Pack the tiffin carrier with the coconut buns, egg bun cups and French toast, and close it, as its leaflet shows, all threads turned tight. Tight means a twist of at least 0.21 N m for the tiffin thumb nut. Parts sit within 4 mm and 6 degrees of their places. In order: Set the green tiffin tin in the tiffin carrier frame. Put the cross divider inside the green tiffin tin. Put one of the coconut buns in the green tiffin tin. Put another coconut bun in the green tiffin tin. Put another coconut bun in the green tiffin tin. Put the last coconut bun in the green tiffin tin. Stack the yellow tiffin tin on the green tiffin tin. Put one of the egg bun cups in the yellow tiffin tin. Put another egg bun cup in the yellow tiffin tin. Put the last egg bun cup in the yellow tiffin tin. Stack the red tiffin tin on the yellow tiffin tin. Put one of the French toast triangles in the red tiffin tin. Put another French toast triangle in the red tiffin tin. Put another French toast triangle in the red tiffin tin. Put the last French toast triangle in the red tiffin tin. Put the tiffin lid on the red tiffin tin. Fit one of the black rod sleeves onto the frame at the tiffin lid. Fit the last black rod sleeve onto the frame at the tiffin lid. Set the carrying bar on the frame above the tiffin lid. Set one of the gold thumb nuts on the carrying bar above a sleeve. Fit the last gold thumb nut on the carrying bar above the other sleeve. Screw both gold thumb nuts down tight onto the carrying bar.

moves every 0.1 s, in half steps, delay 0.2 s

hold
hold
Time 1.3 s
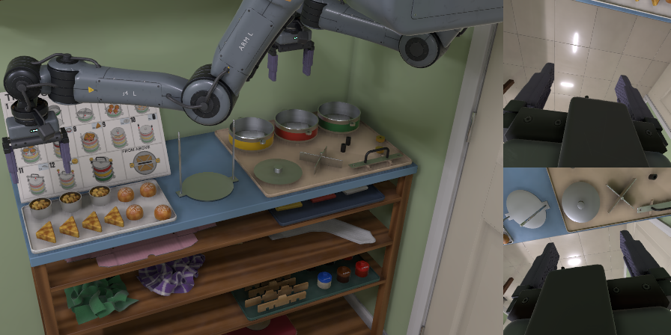C532 R529673644500600500591500541094e601627591 L393680525500600500591500541094e482628517

Re500508500 Le499508498
hold
Re500510503 Le500512497
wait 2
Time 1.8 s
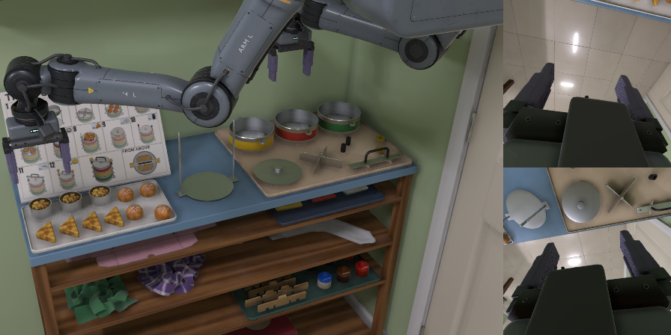C532 R529673644500600500591500541094e601628591 L393680525500600500591500541094e482630517

hold
hold
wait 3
R530506493 L528502511
R564514485 L561504524
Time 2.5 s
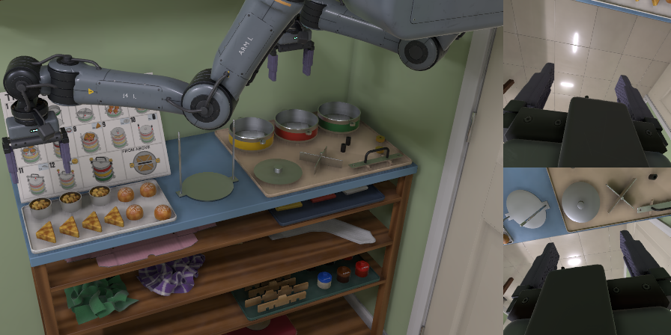C532 R529673644500600500591500541094e601628591 L393680525500600500591500541094e482630516

R599524476500502500500 L596510535500502500500
R614526472500502500500 L610506543
R623528470500502500500 L619506546500502500500
R624528469499504498500 L622508549499504498500
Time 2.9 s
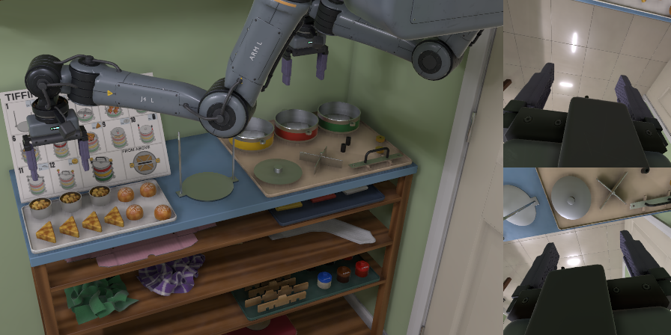C532 R544676641499600500591500541094e616636583 L408681531499600500591500541094e498636514

R624528469499504498500 L622508549e582510459
R624528469 L622506549502502499500e575504454
R624528469500502500500 L622508549502504499500e570498453
R624528469500504500500 L622508549e561494452
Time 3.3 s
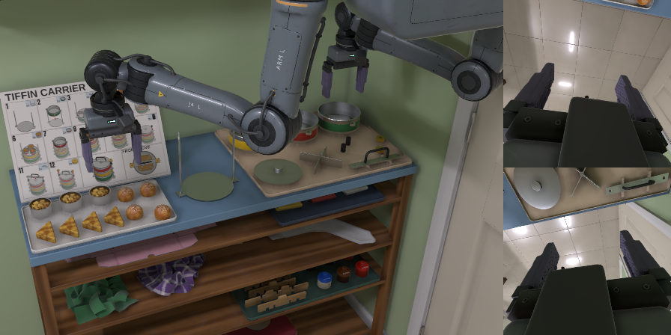C532 R572682635500600500592500539094e636640568 L434682542499600500592501539094e517639505

R623528470 L620506547
R624528469500502497500 L620508547500504500500
R623528470500504497500 L619508548
R614526472 L612506546500502497500
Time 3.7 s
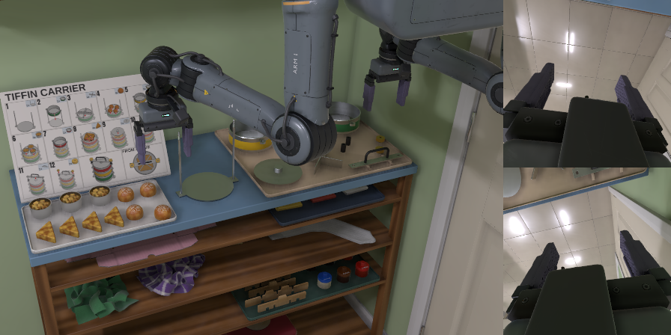C532 R599688628499600500593501537094e645637548 L461684553499600500593501537094e528637493

R590522477 L589504536500502497500
R564516485 L564504525
R532508493 L534502515
R509502498
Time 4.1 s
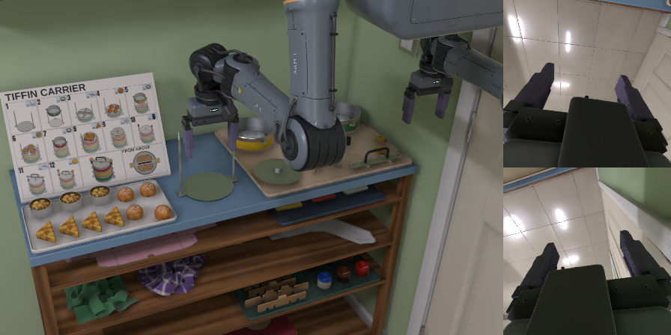C532 R622693623500600500594500535094e641634534 L483685562500600500594500535094e527635485

R500500500
hold
hold
B504504501
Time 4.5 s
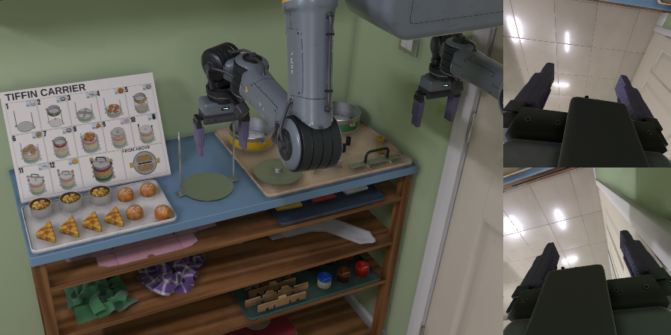C532 R625694622500600500594500535094e641633534 L486685563500600500594500535094e527634485

B512512502
B520520504
B528527505
B534534507
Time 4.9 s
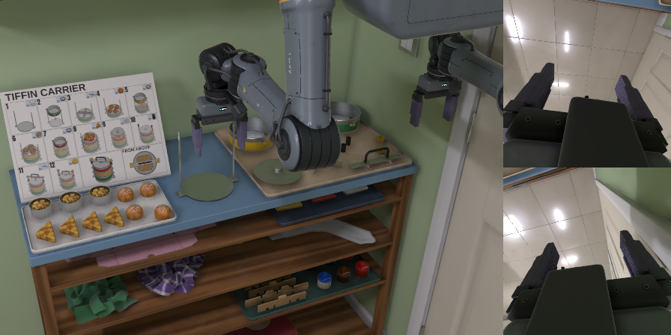C532 R620694624500600500593500536094e635633536 L481685564500600500593500536094e521634487

B540539508
B543543508
B545545508
B546545509
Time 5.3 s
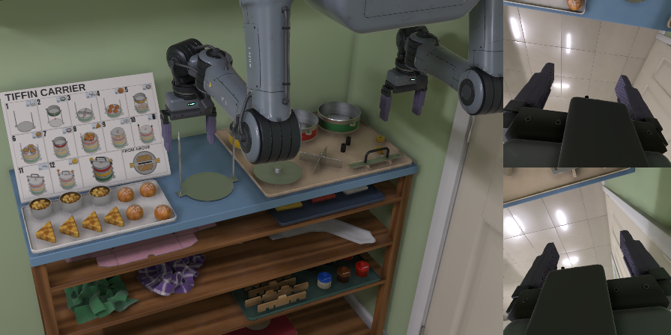C532 R597694633500600500593500538094e613633546 L460685570500600500593500538094e500634494

B545544509
B543542508
B538539507
B533534507
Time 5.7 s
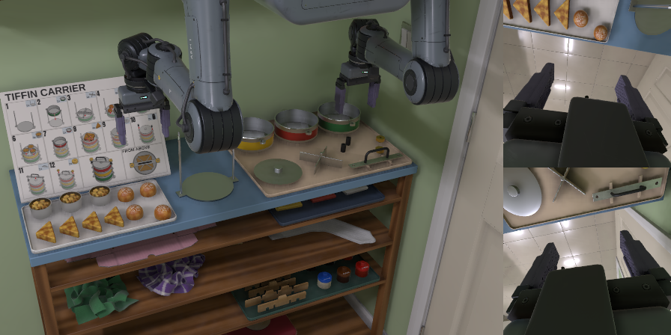C532 R568694643500600500592500540094e587633557 L432685577500600500592500540094e475634502

B527527506
B520519504
B512511502
hold
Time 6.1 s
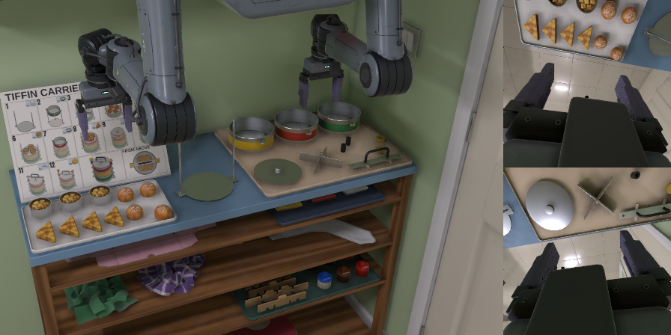C532 R547694650500600500591500542094e570634563 L413685581500600500591500542094e459635506

hold
B500500500
hold
Re503510500 Le493510498
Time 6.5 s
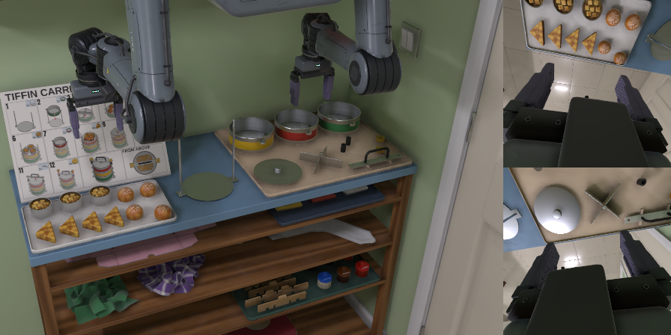C532 R546694650501600500591500542094e568633563 L411685581501600500591500542094e458634506

Re506518501 Le489518496
hold
hold
hold
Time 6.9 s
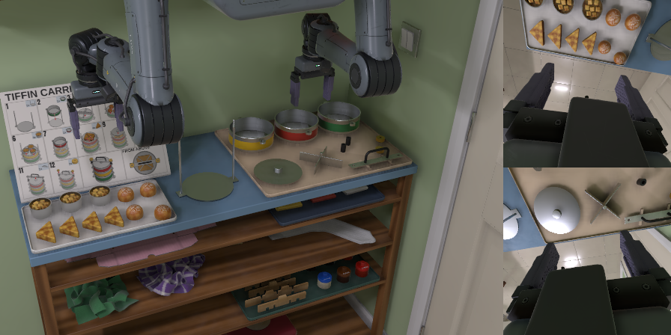C532 R545694651500600500591500542094e569636563 L411685581500600500591500542094e456637506

hold
hold
R506514521 L508524501500508500500
R512528543500498500460 L518554501500518500500
R522542566500496500460 L528580501500528500500
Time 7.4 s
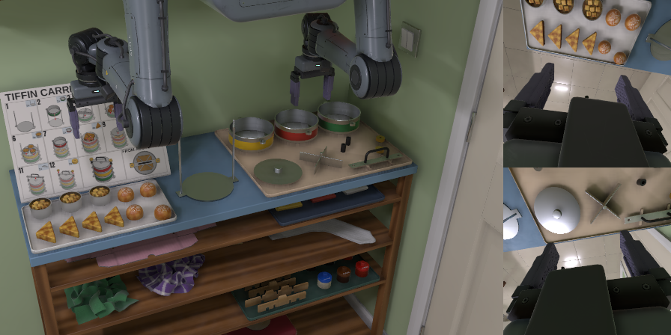C532 R545694651500600500591500542094e568636565 L411686581500600500591500541094e458637506

R528552581500494500460 L533596500500538500500
R528558591500492500500 L536604501501542502500
R530558593502492499500 L536600501501540502500
R531558592502492499460 L529580498500532500500
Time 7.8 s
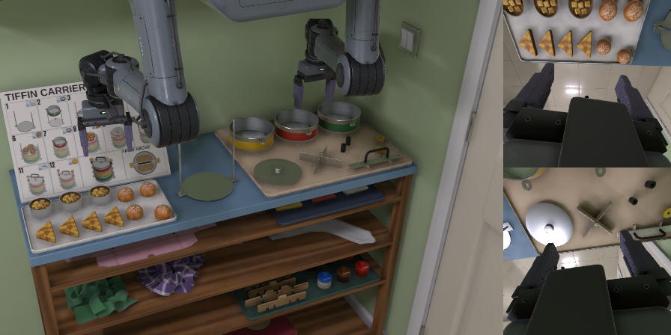C532 R550705666500600499589500545089e560641580 L417704581501600500598500518094e468636510

R531560592500492500460 L520554500502520499500
R531560594501492502460 L508526501
R531558594503494500500 L503508500500502500500
R530556590502494499500
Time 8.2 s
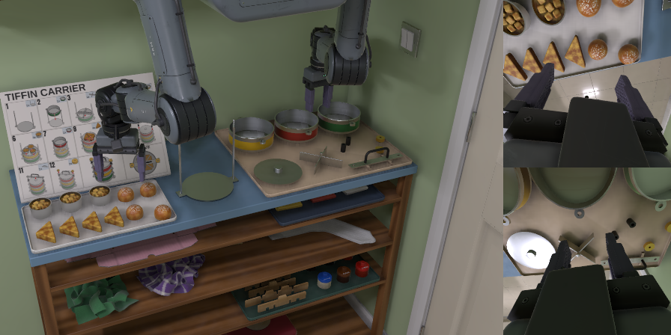C532 R556718687500600499586501551044e557642602 L422720582501600500600499498094e472636512

R528554584502494499500
R523540568
R516528545502498499500
R508514521
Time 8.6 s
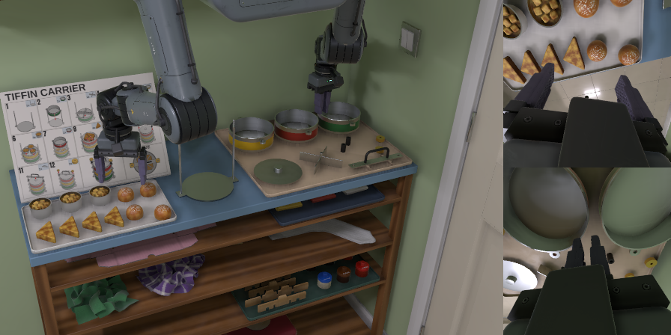C532 R562730706500600499584501555014e559635627 L422720582500600500600500498094e471636512

R505504506
hold
hold
R500520500e500498513
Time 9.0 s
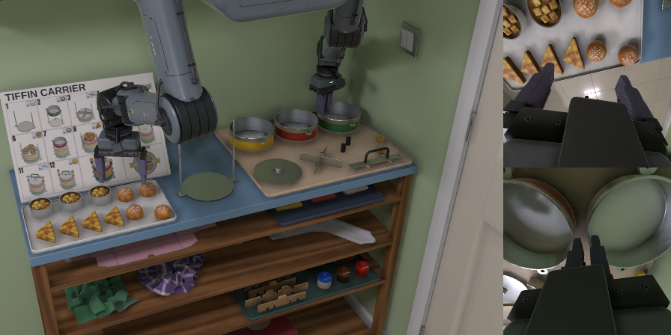C532 R563733710500600500583500555014e560633632 L422720581500600500600500498094e471636512

R500540500500502500500e501488532
R501540502e502480539
R501526502e501480534
R500514500
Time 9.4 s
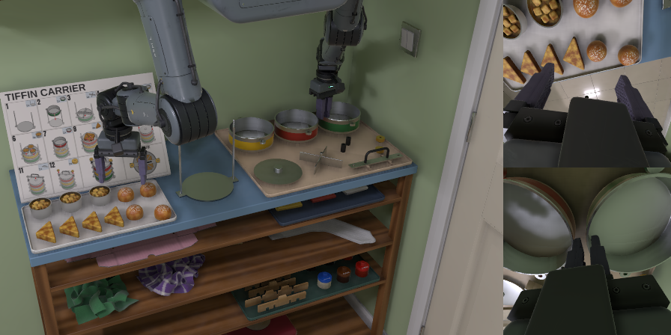C532 R563739710500600500584500555014e560631637 L422720581500600500600500498094e471637512

R500504500
hold
R500500500500500500486
hold
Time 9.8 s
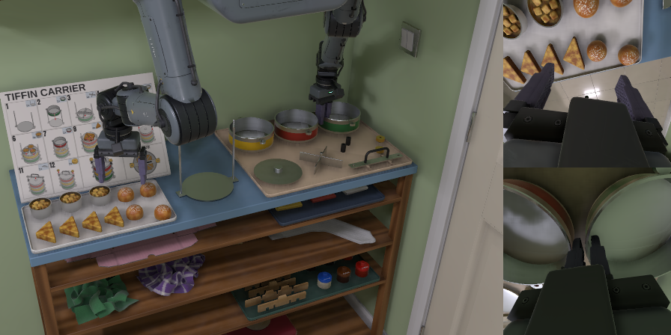C532 R563741710500600500584500555014e560629640 L422720581500600500600500498094e471637512

hold
hold
hold
hold
hold
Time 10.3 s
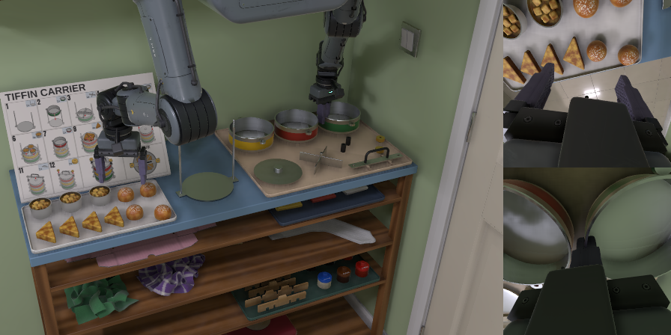C532 R563741710500600500584500555003e560629640 L422720582500600500600499498094e471637512

hold
R500472500
R500442500
R500418497
R500404500
R500400503
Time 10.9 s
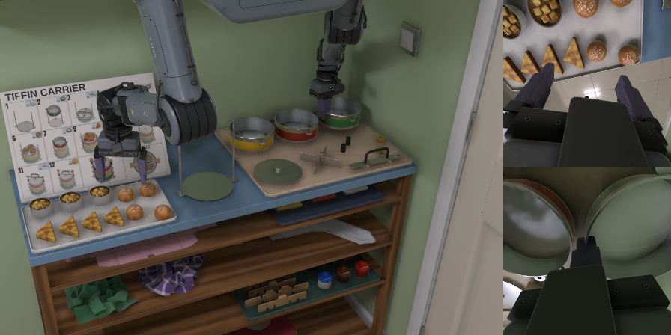C532 R563733710500600500584500555003e560635629 L422720581501600500600499498094e471637512

R500400503500498500500
R499400498500494500500
R495400494500490500500
R480408477500482500500
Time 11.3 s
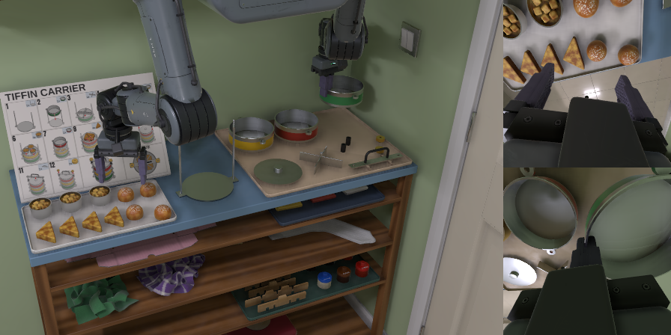C532 R563711710500600500583500556003e560638620 L422720581501600500600499498094e471637512

R465422456500472500500
R446448431499466498500
R432470416499462498500
R423484408500458500500
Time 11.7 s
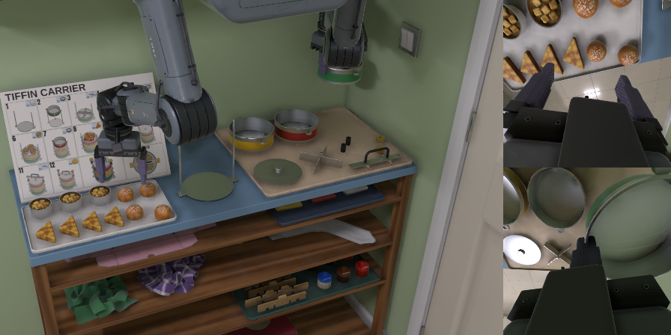C532 R558693703500600501573500568003e557641610 L422720582501600500600499498094e471637512

R421490402498456501500
R421494402498454501500
R421496402500452500500
R420494403500452500500
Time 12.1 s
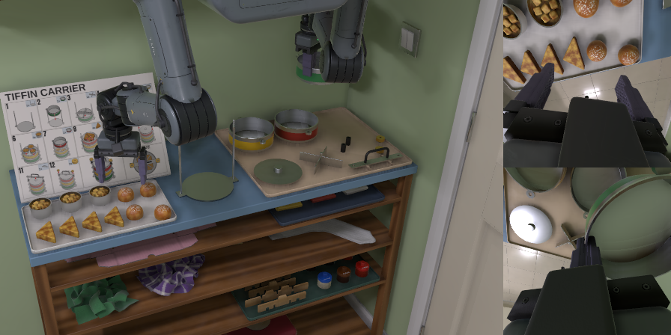C532 R542689682500600500548500588003e555643591 L422720581501600500600499498094e471637512

R420494403500450500500
R420494403500450500500
R421494402498450501500
R420494400498452501500
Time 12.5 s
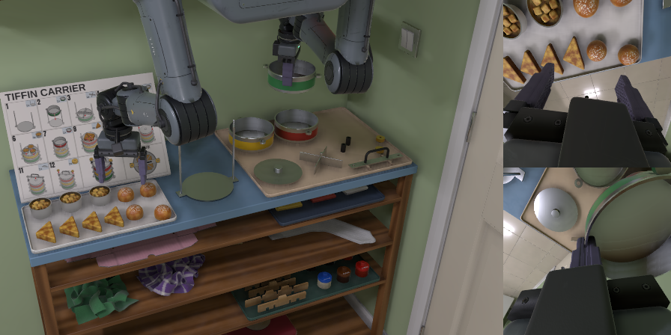C532 R525688661500600501513499599003e560641576 L422720581500600500600500498094e471637512

R420494400500452500500
R421494402500454500500
R420494403498456501500
R418496401498458501500 L500500500
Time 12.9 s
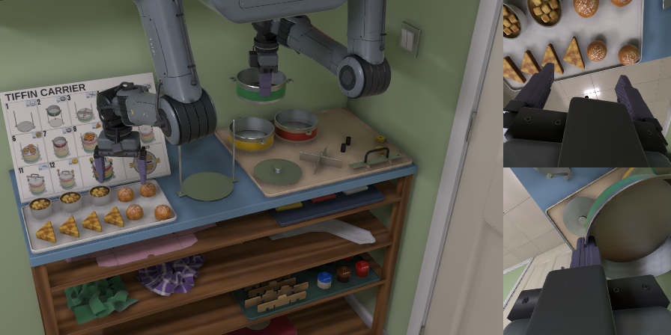C532 R508687639501600501477500597003e567639572 L422720581501600500600499498094e471637512

R421498402498460501500
R427506410500464500500
R436518421501470502500
R459538448500480503500
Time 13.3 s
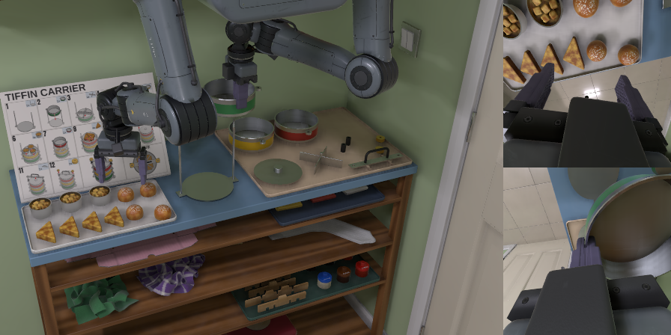C532 R492686617501600500449500586003e568640577 L423720581500600500600500498094e471637512

R481554474498490501500
R493560490
R496554498
R501532502
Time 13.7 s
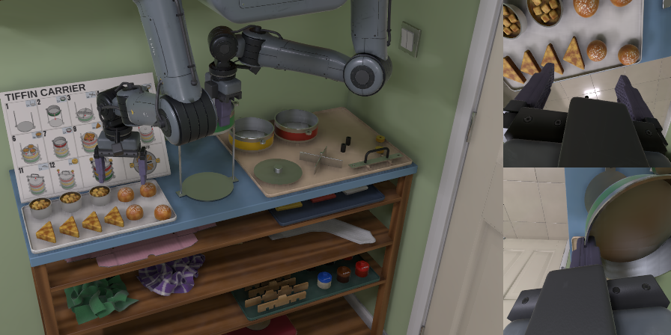C532 R484695607500600500438500579003e569642584 L423720581500600500600500498094e471637512

R501510502
hold
hold
hold
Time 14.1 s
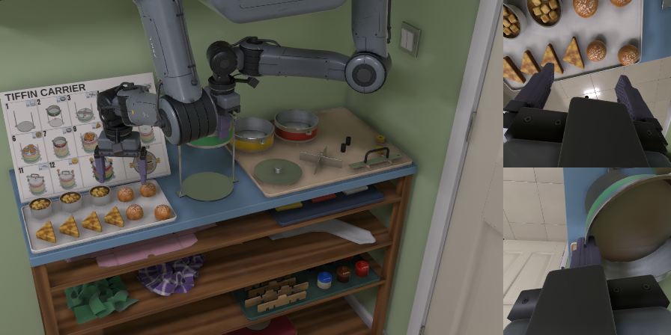C532 R484701607500600500438500579003e570642587 L423720581500600500600500498094e471637512

R501502502
R502504503501498502500
R502508503
R501510502
R500510500
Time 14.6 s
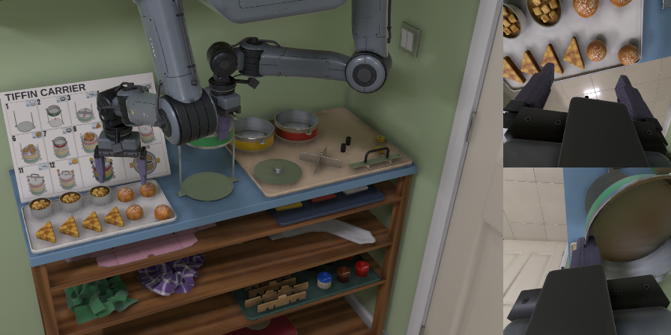C532 R484702608500600500438500578003e570642588 L423720581501600500600499498094e471637512

R500510500
hold
R501502502
hold
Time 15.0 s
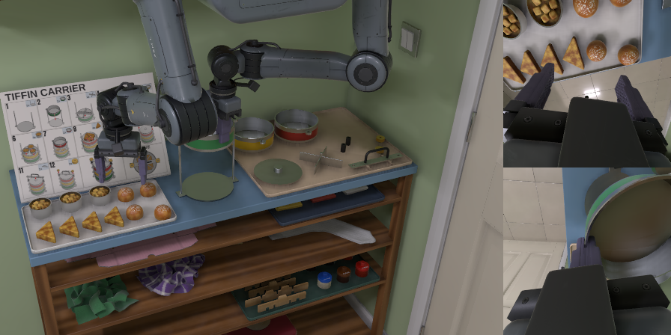C532 R484704608500600500438500578003e571642589 L423720581501600500600499498094e471637512

hold
R500504500
R498528501
R498554501
R498568501
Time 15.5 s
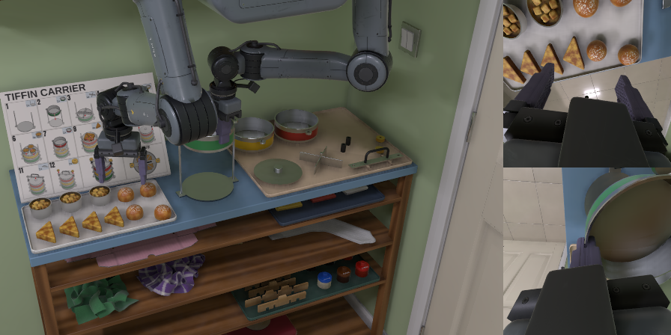C532 R484706608500600500438500578003e571642591 L423720581501600500600499498094e471637512

R500574500
R500576500
R500576500
R500574500
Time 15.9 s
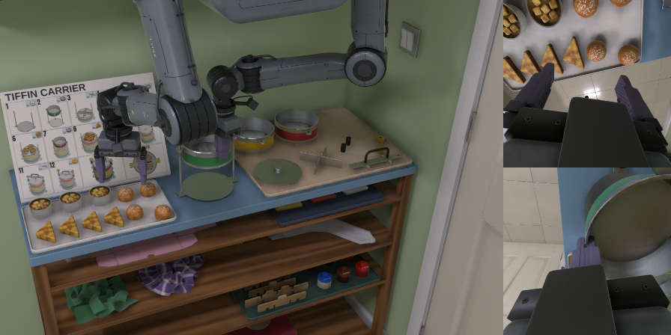C532 R484721608500600500438500578003e569642601 L423720581500600500600500498094e471637512

R501570502
R498554501
R498536501500500500511
R501516502
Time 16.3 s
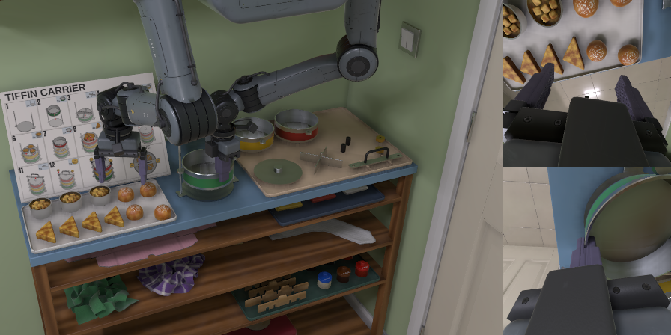C532 R484738608500600500438500578003e563642606 L423720581500600500600500498094e471637512

hold
R500500500
hold
R500500500
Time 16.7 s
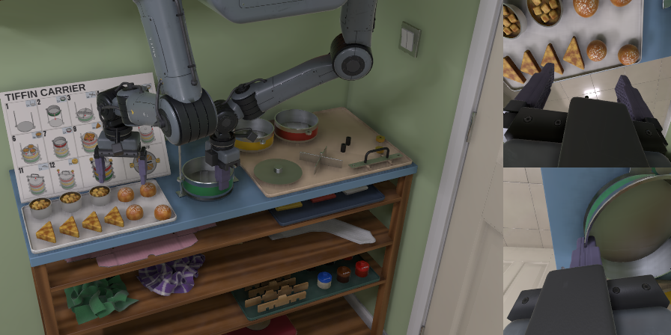C532 R484741608500600500438500578004e562642606 L423720581500600500600500498094e471637512

hold
hold
R500474500
R503450500500502500500
R518448504500512500500
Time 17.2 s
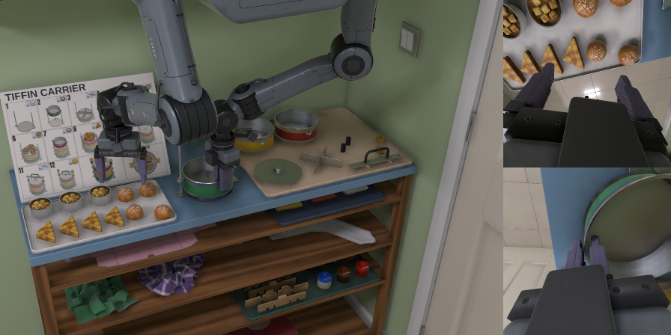C532 R484740608500600500438500578014e563642606 L422720581500600500600500498094e471637512

R538458507500526500506
R567472520502542499500
R594486532502556499500
R605496546500568500500
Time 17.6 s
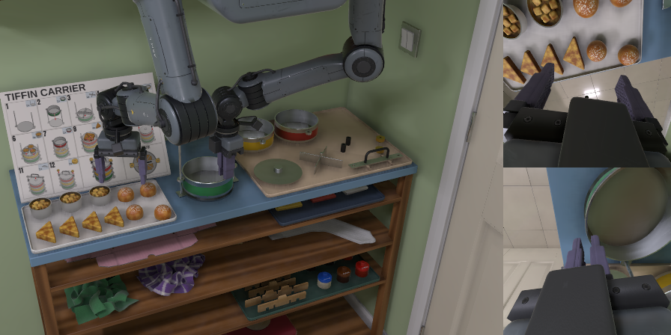C532 R490730609499600500449500586014e575641601 L422720581501600500600499498094e471637512

R603500558500576500500e561480432
R599500566500580500500e541482424
R599502568500582500500
R600504573500582500500
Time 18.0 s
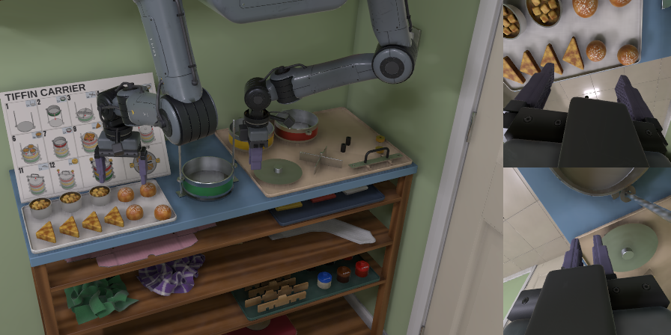C532 R512729621500600500499500600020e589637588 L423720581501600500600499498094e471637512

R597504572500580500500
R596504571502578499500
R595504574502574499500
R592502573502568499500
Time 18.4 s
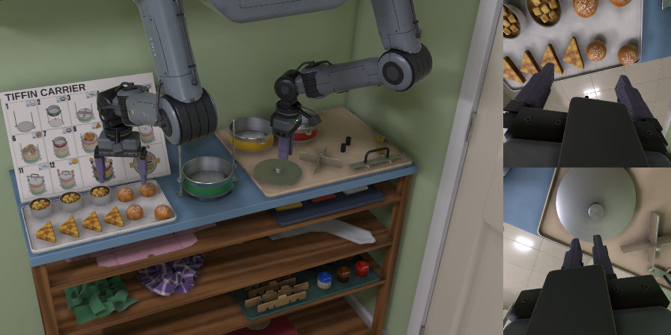C532 R533729637499600500557501582020e585636574 L423720581501600500600499498094e471637512

R585502566500558500500
R567502552500538500500
R546502535499518498500
R524502519500508497500
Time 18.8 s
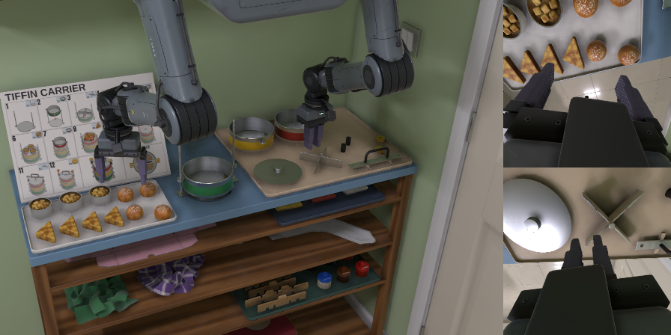C532 R553730652499600500589501546020e575639574 L423720581500600500600500498094e471637512

R506500508502502499500
hold
hold
R500526503
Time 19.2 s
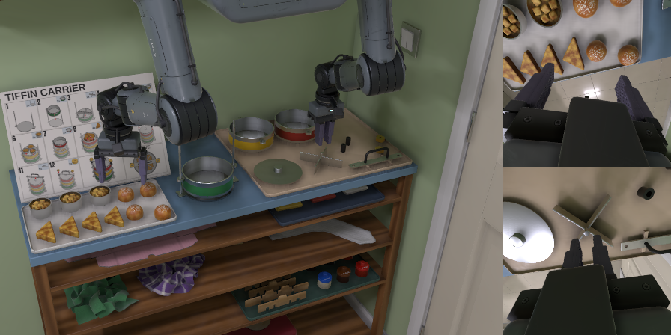C532 R557730655500600500591500541020e574639575 L423720581500600500600499498094e471637512

R500552503
R500552503
R498540501
R500522500
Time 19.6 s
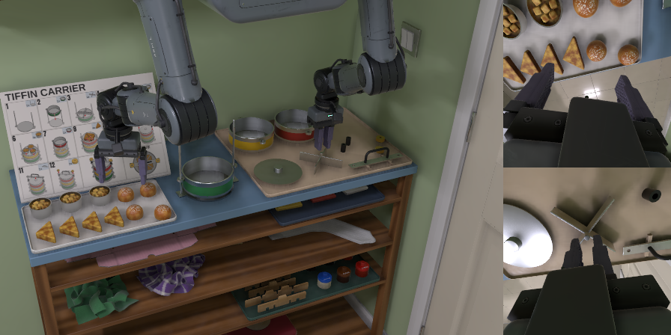C532 R557737655500600500591500542020e576640580 L423720581500600500600500498094e471637512

hold
hold
R499500498500500500480
hold
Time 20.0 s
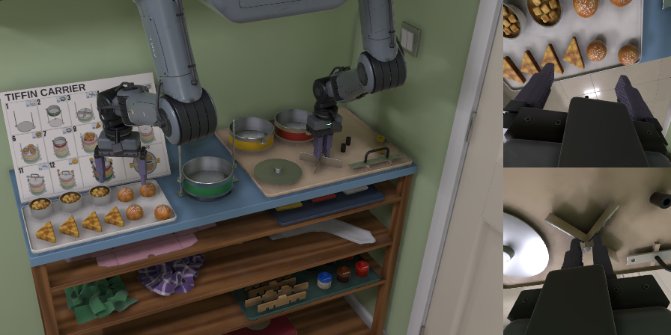C532 R557741656500600500591500542020e576640581 L423720581500600500600500498094e471637512

hold
hold
hold
hold
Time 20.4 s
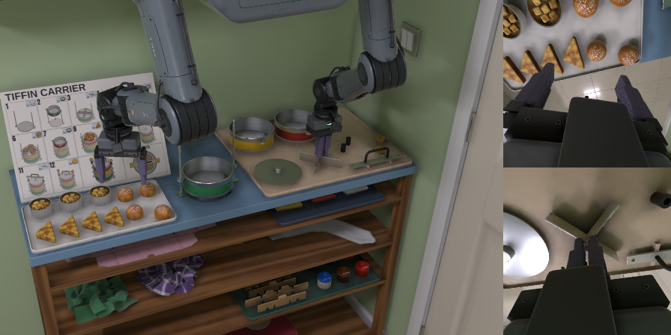C532 R557741655500600500591500542009e576640581 L423720581500600500600499498094e471637512

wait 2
R498474501 L518508501500502500500
R496450498 L540518503501504502462
R488448484500496500500 L562528503501504502500
R471458464500490500500 L576534505500506500500
R443470440500482500500 L578538507500508500500
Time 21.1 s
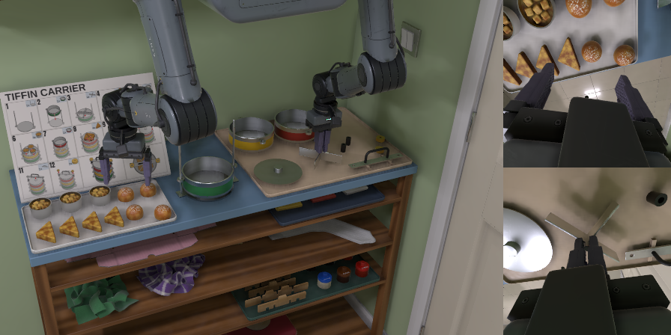C532 R556734655500600500591500542009e575639576 L428723582500600500600500496094e472636509

R424478422500476500500 L569540506500508500500
R416484411500472500500 L550538503
R413486408498470501500 L527532502e514502515
R409486406498468501500 L510518503
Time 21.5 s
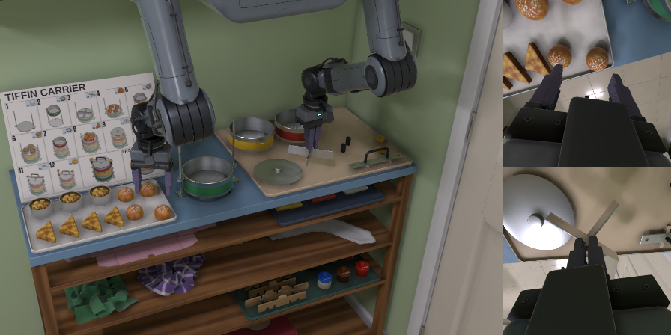C532 R543728641500600501584499555009e583635568 L444731583500600500600500491056e471636509

R409486408500466500500
R406488411500466500500
R400488417498466501500
R391488434498466501500 L500500500
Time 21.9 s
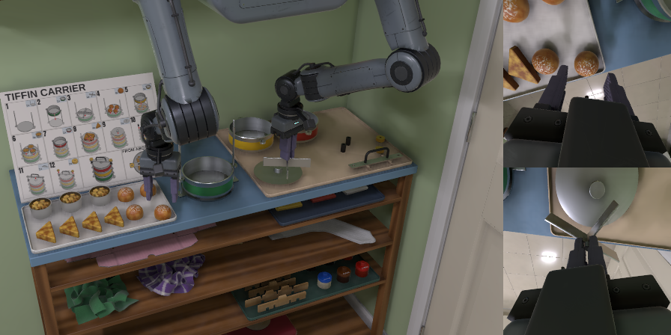C532 R524725620501600501567499574009e593633575 L446735584500600500600500491056e473636510

R380490457498466501500
R376492495498468501500
R376494525498470501500
R386496551500474500500
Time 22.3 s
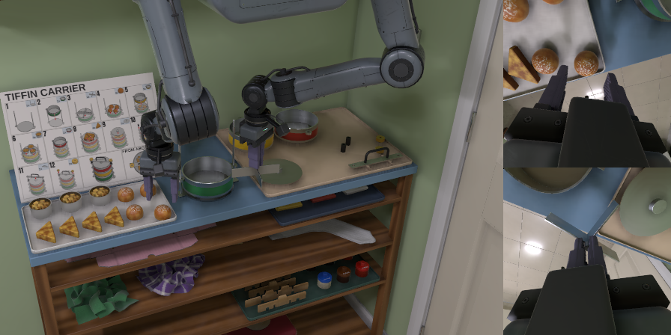C532 R500723608500600500547499589009e580640588 L446735584500600500600500491056e473636510

R402502563500478500500
R434514552498484501500
R462522529498492501500
R484516512
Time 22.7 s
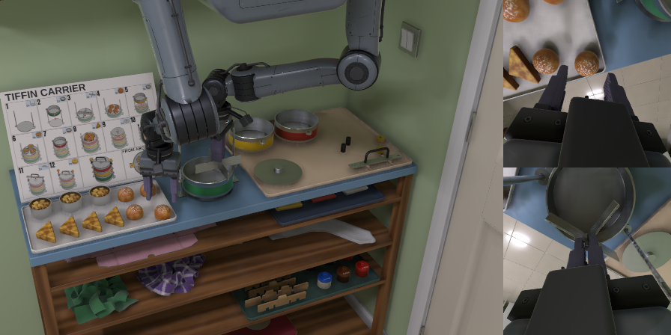C532 R477723619500600500529500596009e559643595 L446735584500600500600500491056e473636510

hold
hold
hold
R502502499
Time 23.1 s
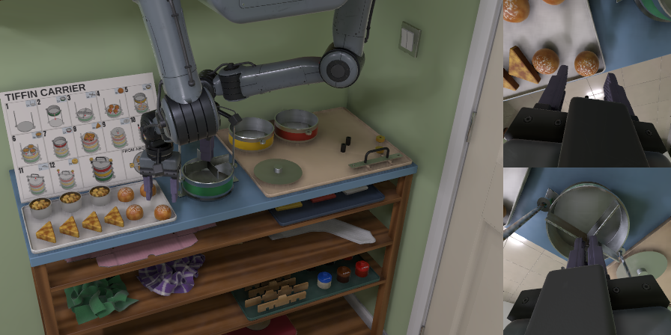C532 R473726621500600500527500596009e556643596 L446735584500600500600500491056e473636510

hold
R500512500 L500510500
R498530501 L500526500
R497542502 L498536501
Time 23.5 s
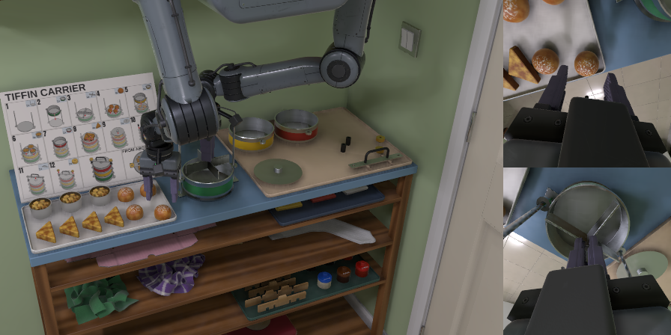C532 R474727621500600500528500596009e555643596 L446735584500600500600500491056e473636511

R498548501 L498540501
R500542500 L500536500
R502532499 L499528498
R500518500 L500516497
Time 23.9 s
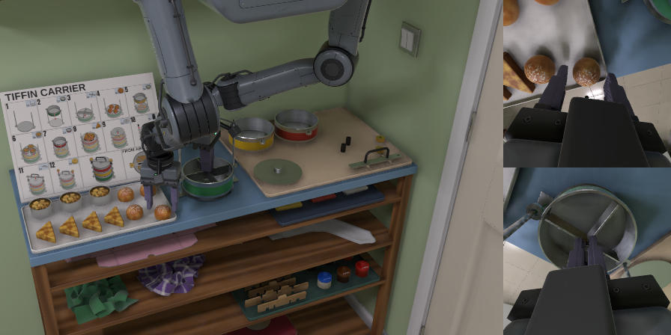C532 R473737621500600500528500596009e551642598 L446744584500600500600500491056e473637515

R498508501 L500506500
hold
hold
R502500499500500500511 L500500500500500500486
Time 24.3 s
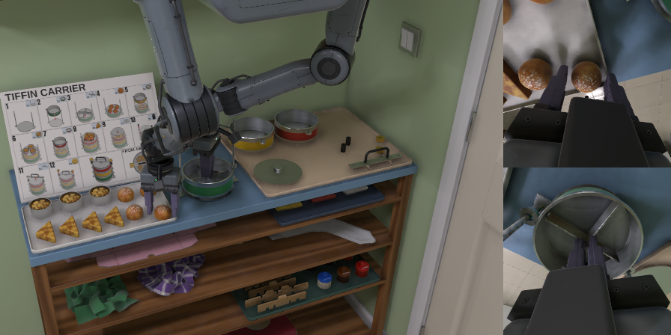C532 R473739621500600500528500596009e550642598 L446746584500600500600500491056e473638516

hold
hold
hold
hold
hold
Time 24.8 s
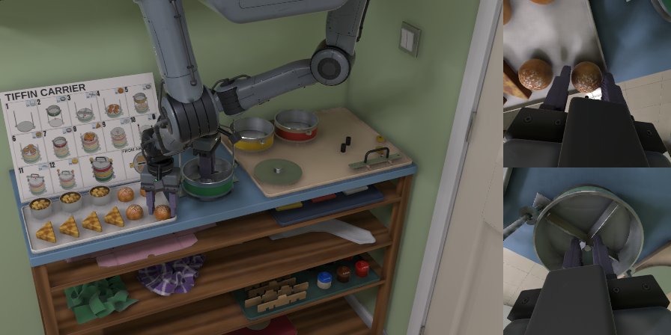C532 R473739621500600500528500596020e550642598 L446746584500600500600500491044e473638516

hold
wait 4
R498474501 L500476500
R500450503 L503452500
R504442509500504500500 L517446502500504500500
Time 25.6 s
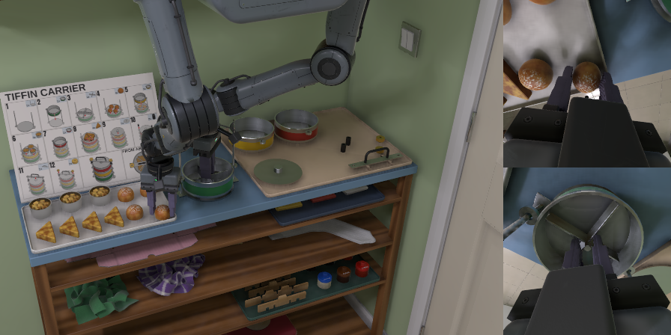C532 R473737621500600500528500596020e551642598 L446744584500600500600500491042e473637515

R510446523500510500494 L536452508500506500500
R517458550500516500500 L565460516499508498500
R516480545502514499500 L552478513
L520494507500502500500
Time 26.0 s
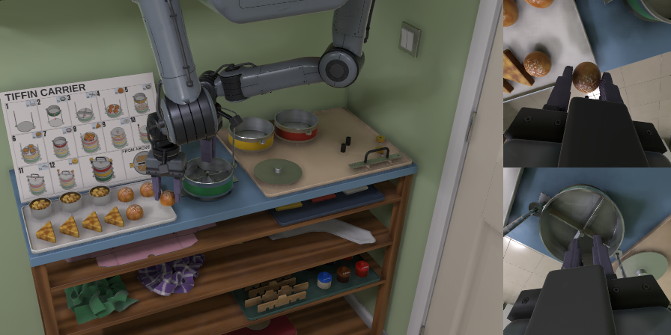C532 R475726627499600500534500594020e556643596 L454733586500600500599500487042e472636509

hold
R499500498 L499500498
hold
hold
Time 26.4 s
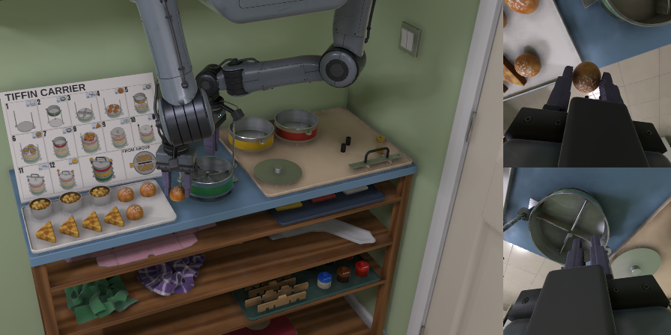C532 R476725629500600501537499593014e556643597 L456732586500600500599500486042e471636509

hold
R506494518500506500500 L519492506500502500500
R516492541500512500500 L542486513500506500500
R525496574498522501500 L562482536500510500500
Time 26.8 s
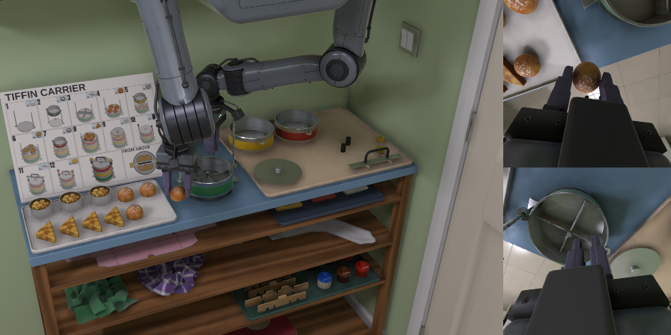C532 R476725631500600501538499592014e556643597 L458732587500600500599500485042e471636509

R534504599498532501500 L568482557500512500500
R538512611500536500500 L548486581500512500500
R537520610502536499500 L527494592500512500500
R535526606502534499500 L507498582500508500500
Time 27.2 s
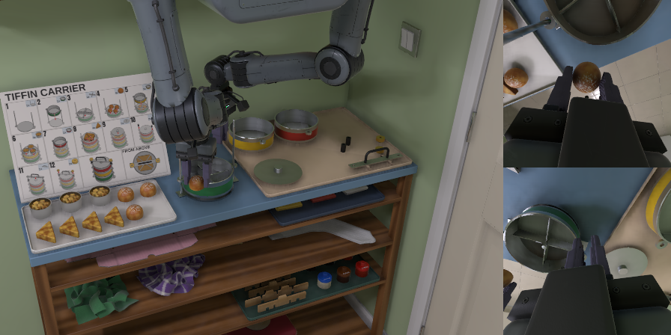C532 R483725650500600500557501582014e553642600 L470728598500600500597500477042e468639518

R533528598500528500500 L496500558499504498500
R527526572500518500500 L494502529
R517518550500508500500
R511510524 L502500499
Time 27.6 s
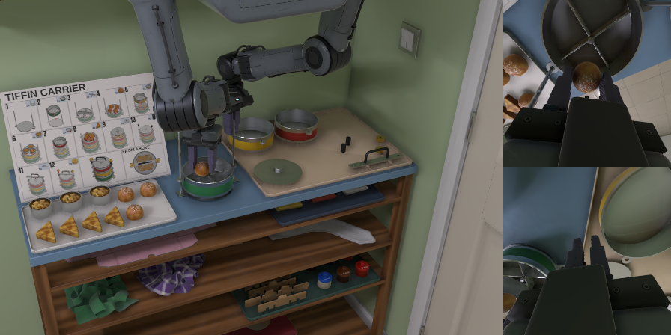C532 R490731671500600500573500569014e546640610 L470728612500600500596500473042e467641531

hold
R501500502
hold
hold
hold
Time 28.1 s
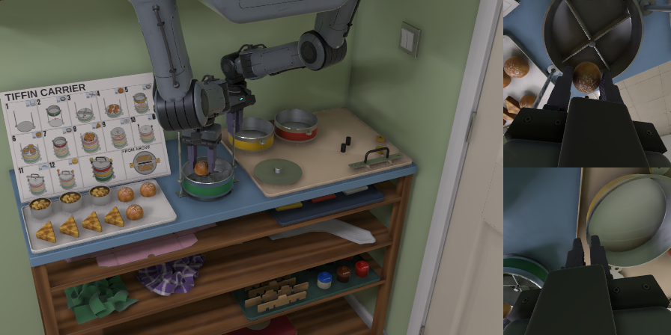C532 R491733675500600500573500568014e545639613 L471728612500600500596500473042e467641531

L499528498
L499554498
L502552499
L501538502501500502508
L498520501
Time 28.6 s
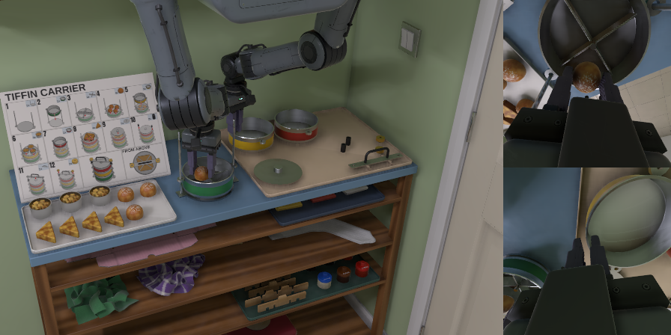C532 R491733675500600500573500568014e545640613 L471736612500600500596500473042e470640534

L500506500
hold
hold
hold
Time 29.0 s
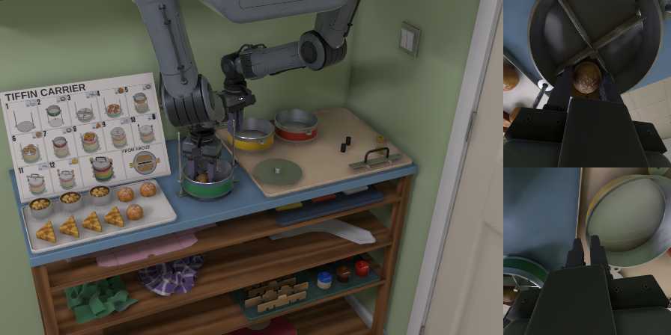C532 R491732675500600500573500568014e545639613 L471739612500600500596500473049e470640535

hold
hold
L500472500
L498444501
L498422501
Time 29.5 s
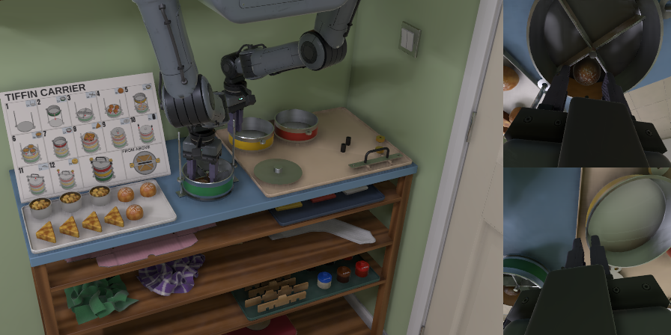C532 R491732675500600500573500568014e545640613 L471737612500600500596500473050e470640534

L498412501500502500500
L494416509499510498500
L485430524497520500506
L468448554498532501500
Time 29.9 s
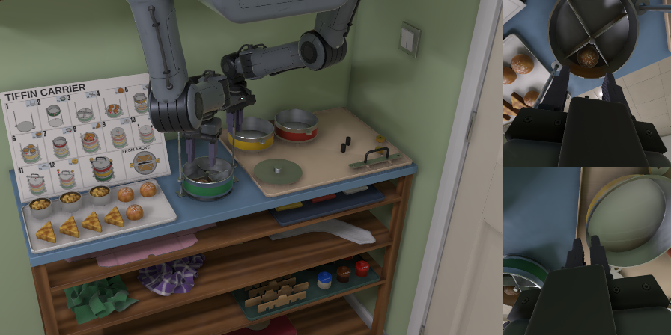C532 R491733674500600500573500568014e545639613 L470719613500600501595500470050e461642529

L452464579500542500500
L442484586500548500500
L438502574500550500500
L433524538500548500500
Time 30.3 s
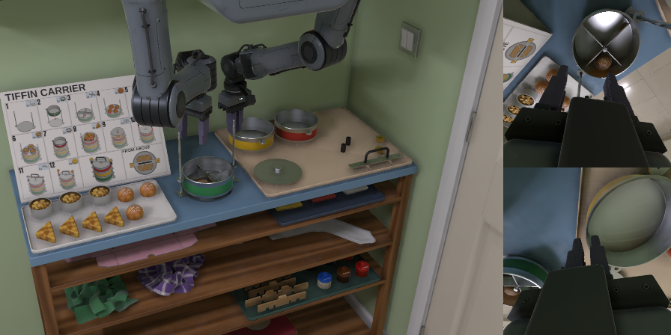C532 R491732675500600500573500568014e545640613 L460711627499600500582501443056e454642540

L431540502500546500500
L431556462500548500500
L432566436500552500500
L438566421500552500500
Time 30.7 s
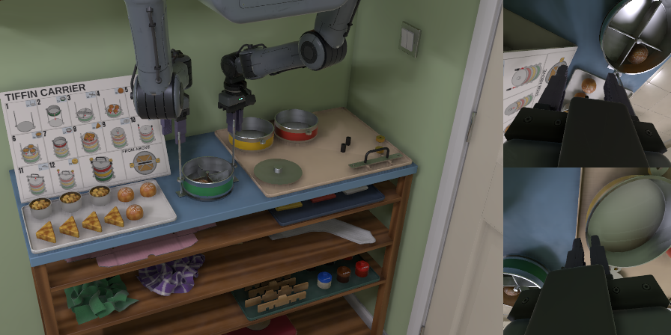C532 R491732675500600500573500568014e545640613 L446719629500600500556500417056e453642542

L450560423502544499500
R500500500 L462548436502528499500
L474534455500514500500
L486516478
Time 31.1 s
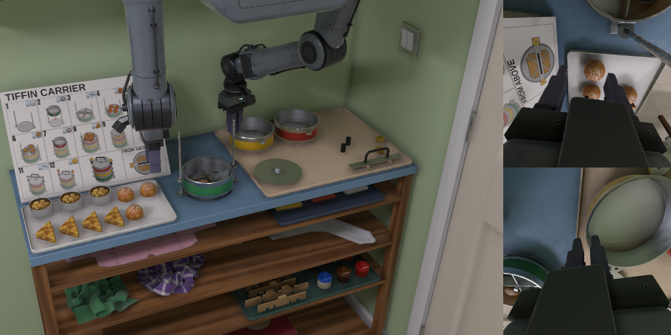C532 R491733674500600500573500568014e545640613 L434732613500600500527500404056e451643531

hold
L498500501501500502500
hold
L500500500500500500500
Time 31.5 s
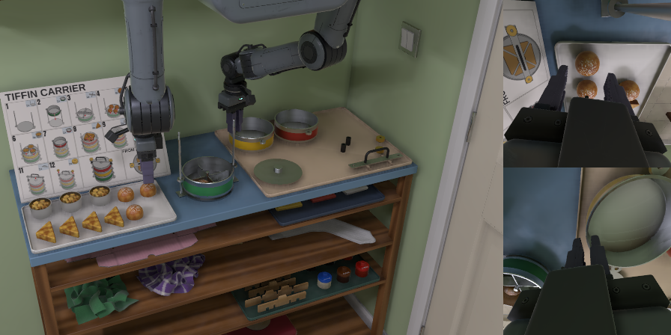C532 R491733674500600500573500568014e545640613 L433734610500600500525500403056e451643529

L502504499
L502528499e507500512
L500550497
L502550499
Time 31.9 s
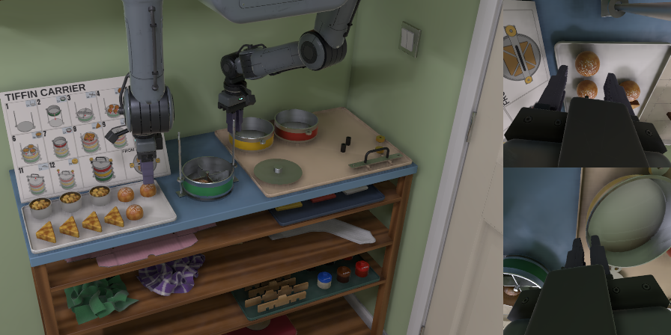C532 R491733674500600500573500568014e545639613 L433737610500600500525500403056e451643530

L500538500
L500522500
hold
hold
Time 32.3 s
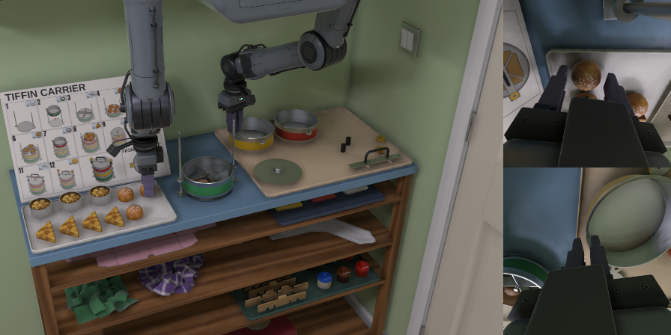C532 R491733674500600500573500568014e545639613 L433746610500600500525500403056e450643535

L499500498500500500486
hold
hold
hold
hold
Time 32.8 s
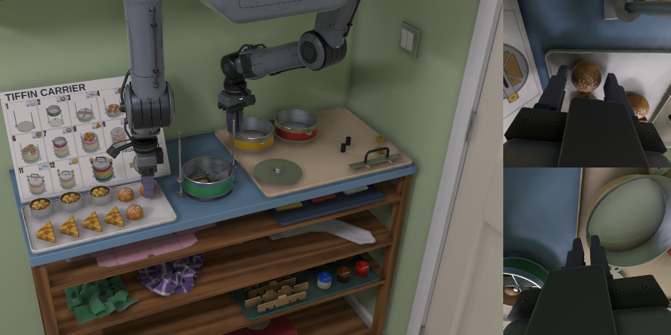C532 R491733674500600500573500568014e545639613 L433746610500600500525500403054e450643535

hold
hold
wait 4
L500470500
L502442503
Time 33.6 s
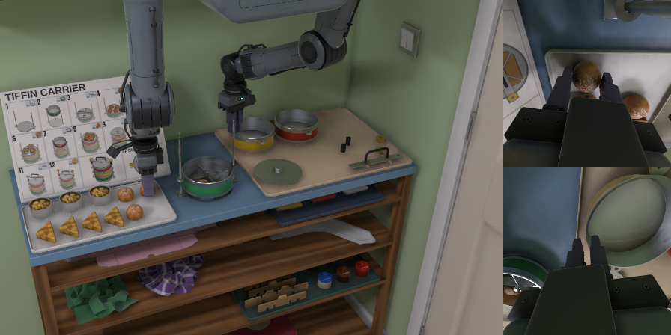C532 R491733674500600500573500568014e545639613 L433746610500600500525500403043e450643535

L511436514500508500500
L521442534500516500500
L538454567500528500500
L556468591499538498500
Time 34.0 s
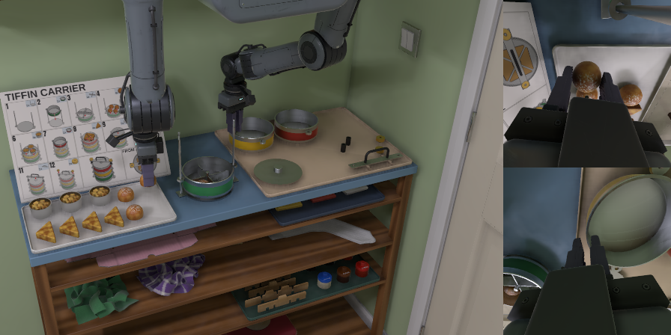C532 R491733674500600500573500568014e545639613 L434735612500600500521500402042e450643531

L570480590499540498500
L578486571500540500500
L581494524500536500500
L580498483500530500500
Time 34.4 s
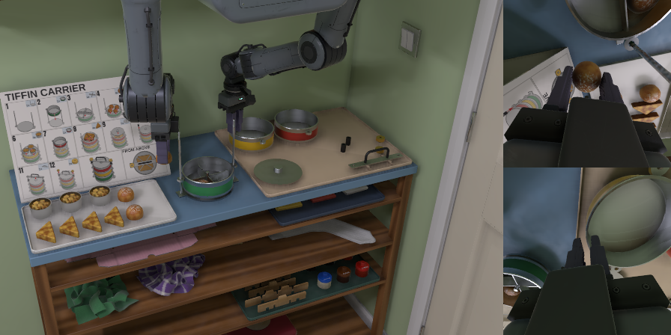C532 R491732675500600500573500568014e545639613 L447728630500600500494500400042e448642546

L564504459500520500500
L543504458500510500500e508504461
L522502473502504499500
hold
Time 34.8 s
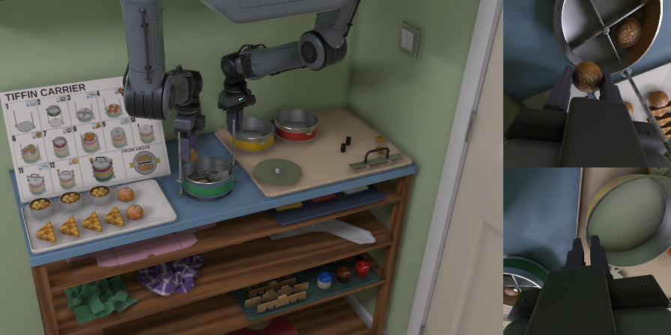C532 R491733674500600500573500568014e545640613 L462728627499600500474500403042e450642541

hold
hold
hold
L499500498
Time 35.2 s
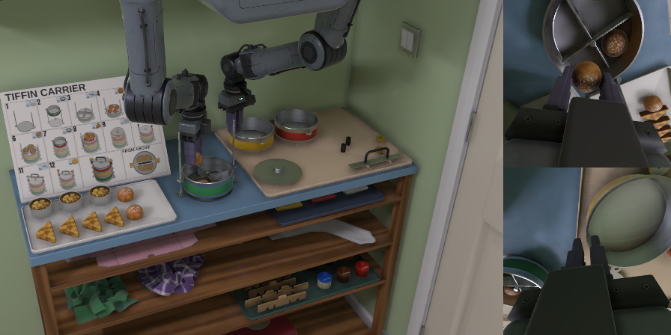C532 R491732674500600500573500568014e545640613 L464728624500600501473501404042e450643540

L499504498
L499528498
L499550498
L499550498
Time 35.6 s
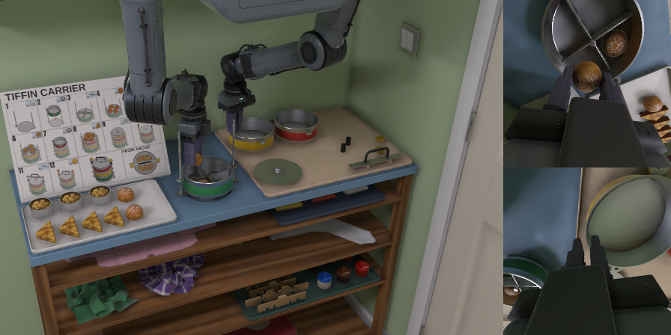C532 R491733674500600500573500568014e545640613 L464731624500600500473500404042e450643541

L499538498500500500507
L500522500
L501506502
hold
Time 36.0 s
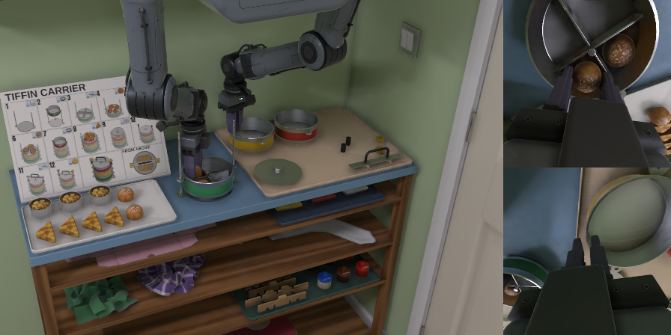C532 R491733674500600500573500568014e545640613 L464739624500600500473500404045e450642545

hold
hold
hold
L500472500
L500440500
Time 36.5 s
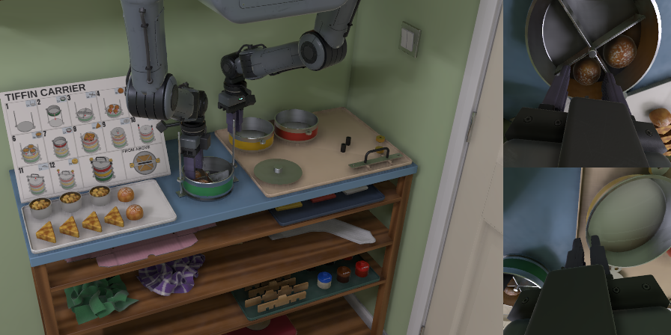C532 R491733674500600500573500568014e545640613 L464739624500600500473500404049e450642545

L500418500
L497408500498498501500
L485410506498488501500
L470422513499476498506
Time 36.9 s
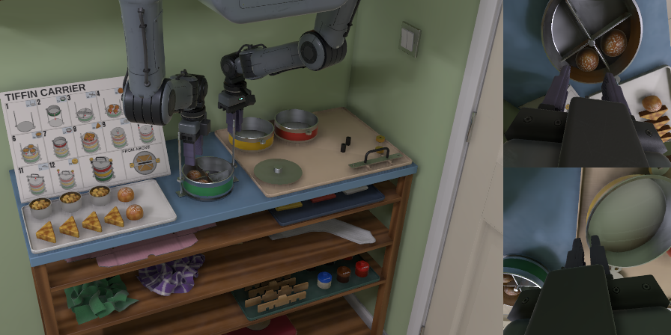C532 R491733674500600500573500568014e545640613 L464723624500600500474500403049e449643538

L447450520499470498500
L433478518498468501500
L425504494498462501500
L428524461500458500500
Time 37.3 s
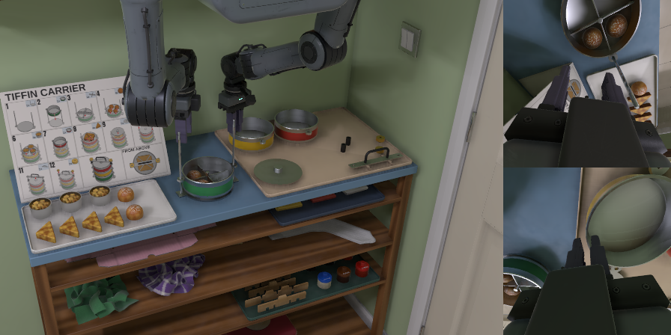C532 R491733674500600500573500568014e545640613 L453711627500600500494500400055e450643538

L435542426500450500500
L443550408500444500500
L450552397501442502500e532490426
L455554394500444503500e542488433
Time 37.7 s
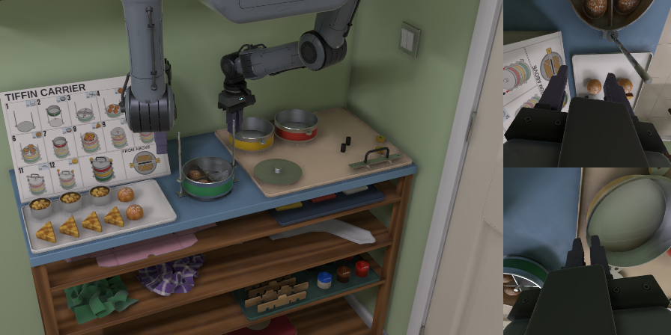C532 R491732674500600500573500568014e545640613 L439719613501600500531500405055e453642527

L461554394498450501500e546486445
L464550402500456500500
L471538422501470502500
L479528446500486503500
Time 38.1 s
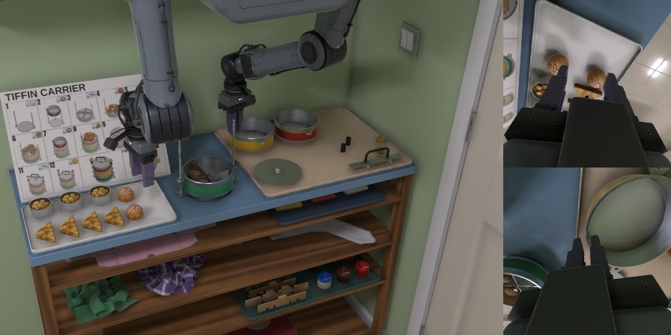C532 R491733674500600500573500568014e545640613 L430731590501600500565500424055e463639515

L488514471498496501500
L496504491500498500500
L501500502
hold
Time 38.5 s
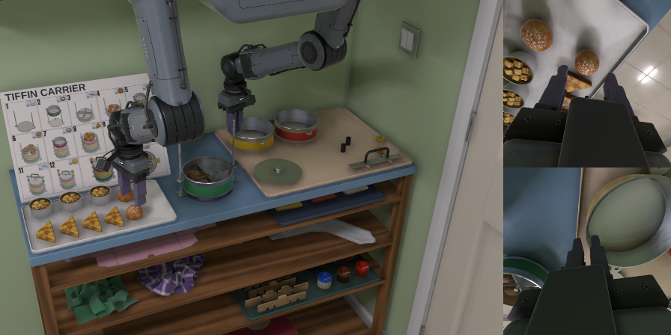C532 R491733674500600500573500568014e545640613 L428734583500600500570500429055e466638512

hold
hold
L500526500
L500552500
L500552500
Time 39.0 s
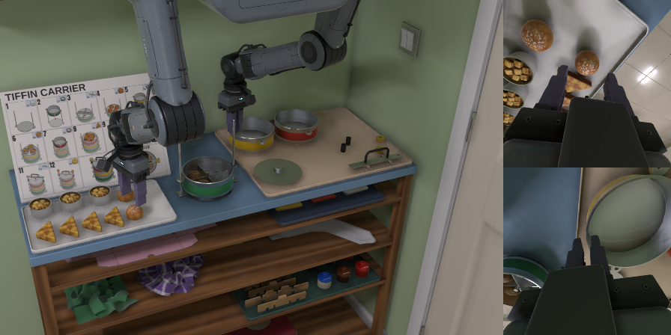C532 R491733674500600500573500568014e545640613 L428735583500600500570500429055e466638513

L500540500
L500522500
hold
hold
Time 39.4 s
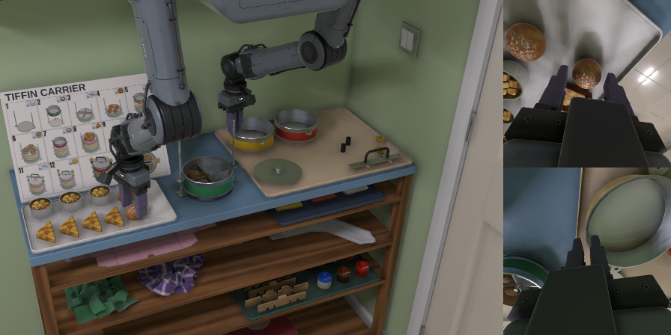C532 R491733674500600500573500568014e545640613 L428745583500600500570500429055e464640517

L500500500500500500487
hold
hold
hold
hold
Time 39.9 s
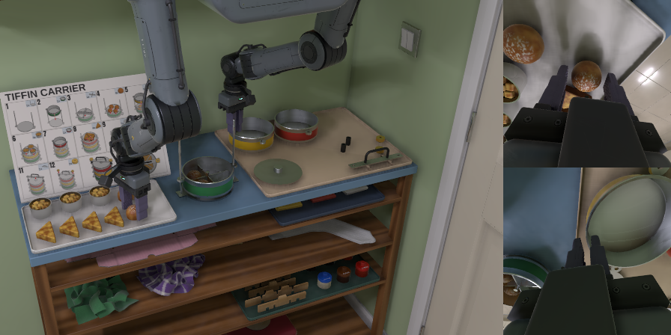C532 R491733674500600500573500568014e545640613 L428746583500600500570500429047e464640517

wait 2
L500500500500500500497
L500500500500500500496
L500500500500500500490
hold
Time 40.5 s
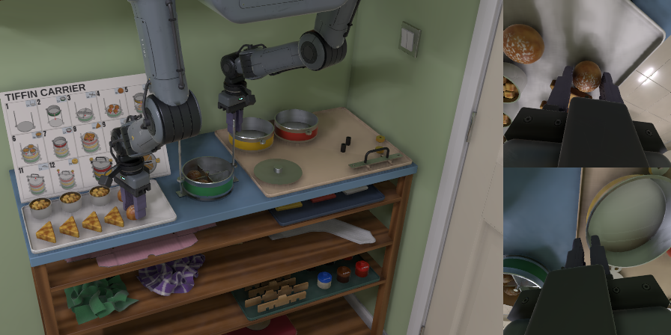C532 R491733674500600500573500568014e545640613 L428746583500600500570500429042e464640517

hold
L500500500500500500504
hold
L500500500500500500515
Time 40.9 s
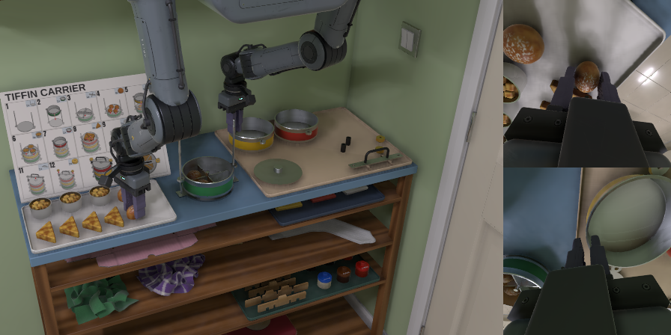C532 R491733674500600500573500568014e545640613 L428746583500600500570500429036e464640517

hold
L500500500500500500488
hold
hold
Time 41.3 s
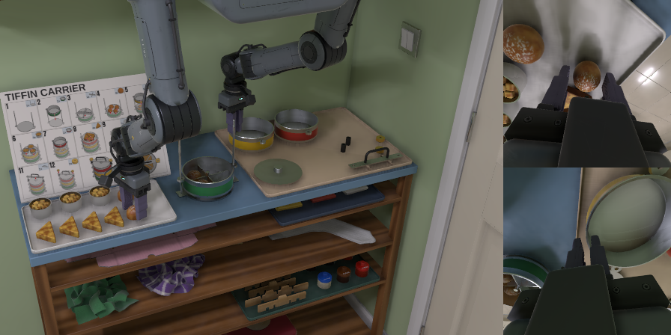C532 R491733674500600500573500568014e545640613 L428746583500600500570500429051e464640517

hold
hold
hold
hold
hold
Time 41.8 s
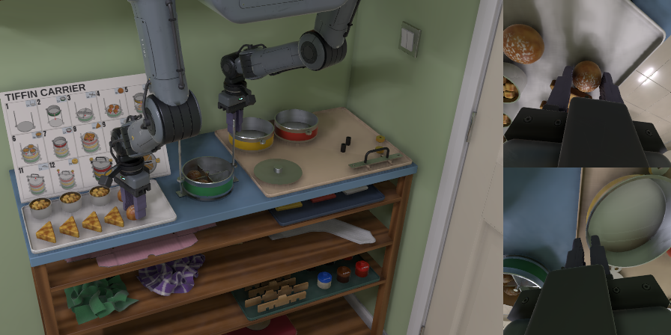C532 R491733674500600500573500568014e545640613 L428746583500600500570500429041e464640517

hold
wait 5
L500476500
L503452500500502500500
L517448502500508500500
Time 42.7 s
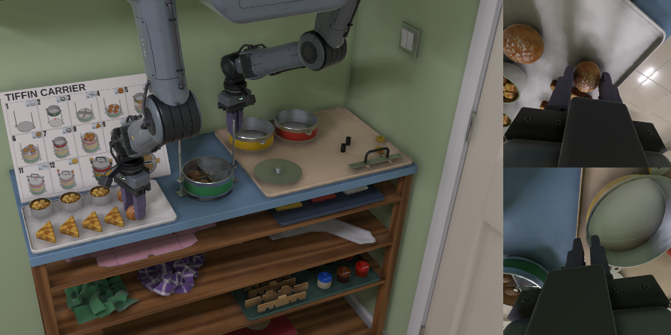C532 R491732675500600500573500568014e545640613 L428744583500600500570500429040e464639516

L535454506500516500500
L565460514500528500500
L590464520500540500500
L608468527500548500500
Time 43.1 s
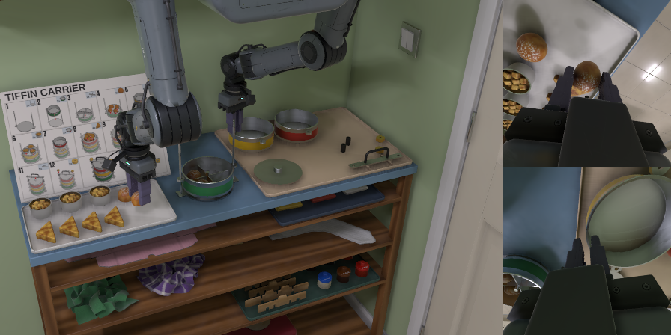C532 R491733674500600500573500568014e545640613 L436733585500600500561500420040e464637509

L611472532500554500500
L607476542499556498500
L602480553499556498500e471518554
L596486571499554498500
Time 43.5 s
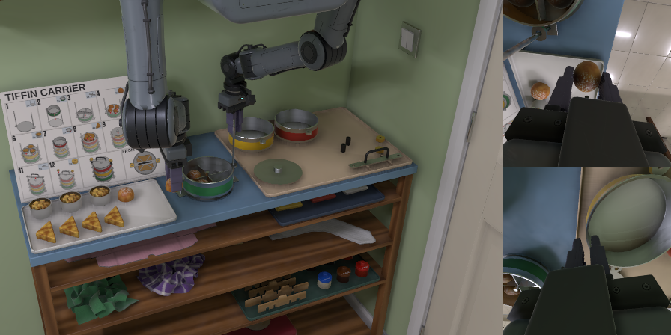C532 R491733674500600500573500568014e545640613 L459727592500600500525500403040e452639508

L587490582499552498500
L570496590502548499500
L558504587502540499500
L540514563500524500500
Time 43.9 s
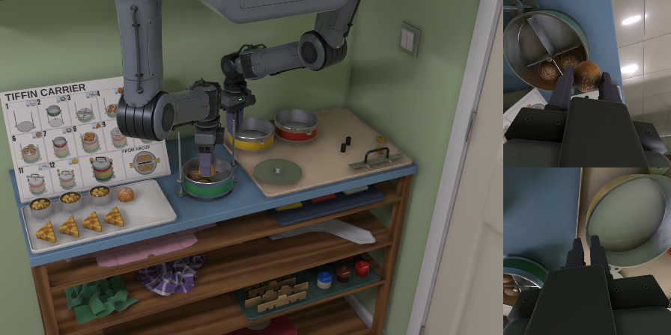C532 R491732675500600500573500568014e545640613 L477725609499600500486500401040e451642527

L523520538499510498500
L508516514500504497500
hold
hold
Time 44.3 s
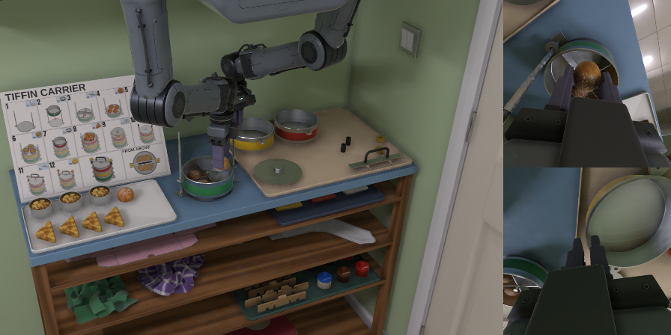C532 R491732675500600500573500568014e545640613 L483728619500600499474500403040e454643539

hold
L501528502
L500554500
L500554500
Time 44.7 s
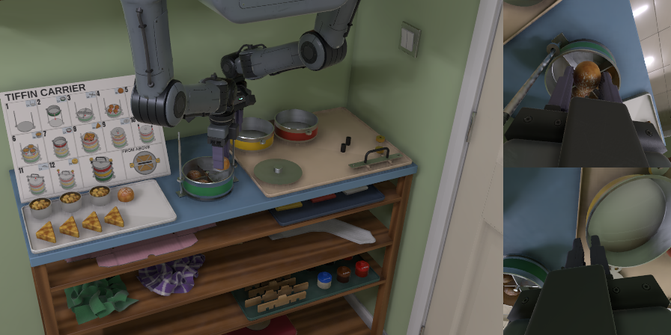C532 R491733674500600500573500568014e545640613 L483731619500600500474500403040e455642539

L498540501501500502510
L500522500
L500506500500500500500
hold
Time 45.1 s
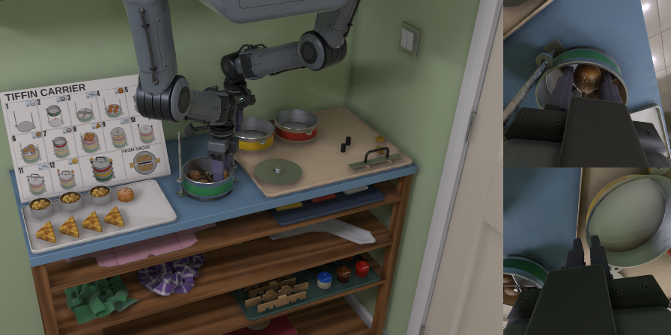C532 R491732674500600500573500568014e545640613 L483740619500600500474500404040e456642544

hold
hold
L500474500
L499450498500498500500
L494442492500494500500
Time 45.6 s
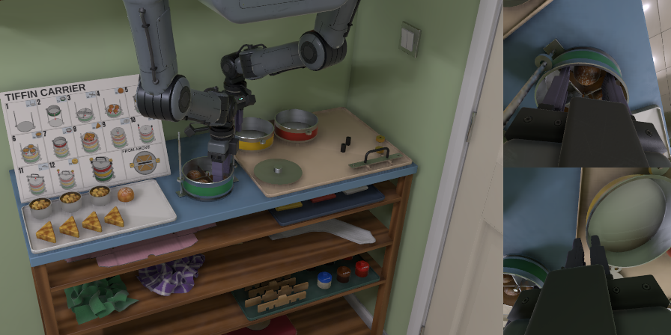C532 R491733674500600500573500568014e545640613 L483739619500600500474500404050e456642542

L489446478500486500506
L474458449500474500500e487500432
L458472421498464501500
L446486405498456501500
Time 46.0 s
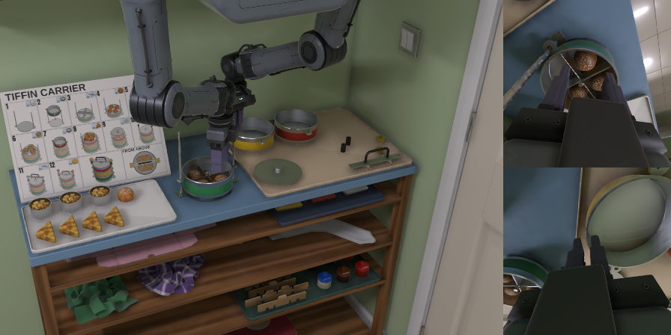C532 R491732675500600500573500568014e545640613 L481727616500600501481501402050e453643532

L435496406500450500500
L418506424500446500500
L402512449500444500500
L388516481500444500500
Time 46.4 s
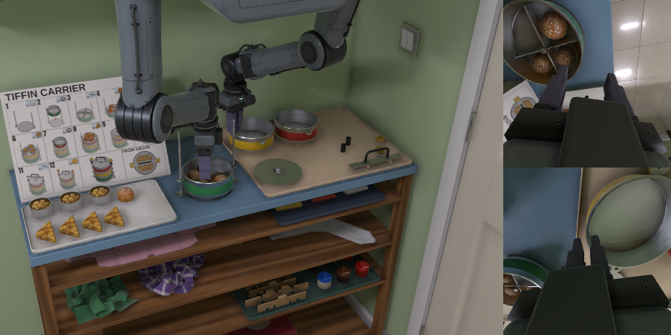C532 R491733674500600500573500568014e545639613 L469724596500600500516500401056e451639511

L386522505498444501500e550502517
L389524526498446501500
L393524538498448501500
L395524544501452502500
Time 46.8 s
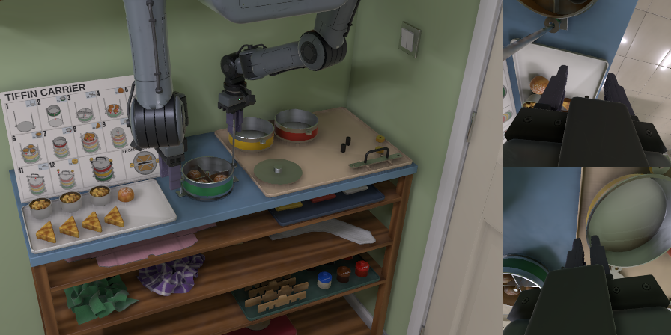C532 R491733674500600500573500568014e545640613 L445728593500600500555500417056e462639513

L405522544501460502500
L427516532500474500500
L448510524500488500500
L474506512
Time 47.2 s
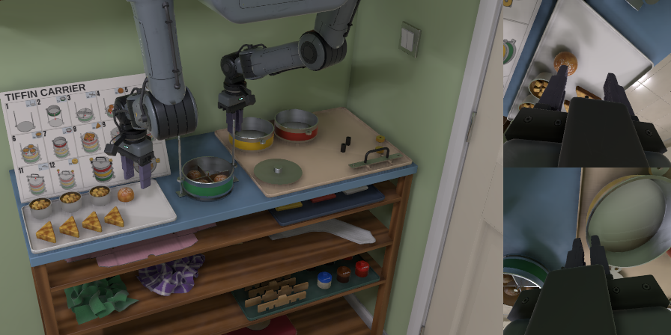C532 R491732674500600500573500568014e545640613 L423733601500600500580500439056e460642529

hold
hold
hold
L499526498
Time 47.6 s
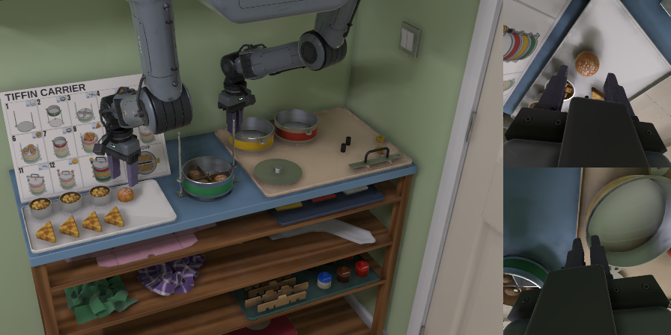C532 R491733674500600500573500568014e545640613 L418734604501600500581500442056e459642532

L498552497
L499554498
L500540500
L500520500
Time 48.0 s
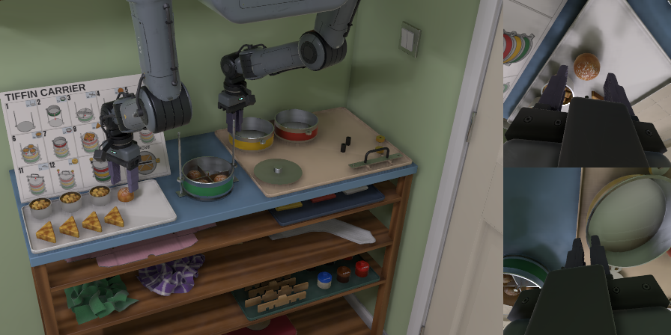C532 R491733674500600500573500568014e545640613 L418742603500600500581500442056e457642535

L502506499
hold
L500500500498498501486
hold
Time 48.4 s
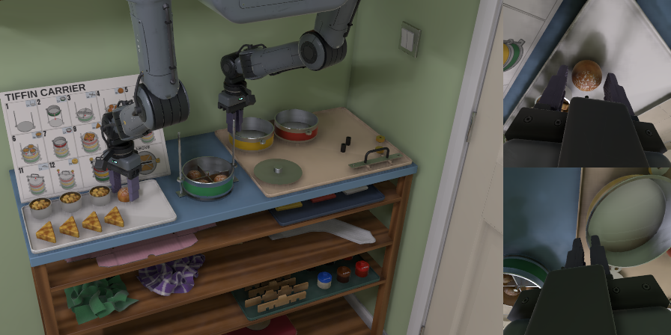C532 R491733674500600500573500568014e545640613 L418746603500600500581500442056e456642537

L500500500500500500500
L500500500
hold
hold
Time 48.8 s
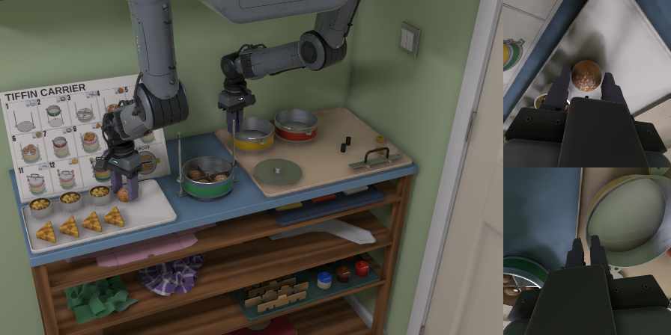C532 R491733674500600500573500568014e545640613 L418746603500600500582500442044e456642537

hold
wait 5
Le483502488
Le466502478
Le459500478
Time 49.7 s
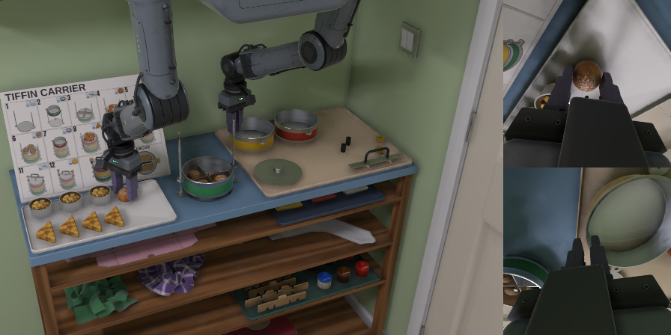C532 R491732675500600500573500568014e545640613 L419746603500600500582500442042e455643536

L500500500e460498483
Le459498486
L500492500e464498485
L500472500e479498478
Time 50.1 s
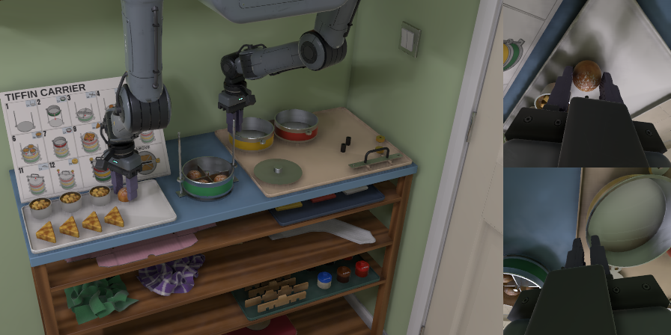C532 R491733674500600500573500568014e545640613 L418746603500600500582500442042e446643532

L504454502
L512450513500498500500
L529456528500494500500
L550460553500488500500
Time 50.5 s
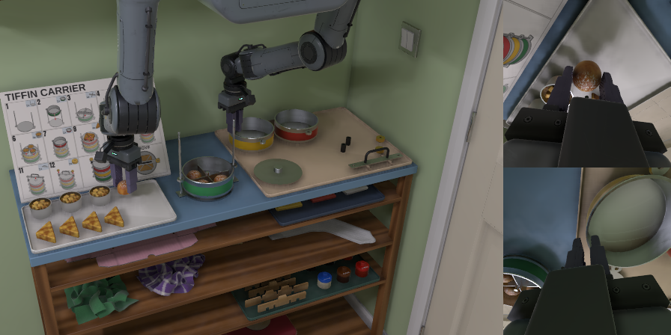C532 R491733674500600500573500568014e545640613 L419737604500600500582500443042e444642527

L566464568500486500500
L578466577500484500500
L585472574499482498500
L594476565499480498500
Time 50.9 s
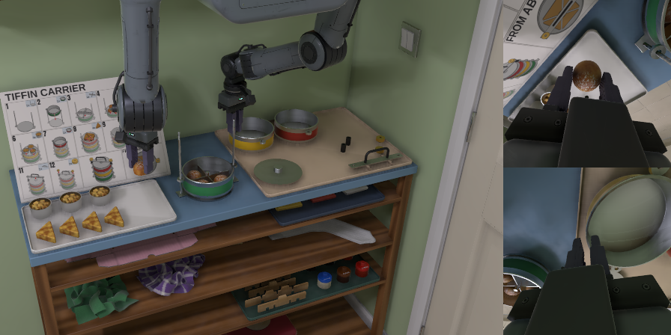C532 R491733674500600500573500568014e545640613 L432729618499600500587500451042e447643534

L601480554500480500500
L609486536500482500500
L613490520500484500500
L606498505500484500500
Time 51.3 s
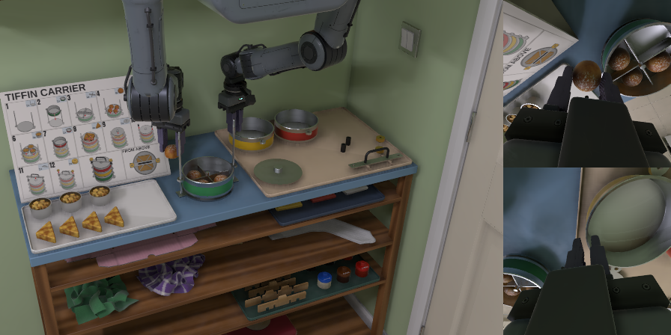C532 R491732675500600500573500568014e545640613 L454725630500600500594500465042e452642544

L593508498502488499500
L564518495502494499500
L536522498500498500500
L513514500
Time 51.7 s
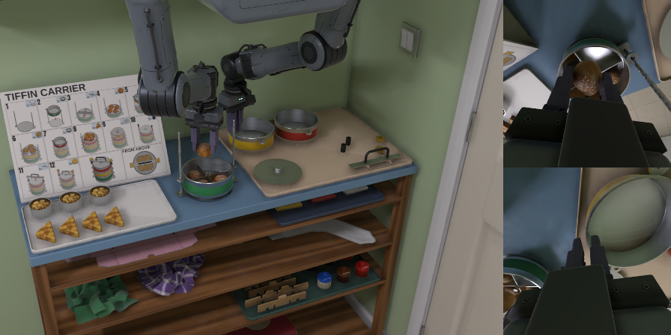C532 R491733674500600500573500568014e545640613 L474726631500600500596500473042e457642547

hold
L499500498
hold
R500506500 L500508500
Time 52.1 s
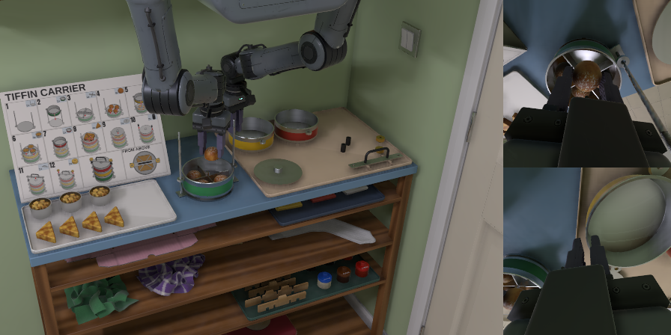C532 R491733674500600500573500568014e545640613 L476728631500600500596500473042e458641548

R500524500 L502532499
R502538499 L502552499
R502538499 L502550499
R500526500 L503536500
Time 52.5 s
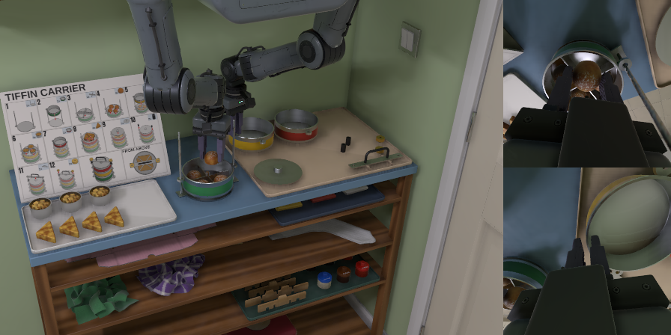C532 R491737674500600499573500568014e544639615 L476734630500600500596500473042e459641551

R500512500 L500516500
L500504500
hold
R500500500500500500486 L500500500500500500507
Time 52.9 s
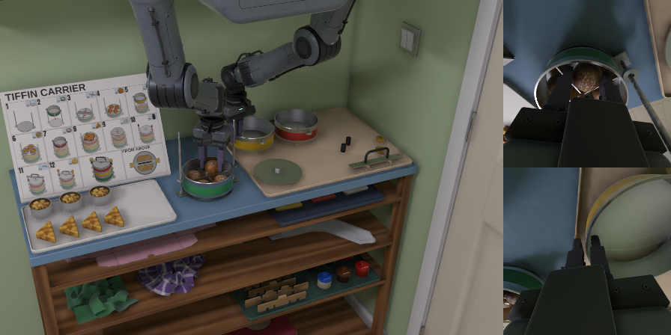C532 R491741674500600500573500568014e542638617 L476739630500600500596500473042e460640553

hold
hold
hold
hold
hold
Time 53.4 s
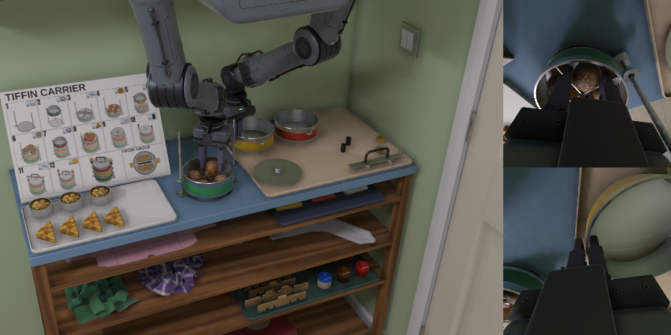C532 R491741674500600500573500568004e542638617 L476739630500600500596500473049e460640553

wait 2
R501472502 L500470500
R501444502 L497442500500498500500
R500424500 L482436496500490500500
R499410498502500499500 L461446492500478500518
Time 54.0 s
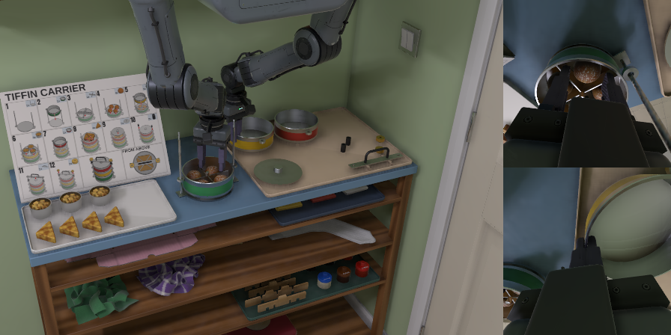C532 R491737674500600500573501568004e545639614 L476735630500600500596500473049e459641550

R497404500 L425460484500460500500
R498404501500502500500 L395476476500446500500
R497406500500506500500 L376492468498436501500
R496406495499516498500 L374502462498432501500
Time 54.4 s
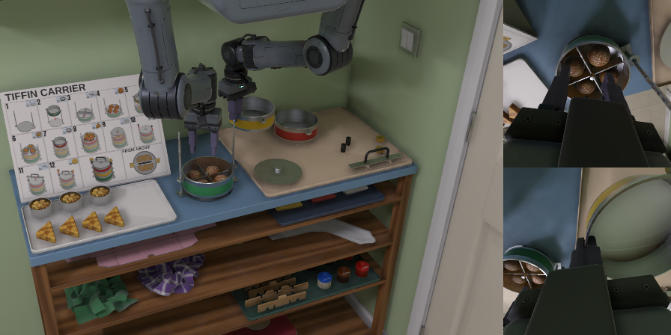C532 R491717674500600500574500567004e549641607 L465724628500600500600500496051e456642541

R487408482499536498500 L378510454500428500500
R472414466500556500500 L379516448501426502500
R457434442500570500500 L382522443500428503500
R444456429500578500500 L384524442498432501500e520496510
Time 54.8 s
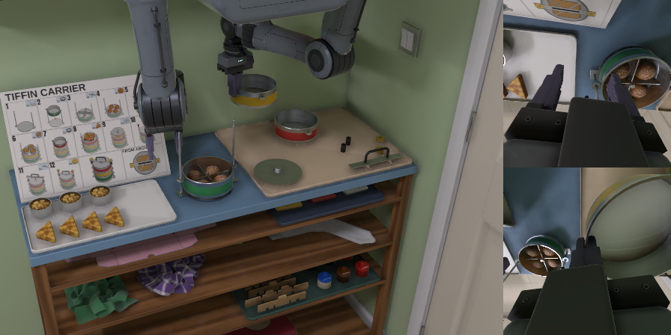C532 R489697672500600500586500551004e549642603 L438725618501600500588499547067e458642535

R438472421500582500500 L386524441500438500500
R436482418500584500500 L395524444501444502500
R432488413499582498500 L415520454500462503500
R432490413499580498500 L440514467498480501500
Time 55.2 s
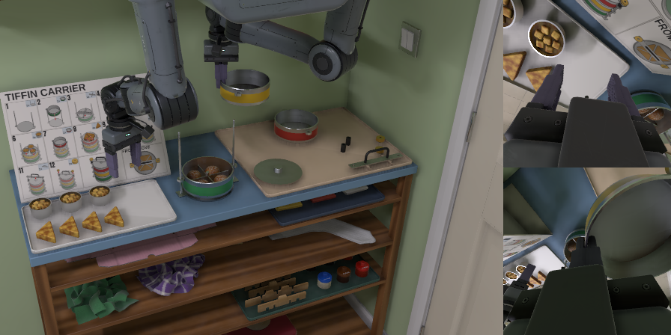C532 R478688656500600501600501494004e551642604 L413730605501600500555499583067e461642538

R437500420500570500500 L469506486
R448514431500556500500
R466536455500534500500 L502500499500500500500
R483552480500514500500 L500500500
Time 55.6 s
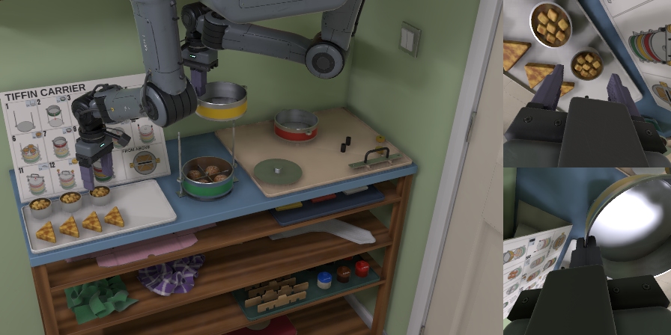C532 R464687637500600500581500441004e546641606 L402732599500600500543500590067e459642540

R495556494
R502548499
R500528500500500500500
hold
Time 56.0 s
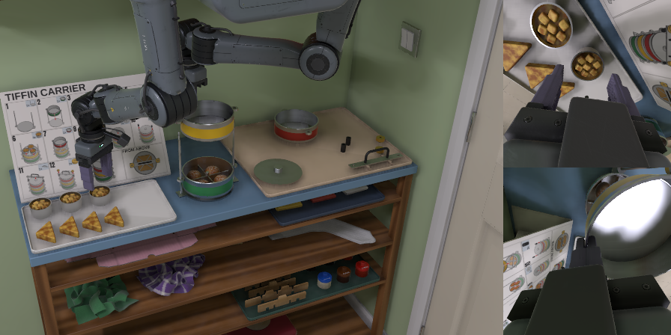C532 R461698633500600500574500432004e543641601 L402732599500600500543500590067e459642540

hold
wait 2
R500500500499500498500
R500502500
R499504498
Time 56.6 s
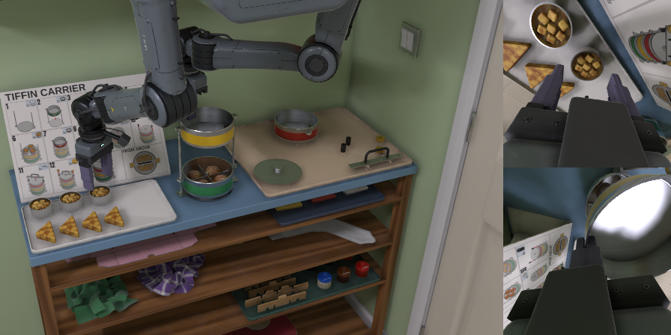C532 R461700633500600501574501432004e542641600 L402732599500600500543500590067e459642540

R499506498
R500510500
R500510500
R502510499
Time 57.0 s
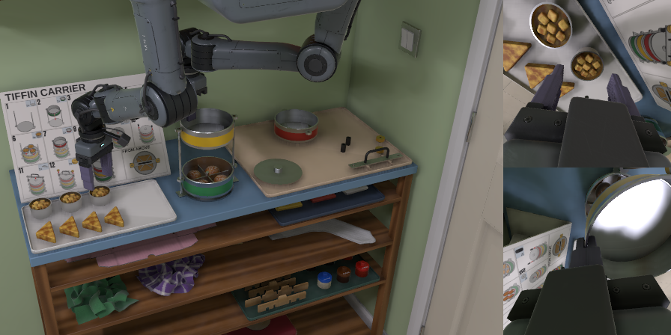C532 R461702633500600500574500432004e542641600 L402732599500600500543500590067e459642540

R500508500
hold
R500498500
hold
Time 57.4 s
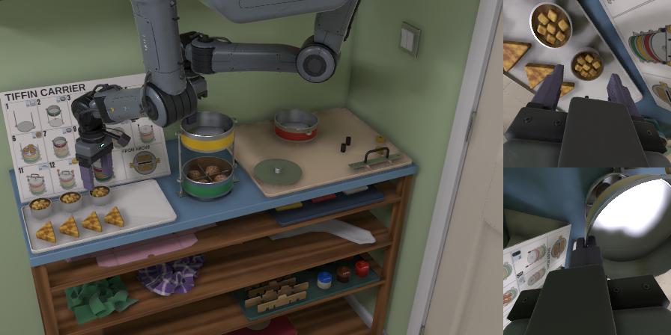C532 R461704633500600500574500432004e541641599 L402732599500600500543500590067e459642540

hold
hold
hold
Re507502500
R500510500 L500506500
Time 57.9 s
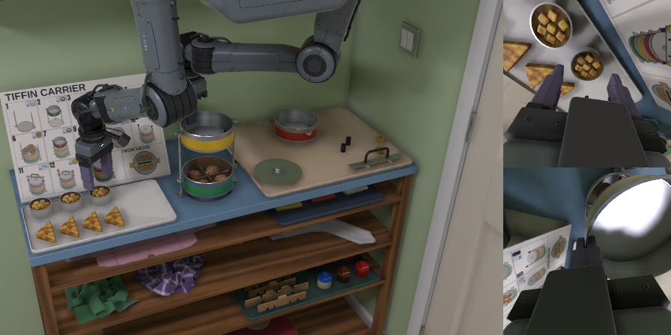C532 R461704633500600500574500432004e541641599 L402732599500600500543500590067e459642540

R501534502 L500518500
R499554498 L500528500
R499564498 L498532501
R500566500 L500530503
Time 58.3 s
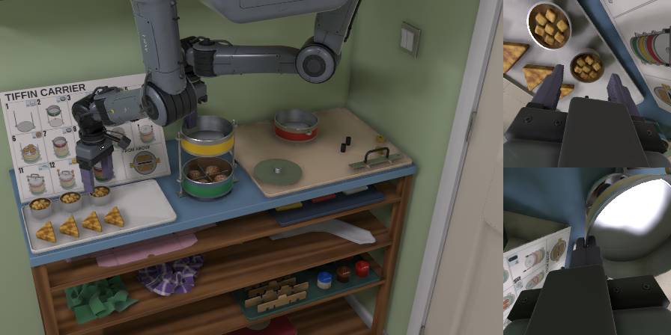C532 R461711633500600500574500432004e541641597 L402736599500600500543500590067e459642542

R501564502e484496495 L501526502
R502554499e490498503 L501522502
R500538500e493498508 L501518502
R500522500 L499512498
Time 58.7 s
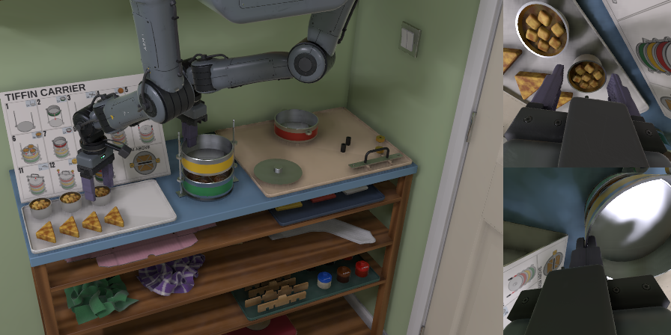C532 R461725633500600500574500432004e537640596 L402742599500600500543500590067e457642545

R500508500 L499506498
hold
hold
R500500500500500500510 L500500500500500500482
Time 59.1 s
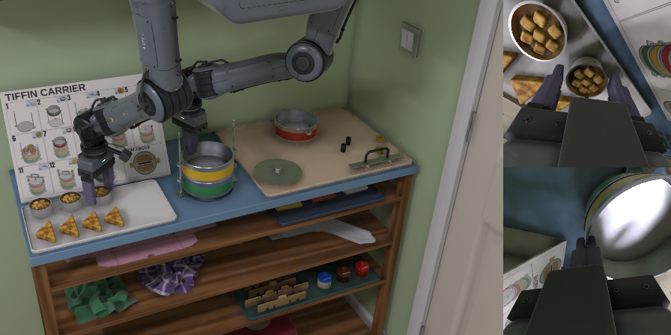C532 R461728633500600500574500432004e536640596 L402744599500600500543500590067e457642545

L500500500
hold
hold
hold
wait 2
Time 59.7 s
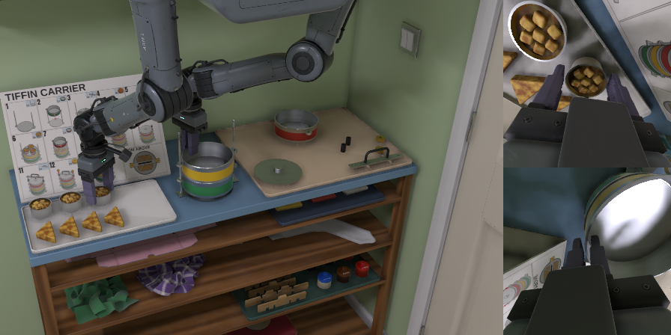C532 R461728633500600500574500432014e536640596 L402744599500600500543500590056e457642545

hold
L500500500500500500493
L500500500500500500504
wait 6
R500474500 L500474500
R502452503500498500500 L503448500
R515450514500490500500 L520440510500506500500
R534460525499482498500 L540440523500512500500
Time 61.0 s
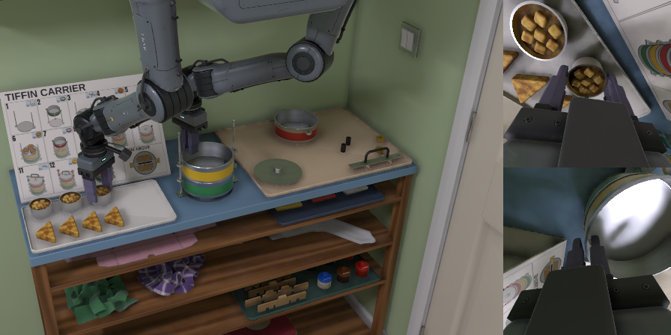C532 R460724633500600500574500432014e538640596 L402740599500600500543500590055e459642543

R560472547499470498500 L569442538500520500500
R582486566500458500500 L589444548500524500500
R595500576500450500500 L600446553499528498500
R594510579500446500500 L602448553499532498500
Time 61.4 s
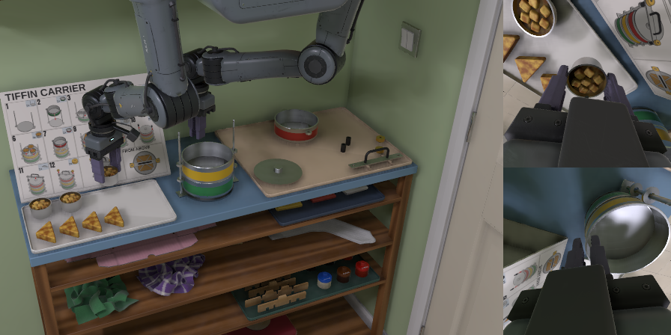C532 R470716641500600500585500447014e548642597 L413727605500600500553500585055e461642536

R591518582500444500500 L602452553500532500500
R590524583500442500500 L608456554500532500500
R590530583500440500500 L611462552499532498500
R587530582500440500500e523496548 L613470548499530498500
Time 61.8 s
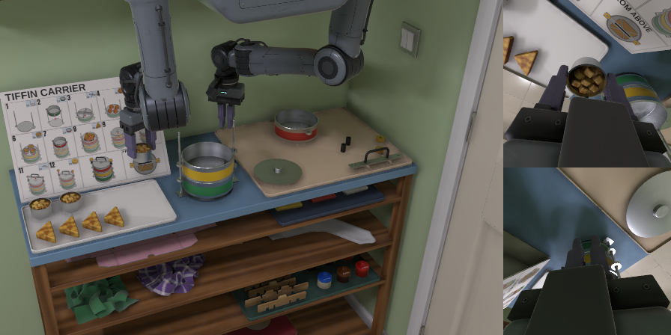C532 R490719658500600500599500486014e555643599 L435716617499600500571500570055e455643534

R587532582500444500500 L614484539502526499500
R587532582500446500500 L608498531502522499500
R584532579500450500500 L578514521500514500500
R579528576500458500500 L545522514500508500500
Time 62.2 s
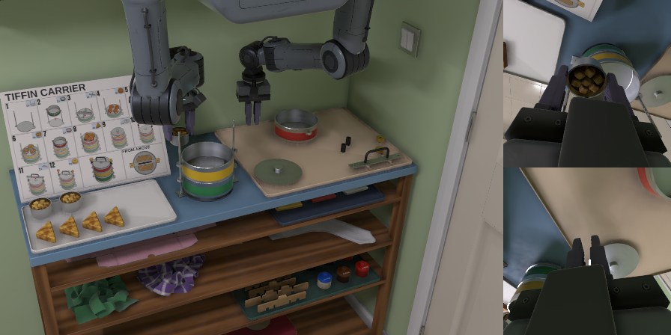C532 R509726677500600500595500530014e560641612 L460711627500600500584500554055e455642541

R563522560500474500500 L519516506
R544516539500486500500
R522510519
L499500498
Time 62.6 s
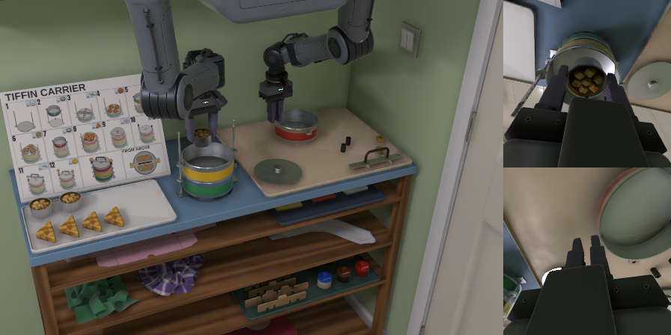C532 R525731692500600500584500554014e564637624 L469714630500600500587500549055e458642544

hold
L500500500
L498504501
L498522501
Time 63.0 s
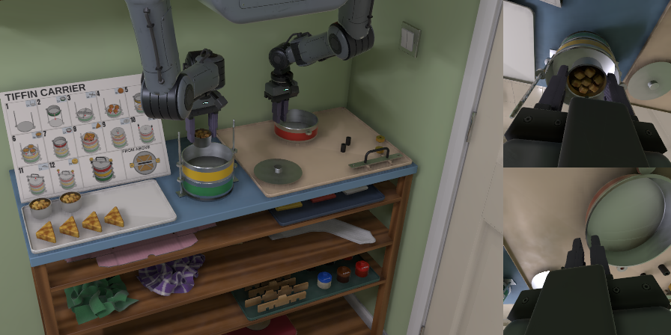C532 R526732693500600500583500555014e564637625 L469714629500600500587500549055e458642544

L497544500
L500554500
L500554500
L500544500
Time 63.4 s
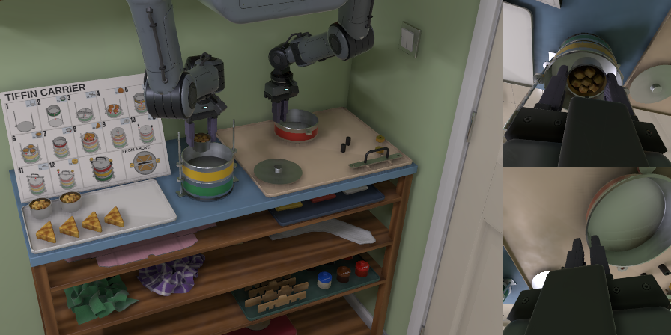C532 R526732693500600500583500555014e564637625 L469721629500600500587500549055e462641546

L500532500500498500510
L500516500500500500505
hold
hold
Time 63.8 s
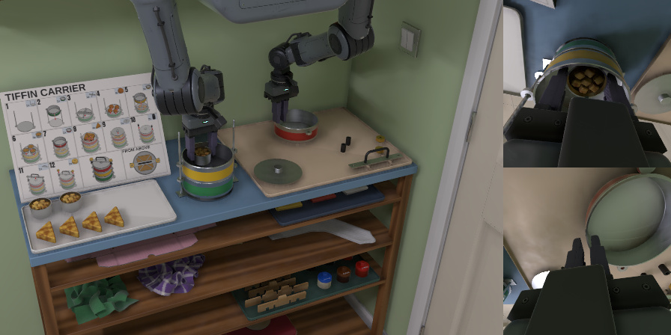C532 R526732693500600500583500555014e564637625 L469729629500600500587500549055e464641548

hold
hold
hold
hold
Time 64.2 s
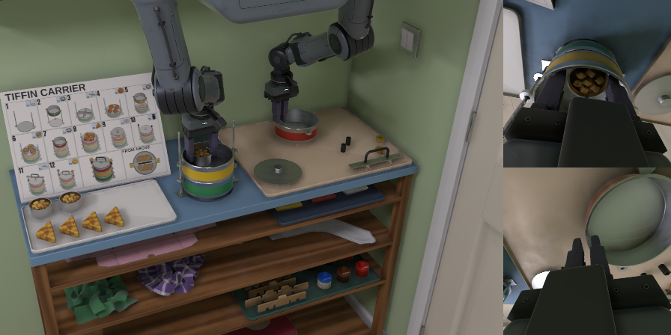C532 R526732693500600500583500555014e564637625 L469729630500600500587500549060e464641548

R500500500 L500472500
L497442500500498500500
L482434496500496500500
L464442489500492500508
L428460481500486500500
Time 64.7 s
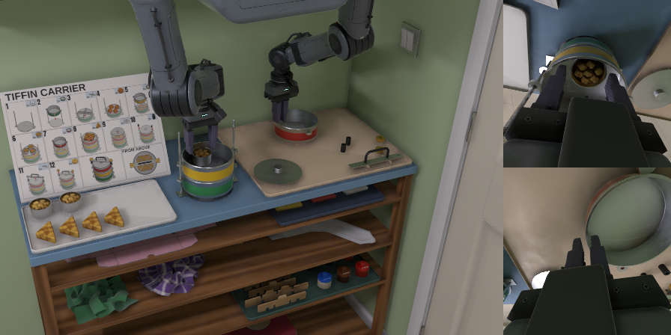C532 R526732693500600500583500555014e564637625 L467720629500600500586500550060e461642544

L397480470500480500500
L380498460499476498500
L379512456500476500500
L383522450500474500500
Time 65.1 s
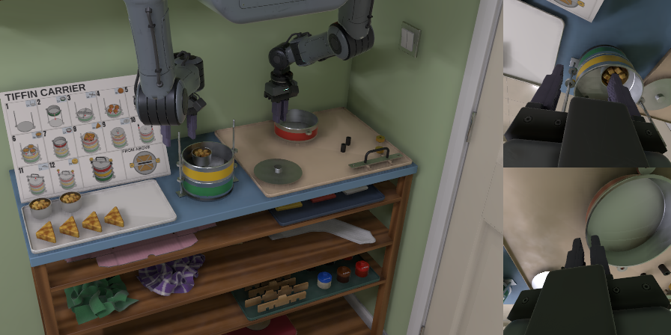C532 R526732693500600500583500555014e564637625 L447714622500600500579500562068e456643536

L383528448498472501500
L386532445498472501500
L386534445501474502500
L388536444501474502500
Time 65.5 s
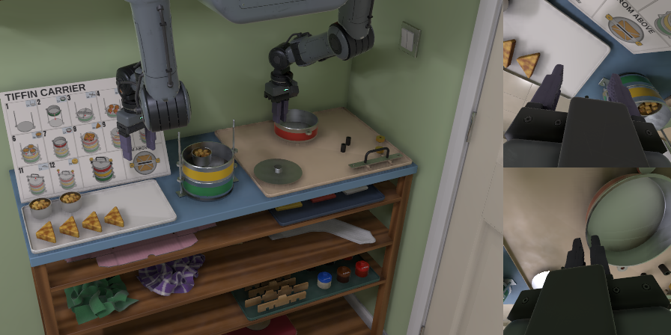C532 R526732693500600500583500555014e564637625 L422720611501600500564500577068e459642534

L388536444498476501500
L389534446498478501500
L396532448501480502500
L419526458501486502500
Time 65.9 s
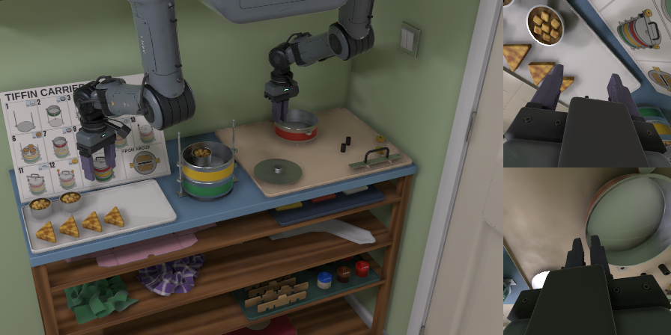C532 R526732693500600500583500555014e564637625 L397728598500600500549500587068e457642539

L441518472
L469508486498498501500
L489502496
hold
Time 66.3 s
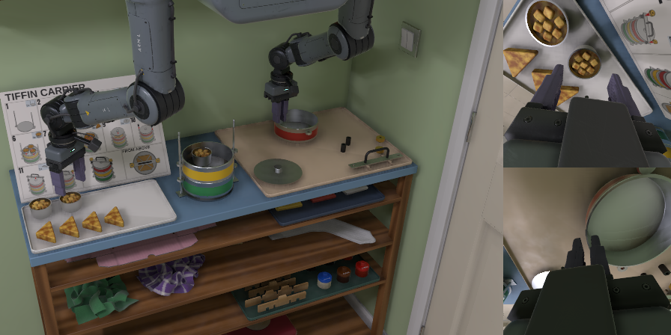C532 R526732693500600500583500555014e564637625 L384732591500600500543500590068e452642543

hold
L500526500
L503552500
L503554500
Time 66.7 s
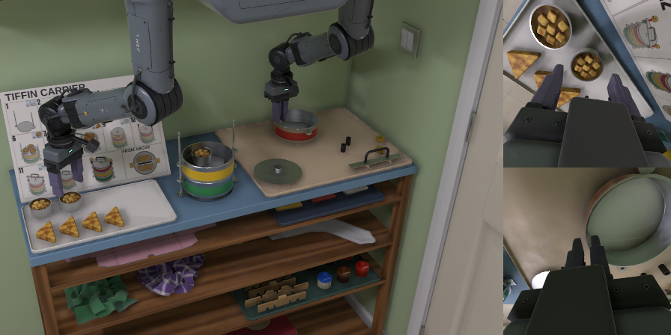C532 R526732693500600500583500555014e564637625 L384735591500600500543500590068e451642543

L500540500
L500522500
L500506500
hold
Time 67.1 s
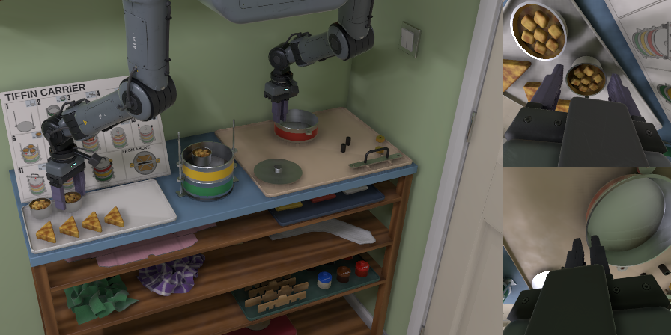C532 R526732693500600500583500555014e564637625 L384744591500600500543500590068e447642547

L500500500500500500481
L500500500
hold
hold
hold
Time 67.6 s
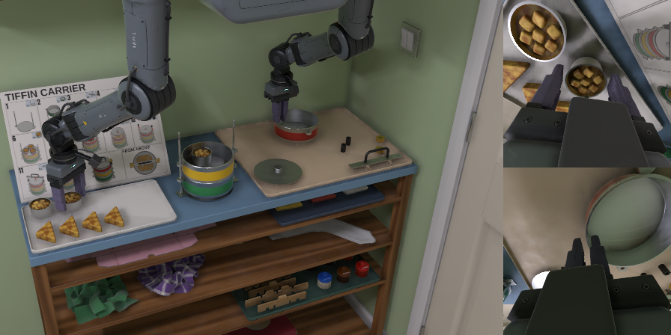C532 R526732693500600500583500555014e564637625 L384744591500600500543500590057e447642547

hold
hold
L500500500500500500493
L500500500500500500504
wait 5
L500470500
L500438500
L505422504500506500500
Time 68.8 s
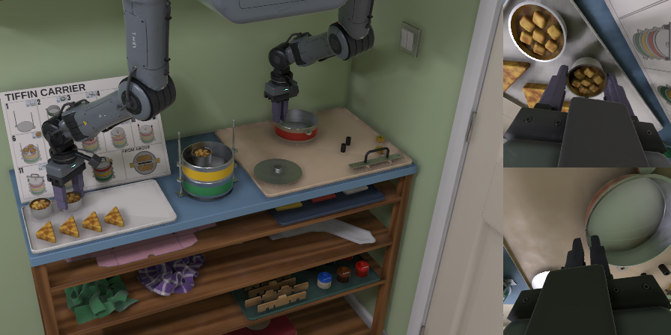C532 R526732693500600500583500555014e564637625 L384741591500600500543500590055e448642546

L516420511500512500500
L542432529500526500500
L570448550499538498500
L592466566499550498500
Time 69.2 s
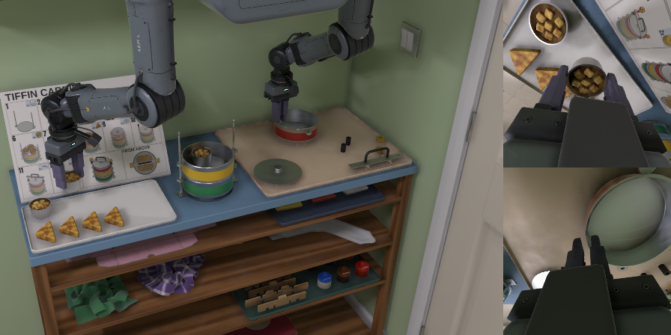C532 R526732693500600500583500555014e564637625 L388725594499600500552500585055e454643538

L600478573502558499500
L605482576502562499500
L606484578499564498500
L605484576500566500500
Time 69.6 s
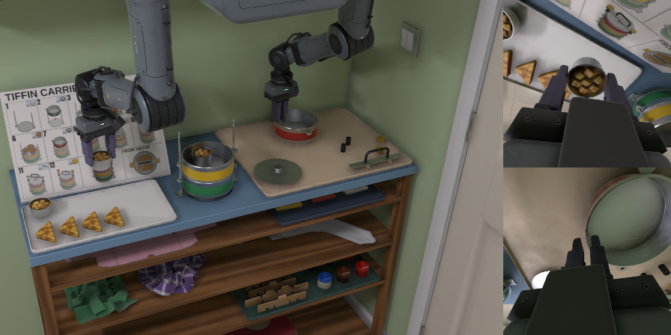C532 R526732693500600500583500555014e564637625 L409719610500600500582500557055e454643534

L606484575502566499500
L610484567500566497500
L616484555500566497500
L622488523500564500500
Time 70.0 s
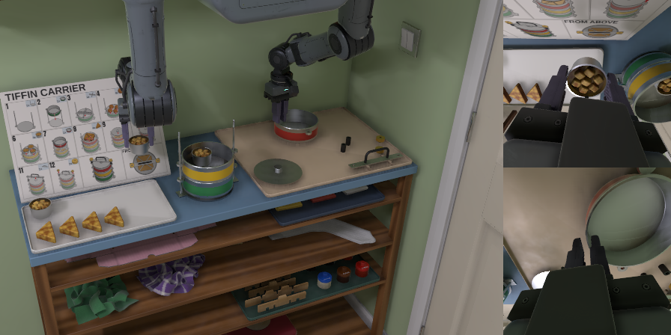C532 R526732693500600500583500555014e564637625 L432715626500600500600500510055e450643539

L622492489500560500500
L611498452499554498500
L592500429500548497500
L564502429502532499500
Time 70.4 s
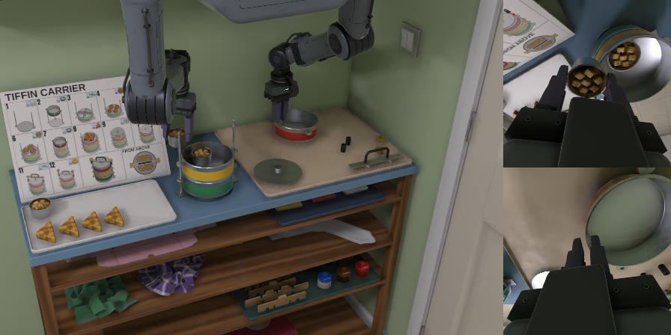C532 R526732693500600500583500555014e564637625 L458714625499600500594501465055e450643536

L541502444500518500500
L518500471
L506500491
hold
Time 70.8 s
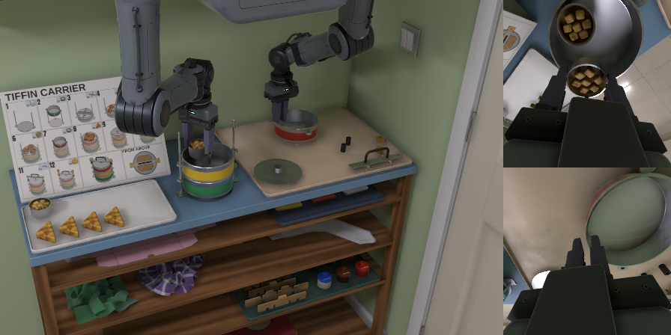C532 R526732693500600500583500555014e564637625 L469714613499600500586501450055e448642527

hold
L498524501
L498546501
L498554501
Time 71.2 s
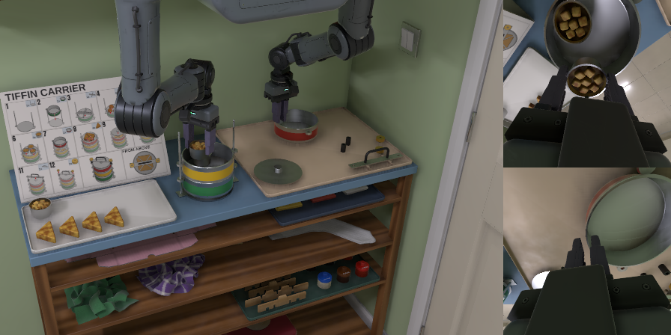C532 R526732693500600500583500555014e564637625 L469716613500600500586500450055e448642527

L500552500
L500544500
L500532500500500500510
L500516500500500500505
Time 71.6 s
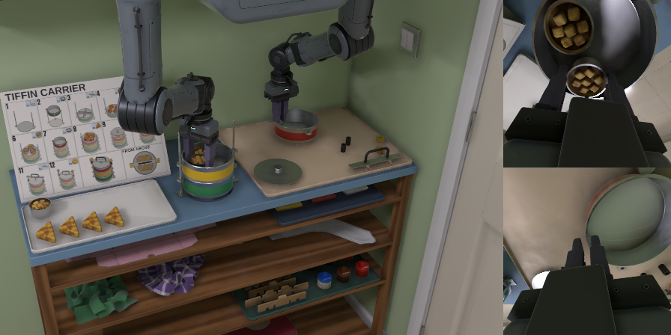C532 R526732693500600500583500555014e564637625 L469727613499600500586500450055e449643530

hold
hold
hold
hold
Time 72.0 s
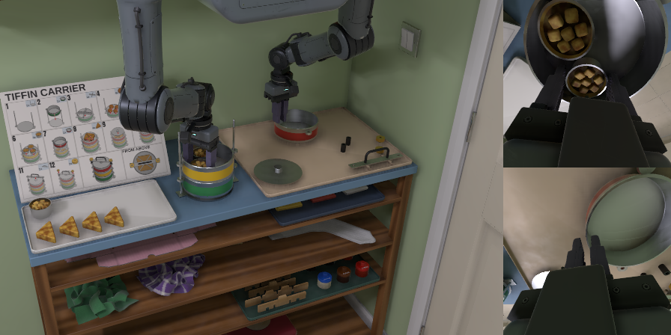C532 R526732693500600500583500555014e564637625 L469729613500600500586500450060e449643531

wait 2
L500472500
L498444501
L487438510502496499500
L473444520500490500508
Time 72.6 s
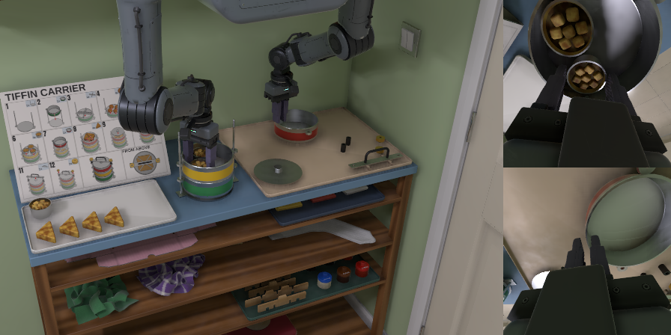C532 R526732693500600500583500555014e564637625 L468723614500600500587500450060e449643529

L445458544500484500500
L421474562500478500500
L400492550500474500500
L388504527500474500500
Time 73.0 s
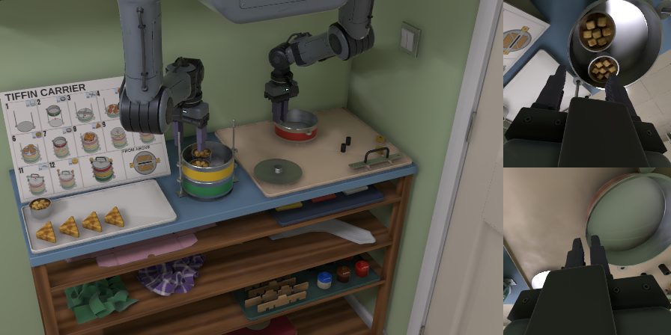C532 R526732693500600500583500555014e564637625 L457714622500600500592500460065e450643533

L382514496498472501500
L382520473500468500500
L385524454500466500500
L388526441498466501500
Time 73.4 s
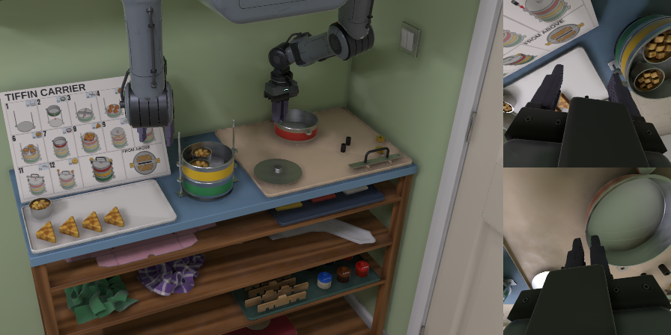C532 R526732693500600500583500555014e564637625 L432716622501600500598500481068e450643535

L390526437500468503500
L392526436501468502500
L394526435501468502500
L395526436500468500500
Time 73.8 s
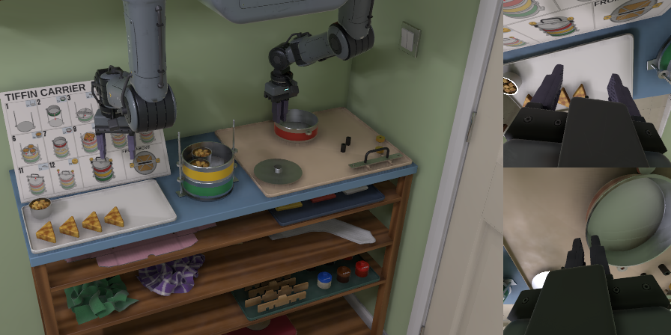C532 R526732693500600500583500555014e564637625 L408722609500600500600500506068e451643533

L393526438498468501500
L393526438500470503500
L395524436500474503500
L401522442500478500500
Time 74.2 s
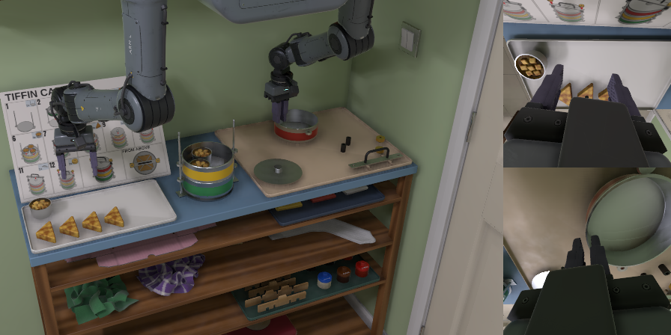C532 R526732693500600500583500555014e564637625 L385728594500600500595500530068e446643535

L421518454500486500500
L445512466500492500500
L474508482
L492502496
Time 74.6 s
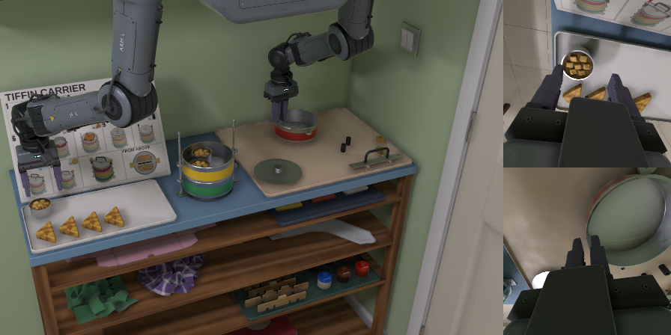C532 R526732693500600500583500555014e564637625 L367732583501600500591499541068e437642538

L500500500
hold
L500504500
L501526502
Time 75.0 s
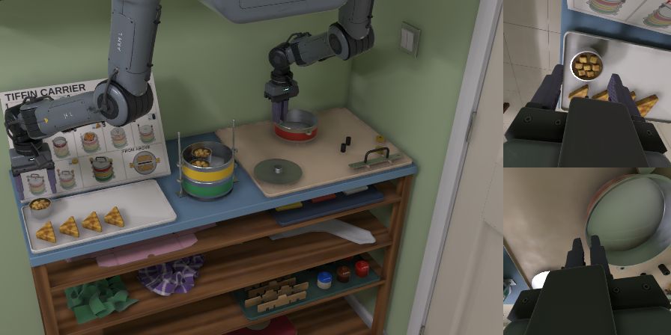C532 R526732693500600500583500555014e564637625 L366732583500600500591500541068e436642539

L501550502
L500552500
L500538500
L500520500
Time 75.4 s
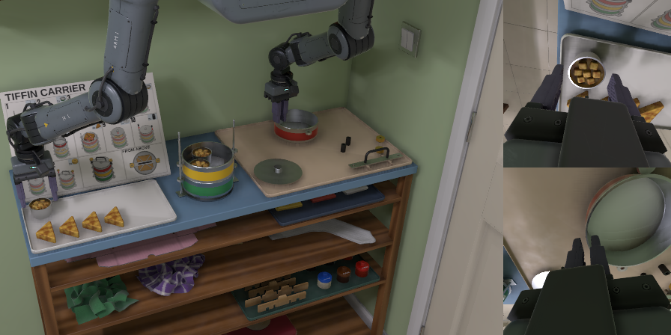C532 R526732693500600500583500555014e564637625 L366741583501600500591500541068e432641541

L500506500
hold
L500500500500500500481
L500500500
hold
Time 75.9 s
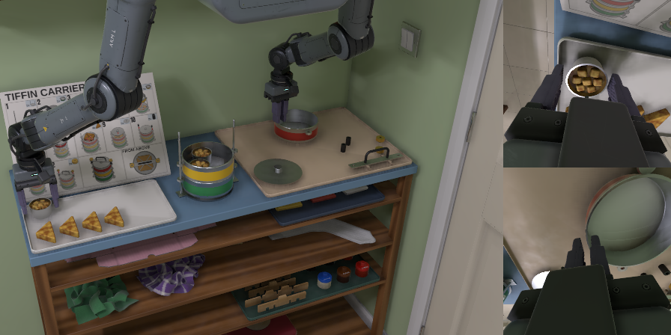C532 R526732693500600500583500555014e564637625 L366744583500600500591500541068e431640542

hold
hold
hold
hold
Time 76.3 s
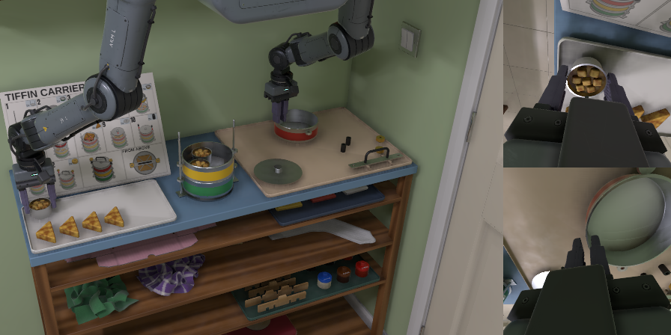C532 R526732693500600500583500555014e564637625 L366744583500600500591500541055e431640542

L500500500500500500493
L500500500500500500504
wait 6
L500472500
L500444500
L504428502500498500500
L512422506500494500500
L536428521500488500500
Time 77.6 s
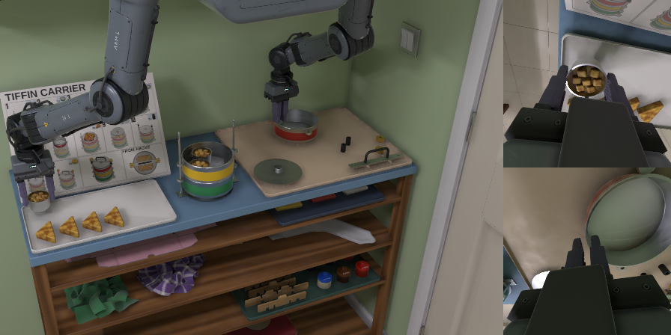C532 R526732693500600500583500555014e564637625 L367733583500600500591500542055e436642538

L560442537500482500500
L584460552499476498500
L599470558499474498500
L604476562500472500500
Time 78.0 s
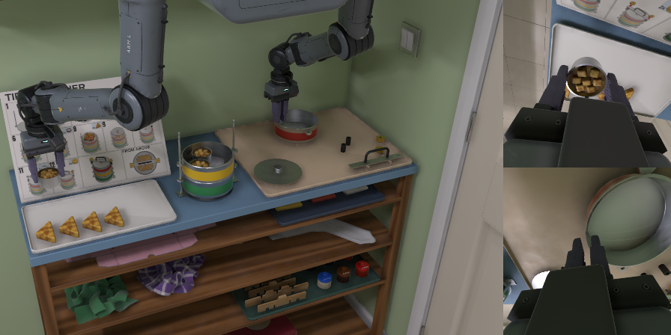C532 R526732693500600500583500555014e564637625 L378720590500600500585500553055e447643536

L605478564500470500500
L605478564500468500500
L604478562502468499500
L604478562500468497500
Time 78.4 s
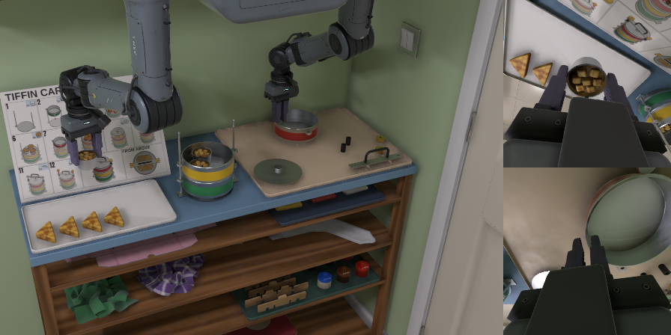C532 R526732693500600500583500555014e564637625 L401715604499600500570501571055e453643532

L602476563499466498500
L603478560500466500500
L608480554500468500500
L614482545502468499500
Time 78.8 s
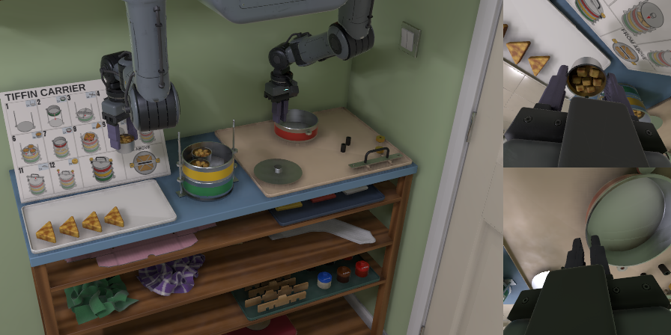C532 R526732693500600500583500555014e564637625 L424710618499600500550501587055e452643535

L615484534502468499500
L619486518500468500500
L620490507500470500500e511498524
L621494494499472498500
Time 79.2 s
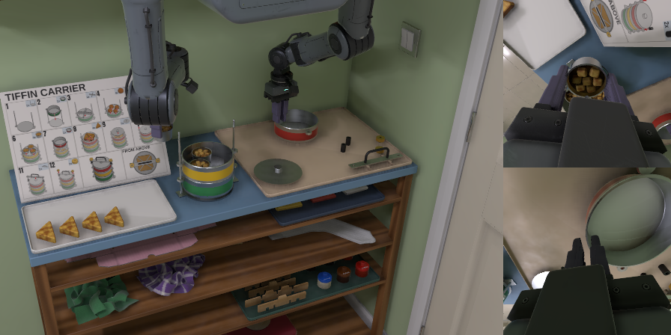C532 R526732693500600500583500555014e564637625 L449707626499600500527500596055e451643540

L622496483499472498500
L606508475500476500500
L586522475500482500500
L557534482499488498500
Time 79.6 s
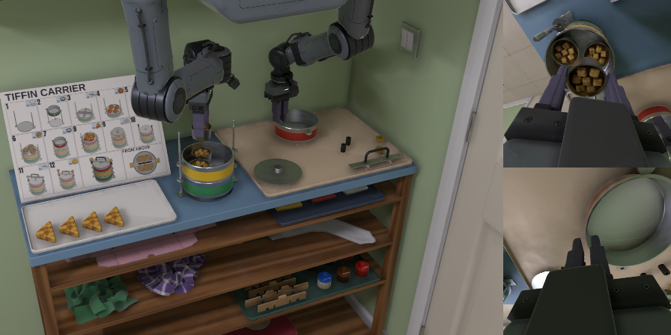C532 R526732693500600500583500555014e564636625 L475707623499600500507500600055e456642543

L528538494502494499500
L509526498
L502508499500500500500
hold
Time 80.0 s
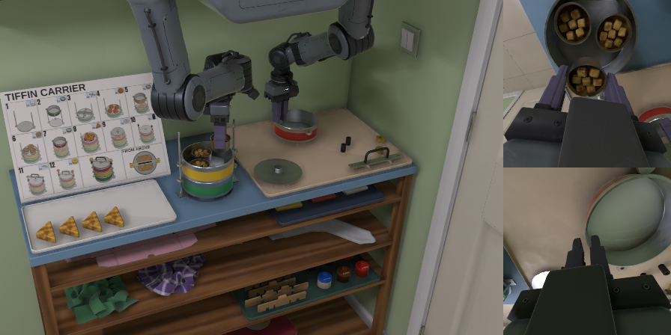C532 R526732693500600500583500555014e564636625 L483714621500600500501500600055e465641541

hold
hold
Le492502496
Le485502494
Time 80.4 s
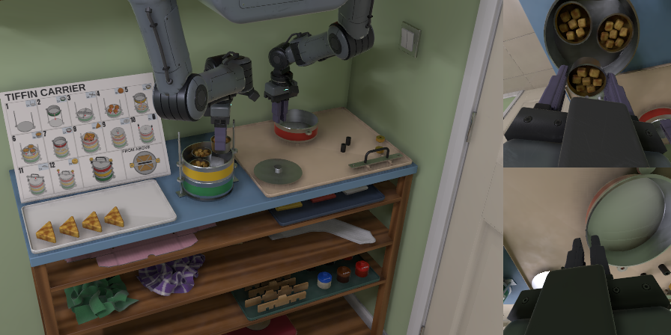C532 R526732693500600500583500555014e564636625 L483714621500600500501500600055e465641541

R500502500 L497504500e487502492
R498514501 L499524498e507500492
R500526503 L499544498500502500500
R501530502 L502554499
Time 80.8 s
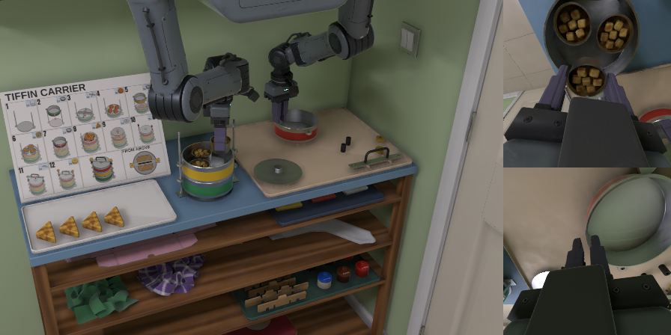C532 R526734693500600500583500555014e563636626 L482716621500600500501500600055e464641540

R502528499 L502554499e517496500
R499522498 L502544499502500499500e500500500
R499518498 L497530500e493502500
L498516501
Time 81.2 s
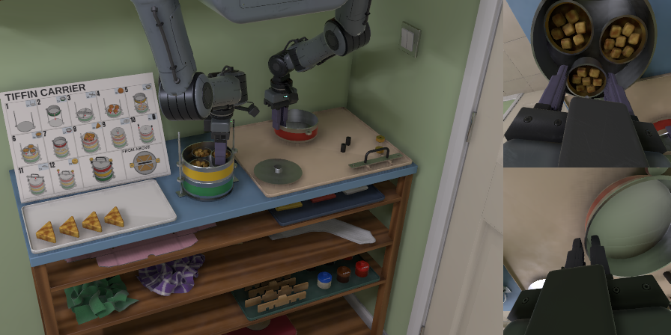C532 R526740693500600500583500555014e561635629 L483727621500600500502500600055e468641541

R501502502
hold
R500500500500500500486 L500500500500500500510
L500500500500500500505
hold
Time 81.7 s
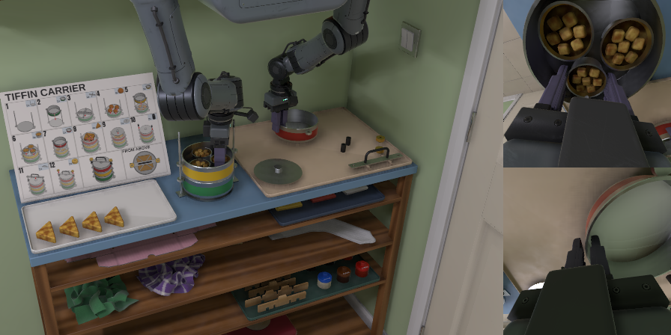C532 R526741694500600500583500555014e561635630 L483729621500600500502500600055e467641541

hold
hold
hold
hold
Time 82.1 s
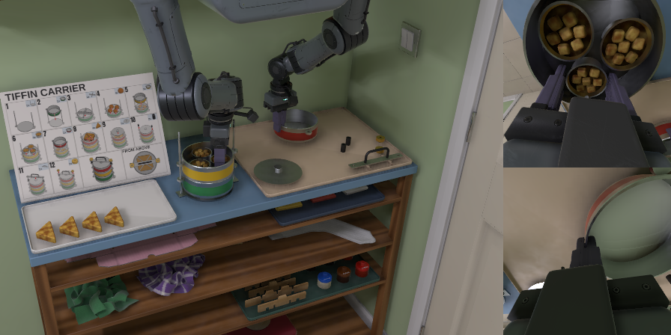C532 R526741693500600500583500555003e561635630 L483729621500600500502500600060e467641541

hold
R500472500 L500474500
R498442501 L499446498
R498420501 L494440489500506500500
R498408501 L485446474498514501486
R500402500 L467458442498526501500
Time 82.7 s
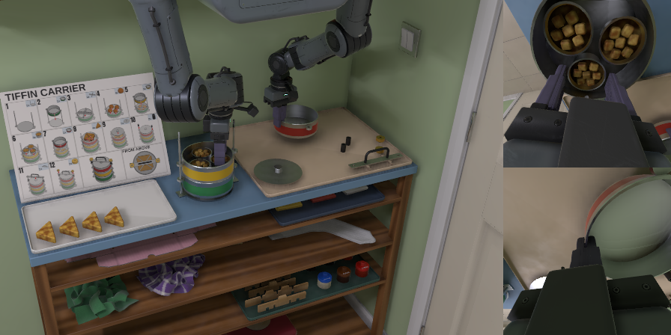C532 R526732694500600500583500555003e564637624 L482722621500600501502499600060e463642538

R500402500 L449474416500536500500
R498404497500506500500 L432492403500542500500
R494404495500512500500 L420506407498546501500
R480408483499524498500 L410518420498550501500
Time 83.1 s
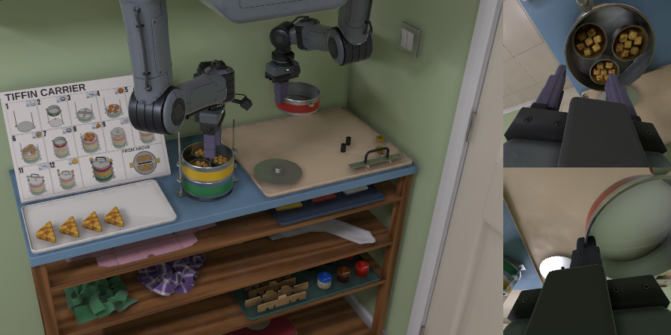C532 R526711693500600500584500555003e559640616 L474714607500600501523499597048e451641520

R459420466499536498500 L400528433500550500500
R436442445499546498500 L392534446500550500500
R420464430499552498500 L392540456500550500500
R408478421500558500500 L388542464500550500500
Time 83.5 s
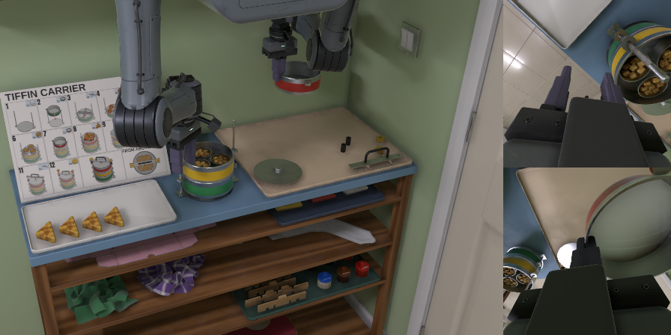C532 R520692688500600500594500535003e545641605 L454718590500600500557500582046e455636503

R406486418500560500500e502504453 L388544467498548501500
R406490418500562500500e506502465 L390542470498542501500e480508517
R406490421501562502500e511502474 L396540475501536502500
R407492420501562502500 L419532478500524500500
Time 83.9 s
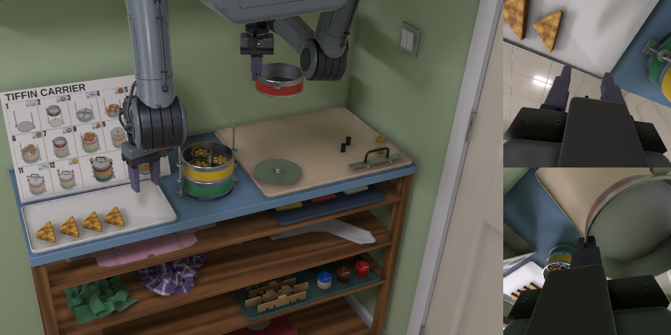C532 R501688670501600500600499491003e545642595 L430728582500600500583500555046e457637504

R409492418498560501500 L444522485500512500500
R409492418498558501500 L471510494
R407494420500554500500
R415504426500548500500 L500500500
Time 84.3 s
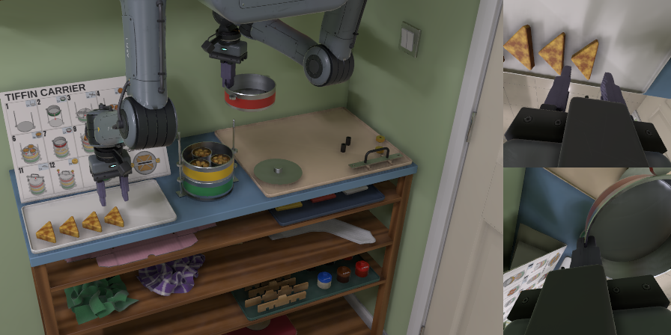C532 R482686652500600500584500447003e547642593 L414734577500600500591500541046e453638508

R428516437500538500500
R452536459500522500500
R476554481500510500500
R494558495
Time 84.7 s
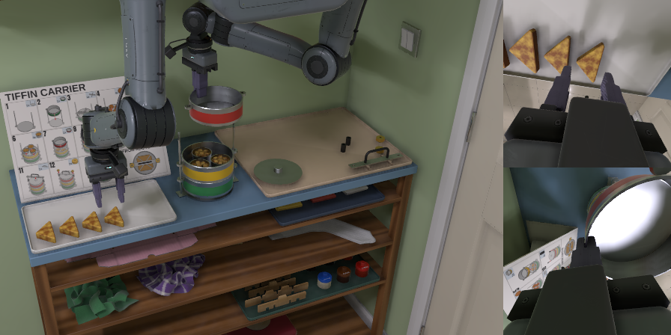C532 R465688636500600501563500422003e545642597 L414734577500600500591500542046e453638507

R500552500
R500530503
R500510503
hold
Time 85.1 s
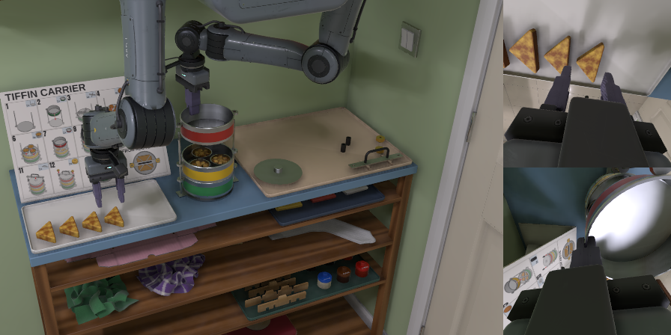C532 R463700635500600501561500420003e546642599 L414734577500600500591500542046e453638507

hold
hold
R500500500497500500500
R499504498
R499508496
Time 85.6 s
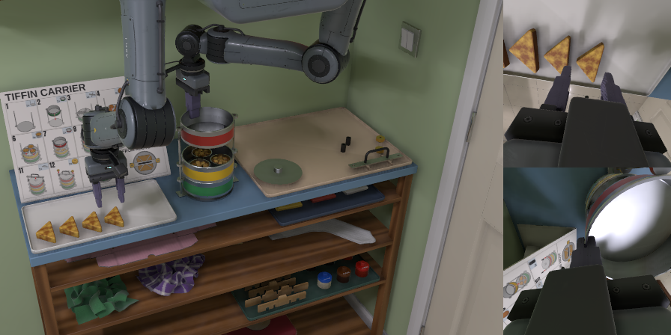C532 R463700635500600501561501421003e546642599 L414734577500600500591500542046e453638507

R500510497
R501510502
R501510502
R500506500
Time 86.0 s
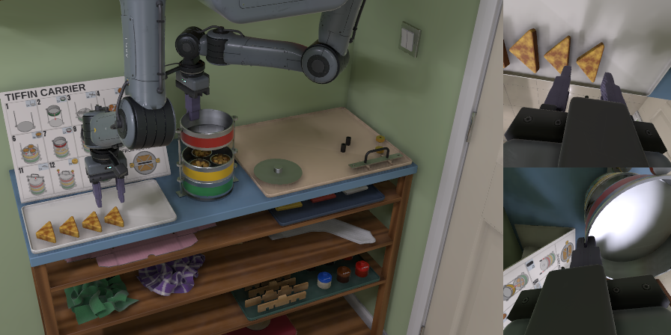C532 R463702635500600500561500420003e546642599 L414734577500600500591500542046e453638507

hold
R500500500
hold
hold
R500516500 L500518500
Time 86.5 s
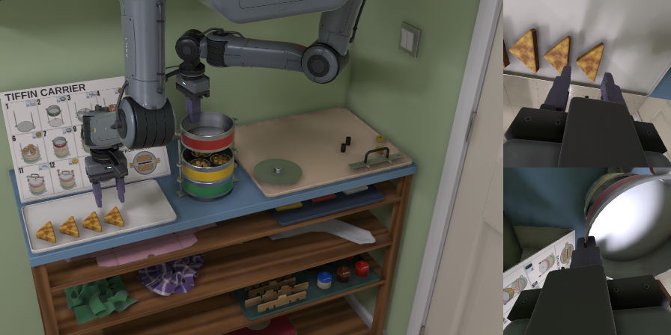C532 R463704635500600500561500420003e546642599 L414734577500600500591500542046e453638507

R500544500 L501546502500502500500
R500556500 L501556502
R500546500 L500548500
R499526498 L499532498
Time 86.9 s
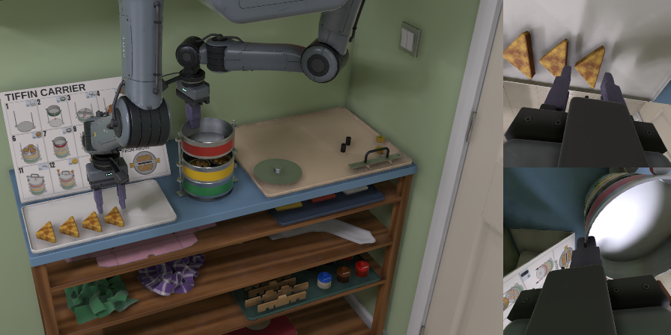C532 R463712635500600500561500420003e545641601 L414742578500600500591500541046e449639510

R500508500
R500500500 L501502502
R500498500500500500511 L501500502500500500488
R500500500
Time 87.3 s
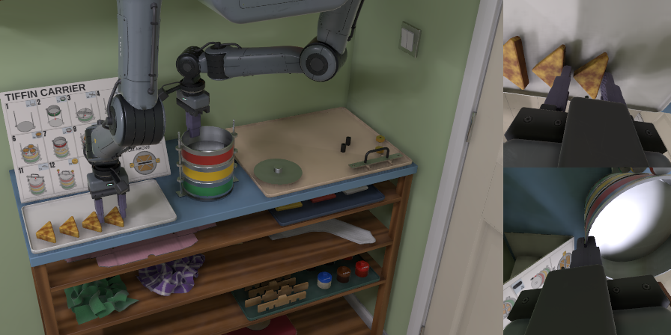C532 R463715635500600500561500420003e545641602 L414746577500600500591500541046e448640512

R500500500
hold
hold
hold
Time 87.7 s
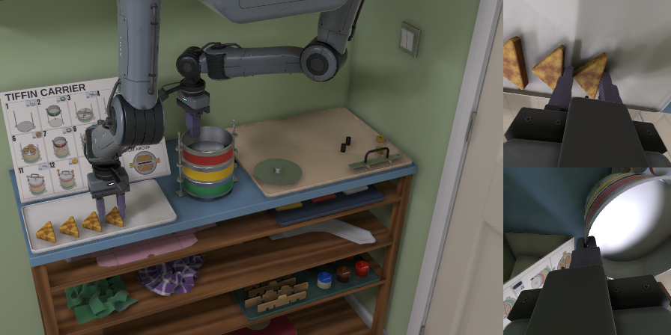C532 R463715635500600500561500420014e545641602 L414746578500600500591500541039e448640512

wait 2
R500476500 L500476500
R503452500 L503450500500502500500
R515450506500498500500 L520438503500512500500
R534462515500496500523 L538438507500524500500
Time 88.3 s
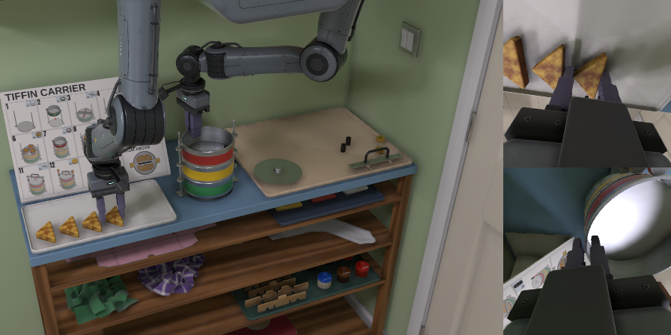C532 R463711635500600500561500420014e546642600 L414742578500600500591500541038e450639509

R563474530499492498500 L564436515499538498500
R589486538499488498500 L582432523499550498500
R605508536502486499500 L595432526500558500500
R608530524502486499500 L601434524500562500500
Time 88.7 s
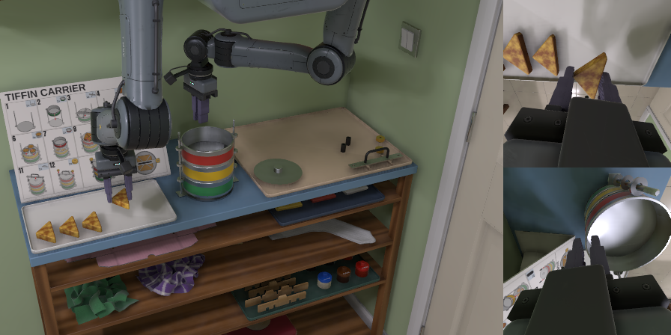C532 R473704640500600499564500423014e553643596 L424728580500600500598500520038e451636502

R606550511500484500500e561498474 L601436524500566500500
R601562502500484500500 L600436530499568498500
R598570494500484500500 L599438538499568498500
R593574488500486500500 L599444546499566498500
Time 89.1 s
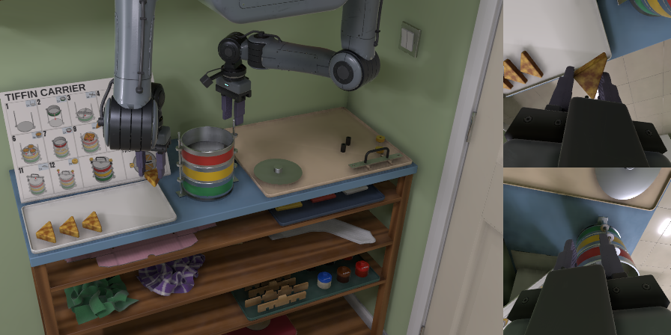C532 R496711644500600500573500431037e567642590 L446714586499600500596501472038e446636501

R586574485500486500500 L593452558500564500500
R579570486500488500500 L585460574500560500500
R564556489 L569480586500552500500
R546540491500496500500 L552498589499542498500
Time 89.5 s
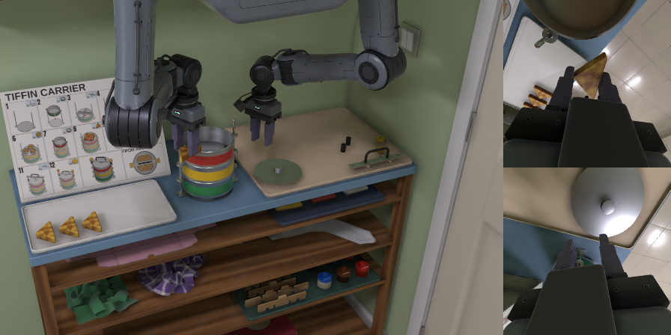C532 R516728642500600500580500440037e581639590 L466702598499600500571501430038e449640515

R521520494 L530514567500528500500
R506506498 L518522541500514500500
L506518515
hold
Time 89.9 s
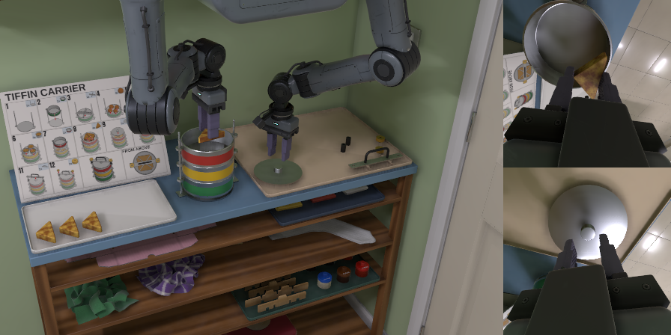C532 R524735641500600500582500442037e585638591 L476702614499600500549500413038e451643532

L500500500502500499500
hold
L500504500
L500522500
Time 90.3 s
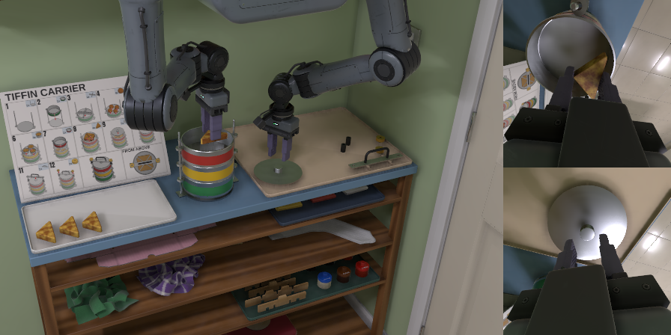C532 R524735641500600500582500442037e585638591 L477704615500600500548500412038e451643532

L500542500
L500554500
L500554500
L500544500
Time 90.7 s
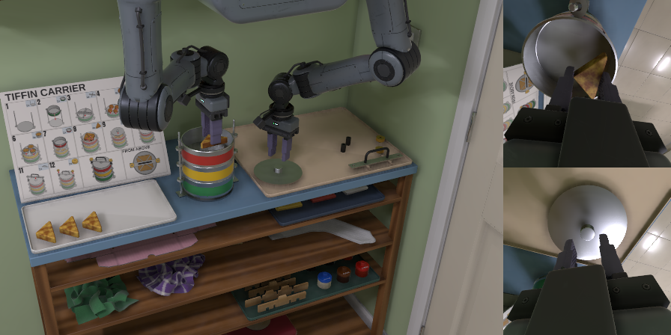C532 R524735641500600500581500442037e585638591 L477710615500600500548500412038e446643535

L499532498500500500510
L500516500500500500508
hold
hold
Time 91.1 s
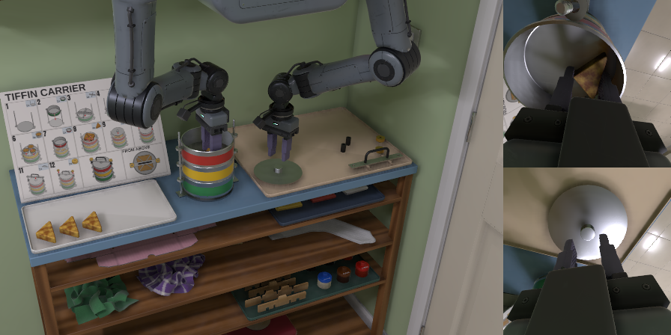C532 R524735641500600500581500442037e585638591 L477719615500600500548500412038e442642538

hold
hold
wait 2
L500474500
L499448498500498500500
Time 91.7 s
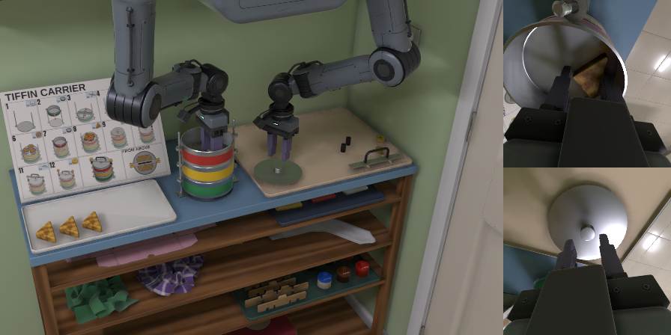C532 R524735641500600500581500442037e585638591 L477719615500600500548500413046e442642538

L497438490500492500500
L488444474500484500500
L472458446500474500500
L457474422500462500500
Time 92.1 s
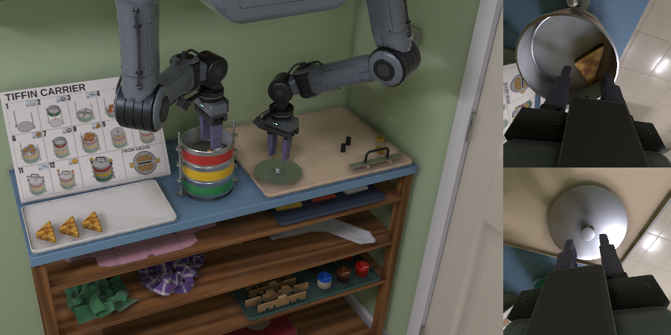C532 R524735641500600500581500442037e585638591 L476707613500600500554500416046e448643530

L438496414498454501500
L423516418498450501500
L411530432500446500500
L402538443500442500500
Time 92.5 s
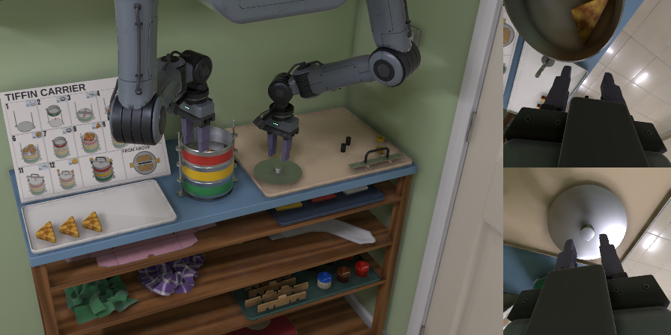C532 R524735641500600500582500442037e585638591 L463705595500600500578500438046e447639510

L398544454500440500500
L397546462500440500500
L396548468501440502500
L397550470500442503500
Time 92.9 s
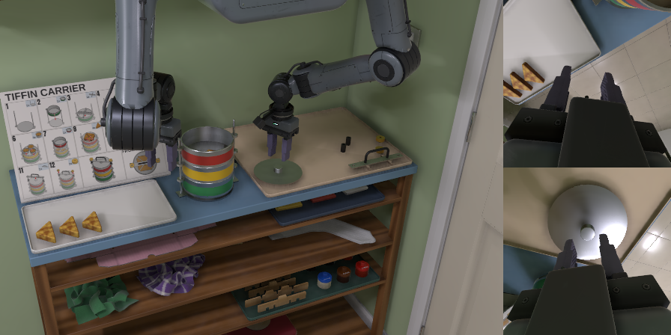C532 R524735641500600500581500442037e585638591 L441714584501600500598499478046e451635499

L394550469498446501500
L396550471500448500500e510512530
L400548470501452502500
L406544471501460502500
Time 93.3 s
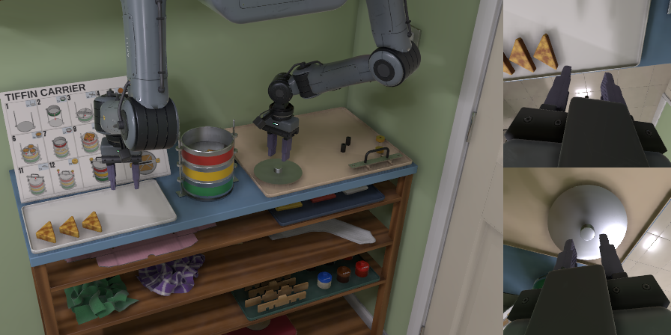C532 R524735641500600500581500442037e585638591 L419726577501600500598499520046e455637504

L426536478500474500500
L448524487500486500500
L472512493
hold
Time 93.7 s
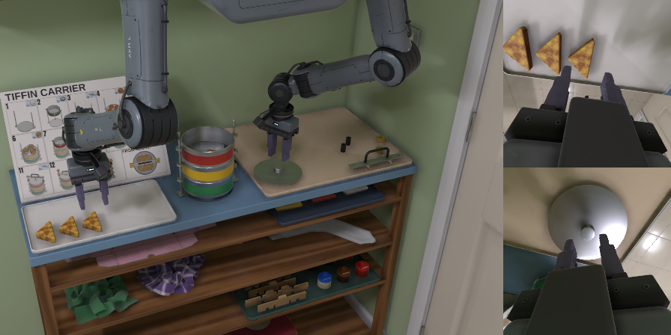C532 R524735641500600500581500442037e585638591 L402734572501600500591499541046e452639510

hold
hold
L498528501
L498554501
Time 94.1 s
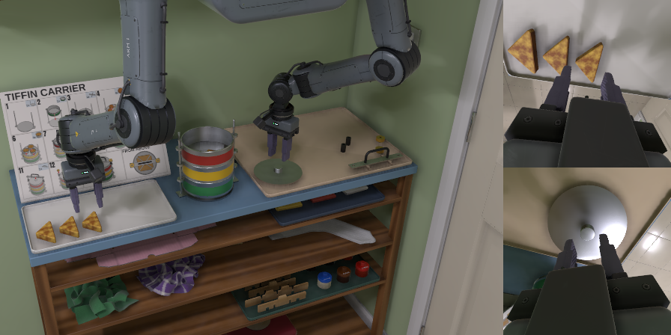C532 R524735641500600500582500442037e585638591 L401734572500600500591500541046e451639510

L499556498
L500542500
L500524500
hold
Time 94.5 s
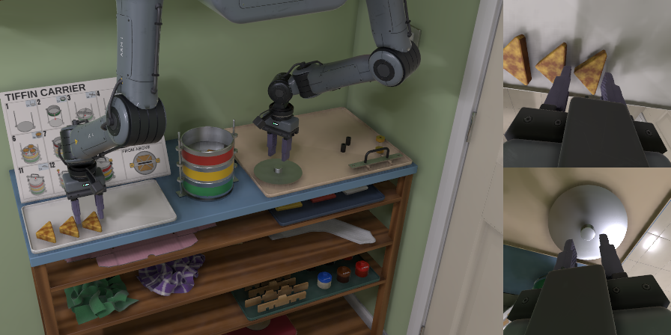C532 R524735641500600500581500442037e585638591 L401745572500600500591500541046e446640513

hold
L500500500498500501488
L500500500
hold
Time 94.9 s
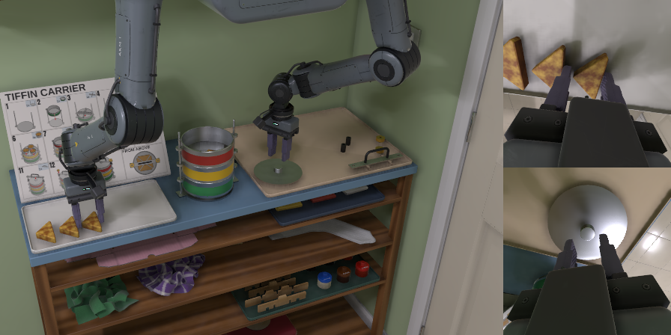C532 R524735641500600500582500442037e585638591 L401746572500600500591500541046e446640513

hold
hold
hold
hold
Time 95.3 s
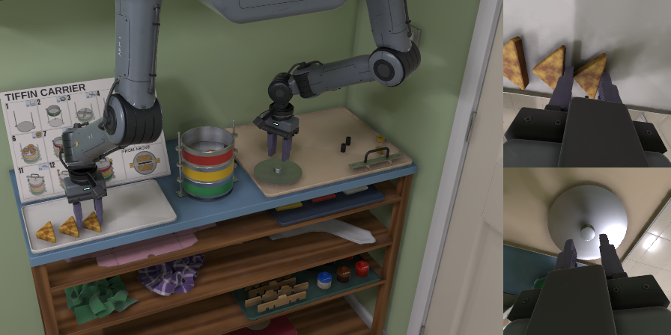C532 R524735641500600500581500442037e585638591 L401746572500600500591500541039e445640513

hold
L500474500
L504448502
L522438506
L544438512500498500500
L573440520
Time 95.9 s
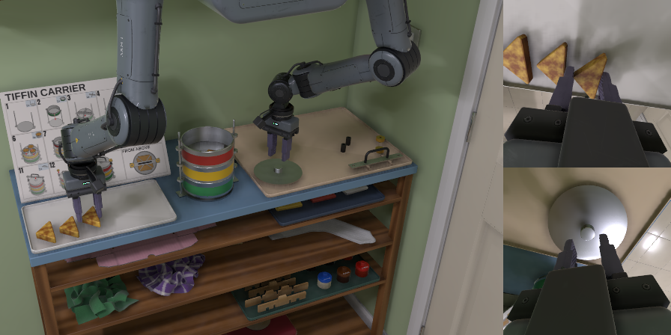C532 R524735641500600500582500442037e585638591 L401739572500600500591501541039e450639510

L595440526500498500500
L608440531500496500500
L612440533
L611440534500498497500
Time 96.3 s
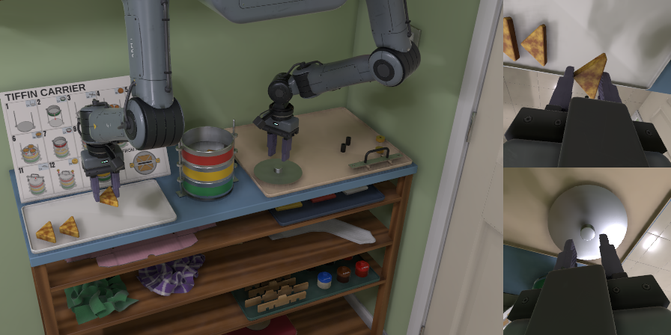C532 R524735641500600500581500442037e585638591 L418725577499600500590501543039e458636503

L609442536500498497500
L610444540500496500500
L608446544500496500500
L604452555
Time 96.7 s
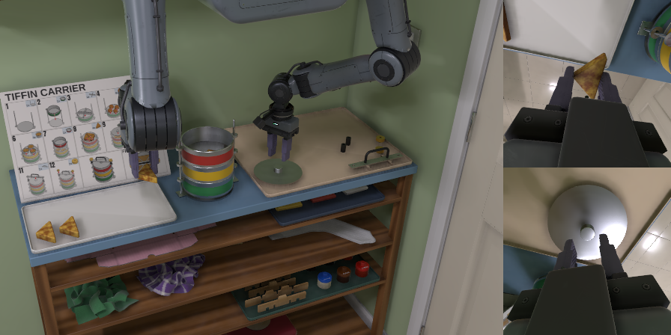C532 R524735641500600500581500442037e585638591 L442712585500600500589500545039e451635498

L600458570500498497500
L589466586499496498500
L580476597
L567490602500498500500
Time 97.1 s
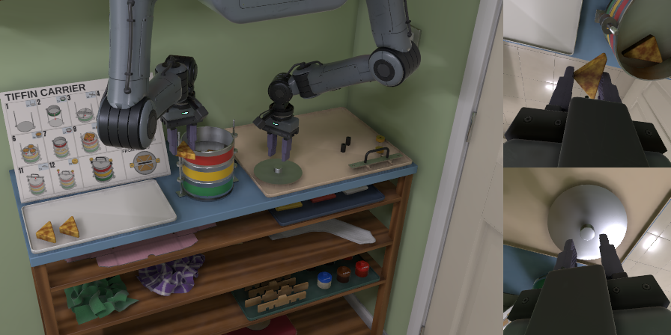C532 R524735641500600500581500442037e585638591 L464702599500600500588500547039e444640514

L554500599502498499500
L536514575
L521522544
L506518518
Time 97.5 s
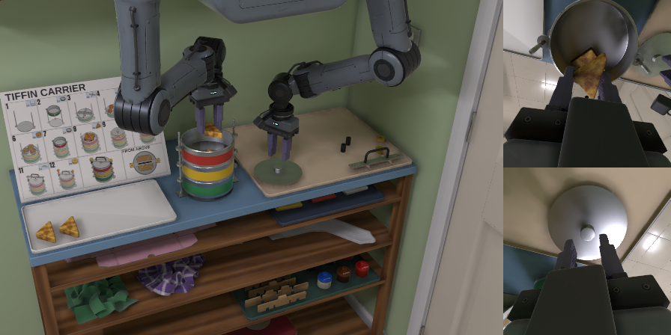C532 R524735641500600500582500442037e585638591 L478700620500600500587500549039e450643536

hold
hold
hold
L500520500
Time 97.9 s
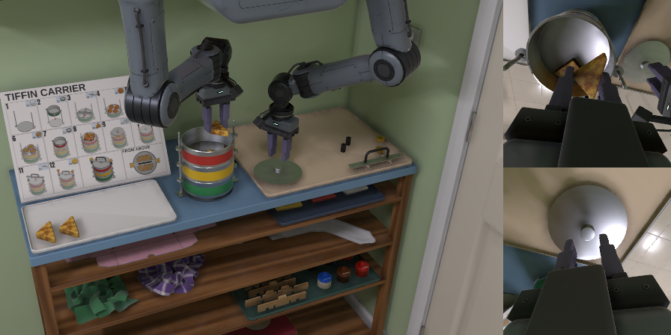C532 R524735641500600500582500442037e585638591 L479703624500600500587500549039e451643538

L500542500
L500550500
L500548500
L500538500
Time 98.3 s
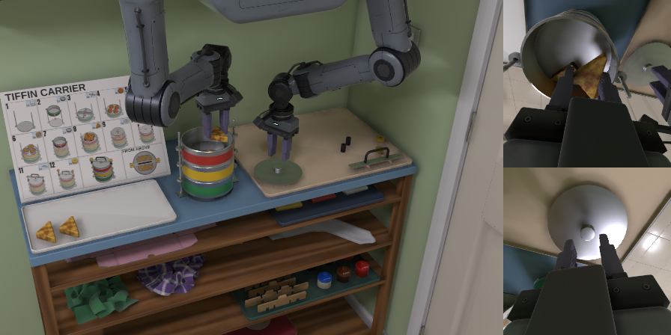C532 R524735641500600500581500442037e585638591 L479711624500600500587500549039e452643539

L500528500500500500510
L499514498500500500508
L500504500
hold
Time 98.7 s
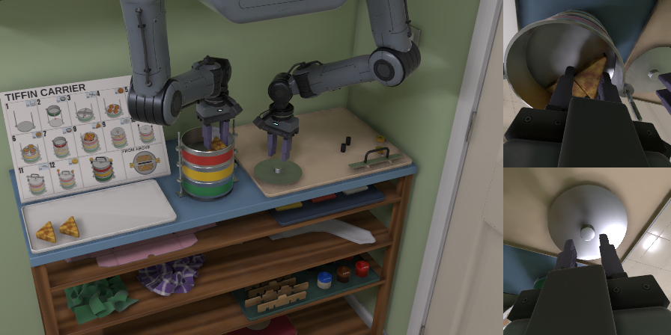C532 R524735641500600500581500442037e585638591 L479717624500600500587500549039e452643540

L500500500
hold
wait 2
L500472500
L499444498
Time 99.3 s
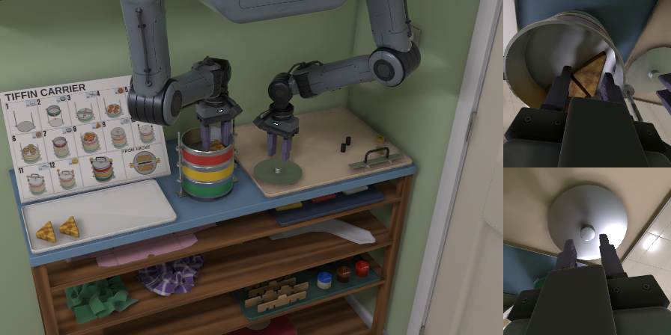C532 R524735641500600500582500442037e585638591 L479717624500600500587500549047e452643540

L493438488
L484446469
L470460437
L457476410498502501500
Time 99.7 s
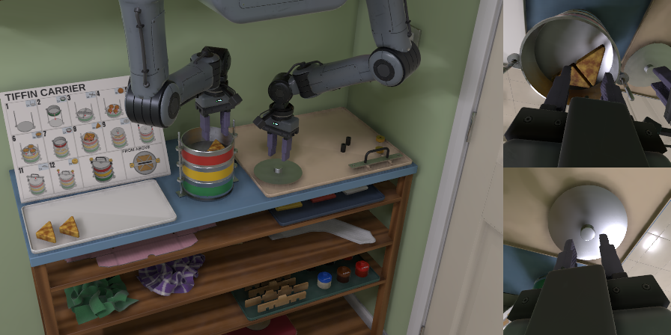C532 R524735641500600500581500442037e585638591 L478706622500600501587500549047e450643535

L442492396
L427506400500502500500
L416520411500504500500
L405530424
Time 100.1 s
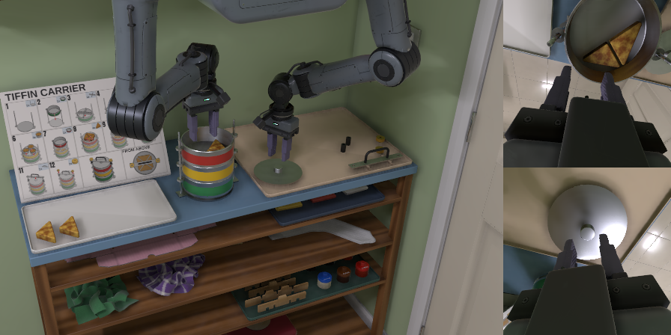C532 R524735641500600500582500442037e585638591 L468702603500600500588500548047e444640512

L397536440500502500500
L393540450500504500500
L390546457
L388548461500502503500e542502513
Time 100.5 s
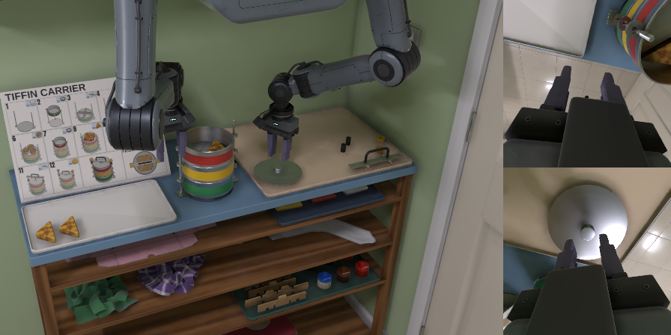C532 R524735641500600500581500442037e585638591 L447709587501600500589499546047e456634498

L387548462500502503500e523510528
L385548464500504500500e509514538
L390548463e491518542
L391546464500502500500e472518539
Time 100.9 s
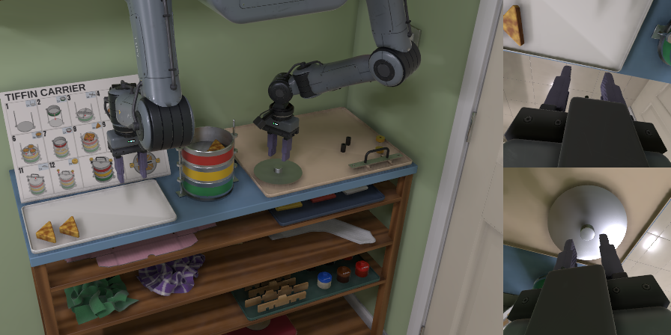C532 R524735641500600500581500442037e585638591 L422719578500600500590500543047e463636504

L391546464500502503500e456516535
L398544467e446512531
L418534474
L441522482500502500500
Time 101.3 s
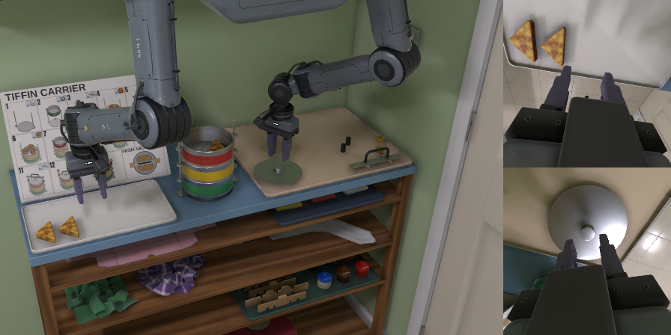C532 R524735641500600500581500442037e585638591 L399730569500600500591500542047e454639512

L470512490
hold
hold
hold
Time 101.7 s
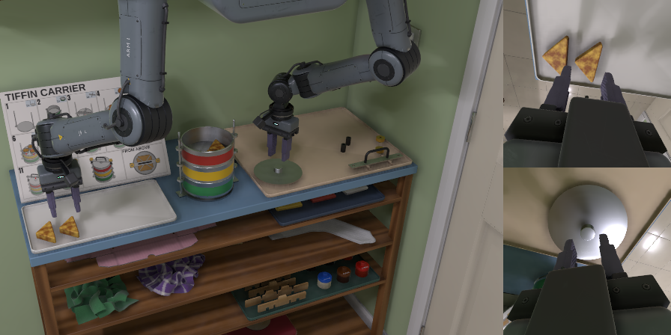C532 R524735641500600500582500442037e585638591 L388734566500600500591500541047e449640515

L500528500500498500500
L500554500
L500556500
L500542500
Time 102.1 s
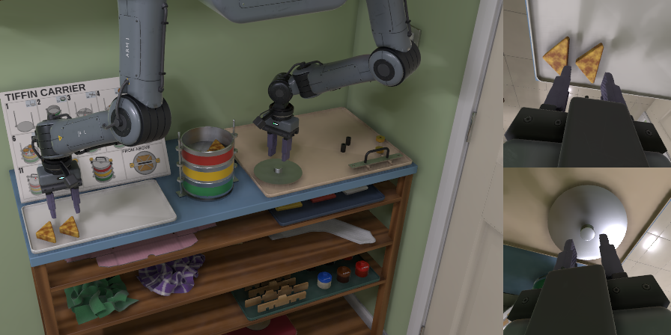C532 R524735641500600500581500442037e585638591 L388738566500600500591500542047e446640515

L500524500
hold
hold
L500500500500500500488
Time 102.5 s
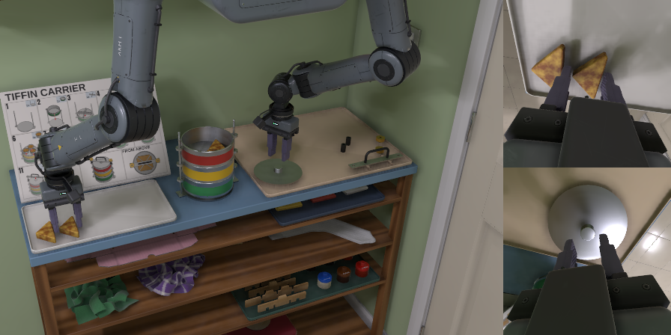C532 R524735641500600500581500442037e585638591 L388746566500600500591500542047e443640517

hold
hold
hold
hold
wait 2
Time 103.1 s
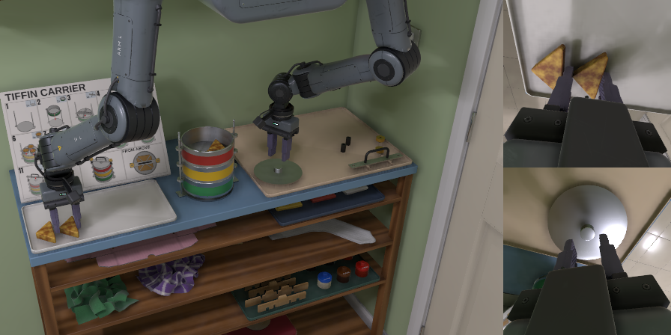C532 R524735641500600500582500442037e585638591 L388746566500600500591500542039e443640517

hold
L500474500
L502450503500498500500
L514444512500490500500
L529446528500482500500
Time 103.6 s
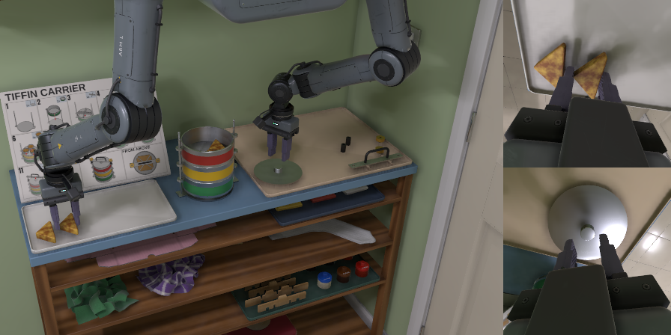C532 R524735641500600500582500442037e585638591 L388740566500600500591500542039e446640515

L547448550500470500500
L563448568500460500500
L575450576500454500500
L579452578500450500500
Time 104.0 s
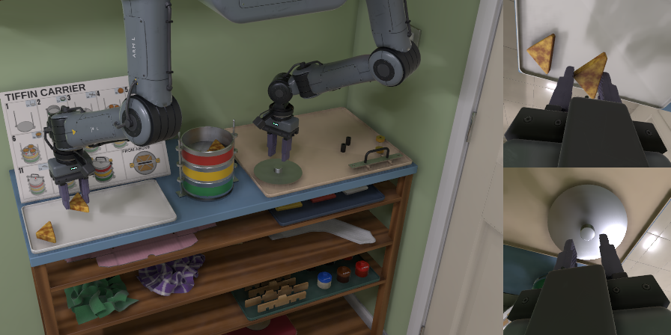C532 R524735641500600500581500442037e585638591 L397729576500600500580500561039e456640517

L577452580500448500500
L577452582500446500500
L576452581499444498500
L577452580499444498500
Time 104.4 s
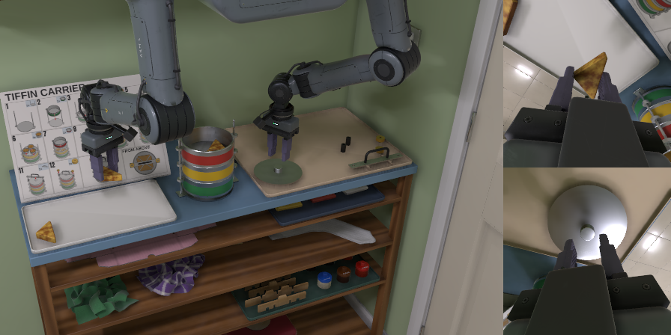C532 R524735641500600500581500442037e585638591 L414718594499600500550500587039e460640518

L580454580500444500500
L582456576500444500500
L587458572502444499500
L593460568502446499500
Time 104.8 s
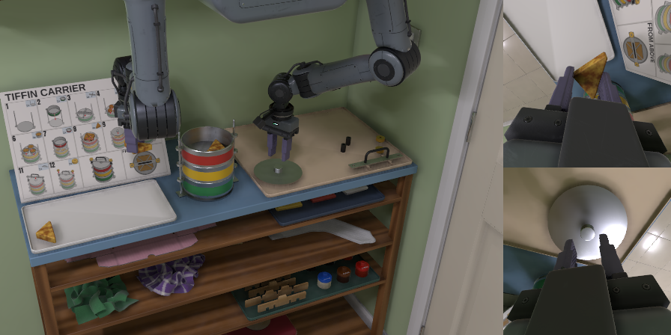C532 R524735641500600500581500442037e585638591 L432708611499600500509500600039e452642525

L600466557500448500500
L605474546500452500500
L609490528499458498500
L604502515500464497500
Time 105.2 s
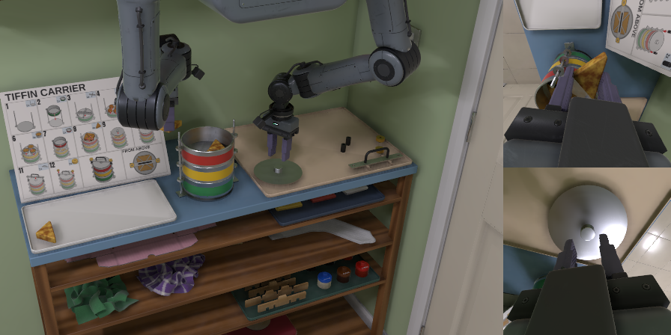C532 R524735641500600500581500442037e585638591 L453700624499600500470500595039e446642537

L575514506502476499500
L544522502500488500500
L518516501
hold
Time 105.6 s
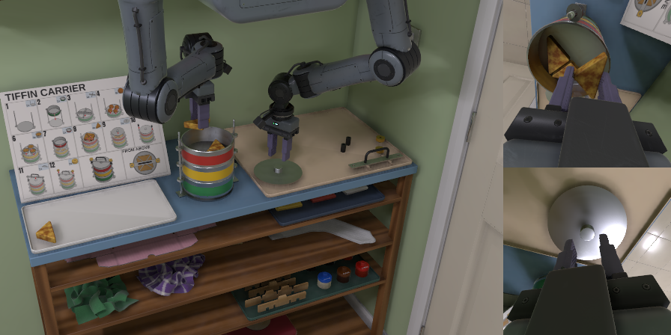C532 R524735641500600500582500442037e585638591 L470703627500600500452500588039e451642543

hold
hold
L500520500
L500542500
L500552500
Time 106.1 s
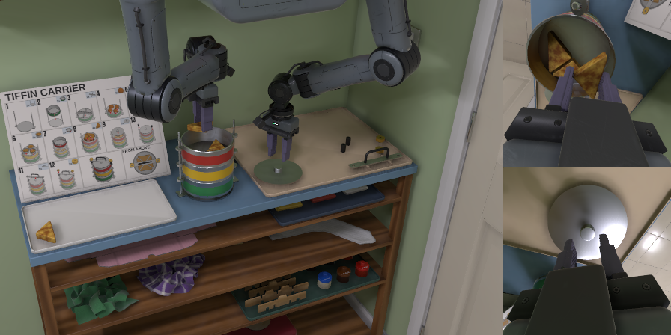C532 R524735641500600500581500442037e585638591 L470704627500600500452500588039e453642543

L498548501
L499538498
L500528497502500499510
L500514500500500500508
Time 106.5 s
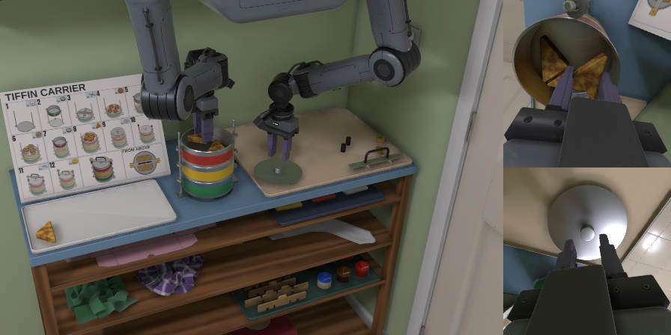C532 R524735641500600500581500442037e585638591 L470715627500600499452501588039e460642543

hold
hold
hold
hold
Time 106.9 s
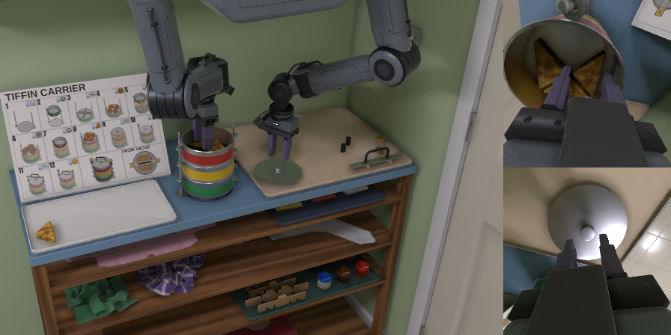C532 R524735641500600500581500442037e585638591 L470717627500600500452500588047e461641543

hold
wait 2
L500470500
L497442500
L480434500502508499500
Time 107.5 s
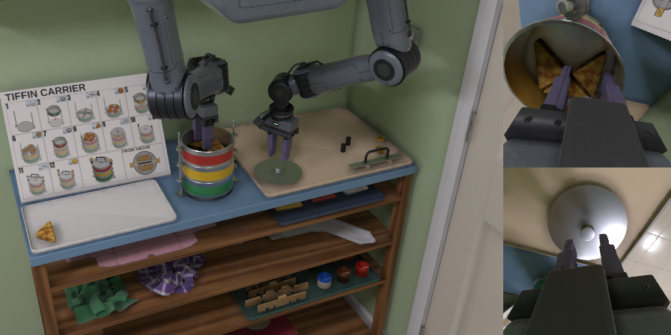C532 R524735641500600500581500442037e585638591 L470715627500600499452500588047e460642543

L460444497500518500500
L425462494500528500500
L393480490500538500500
L381500472498546501500
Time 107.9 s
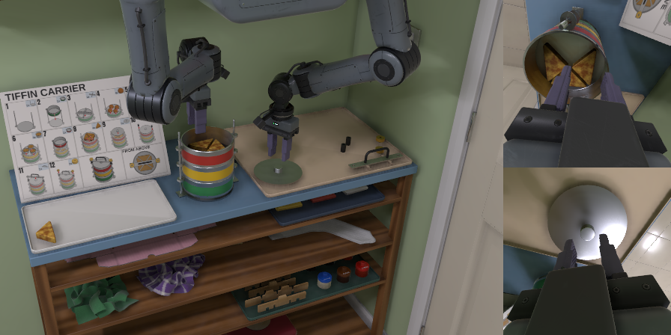C532 R524735641500600500582500442037e585638591 L461703626500600501463500593047e450642540

L382518453498550501500
L390530437500552500500
L398536427500552500500
L404540422500554500500
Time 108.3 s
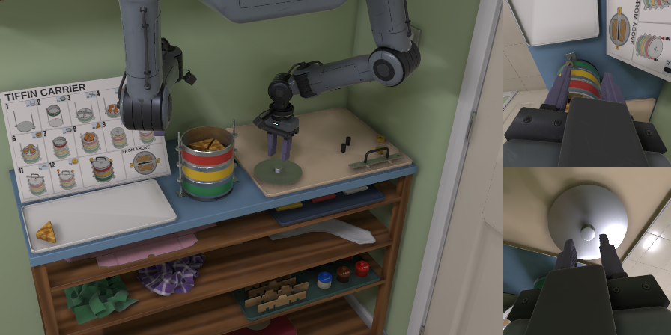C532 R524735641500600500582500442037e585638591 L436705616500600500500500600047e451642529

L407540420501556502500
L408542417501556502500
L408544414498556501500
L409544416498556501500e502500493
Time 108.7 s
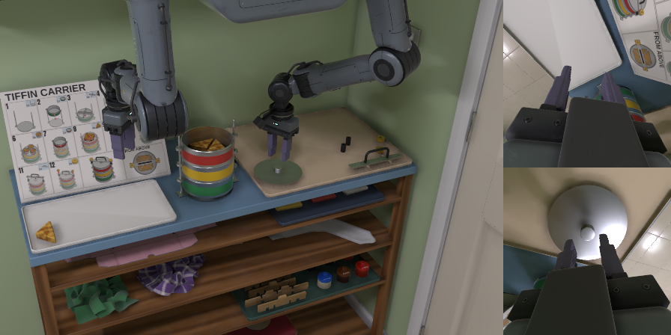C532 R524735641500600500581500442037e585638591 L415714598500600500541500591047e459641521

L408542417500554500500e488502497
L408542417500552500500e474502499
L408542417501548502500
L410542417500544500500
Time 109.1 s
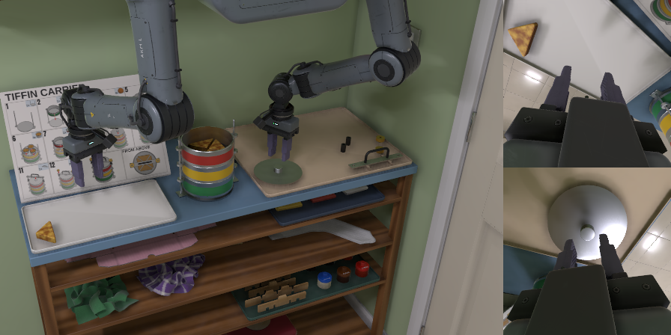C532 R524735641500600500581500442037e585638591 L395724579500600500574500567047e457641521

L416538421500540500500
L432530439500526500500
L452522456500514500500
L476512478
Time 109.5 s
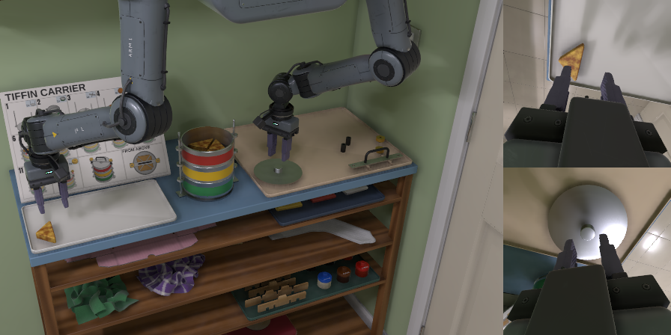C532 R524735640500600500582500442037e585638591 L378732563500600500590500544047e446641519

hold
hold
hold
L501528502
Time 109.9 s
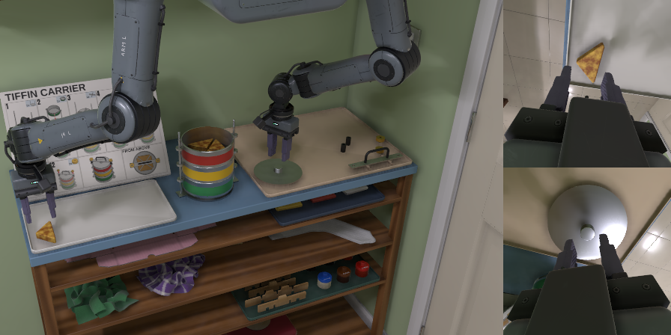C532 R524735641500600500581500442037e585638591 L375734560501600500591499541047e443641519

L501554502
L500556500
L499542498
L502524499
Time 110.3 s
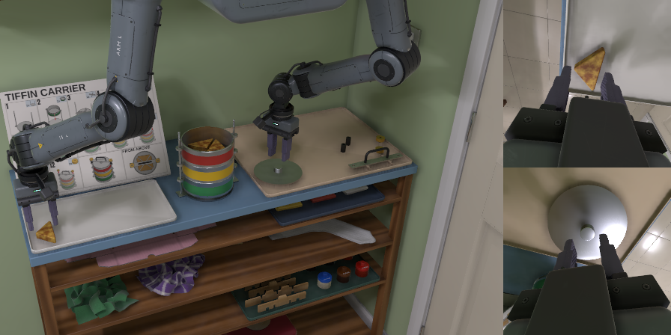C532 R524735641500600500581500442037e585638591 L375743560501600500591499541047e438640520

hold
L500500500
L499500498498500501488
L500500500
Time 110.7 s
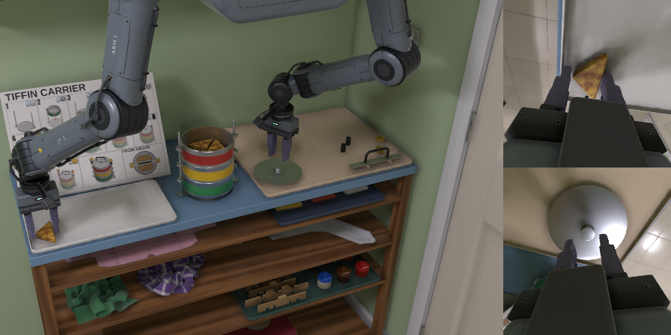C532 R524735641500600500582500442037e585638591 L375746560500600500591500542047e437640520

hold
hold
hold
hold
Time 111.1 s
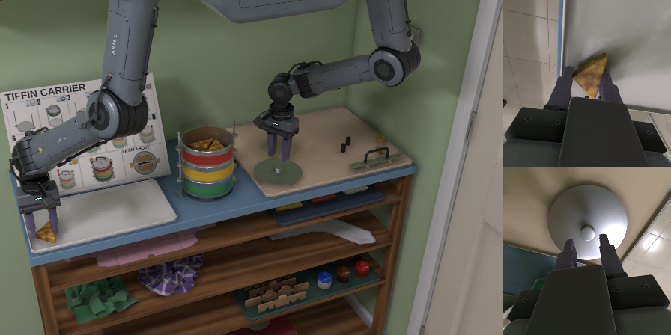C532 R524735641500600500581500442037e585638591 L375746560500600499591500542039e437640520

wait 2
L500472500
L501444502502504499500
L511432512502516499500
L526436528500530500500
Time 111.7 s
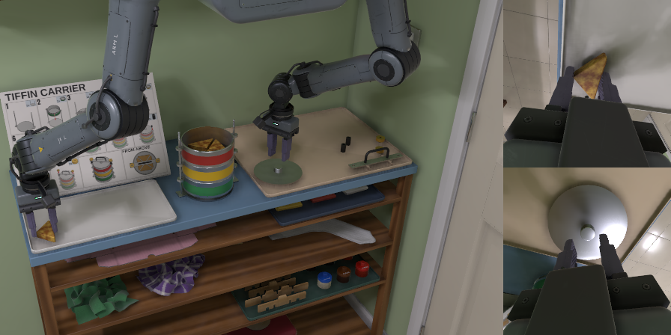C532 R524735641500600500582500442037e585638591 L375742560500600500591500541039e440640519

L545442556500550500500
L563452578500566500500
L576458591500578500500
L580464593499584498500
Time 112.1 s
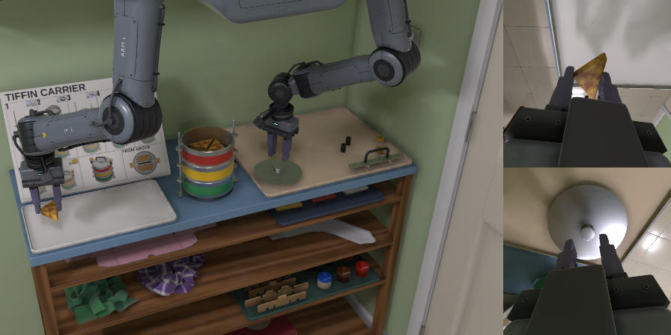C532 R524735641500600500581500442037e585638591 L382728569500600500599500513039e444640516

L578466594499586498500
L574466592502588499500
L573468590502590499500
L573468588499590498500
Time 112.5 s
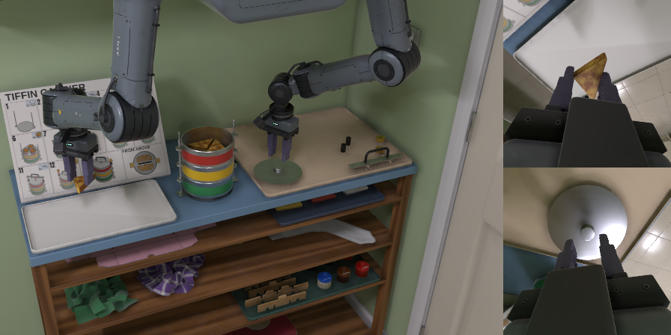C532 R524735641500600500581500442037e585638591 L399720589499600500588501452039e441641520

L572468589499588498500
L573468588500588500500
L574470585500588500500
L577470582499588498500e519500578
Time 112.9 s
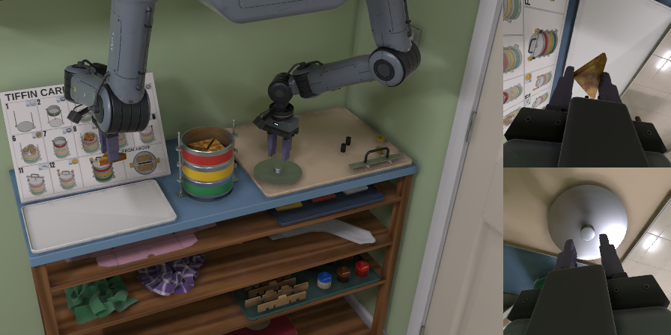C532 R524735641500600500581500442037e585638591 L414713609500600500538500407039e437642533

L588470574499588498500e540500567
L604470559499588498500e547500550
L613476530500586500500e548502521
L618482501502582499500e548504497
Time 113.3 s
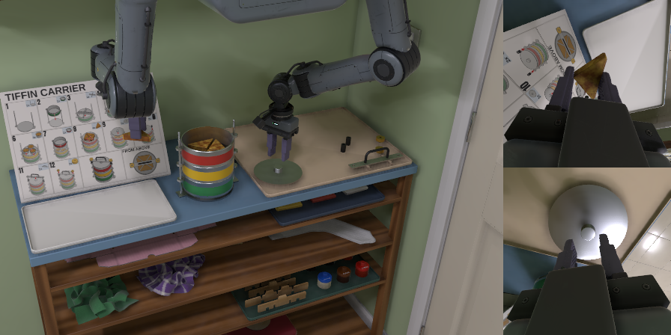C532 R524735641500600500581500442037e585638591 L433706626500600500471500404039e443641548

L617492470502576499500e542506469
L606498451500566500500e531506454
L580502450500544500500e519504458
L552502463499524498500e508500471
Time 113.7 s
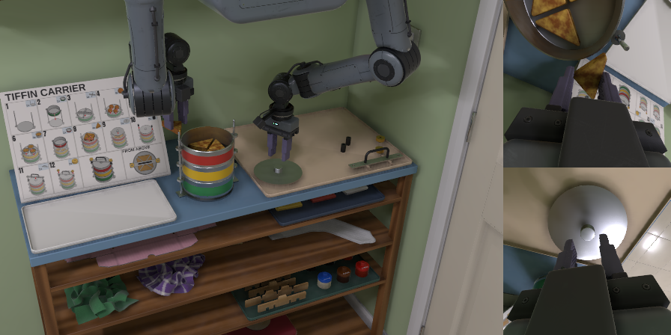C532 R524735641500600500582500442037e585638591 L458703624500600500422500438039e452642543

L526502481e506500485
hold
L499502498500500500500
hold
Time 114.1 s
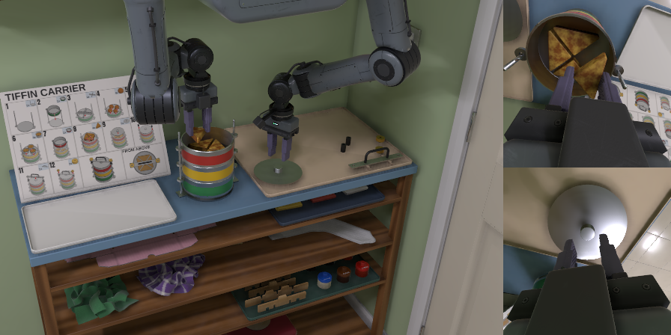C532 R524735641500600500581500442037e585638591 L468703618500600500413500451039e453643539

hold
R500518500 L500520503
R502536499 L500540503
R500542500 L496548501
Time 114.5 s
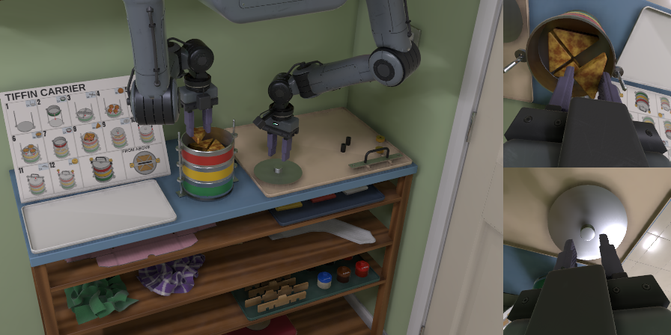C532 R524735641500600500581500442037e585638591 L468704618500600500413500452039e450643540

R500538500 L500548500
R502530499 L500540500
R500522500 L498528501
R500512500e498500511 L499514498
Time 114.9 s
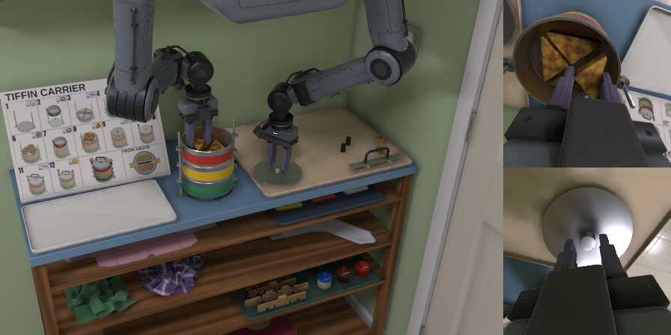C532 R524744640500600500582500442037e582639595 L468714618500600500413500451039e437641543

hold
hold
R500500500500500500463 L500500500500498500510
L500500500500498500508
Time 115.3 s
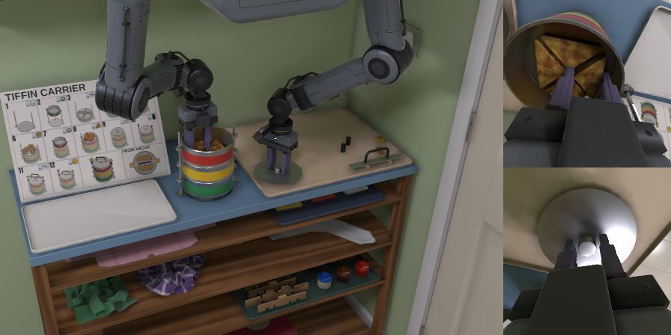C532 R524746640500600500581500442037e582639596 L468717618500600500413500451039e435641544

hold
hold
hold
hold
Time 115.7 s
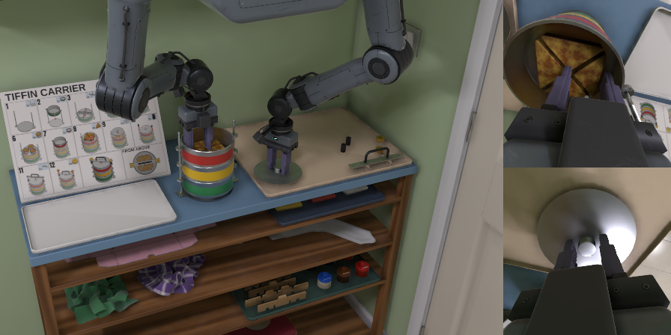C532 R524746640500600500581500442031e582639596 L468717618500600500413500451047e435641544

hold
hold
R500470500 L501470502
R500438500 L502442499500498500500
R502416499 L505436486500480500500
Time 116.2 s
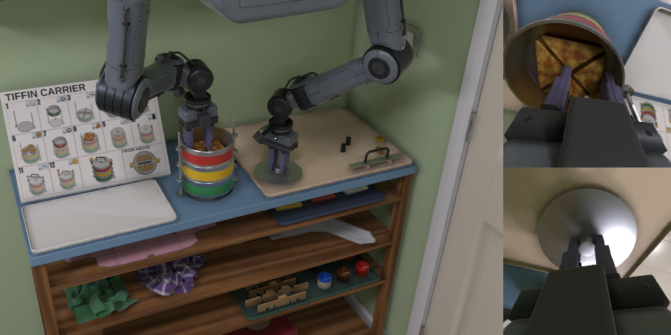C532 R524746640500600500581500442025e583639595 L468716618500600500413500451047e438641543

R499404498 L505444466498458501500
R499398498 L507462440498436501500
R497398500 L507478420500420500500
R493400498500492500500 L494494415498414501500
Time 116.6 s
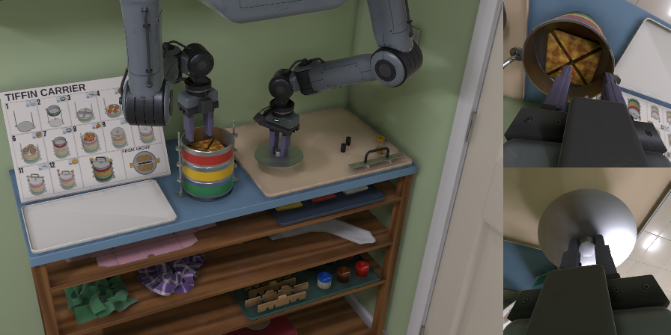C532 R524726640500600500582500442025e585638584 L469703613500600500426500433047e454642531

R489400496500480500500 L476504425498412501500
R470404490499466498500e404504445 L456514445500412500500
R442412479499454498500e400504463 L437522462500412500500
R411430472499442498500e420504490 L427524480500412500500
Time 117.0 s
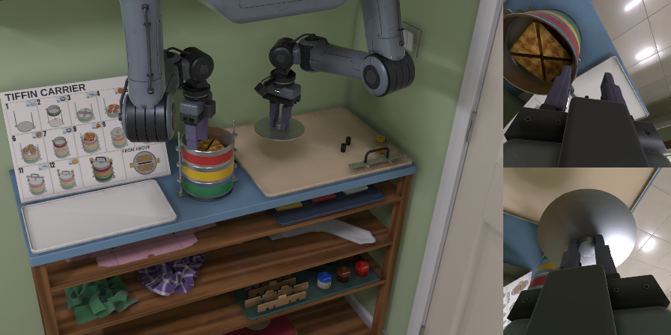C532 R523704640499600500587501451025e570638569 L467703596500600500482500402047e449640512

R395450464499436498500e436504508 L429526488500412500500
R384462459500432500500 L426526495501412502500
R382468459500432500500e463508530 L423526498501412502500
R384476459498438501500e469510538 L420526500500412500500
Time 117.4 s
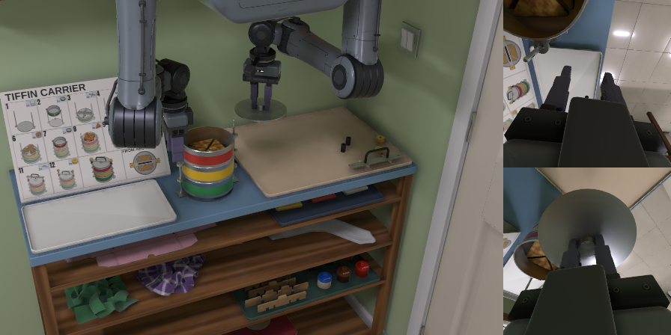C532 R503690632500600500600500493025e556639569 L451708592500600500548499412047e449637505

R393490460498444501500e468508544 L420528503500412500500
R413520468498454501500e484508555 L415530504501414502500
R439550478501466502500e500510563 L411530504501420502500
R472562489501482502500e512508559 L427526502500444500500
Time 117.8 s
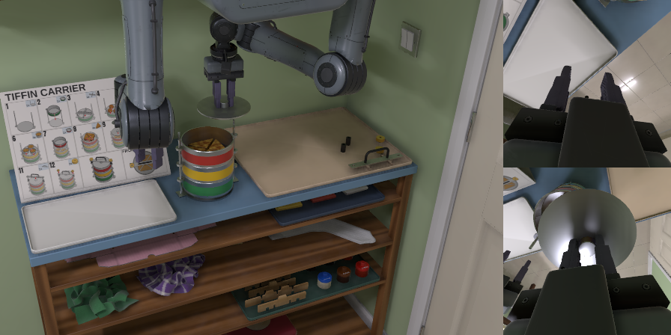C532 R479687623500600500593500538025e550641580 L433714591500600500592500461047e455638508

R493556498e518506547 L444518502500470500500
R500534500e514502525 L468510501498488501500
R500512500498502501500e505500506
L500500500501500502500
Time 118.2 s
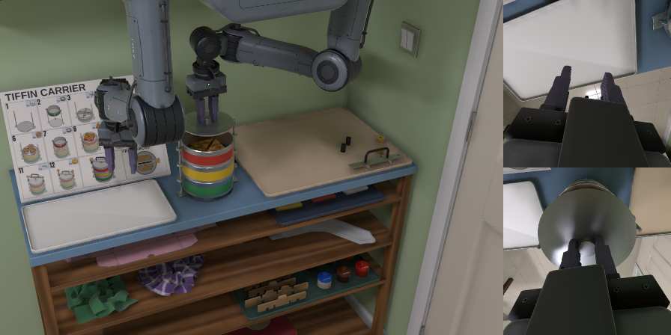C532 R474699621501600501587499549025e552643590 L418719591501600500600499497047e456640514

hold
hold
R498520501
R498542501
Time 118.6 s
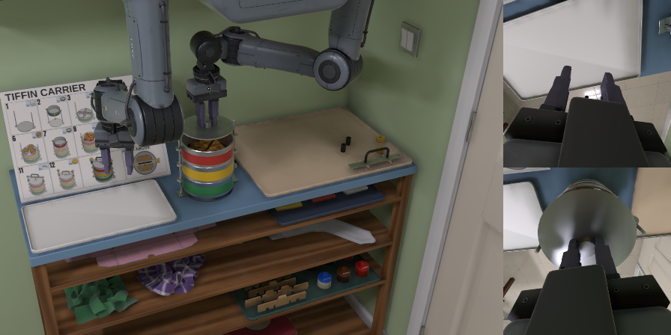C532 R473699621500600500588500548025e552642590 L418720592500600500600500498047e456640514

R501540502
R500528500498500501512
R499516498
hold
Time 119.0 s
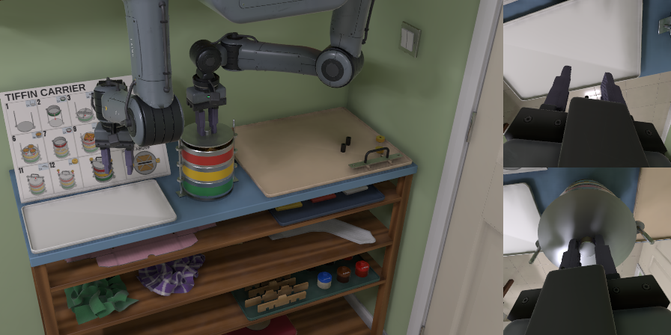C532 R473707621500600500588500548025e555643597 L418720592500600500600500498047e456640514

hold
hold
hold
R500470500
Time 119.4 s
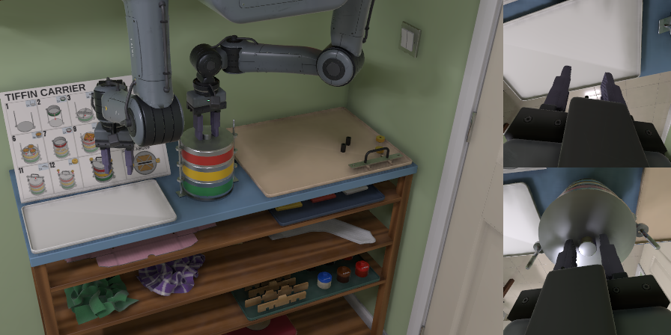C532 R473708621500600499588500548037e555643598 L418720592500600500600500498047e456640514

R501442502
R514440505
R535452516502500499490
R568472534
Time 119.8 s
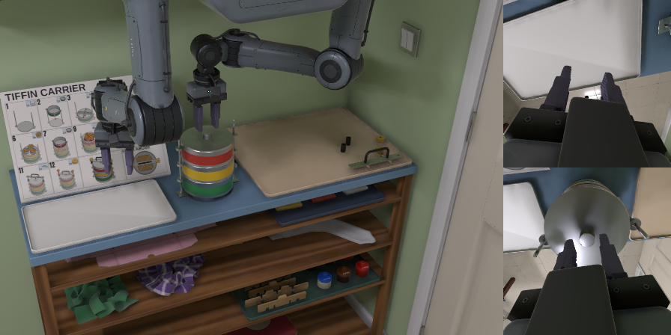C532 R474699622499600499588501548037e553642589 L418720592500600500600500498047e456640514

R596492548500502500500
R612504556
R616510558502502499500e522494463
R616514558
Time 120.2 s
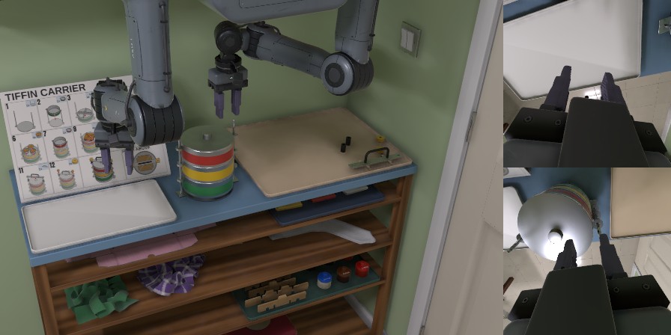C532 R493695631499600499588501547028e558641578 L418720592500600500600500498047e456640514

R617516560500502497500
R617514560499504498500
R614514559500504500500
R617514560
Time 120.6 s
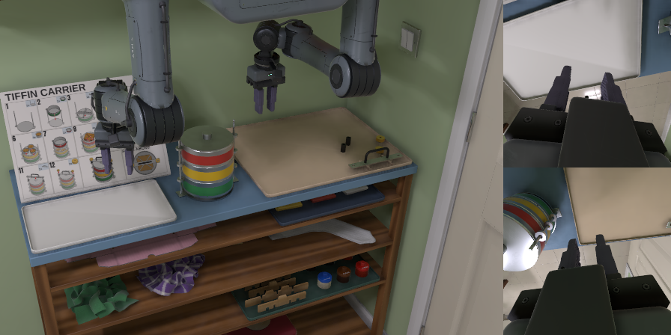C532 R519699645500600499589501545027e558640572 L418720592500600500600500498047e456640514

R618512561502502499500
R616512561502504499500
R614514562e490510557
R616514561502502499500
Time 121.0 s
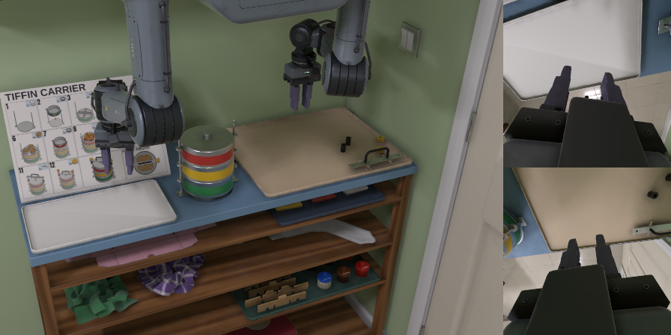C532 R544702658499600500590501543027e553641576 L418720592500600500600500498047e456640514

R614518562
R601540554500502500500
R585564546 L500500500
R556592531502502499500
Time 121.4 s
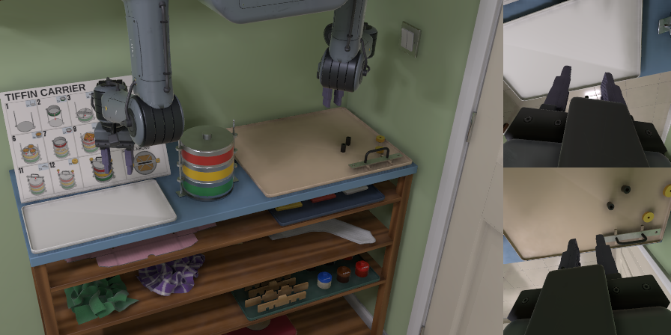C532 R568708671499600500591501542027e559643590 L418720592500600500600500498047e456640514

R531610514
R512598503
R503570500
R499538498
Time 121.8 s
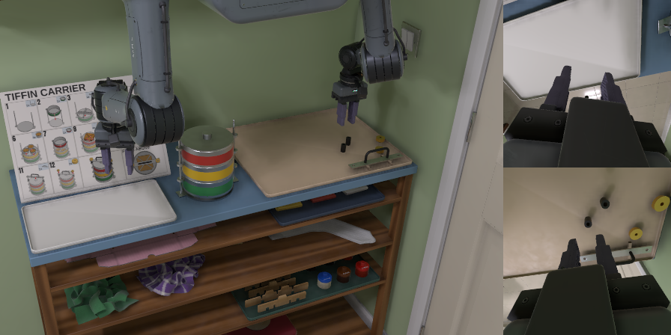C532 R577728675500600500591500542027e581640597 L418720592500600500600500498047e456640514

hold
hold
hold
R498530501
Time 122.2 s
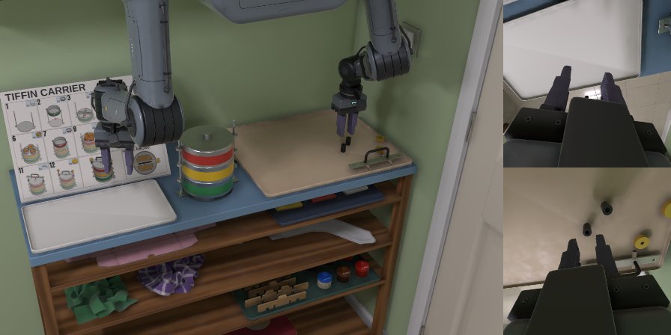C532 R577733675500600500591500542027e583639598 L418720592500600500600500498047e456640514

R498556501
R500556500
R501542502
R500522500
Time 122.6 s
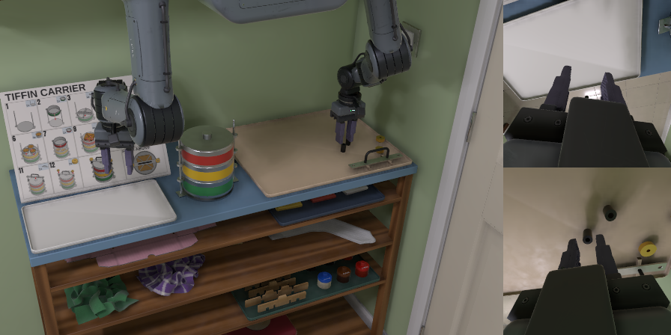C532 R577742675500600500591500542027e583639602 L418720592500600500600500498047e456640514

R498506501
hold
R500500500499500498483
hold
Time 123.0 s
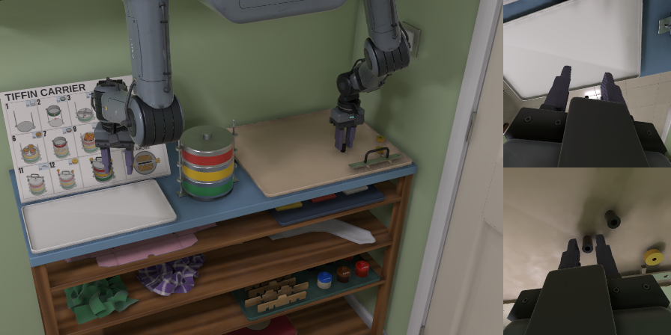C532 R577745675500600500591500542027e583638604 L418720592500600500600500498047e456640514

hold
R502500499
hold
hold
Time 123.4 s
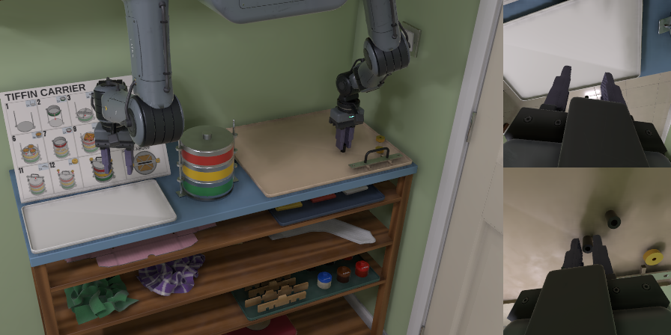C532 R577745675500600500591500542015e583638604 L418720592500600500600500498047e456640514

hold
R500500500500500500494
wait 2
R497472500
R496442501
R486426498
R469424496
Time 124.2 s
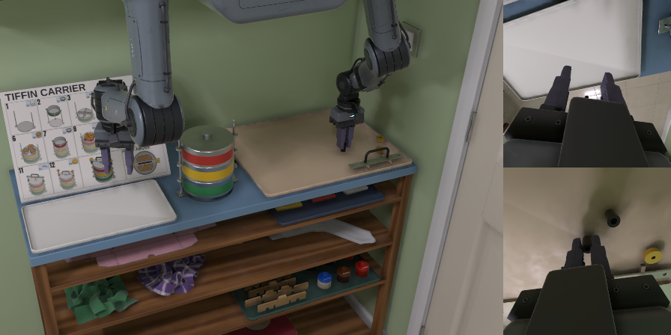C532 R577741675500600500591500542015e583639601 L418720592500600500600500498047e456640514

R437430492
R408438491498498501500
R390446490
R383450488500498500500
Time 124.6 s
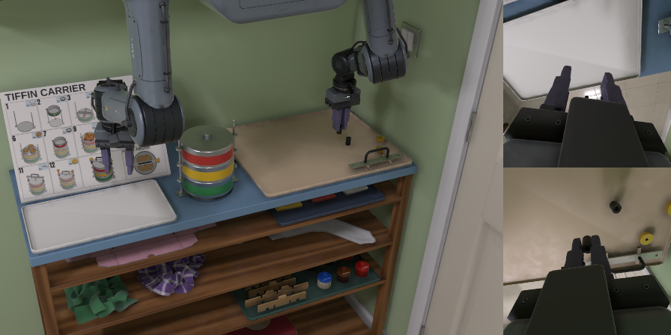C532 R567725674500600500591500542015e576641593 L418720592500600500600500498047e456640514

R381454484
R381456482500498500500
R380458477
R382460469498498501500
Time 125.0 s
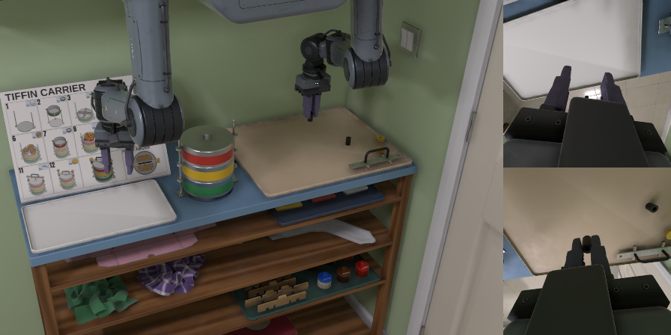C532 R542714671500600500590500543015e566642589 L418720592500600500600500498047e456640514

R384462462498496501500
R386464458
R390468450500498500500
R392472443
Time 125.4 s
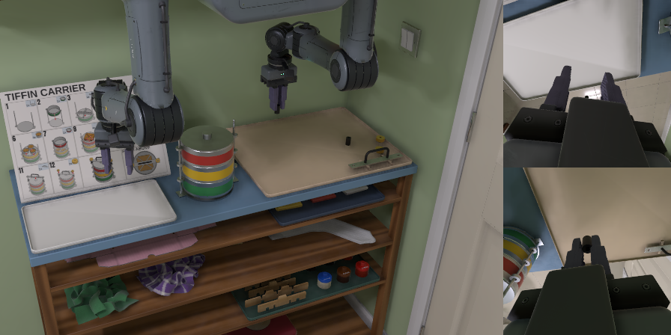C532 R516705663500600500589500545015e560643588 L418720592500600500600500498047e456640514

R395476436500498500500
R394478432
R398482427500496503500
R403484420
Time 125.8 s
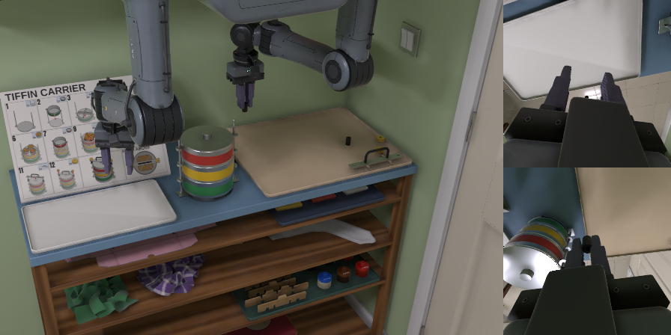C532 R493699650501600500589499546015e557643590 L418720592500600500600500498047e456640514

R406486415498498501500
R410490413
R412490413500498500500
R418492417
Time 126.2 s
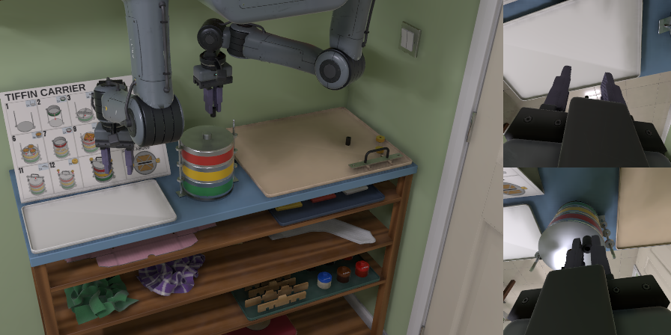C532 R472696632500600500588500548015e551642593 L418720592500600500600500498047e456640514

R435494434
R455496454
R478496477
R494498492
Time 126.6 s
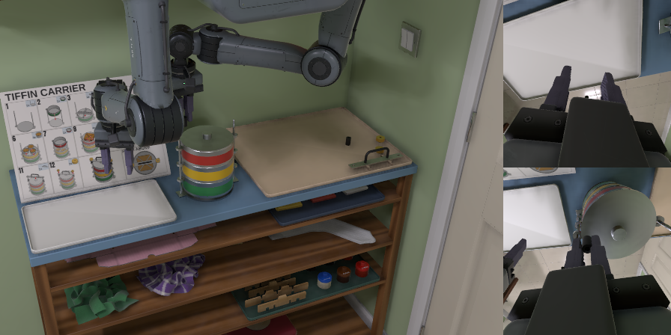C532 R456694615500600501588499548015e542641595 L418720592500600500600500498047e456640514

hold
R500500500
hold
R500502497
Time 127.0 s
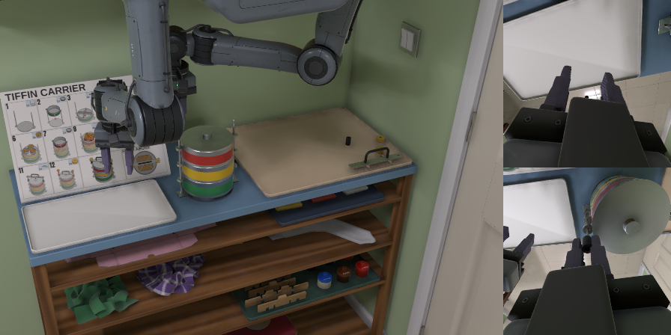C532 R454694613500600500588500548015e542641595 L418720592500600500600500498047e456640514

R504506492
R506508491
R506506491
R504506495
R502510499
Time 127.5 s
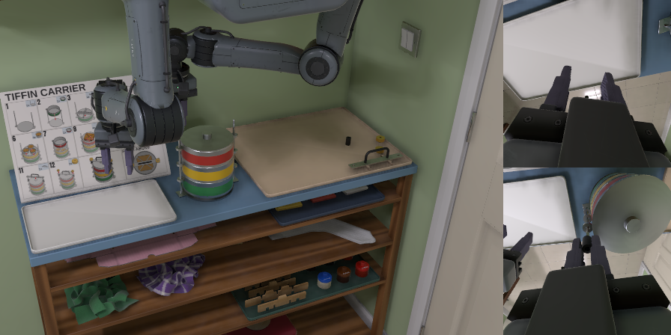C532 R455695611500600500588500548015e543641595 L418720592500600500600500498047e456640514

R500512500
R500510500
R500510500
hold
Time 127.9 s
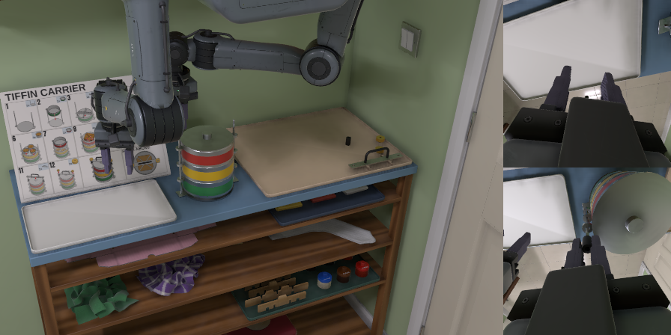C532 R455697611500600500588500548015e544641595 L418720592500600500600500498047e456640514

hold
hold
R500524500
R500546500
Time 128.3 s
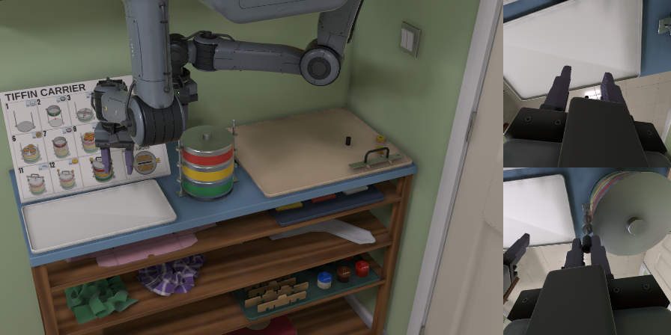C532 R455698611500600500588500548015e544641596 L418720592500600500600500498047e456640514

R500546500
R500532500500500500512
R500518500
hold
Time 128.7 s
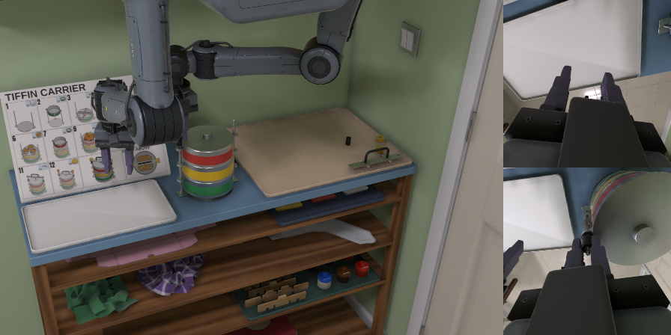C532 R455707611501600500588499548015e543641598 L418720592500600500600500498047e456640514

hold
hold
hold
hold
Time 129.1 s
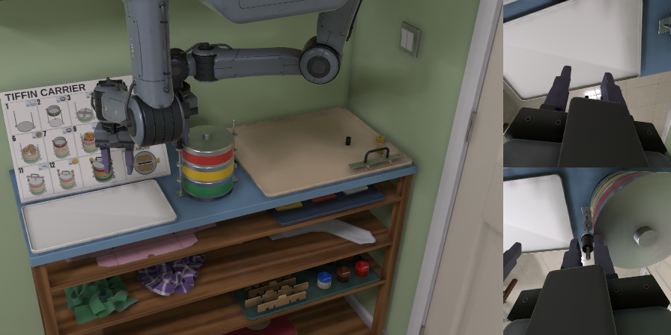C532 R455708611501600500588499548027e543641598 L418720592500600500600500498047e456640514

hold
R500470500
R501442502
R506434508
R518442521
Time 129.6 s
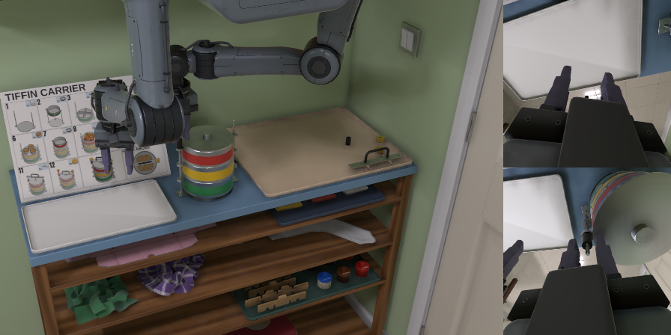C532 R455702611500600500588500548027e544641597 L418720592500600500600500498047e456640514

R542460546e518502477
R564480569500500500500
R579496586500502500500
R584506592
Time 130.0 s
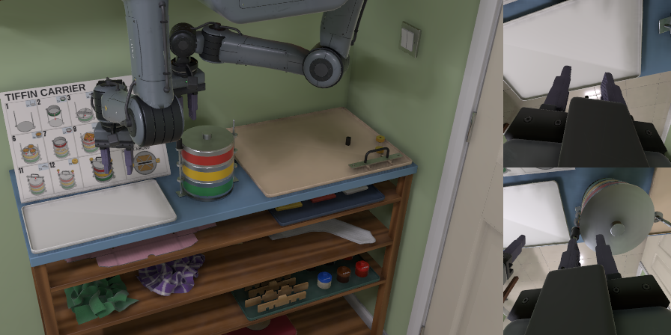C532 R464692621500600500588500548027e548642592 L418719592500600500600500498047e456640514

R584510592500502500500
R586512591
R590516587502502499500
R594520585
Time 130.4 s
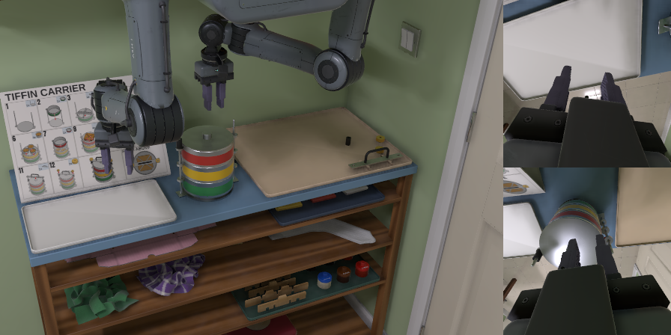C532 R482694641499600499588501547027e554642589 L418720592500600500600500498047e456640514

R597524580502502499500
R600526573
R600528567500502500500
R602532563500504500500
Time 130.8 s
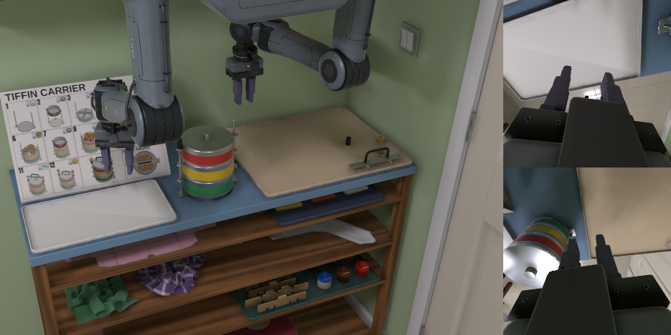C532 R503699659500600500589500546027e557643589 L418720592500600500600500498047e456640514

R606536558
R610540553502502499500
R611542544502502499500e530500527
R610544540
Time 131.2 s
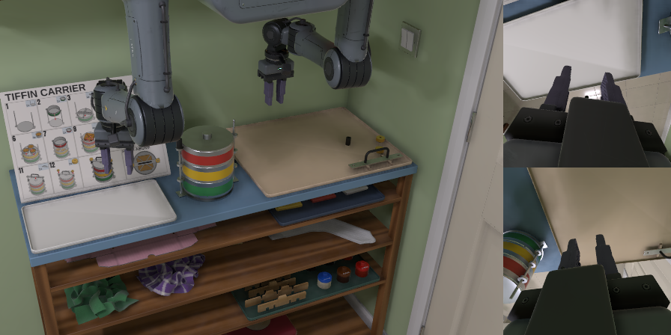C532 R526707672499600500590501544027e559643592 L418720592500600500600500498047e456640514

R611548534502502499500
R610552527500502500500
R612552523500502500500
R612552523
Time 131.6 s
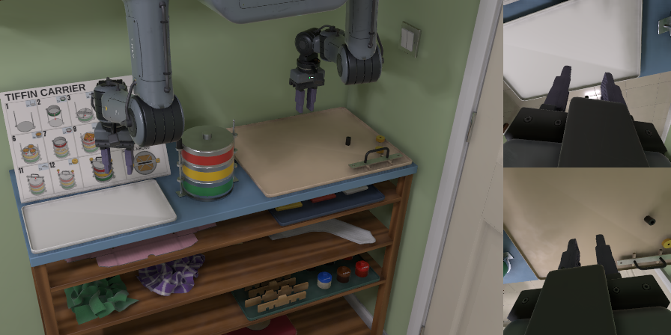C532 R550718680500600500590500543027e568642598 L418720592500600500600500498047e456640514

R610552520502502499500
R603548518
R584538515500502500500
R558526511
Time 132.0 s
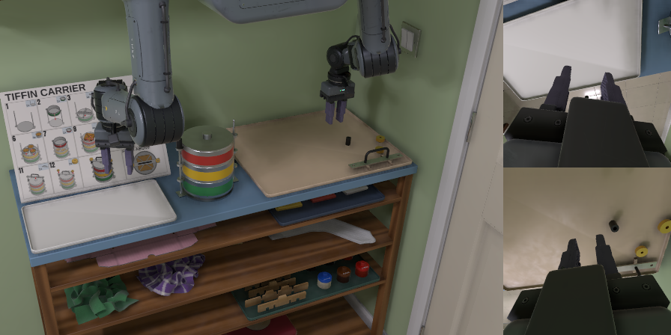C532 R574730685500600500591500542027e579639606 L418720592500600500600500498047e456640514

R528514507
R508504501
hold
hold
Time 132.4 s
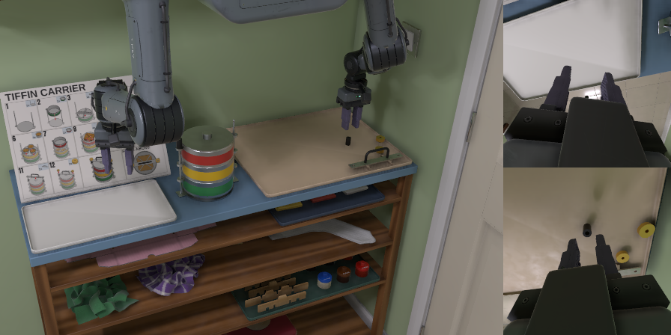C532 R582733687500600500591500541027e583638610 L418720592500600500600500498047e456640514

R499530498
R499556498
R499556498
R501542502
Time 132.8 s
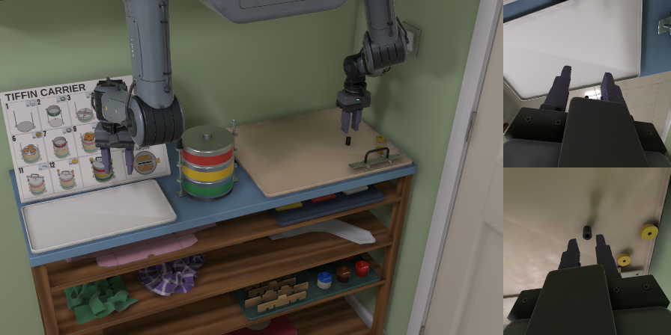C532 R582739686500600500591501541027e583637613 L418720592500600500600500498047e456640514

R501524502
hold
hold
R499500498500500500483
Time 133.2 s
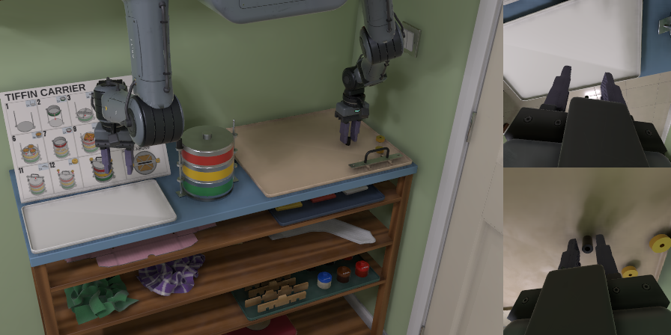C532 R582745687500600500591500541027e582636617 L418720592500600500600500498047e456640514

hold
hold
hold
hold
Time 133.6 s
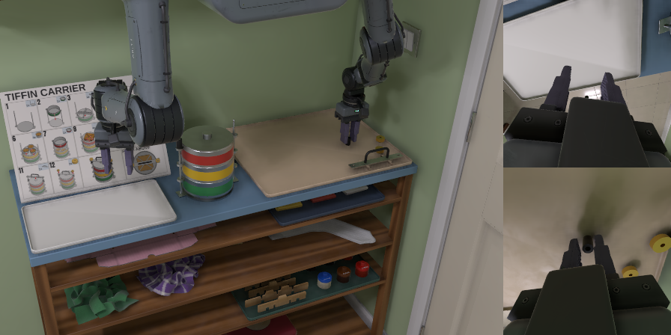C532 R582745686500600500591500541015e582636617 L418720592500600500600500498047e456640514

hold
R500498500500500500495
R500498500500500500504
R500500500
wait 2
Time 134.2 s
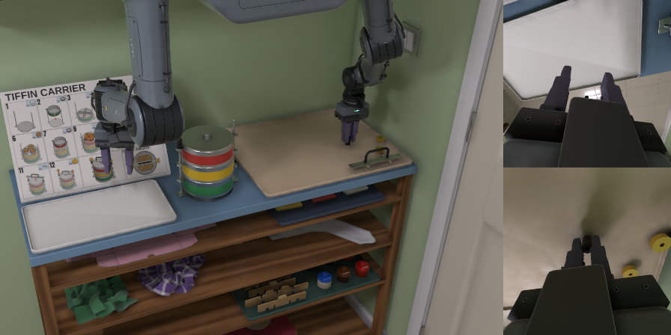C532 R582745686500600500591500541015e582636617 L418720592500600500600500498047e456640514

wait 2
R500474500
R497450500
R478438497
R450432497500498500500
R424432495
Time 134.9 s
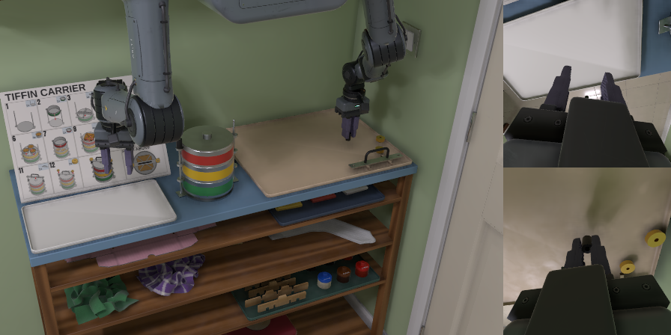C532 R581738686500600500591500541015e582638610 L418720592500600500600500498047e456640514

R407436492499498498500
R397438490
R392440486498496501500
R390444477
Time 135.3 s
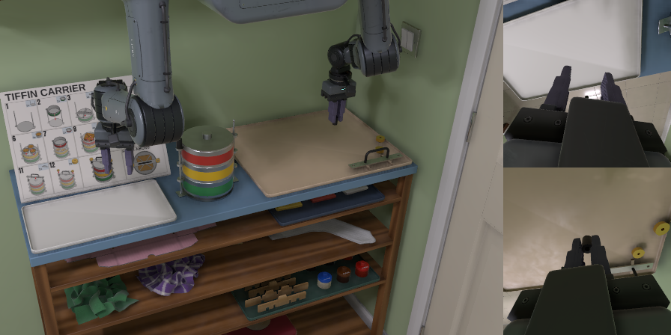C532 R564723685501600500590499543015e573641603 L418720592500600500600500498047e456640514

R390446470500496500500
R393448460
R397452452498498501500
R398458444498496501500
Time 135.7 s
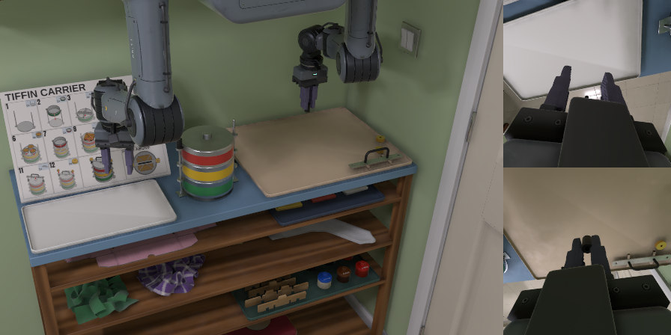C532 R541711679500600501589499545015e562643595 L418720592500600500600500498047e456640514

R400462437
R404468429500498500500
R410472423498496501500
R415476416498496501500
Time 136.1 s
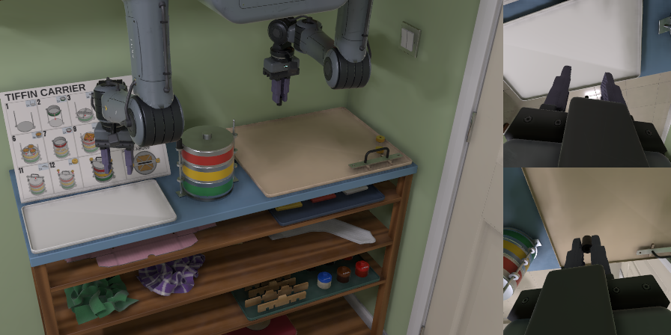C532 R519701666500600500588500547015e558643587 L418720592500600500600500498047e456640514

R417480412
R423484410500498500500
R431486414
R447492430498498501500
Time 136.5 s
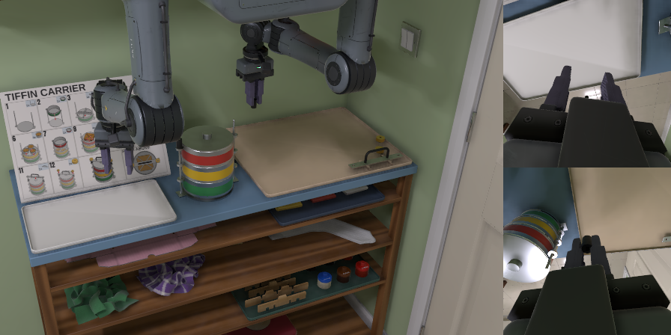C532 R501696647500600500587500549015e560642582 L418720592500600500600500498047e456640514

R463496450
R481498474
hold
hold
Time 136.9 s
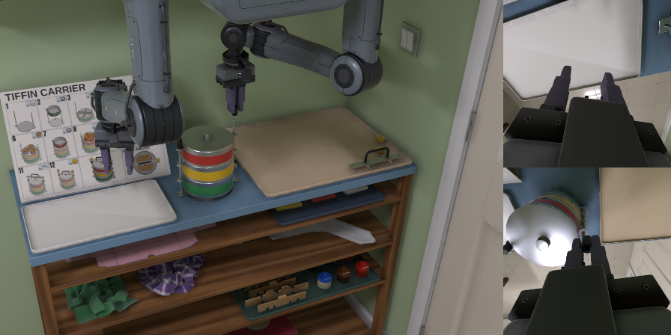C532 R490695633500600500587500550015e562642582 L418720592500600500600500498047e456640514

hold
R500500500
R502502496
R502504493
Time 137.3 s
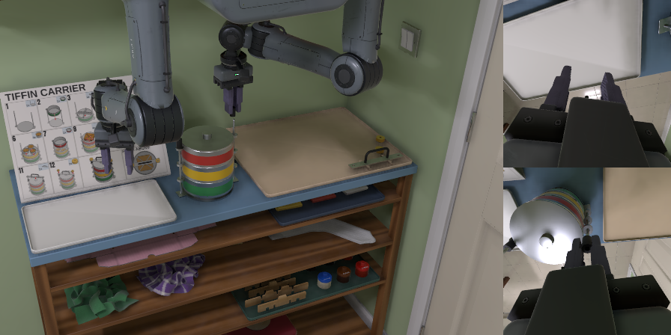C532 R490695633500600500587500550015e562642582 L418720592500600500600500498047e456640514

R504506492
R505506494
R504508495
R502510499
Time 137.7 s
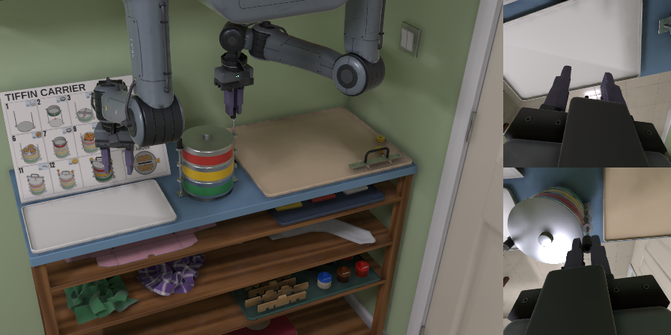C532 R491696631500600500587500550015e564642582 L418720592500600500600500498047e456640514

R500512500
R500512500
R500508500
hold
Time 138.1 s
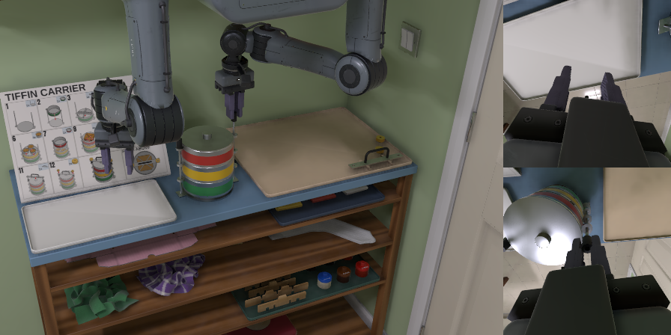C532 R491698631500600500587500550015e565642583 L418720592500600500600500498047e456640514

hold
R500524500
R500546500
R501546502
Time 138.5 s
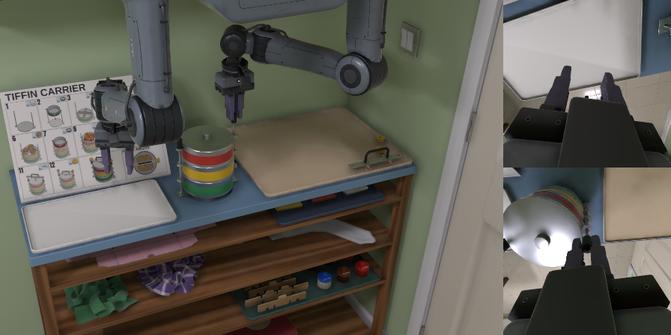C532 R491701631500600500587500550015e566642584 L418720592500600500600500498047e456640514

R500534500500500500512
R499518498
hold
R500500500
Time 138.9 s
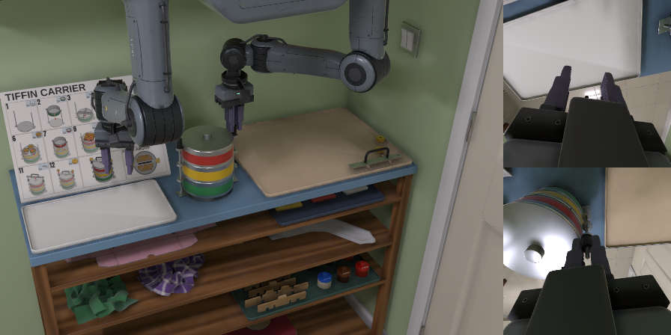C532 R491708631500600500587500550015e568642589 L418720592500600500600500498047e456640514

hold
hold
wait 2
R500474500
R500446500
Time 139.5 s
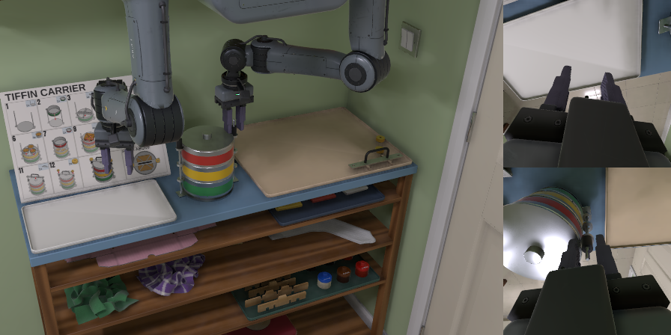C532 R491708631500600500587500550027e568642589 L418720592500600500600500498047e456640514

R507438502500504500500
R519448508500512500505e480496460
R544470522500522500500
R568496534500530500500
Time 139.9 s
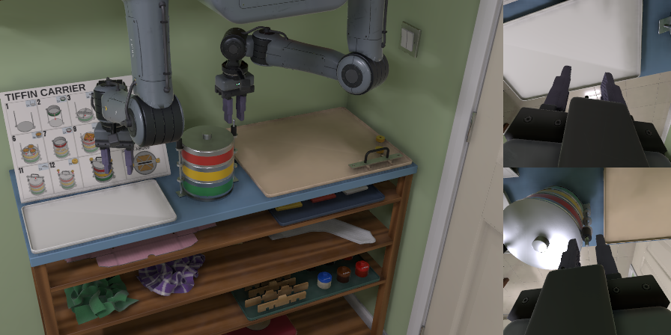C532 R492698632500600500588500547027e564642581 L418720592500600500600500498047e456640514

R590518543499540498500
R599532546500548500500
R604538542502554499500
R609540538502556499500
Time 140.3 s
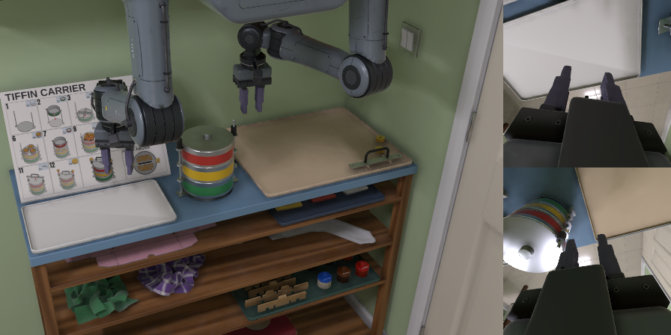C532 R508698640500600499597500523032e568640574 L418720592500600500600500498047e456640514

R609540536500558500500
R610538530500560500500
R611540524502562499500
R613538520502560499500
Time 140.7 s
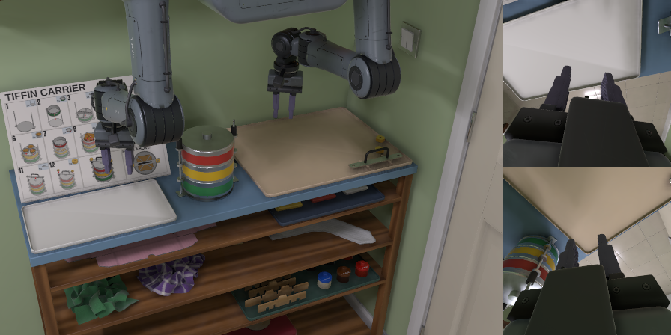C532 R532707648499600499598500480032e568638568 L418720592500600500600500498047e456640514

R615538516502558499500
R612538513502558499500e479504508
R613538510502556499500
R613536508502552499500
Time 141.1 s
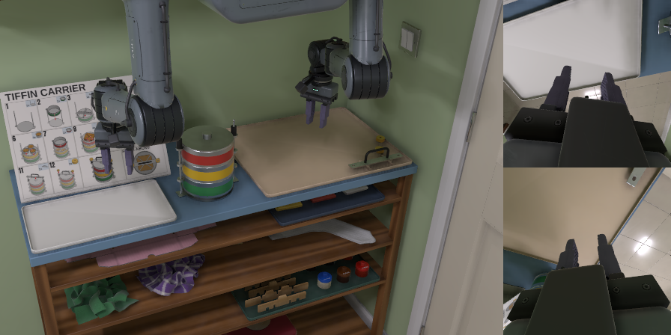C532 R557715652499600500579500439032e562638567 L418720592500600500600500498047e456640514

R610536503499548498500
R604532502499542498500
R582524503502528499500
R557518502502512499500
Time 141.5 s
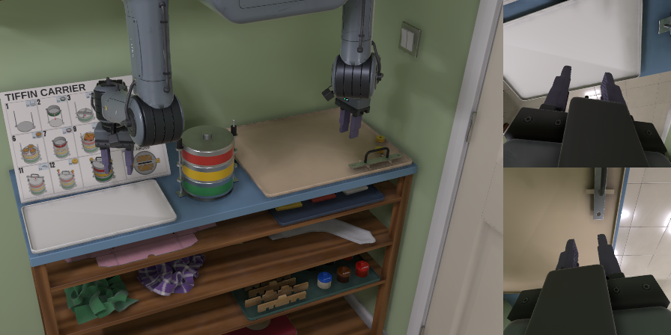C532 R581723654500600499550500413032e558640574 L418720592500600500600500498047e456640514

R528510501500504500500
R510502500
hold
hold
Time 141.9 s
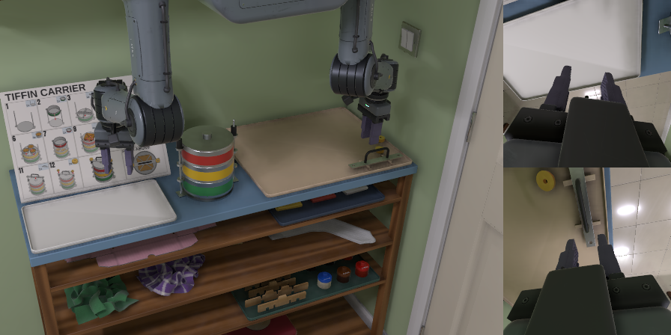C532 R592727654499600500541500409032e559641577 L418720592500600500600500498047e456640514

R521518512
R540534520
R540538520
R527540512
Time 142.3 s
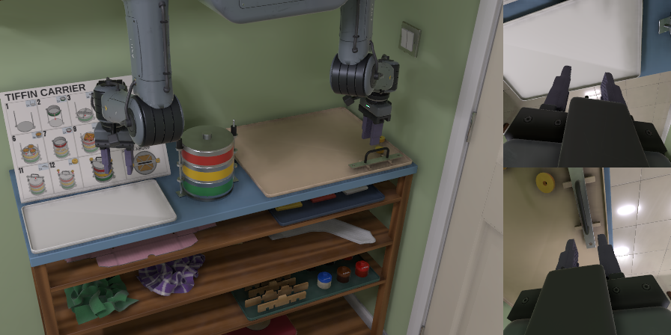C532 R595730656500600500541500409032e563642581 L418720592500600500600500498047e456640514

R514542505
R504538502
R500524500
hold
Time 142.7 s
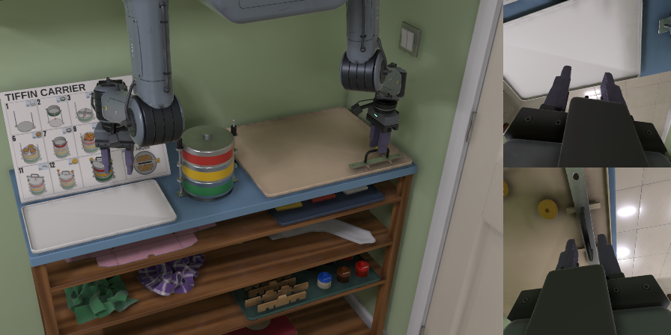C532 R600738658500600500541500409032e568642586 L418720592500600500600500498047e456640514

hold
R500500500500500500468
hold
hold
hold
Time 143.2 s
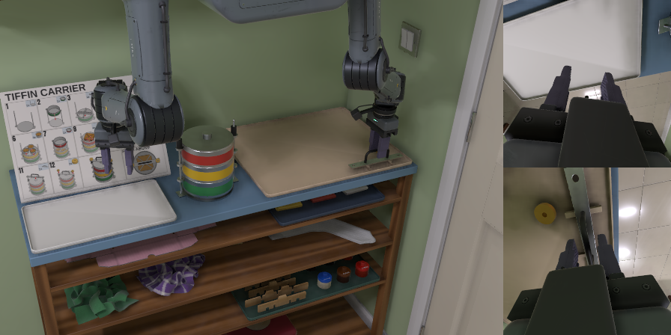C532 R600740658500600500542500409032e568642587 L418720592500600500600500498047e456640514

hold
hold
hold
hold
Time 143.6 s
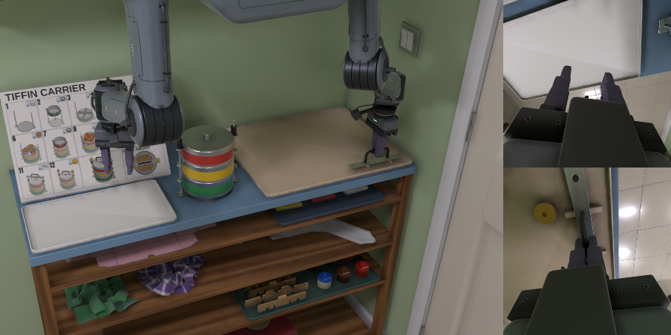C532 R600740658500600500542500409007e568642587 L418720592500600500600500498047e456640514

R500474500
R494446499
R471432502
R444430505
R415432506500498500500
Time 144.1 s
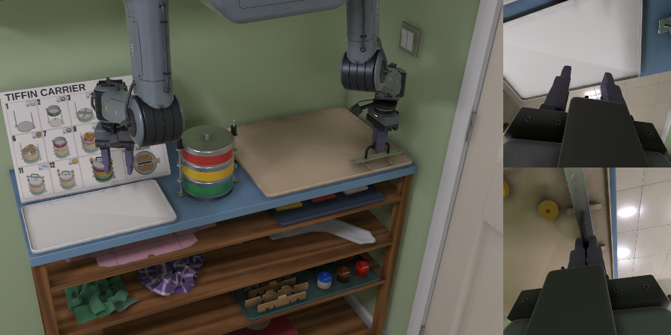C532 R599733658500600500541500409007e563642583 L418720592500600500600500498047e456640514

R399436508
R389438508500498500500
R386438508500496500500
R385440504
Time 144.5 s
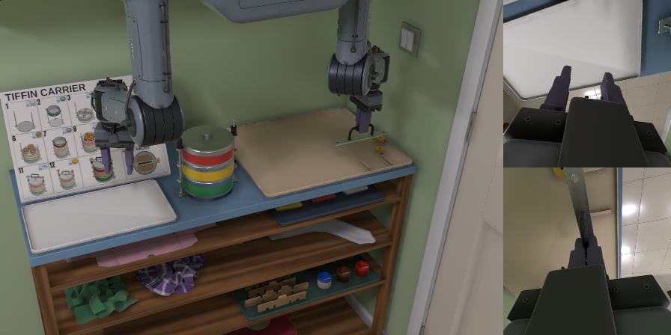C532 R580718659500600500542500409007e556640574 L418720592500600500600500498047e456640514

R386442501498498501500
R383444498498498501500
R383446490
R383450480500496500500e526500505
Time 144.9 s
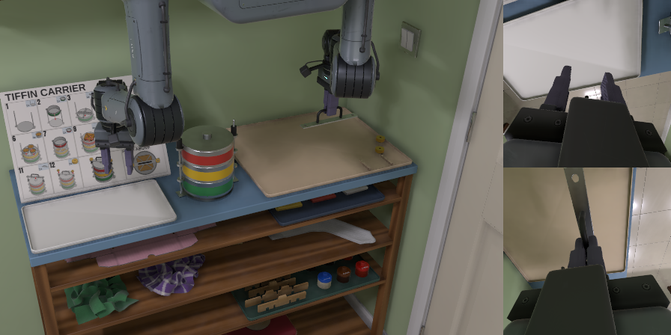C532 R554705659500600500544500410007e560639570 L418720592500600500600500498047e456640514

R384454475e521502514
R383458468e521504522
R384462462500498503500e516506528
R384466455500496503500e509508536
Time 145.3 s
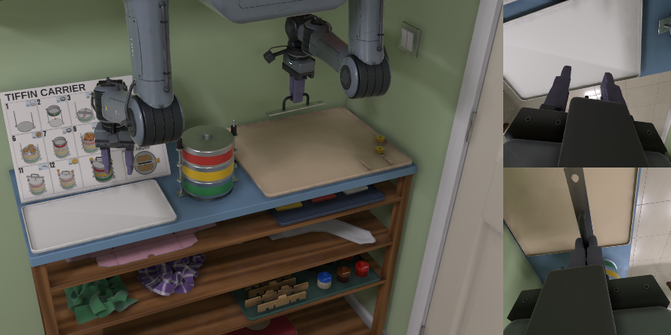C532 R529694654501600500546500411007e567640573 L418720592500600500600500498047e456640514

R384468449e500508540
R388474441500498500500e491508542
R392478436e481508542
R394484432498498501500e472508539
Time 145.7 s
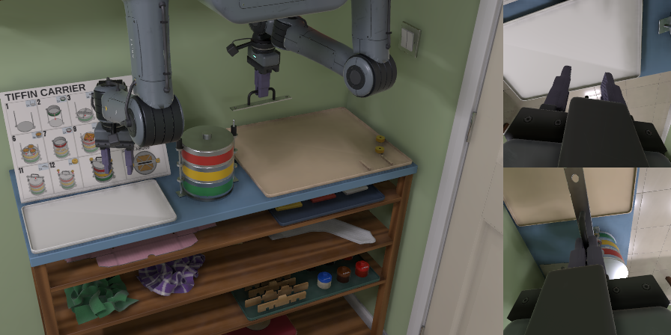C532 R504686643500600500547500412007e568641581 L418719592500600500600500498047e456640514

R397490430498496501500e462506536
R409506436
R425522446
R456536468
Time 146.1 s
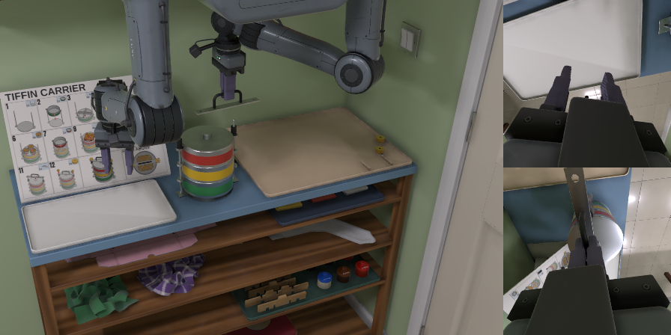C532 R482684627500600500549500413007e561643590 L418720592500600500600500498047e456640514

R480542487
R496530498
hold
hold
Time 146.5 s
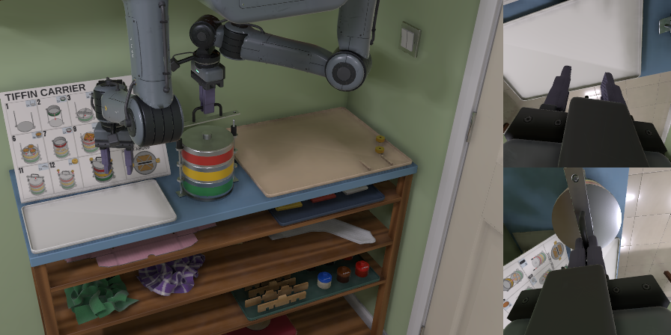C532 R474691621500600500549500413007e559643592 L418720592500600500600500498047e456640514

hold
R500502503
R500504503
R498506501
R498508501
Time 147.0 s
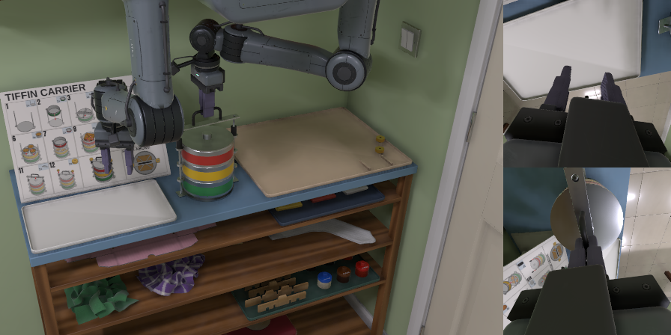C532 R473692621500600500549500413007e559643592 L418720592500600500600500498047e456640514

R500510500
R500512500
R500512500
R500510500
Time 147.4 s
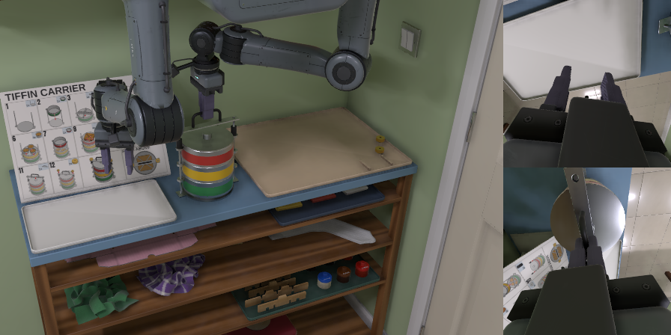C532 R473694621500600500549500413007e559643592 L418720592500600500600500498047e456640514

R500510500
R500510500
R500510500
R500512500500500500517
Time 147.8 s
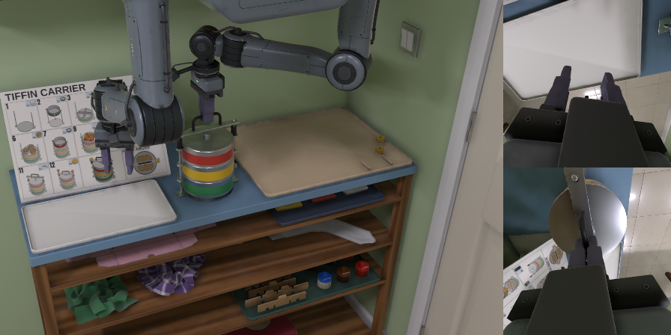C532 R473697621500600500549500413007e559643592 L418720592500600500600500498047e456640514

hold
R500502500
hold
hold
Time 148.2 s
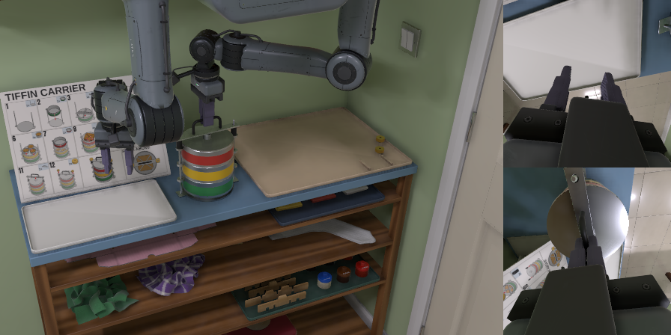C532 R473699621500600500549500413008e559643593 L418720592500600500600500498047e456640514

hold
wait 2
R500476500
R504454502500498500500
R516452515500492500500
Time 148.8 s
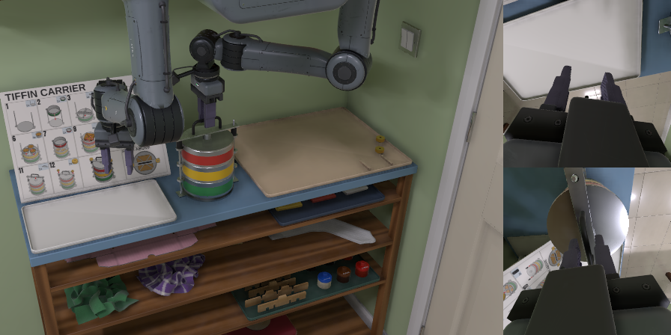C532 R473698621500600500549500413024e559643592 L418720592500600500600500498047e456640514

R537464532500488500517
R561482554500482500500
R582496569499476498500
R593506578499470498500e513496460
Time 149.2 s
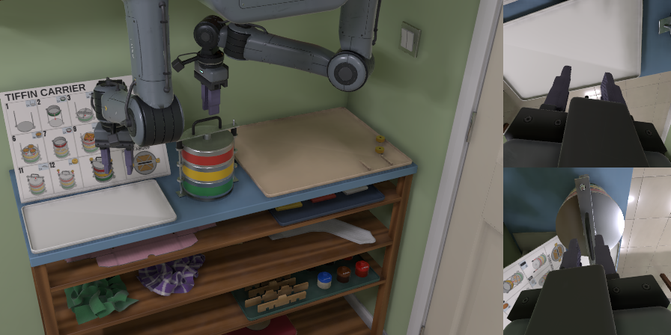C532 R479689626499600500555500417024e562643589 L418720592500600500600500498047e456640514

R594510579502468499500e502496463
R598512577502466499500e497496470
R600514573500466500500
R602520569500464500500
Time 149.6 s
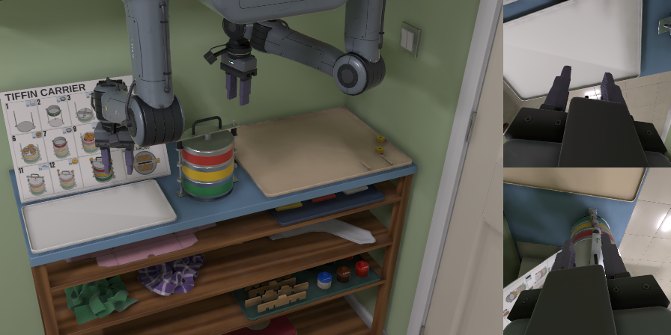C532 R499690643500600500573500431041e563642581 L418720592500600500600500498047e456640514

R604524565502464499500
R607526560502462499500
R610526553502462499500
R610530547502462499500
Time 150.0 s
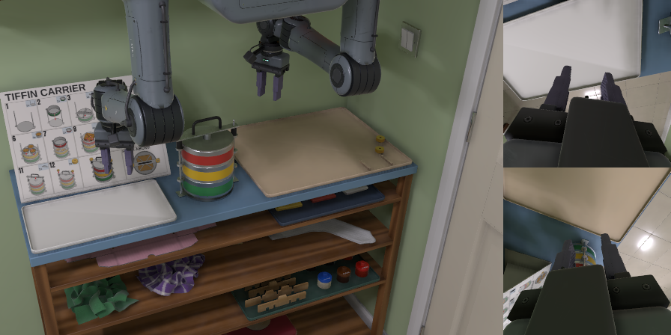C532 R521695658500600499588500453041e559641578 L418720592500600500600500498047e456640514

R611534542502462499500
R612536533500462500500
R613538528500462500500
R615542524502462499500
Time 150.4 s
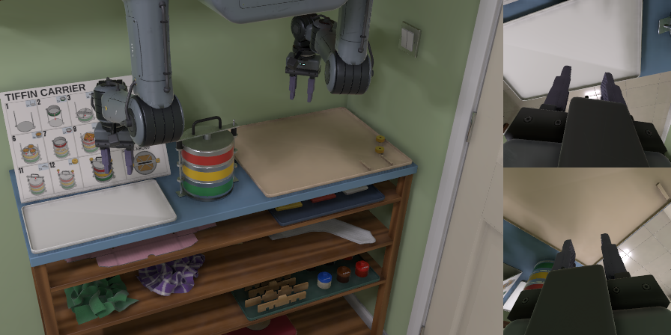C532 R546702668500600500598500481041e556642582 L418720592500600500600500498047e456640514

R616544518502464499500e544502539
R616546511500466500500
R615546506500466500500
R614548505502468499500
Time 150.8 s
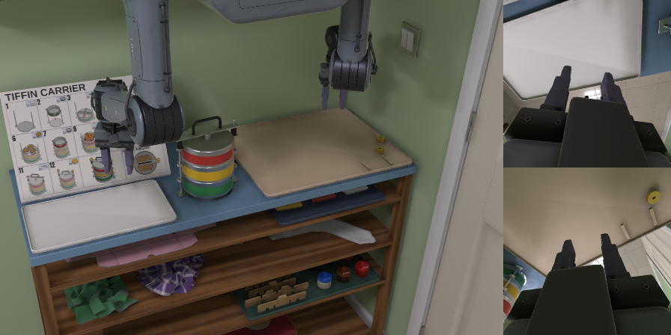C532 R571711673500600500600500509041e564642590 L418719592500600500600500498047e456640514

R611552504502470499500
R601560504500472500500
R584566505500476500500
R552562503500486500500
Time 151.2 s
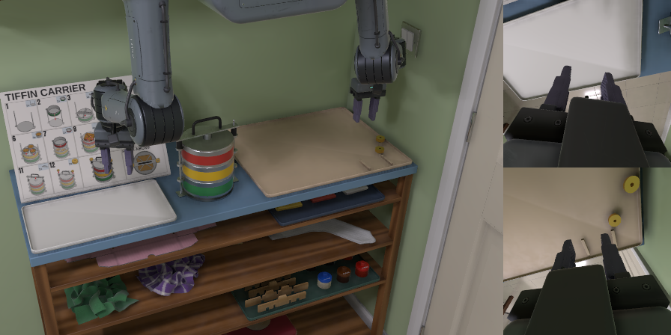C532 R596723674500600500595500533041e583639597 L418720592500600500600500498047e456640514

R522552499502494499500
R504530499
R499510498
hold
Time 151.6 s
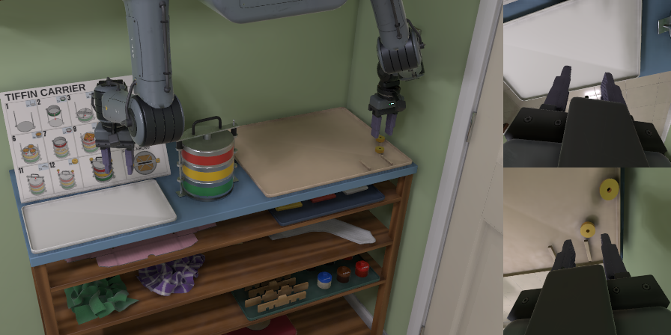C532 R605735675500600500591500542041e590636603 L418720592500600500600500498047e456640514

hold
hold
hold
R501528502
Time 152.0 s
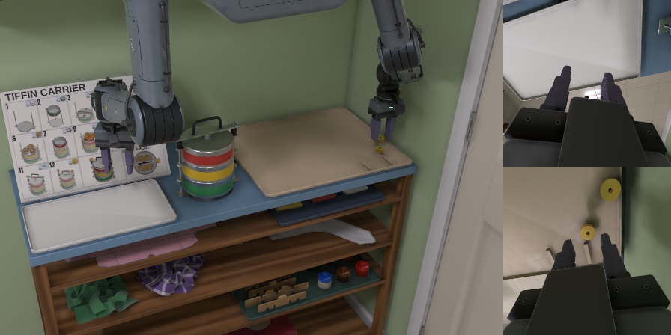C532 R605736675500600500591500542041e590636602 L418720592500600500600500498047e456640514

R503556500
R503556500
R500542500
R500524500
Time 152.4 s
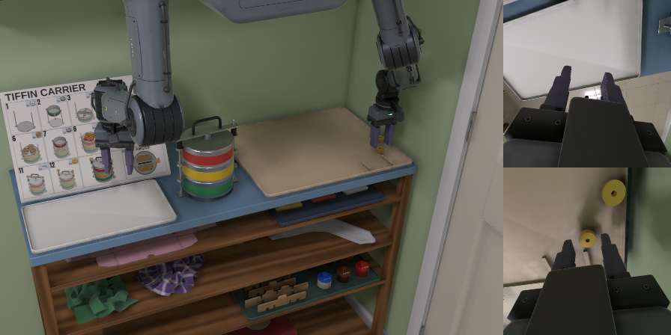C532 R606745675500600500591500542041e590635608 L418720592500600500600500498047e456640514

R500508500
hold
R502498499500500500460
hold
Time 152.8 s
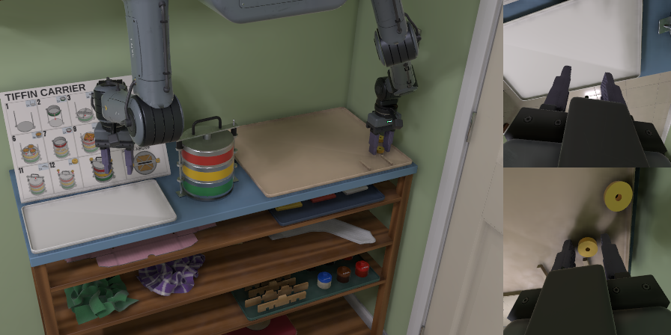C532 R606748675500600500591500542041e590635611 L418720592500600500600500498047e456640514

hold
hold
hold
hold
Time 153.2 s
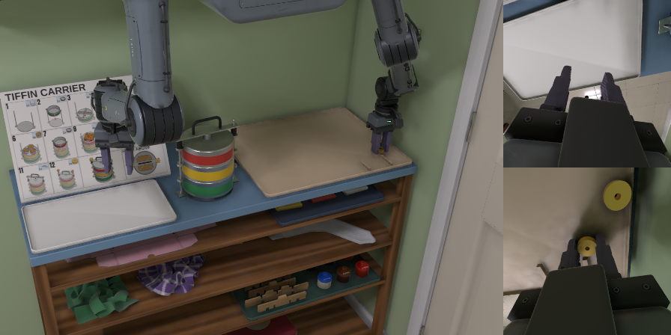C532 R606748675500600500591500542026e590635610 L418720592500600500600500498047e456640514

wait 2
R498476501
R493448500
R470434497500502500500
R442432496498506501500
R414436492498508501500
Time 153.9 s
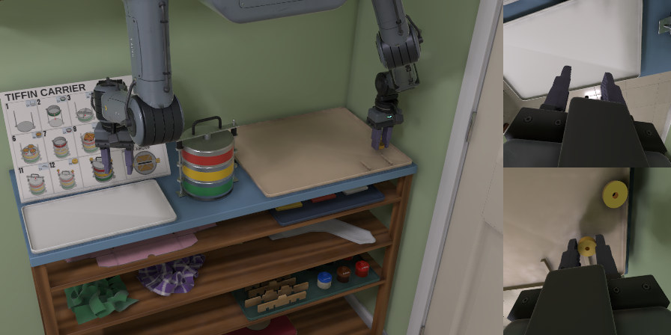C532 R604740675500600500591500541026e589636603 L418720592500600500600500498047e456640514

R397438492500506500500
R386440491500508500500
R381442492500508500500
R381444492498508501500
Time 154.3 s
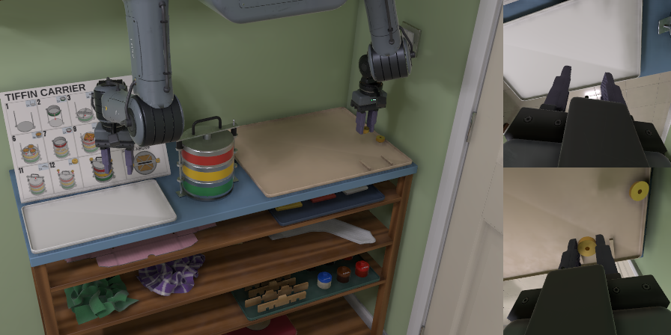C532 R585726673500600500593500537026e578640592 L418720592500600500600500498047e456640514

R381444492498510501500
R380444490500510500500
R381446484500510500500
R382450476498510501500
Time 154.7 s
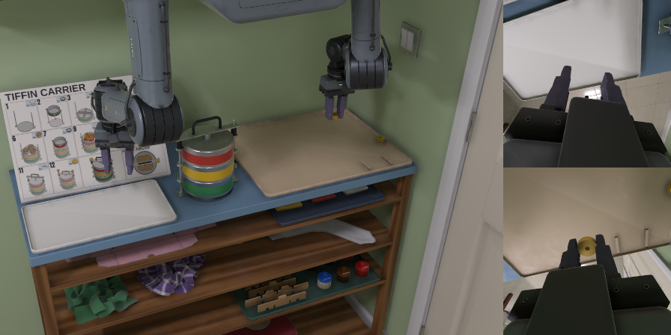C532 R559714671500600500595500530026e564642585 L418720592500600500600500498047e456640514

R381452472498510501500
R382456466500510500500
R384460459500510500500
R387464452500510500500
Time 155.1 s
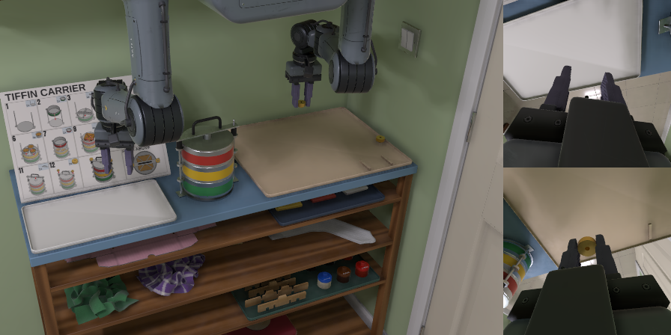C532 R533702665500600500597500522026e559642581 L418720592500600500600500498047e456640514

R387466450500510503500
R388470444500508503500
R389474438498508501500
R391478434500510500500
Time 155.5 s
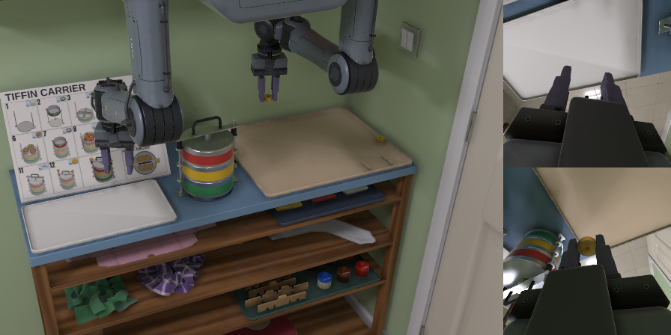C532 R509695654500600500599500515026e559642581 L418720592500600500600500498047e456640514

R393482428500510500500
R395484424498508501500
R398486421498508501500e462500519
R398490421498508501500
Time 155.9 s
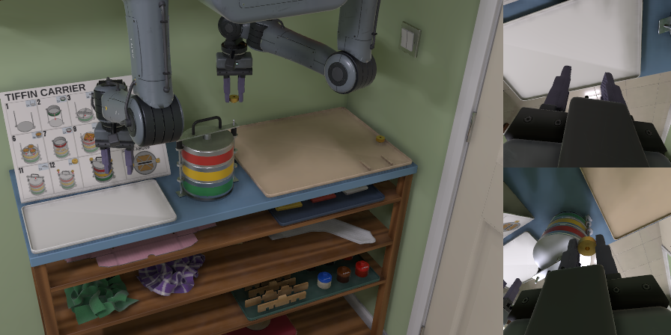C532 R485690638501600500600499508026e557642587 L418720592500600500600500498047e456640514

R401494422498508501500
R412506429498506501500
R427522442501504502500
R455538466
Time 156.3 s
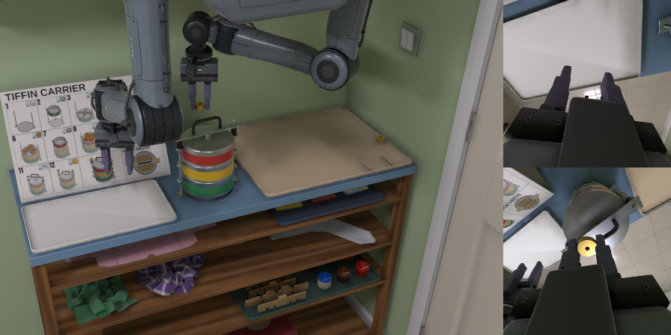C532 R464688620501600500600499502026e547642592 L418720592500600500600500498047e456640514

R482544486498502501500
R496530498
hold
hold
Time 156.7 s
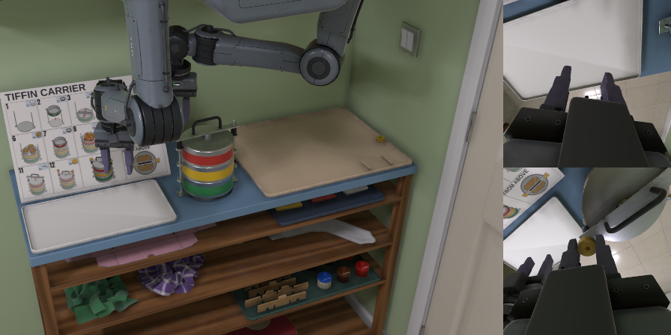C532 R456696613501600500600499500026e543641595 L418720592500600500600500498047e456640514

hold
hold
R502502496
R501504492
R500506490
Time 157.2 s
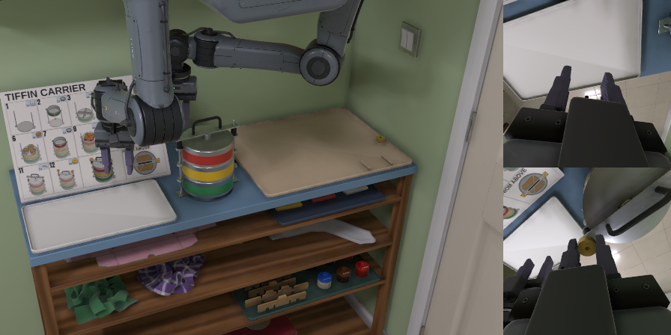C532 R456696614500600500600500500026e544641595 L418720592500600500600500498047e456640514

R498506491
R500506493
R501506494
R500510497
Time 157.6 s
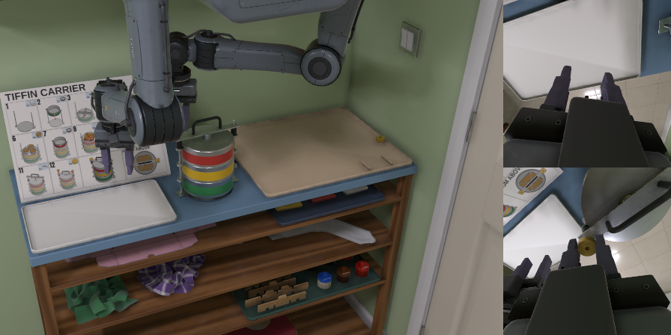C532 R456698611500600500600500500026e544641595 L418720592500600500600500498047e456640514

R499512498
R500510500
R500510500
R500512500
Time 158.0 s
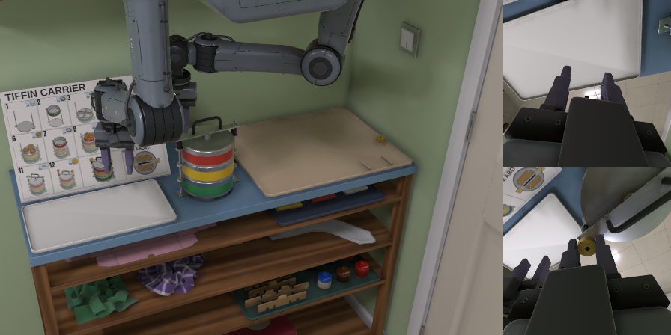C532 R456700611500600500600500500026e544641596 L418720592500600500600500498047e456640514

R500512500500500500511
R500508500
hold
hold
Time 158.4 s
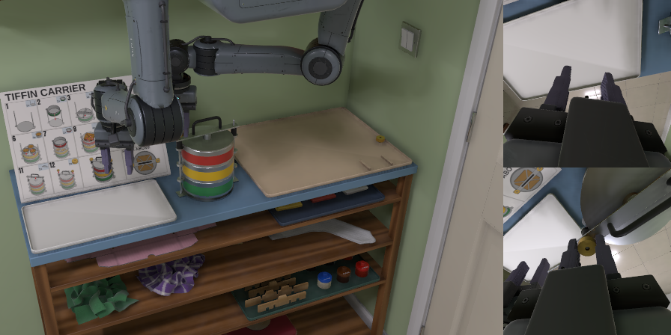C532 R456702611500600500600500500026e544641596 L418720592500600500600500498047e456640514

hold
hold
hold
hold
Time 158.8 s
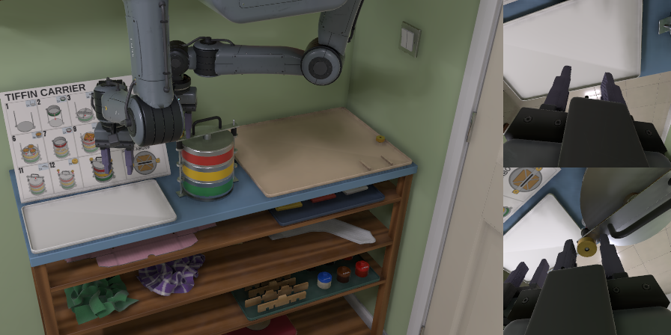C532 R456703611500600500600500500037e544641596 L418720592500600500600500498047e456640514

R500470500
R503442500
R515438506500502500500
R532450516500506500503
R565468534500512500500
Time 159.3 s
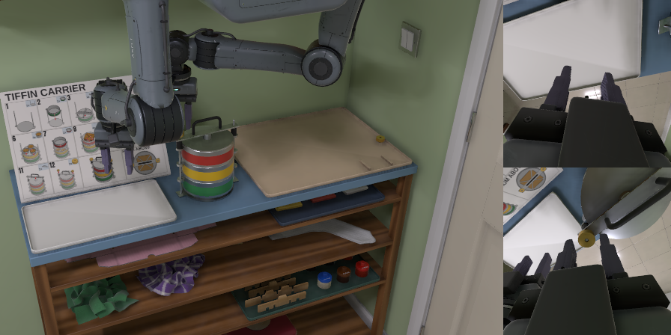C532 R457693611500600500600500499037e545642594 L418719592500600500600500498047e456640514

R593486548502518499500
R612502556500520497500e572502466
R614508559499522498500
R614514559500522500500
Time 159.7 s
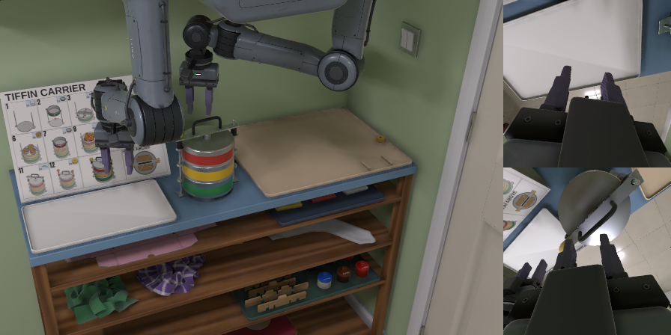C532 R475689621500600500599500487041e558642588 L418720592500600500600500498047e456640514

R614518559502524499500
R614522559502526499500
R613524558500526500500
R613528558500526500500
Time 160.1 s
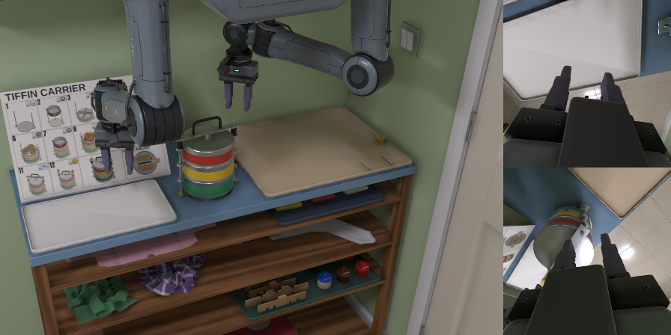C532 R500692635500600500595500469040e570640578 L418720592500600500600500498047e456640514

R610532557502526499500
R609536558502526499500
R609540558502528499500
R608544557502528499500
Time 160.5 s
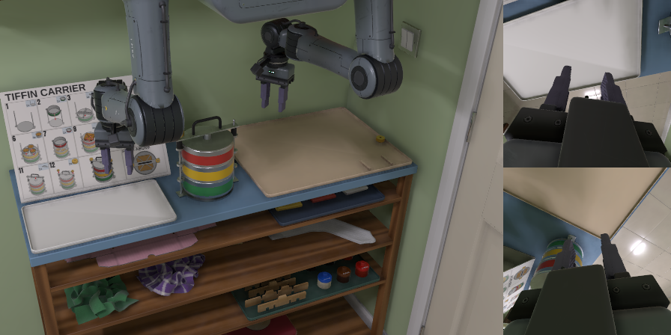C532 R525699648500600500587500451040e569638570 L418720592500600500600500498047e456640514

R608548557500528500500
R605552556500528500500
R602556556502526499500
R602556556502526499500
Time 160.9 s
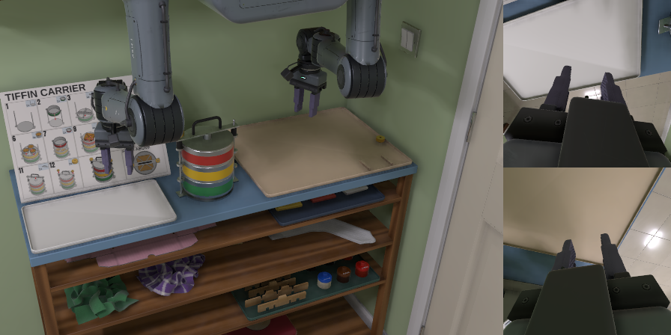C532 R548710660499600499575500434040e561640572 L418720592500600500600500498047e456640514

R602554556500526500500e510512567
R602554556500524500500e522510576
R606550558502524499500
R605548556502524499500
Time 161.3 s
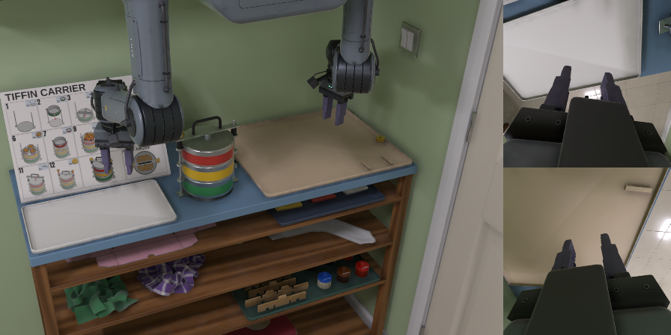C532 R571722672500600499561500421040e562642587 L418720592500600500600500498047e456640514

R605544556502522499500
R606538558500520500500
R601534554500518500500
R581524544502512499500
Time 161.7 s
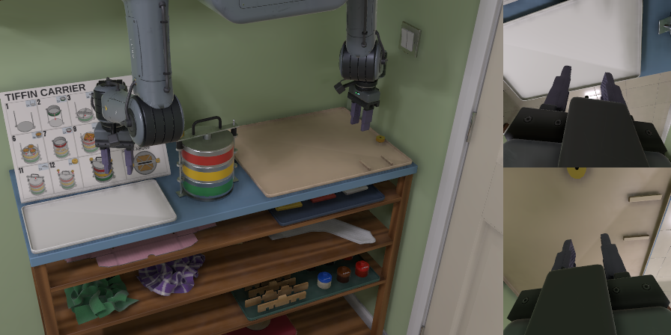C532 R595732685500600500547500412040e570641606 L418720592500600500600500498047e456640514

R557516530502506499500
R528510514
hold
hold
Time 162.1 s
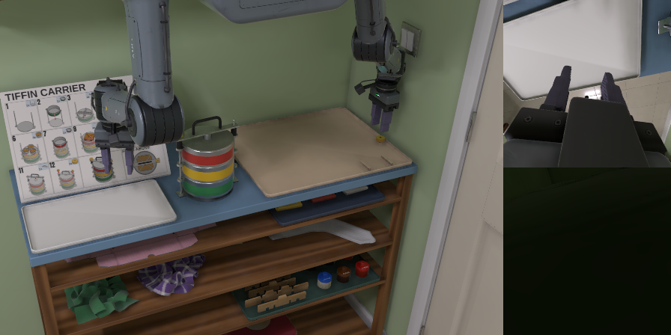C532 R608736692500600500542500409040e578636620 L418720592500600500600500498047e456640514

hold
R500530503
R500556503
R500556503
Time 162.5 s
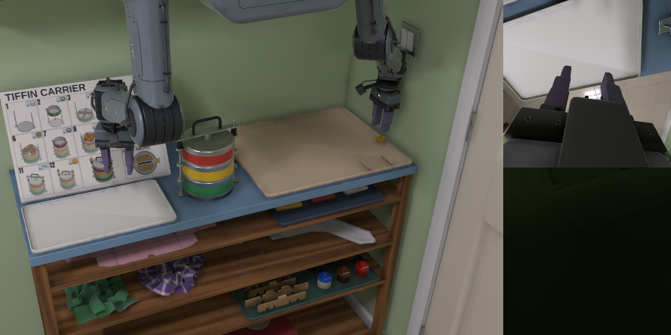C532 R608738692500600500542500409040e578636622 L418720592500600500600500498047e456640514

R500542500
R502522499
R500506500
hold
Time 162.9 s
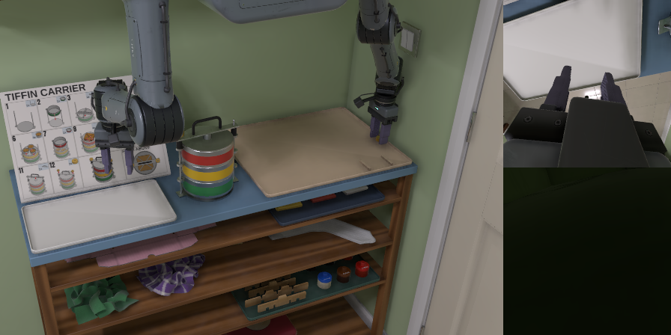C532 R608748692500600500542500409040e581629633 L418720592500600500600500498047e456640514

R499500498500500500460
hold
hold
hold
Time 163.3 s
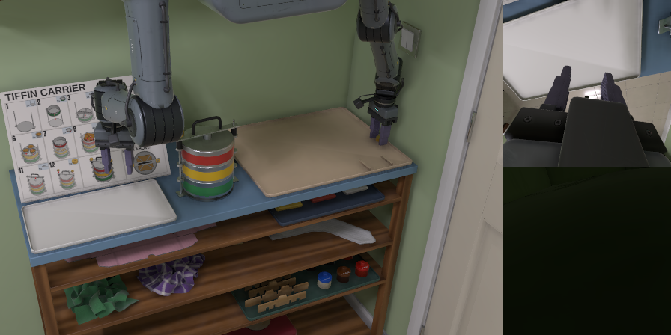C532 R608748692500600500542500409040e581630633 L418720592500600500600500498047e456640514

hold
hold
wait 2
R500476503e500516467 L500470500
R497452502500494500500e495532434 L500444500500496500500
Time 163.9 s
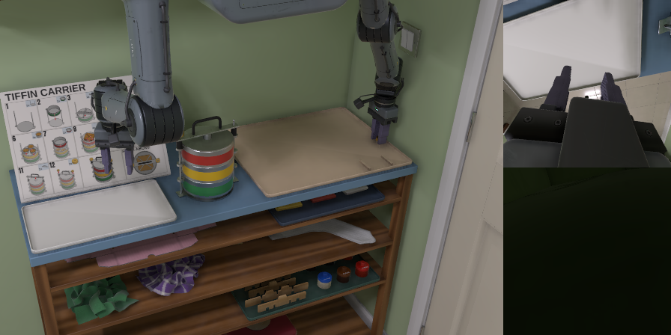C532 R608748692500600500542500409027e581630633 L418720592500600500600500498047e456640514

R478440494500470500500 L507442502500468500500
R454436492498446501500 L512452506499436498494
R433436490498428501500 L521462512499418498500
R420442493500418500500 L528472514500410500500
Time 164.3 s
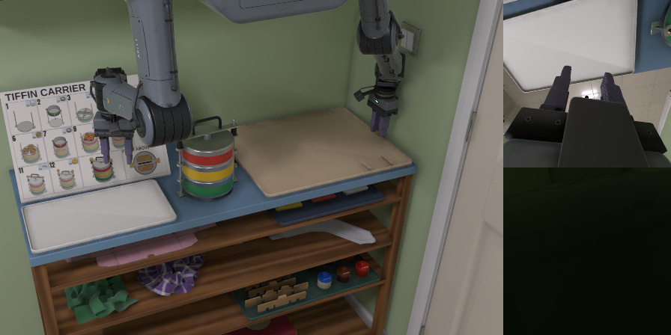C532 R604737692500600501555500416027e579637617 L419709592500600500599500515047e462639514

R414450489500412500500 L530478513498410501500
R414454489498412501500 L529482516500410500500
R420456493498412501500 L530484517500410500500
R423458490498412501500 L529486516500410500500
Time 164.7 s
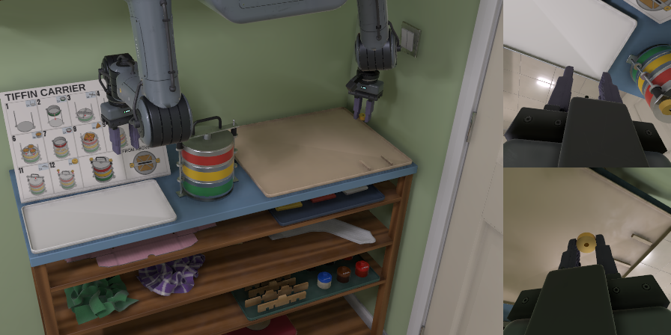C532 R587725690500600501593500463027e577639607 L425703595500600500568500573041e458639512

R423462488498412501500 L528488514500410500500
R425464484498412501500 L528490514500408500500
R427464482498412501500 L529490516500410500500
R427466480498412501500 L529490516500410500500
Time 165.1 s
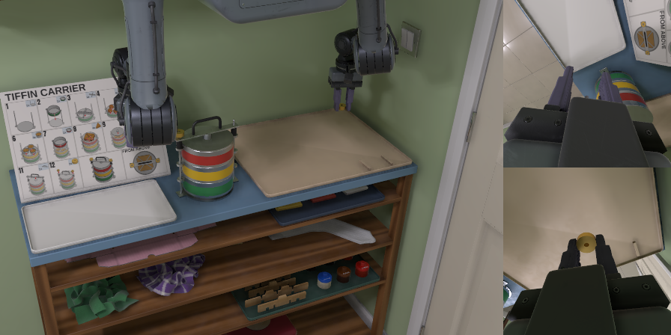C532 R570716687500600500596500528027e575640606 L431700598500600500506500600041e451640512

R429468478500412500500e456508495 L528490514500410500500
R429470476500412500500e435510484 L528490514500410500500
R428472471498412501500e425508476 L528490514500410500500
R433474470500412500500e428504471 L531490514502410499500
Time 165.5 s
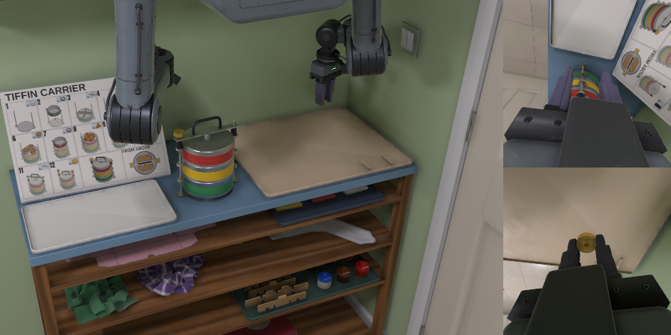C532 R555708682500600501558499581027e566642604 L438698602500600500441500581041e443641516

R435474466499412498500e438502464 L532490516500408500500
R434476462499414498500e447500460 L534490515500408500500
R431476462500414500500e460498457 L530490517500410500500
R436480458500414500500e470498457 L536492518499410498500
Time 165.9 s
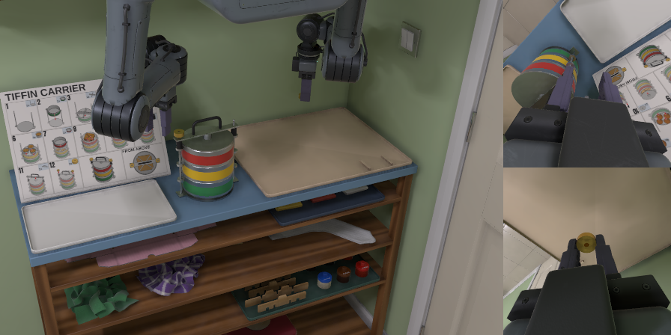C532 R540703674500600500496500600027e552642596 L444696605500600500403500524041e435640523

R436482455500414500500e481496454 L536494518500414500500
R435482454500412500500e489496456 L535496516500424500500
R436484448498412501500e494496459 L530506513500448500500
R436484445498414501500e503494460 L521514512500474500500
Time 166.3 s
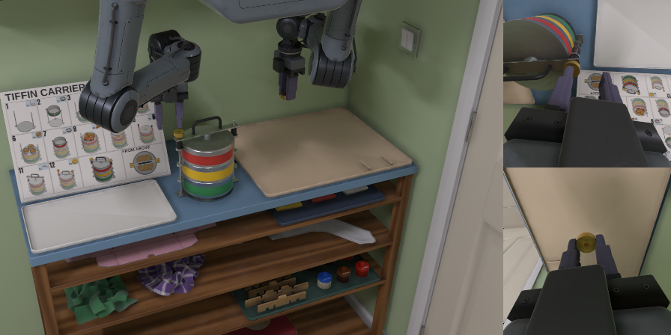C532 R526698665500600500436500576027e547642586 L452694609499600500409500459041e430640533

R436486441500414500500e511496464 L514512505
R436488438500414500500e514498469 L506504501500498500500
R434490432498414501500e510496473
R433492428498414501500e508496477
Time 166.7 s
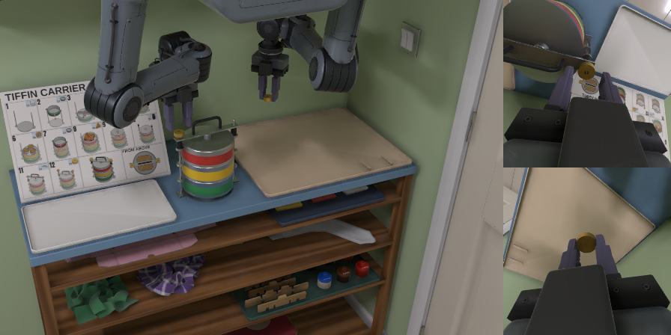C532 R512695652501600500402501521027e550641579 L456696611500600500418500443041e432641536

R432496426498418501500e506498485
R434500429500426500500e512500496
R450510447500450500500e520504510
R473522468498476501500
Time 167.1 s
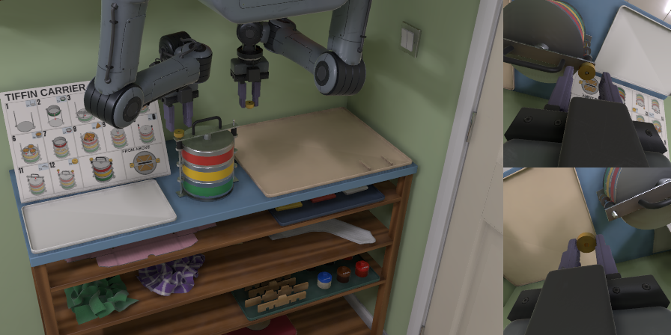C532 R497693636500600500409500458027e552641576 L456696611499600500418499443041e432641536

R489516488
R498506497
hold
R500500500500500500500
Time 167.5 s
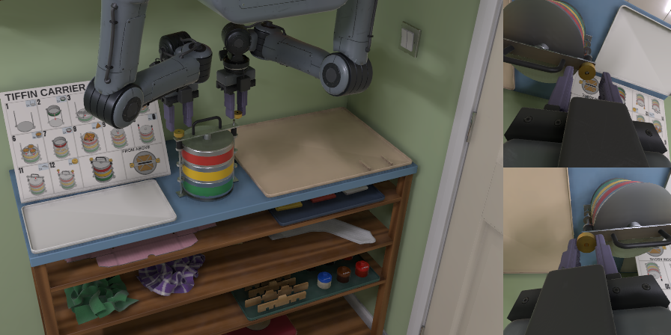C532 R492696630500600500418500443027e555641578 L456696611499600500418500443041e432641536

hold
R498502504 L500502500
R496504508 L500504500
R494504509 L500506500
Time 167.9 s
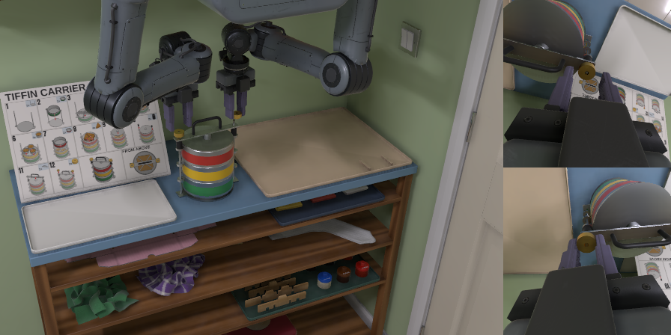C532 R492697630500600500418500443027e555641579 L456696611499600500418499443041e432641535

R494504509 L498506501
R494504509 L498506501
R496506508 L501504502
R496508505 L500506500
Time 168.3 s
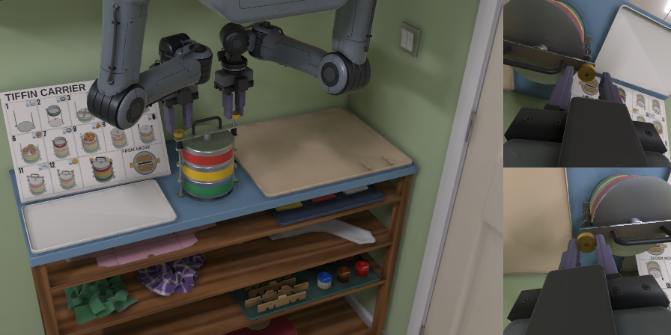C532 R491698632500600500418500443027e555642581 L455698611499600500418500443041e434641535

R498510501 L500510500
R500510500 L500512500
R502510499 L500512500
R500498500 L500498500
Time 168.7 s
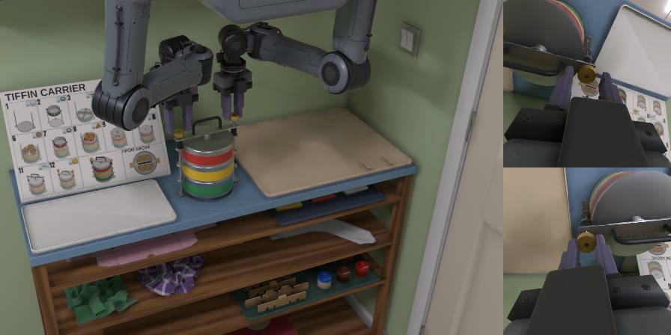C532 R490699633500600500418500443027e556642584 L456700611500600500418500443041e437642534

L500492500
hold
hold
hold
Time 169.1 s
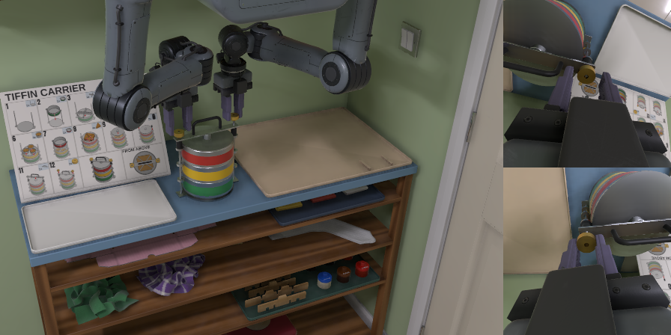C532 R490699633500600500418500443027e556642584 L455699611499600500418499443041e437642534

hold
hold
R500502500
R500504500
R500506500
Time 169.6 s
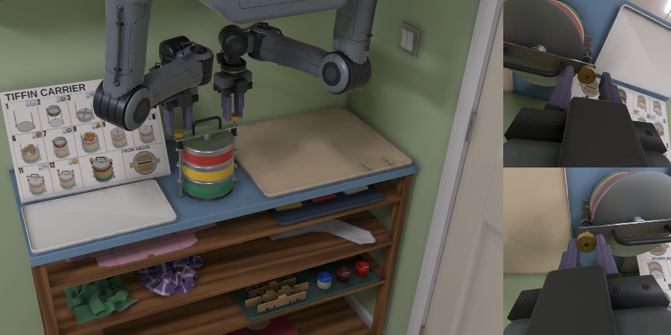C532 R490699633500600500418500443027e556642584 L455699611499600500418500443041e437642534

R500506500
R500506500
R500504500
R500504500
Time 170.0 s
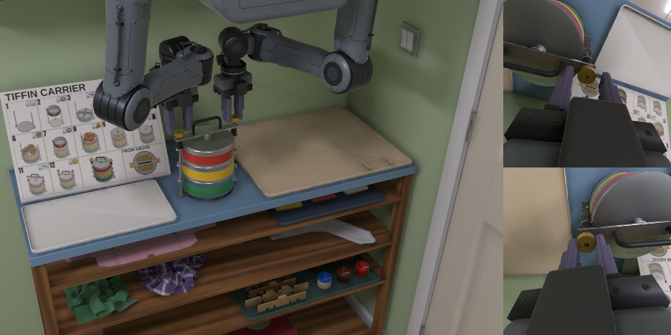C532 R490701633500600500418500443027e557642585 L456699611499600500418500443041e437642534

R498504501
R498506501
R500506500
R500504500
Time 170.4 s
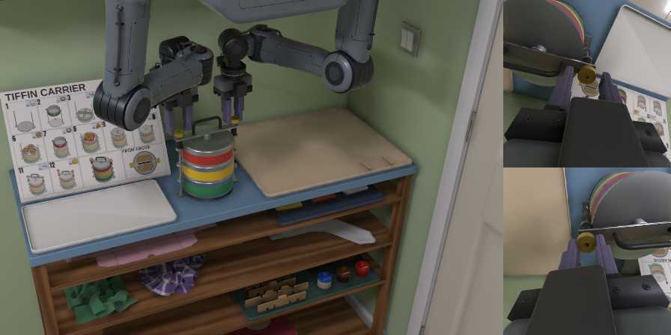C532 R490702633500600500418500443027e558643587 L456699611499600500418500443041e437642534

R500504500
R500506500
hold
R500504500
hold
R501504502
R502504499
R499504498
hold
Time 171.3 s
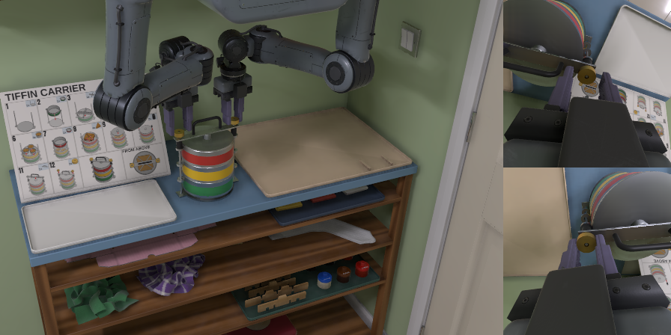C532 R490702633500600500418500443027e558643587 L455699611499600500418499443041e437642534

R498504501
hold
hold
R497504502
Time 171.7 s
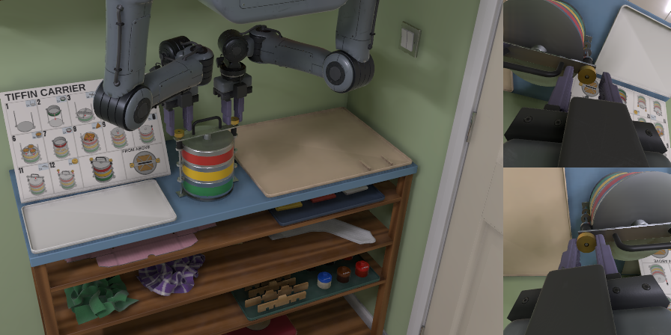C532 R490702633500600500418500443027e558643587 L456699611499600500418500443041e437642534

R500504503
R501504504
R502502503
hold
R503504500
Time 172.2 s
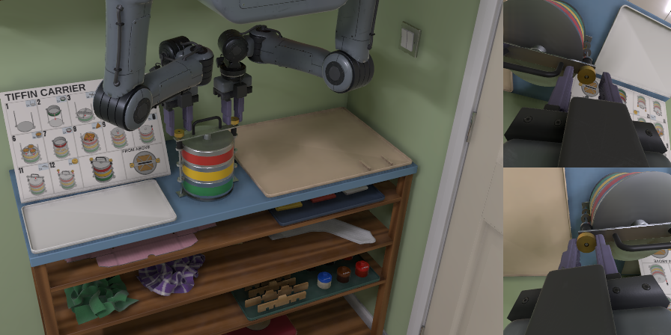C532 R490702633500600499418500443027e558643587 L455699611499600500418499443041e437642534

R504504502
R504504499
hold
R505504496
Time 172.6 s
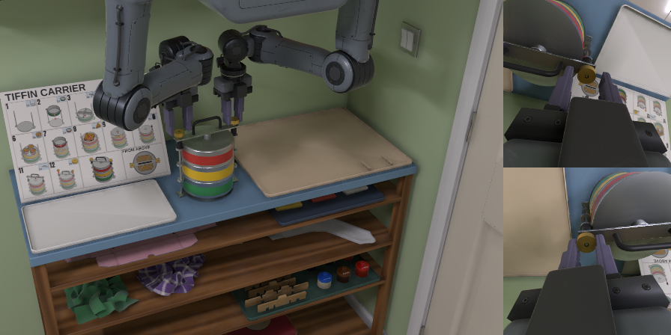C532 R490702633500600500418500443027e558643587 L455699611499600500418499443041e437642535

R502504496
R502506496
R501506494
R500506493
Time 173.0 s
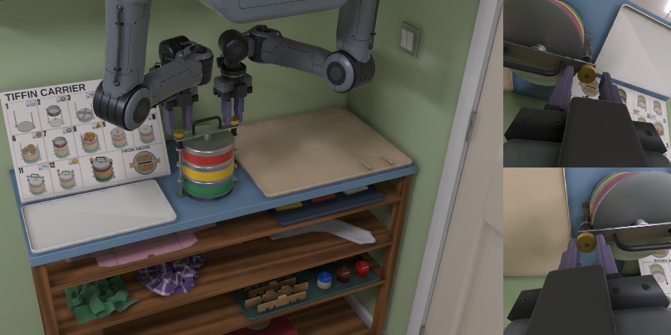C532 R490702633500600500418500443027e559643587 L455699611499600500418500443041e437642535

R498506494
R496506495
hold
R495506496
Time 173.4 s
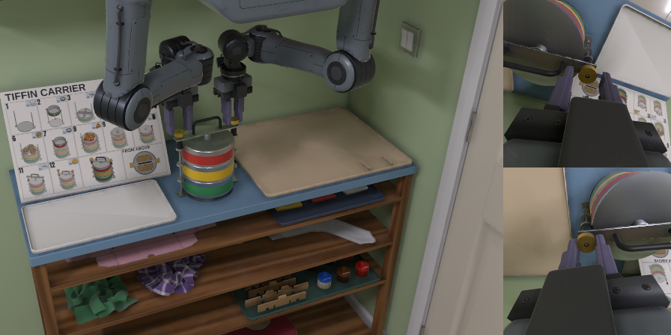C532 R490702633500600500418500443027e558643587 L456699611499600500418500443041e437642535

R493504498
hold
R493504500
R494504502
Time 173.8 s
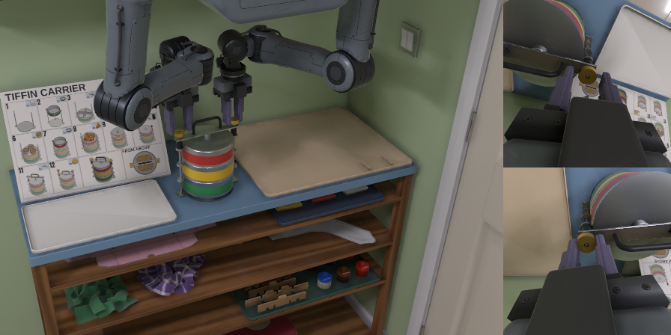C532 R490702633501600500418501443027e558643587 L456699611500600500418500443041e437642534

R495504504
R495502504
R497502502
R500502503
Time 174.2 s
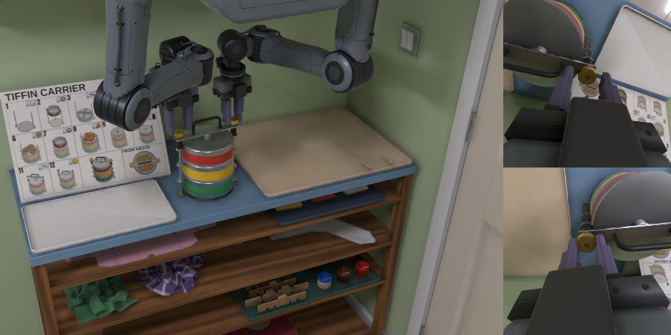C532 R490702633501600500418500443027e557643587 L456699611499600500418500443041e437642534

R502502503
R504502502
R506504501
R508504501
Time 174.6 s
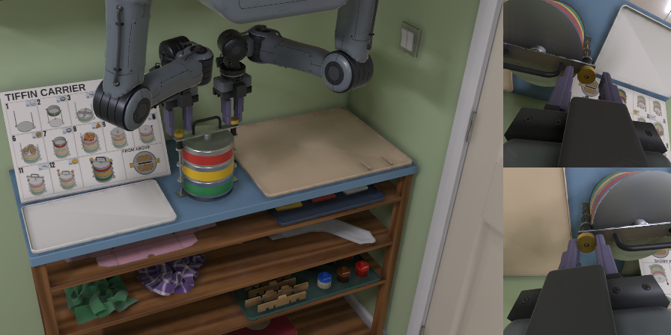C532 R490702633500600500418500443027e558643587 L455699611499600500418499443041e437642534

R512504499
R512504496
R512506496
R508506494
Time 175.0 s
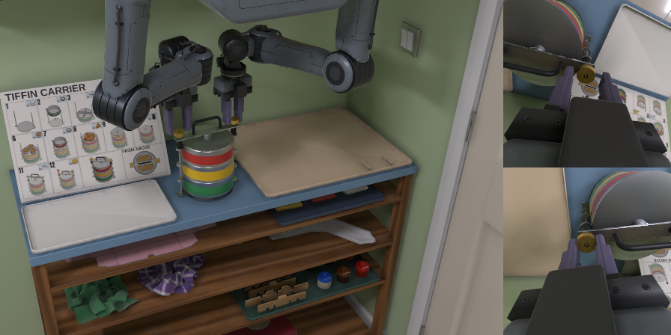C532 R490702633500600500418500443027e559643587 L455699611499600500418499443041e437642535

R507506492
R504506489
R502506489
R497508490
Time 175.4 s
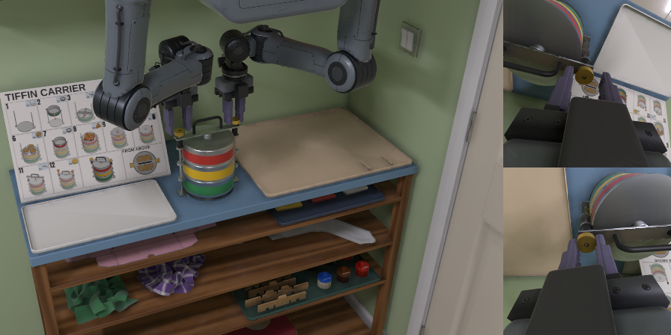C532 R491702633500600500418500443027e560643587 L455699611499600500418500443041e437642535

R494506489
R492506489
R489506488
R487506490
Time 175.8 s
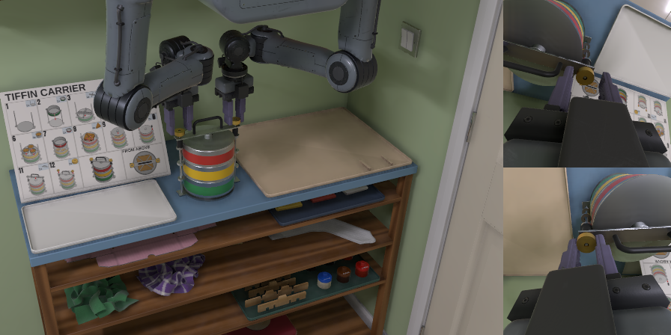C532 R491702632501600501418501443027e560643587 L456699611499600500418500443041e437642535

R490504493498498501500
R494504495
R495504494500498503500
R498504494
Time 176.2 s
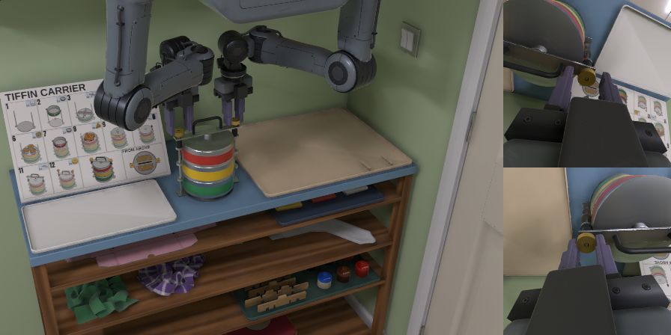C532 R491702632501600500418501443027e559643587 L456699611499600500418500443041e437642534

R498504494498498501500
R499504496
hold
R500504497
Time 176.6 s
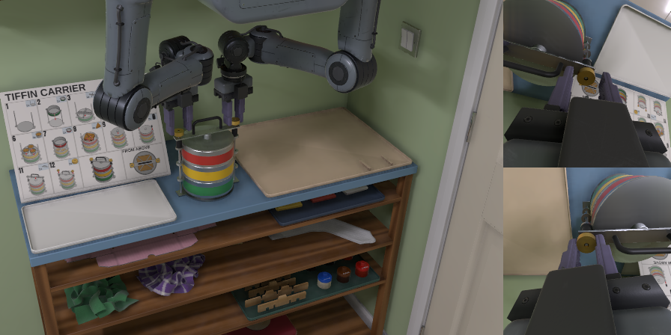C532 R491702632501600501419501442027e559643587 L456699611499600500418500443041e437642535

R500506497
hold
R502506499498500501500
R502504499
R499504498
hold
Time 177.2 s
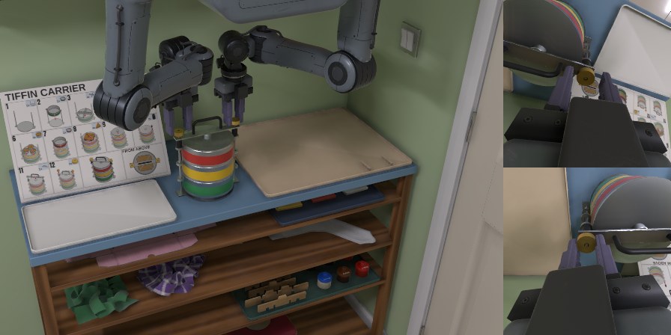C532 R491702632500600500419500442027e559643587 L455699611499600500418500443041e437642534

R498504501
R497506502
R494504502
R494504505
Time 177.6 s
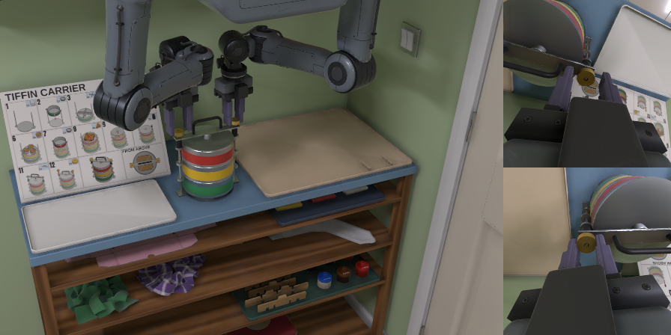C532 R491702632500600500419500442027e558643587 L456699611499600500418500443041e437642535

R493504508
R492502509
hold
hold
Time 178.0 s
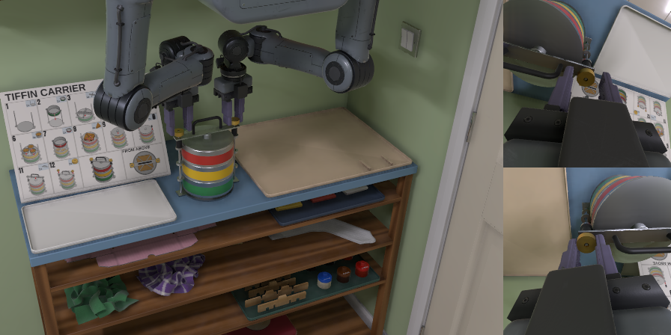C532 R490702633501600499419500442027e557643587 L456699611499600500418500443041e437642534

R497502502
hold
R498502501
R500502503
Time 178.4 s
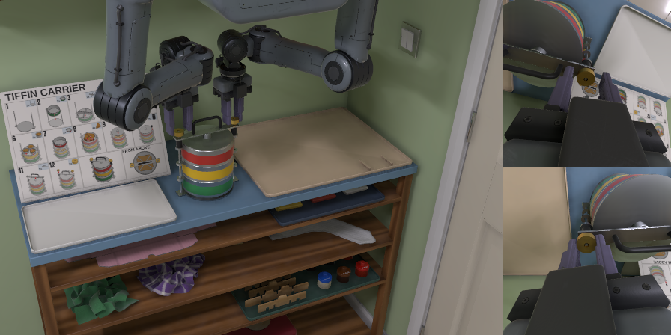C532 R490702633501600499419500442027e557643587 L456699611499600500418500443041e437642535

R501502504
R504504505
R506504505
R509504506
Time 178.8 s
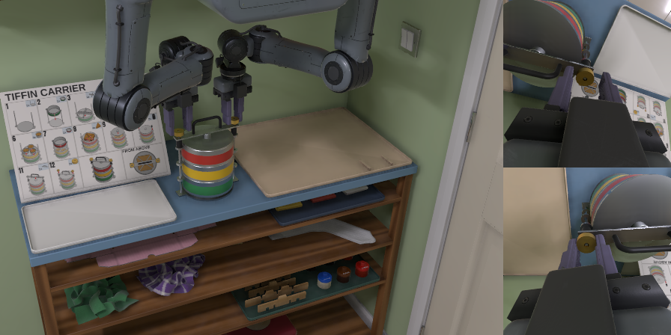C532 R490702633500600499419500442027e557643587 L455699611499600500418499443041e437642534

R512502506
R515504506
R518504507
R516504505
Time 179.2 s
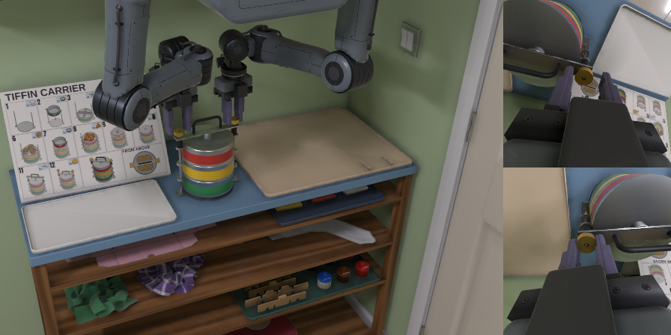C532 R491702633499600499419499442027e558643587 L455699611499600500418499443041e437642534

R513506500
hold
R506504498
R503506498500502497500
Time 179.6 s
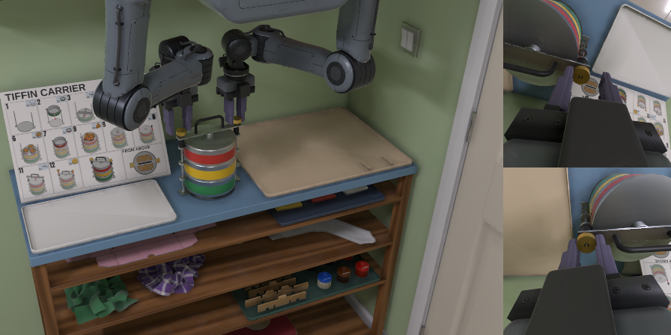C532 R492702634499600500419499442027e559642586 L455699611499600500418499443041e437642535

hold
R500506497
R503506498
R505504496
R505504494
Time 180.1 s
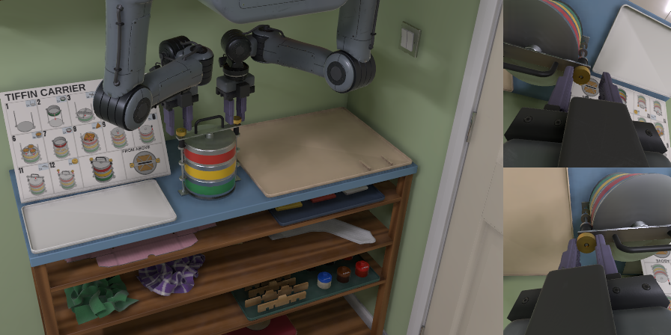C532 R492703634500600500418500443027e559643587 L456699611499600500418500443041e437642535

R505506494
R506506491
R507506490
hold
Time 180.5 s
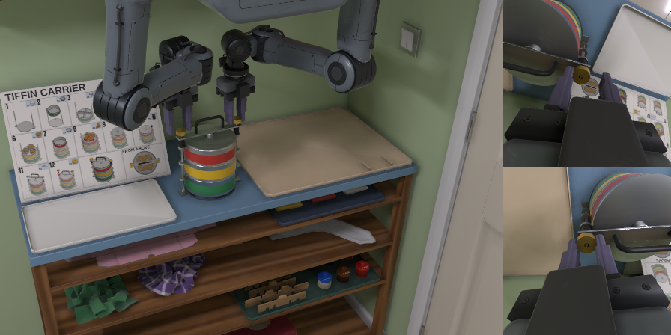C532 R492703634500600500418500443027e559643587 L455699611499600500418500443041e437642535

R504506489
R502506489
hold
R499506488
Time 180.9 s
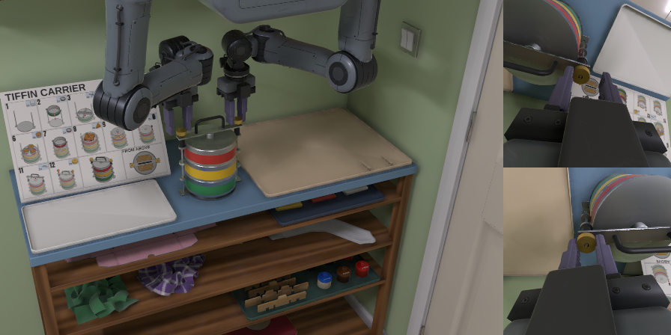C532 R493703633500600500418500443027e560642587 L455699611499600500418500443041e437642535

hold
hold
hold
hold
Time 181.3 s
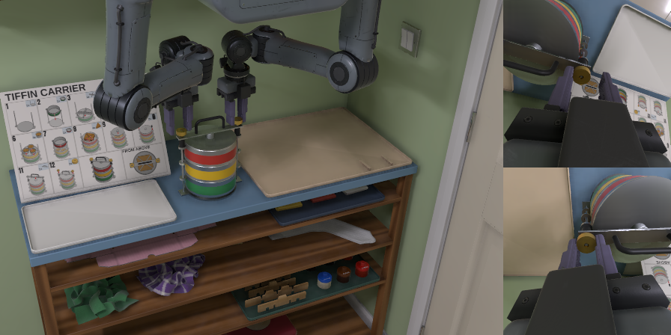C532 R493703633500600500418501443027e560642586 L456699611499600500418500443041e437642535

R498506491498502501500
hold
hold
hold
hold
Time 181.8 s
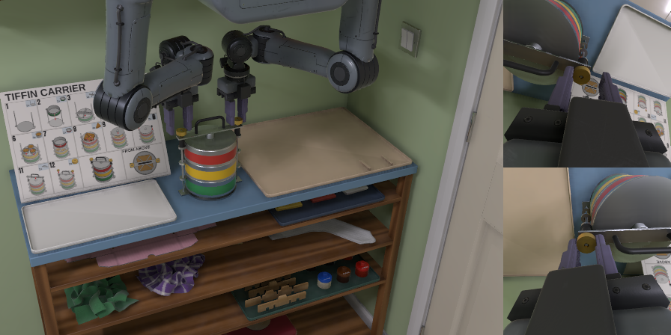C532 R493703633500600501418501443027e560642586 L456699611499600500418500443041e437642535

R499500498500500500500
hold
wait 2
R499500498500500500510
hold
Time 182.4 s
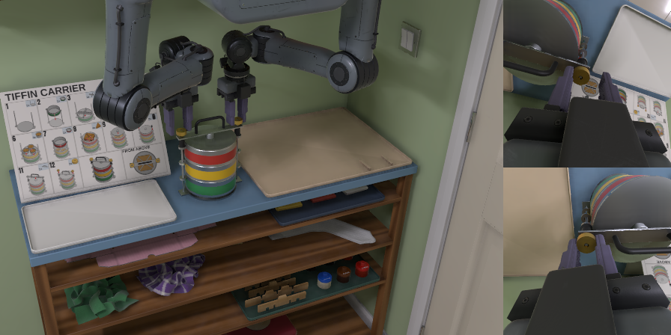C532 R493703633500600501418501443027e560643586 L456699611499600500418500443041e437642534

hold
hold
R502500499 L500502500
R504504492498500501500 L500512500
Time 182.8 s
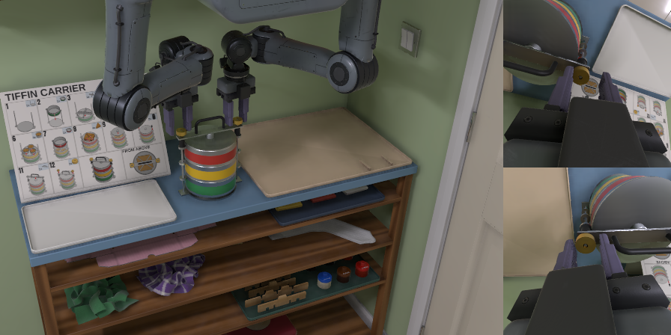C532 R492703632500600500418500443037e560642586 L455699611499600500418499443041e437642534

R505506484498500501463 L500522500500500500460
R506504488 L500524497500500500500
hold
hold
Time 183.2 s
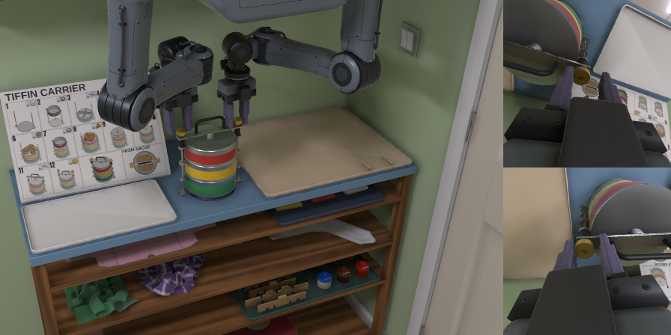C532 R493703630500600500418500443037e562642586 L456700611501600501418502443039e440642533

R498500497498500501500
hold
hold
hold
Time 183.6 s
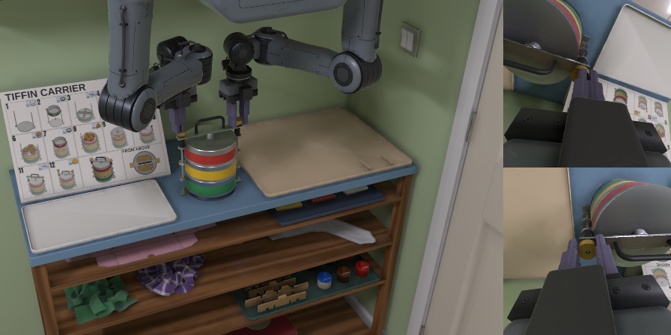C532 R494703631500600500417500444027e562642586 L455699611500600501418501443000e439642534

R495500494498504501500 L506524498500506500500
R495500494498544501500 L506524498500544500500
R495502494498590501500 L506524498500590500500
R496502495498610501500 L506524495500612500500
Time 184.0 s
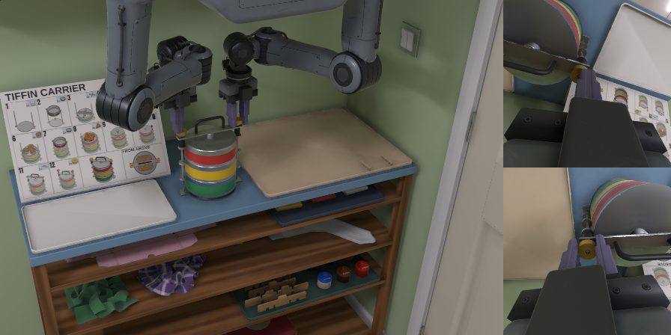C532 R494703631500600500411500455026e563642585 L455699612500600500411500455000e439642533

R496502495498616501500 L508524491500616500500
R496502495498618501500 L510524487498618501500
R498502497500616500500 L510524483497618500500
R499502496500616500500 L507524482497618500500
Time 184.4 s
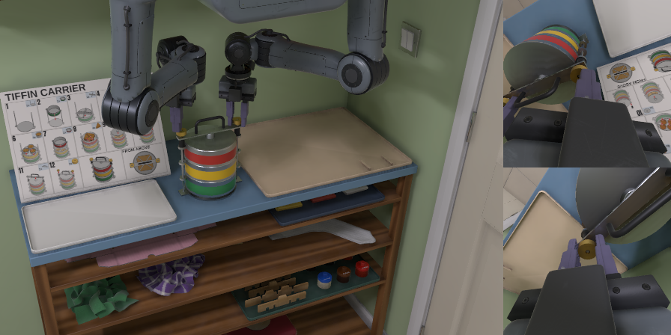C532 R493703631500600499408500538026e567642584 L455699613499600501407499537000e442642528

R504502495500618500500 L506524481497618500500
R505502494499616498500 L504526479496618501500
R505504494497616500500 L502526479496618501500
R508504494497616500500 L500526477496618501500
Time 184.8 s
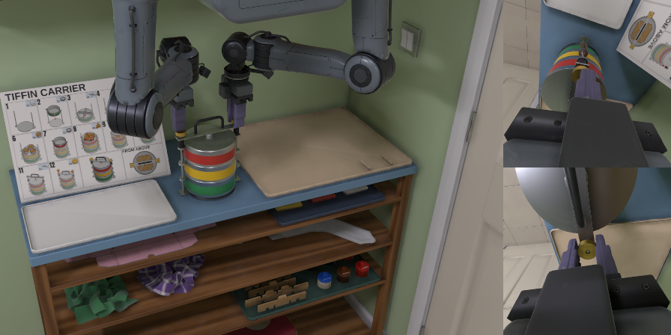C532 R492703631499600500470499596027e571641585 L455699614500600502469498595000e446642524

R508506494496616498500 L498526477494618502500
R508506494496616498500 L493526478495618504500
R508506494498618497500 L490526477495618504500
R506506495498618497500 L486526478494616505500
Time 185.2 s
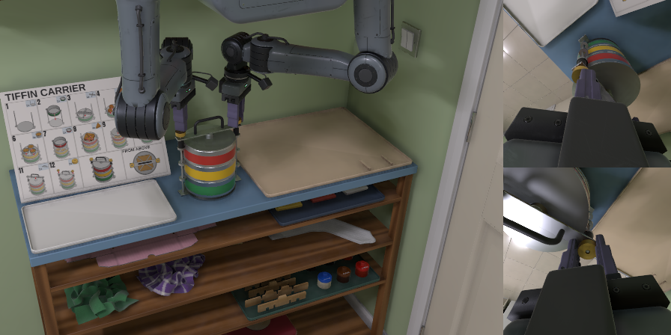C532 R493703631498600500554501584027e572641586 L457699614501600503555497584000e449642522

R503506498496616498500 L483526480495616506500
R502506496498616497500 L483526480496616505500
R499504496499616498500 L487526482495618504500
R500504497499616498500 L486526485498618504500
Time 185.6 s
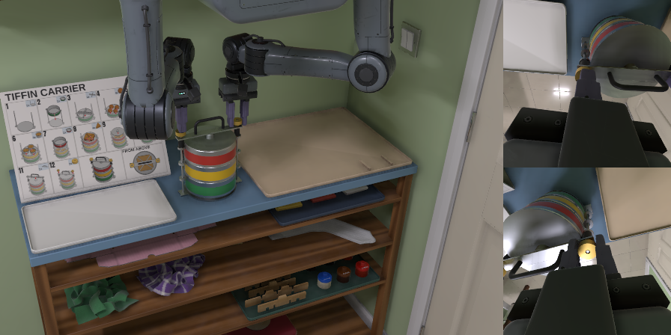C532 R493703630500600500599500511027e571642589 L457699613501600502599499512000e452642522

R499504496499616498500 L486526485498616504500
R498504497499616498500 L486526488498616504500
R498504497499616498500 L486526488498616504500
R496504495500618500500 L486526488498616504500e491504524
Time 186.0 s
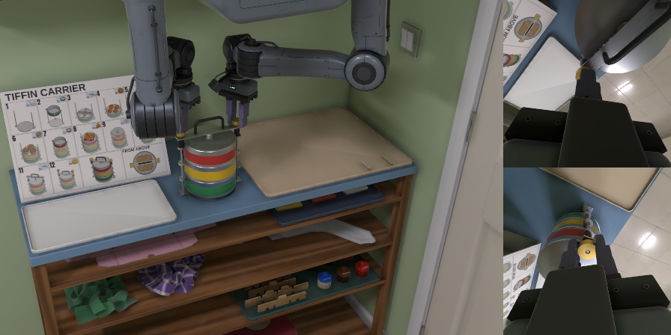C532 R494703630500600500572500431027e568642592 L457700613501600501572500431000e456642525

R498504497498618501500e480502507 L487526490500618503500e488504527
R496504498497616500500e486500498 L488526491500616503500e480502523
R494504499499616498500e494500495 L488526491500616503500e468502514
R494504499500616500500e494500495 L490526493500618503500e460504500
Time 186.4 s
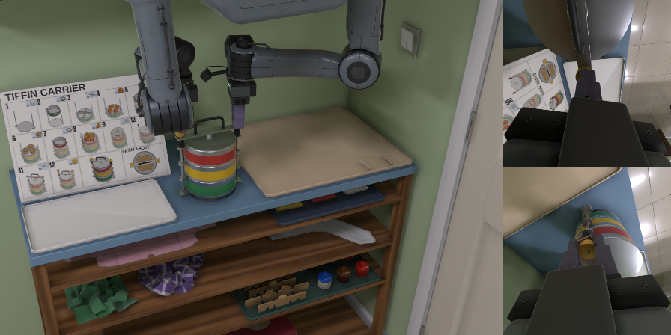C532 R494703630500600499492499400027e566642595 L457700612501600501493501400000e460642531

R494504499500616500500e492502496 L491526494500616503500e455506494
R494502499500616500500e492502499 L491526494500616503500e454506492
R496502501500610500500 L491526494500612503500e455504494
R496502501500572500500e487502500 L494526495500574500500e455504494
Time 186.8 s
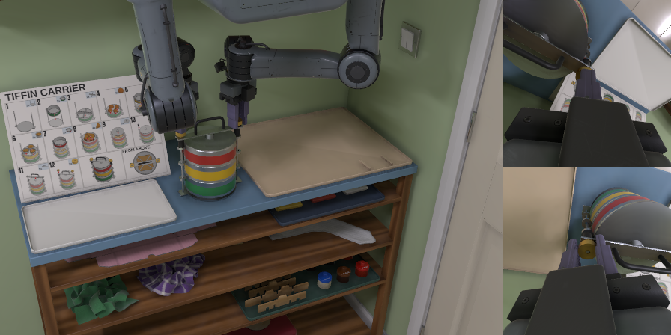C532 R494704630500600500418500443026e565642595 L456700612500600500419500442000e461642532

L494526495500528500500e457504492
L495526494
R496502501500500500500
hold
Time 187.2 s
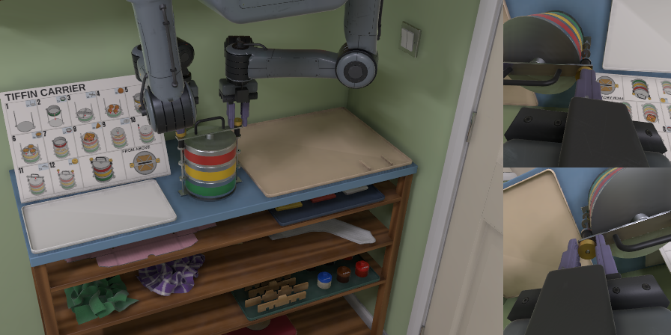C532 R494704630500600500404500472026e564643596 L456700612501600500404501471000e461642532

L495524494
L495510494
R496502501500498500510 L495492494498500501540
L495488494500500503540
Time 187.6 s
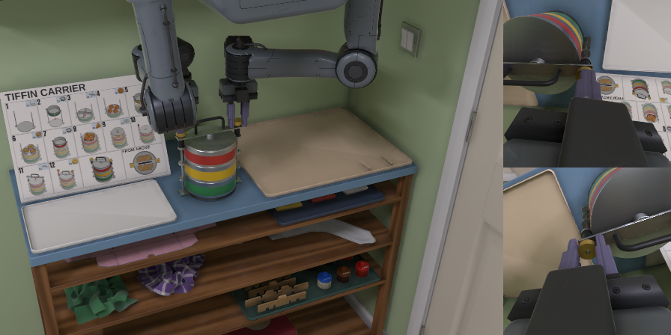C532 R494704630500600499404500472026e564643596 L456700612501600500404501471000e461642532

L497492500501500502540
L497498500500500500540
L498500501500500500531
hold
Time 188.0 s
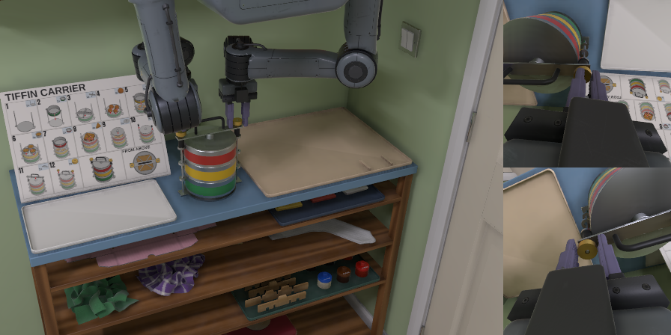C532 R493704630500600500404500472036e564643597 L455698611500600500404500471024e464642531

hold
hold
R500500500500494500500 L500502500500496500500
R500498500500456500500 L500502500500456500500
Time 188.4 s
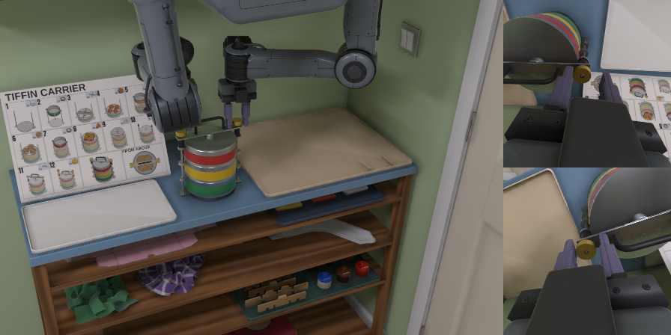C532 R493704630500600500404500471036e564643596 L455698611500600500404500471041e463642531

R500496500501412502500 L500500500500412500500
R503496500500392503500 L502500499502390499500
R502496499498386501500 L502502499502386499500
R500496500501386502500 L500502500500386500500
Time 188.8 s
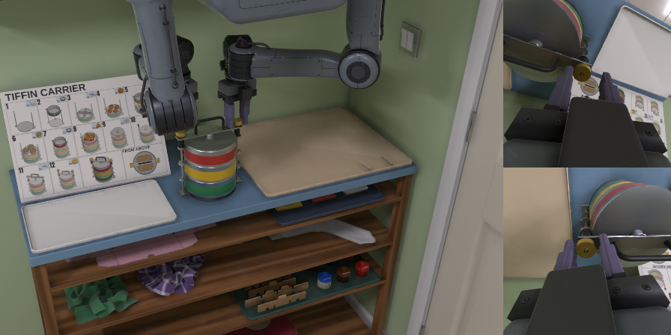C532 R493703630500600499433499425036e567642594 L456698611500600500434500425041e460642528

R498498501501386502500 L500500500500386500500
R500502500501386502500 L500500500500386500500
R500502500501386502500 L498500501500386500500
R500500500501386502500 L500502500500386500500
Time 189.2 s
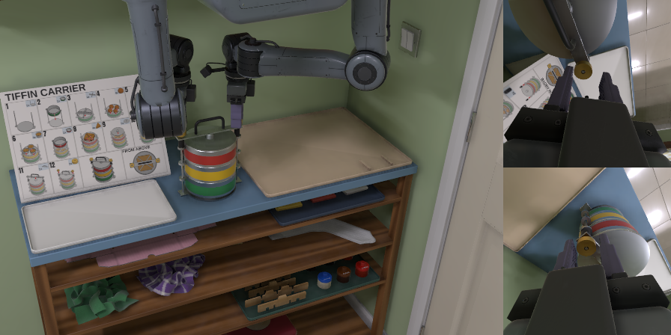C532 R493703630500600499515499401036e571642591 L456698611500600500515500401041e456642524

R500500500500388500500 L502502499500388500500
R500500500500386500500 L500500500500386500500
R500500500500386500500 L498500501501386502500
R500500500498386501500 L500500500501386502500
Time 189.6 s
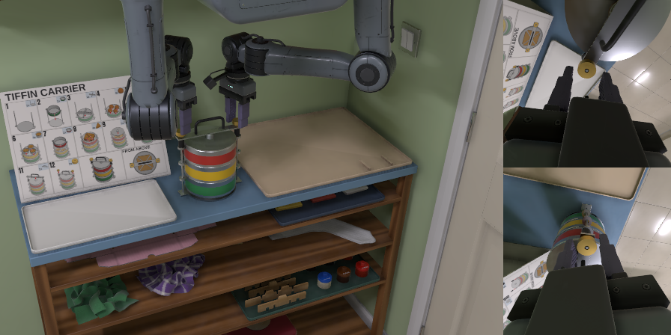C532 R493702630500600500585500447036e572642588 L456698611500600500585500448041e452642521

R500500500498386501500 L500500500500386500500
R500502500501386502500 L500500500500386500500
R500502500501386502500 L500502500500386500500
R500500500500388500500 L500502500500388500500
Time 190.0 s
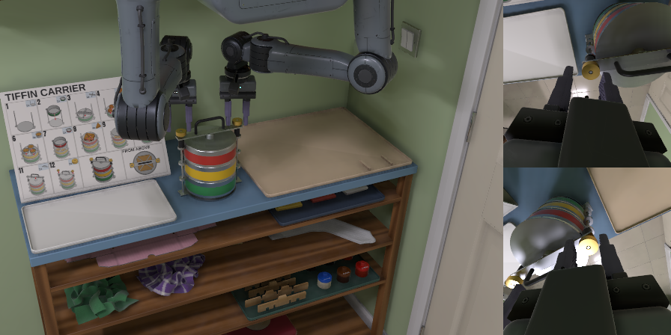C532 R493702630500600500595501531036e572641585 L456698611500600500595500531041e448642521

R500500500500388500500 L500500500500388500500
R500500500500386500500 L500500500500386500500
R500500500500386500500 L500500500500386500500
R500500500500386500500 L500500500500386500500
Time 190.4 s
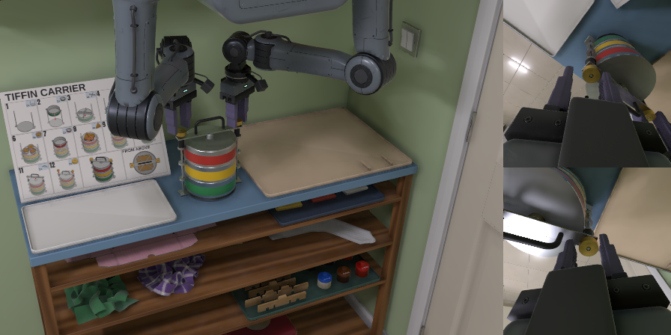C532 R493703630500600500538501593036e570642584 L456698611500600500538500593041e444642523

R500500500500386500500e473502500 L500500500500386500500
R500502500500386500500 L500500500500386500500
R498500501498386501500 L498500501500388500500
R500500500500388500500 L500500500500388500500
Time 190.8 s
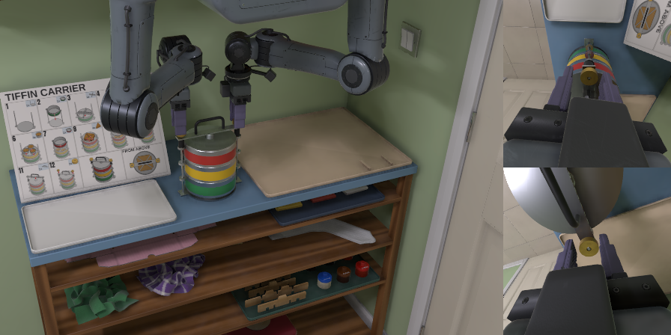C532 R493703630500600500453500588036e565642584 L456698611500600500453500588041e441642527

R499500498500388500500 L499502498498386501500
R501500502500386500500e482500503 L500502500498386501500
R498500501500386500500e496500501 L500500503500386500500e491498514
R502502499500386500500e503500500 L502500499500386500500e496500505
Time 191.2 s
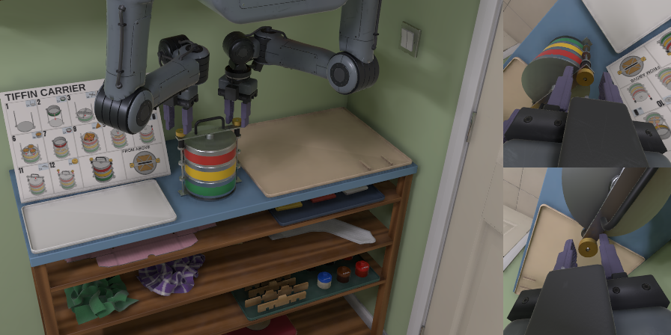C532 R493702630500600499402500522036e559642585 L455698611500600500402500522041e437642533

R502500499500390500500e500500500 L502500499500392500500
R500500500501430502500 L498500501500430500500
R498500501500474500500 L501500502500474500500
L502500499
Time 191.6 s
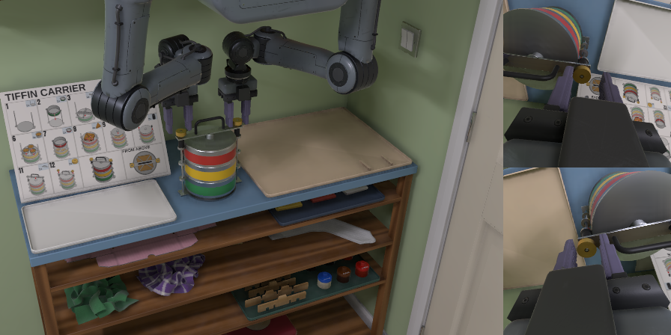C532 R493702630500600500413500451036e560642585 L455698611500600500413500451041e436642535

hold
hold
hold
R503502500 L506504505
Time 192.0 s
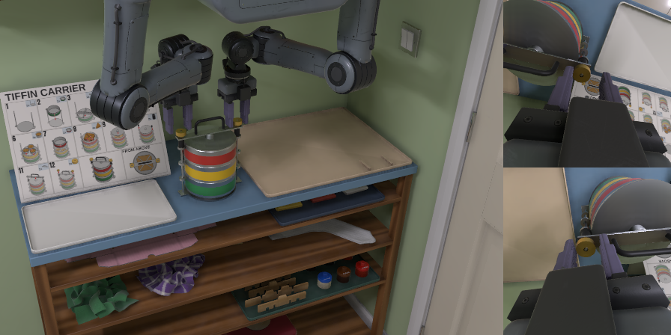C532 R493703630500600499414500449036e559642585 L455698611500600500414500449041e435641535

R504502502501502502500 L510508510
L509512508
R501500502 L502516503
L500516500
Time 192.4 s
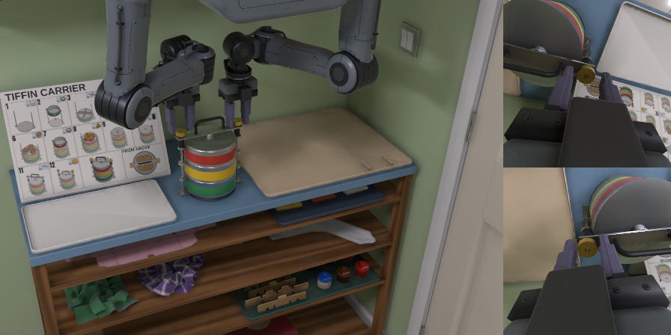C532 R494703630500600500414500450036e560642586 L457700613500600500414500449041e439642536

L500514500
L500510500
hold
hold
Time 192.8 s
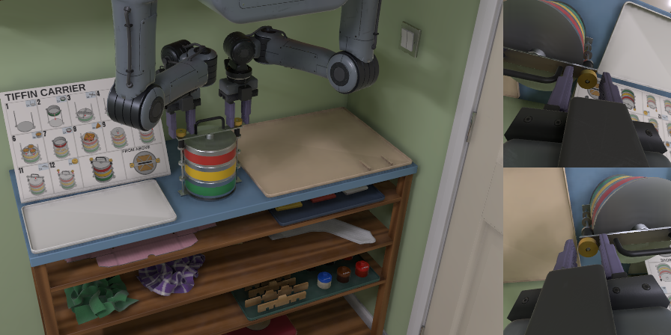C532 R494703630499600500414500450036e560642586 L457703613500600500414500449041e444643535

hold
L500500500500500500495
hold
hold
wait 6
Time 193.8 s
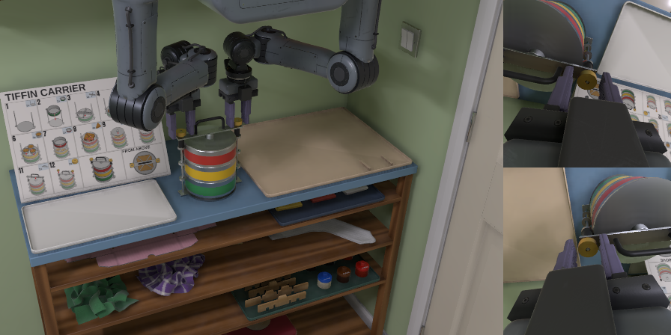C532 R494703630499600500414499450036e560642586 L457703613500600500414500449036e444643535

hold
R500500500500500500463 L500500500500500500464
hold
R500500500500526500500 L500500500500526500500
R500500500500570500500 L500500500500572500500
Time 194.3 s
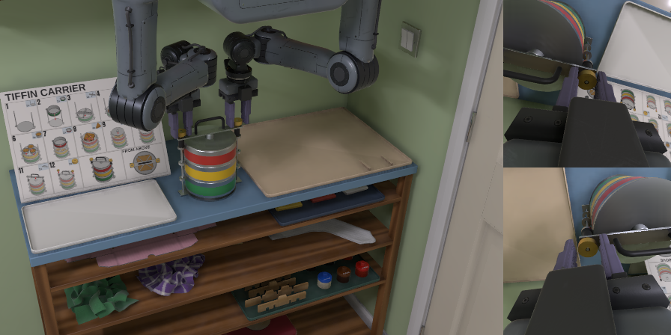C532 R494703630499600500414499450036e560642586 L457703613500600500414500449027e444643535

R500500500500602500500 L500500500500604500500
R501500502500612500500 L500500500500612500500
R503500500500614500500 L500500500500612500500
R503500500500614500500 L500500500500614500500
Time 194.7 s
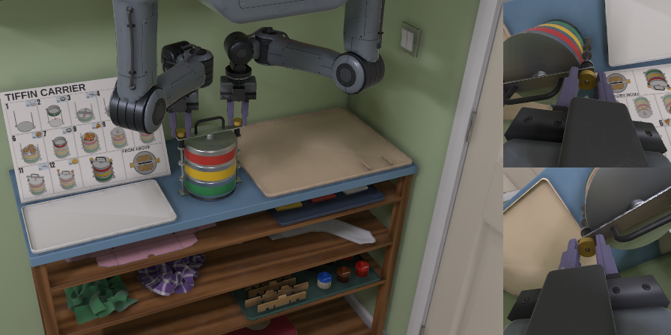C532 R494703630500600500401500514027e565642585 L457703612500600500401500515027e445642530

R503500500498614501500 L500500500500614500500
R503500500498614501500 L500500500500614500500
R503500500499614498500 L500500500500614500500
R503500500499614498500 L502500499500612500500
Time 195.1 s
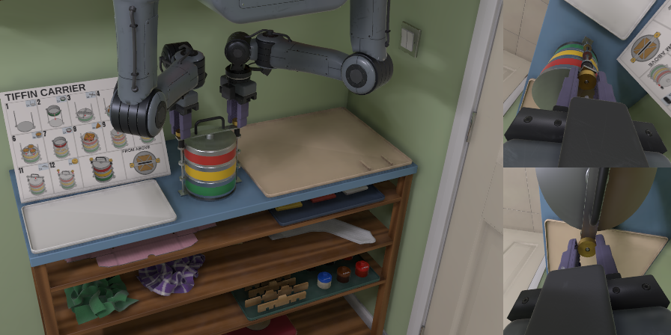C532 R494703630499600500447500585027e569641584 L457703613500600500448500585027e446642526

R503500500499614498500 L502500499500612500500
R503500500499614498500 L502500499500614500500
R502500499498614501500 L502500499500614500500
R502500499498612501500 L502500499500612500500
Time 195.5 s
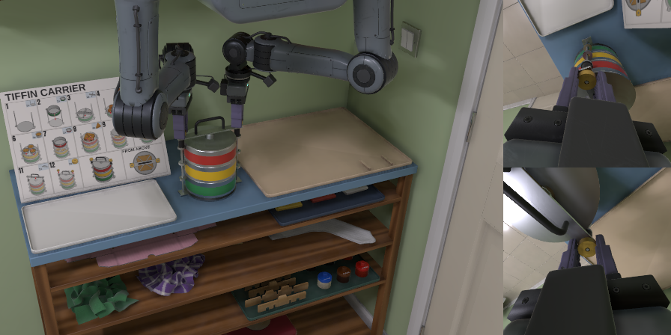C532 R494703630500600500531500595027e572641585 L457703613500600500531500595027e448642523

R502502499497612500500 L502500499500612500500
R502502499497614500500 L502500499500614500500
R502502499497614500500 L502500499500614500500
R502502499500612500500 L502500499500612500500
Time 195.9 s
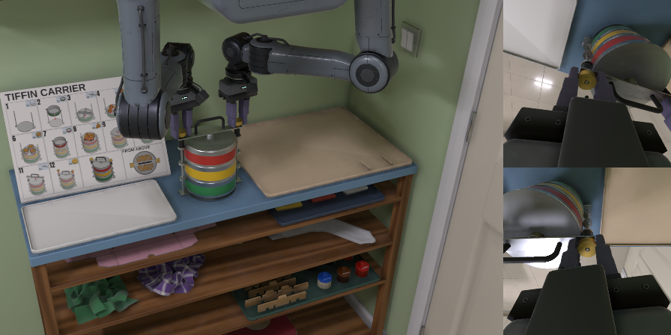C532 R494703630500600500592500538027e573641587 L457703613500600500592500538027e450642522

R502502499500612500500 L500500500500612500500
R502502499498614501500 L500500500500614500500
R502502499498614501500 L500500500500614500500e511502522
R502502499500614500500 L500500500500614500500
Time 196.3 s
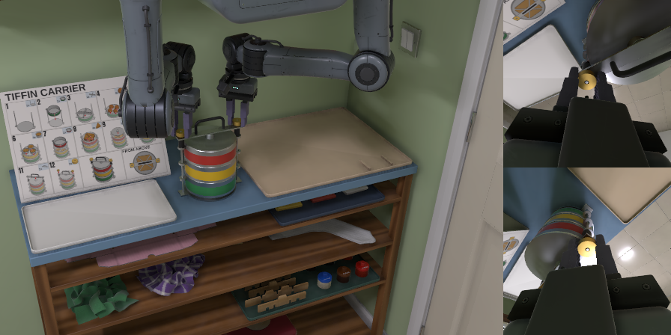C532 R494703630499600500589501455027e571642590 L457703613500600500589500455027e452642524

R502502499499614498500 L500500500500612500500
R502502499497612500500 L500500500500612500500
R502502499498612501500 L500502500500614500500
R502502499499614498500e488502514 L500502500500614500500
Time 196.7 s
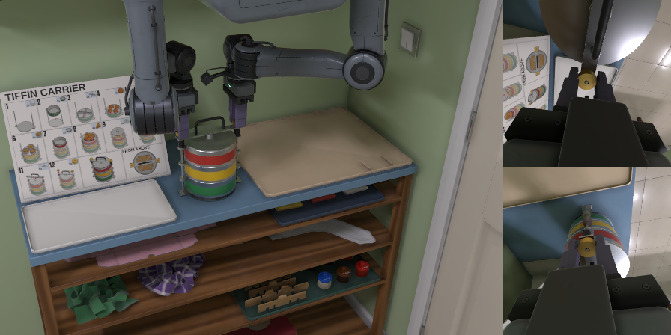C532 R494703630499600500523500403027e568642593 L457703613500600500523500403027e454642529

R500502500499614498500e494502509 L500502500500612500500e501502512
R500502500499612498500e496502505 L500502500501612502500e497502500
R500502500500612500500e495502504 L500502500500614500500e494502499
R500502500500614500500e491500502 L500502500500614500500e497500500
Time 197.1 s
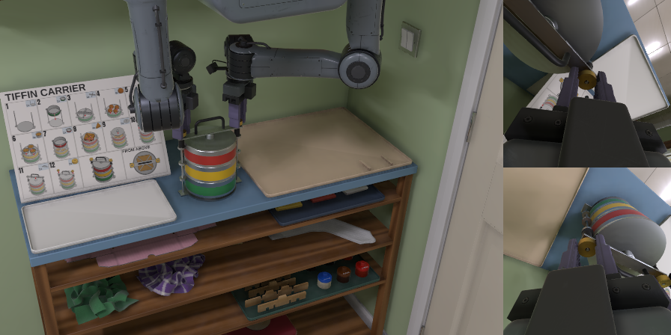C532 R494703630500600500441500419027e566642595 L457703612500600500441500419027e455643532

R500502500498588501500 L500502500500588500500
R500502500498542501500 L500502500500542500500e496502498
hold
hold
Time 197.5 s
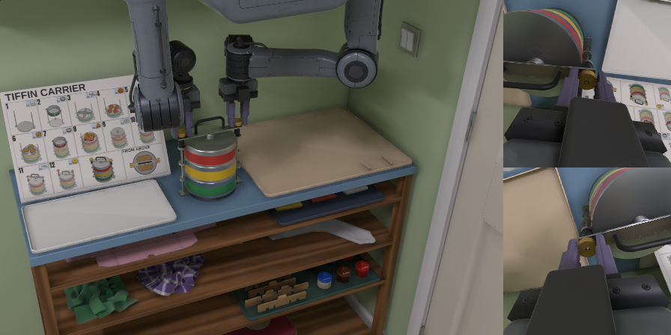C532 R494703630499600500405499469027e564642596 L457703612500600500405500468027e455643532

hold
R500500500500500500500
hold
hold
hold
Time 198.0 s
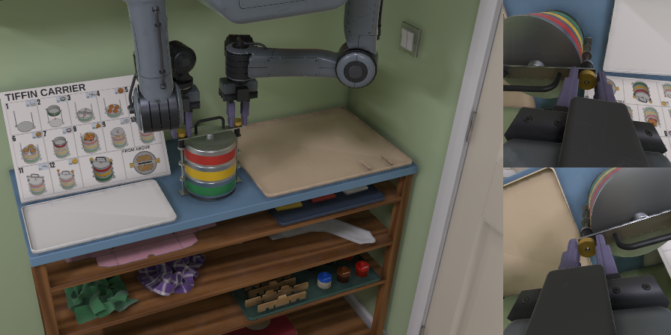C532 R494703630499600500405499470027e564643597 L457703612500600500405500469027e455643532

R500500500500498500510 L500502500500498500510
L500502500500498500509
hold
hold
hold
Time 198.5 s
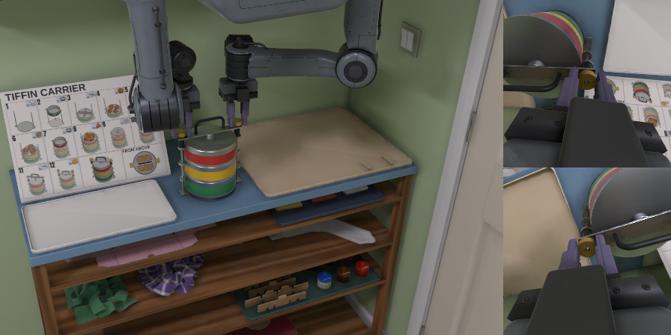C532 R494703630499600500405499469027e564643597 L457703612500600500405500469027e455643532

hold
R500500500500480500500 L501498502500480500500
R500500500500436500500 L501498502500436500500
R502502499500400500500 L500500500500400500500
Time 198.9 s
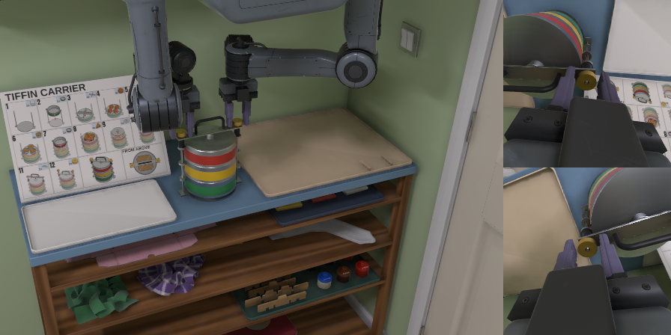C532 R494703630499600500407499463037e565643596 L457703613500600500407500463036e455643532

R500500500500386500500 L499500498500386500500
R500500500501384502500 L500500500501384502500
R501500502501386502500 L501500502501386502500
R500500500501386502500 L502500499500386500500
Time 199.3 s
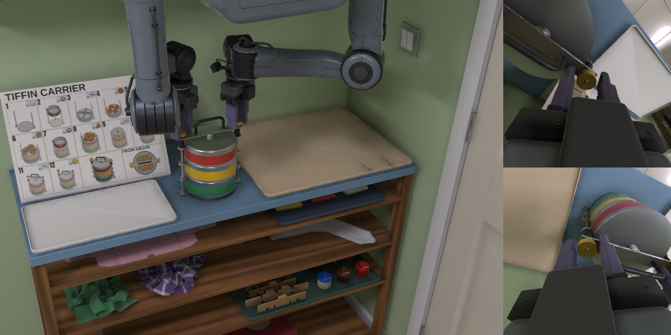C532 R494703630500600500463500407037e569642593 L457703613500600500463500407036e453642527

R500500500500384500500 L500500500502384499500
R500500500500386500500 L500500500501386502500
R500500500501386502500 L499500498500386500500
R500500500501384502500 L500500500500384500500
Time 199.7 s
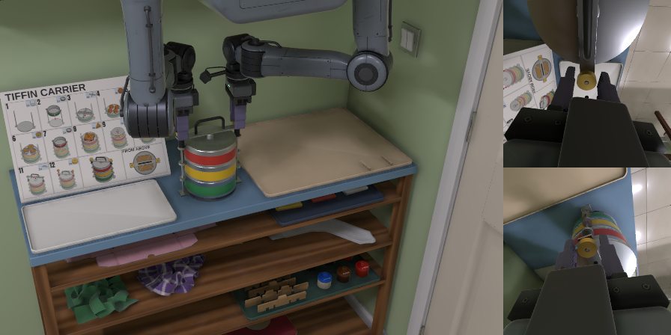C532 R494703630500600500547500412037e571642589 L457703613500600500547500412036e451642524

R500500500500384500500 L500500500500384500500
R500498500500386500500 L498500501500386500500
R500498500500386500500 L500500500500386500500
R500500500500386500500 L500500500500386500500
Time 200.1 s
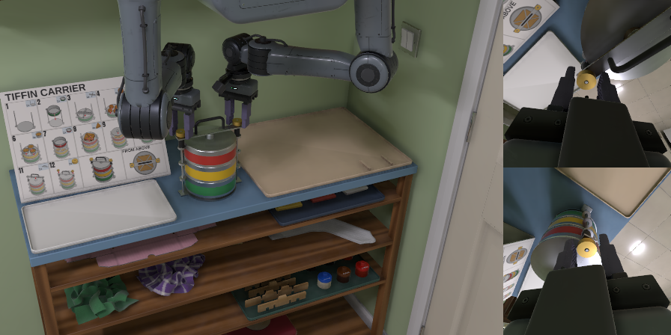C532 R494703630500600500598500481037e573641586 L457703613500600500598500481036e449642522

R500500500500386500500 L498498501501386502500
R500500500500386500500 L500500500500386500500
R500500500500386500500 L502500499500386500500
R500500500500386500500 L501500502500386500500
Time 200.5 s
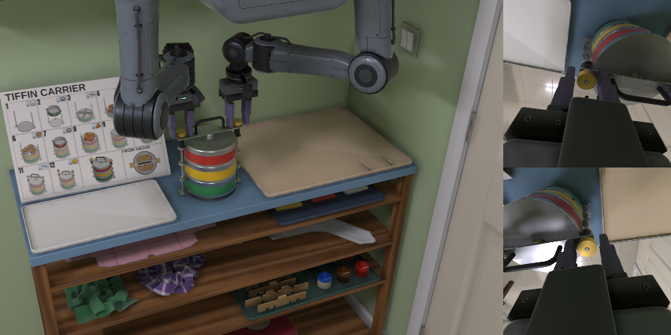C532 R494703630500600500578500563037e572641585 L457703613500600500578500563036e448642524

R500500500500386500500 L498500501500386500500
R498500501500386500500 L500500500500386500500
R500500500500384500500 L500500500500384500500
R500500500500384500500e471504504 L500500500500384500500
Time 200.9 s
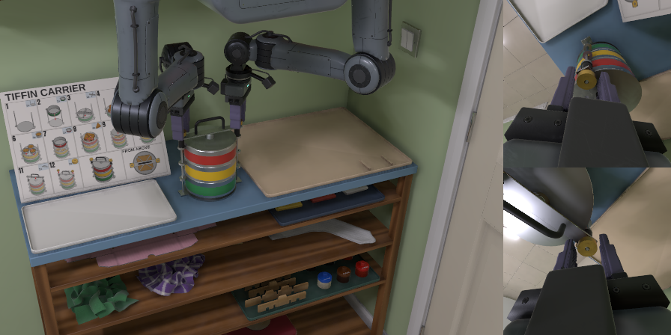C532 R494703630499600500502500600037e569642584 L457703613500600500502500600036e446642527

R500500500500386500500 L500500500500386500500
R498500501500386500500 L498500501500386500500
R500500500500386500500 L500500500500386500500e495500516
R500500500500404500463e482502503 L502500499499404498464e495500504
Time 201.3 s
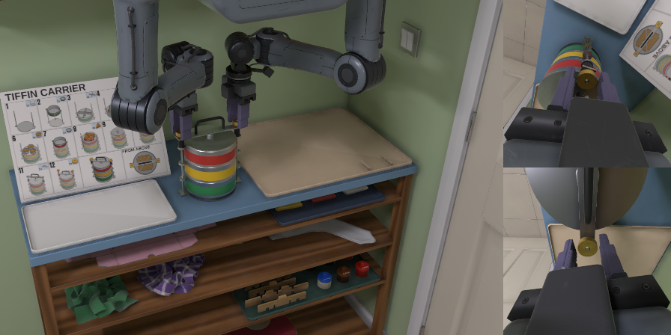C532 R494703630499600500424500565037e563642585 L457703613500600501424499565036e446643533

R500500500500448500500 L499500498497448500500
hold
R500500500
hold
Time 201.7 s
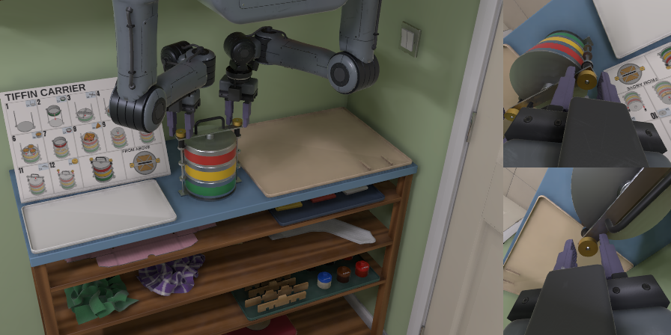C532 R494703631499600500403499525030e560642585 L457703613500600500403500526036e444643534

hold
hold
hold
R502502499500518500500 L500500500500518500500
R502502499499562498500 L500500500500562500500
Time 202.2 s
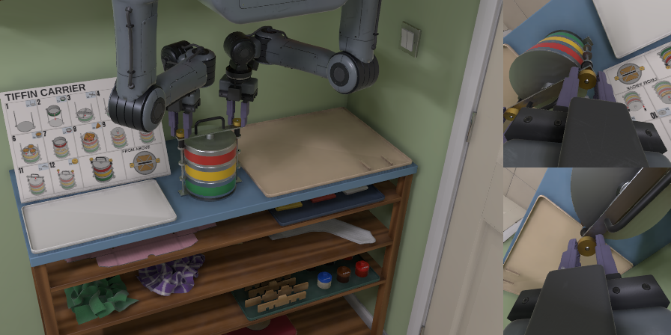C532 R494703631499600500403499526026e560642585 L457703613500600500403500526026e444643534

R500502497499600498500 L500500500500600500500
R499502498500614500500 L500502500500614500500
R499502498500616500500 L500502500500614500500
R499502498500616500500 L500502500500614500500
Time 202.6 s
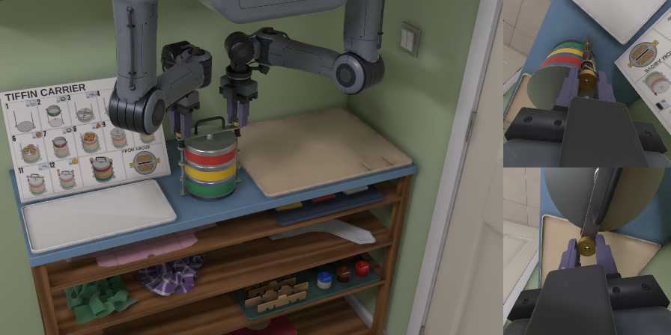C532 R494703630499600500438500578026e565642585 L457703613500600500439500579026e445643530

R499502498498618501500 L500502500500616500500
R500502500498618501500 L500502500500616500500
R500502500498616501500 L500502500500614500500
R500502500498616501500 L500502500500614500500
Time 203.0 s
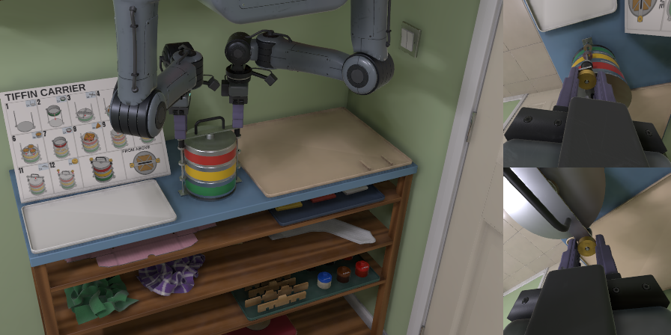C532 R494703630499600500520500598026e570642584 L457703613500600500521500598026e446642525

R498502501498616501500 L500502500500614500500
R498502501498618501500 L500502500500614500500
R498502501498618501500 L500502500500616500500
R501502502498616501500 L500502500500616500500
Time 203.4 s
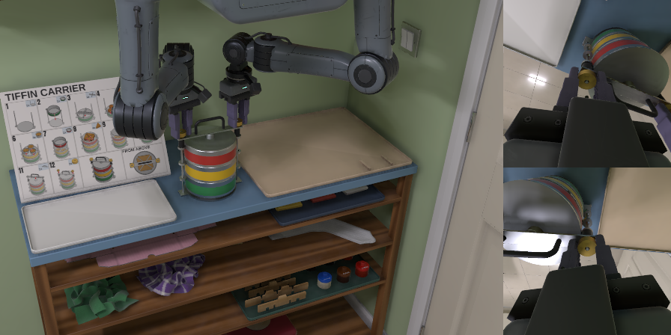C532 R494703630500600500588500547026e572641585 L457703613500600500589500547026e448642523

R501502502500616500500 L500502500500614500500
R501502502500618500500 L500502500500614500500
R501502502500618500500 L500502500498614501500
R501502502500616500500 L500502500498614501500
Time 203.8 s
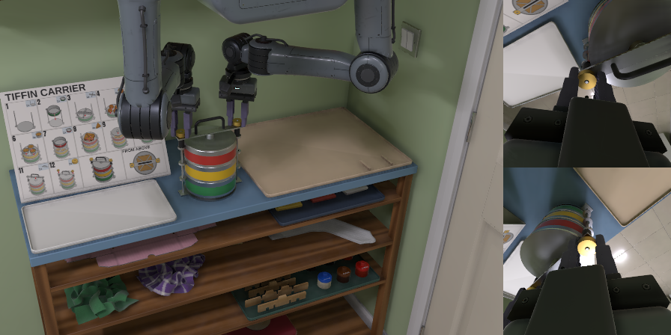C532 R494703630500600500593500462026e573641587 L457703613500600500592500461026e450642523

R501502502498616501500 L500502500500614500500
R501502502498616501500 L500502500500616500500
R503502500499616498500 L500502500500616500500
R503502500499616498500 L500502500500614500500
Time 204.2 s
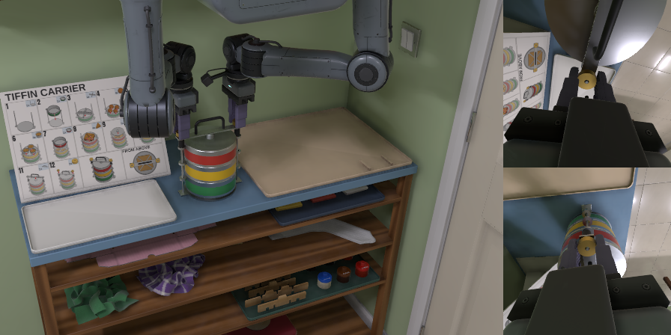C532 R493703630499600500530500405026e570642590 L457703613500600500529500404026e452642525

R503502500499616498500 L500502500500614500500
R503502500497616500500 L500502500500614500500
R502502499497614500500e482502509 L500502500500616500500
R502502499499614498500 L500502500500616500500e498500517
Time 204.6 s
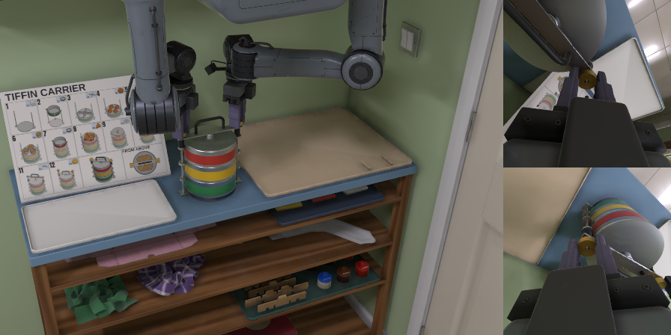C532 R494703631499600500445500416027e566642594 L457703613500600500446500416026e454643530

R502502499499596498500e491500504 L500502500500596500500
R502502499500552500500 L500502500500552500500e494502499
R502502499500516500500
hold
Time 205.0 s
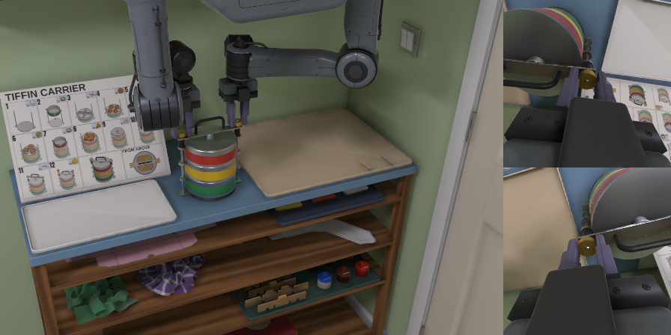C532 R494703631500600500405500468026e565642596 L457703613500600500405500468026e455642533

hold
R500500500500500500500
hold
hold
hold
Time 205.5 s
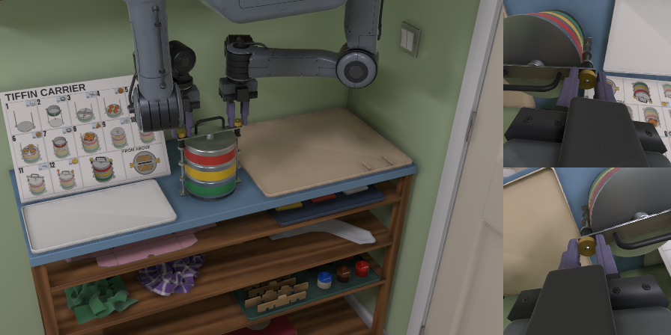C532 R494703631500600500405500470026e565642596 L457703613500600500405500469026e455643532

R500500500500498500510 L500502500500498500510
hold
hold
hold
hold
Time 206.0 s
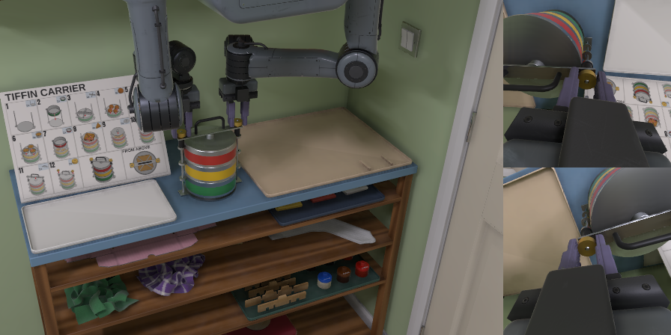C532 R494703631500600500405500469032e565642596 L457703613500600500405500469026e455643532

hold
R500500500500488500500 L500500500500488500500
R502502499500444500500 L500500500500446500500
R502502499500404500500 L500500500500404500500
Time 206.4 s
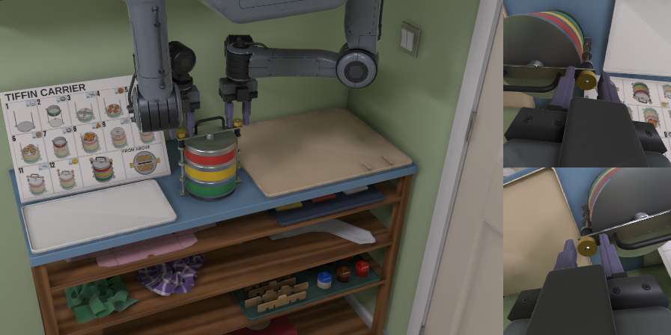C532 R494703631500600500405500468036e565642596 L457703613500600500405500468036e454643532

R500500497500388500500 L502500499500388500500
R500500500500386500500 L500500500501384502500
R500500500500384500500 L500500500501384502500
R500500500501384502500 L500500500500386500500
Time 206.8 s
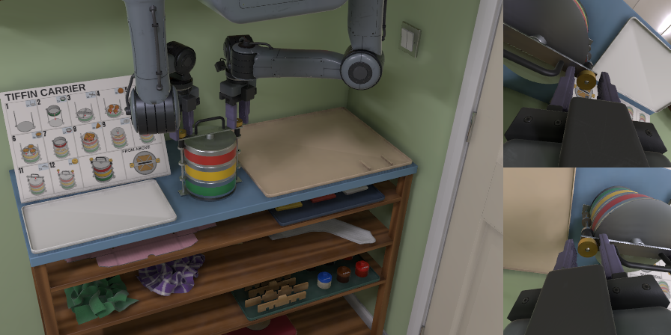C532 R494703630500600500449500414036e569642592 L457703612500600500449500414036e453642527

R502500499501386502500 L500500500500386500500
R500500500500386500500 L500500500500386500500
R498500501500386500500 L500500500501386502500
R500500500498386501500 L500500500501386502500
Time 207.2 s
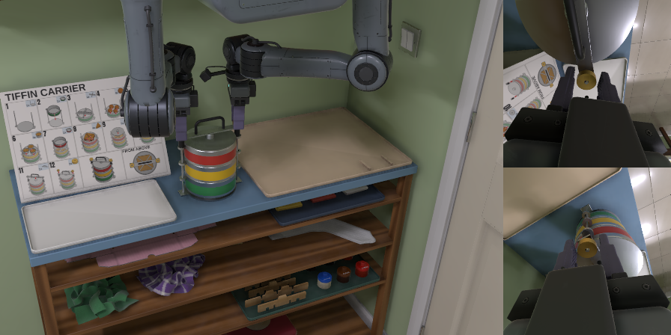C532 R494703630500600500534500406036e572641589 L457703612500600500534500406036e451642524

R500500500498386501500 L500500500500386500500
R500500500500386500500 L500500500500384500500
R500498500501384502500 L501498502500384500500
R500498500501386502500 L498498501500386500500
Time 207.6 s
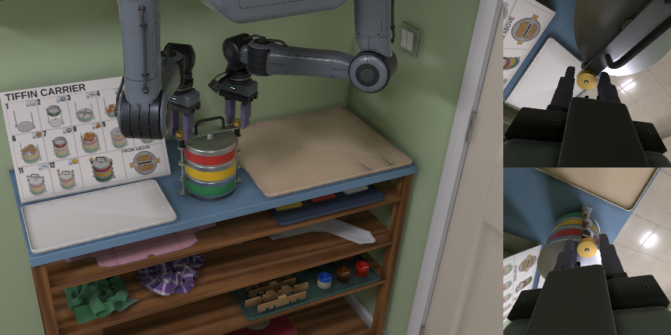C532 R494704630500600500594500466036e572641586 L457703612500600500594500465036e449642523

R500500500500386500500 L500500500500386500500
R500500500500386500500 L500502500500386500500
R500500500500386500500 L500500500500386500500
R500500500500386500500 L500500500500386500500
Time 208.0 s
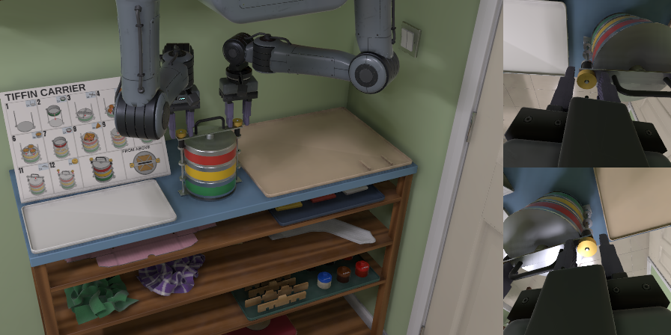C532 R494703630500600500586500550036e572641585 L457703613500600500586500550036e448642524

R498500501500384500500 L498500501500386500500
R500500500500384500500 L500500500500386500500
R500500500500386500500e474504505 L502500499498386501500
R500500500500386500500 L500500500498384501500
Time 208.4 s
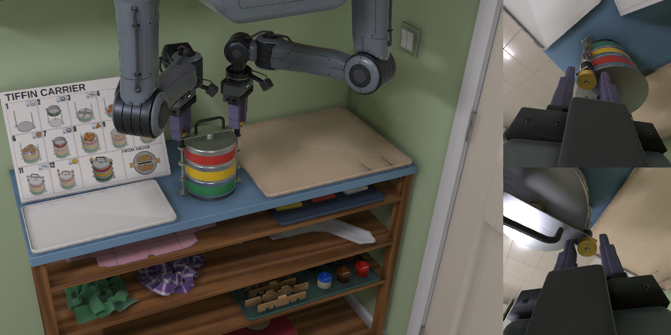C532 R494703630499600500516500599036e568642584 L457703613501600500517500599036e447642527

R498500501500386500500 L498500501500384500500
R499500498500386500500 L500500500500386500500
R502500499502386499500 L500500500500386500500e493500518
R500500500502396499463e485502506 L498500501500396500463e494500505
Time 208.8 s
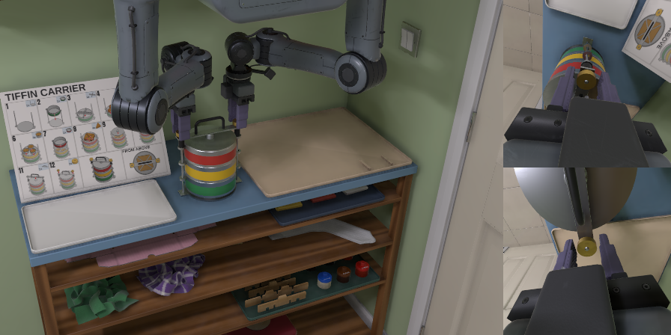C532 R494703630499600500435500576036e563642586 L457703612501600500435500576036e446643532

R500502500500438500500 L500500497498438501500
L502500499
hold
hold
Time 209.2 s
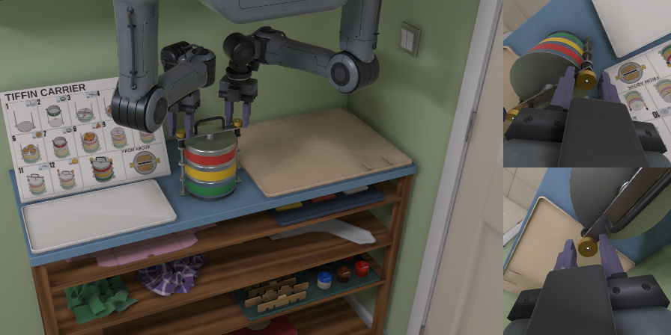C532 R494703630499600500403499525028e561643587 L457703612500600500403500525036e445643534

hold
R500500500500512500500 L500500500500512500500
R500500500499554498500 L500500500500554500500
R500500500499594498500 L501500502500594500500
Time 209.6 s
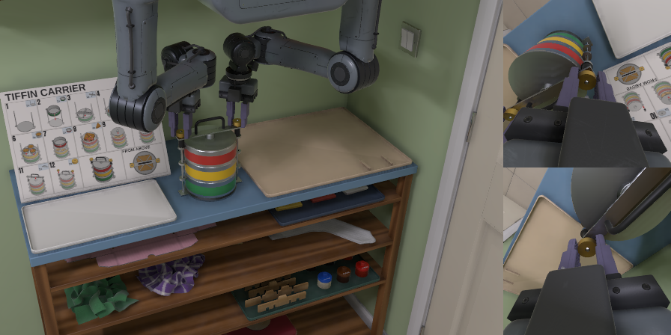C532 R494703630499600500404499527027e561642587 L457703612500600500404500527026e445643534

R500500500500612500500 L501500502500612500500
R500500500500616500500 L501500502500616500500
R500500500500614500500 L503500500500614500500
R500500500498614501500 L502500499500614500500
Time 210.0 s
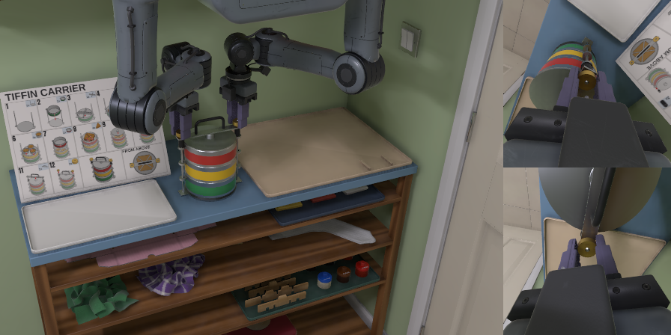C532 R494703630500600500444500583027e566642585 L457703613500600500444500583026e446642528

R500500500498616501500 L502500499499616498500
R500500500500616500500 L502500499499616498500
R500500500500614500500 L502500499500614500500
R500500500498614501500 L502500499500614500500
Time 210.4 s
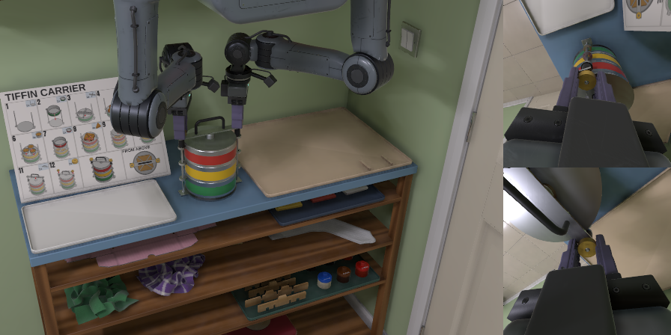C532 R494703630500600500528500596027e570641585 L457703613500600500528500596026e447642524

R500500500498614501500 L502500499498614501500
R500500500498616501500 L500500497498616501500
R500500500498616501500 L500500497498616501500
R500500500498614501500 L500500497498614501500
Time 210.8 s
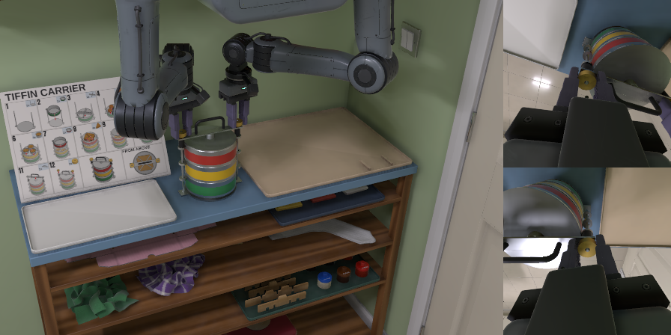C532 R494704630500600500591500540027e572641586 L457703613500600501591500540026e449642522

R500500500500614500500 L499502498498614501500
R500500500500614500500 L499502498498614501500
R500500500500616500500 L497502500498614501500
R500500500498616501500 L497502500498616501500
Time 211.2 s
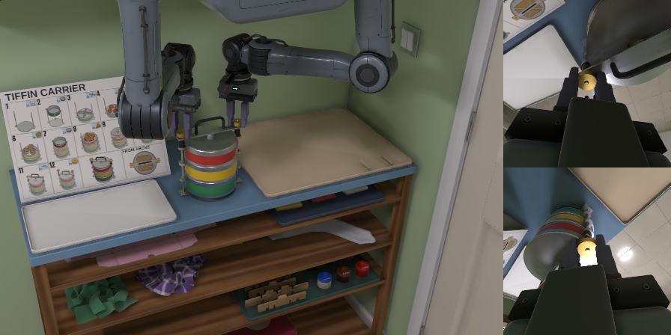C532 R494704630500600500590500456027e572641588 L457703613500600500590500456026e451642523

R500500500498614501500 L497502500500616500500
R500500500500614500500 L497502500500614500500
R500500500499614498500 L497502500501614502500
R500500500499616498500 L496502501501614502500
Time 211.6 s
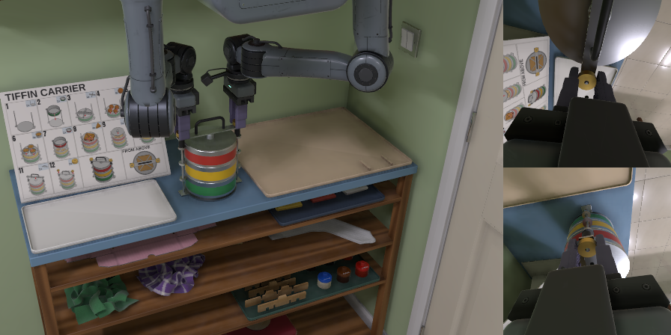C532 R494704630499600500523500403027e570642590 L457703612501600500523500403026e453642526

R500500500500616500500 L496502501500614500500
R500500500498614501500 L497502502500614500500
R500500500498614501500e483500508 L497502502501616502500e496500521
R500500500497604500500e491500504 L497502502501604502500e492500509
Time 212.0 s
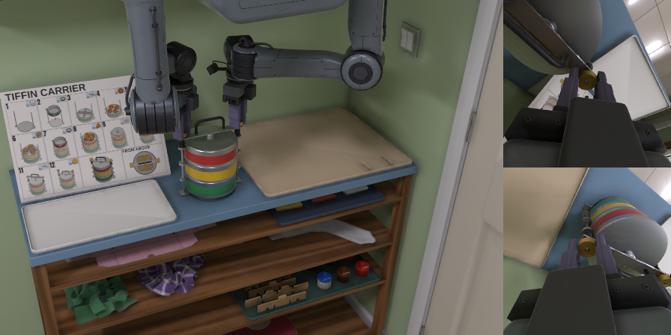C532 R494704630499600500440500420027e566643594 L457703612501600500440500420026e455643531

R500500500497562500500 L497502502500560500500
R500500500500520500500 L497502502500520500500
hold
hold
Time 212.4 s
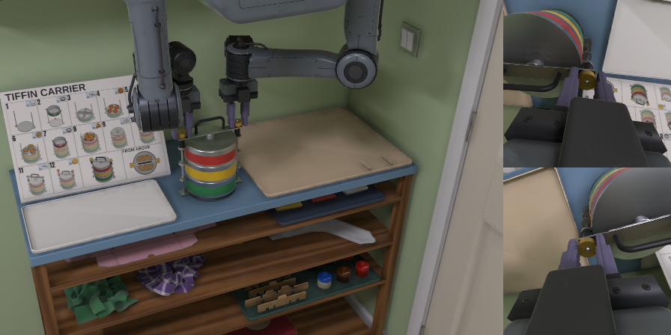C532 R494704630500600500405500468027e564643595 L457703612500600500405500468026e455643533

R500500500500500500500 L500500500500500500500
hold
hold
hold
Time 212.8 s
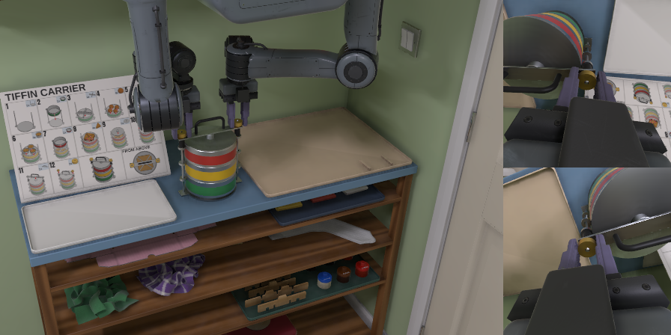C532 R494704630500600500405500468027e564643595 L457703612500600500405500470026e455643533

R500500500500500500510 L500500500500500500510
R500500500500500500509
hold
hold
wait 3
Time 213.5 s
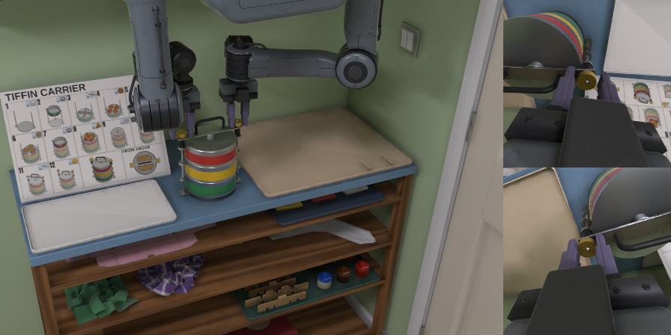C532 R494704630500600500405500468027e564643595 L457703612500600500405500470036e455643533

hold
hold
hold
R500500500500494500500 L500500500500494500500
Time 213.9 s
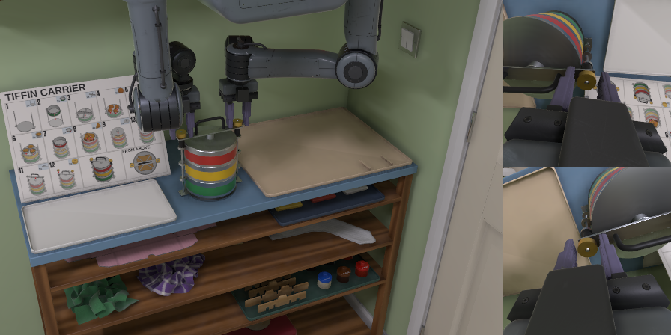C532 R494704630500600500405500468036e564643595 L457703612500600500405500470036e455643533

R500500500500456500500 L498500501500454500500
R500500500500412500500 L500502503500408500500
R500500500500390500500 L500502500500388500500
R500500500501384502500 L500500500501386502500
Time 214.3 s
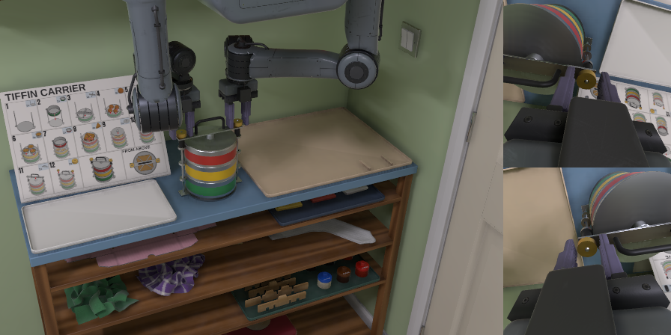C532 R494704630500600500421500439036e566642594 L457704612500600500421500439036e454643531

R500500500501384502500 L498500501501384502500
R500500500500386500500 L500500500500384500500
R500500500500386500500 L500498500500386500500
R500500500501386502500 L500500500500386500500
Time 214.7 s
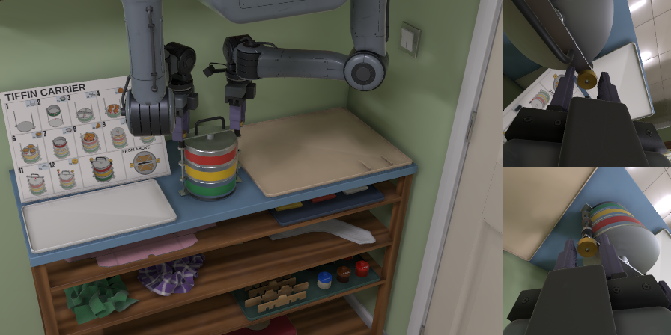C532 R494704630500600500497500400036e570642591 L457704613500600500497500400036e452642526

R500500500501386502500 L500500500500386500500
R500500500500386500500 L500500500501386502500
R500498500500386500500 L500500500501386502500
R500498500500384500500 L500500500500386500500
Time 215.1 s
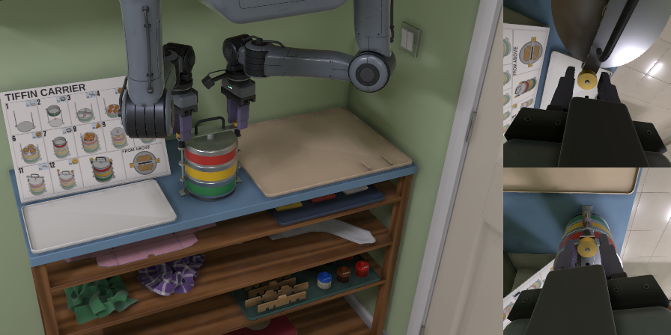C532 R494704630500600500575500434036e572641588 L457704613500600500575500434036e450642523

R500500500500384500500 L500500500500384500500
R500500500500386500500 L500498503500384500500
R499500498498386501500 L498498501500386500500
R500500500500386500500 L502500499500386500500
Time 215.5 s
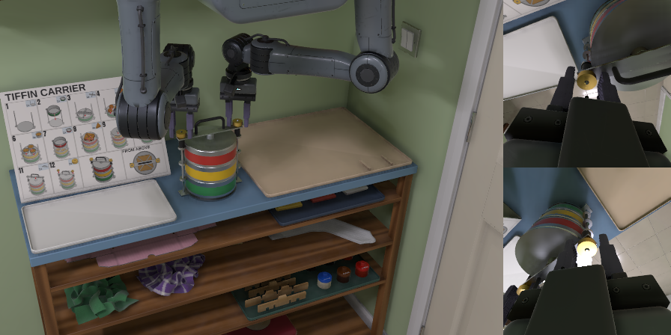C532 R494704630500600500599500516036e573641586 L457703613500600500599500516036e449642523

R500500500500386500500 L500502497500386500500
R501500502500386500500 L500500500500386500500
R500500500500386500500 L498500501500386500500
R500500500500384500500 L498500501500386500500
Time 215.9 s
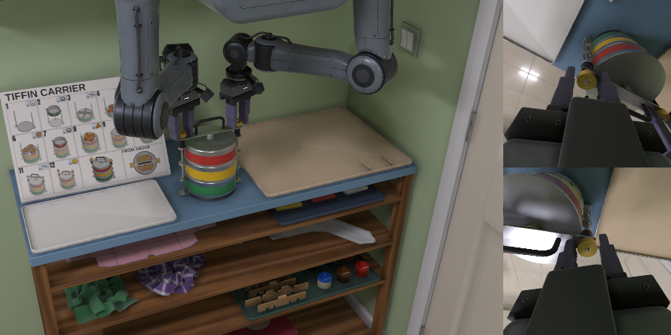C532 R494704630500600500552500586036e570641584 L457703612500600500552500586036e447642525

R500500500500386500500 L500500500500386500500
R500500500500386500500e472504506 L500500500498384501500
R498500501500386500500 L500500500498386501500
R498498501500386500500 L501498502500386500500
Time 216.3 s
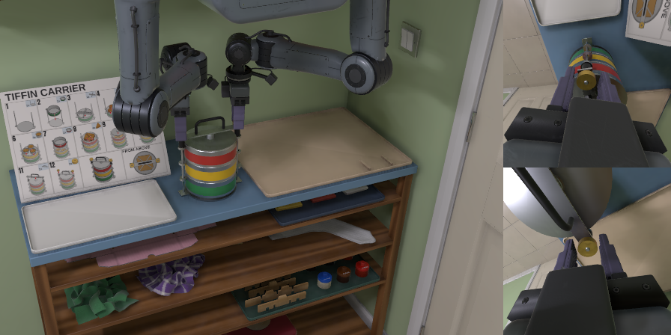C532 R494704630499600500467500594036e566642585 L457704612500600500467500594036e446642529

R502500499500384500500 L502500499500386500500
R500500500500390500464e484502505 L500500500500390500463e494500512
R498500501500430500500 L498500501498428501500
R500500497500474500500 L499500498498474501500
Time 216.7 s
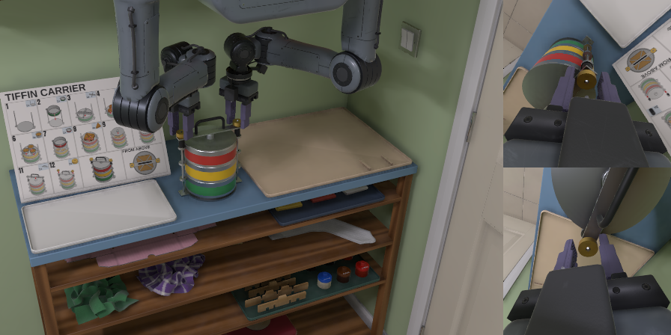C532 R494703631499600500407499536036e561642586 L457703613500600500407500536036e446643533

hold
hold
hold
R500500500500506500500 L500500500500506500500
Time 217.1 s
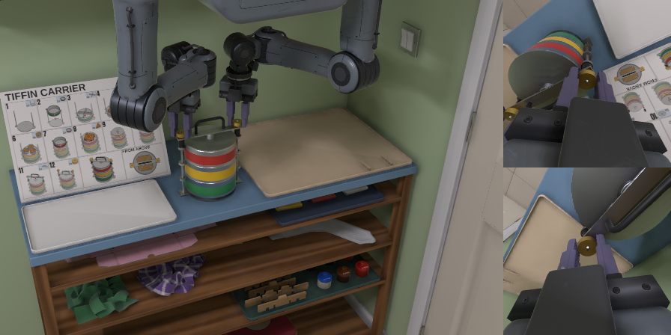C532 R494703630499600500403499525027e561642586 L457703612500600500403500525027e445643534

R500500500500544500500 L500500500500544500500
R500500500499590498500 L500500500500590500500
R500500500499612498500 L500500500500612500500
R500500500500616500500 L500500500500616500500
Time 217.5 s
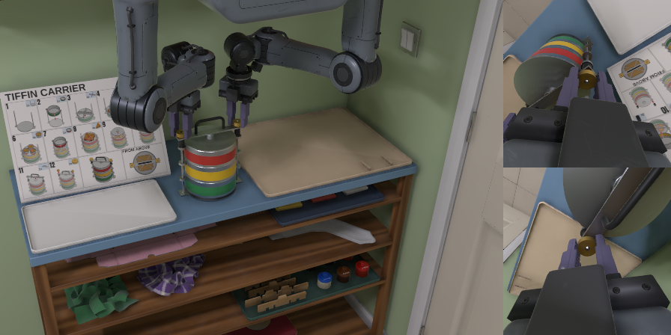C532 R494703630499600500417500556027e563642585 L457703612500600500417500556027e445643532

R498500501500616500500 L500500500502616499500
R498502501500616500500 L500500500502616499500
R498502501498614501500 L500500500500616500500
R498502501498616501500 L499502498500616500500
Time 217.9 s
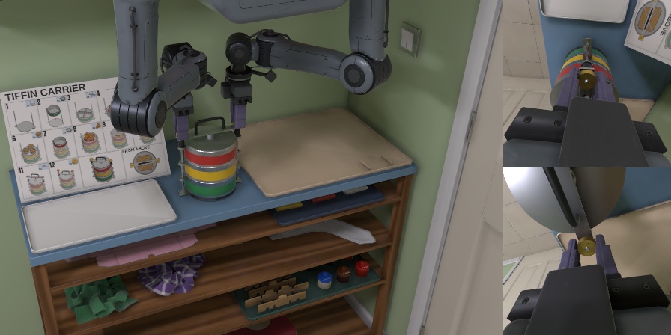C532 R494703630500600500490500600027e568642585 L457703613500600500490500599027e446642526

R498502501500616500500 L500500500500616500500
R500502503500616500500 L502500499497616500500
R500502503500618500500 L499500498498616501500
R501500502500618500500 L500500500500618500500
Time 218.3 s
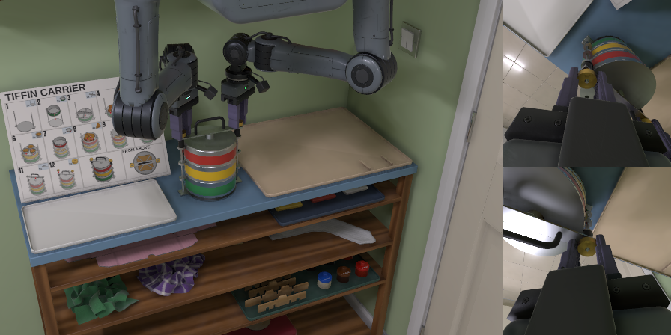C532 R494704630500600500570501572028e571641584 L457703613500600500570500572027e447642523

R501500502500616500500 L500500500499618498500
R502500499500616500500 L502500499499616498500
R498500501500618500500 L502500499500616500500
R497500500498616501500 L504500502500616500500
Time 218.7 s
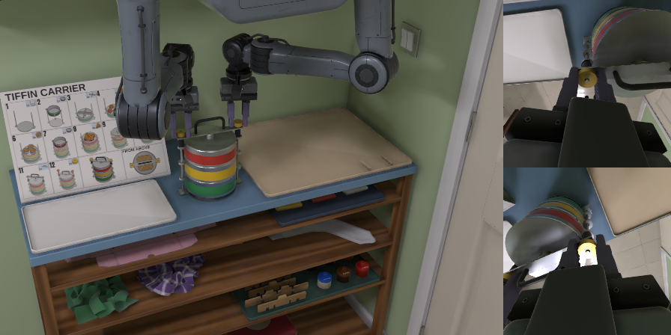C532 R494704630500600500600500492027e573641586 L456704612500600500600500492027e450642522

R494500499501616502500 L506500501499618498500
R493500500501616502500 L507502500500618500500
R492500503500616500500 L509502498500618500500
R494500502500616500500 L506502498499618498500
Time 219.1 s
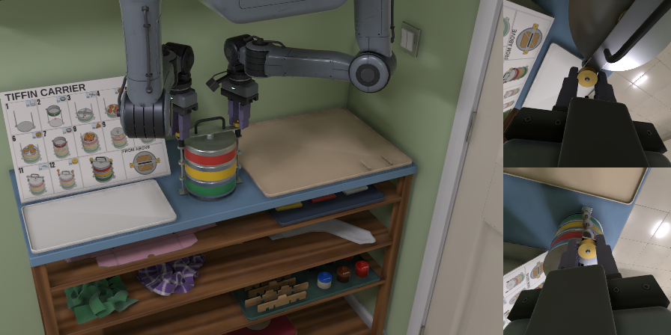C532 R494704630500600499558500418027e572642588 L456704613500600500558501418027e451642524

R495498504502618499500 L503500498497618500500
R497498502500618500500 L503500498498618501500
R498500504500616500500 L500502497500616500500
R498500504500616500500 L500502497500616500500
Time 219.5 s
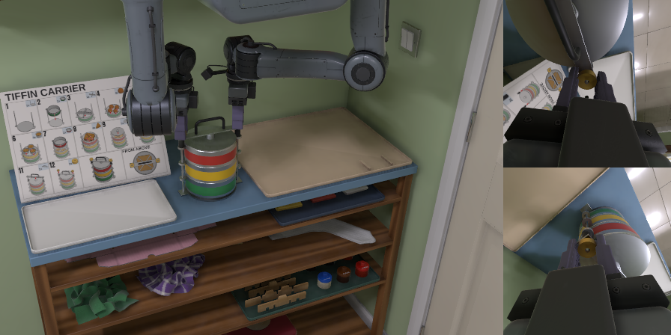C532 R494704630499600500474499403028e568642592 L457704613500600500474500404028e453643528

R500500503499616498500e488500517 L499502498498616501500
R501500502499612498500 L499502498498612501500e505500514
R500500500500572500500e493500508 L500502500499572498500
R498500501500530500500 L500502497499528498500
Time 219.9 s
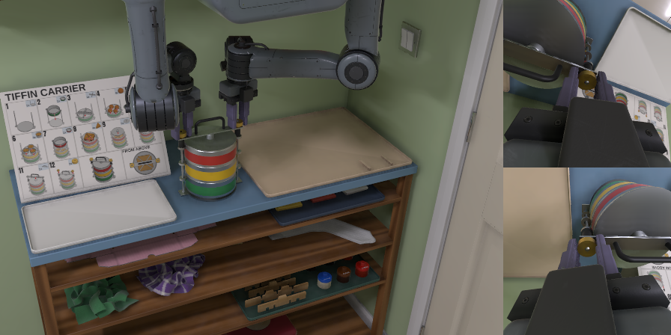C532 R494704630499600500410499456027e564643595 L457704613500600500410500457027e453643533

hold
hold
R499500498500500500510 L500502500500500500510
R499500498500494500500 L500502500500492500509
R499500498500458500500 L500500500500458500500
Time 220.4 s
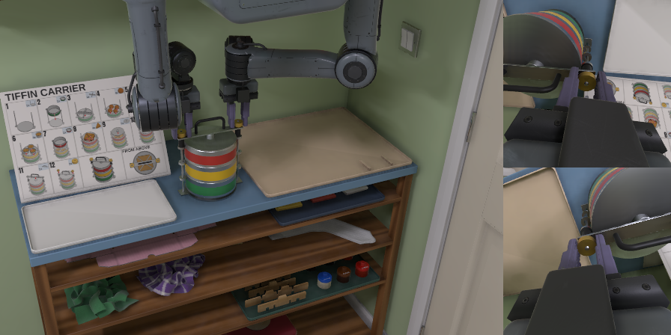C532 R494704630500600500405500468026e564643596 L457704613500600500405500468026e454643533

R500500500500420500500 L500500500500420500500
R500500500500402500500 L498500501500402500500
R500500500500400500500 L498500501500398500500
R500498500501400502500 L500498500500400500500
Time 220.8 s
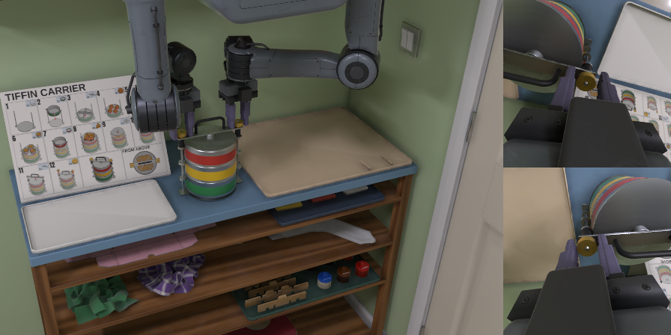C532 R494704630500600500425500434037e567642594 L457704612500600500425500434035e453643530

R500498500501400502500 L500498500500400500500
R500500500500402500500 L500500500501400502500
R500500500500402500500 L500500500501402502500
R500498500500402500500 L500500500500402500500
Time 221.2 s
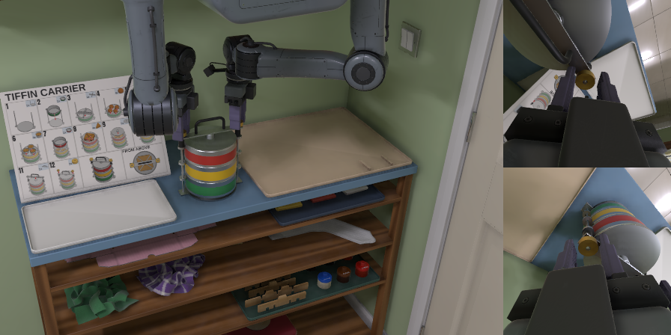C532 R494704630500600500492500400037e570642591 L457704613500600500492500400035e452642526

R502498499500402500500 L500498500500402500500
R500500500498402501500 L500498500500402500500
R500500500498408501463 L500500500500408500464
R500500500500442500500 L500500500500444500500
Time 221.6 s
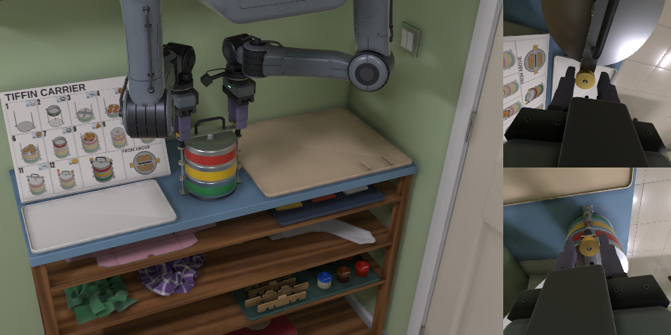C532 R494703630500600500562500422037e572642588 L457703613500600500562500422035e451642523

L500500500501482502500
hold
L500500500
hold
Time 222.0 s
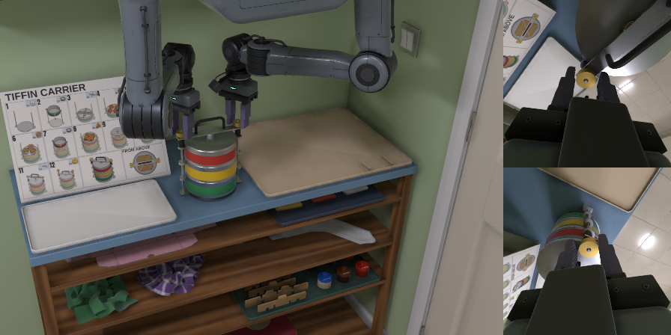C532 R494704630500600500585499448027e572641588 L457703613499600500585501448027e449642523

R497500500501508502500 L502500499499508498500
R497500500501542502500 L502500499499542498500
R497500500498582501500 L501500502500580500500
R498500501500600500500 L503500500500600500500
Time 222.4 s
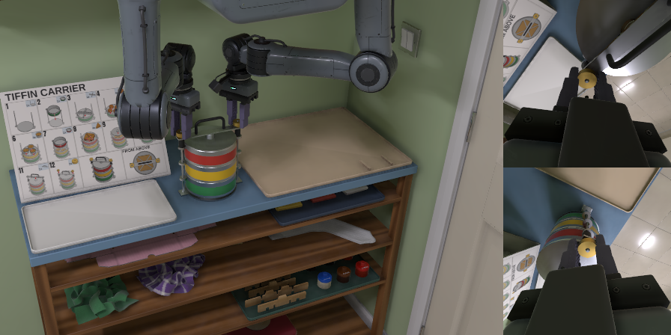C532 R494704630500600500583500444027e573641588 L457703612500600500583500443027e450642523

R498500501500602500500 L502500499500602500500
R500500503500604500500 L502500499500602500500
R498500501500606500500e493502510 L500502497500602500500
R497500502502606499500 L500502497498602501500
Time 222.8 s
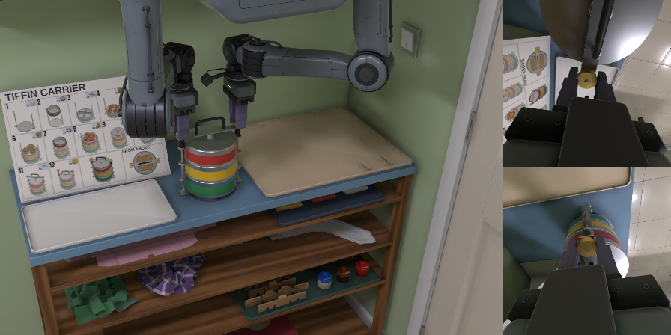C532 R494704630500600499526499403027e570642590 L457703613500600500525500403027e452642525

R500500503500604500500 L500502497498602501500
R501500502500604500500 L500502497500602500500
R500500500500604500500 L499502498499600498500e506500515
R501500502499602498500 L499502498497600500500
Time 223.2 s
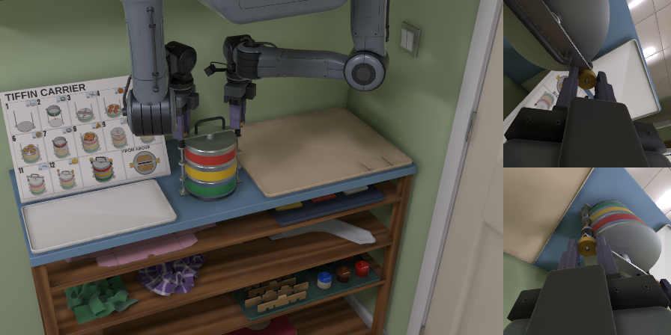C532 R494704630499600500452499412027e568642592 L457703613500600501451500413027e453643529

R498500501499596498500 L500500497498594501500
R500500503500560500500 L499500498500560500500
R500500500500522500500 L500500500500522500500
hold
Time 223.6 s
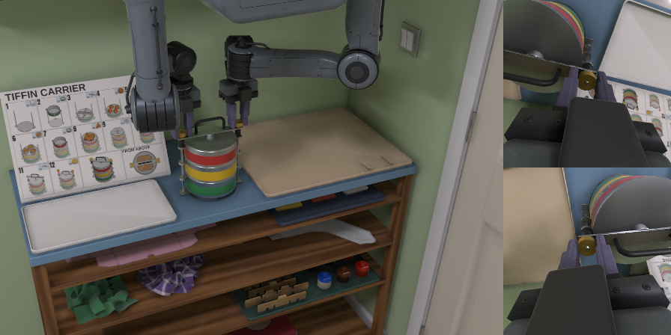C532 R494704630500600500407500464027e564642595 L457703613500600500407500464027e454643532

hold
R499500498500502500519 L500500500500500500519
hold
hold
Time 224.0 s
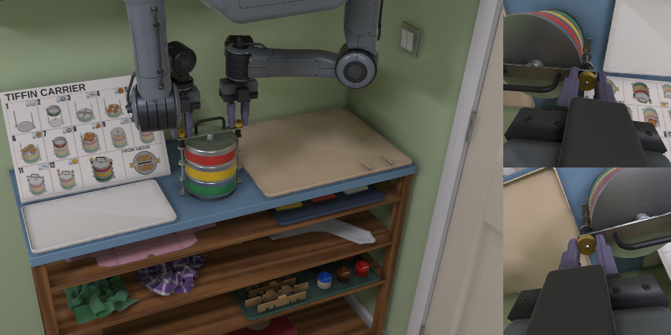C532 R494704631500600500405500468027e564642596 L457703613500600500405500468026e454643532

hold
hold
hold
R500498500500496500500 L500498500500496500500
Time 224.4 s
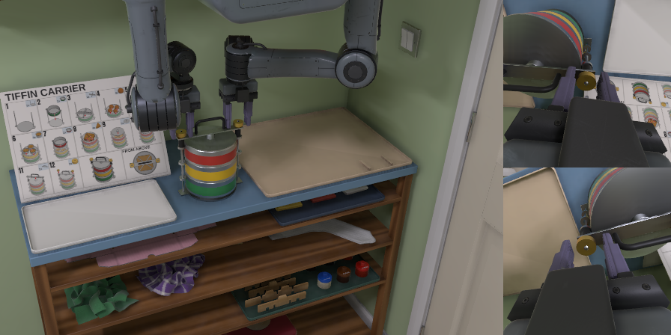C532 R494704630500600500405500468046e564642596 L457703612500600500405500468046e454643532

R500486500500480500500 L500486500500480500500
R501472502500458500500 L500472500500458500500
R505462504500436500500 L497462500500436500500
R507458502500422500500 L492458496500422500500
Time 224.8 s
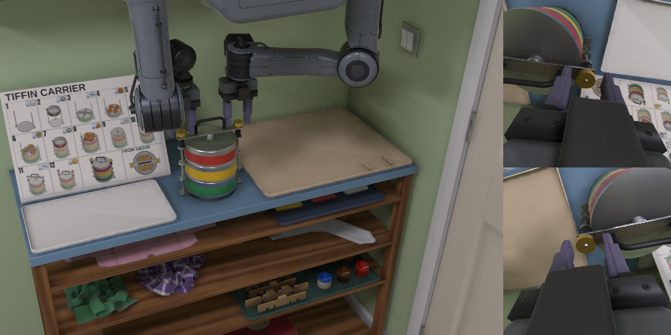C532 R494700630500600500411500454046e567642600 L457700613500600500411500454045e458642531

R518464507500414500500 L484464492500414500500
R528472511500412500500 L473474488500412500500
R535482514500412500500 L465482484500412500500
R536488515500412500500 L461488482498412501500
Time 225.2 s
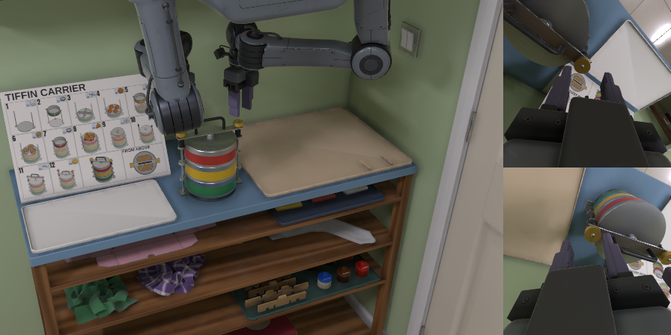C532 R498693632500600500456500410046e576640605 L453693611500600500456500410046e465641527

R540492517500414500500 L460490483498416501500
R542494519500420500500 L458492484501420502500
R536496515500436500500 L464496485501436502500
R526496511500454500500 L472496486500454500500
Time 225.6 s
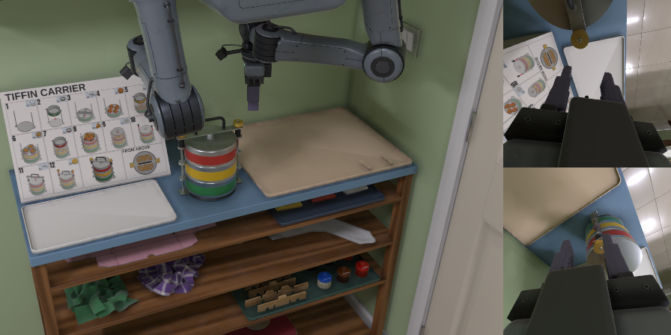C532 R506690636500600500519500402046e582639597 L445690607500600500520500402045e465641522

R513496508500474500500 L485498494500476500500
R505500504
hold
hold
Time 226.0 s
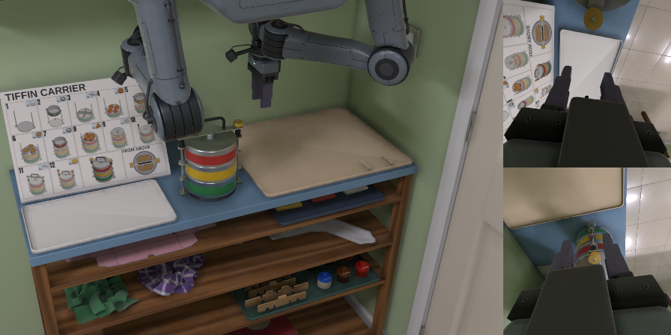C532 R510690638499600500541500409046e584639593 L441690605500600500540500409045e465640521

L500500500500500500500
hold
hold
hold
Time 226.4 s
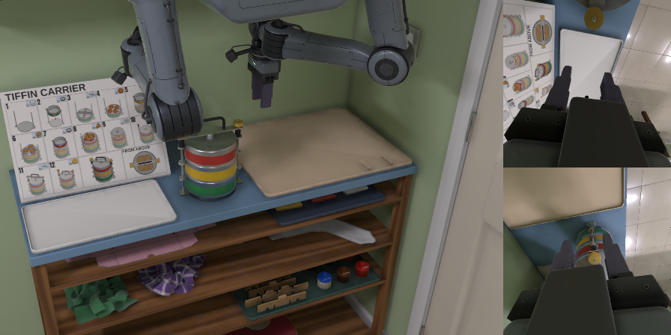C532 R510690638500600500540500409046e584639593 L441690605500600500540500408045e465640521

hold
hold
hold
hold
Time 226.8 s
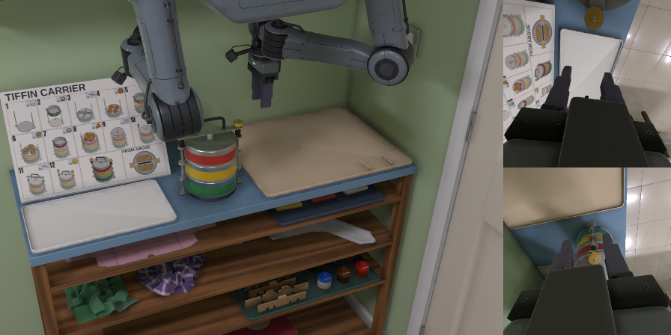C532 R510690638500600500540500409046e584639593 L441690605500600500540500408045e465640521

done
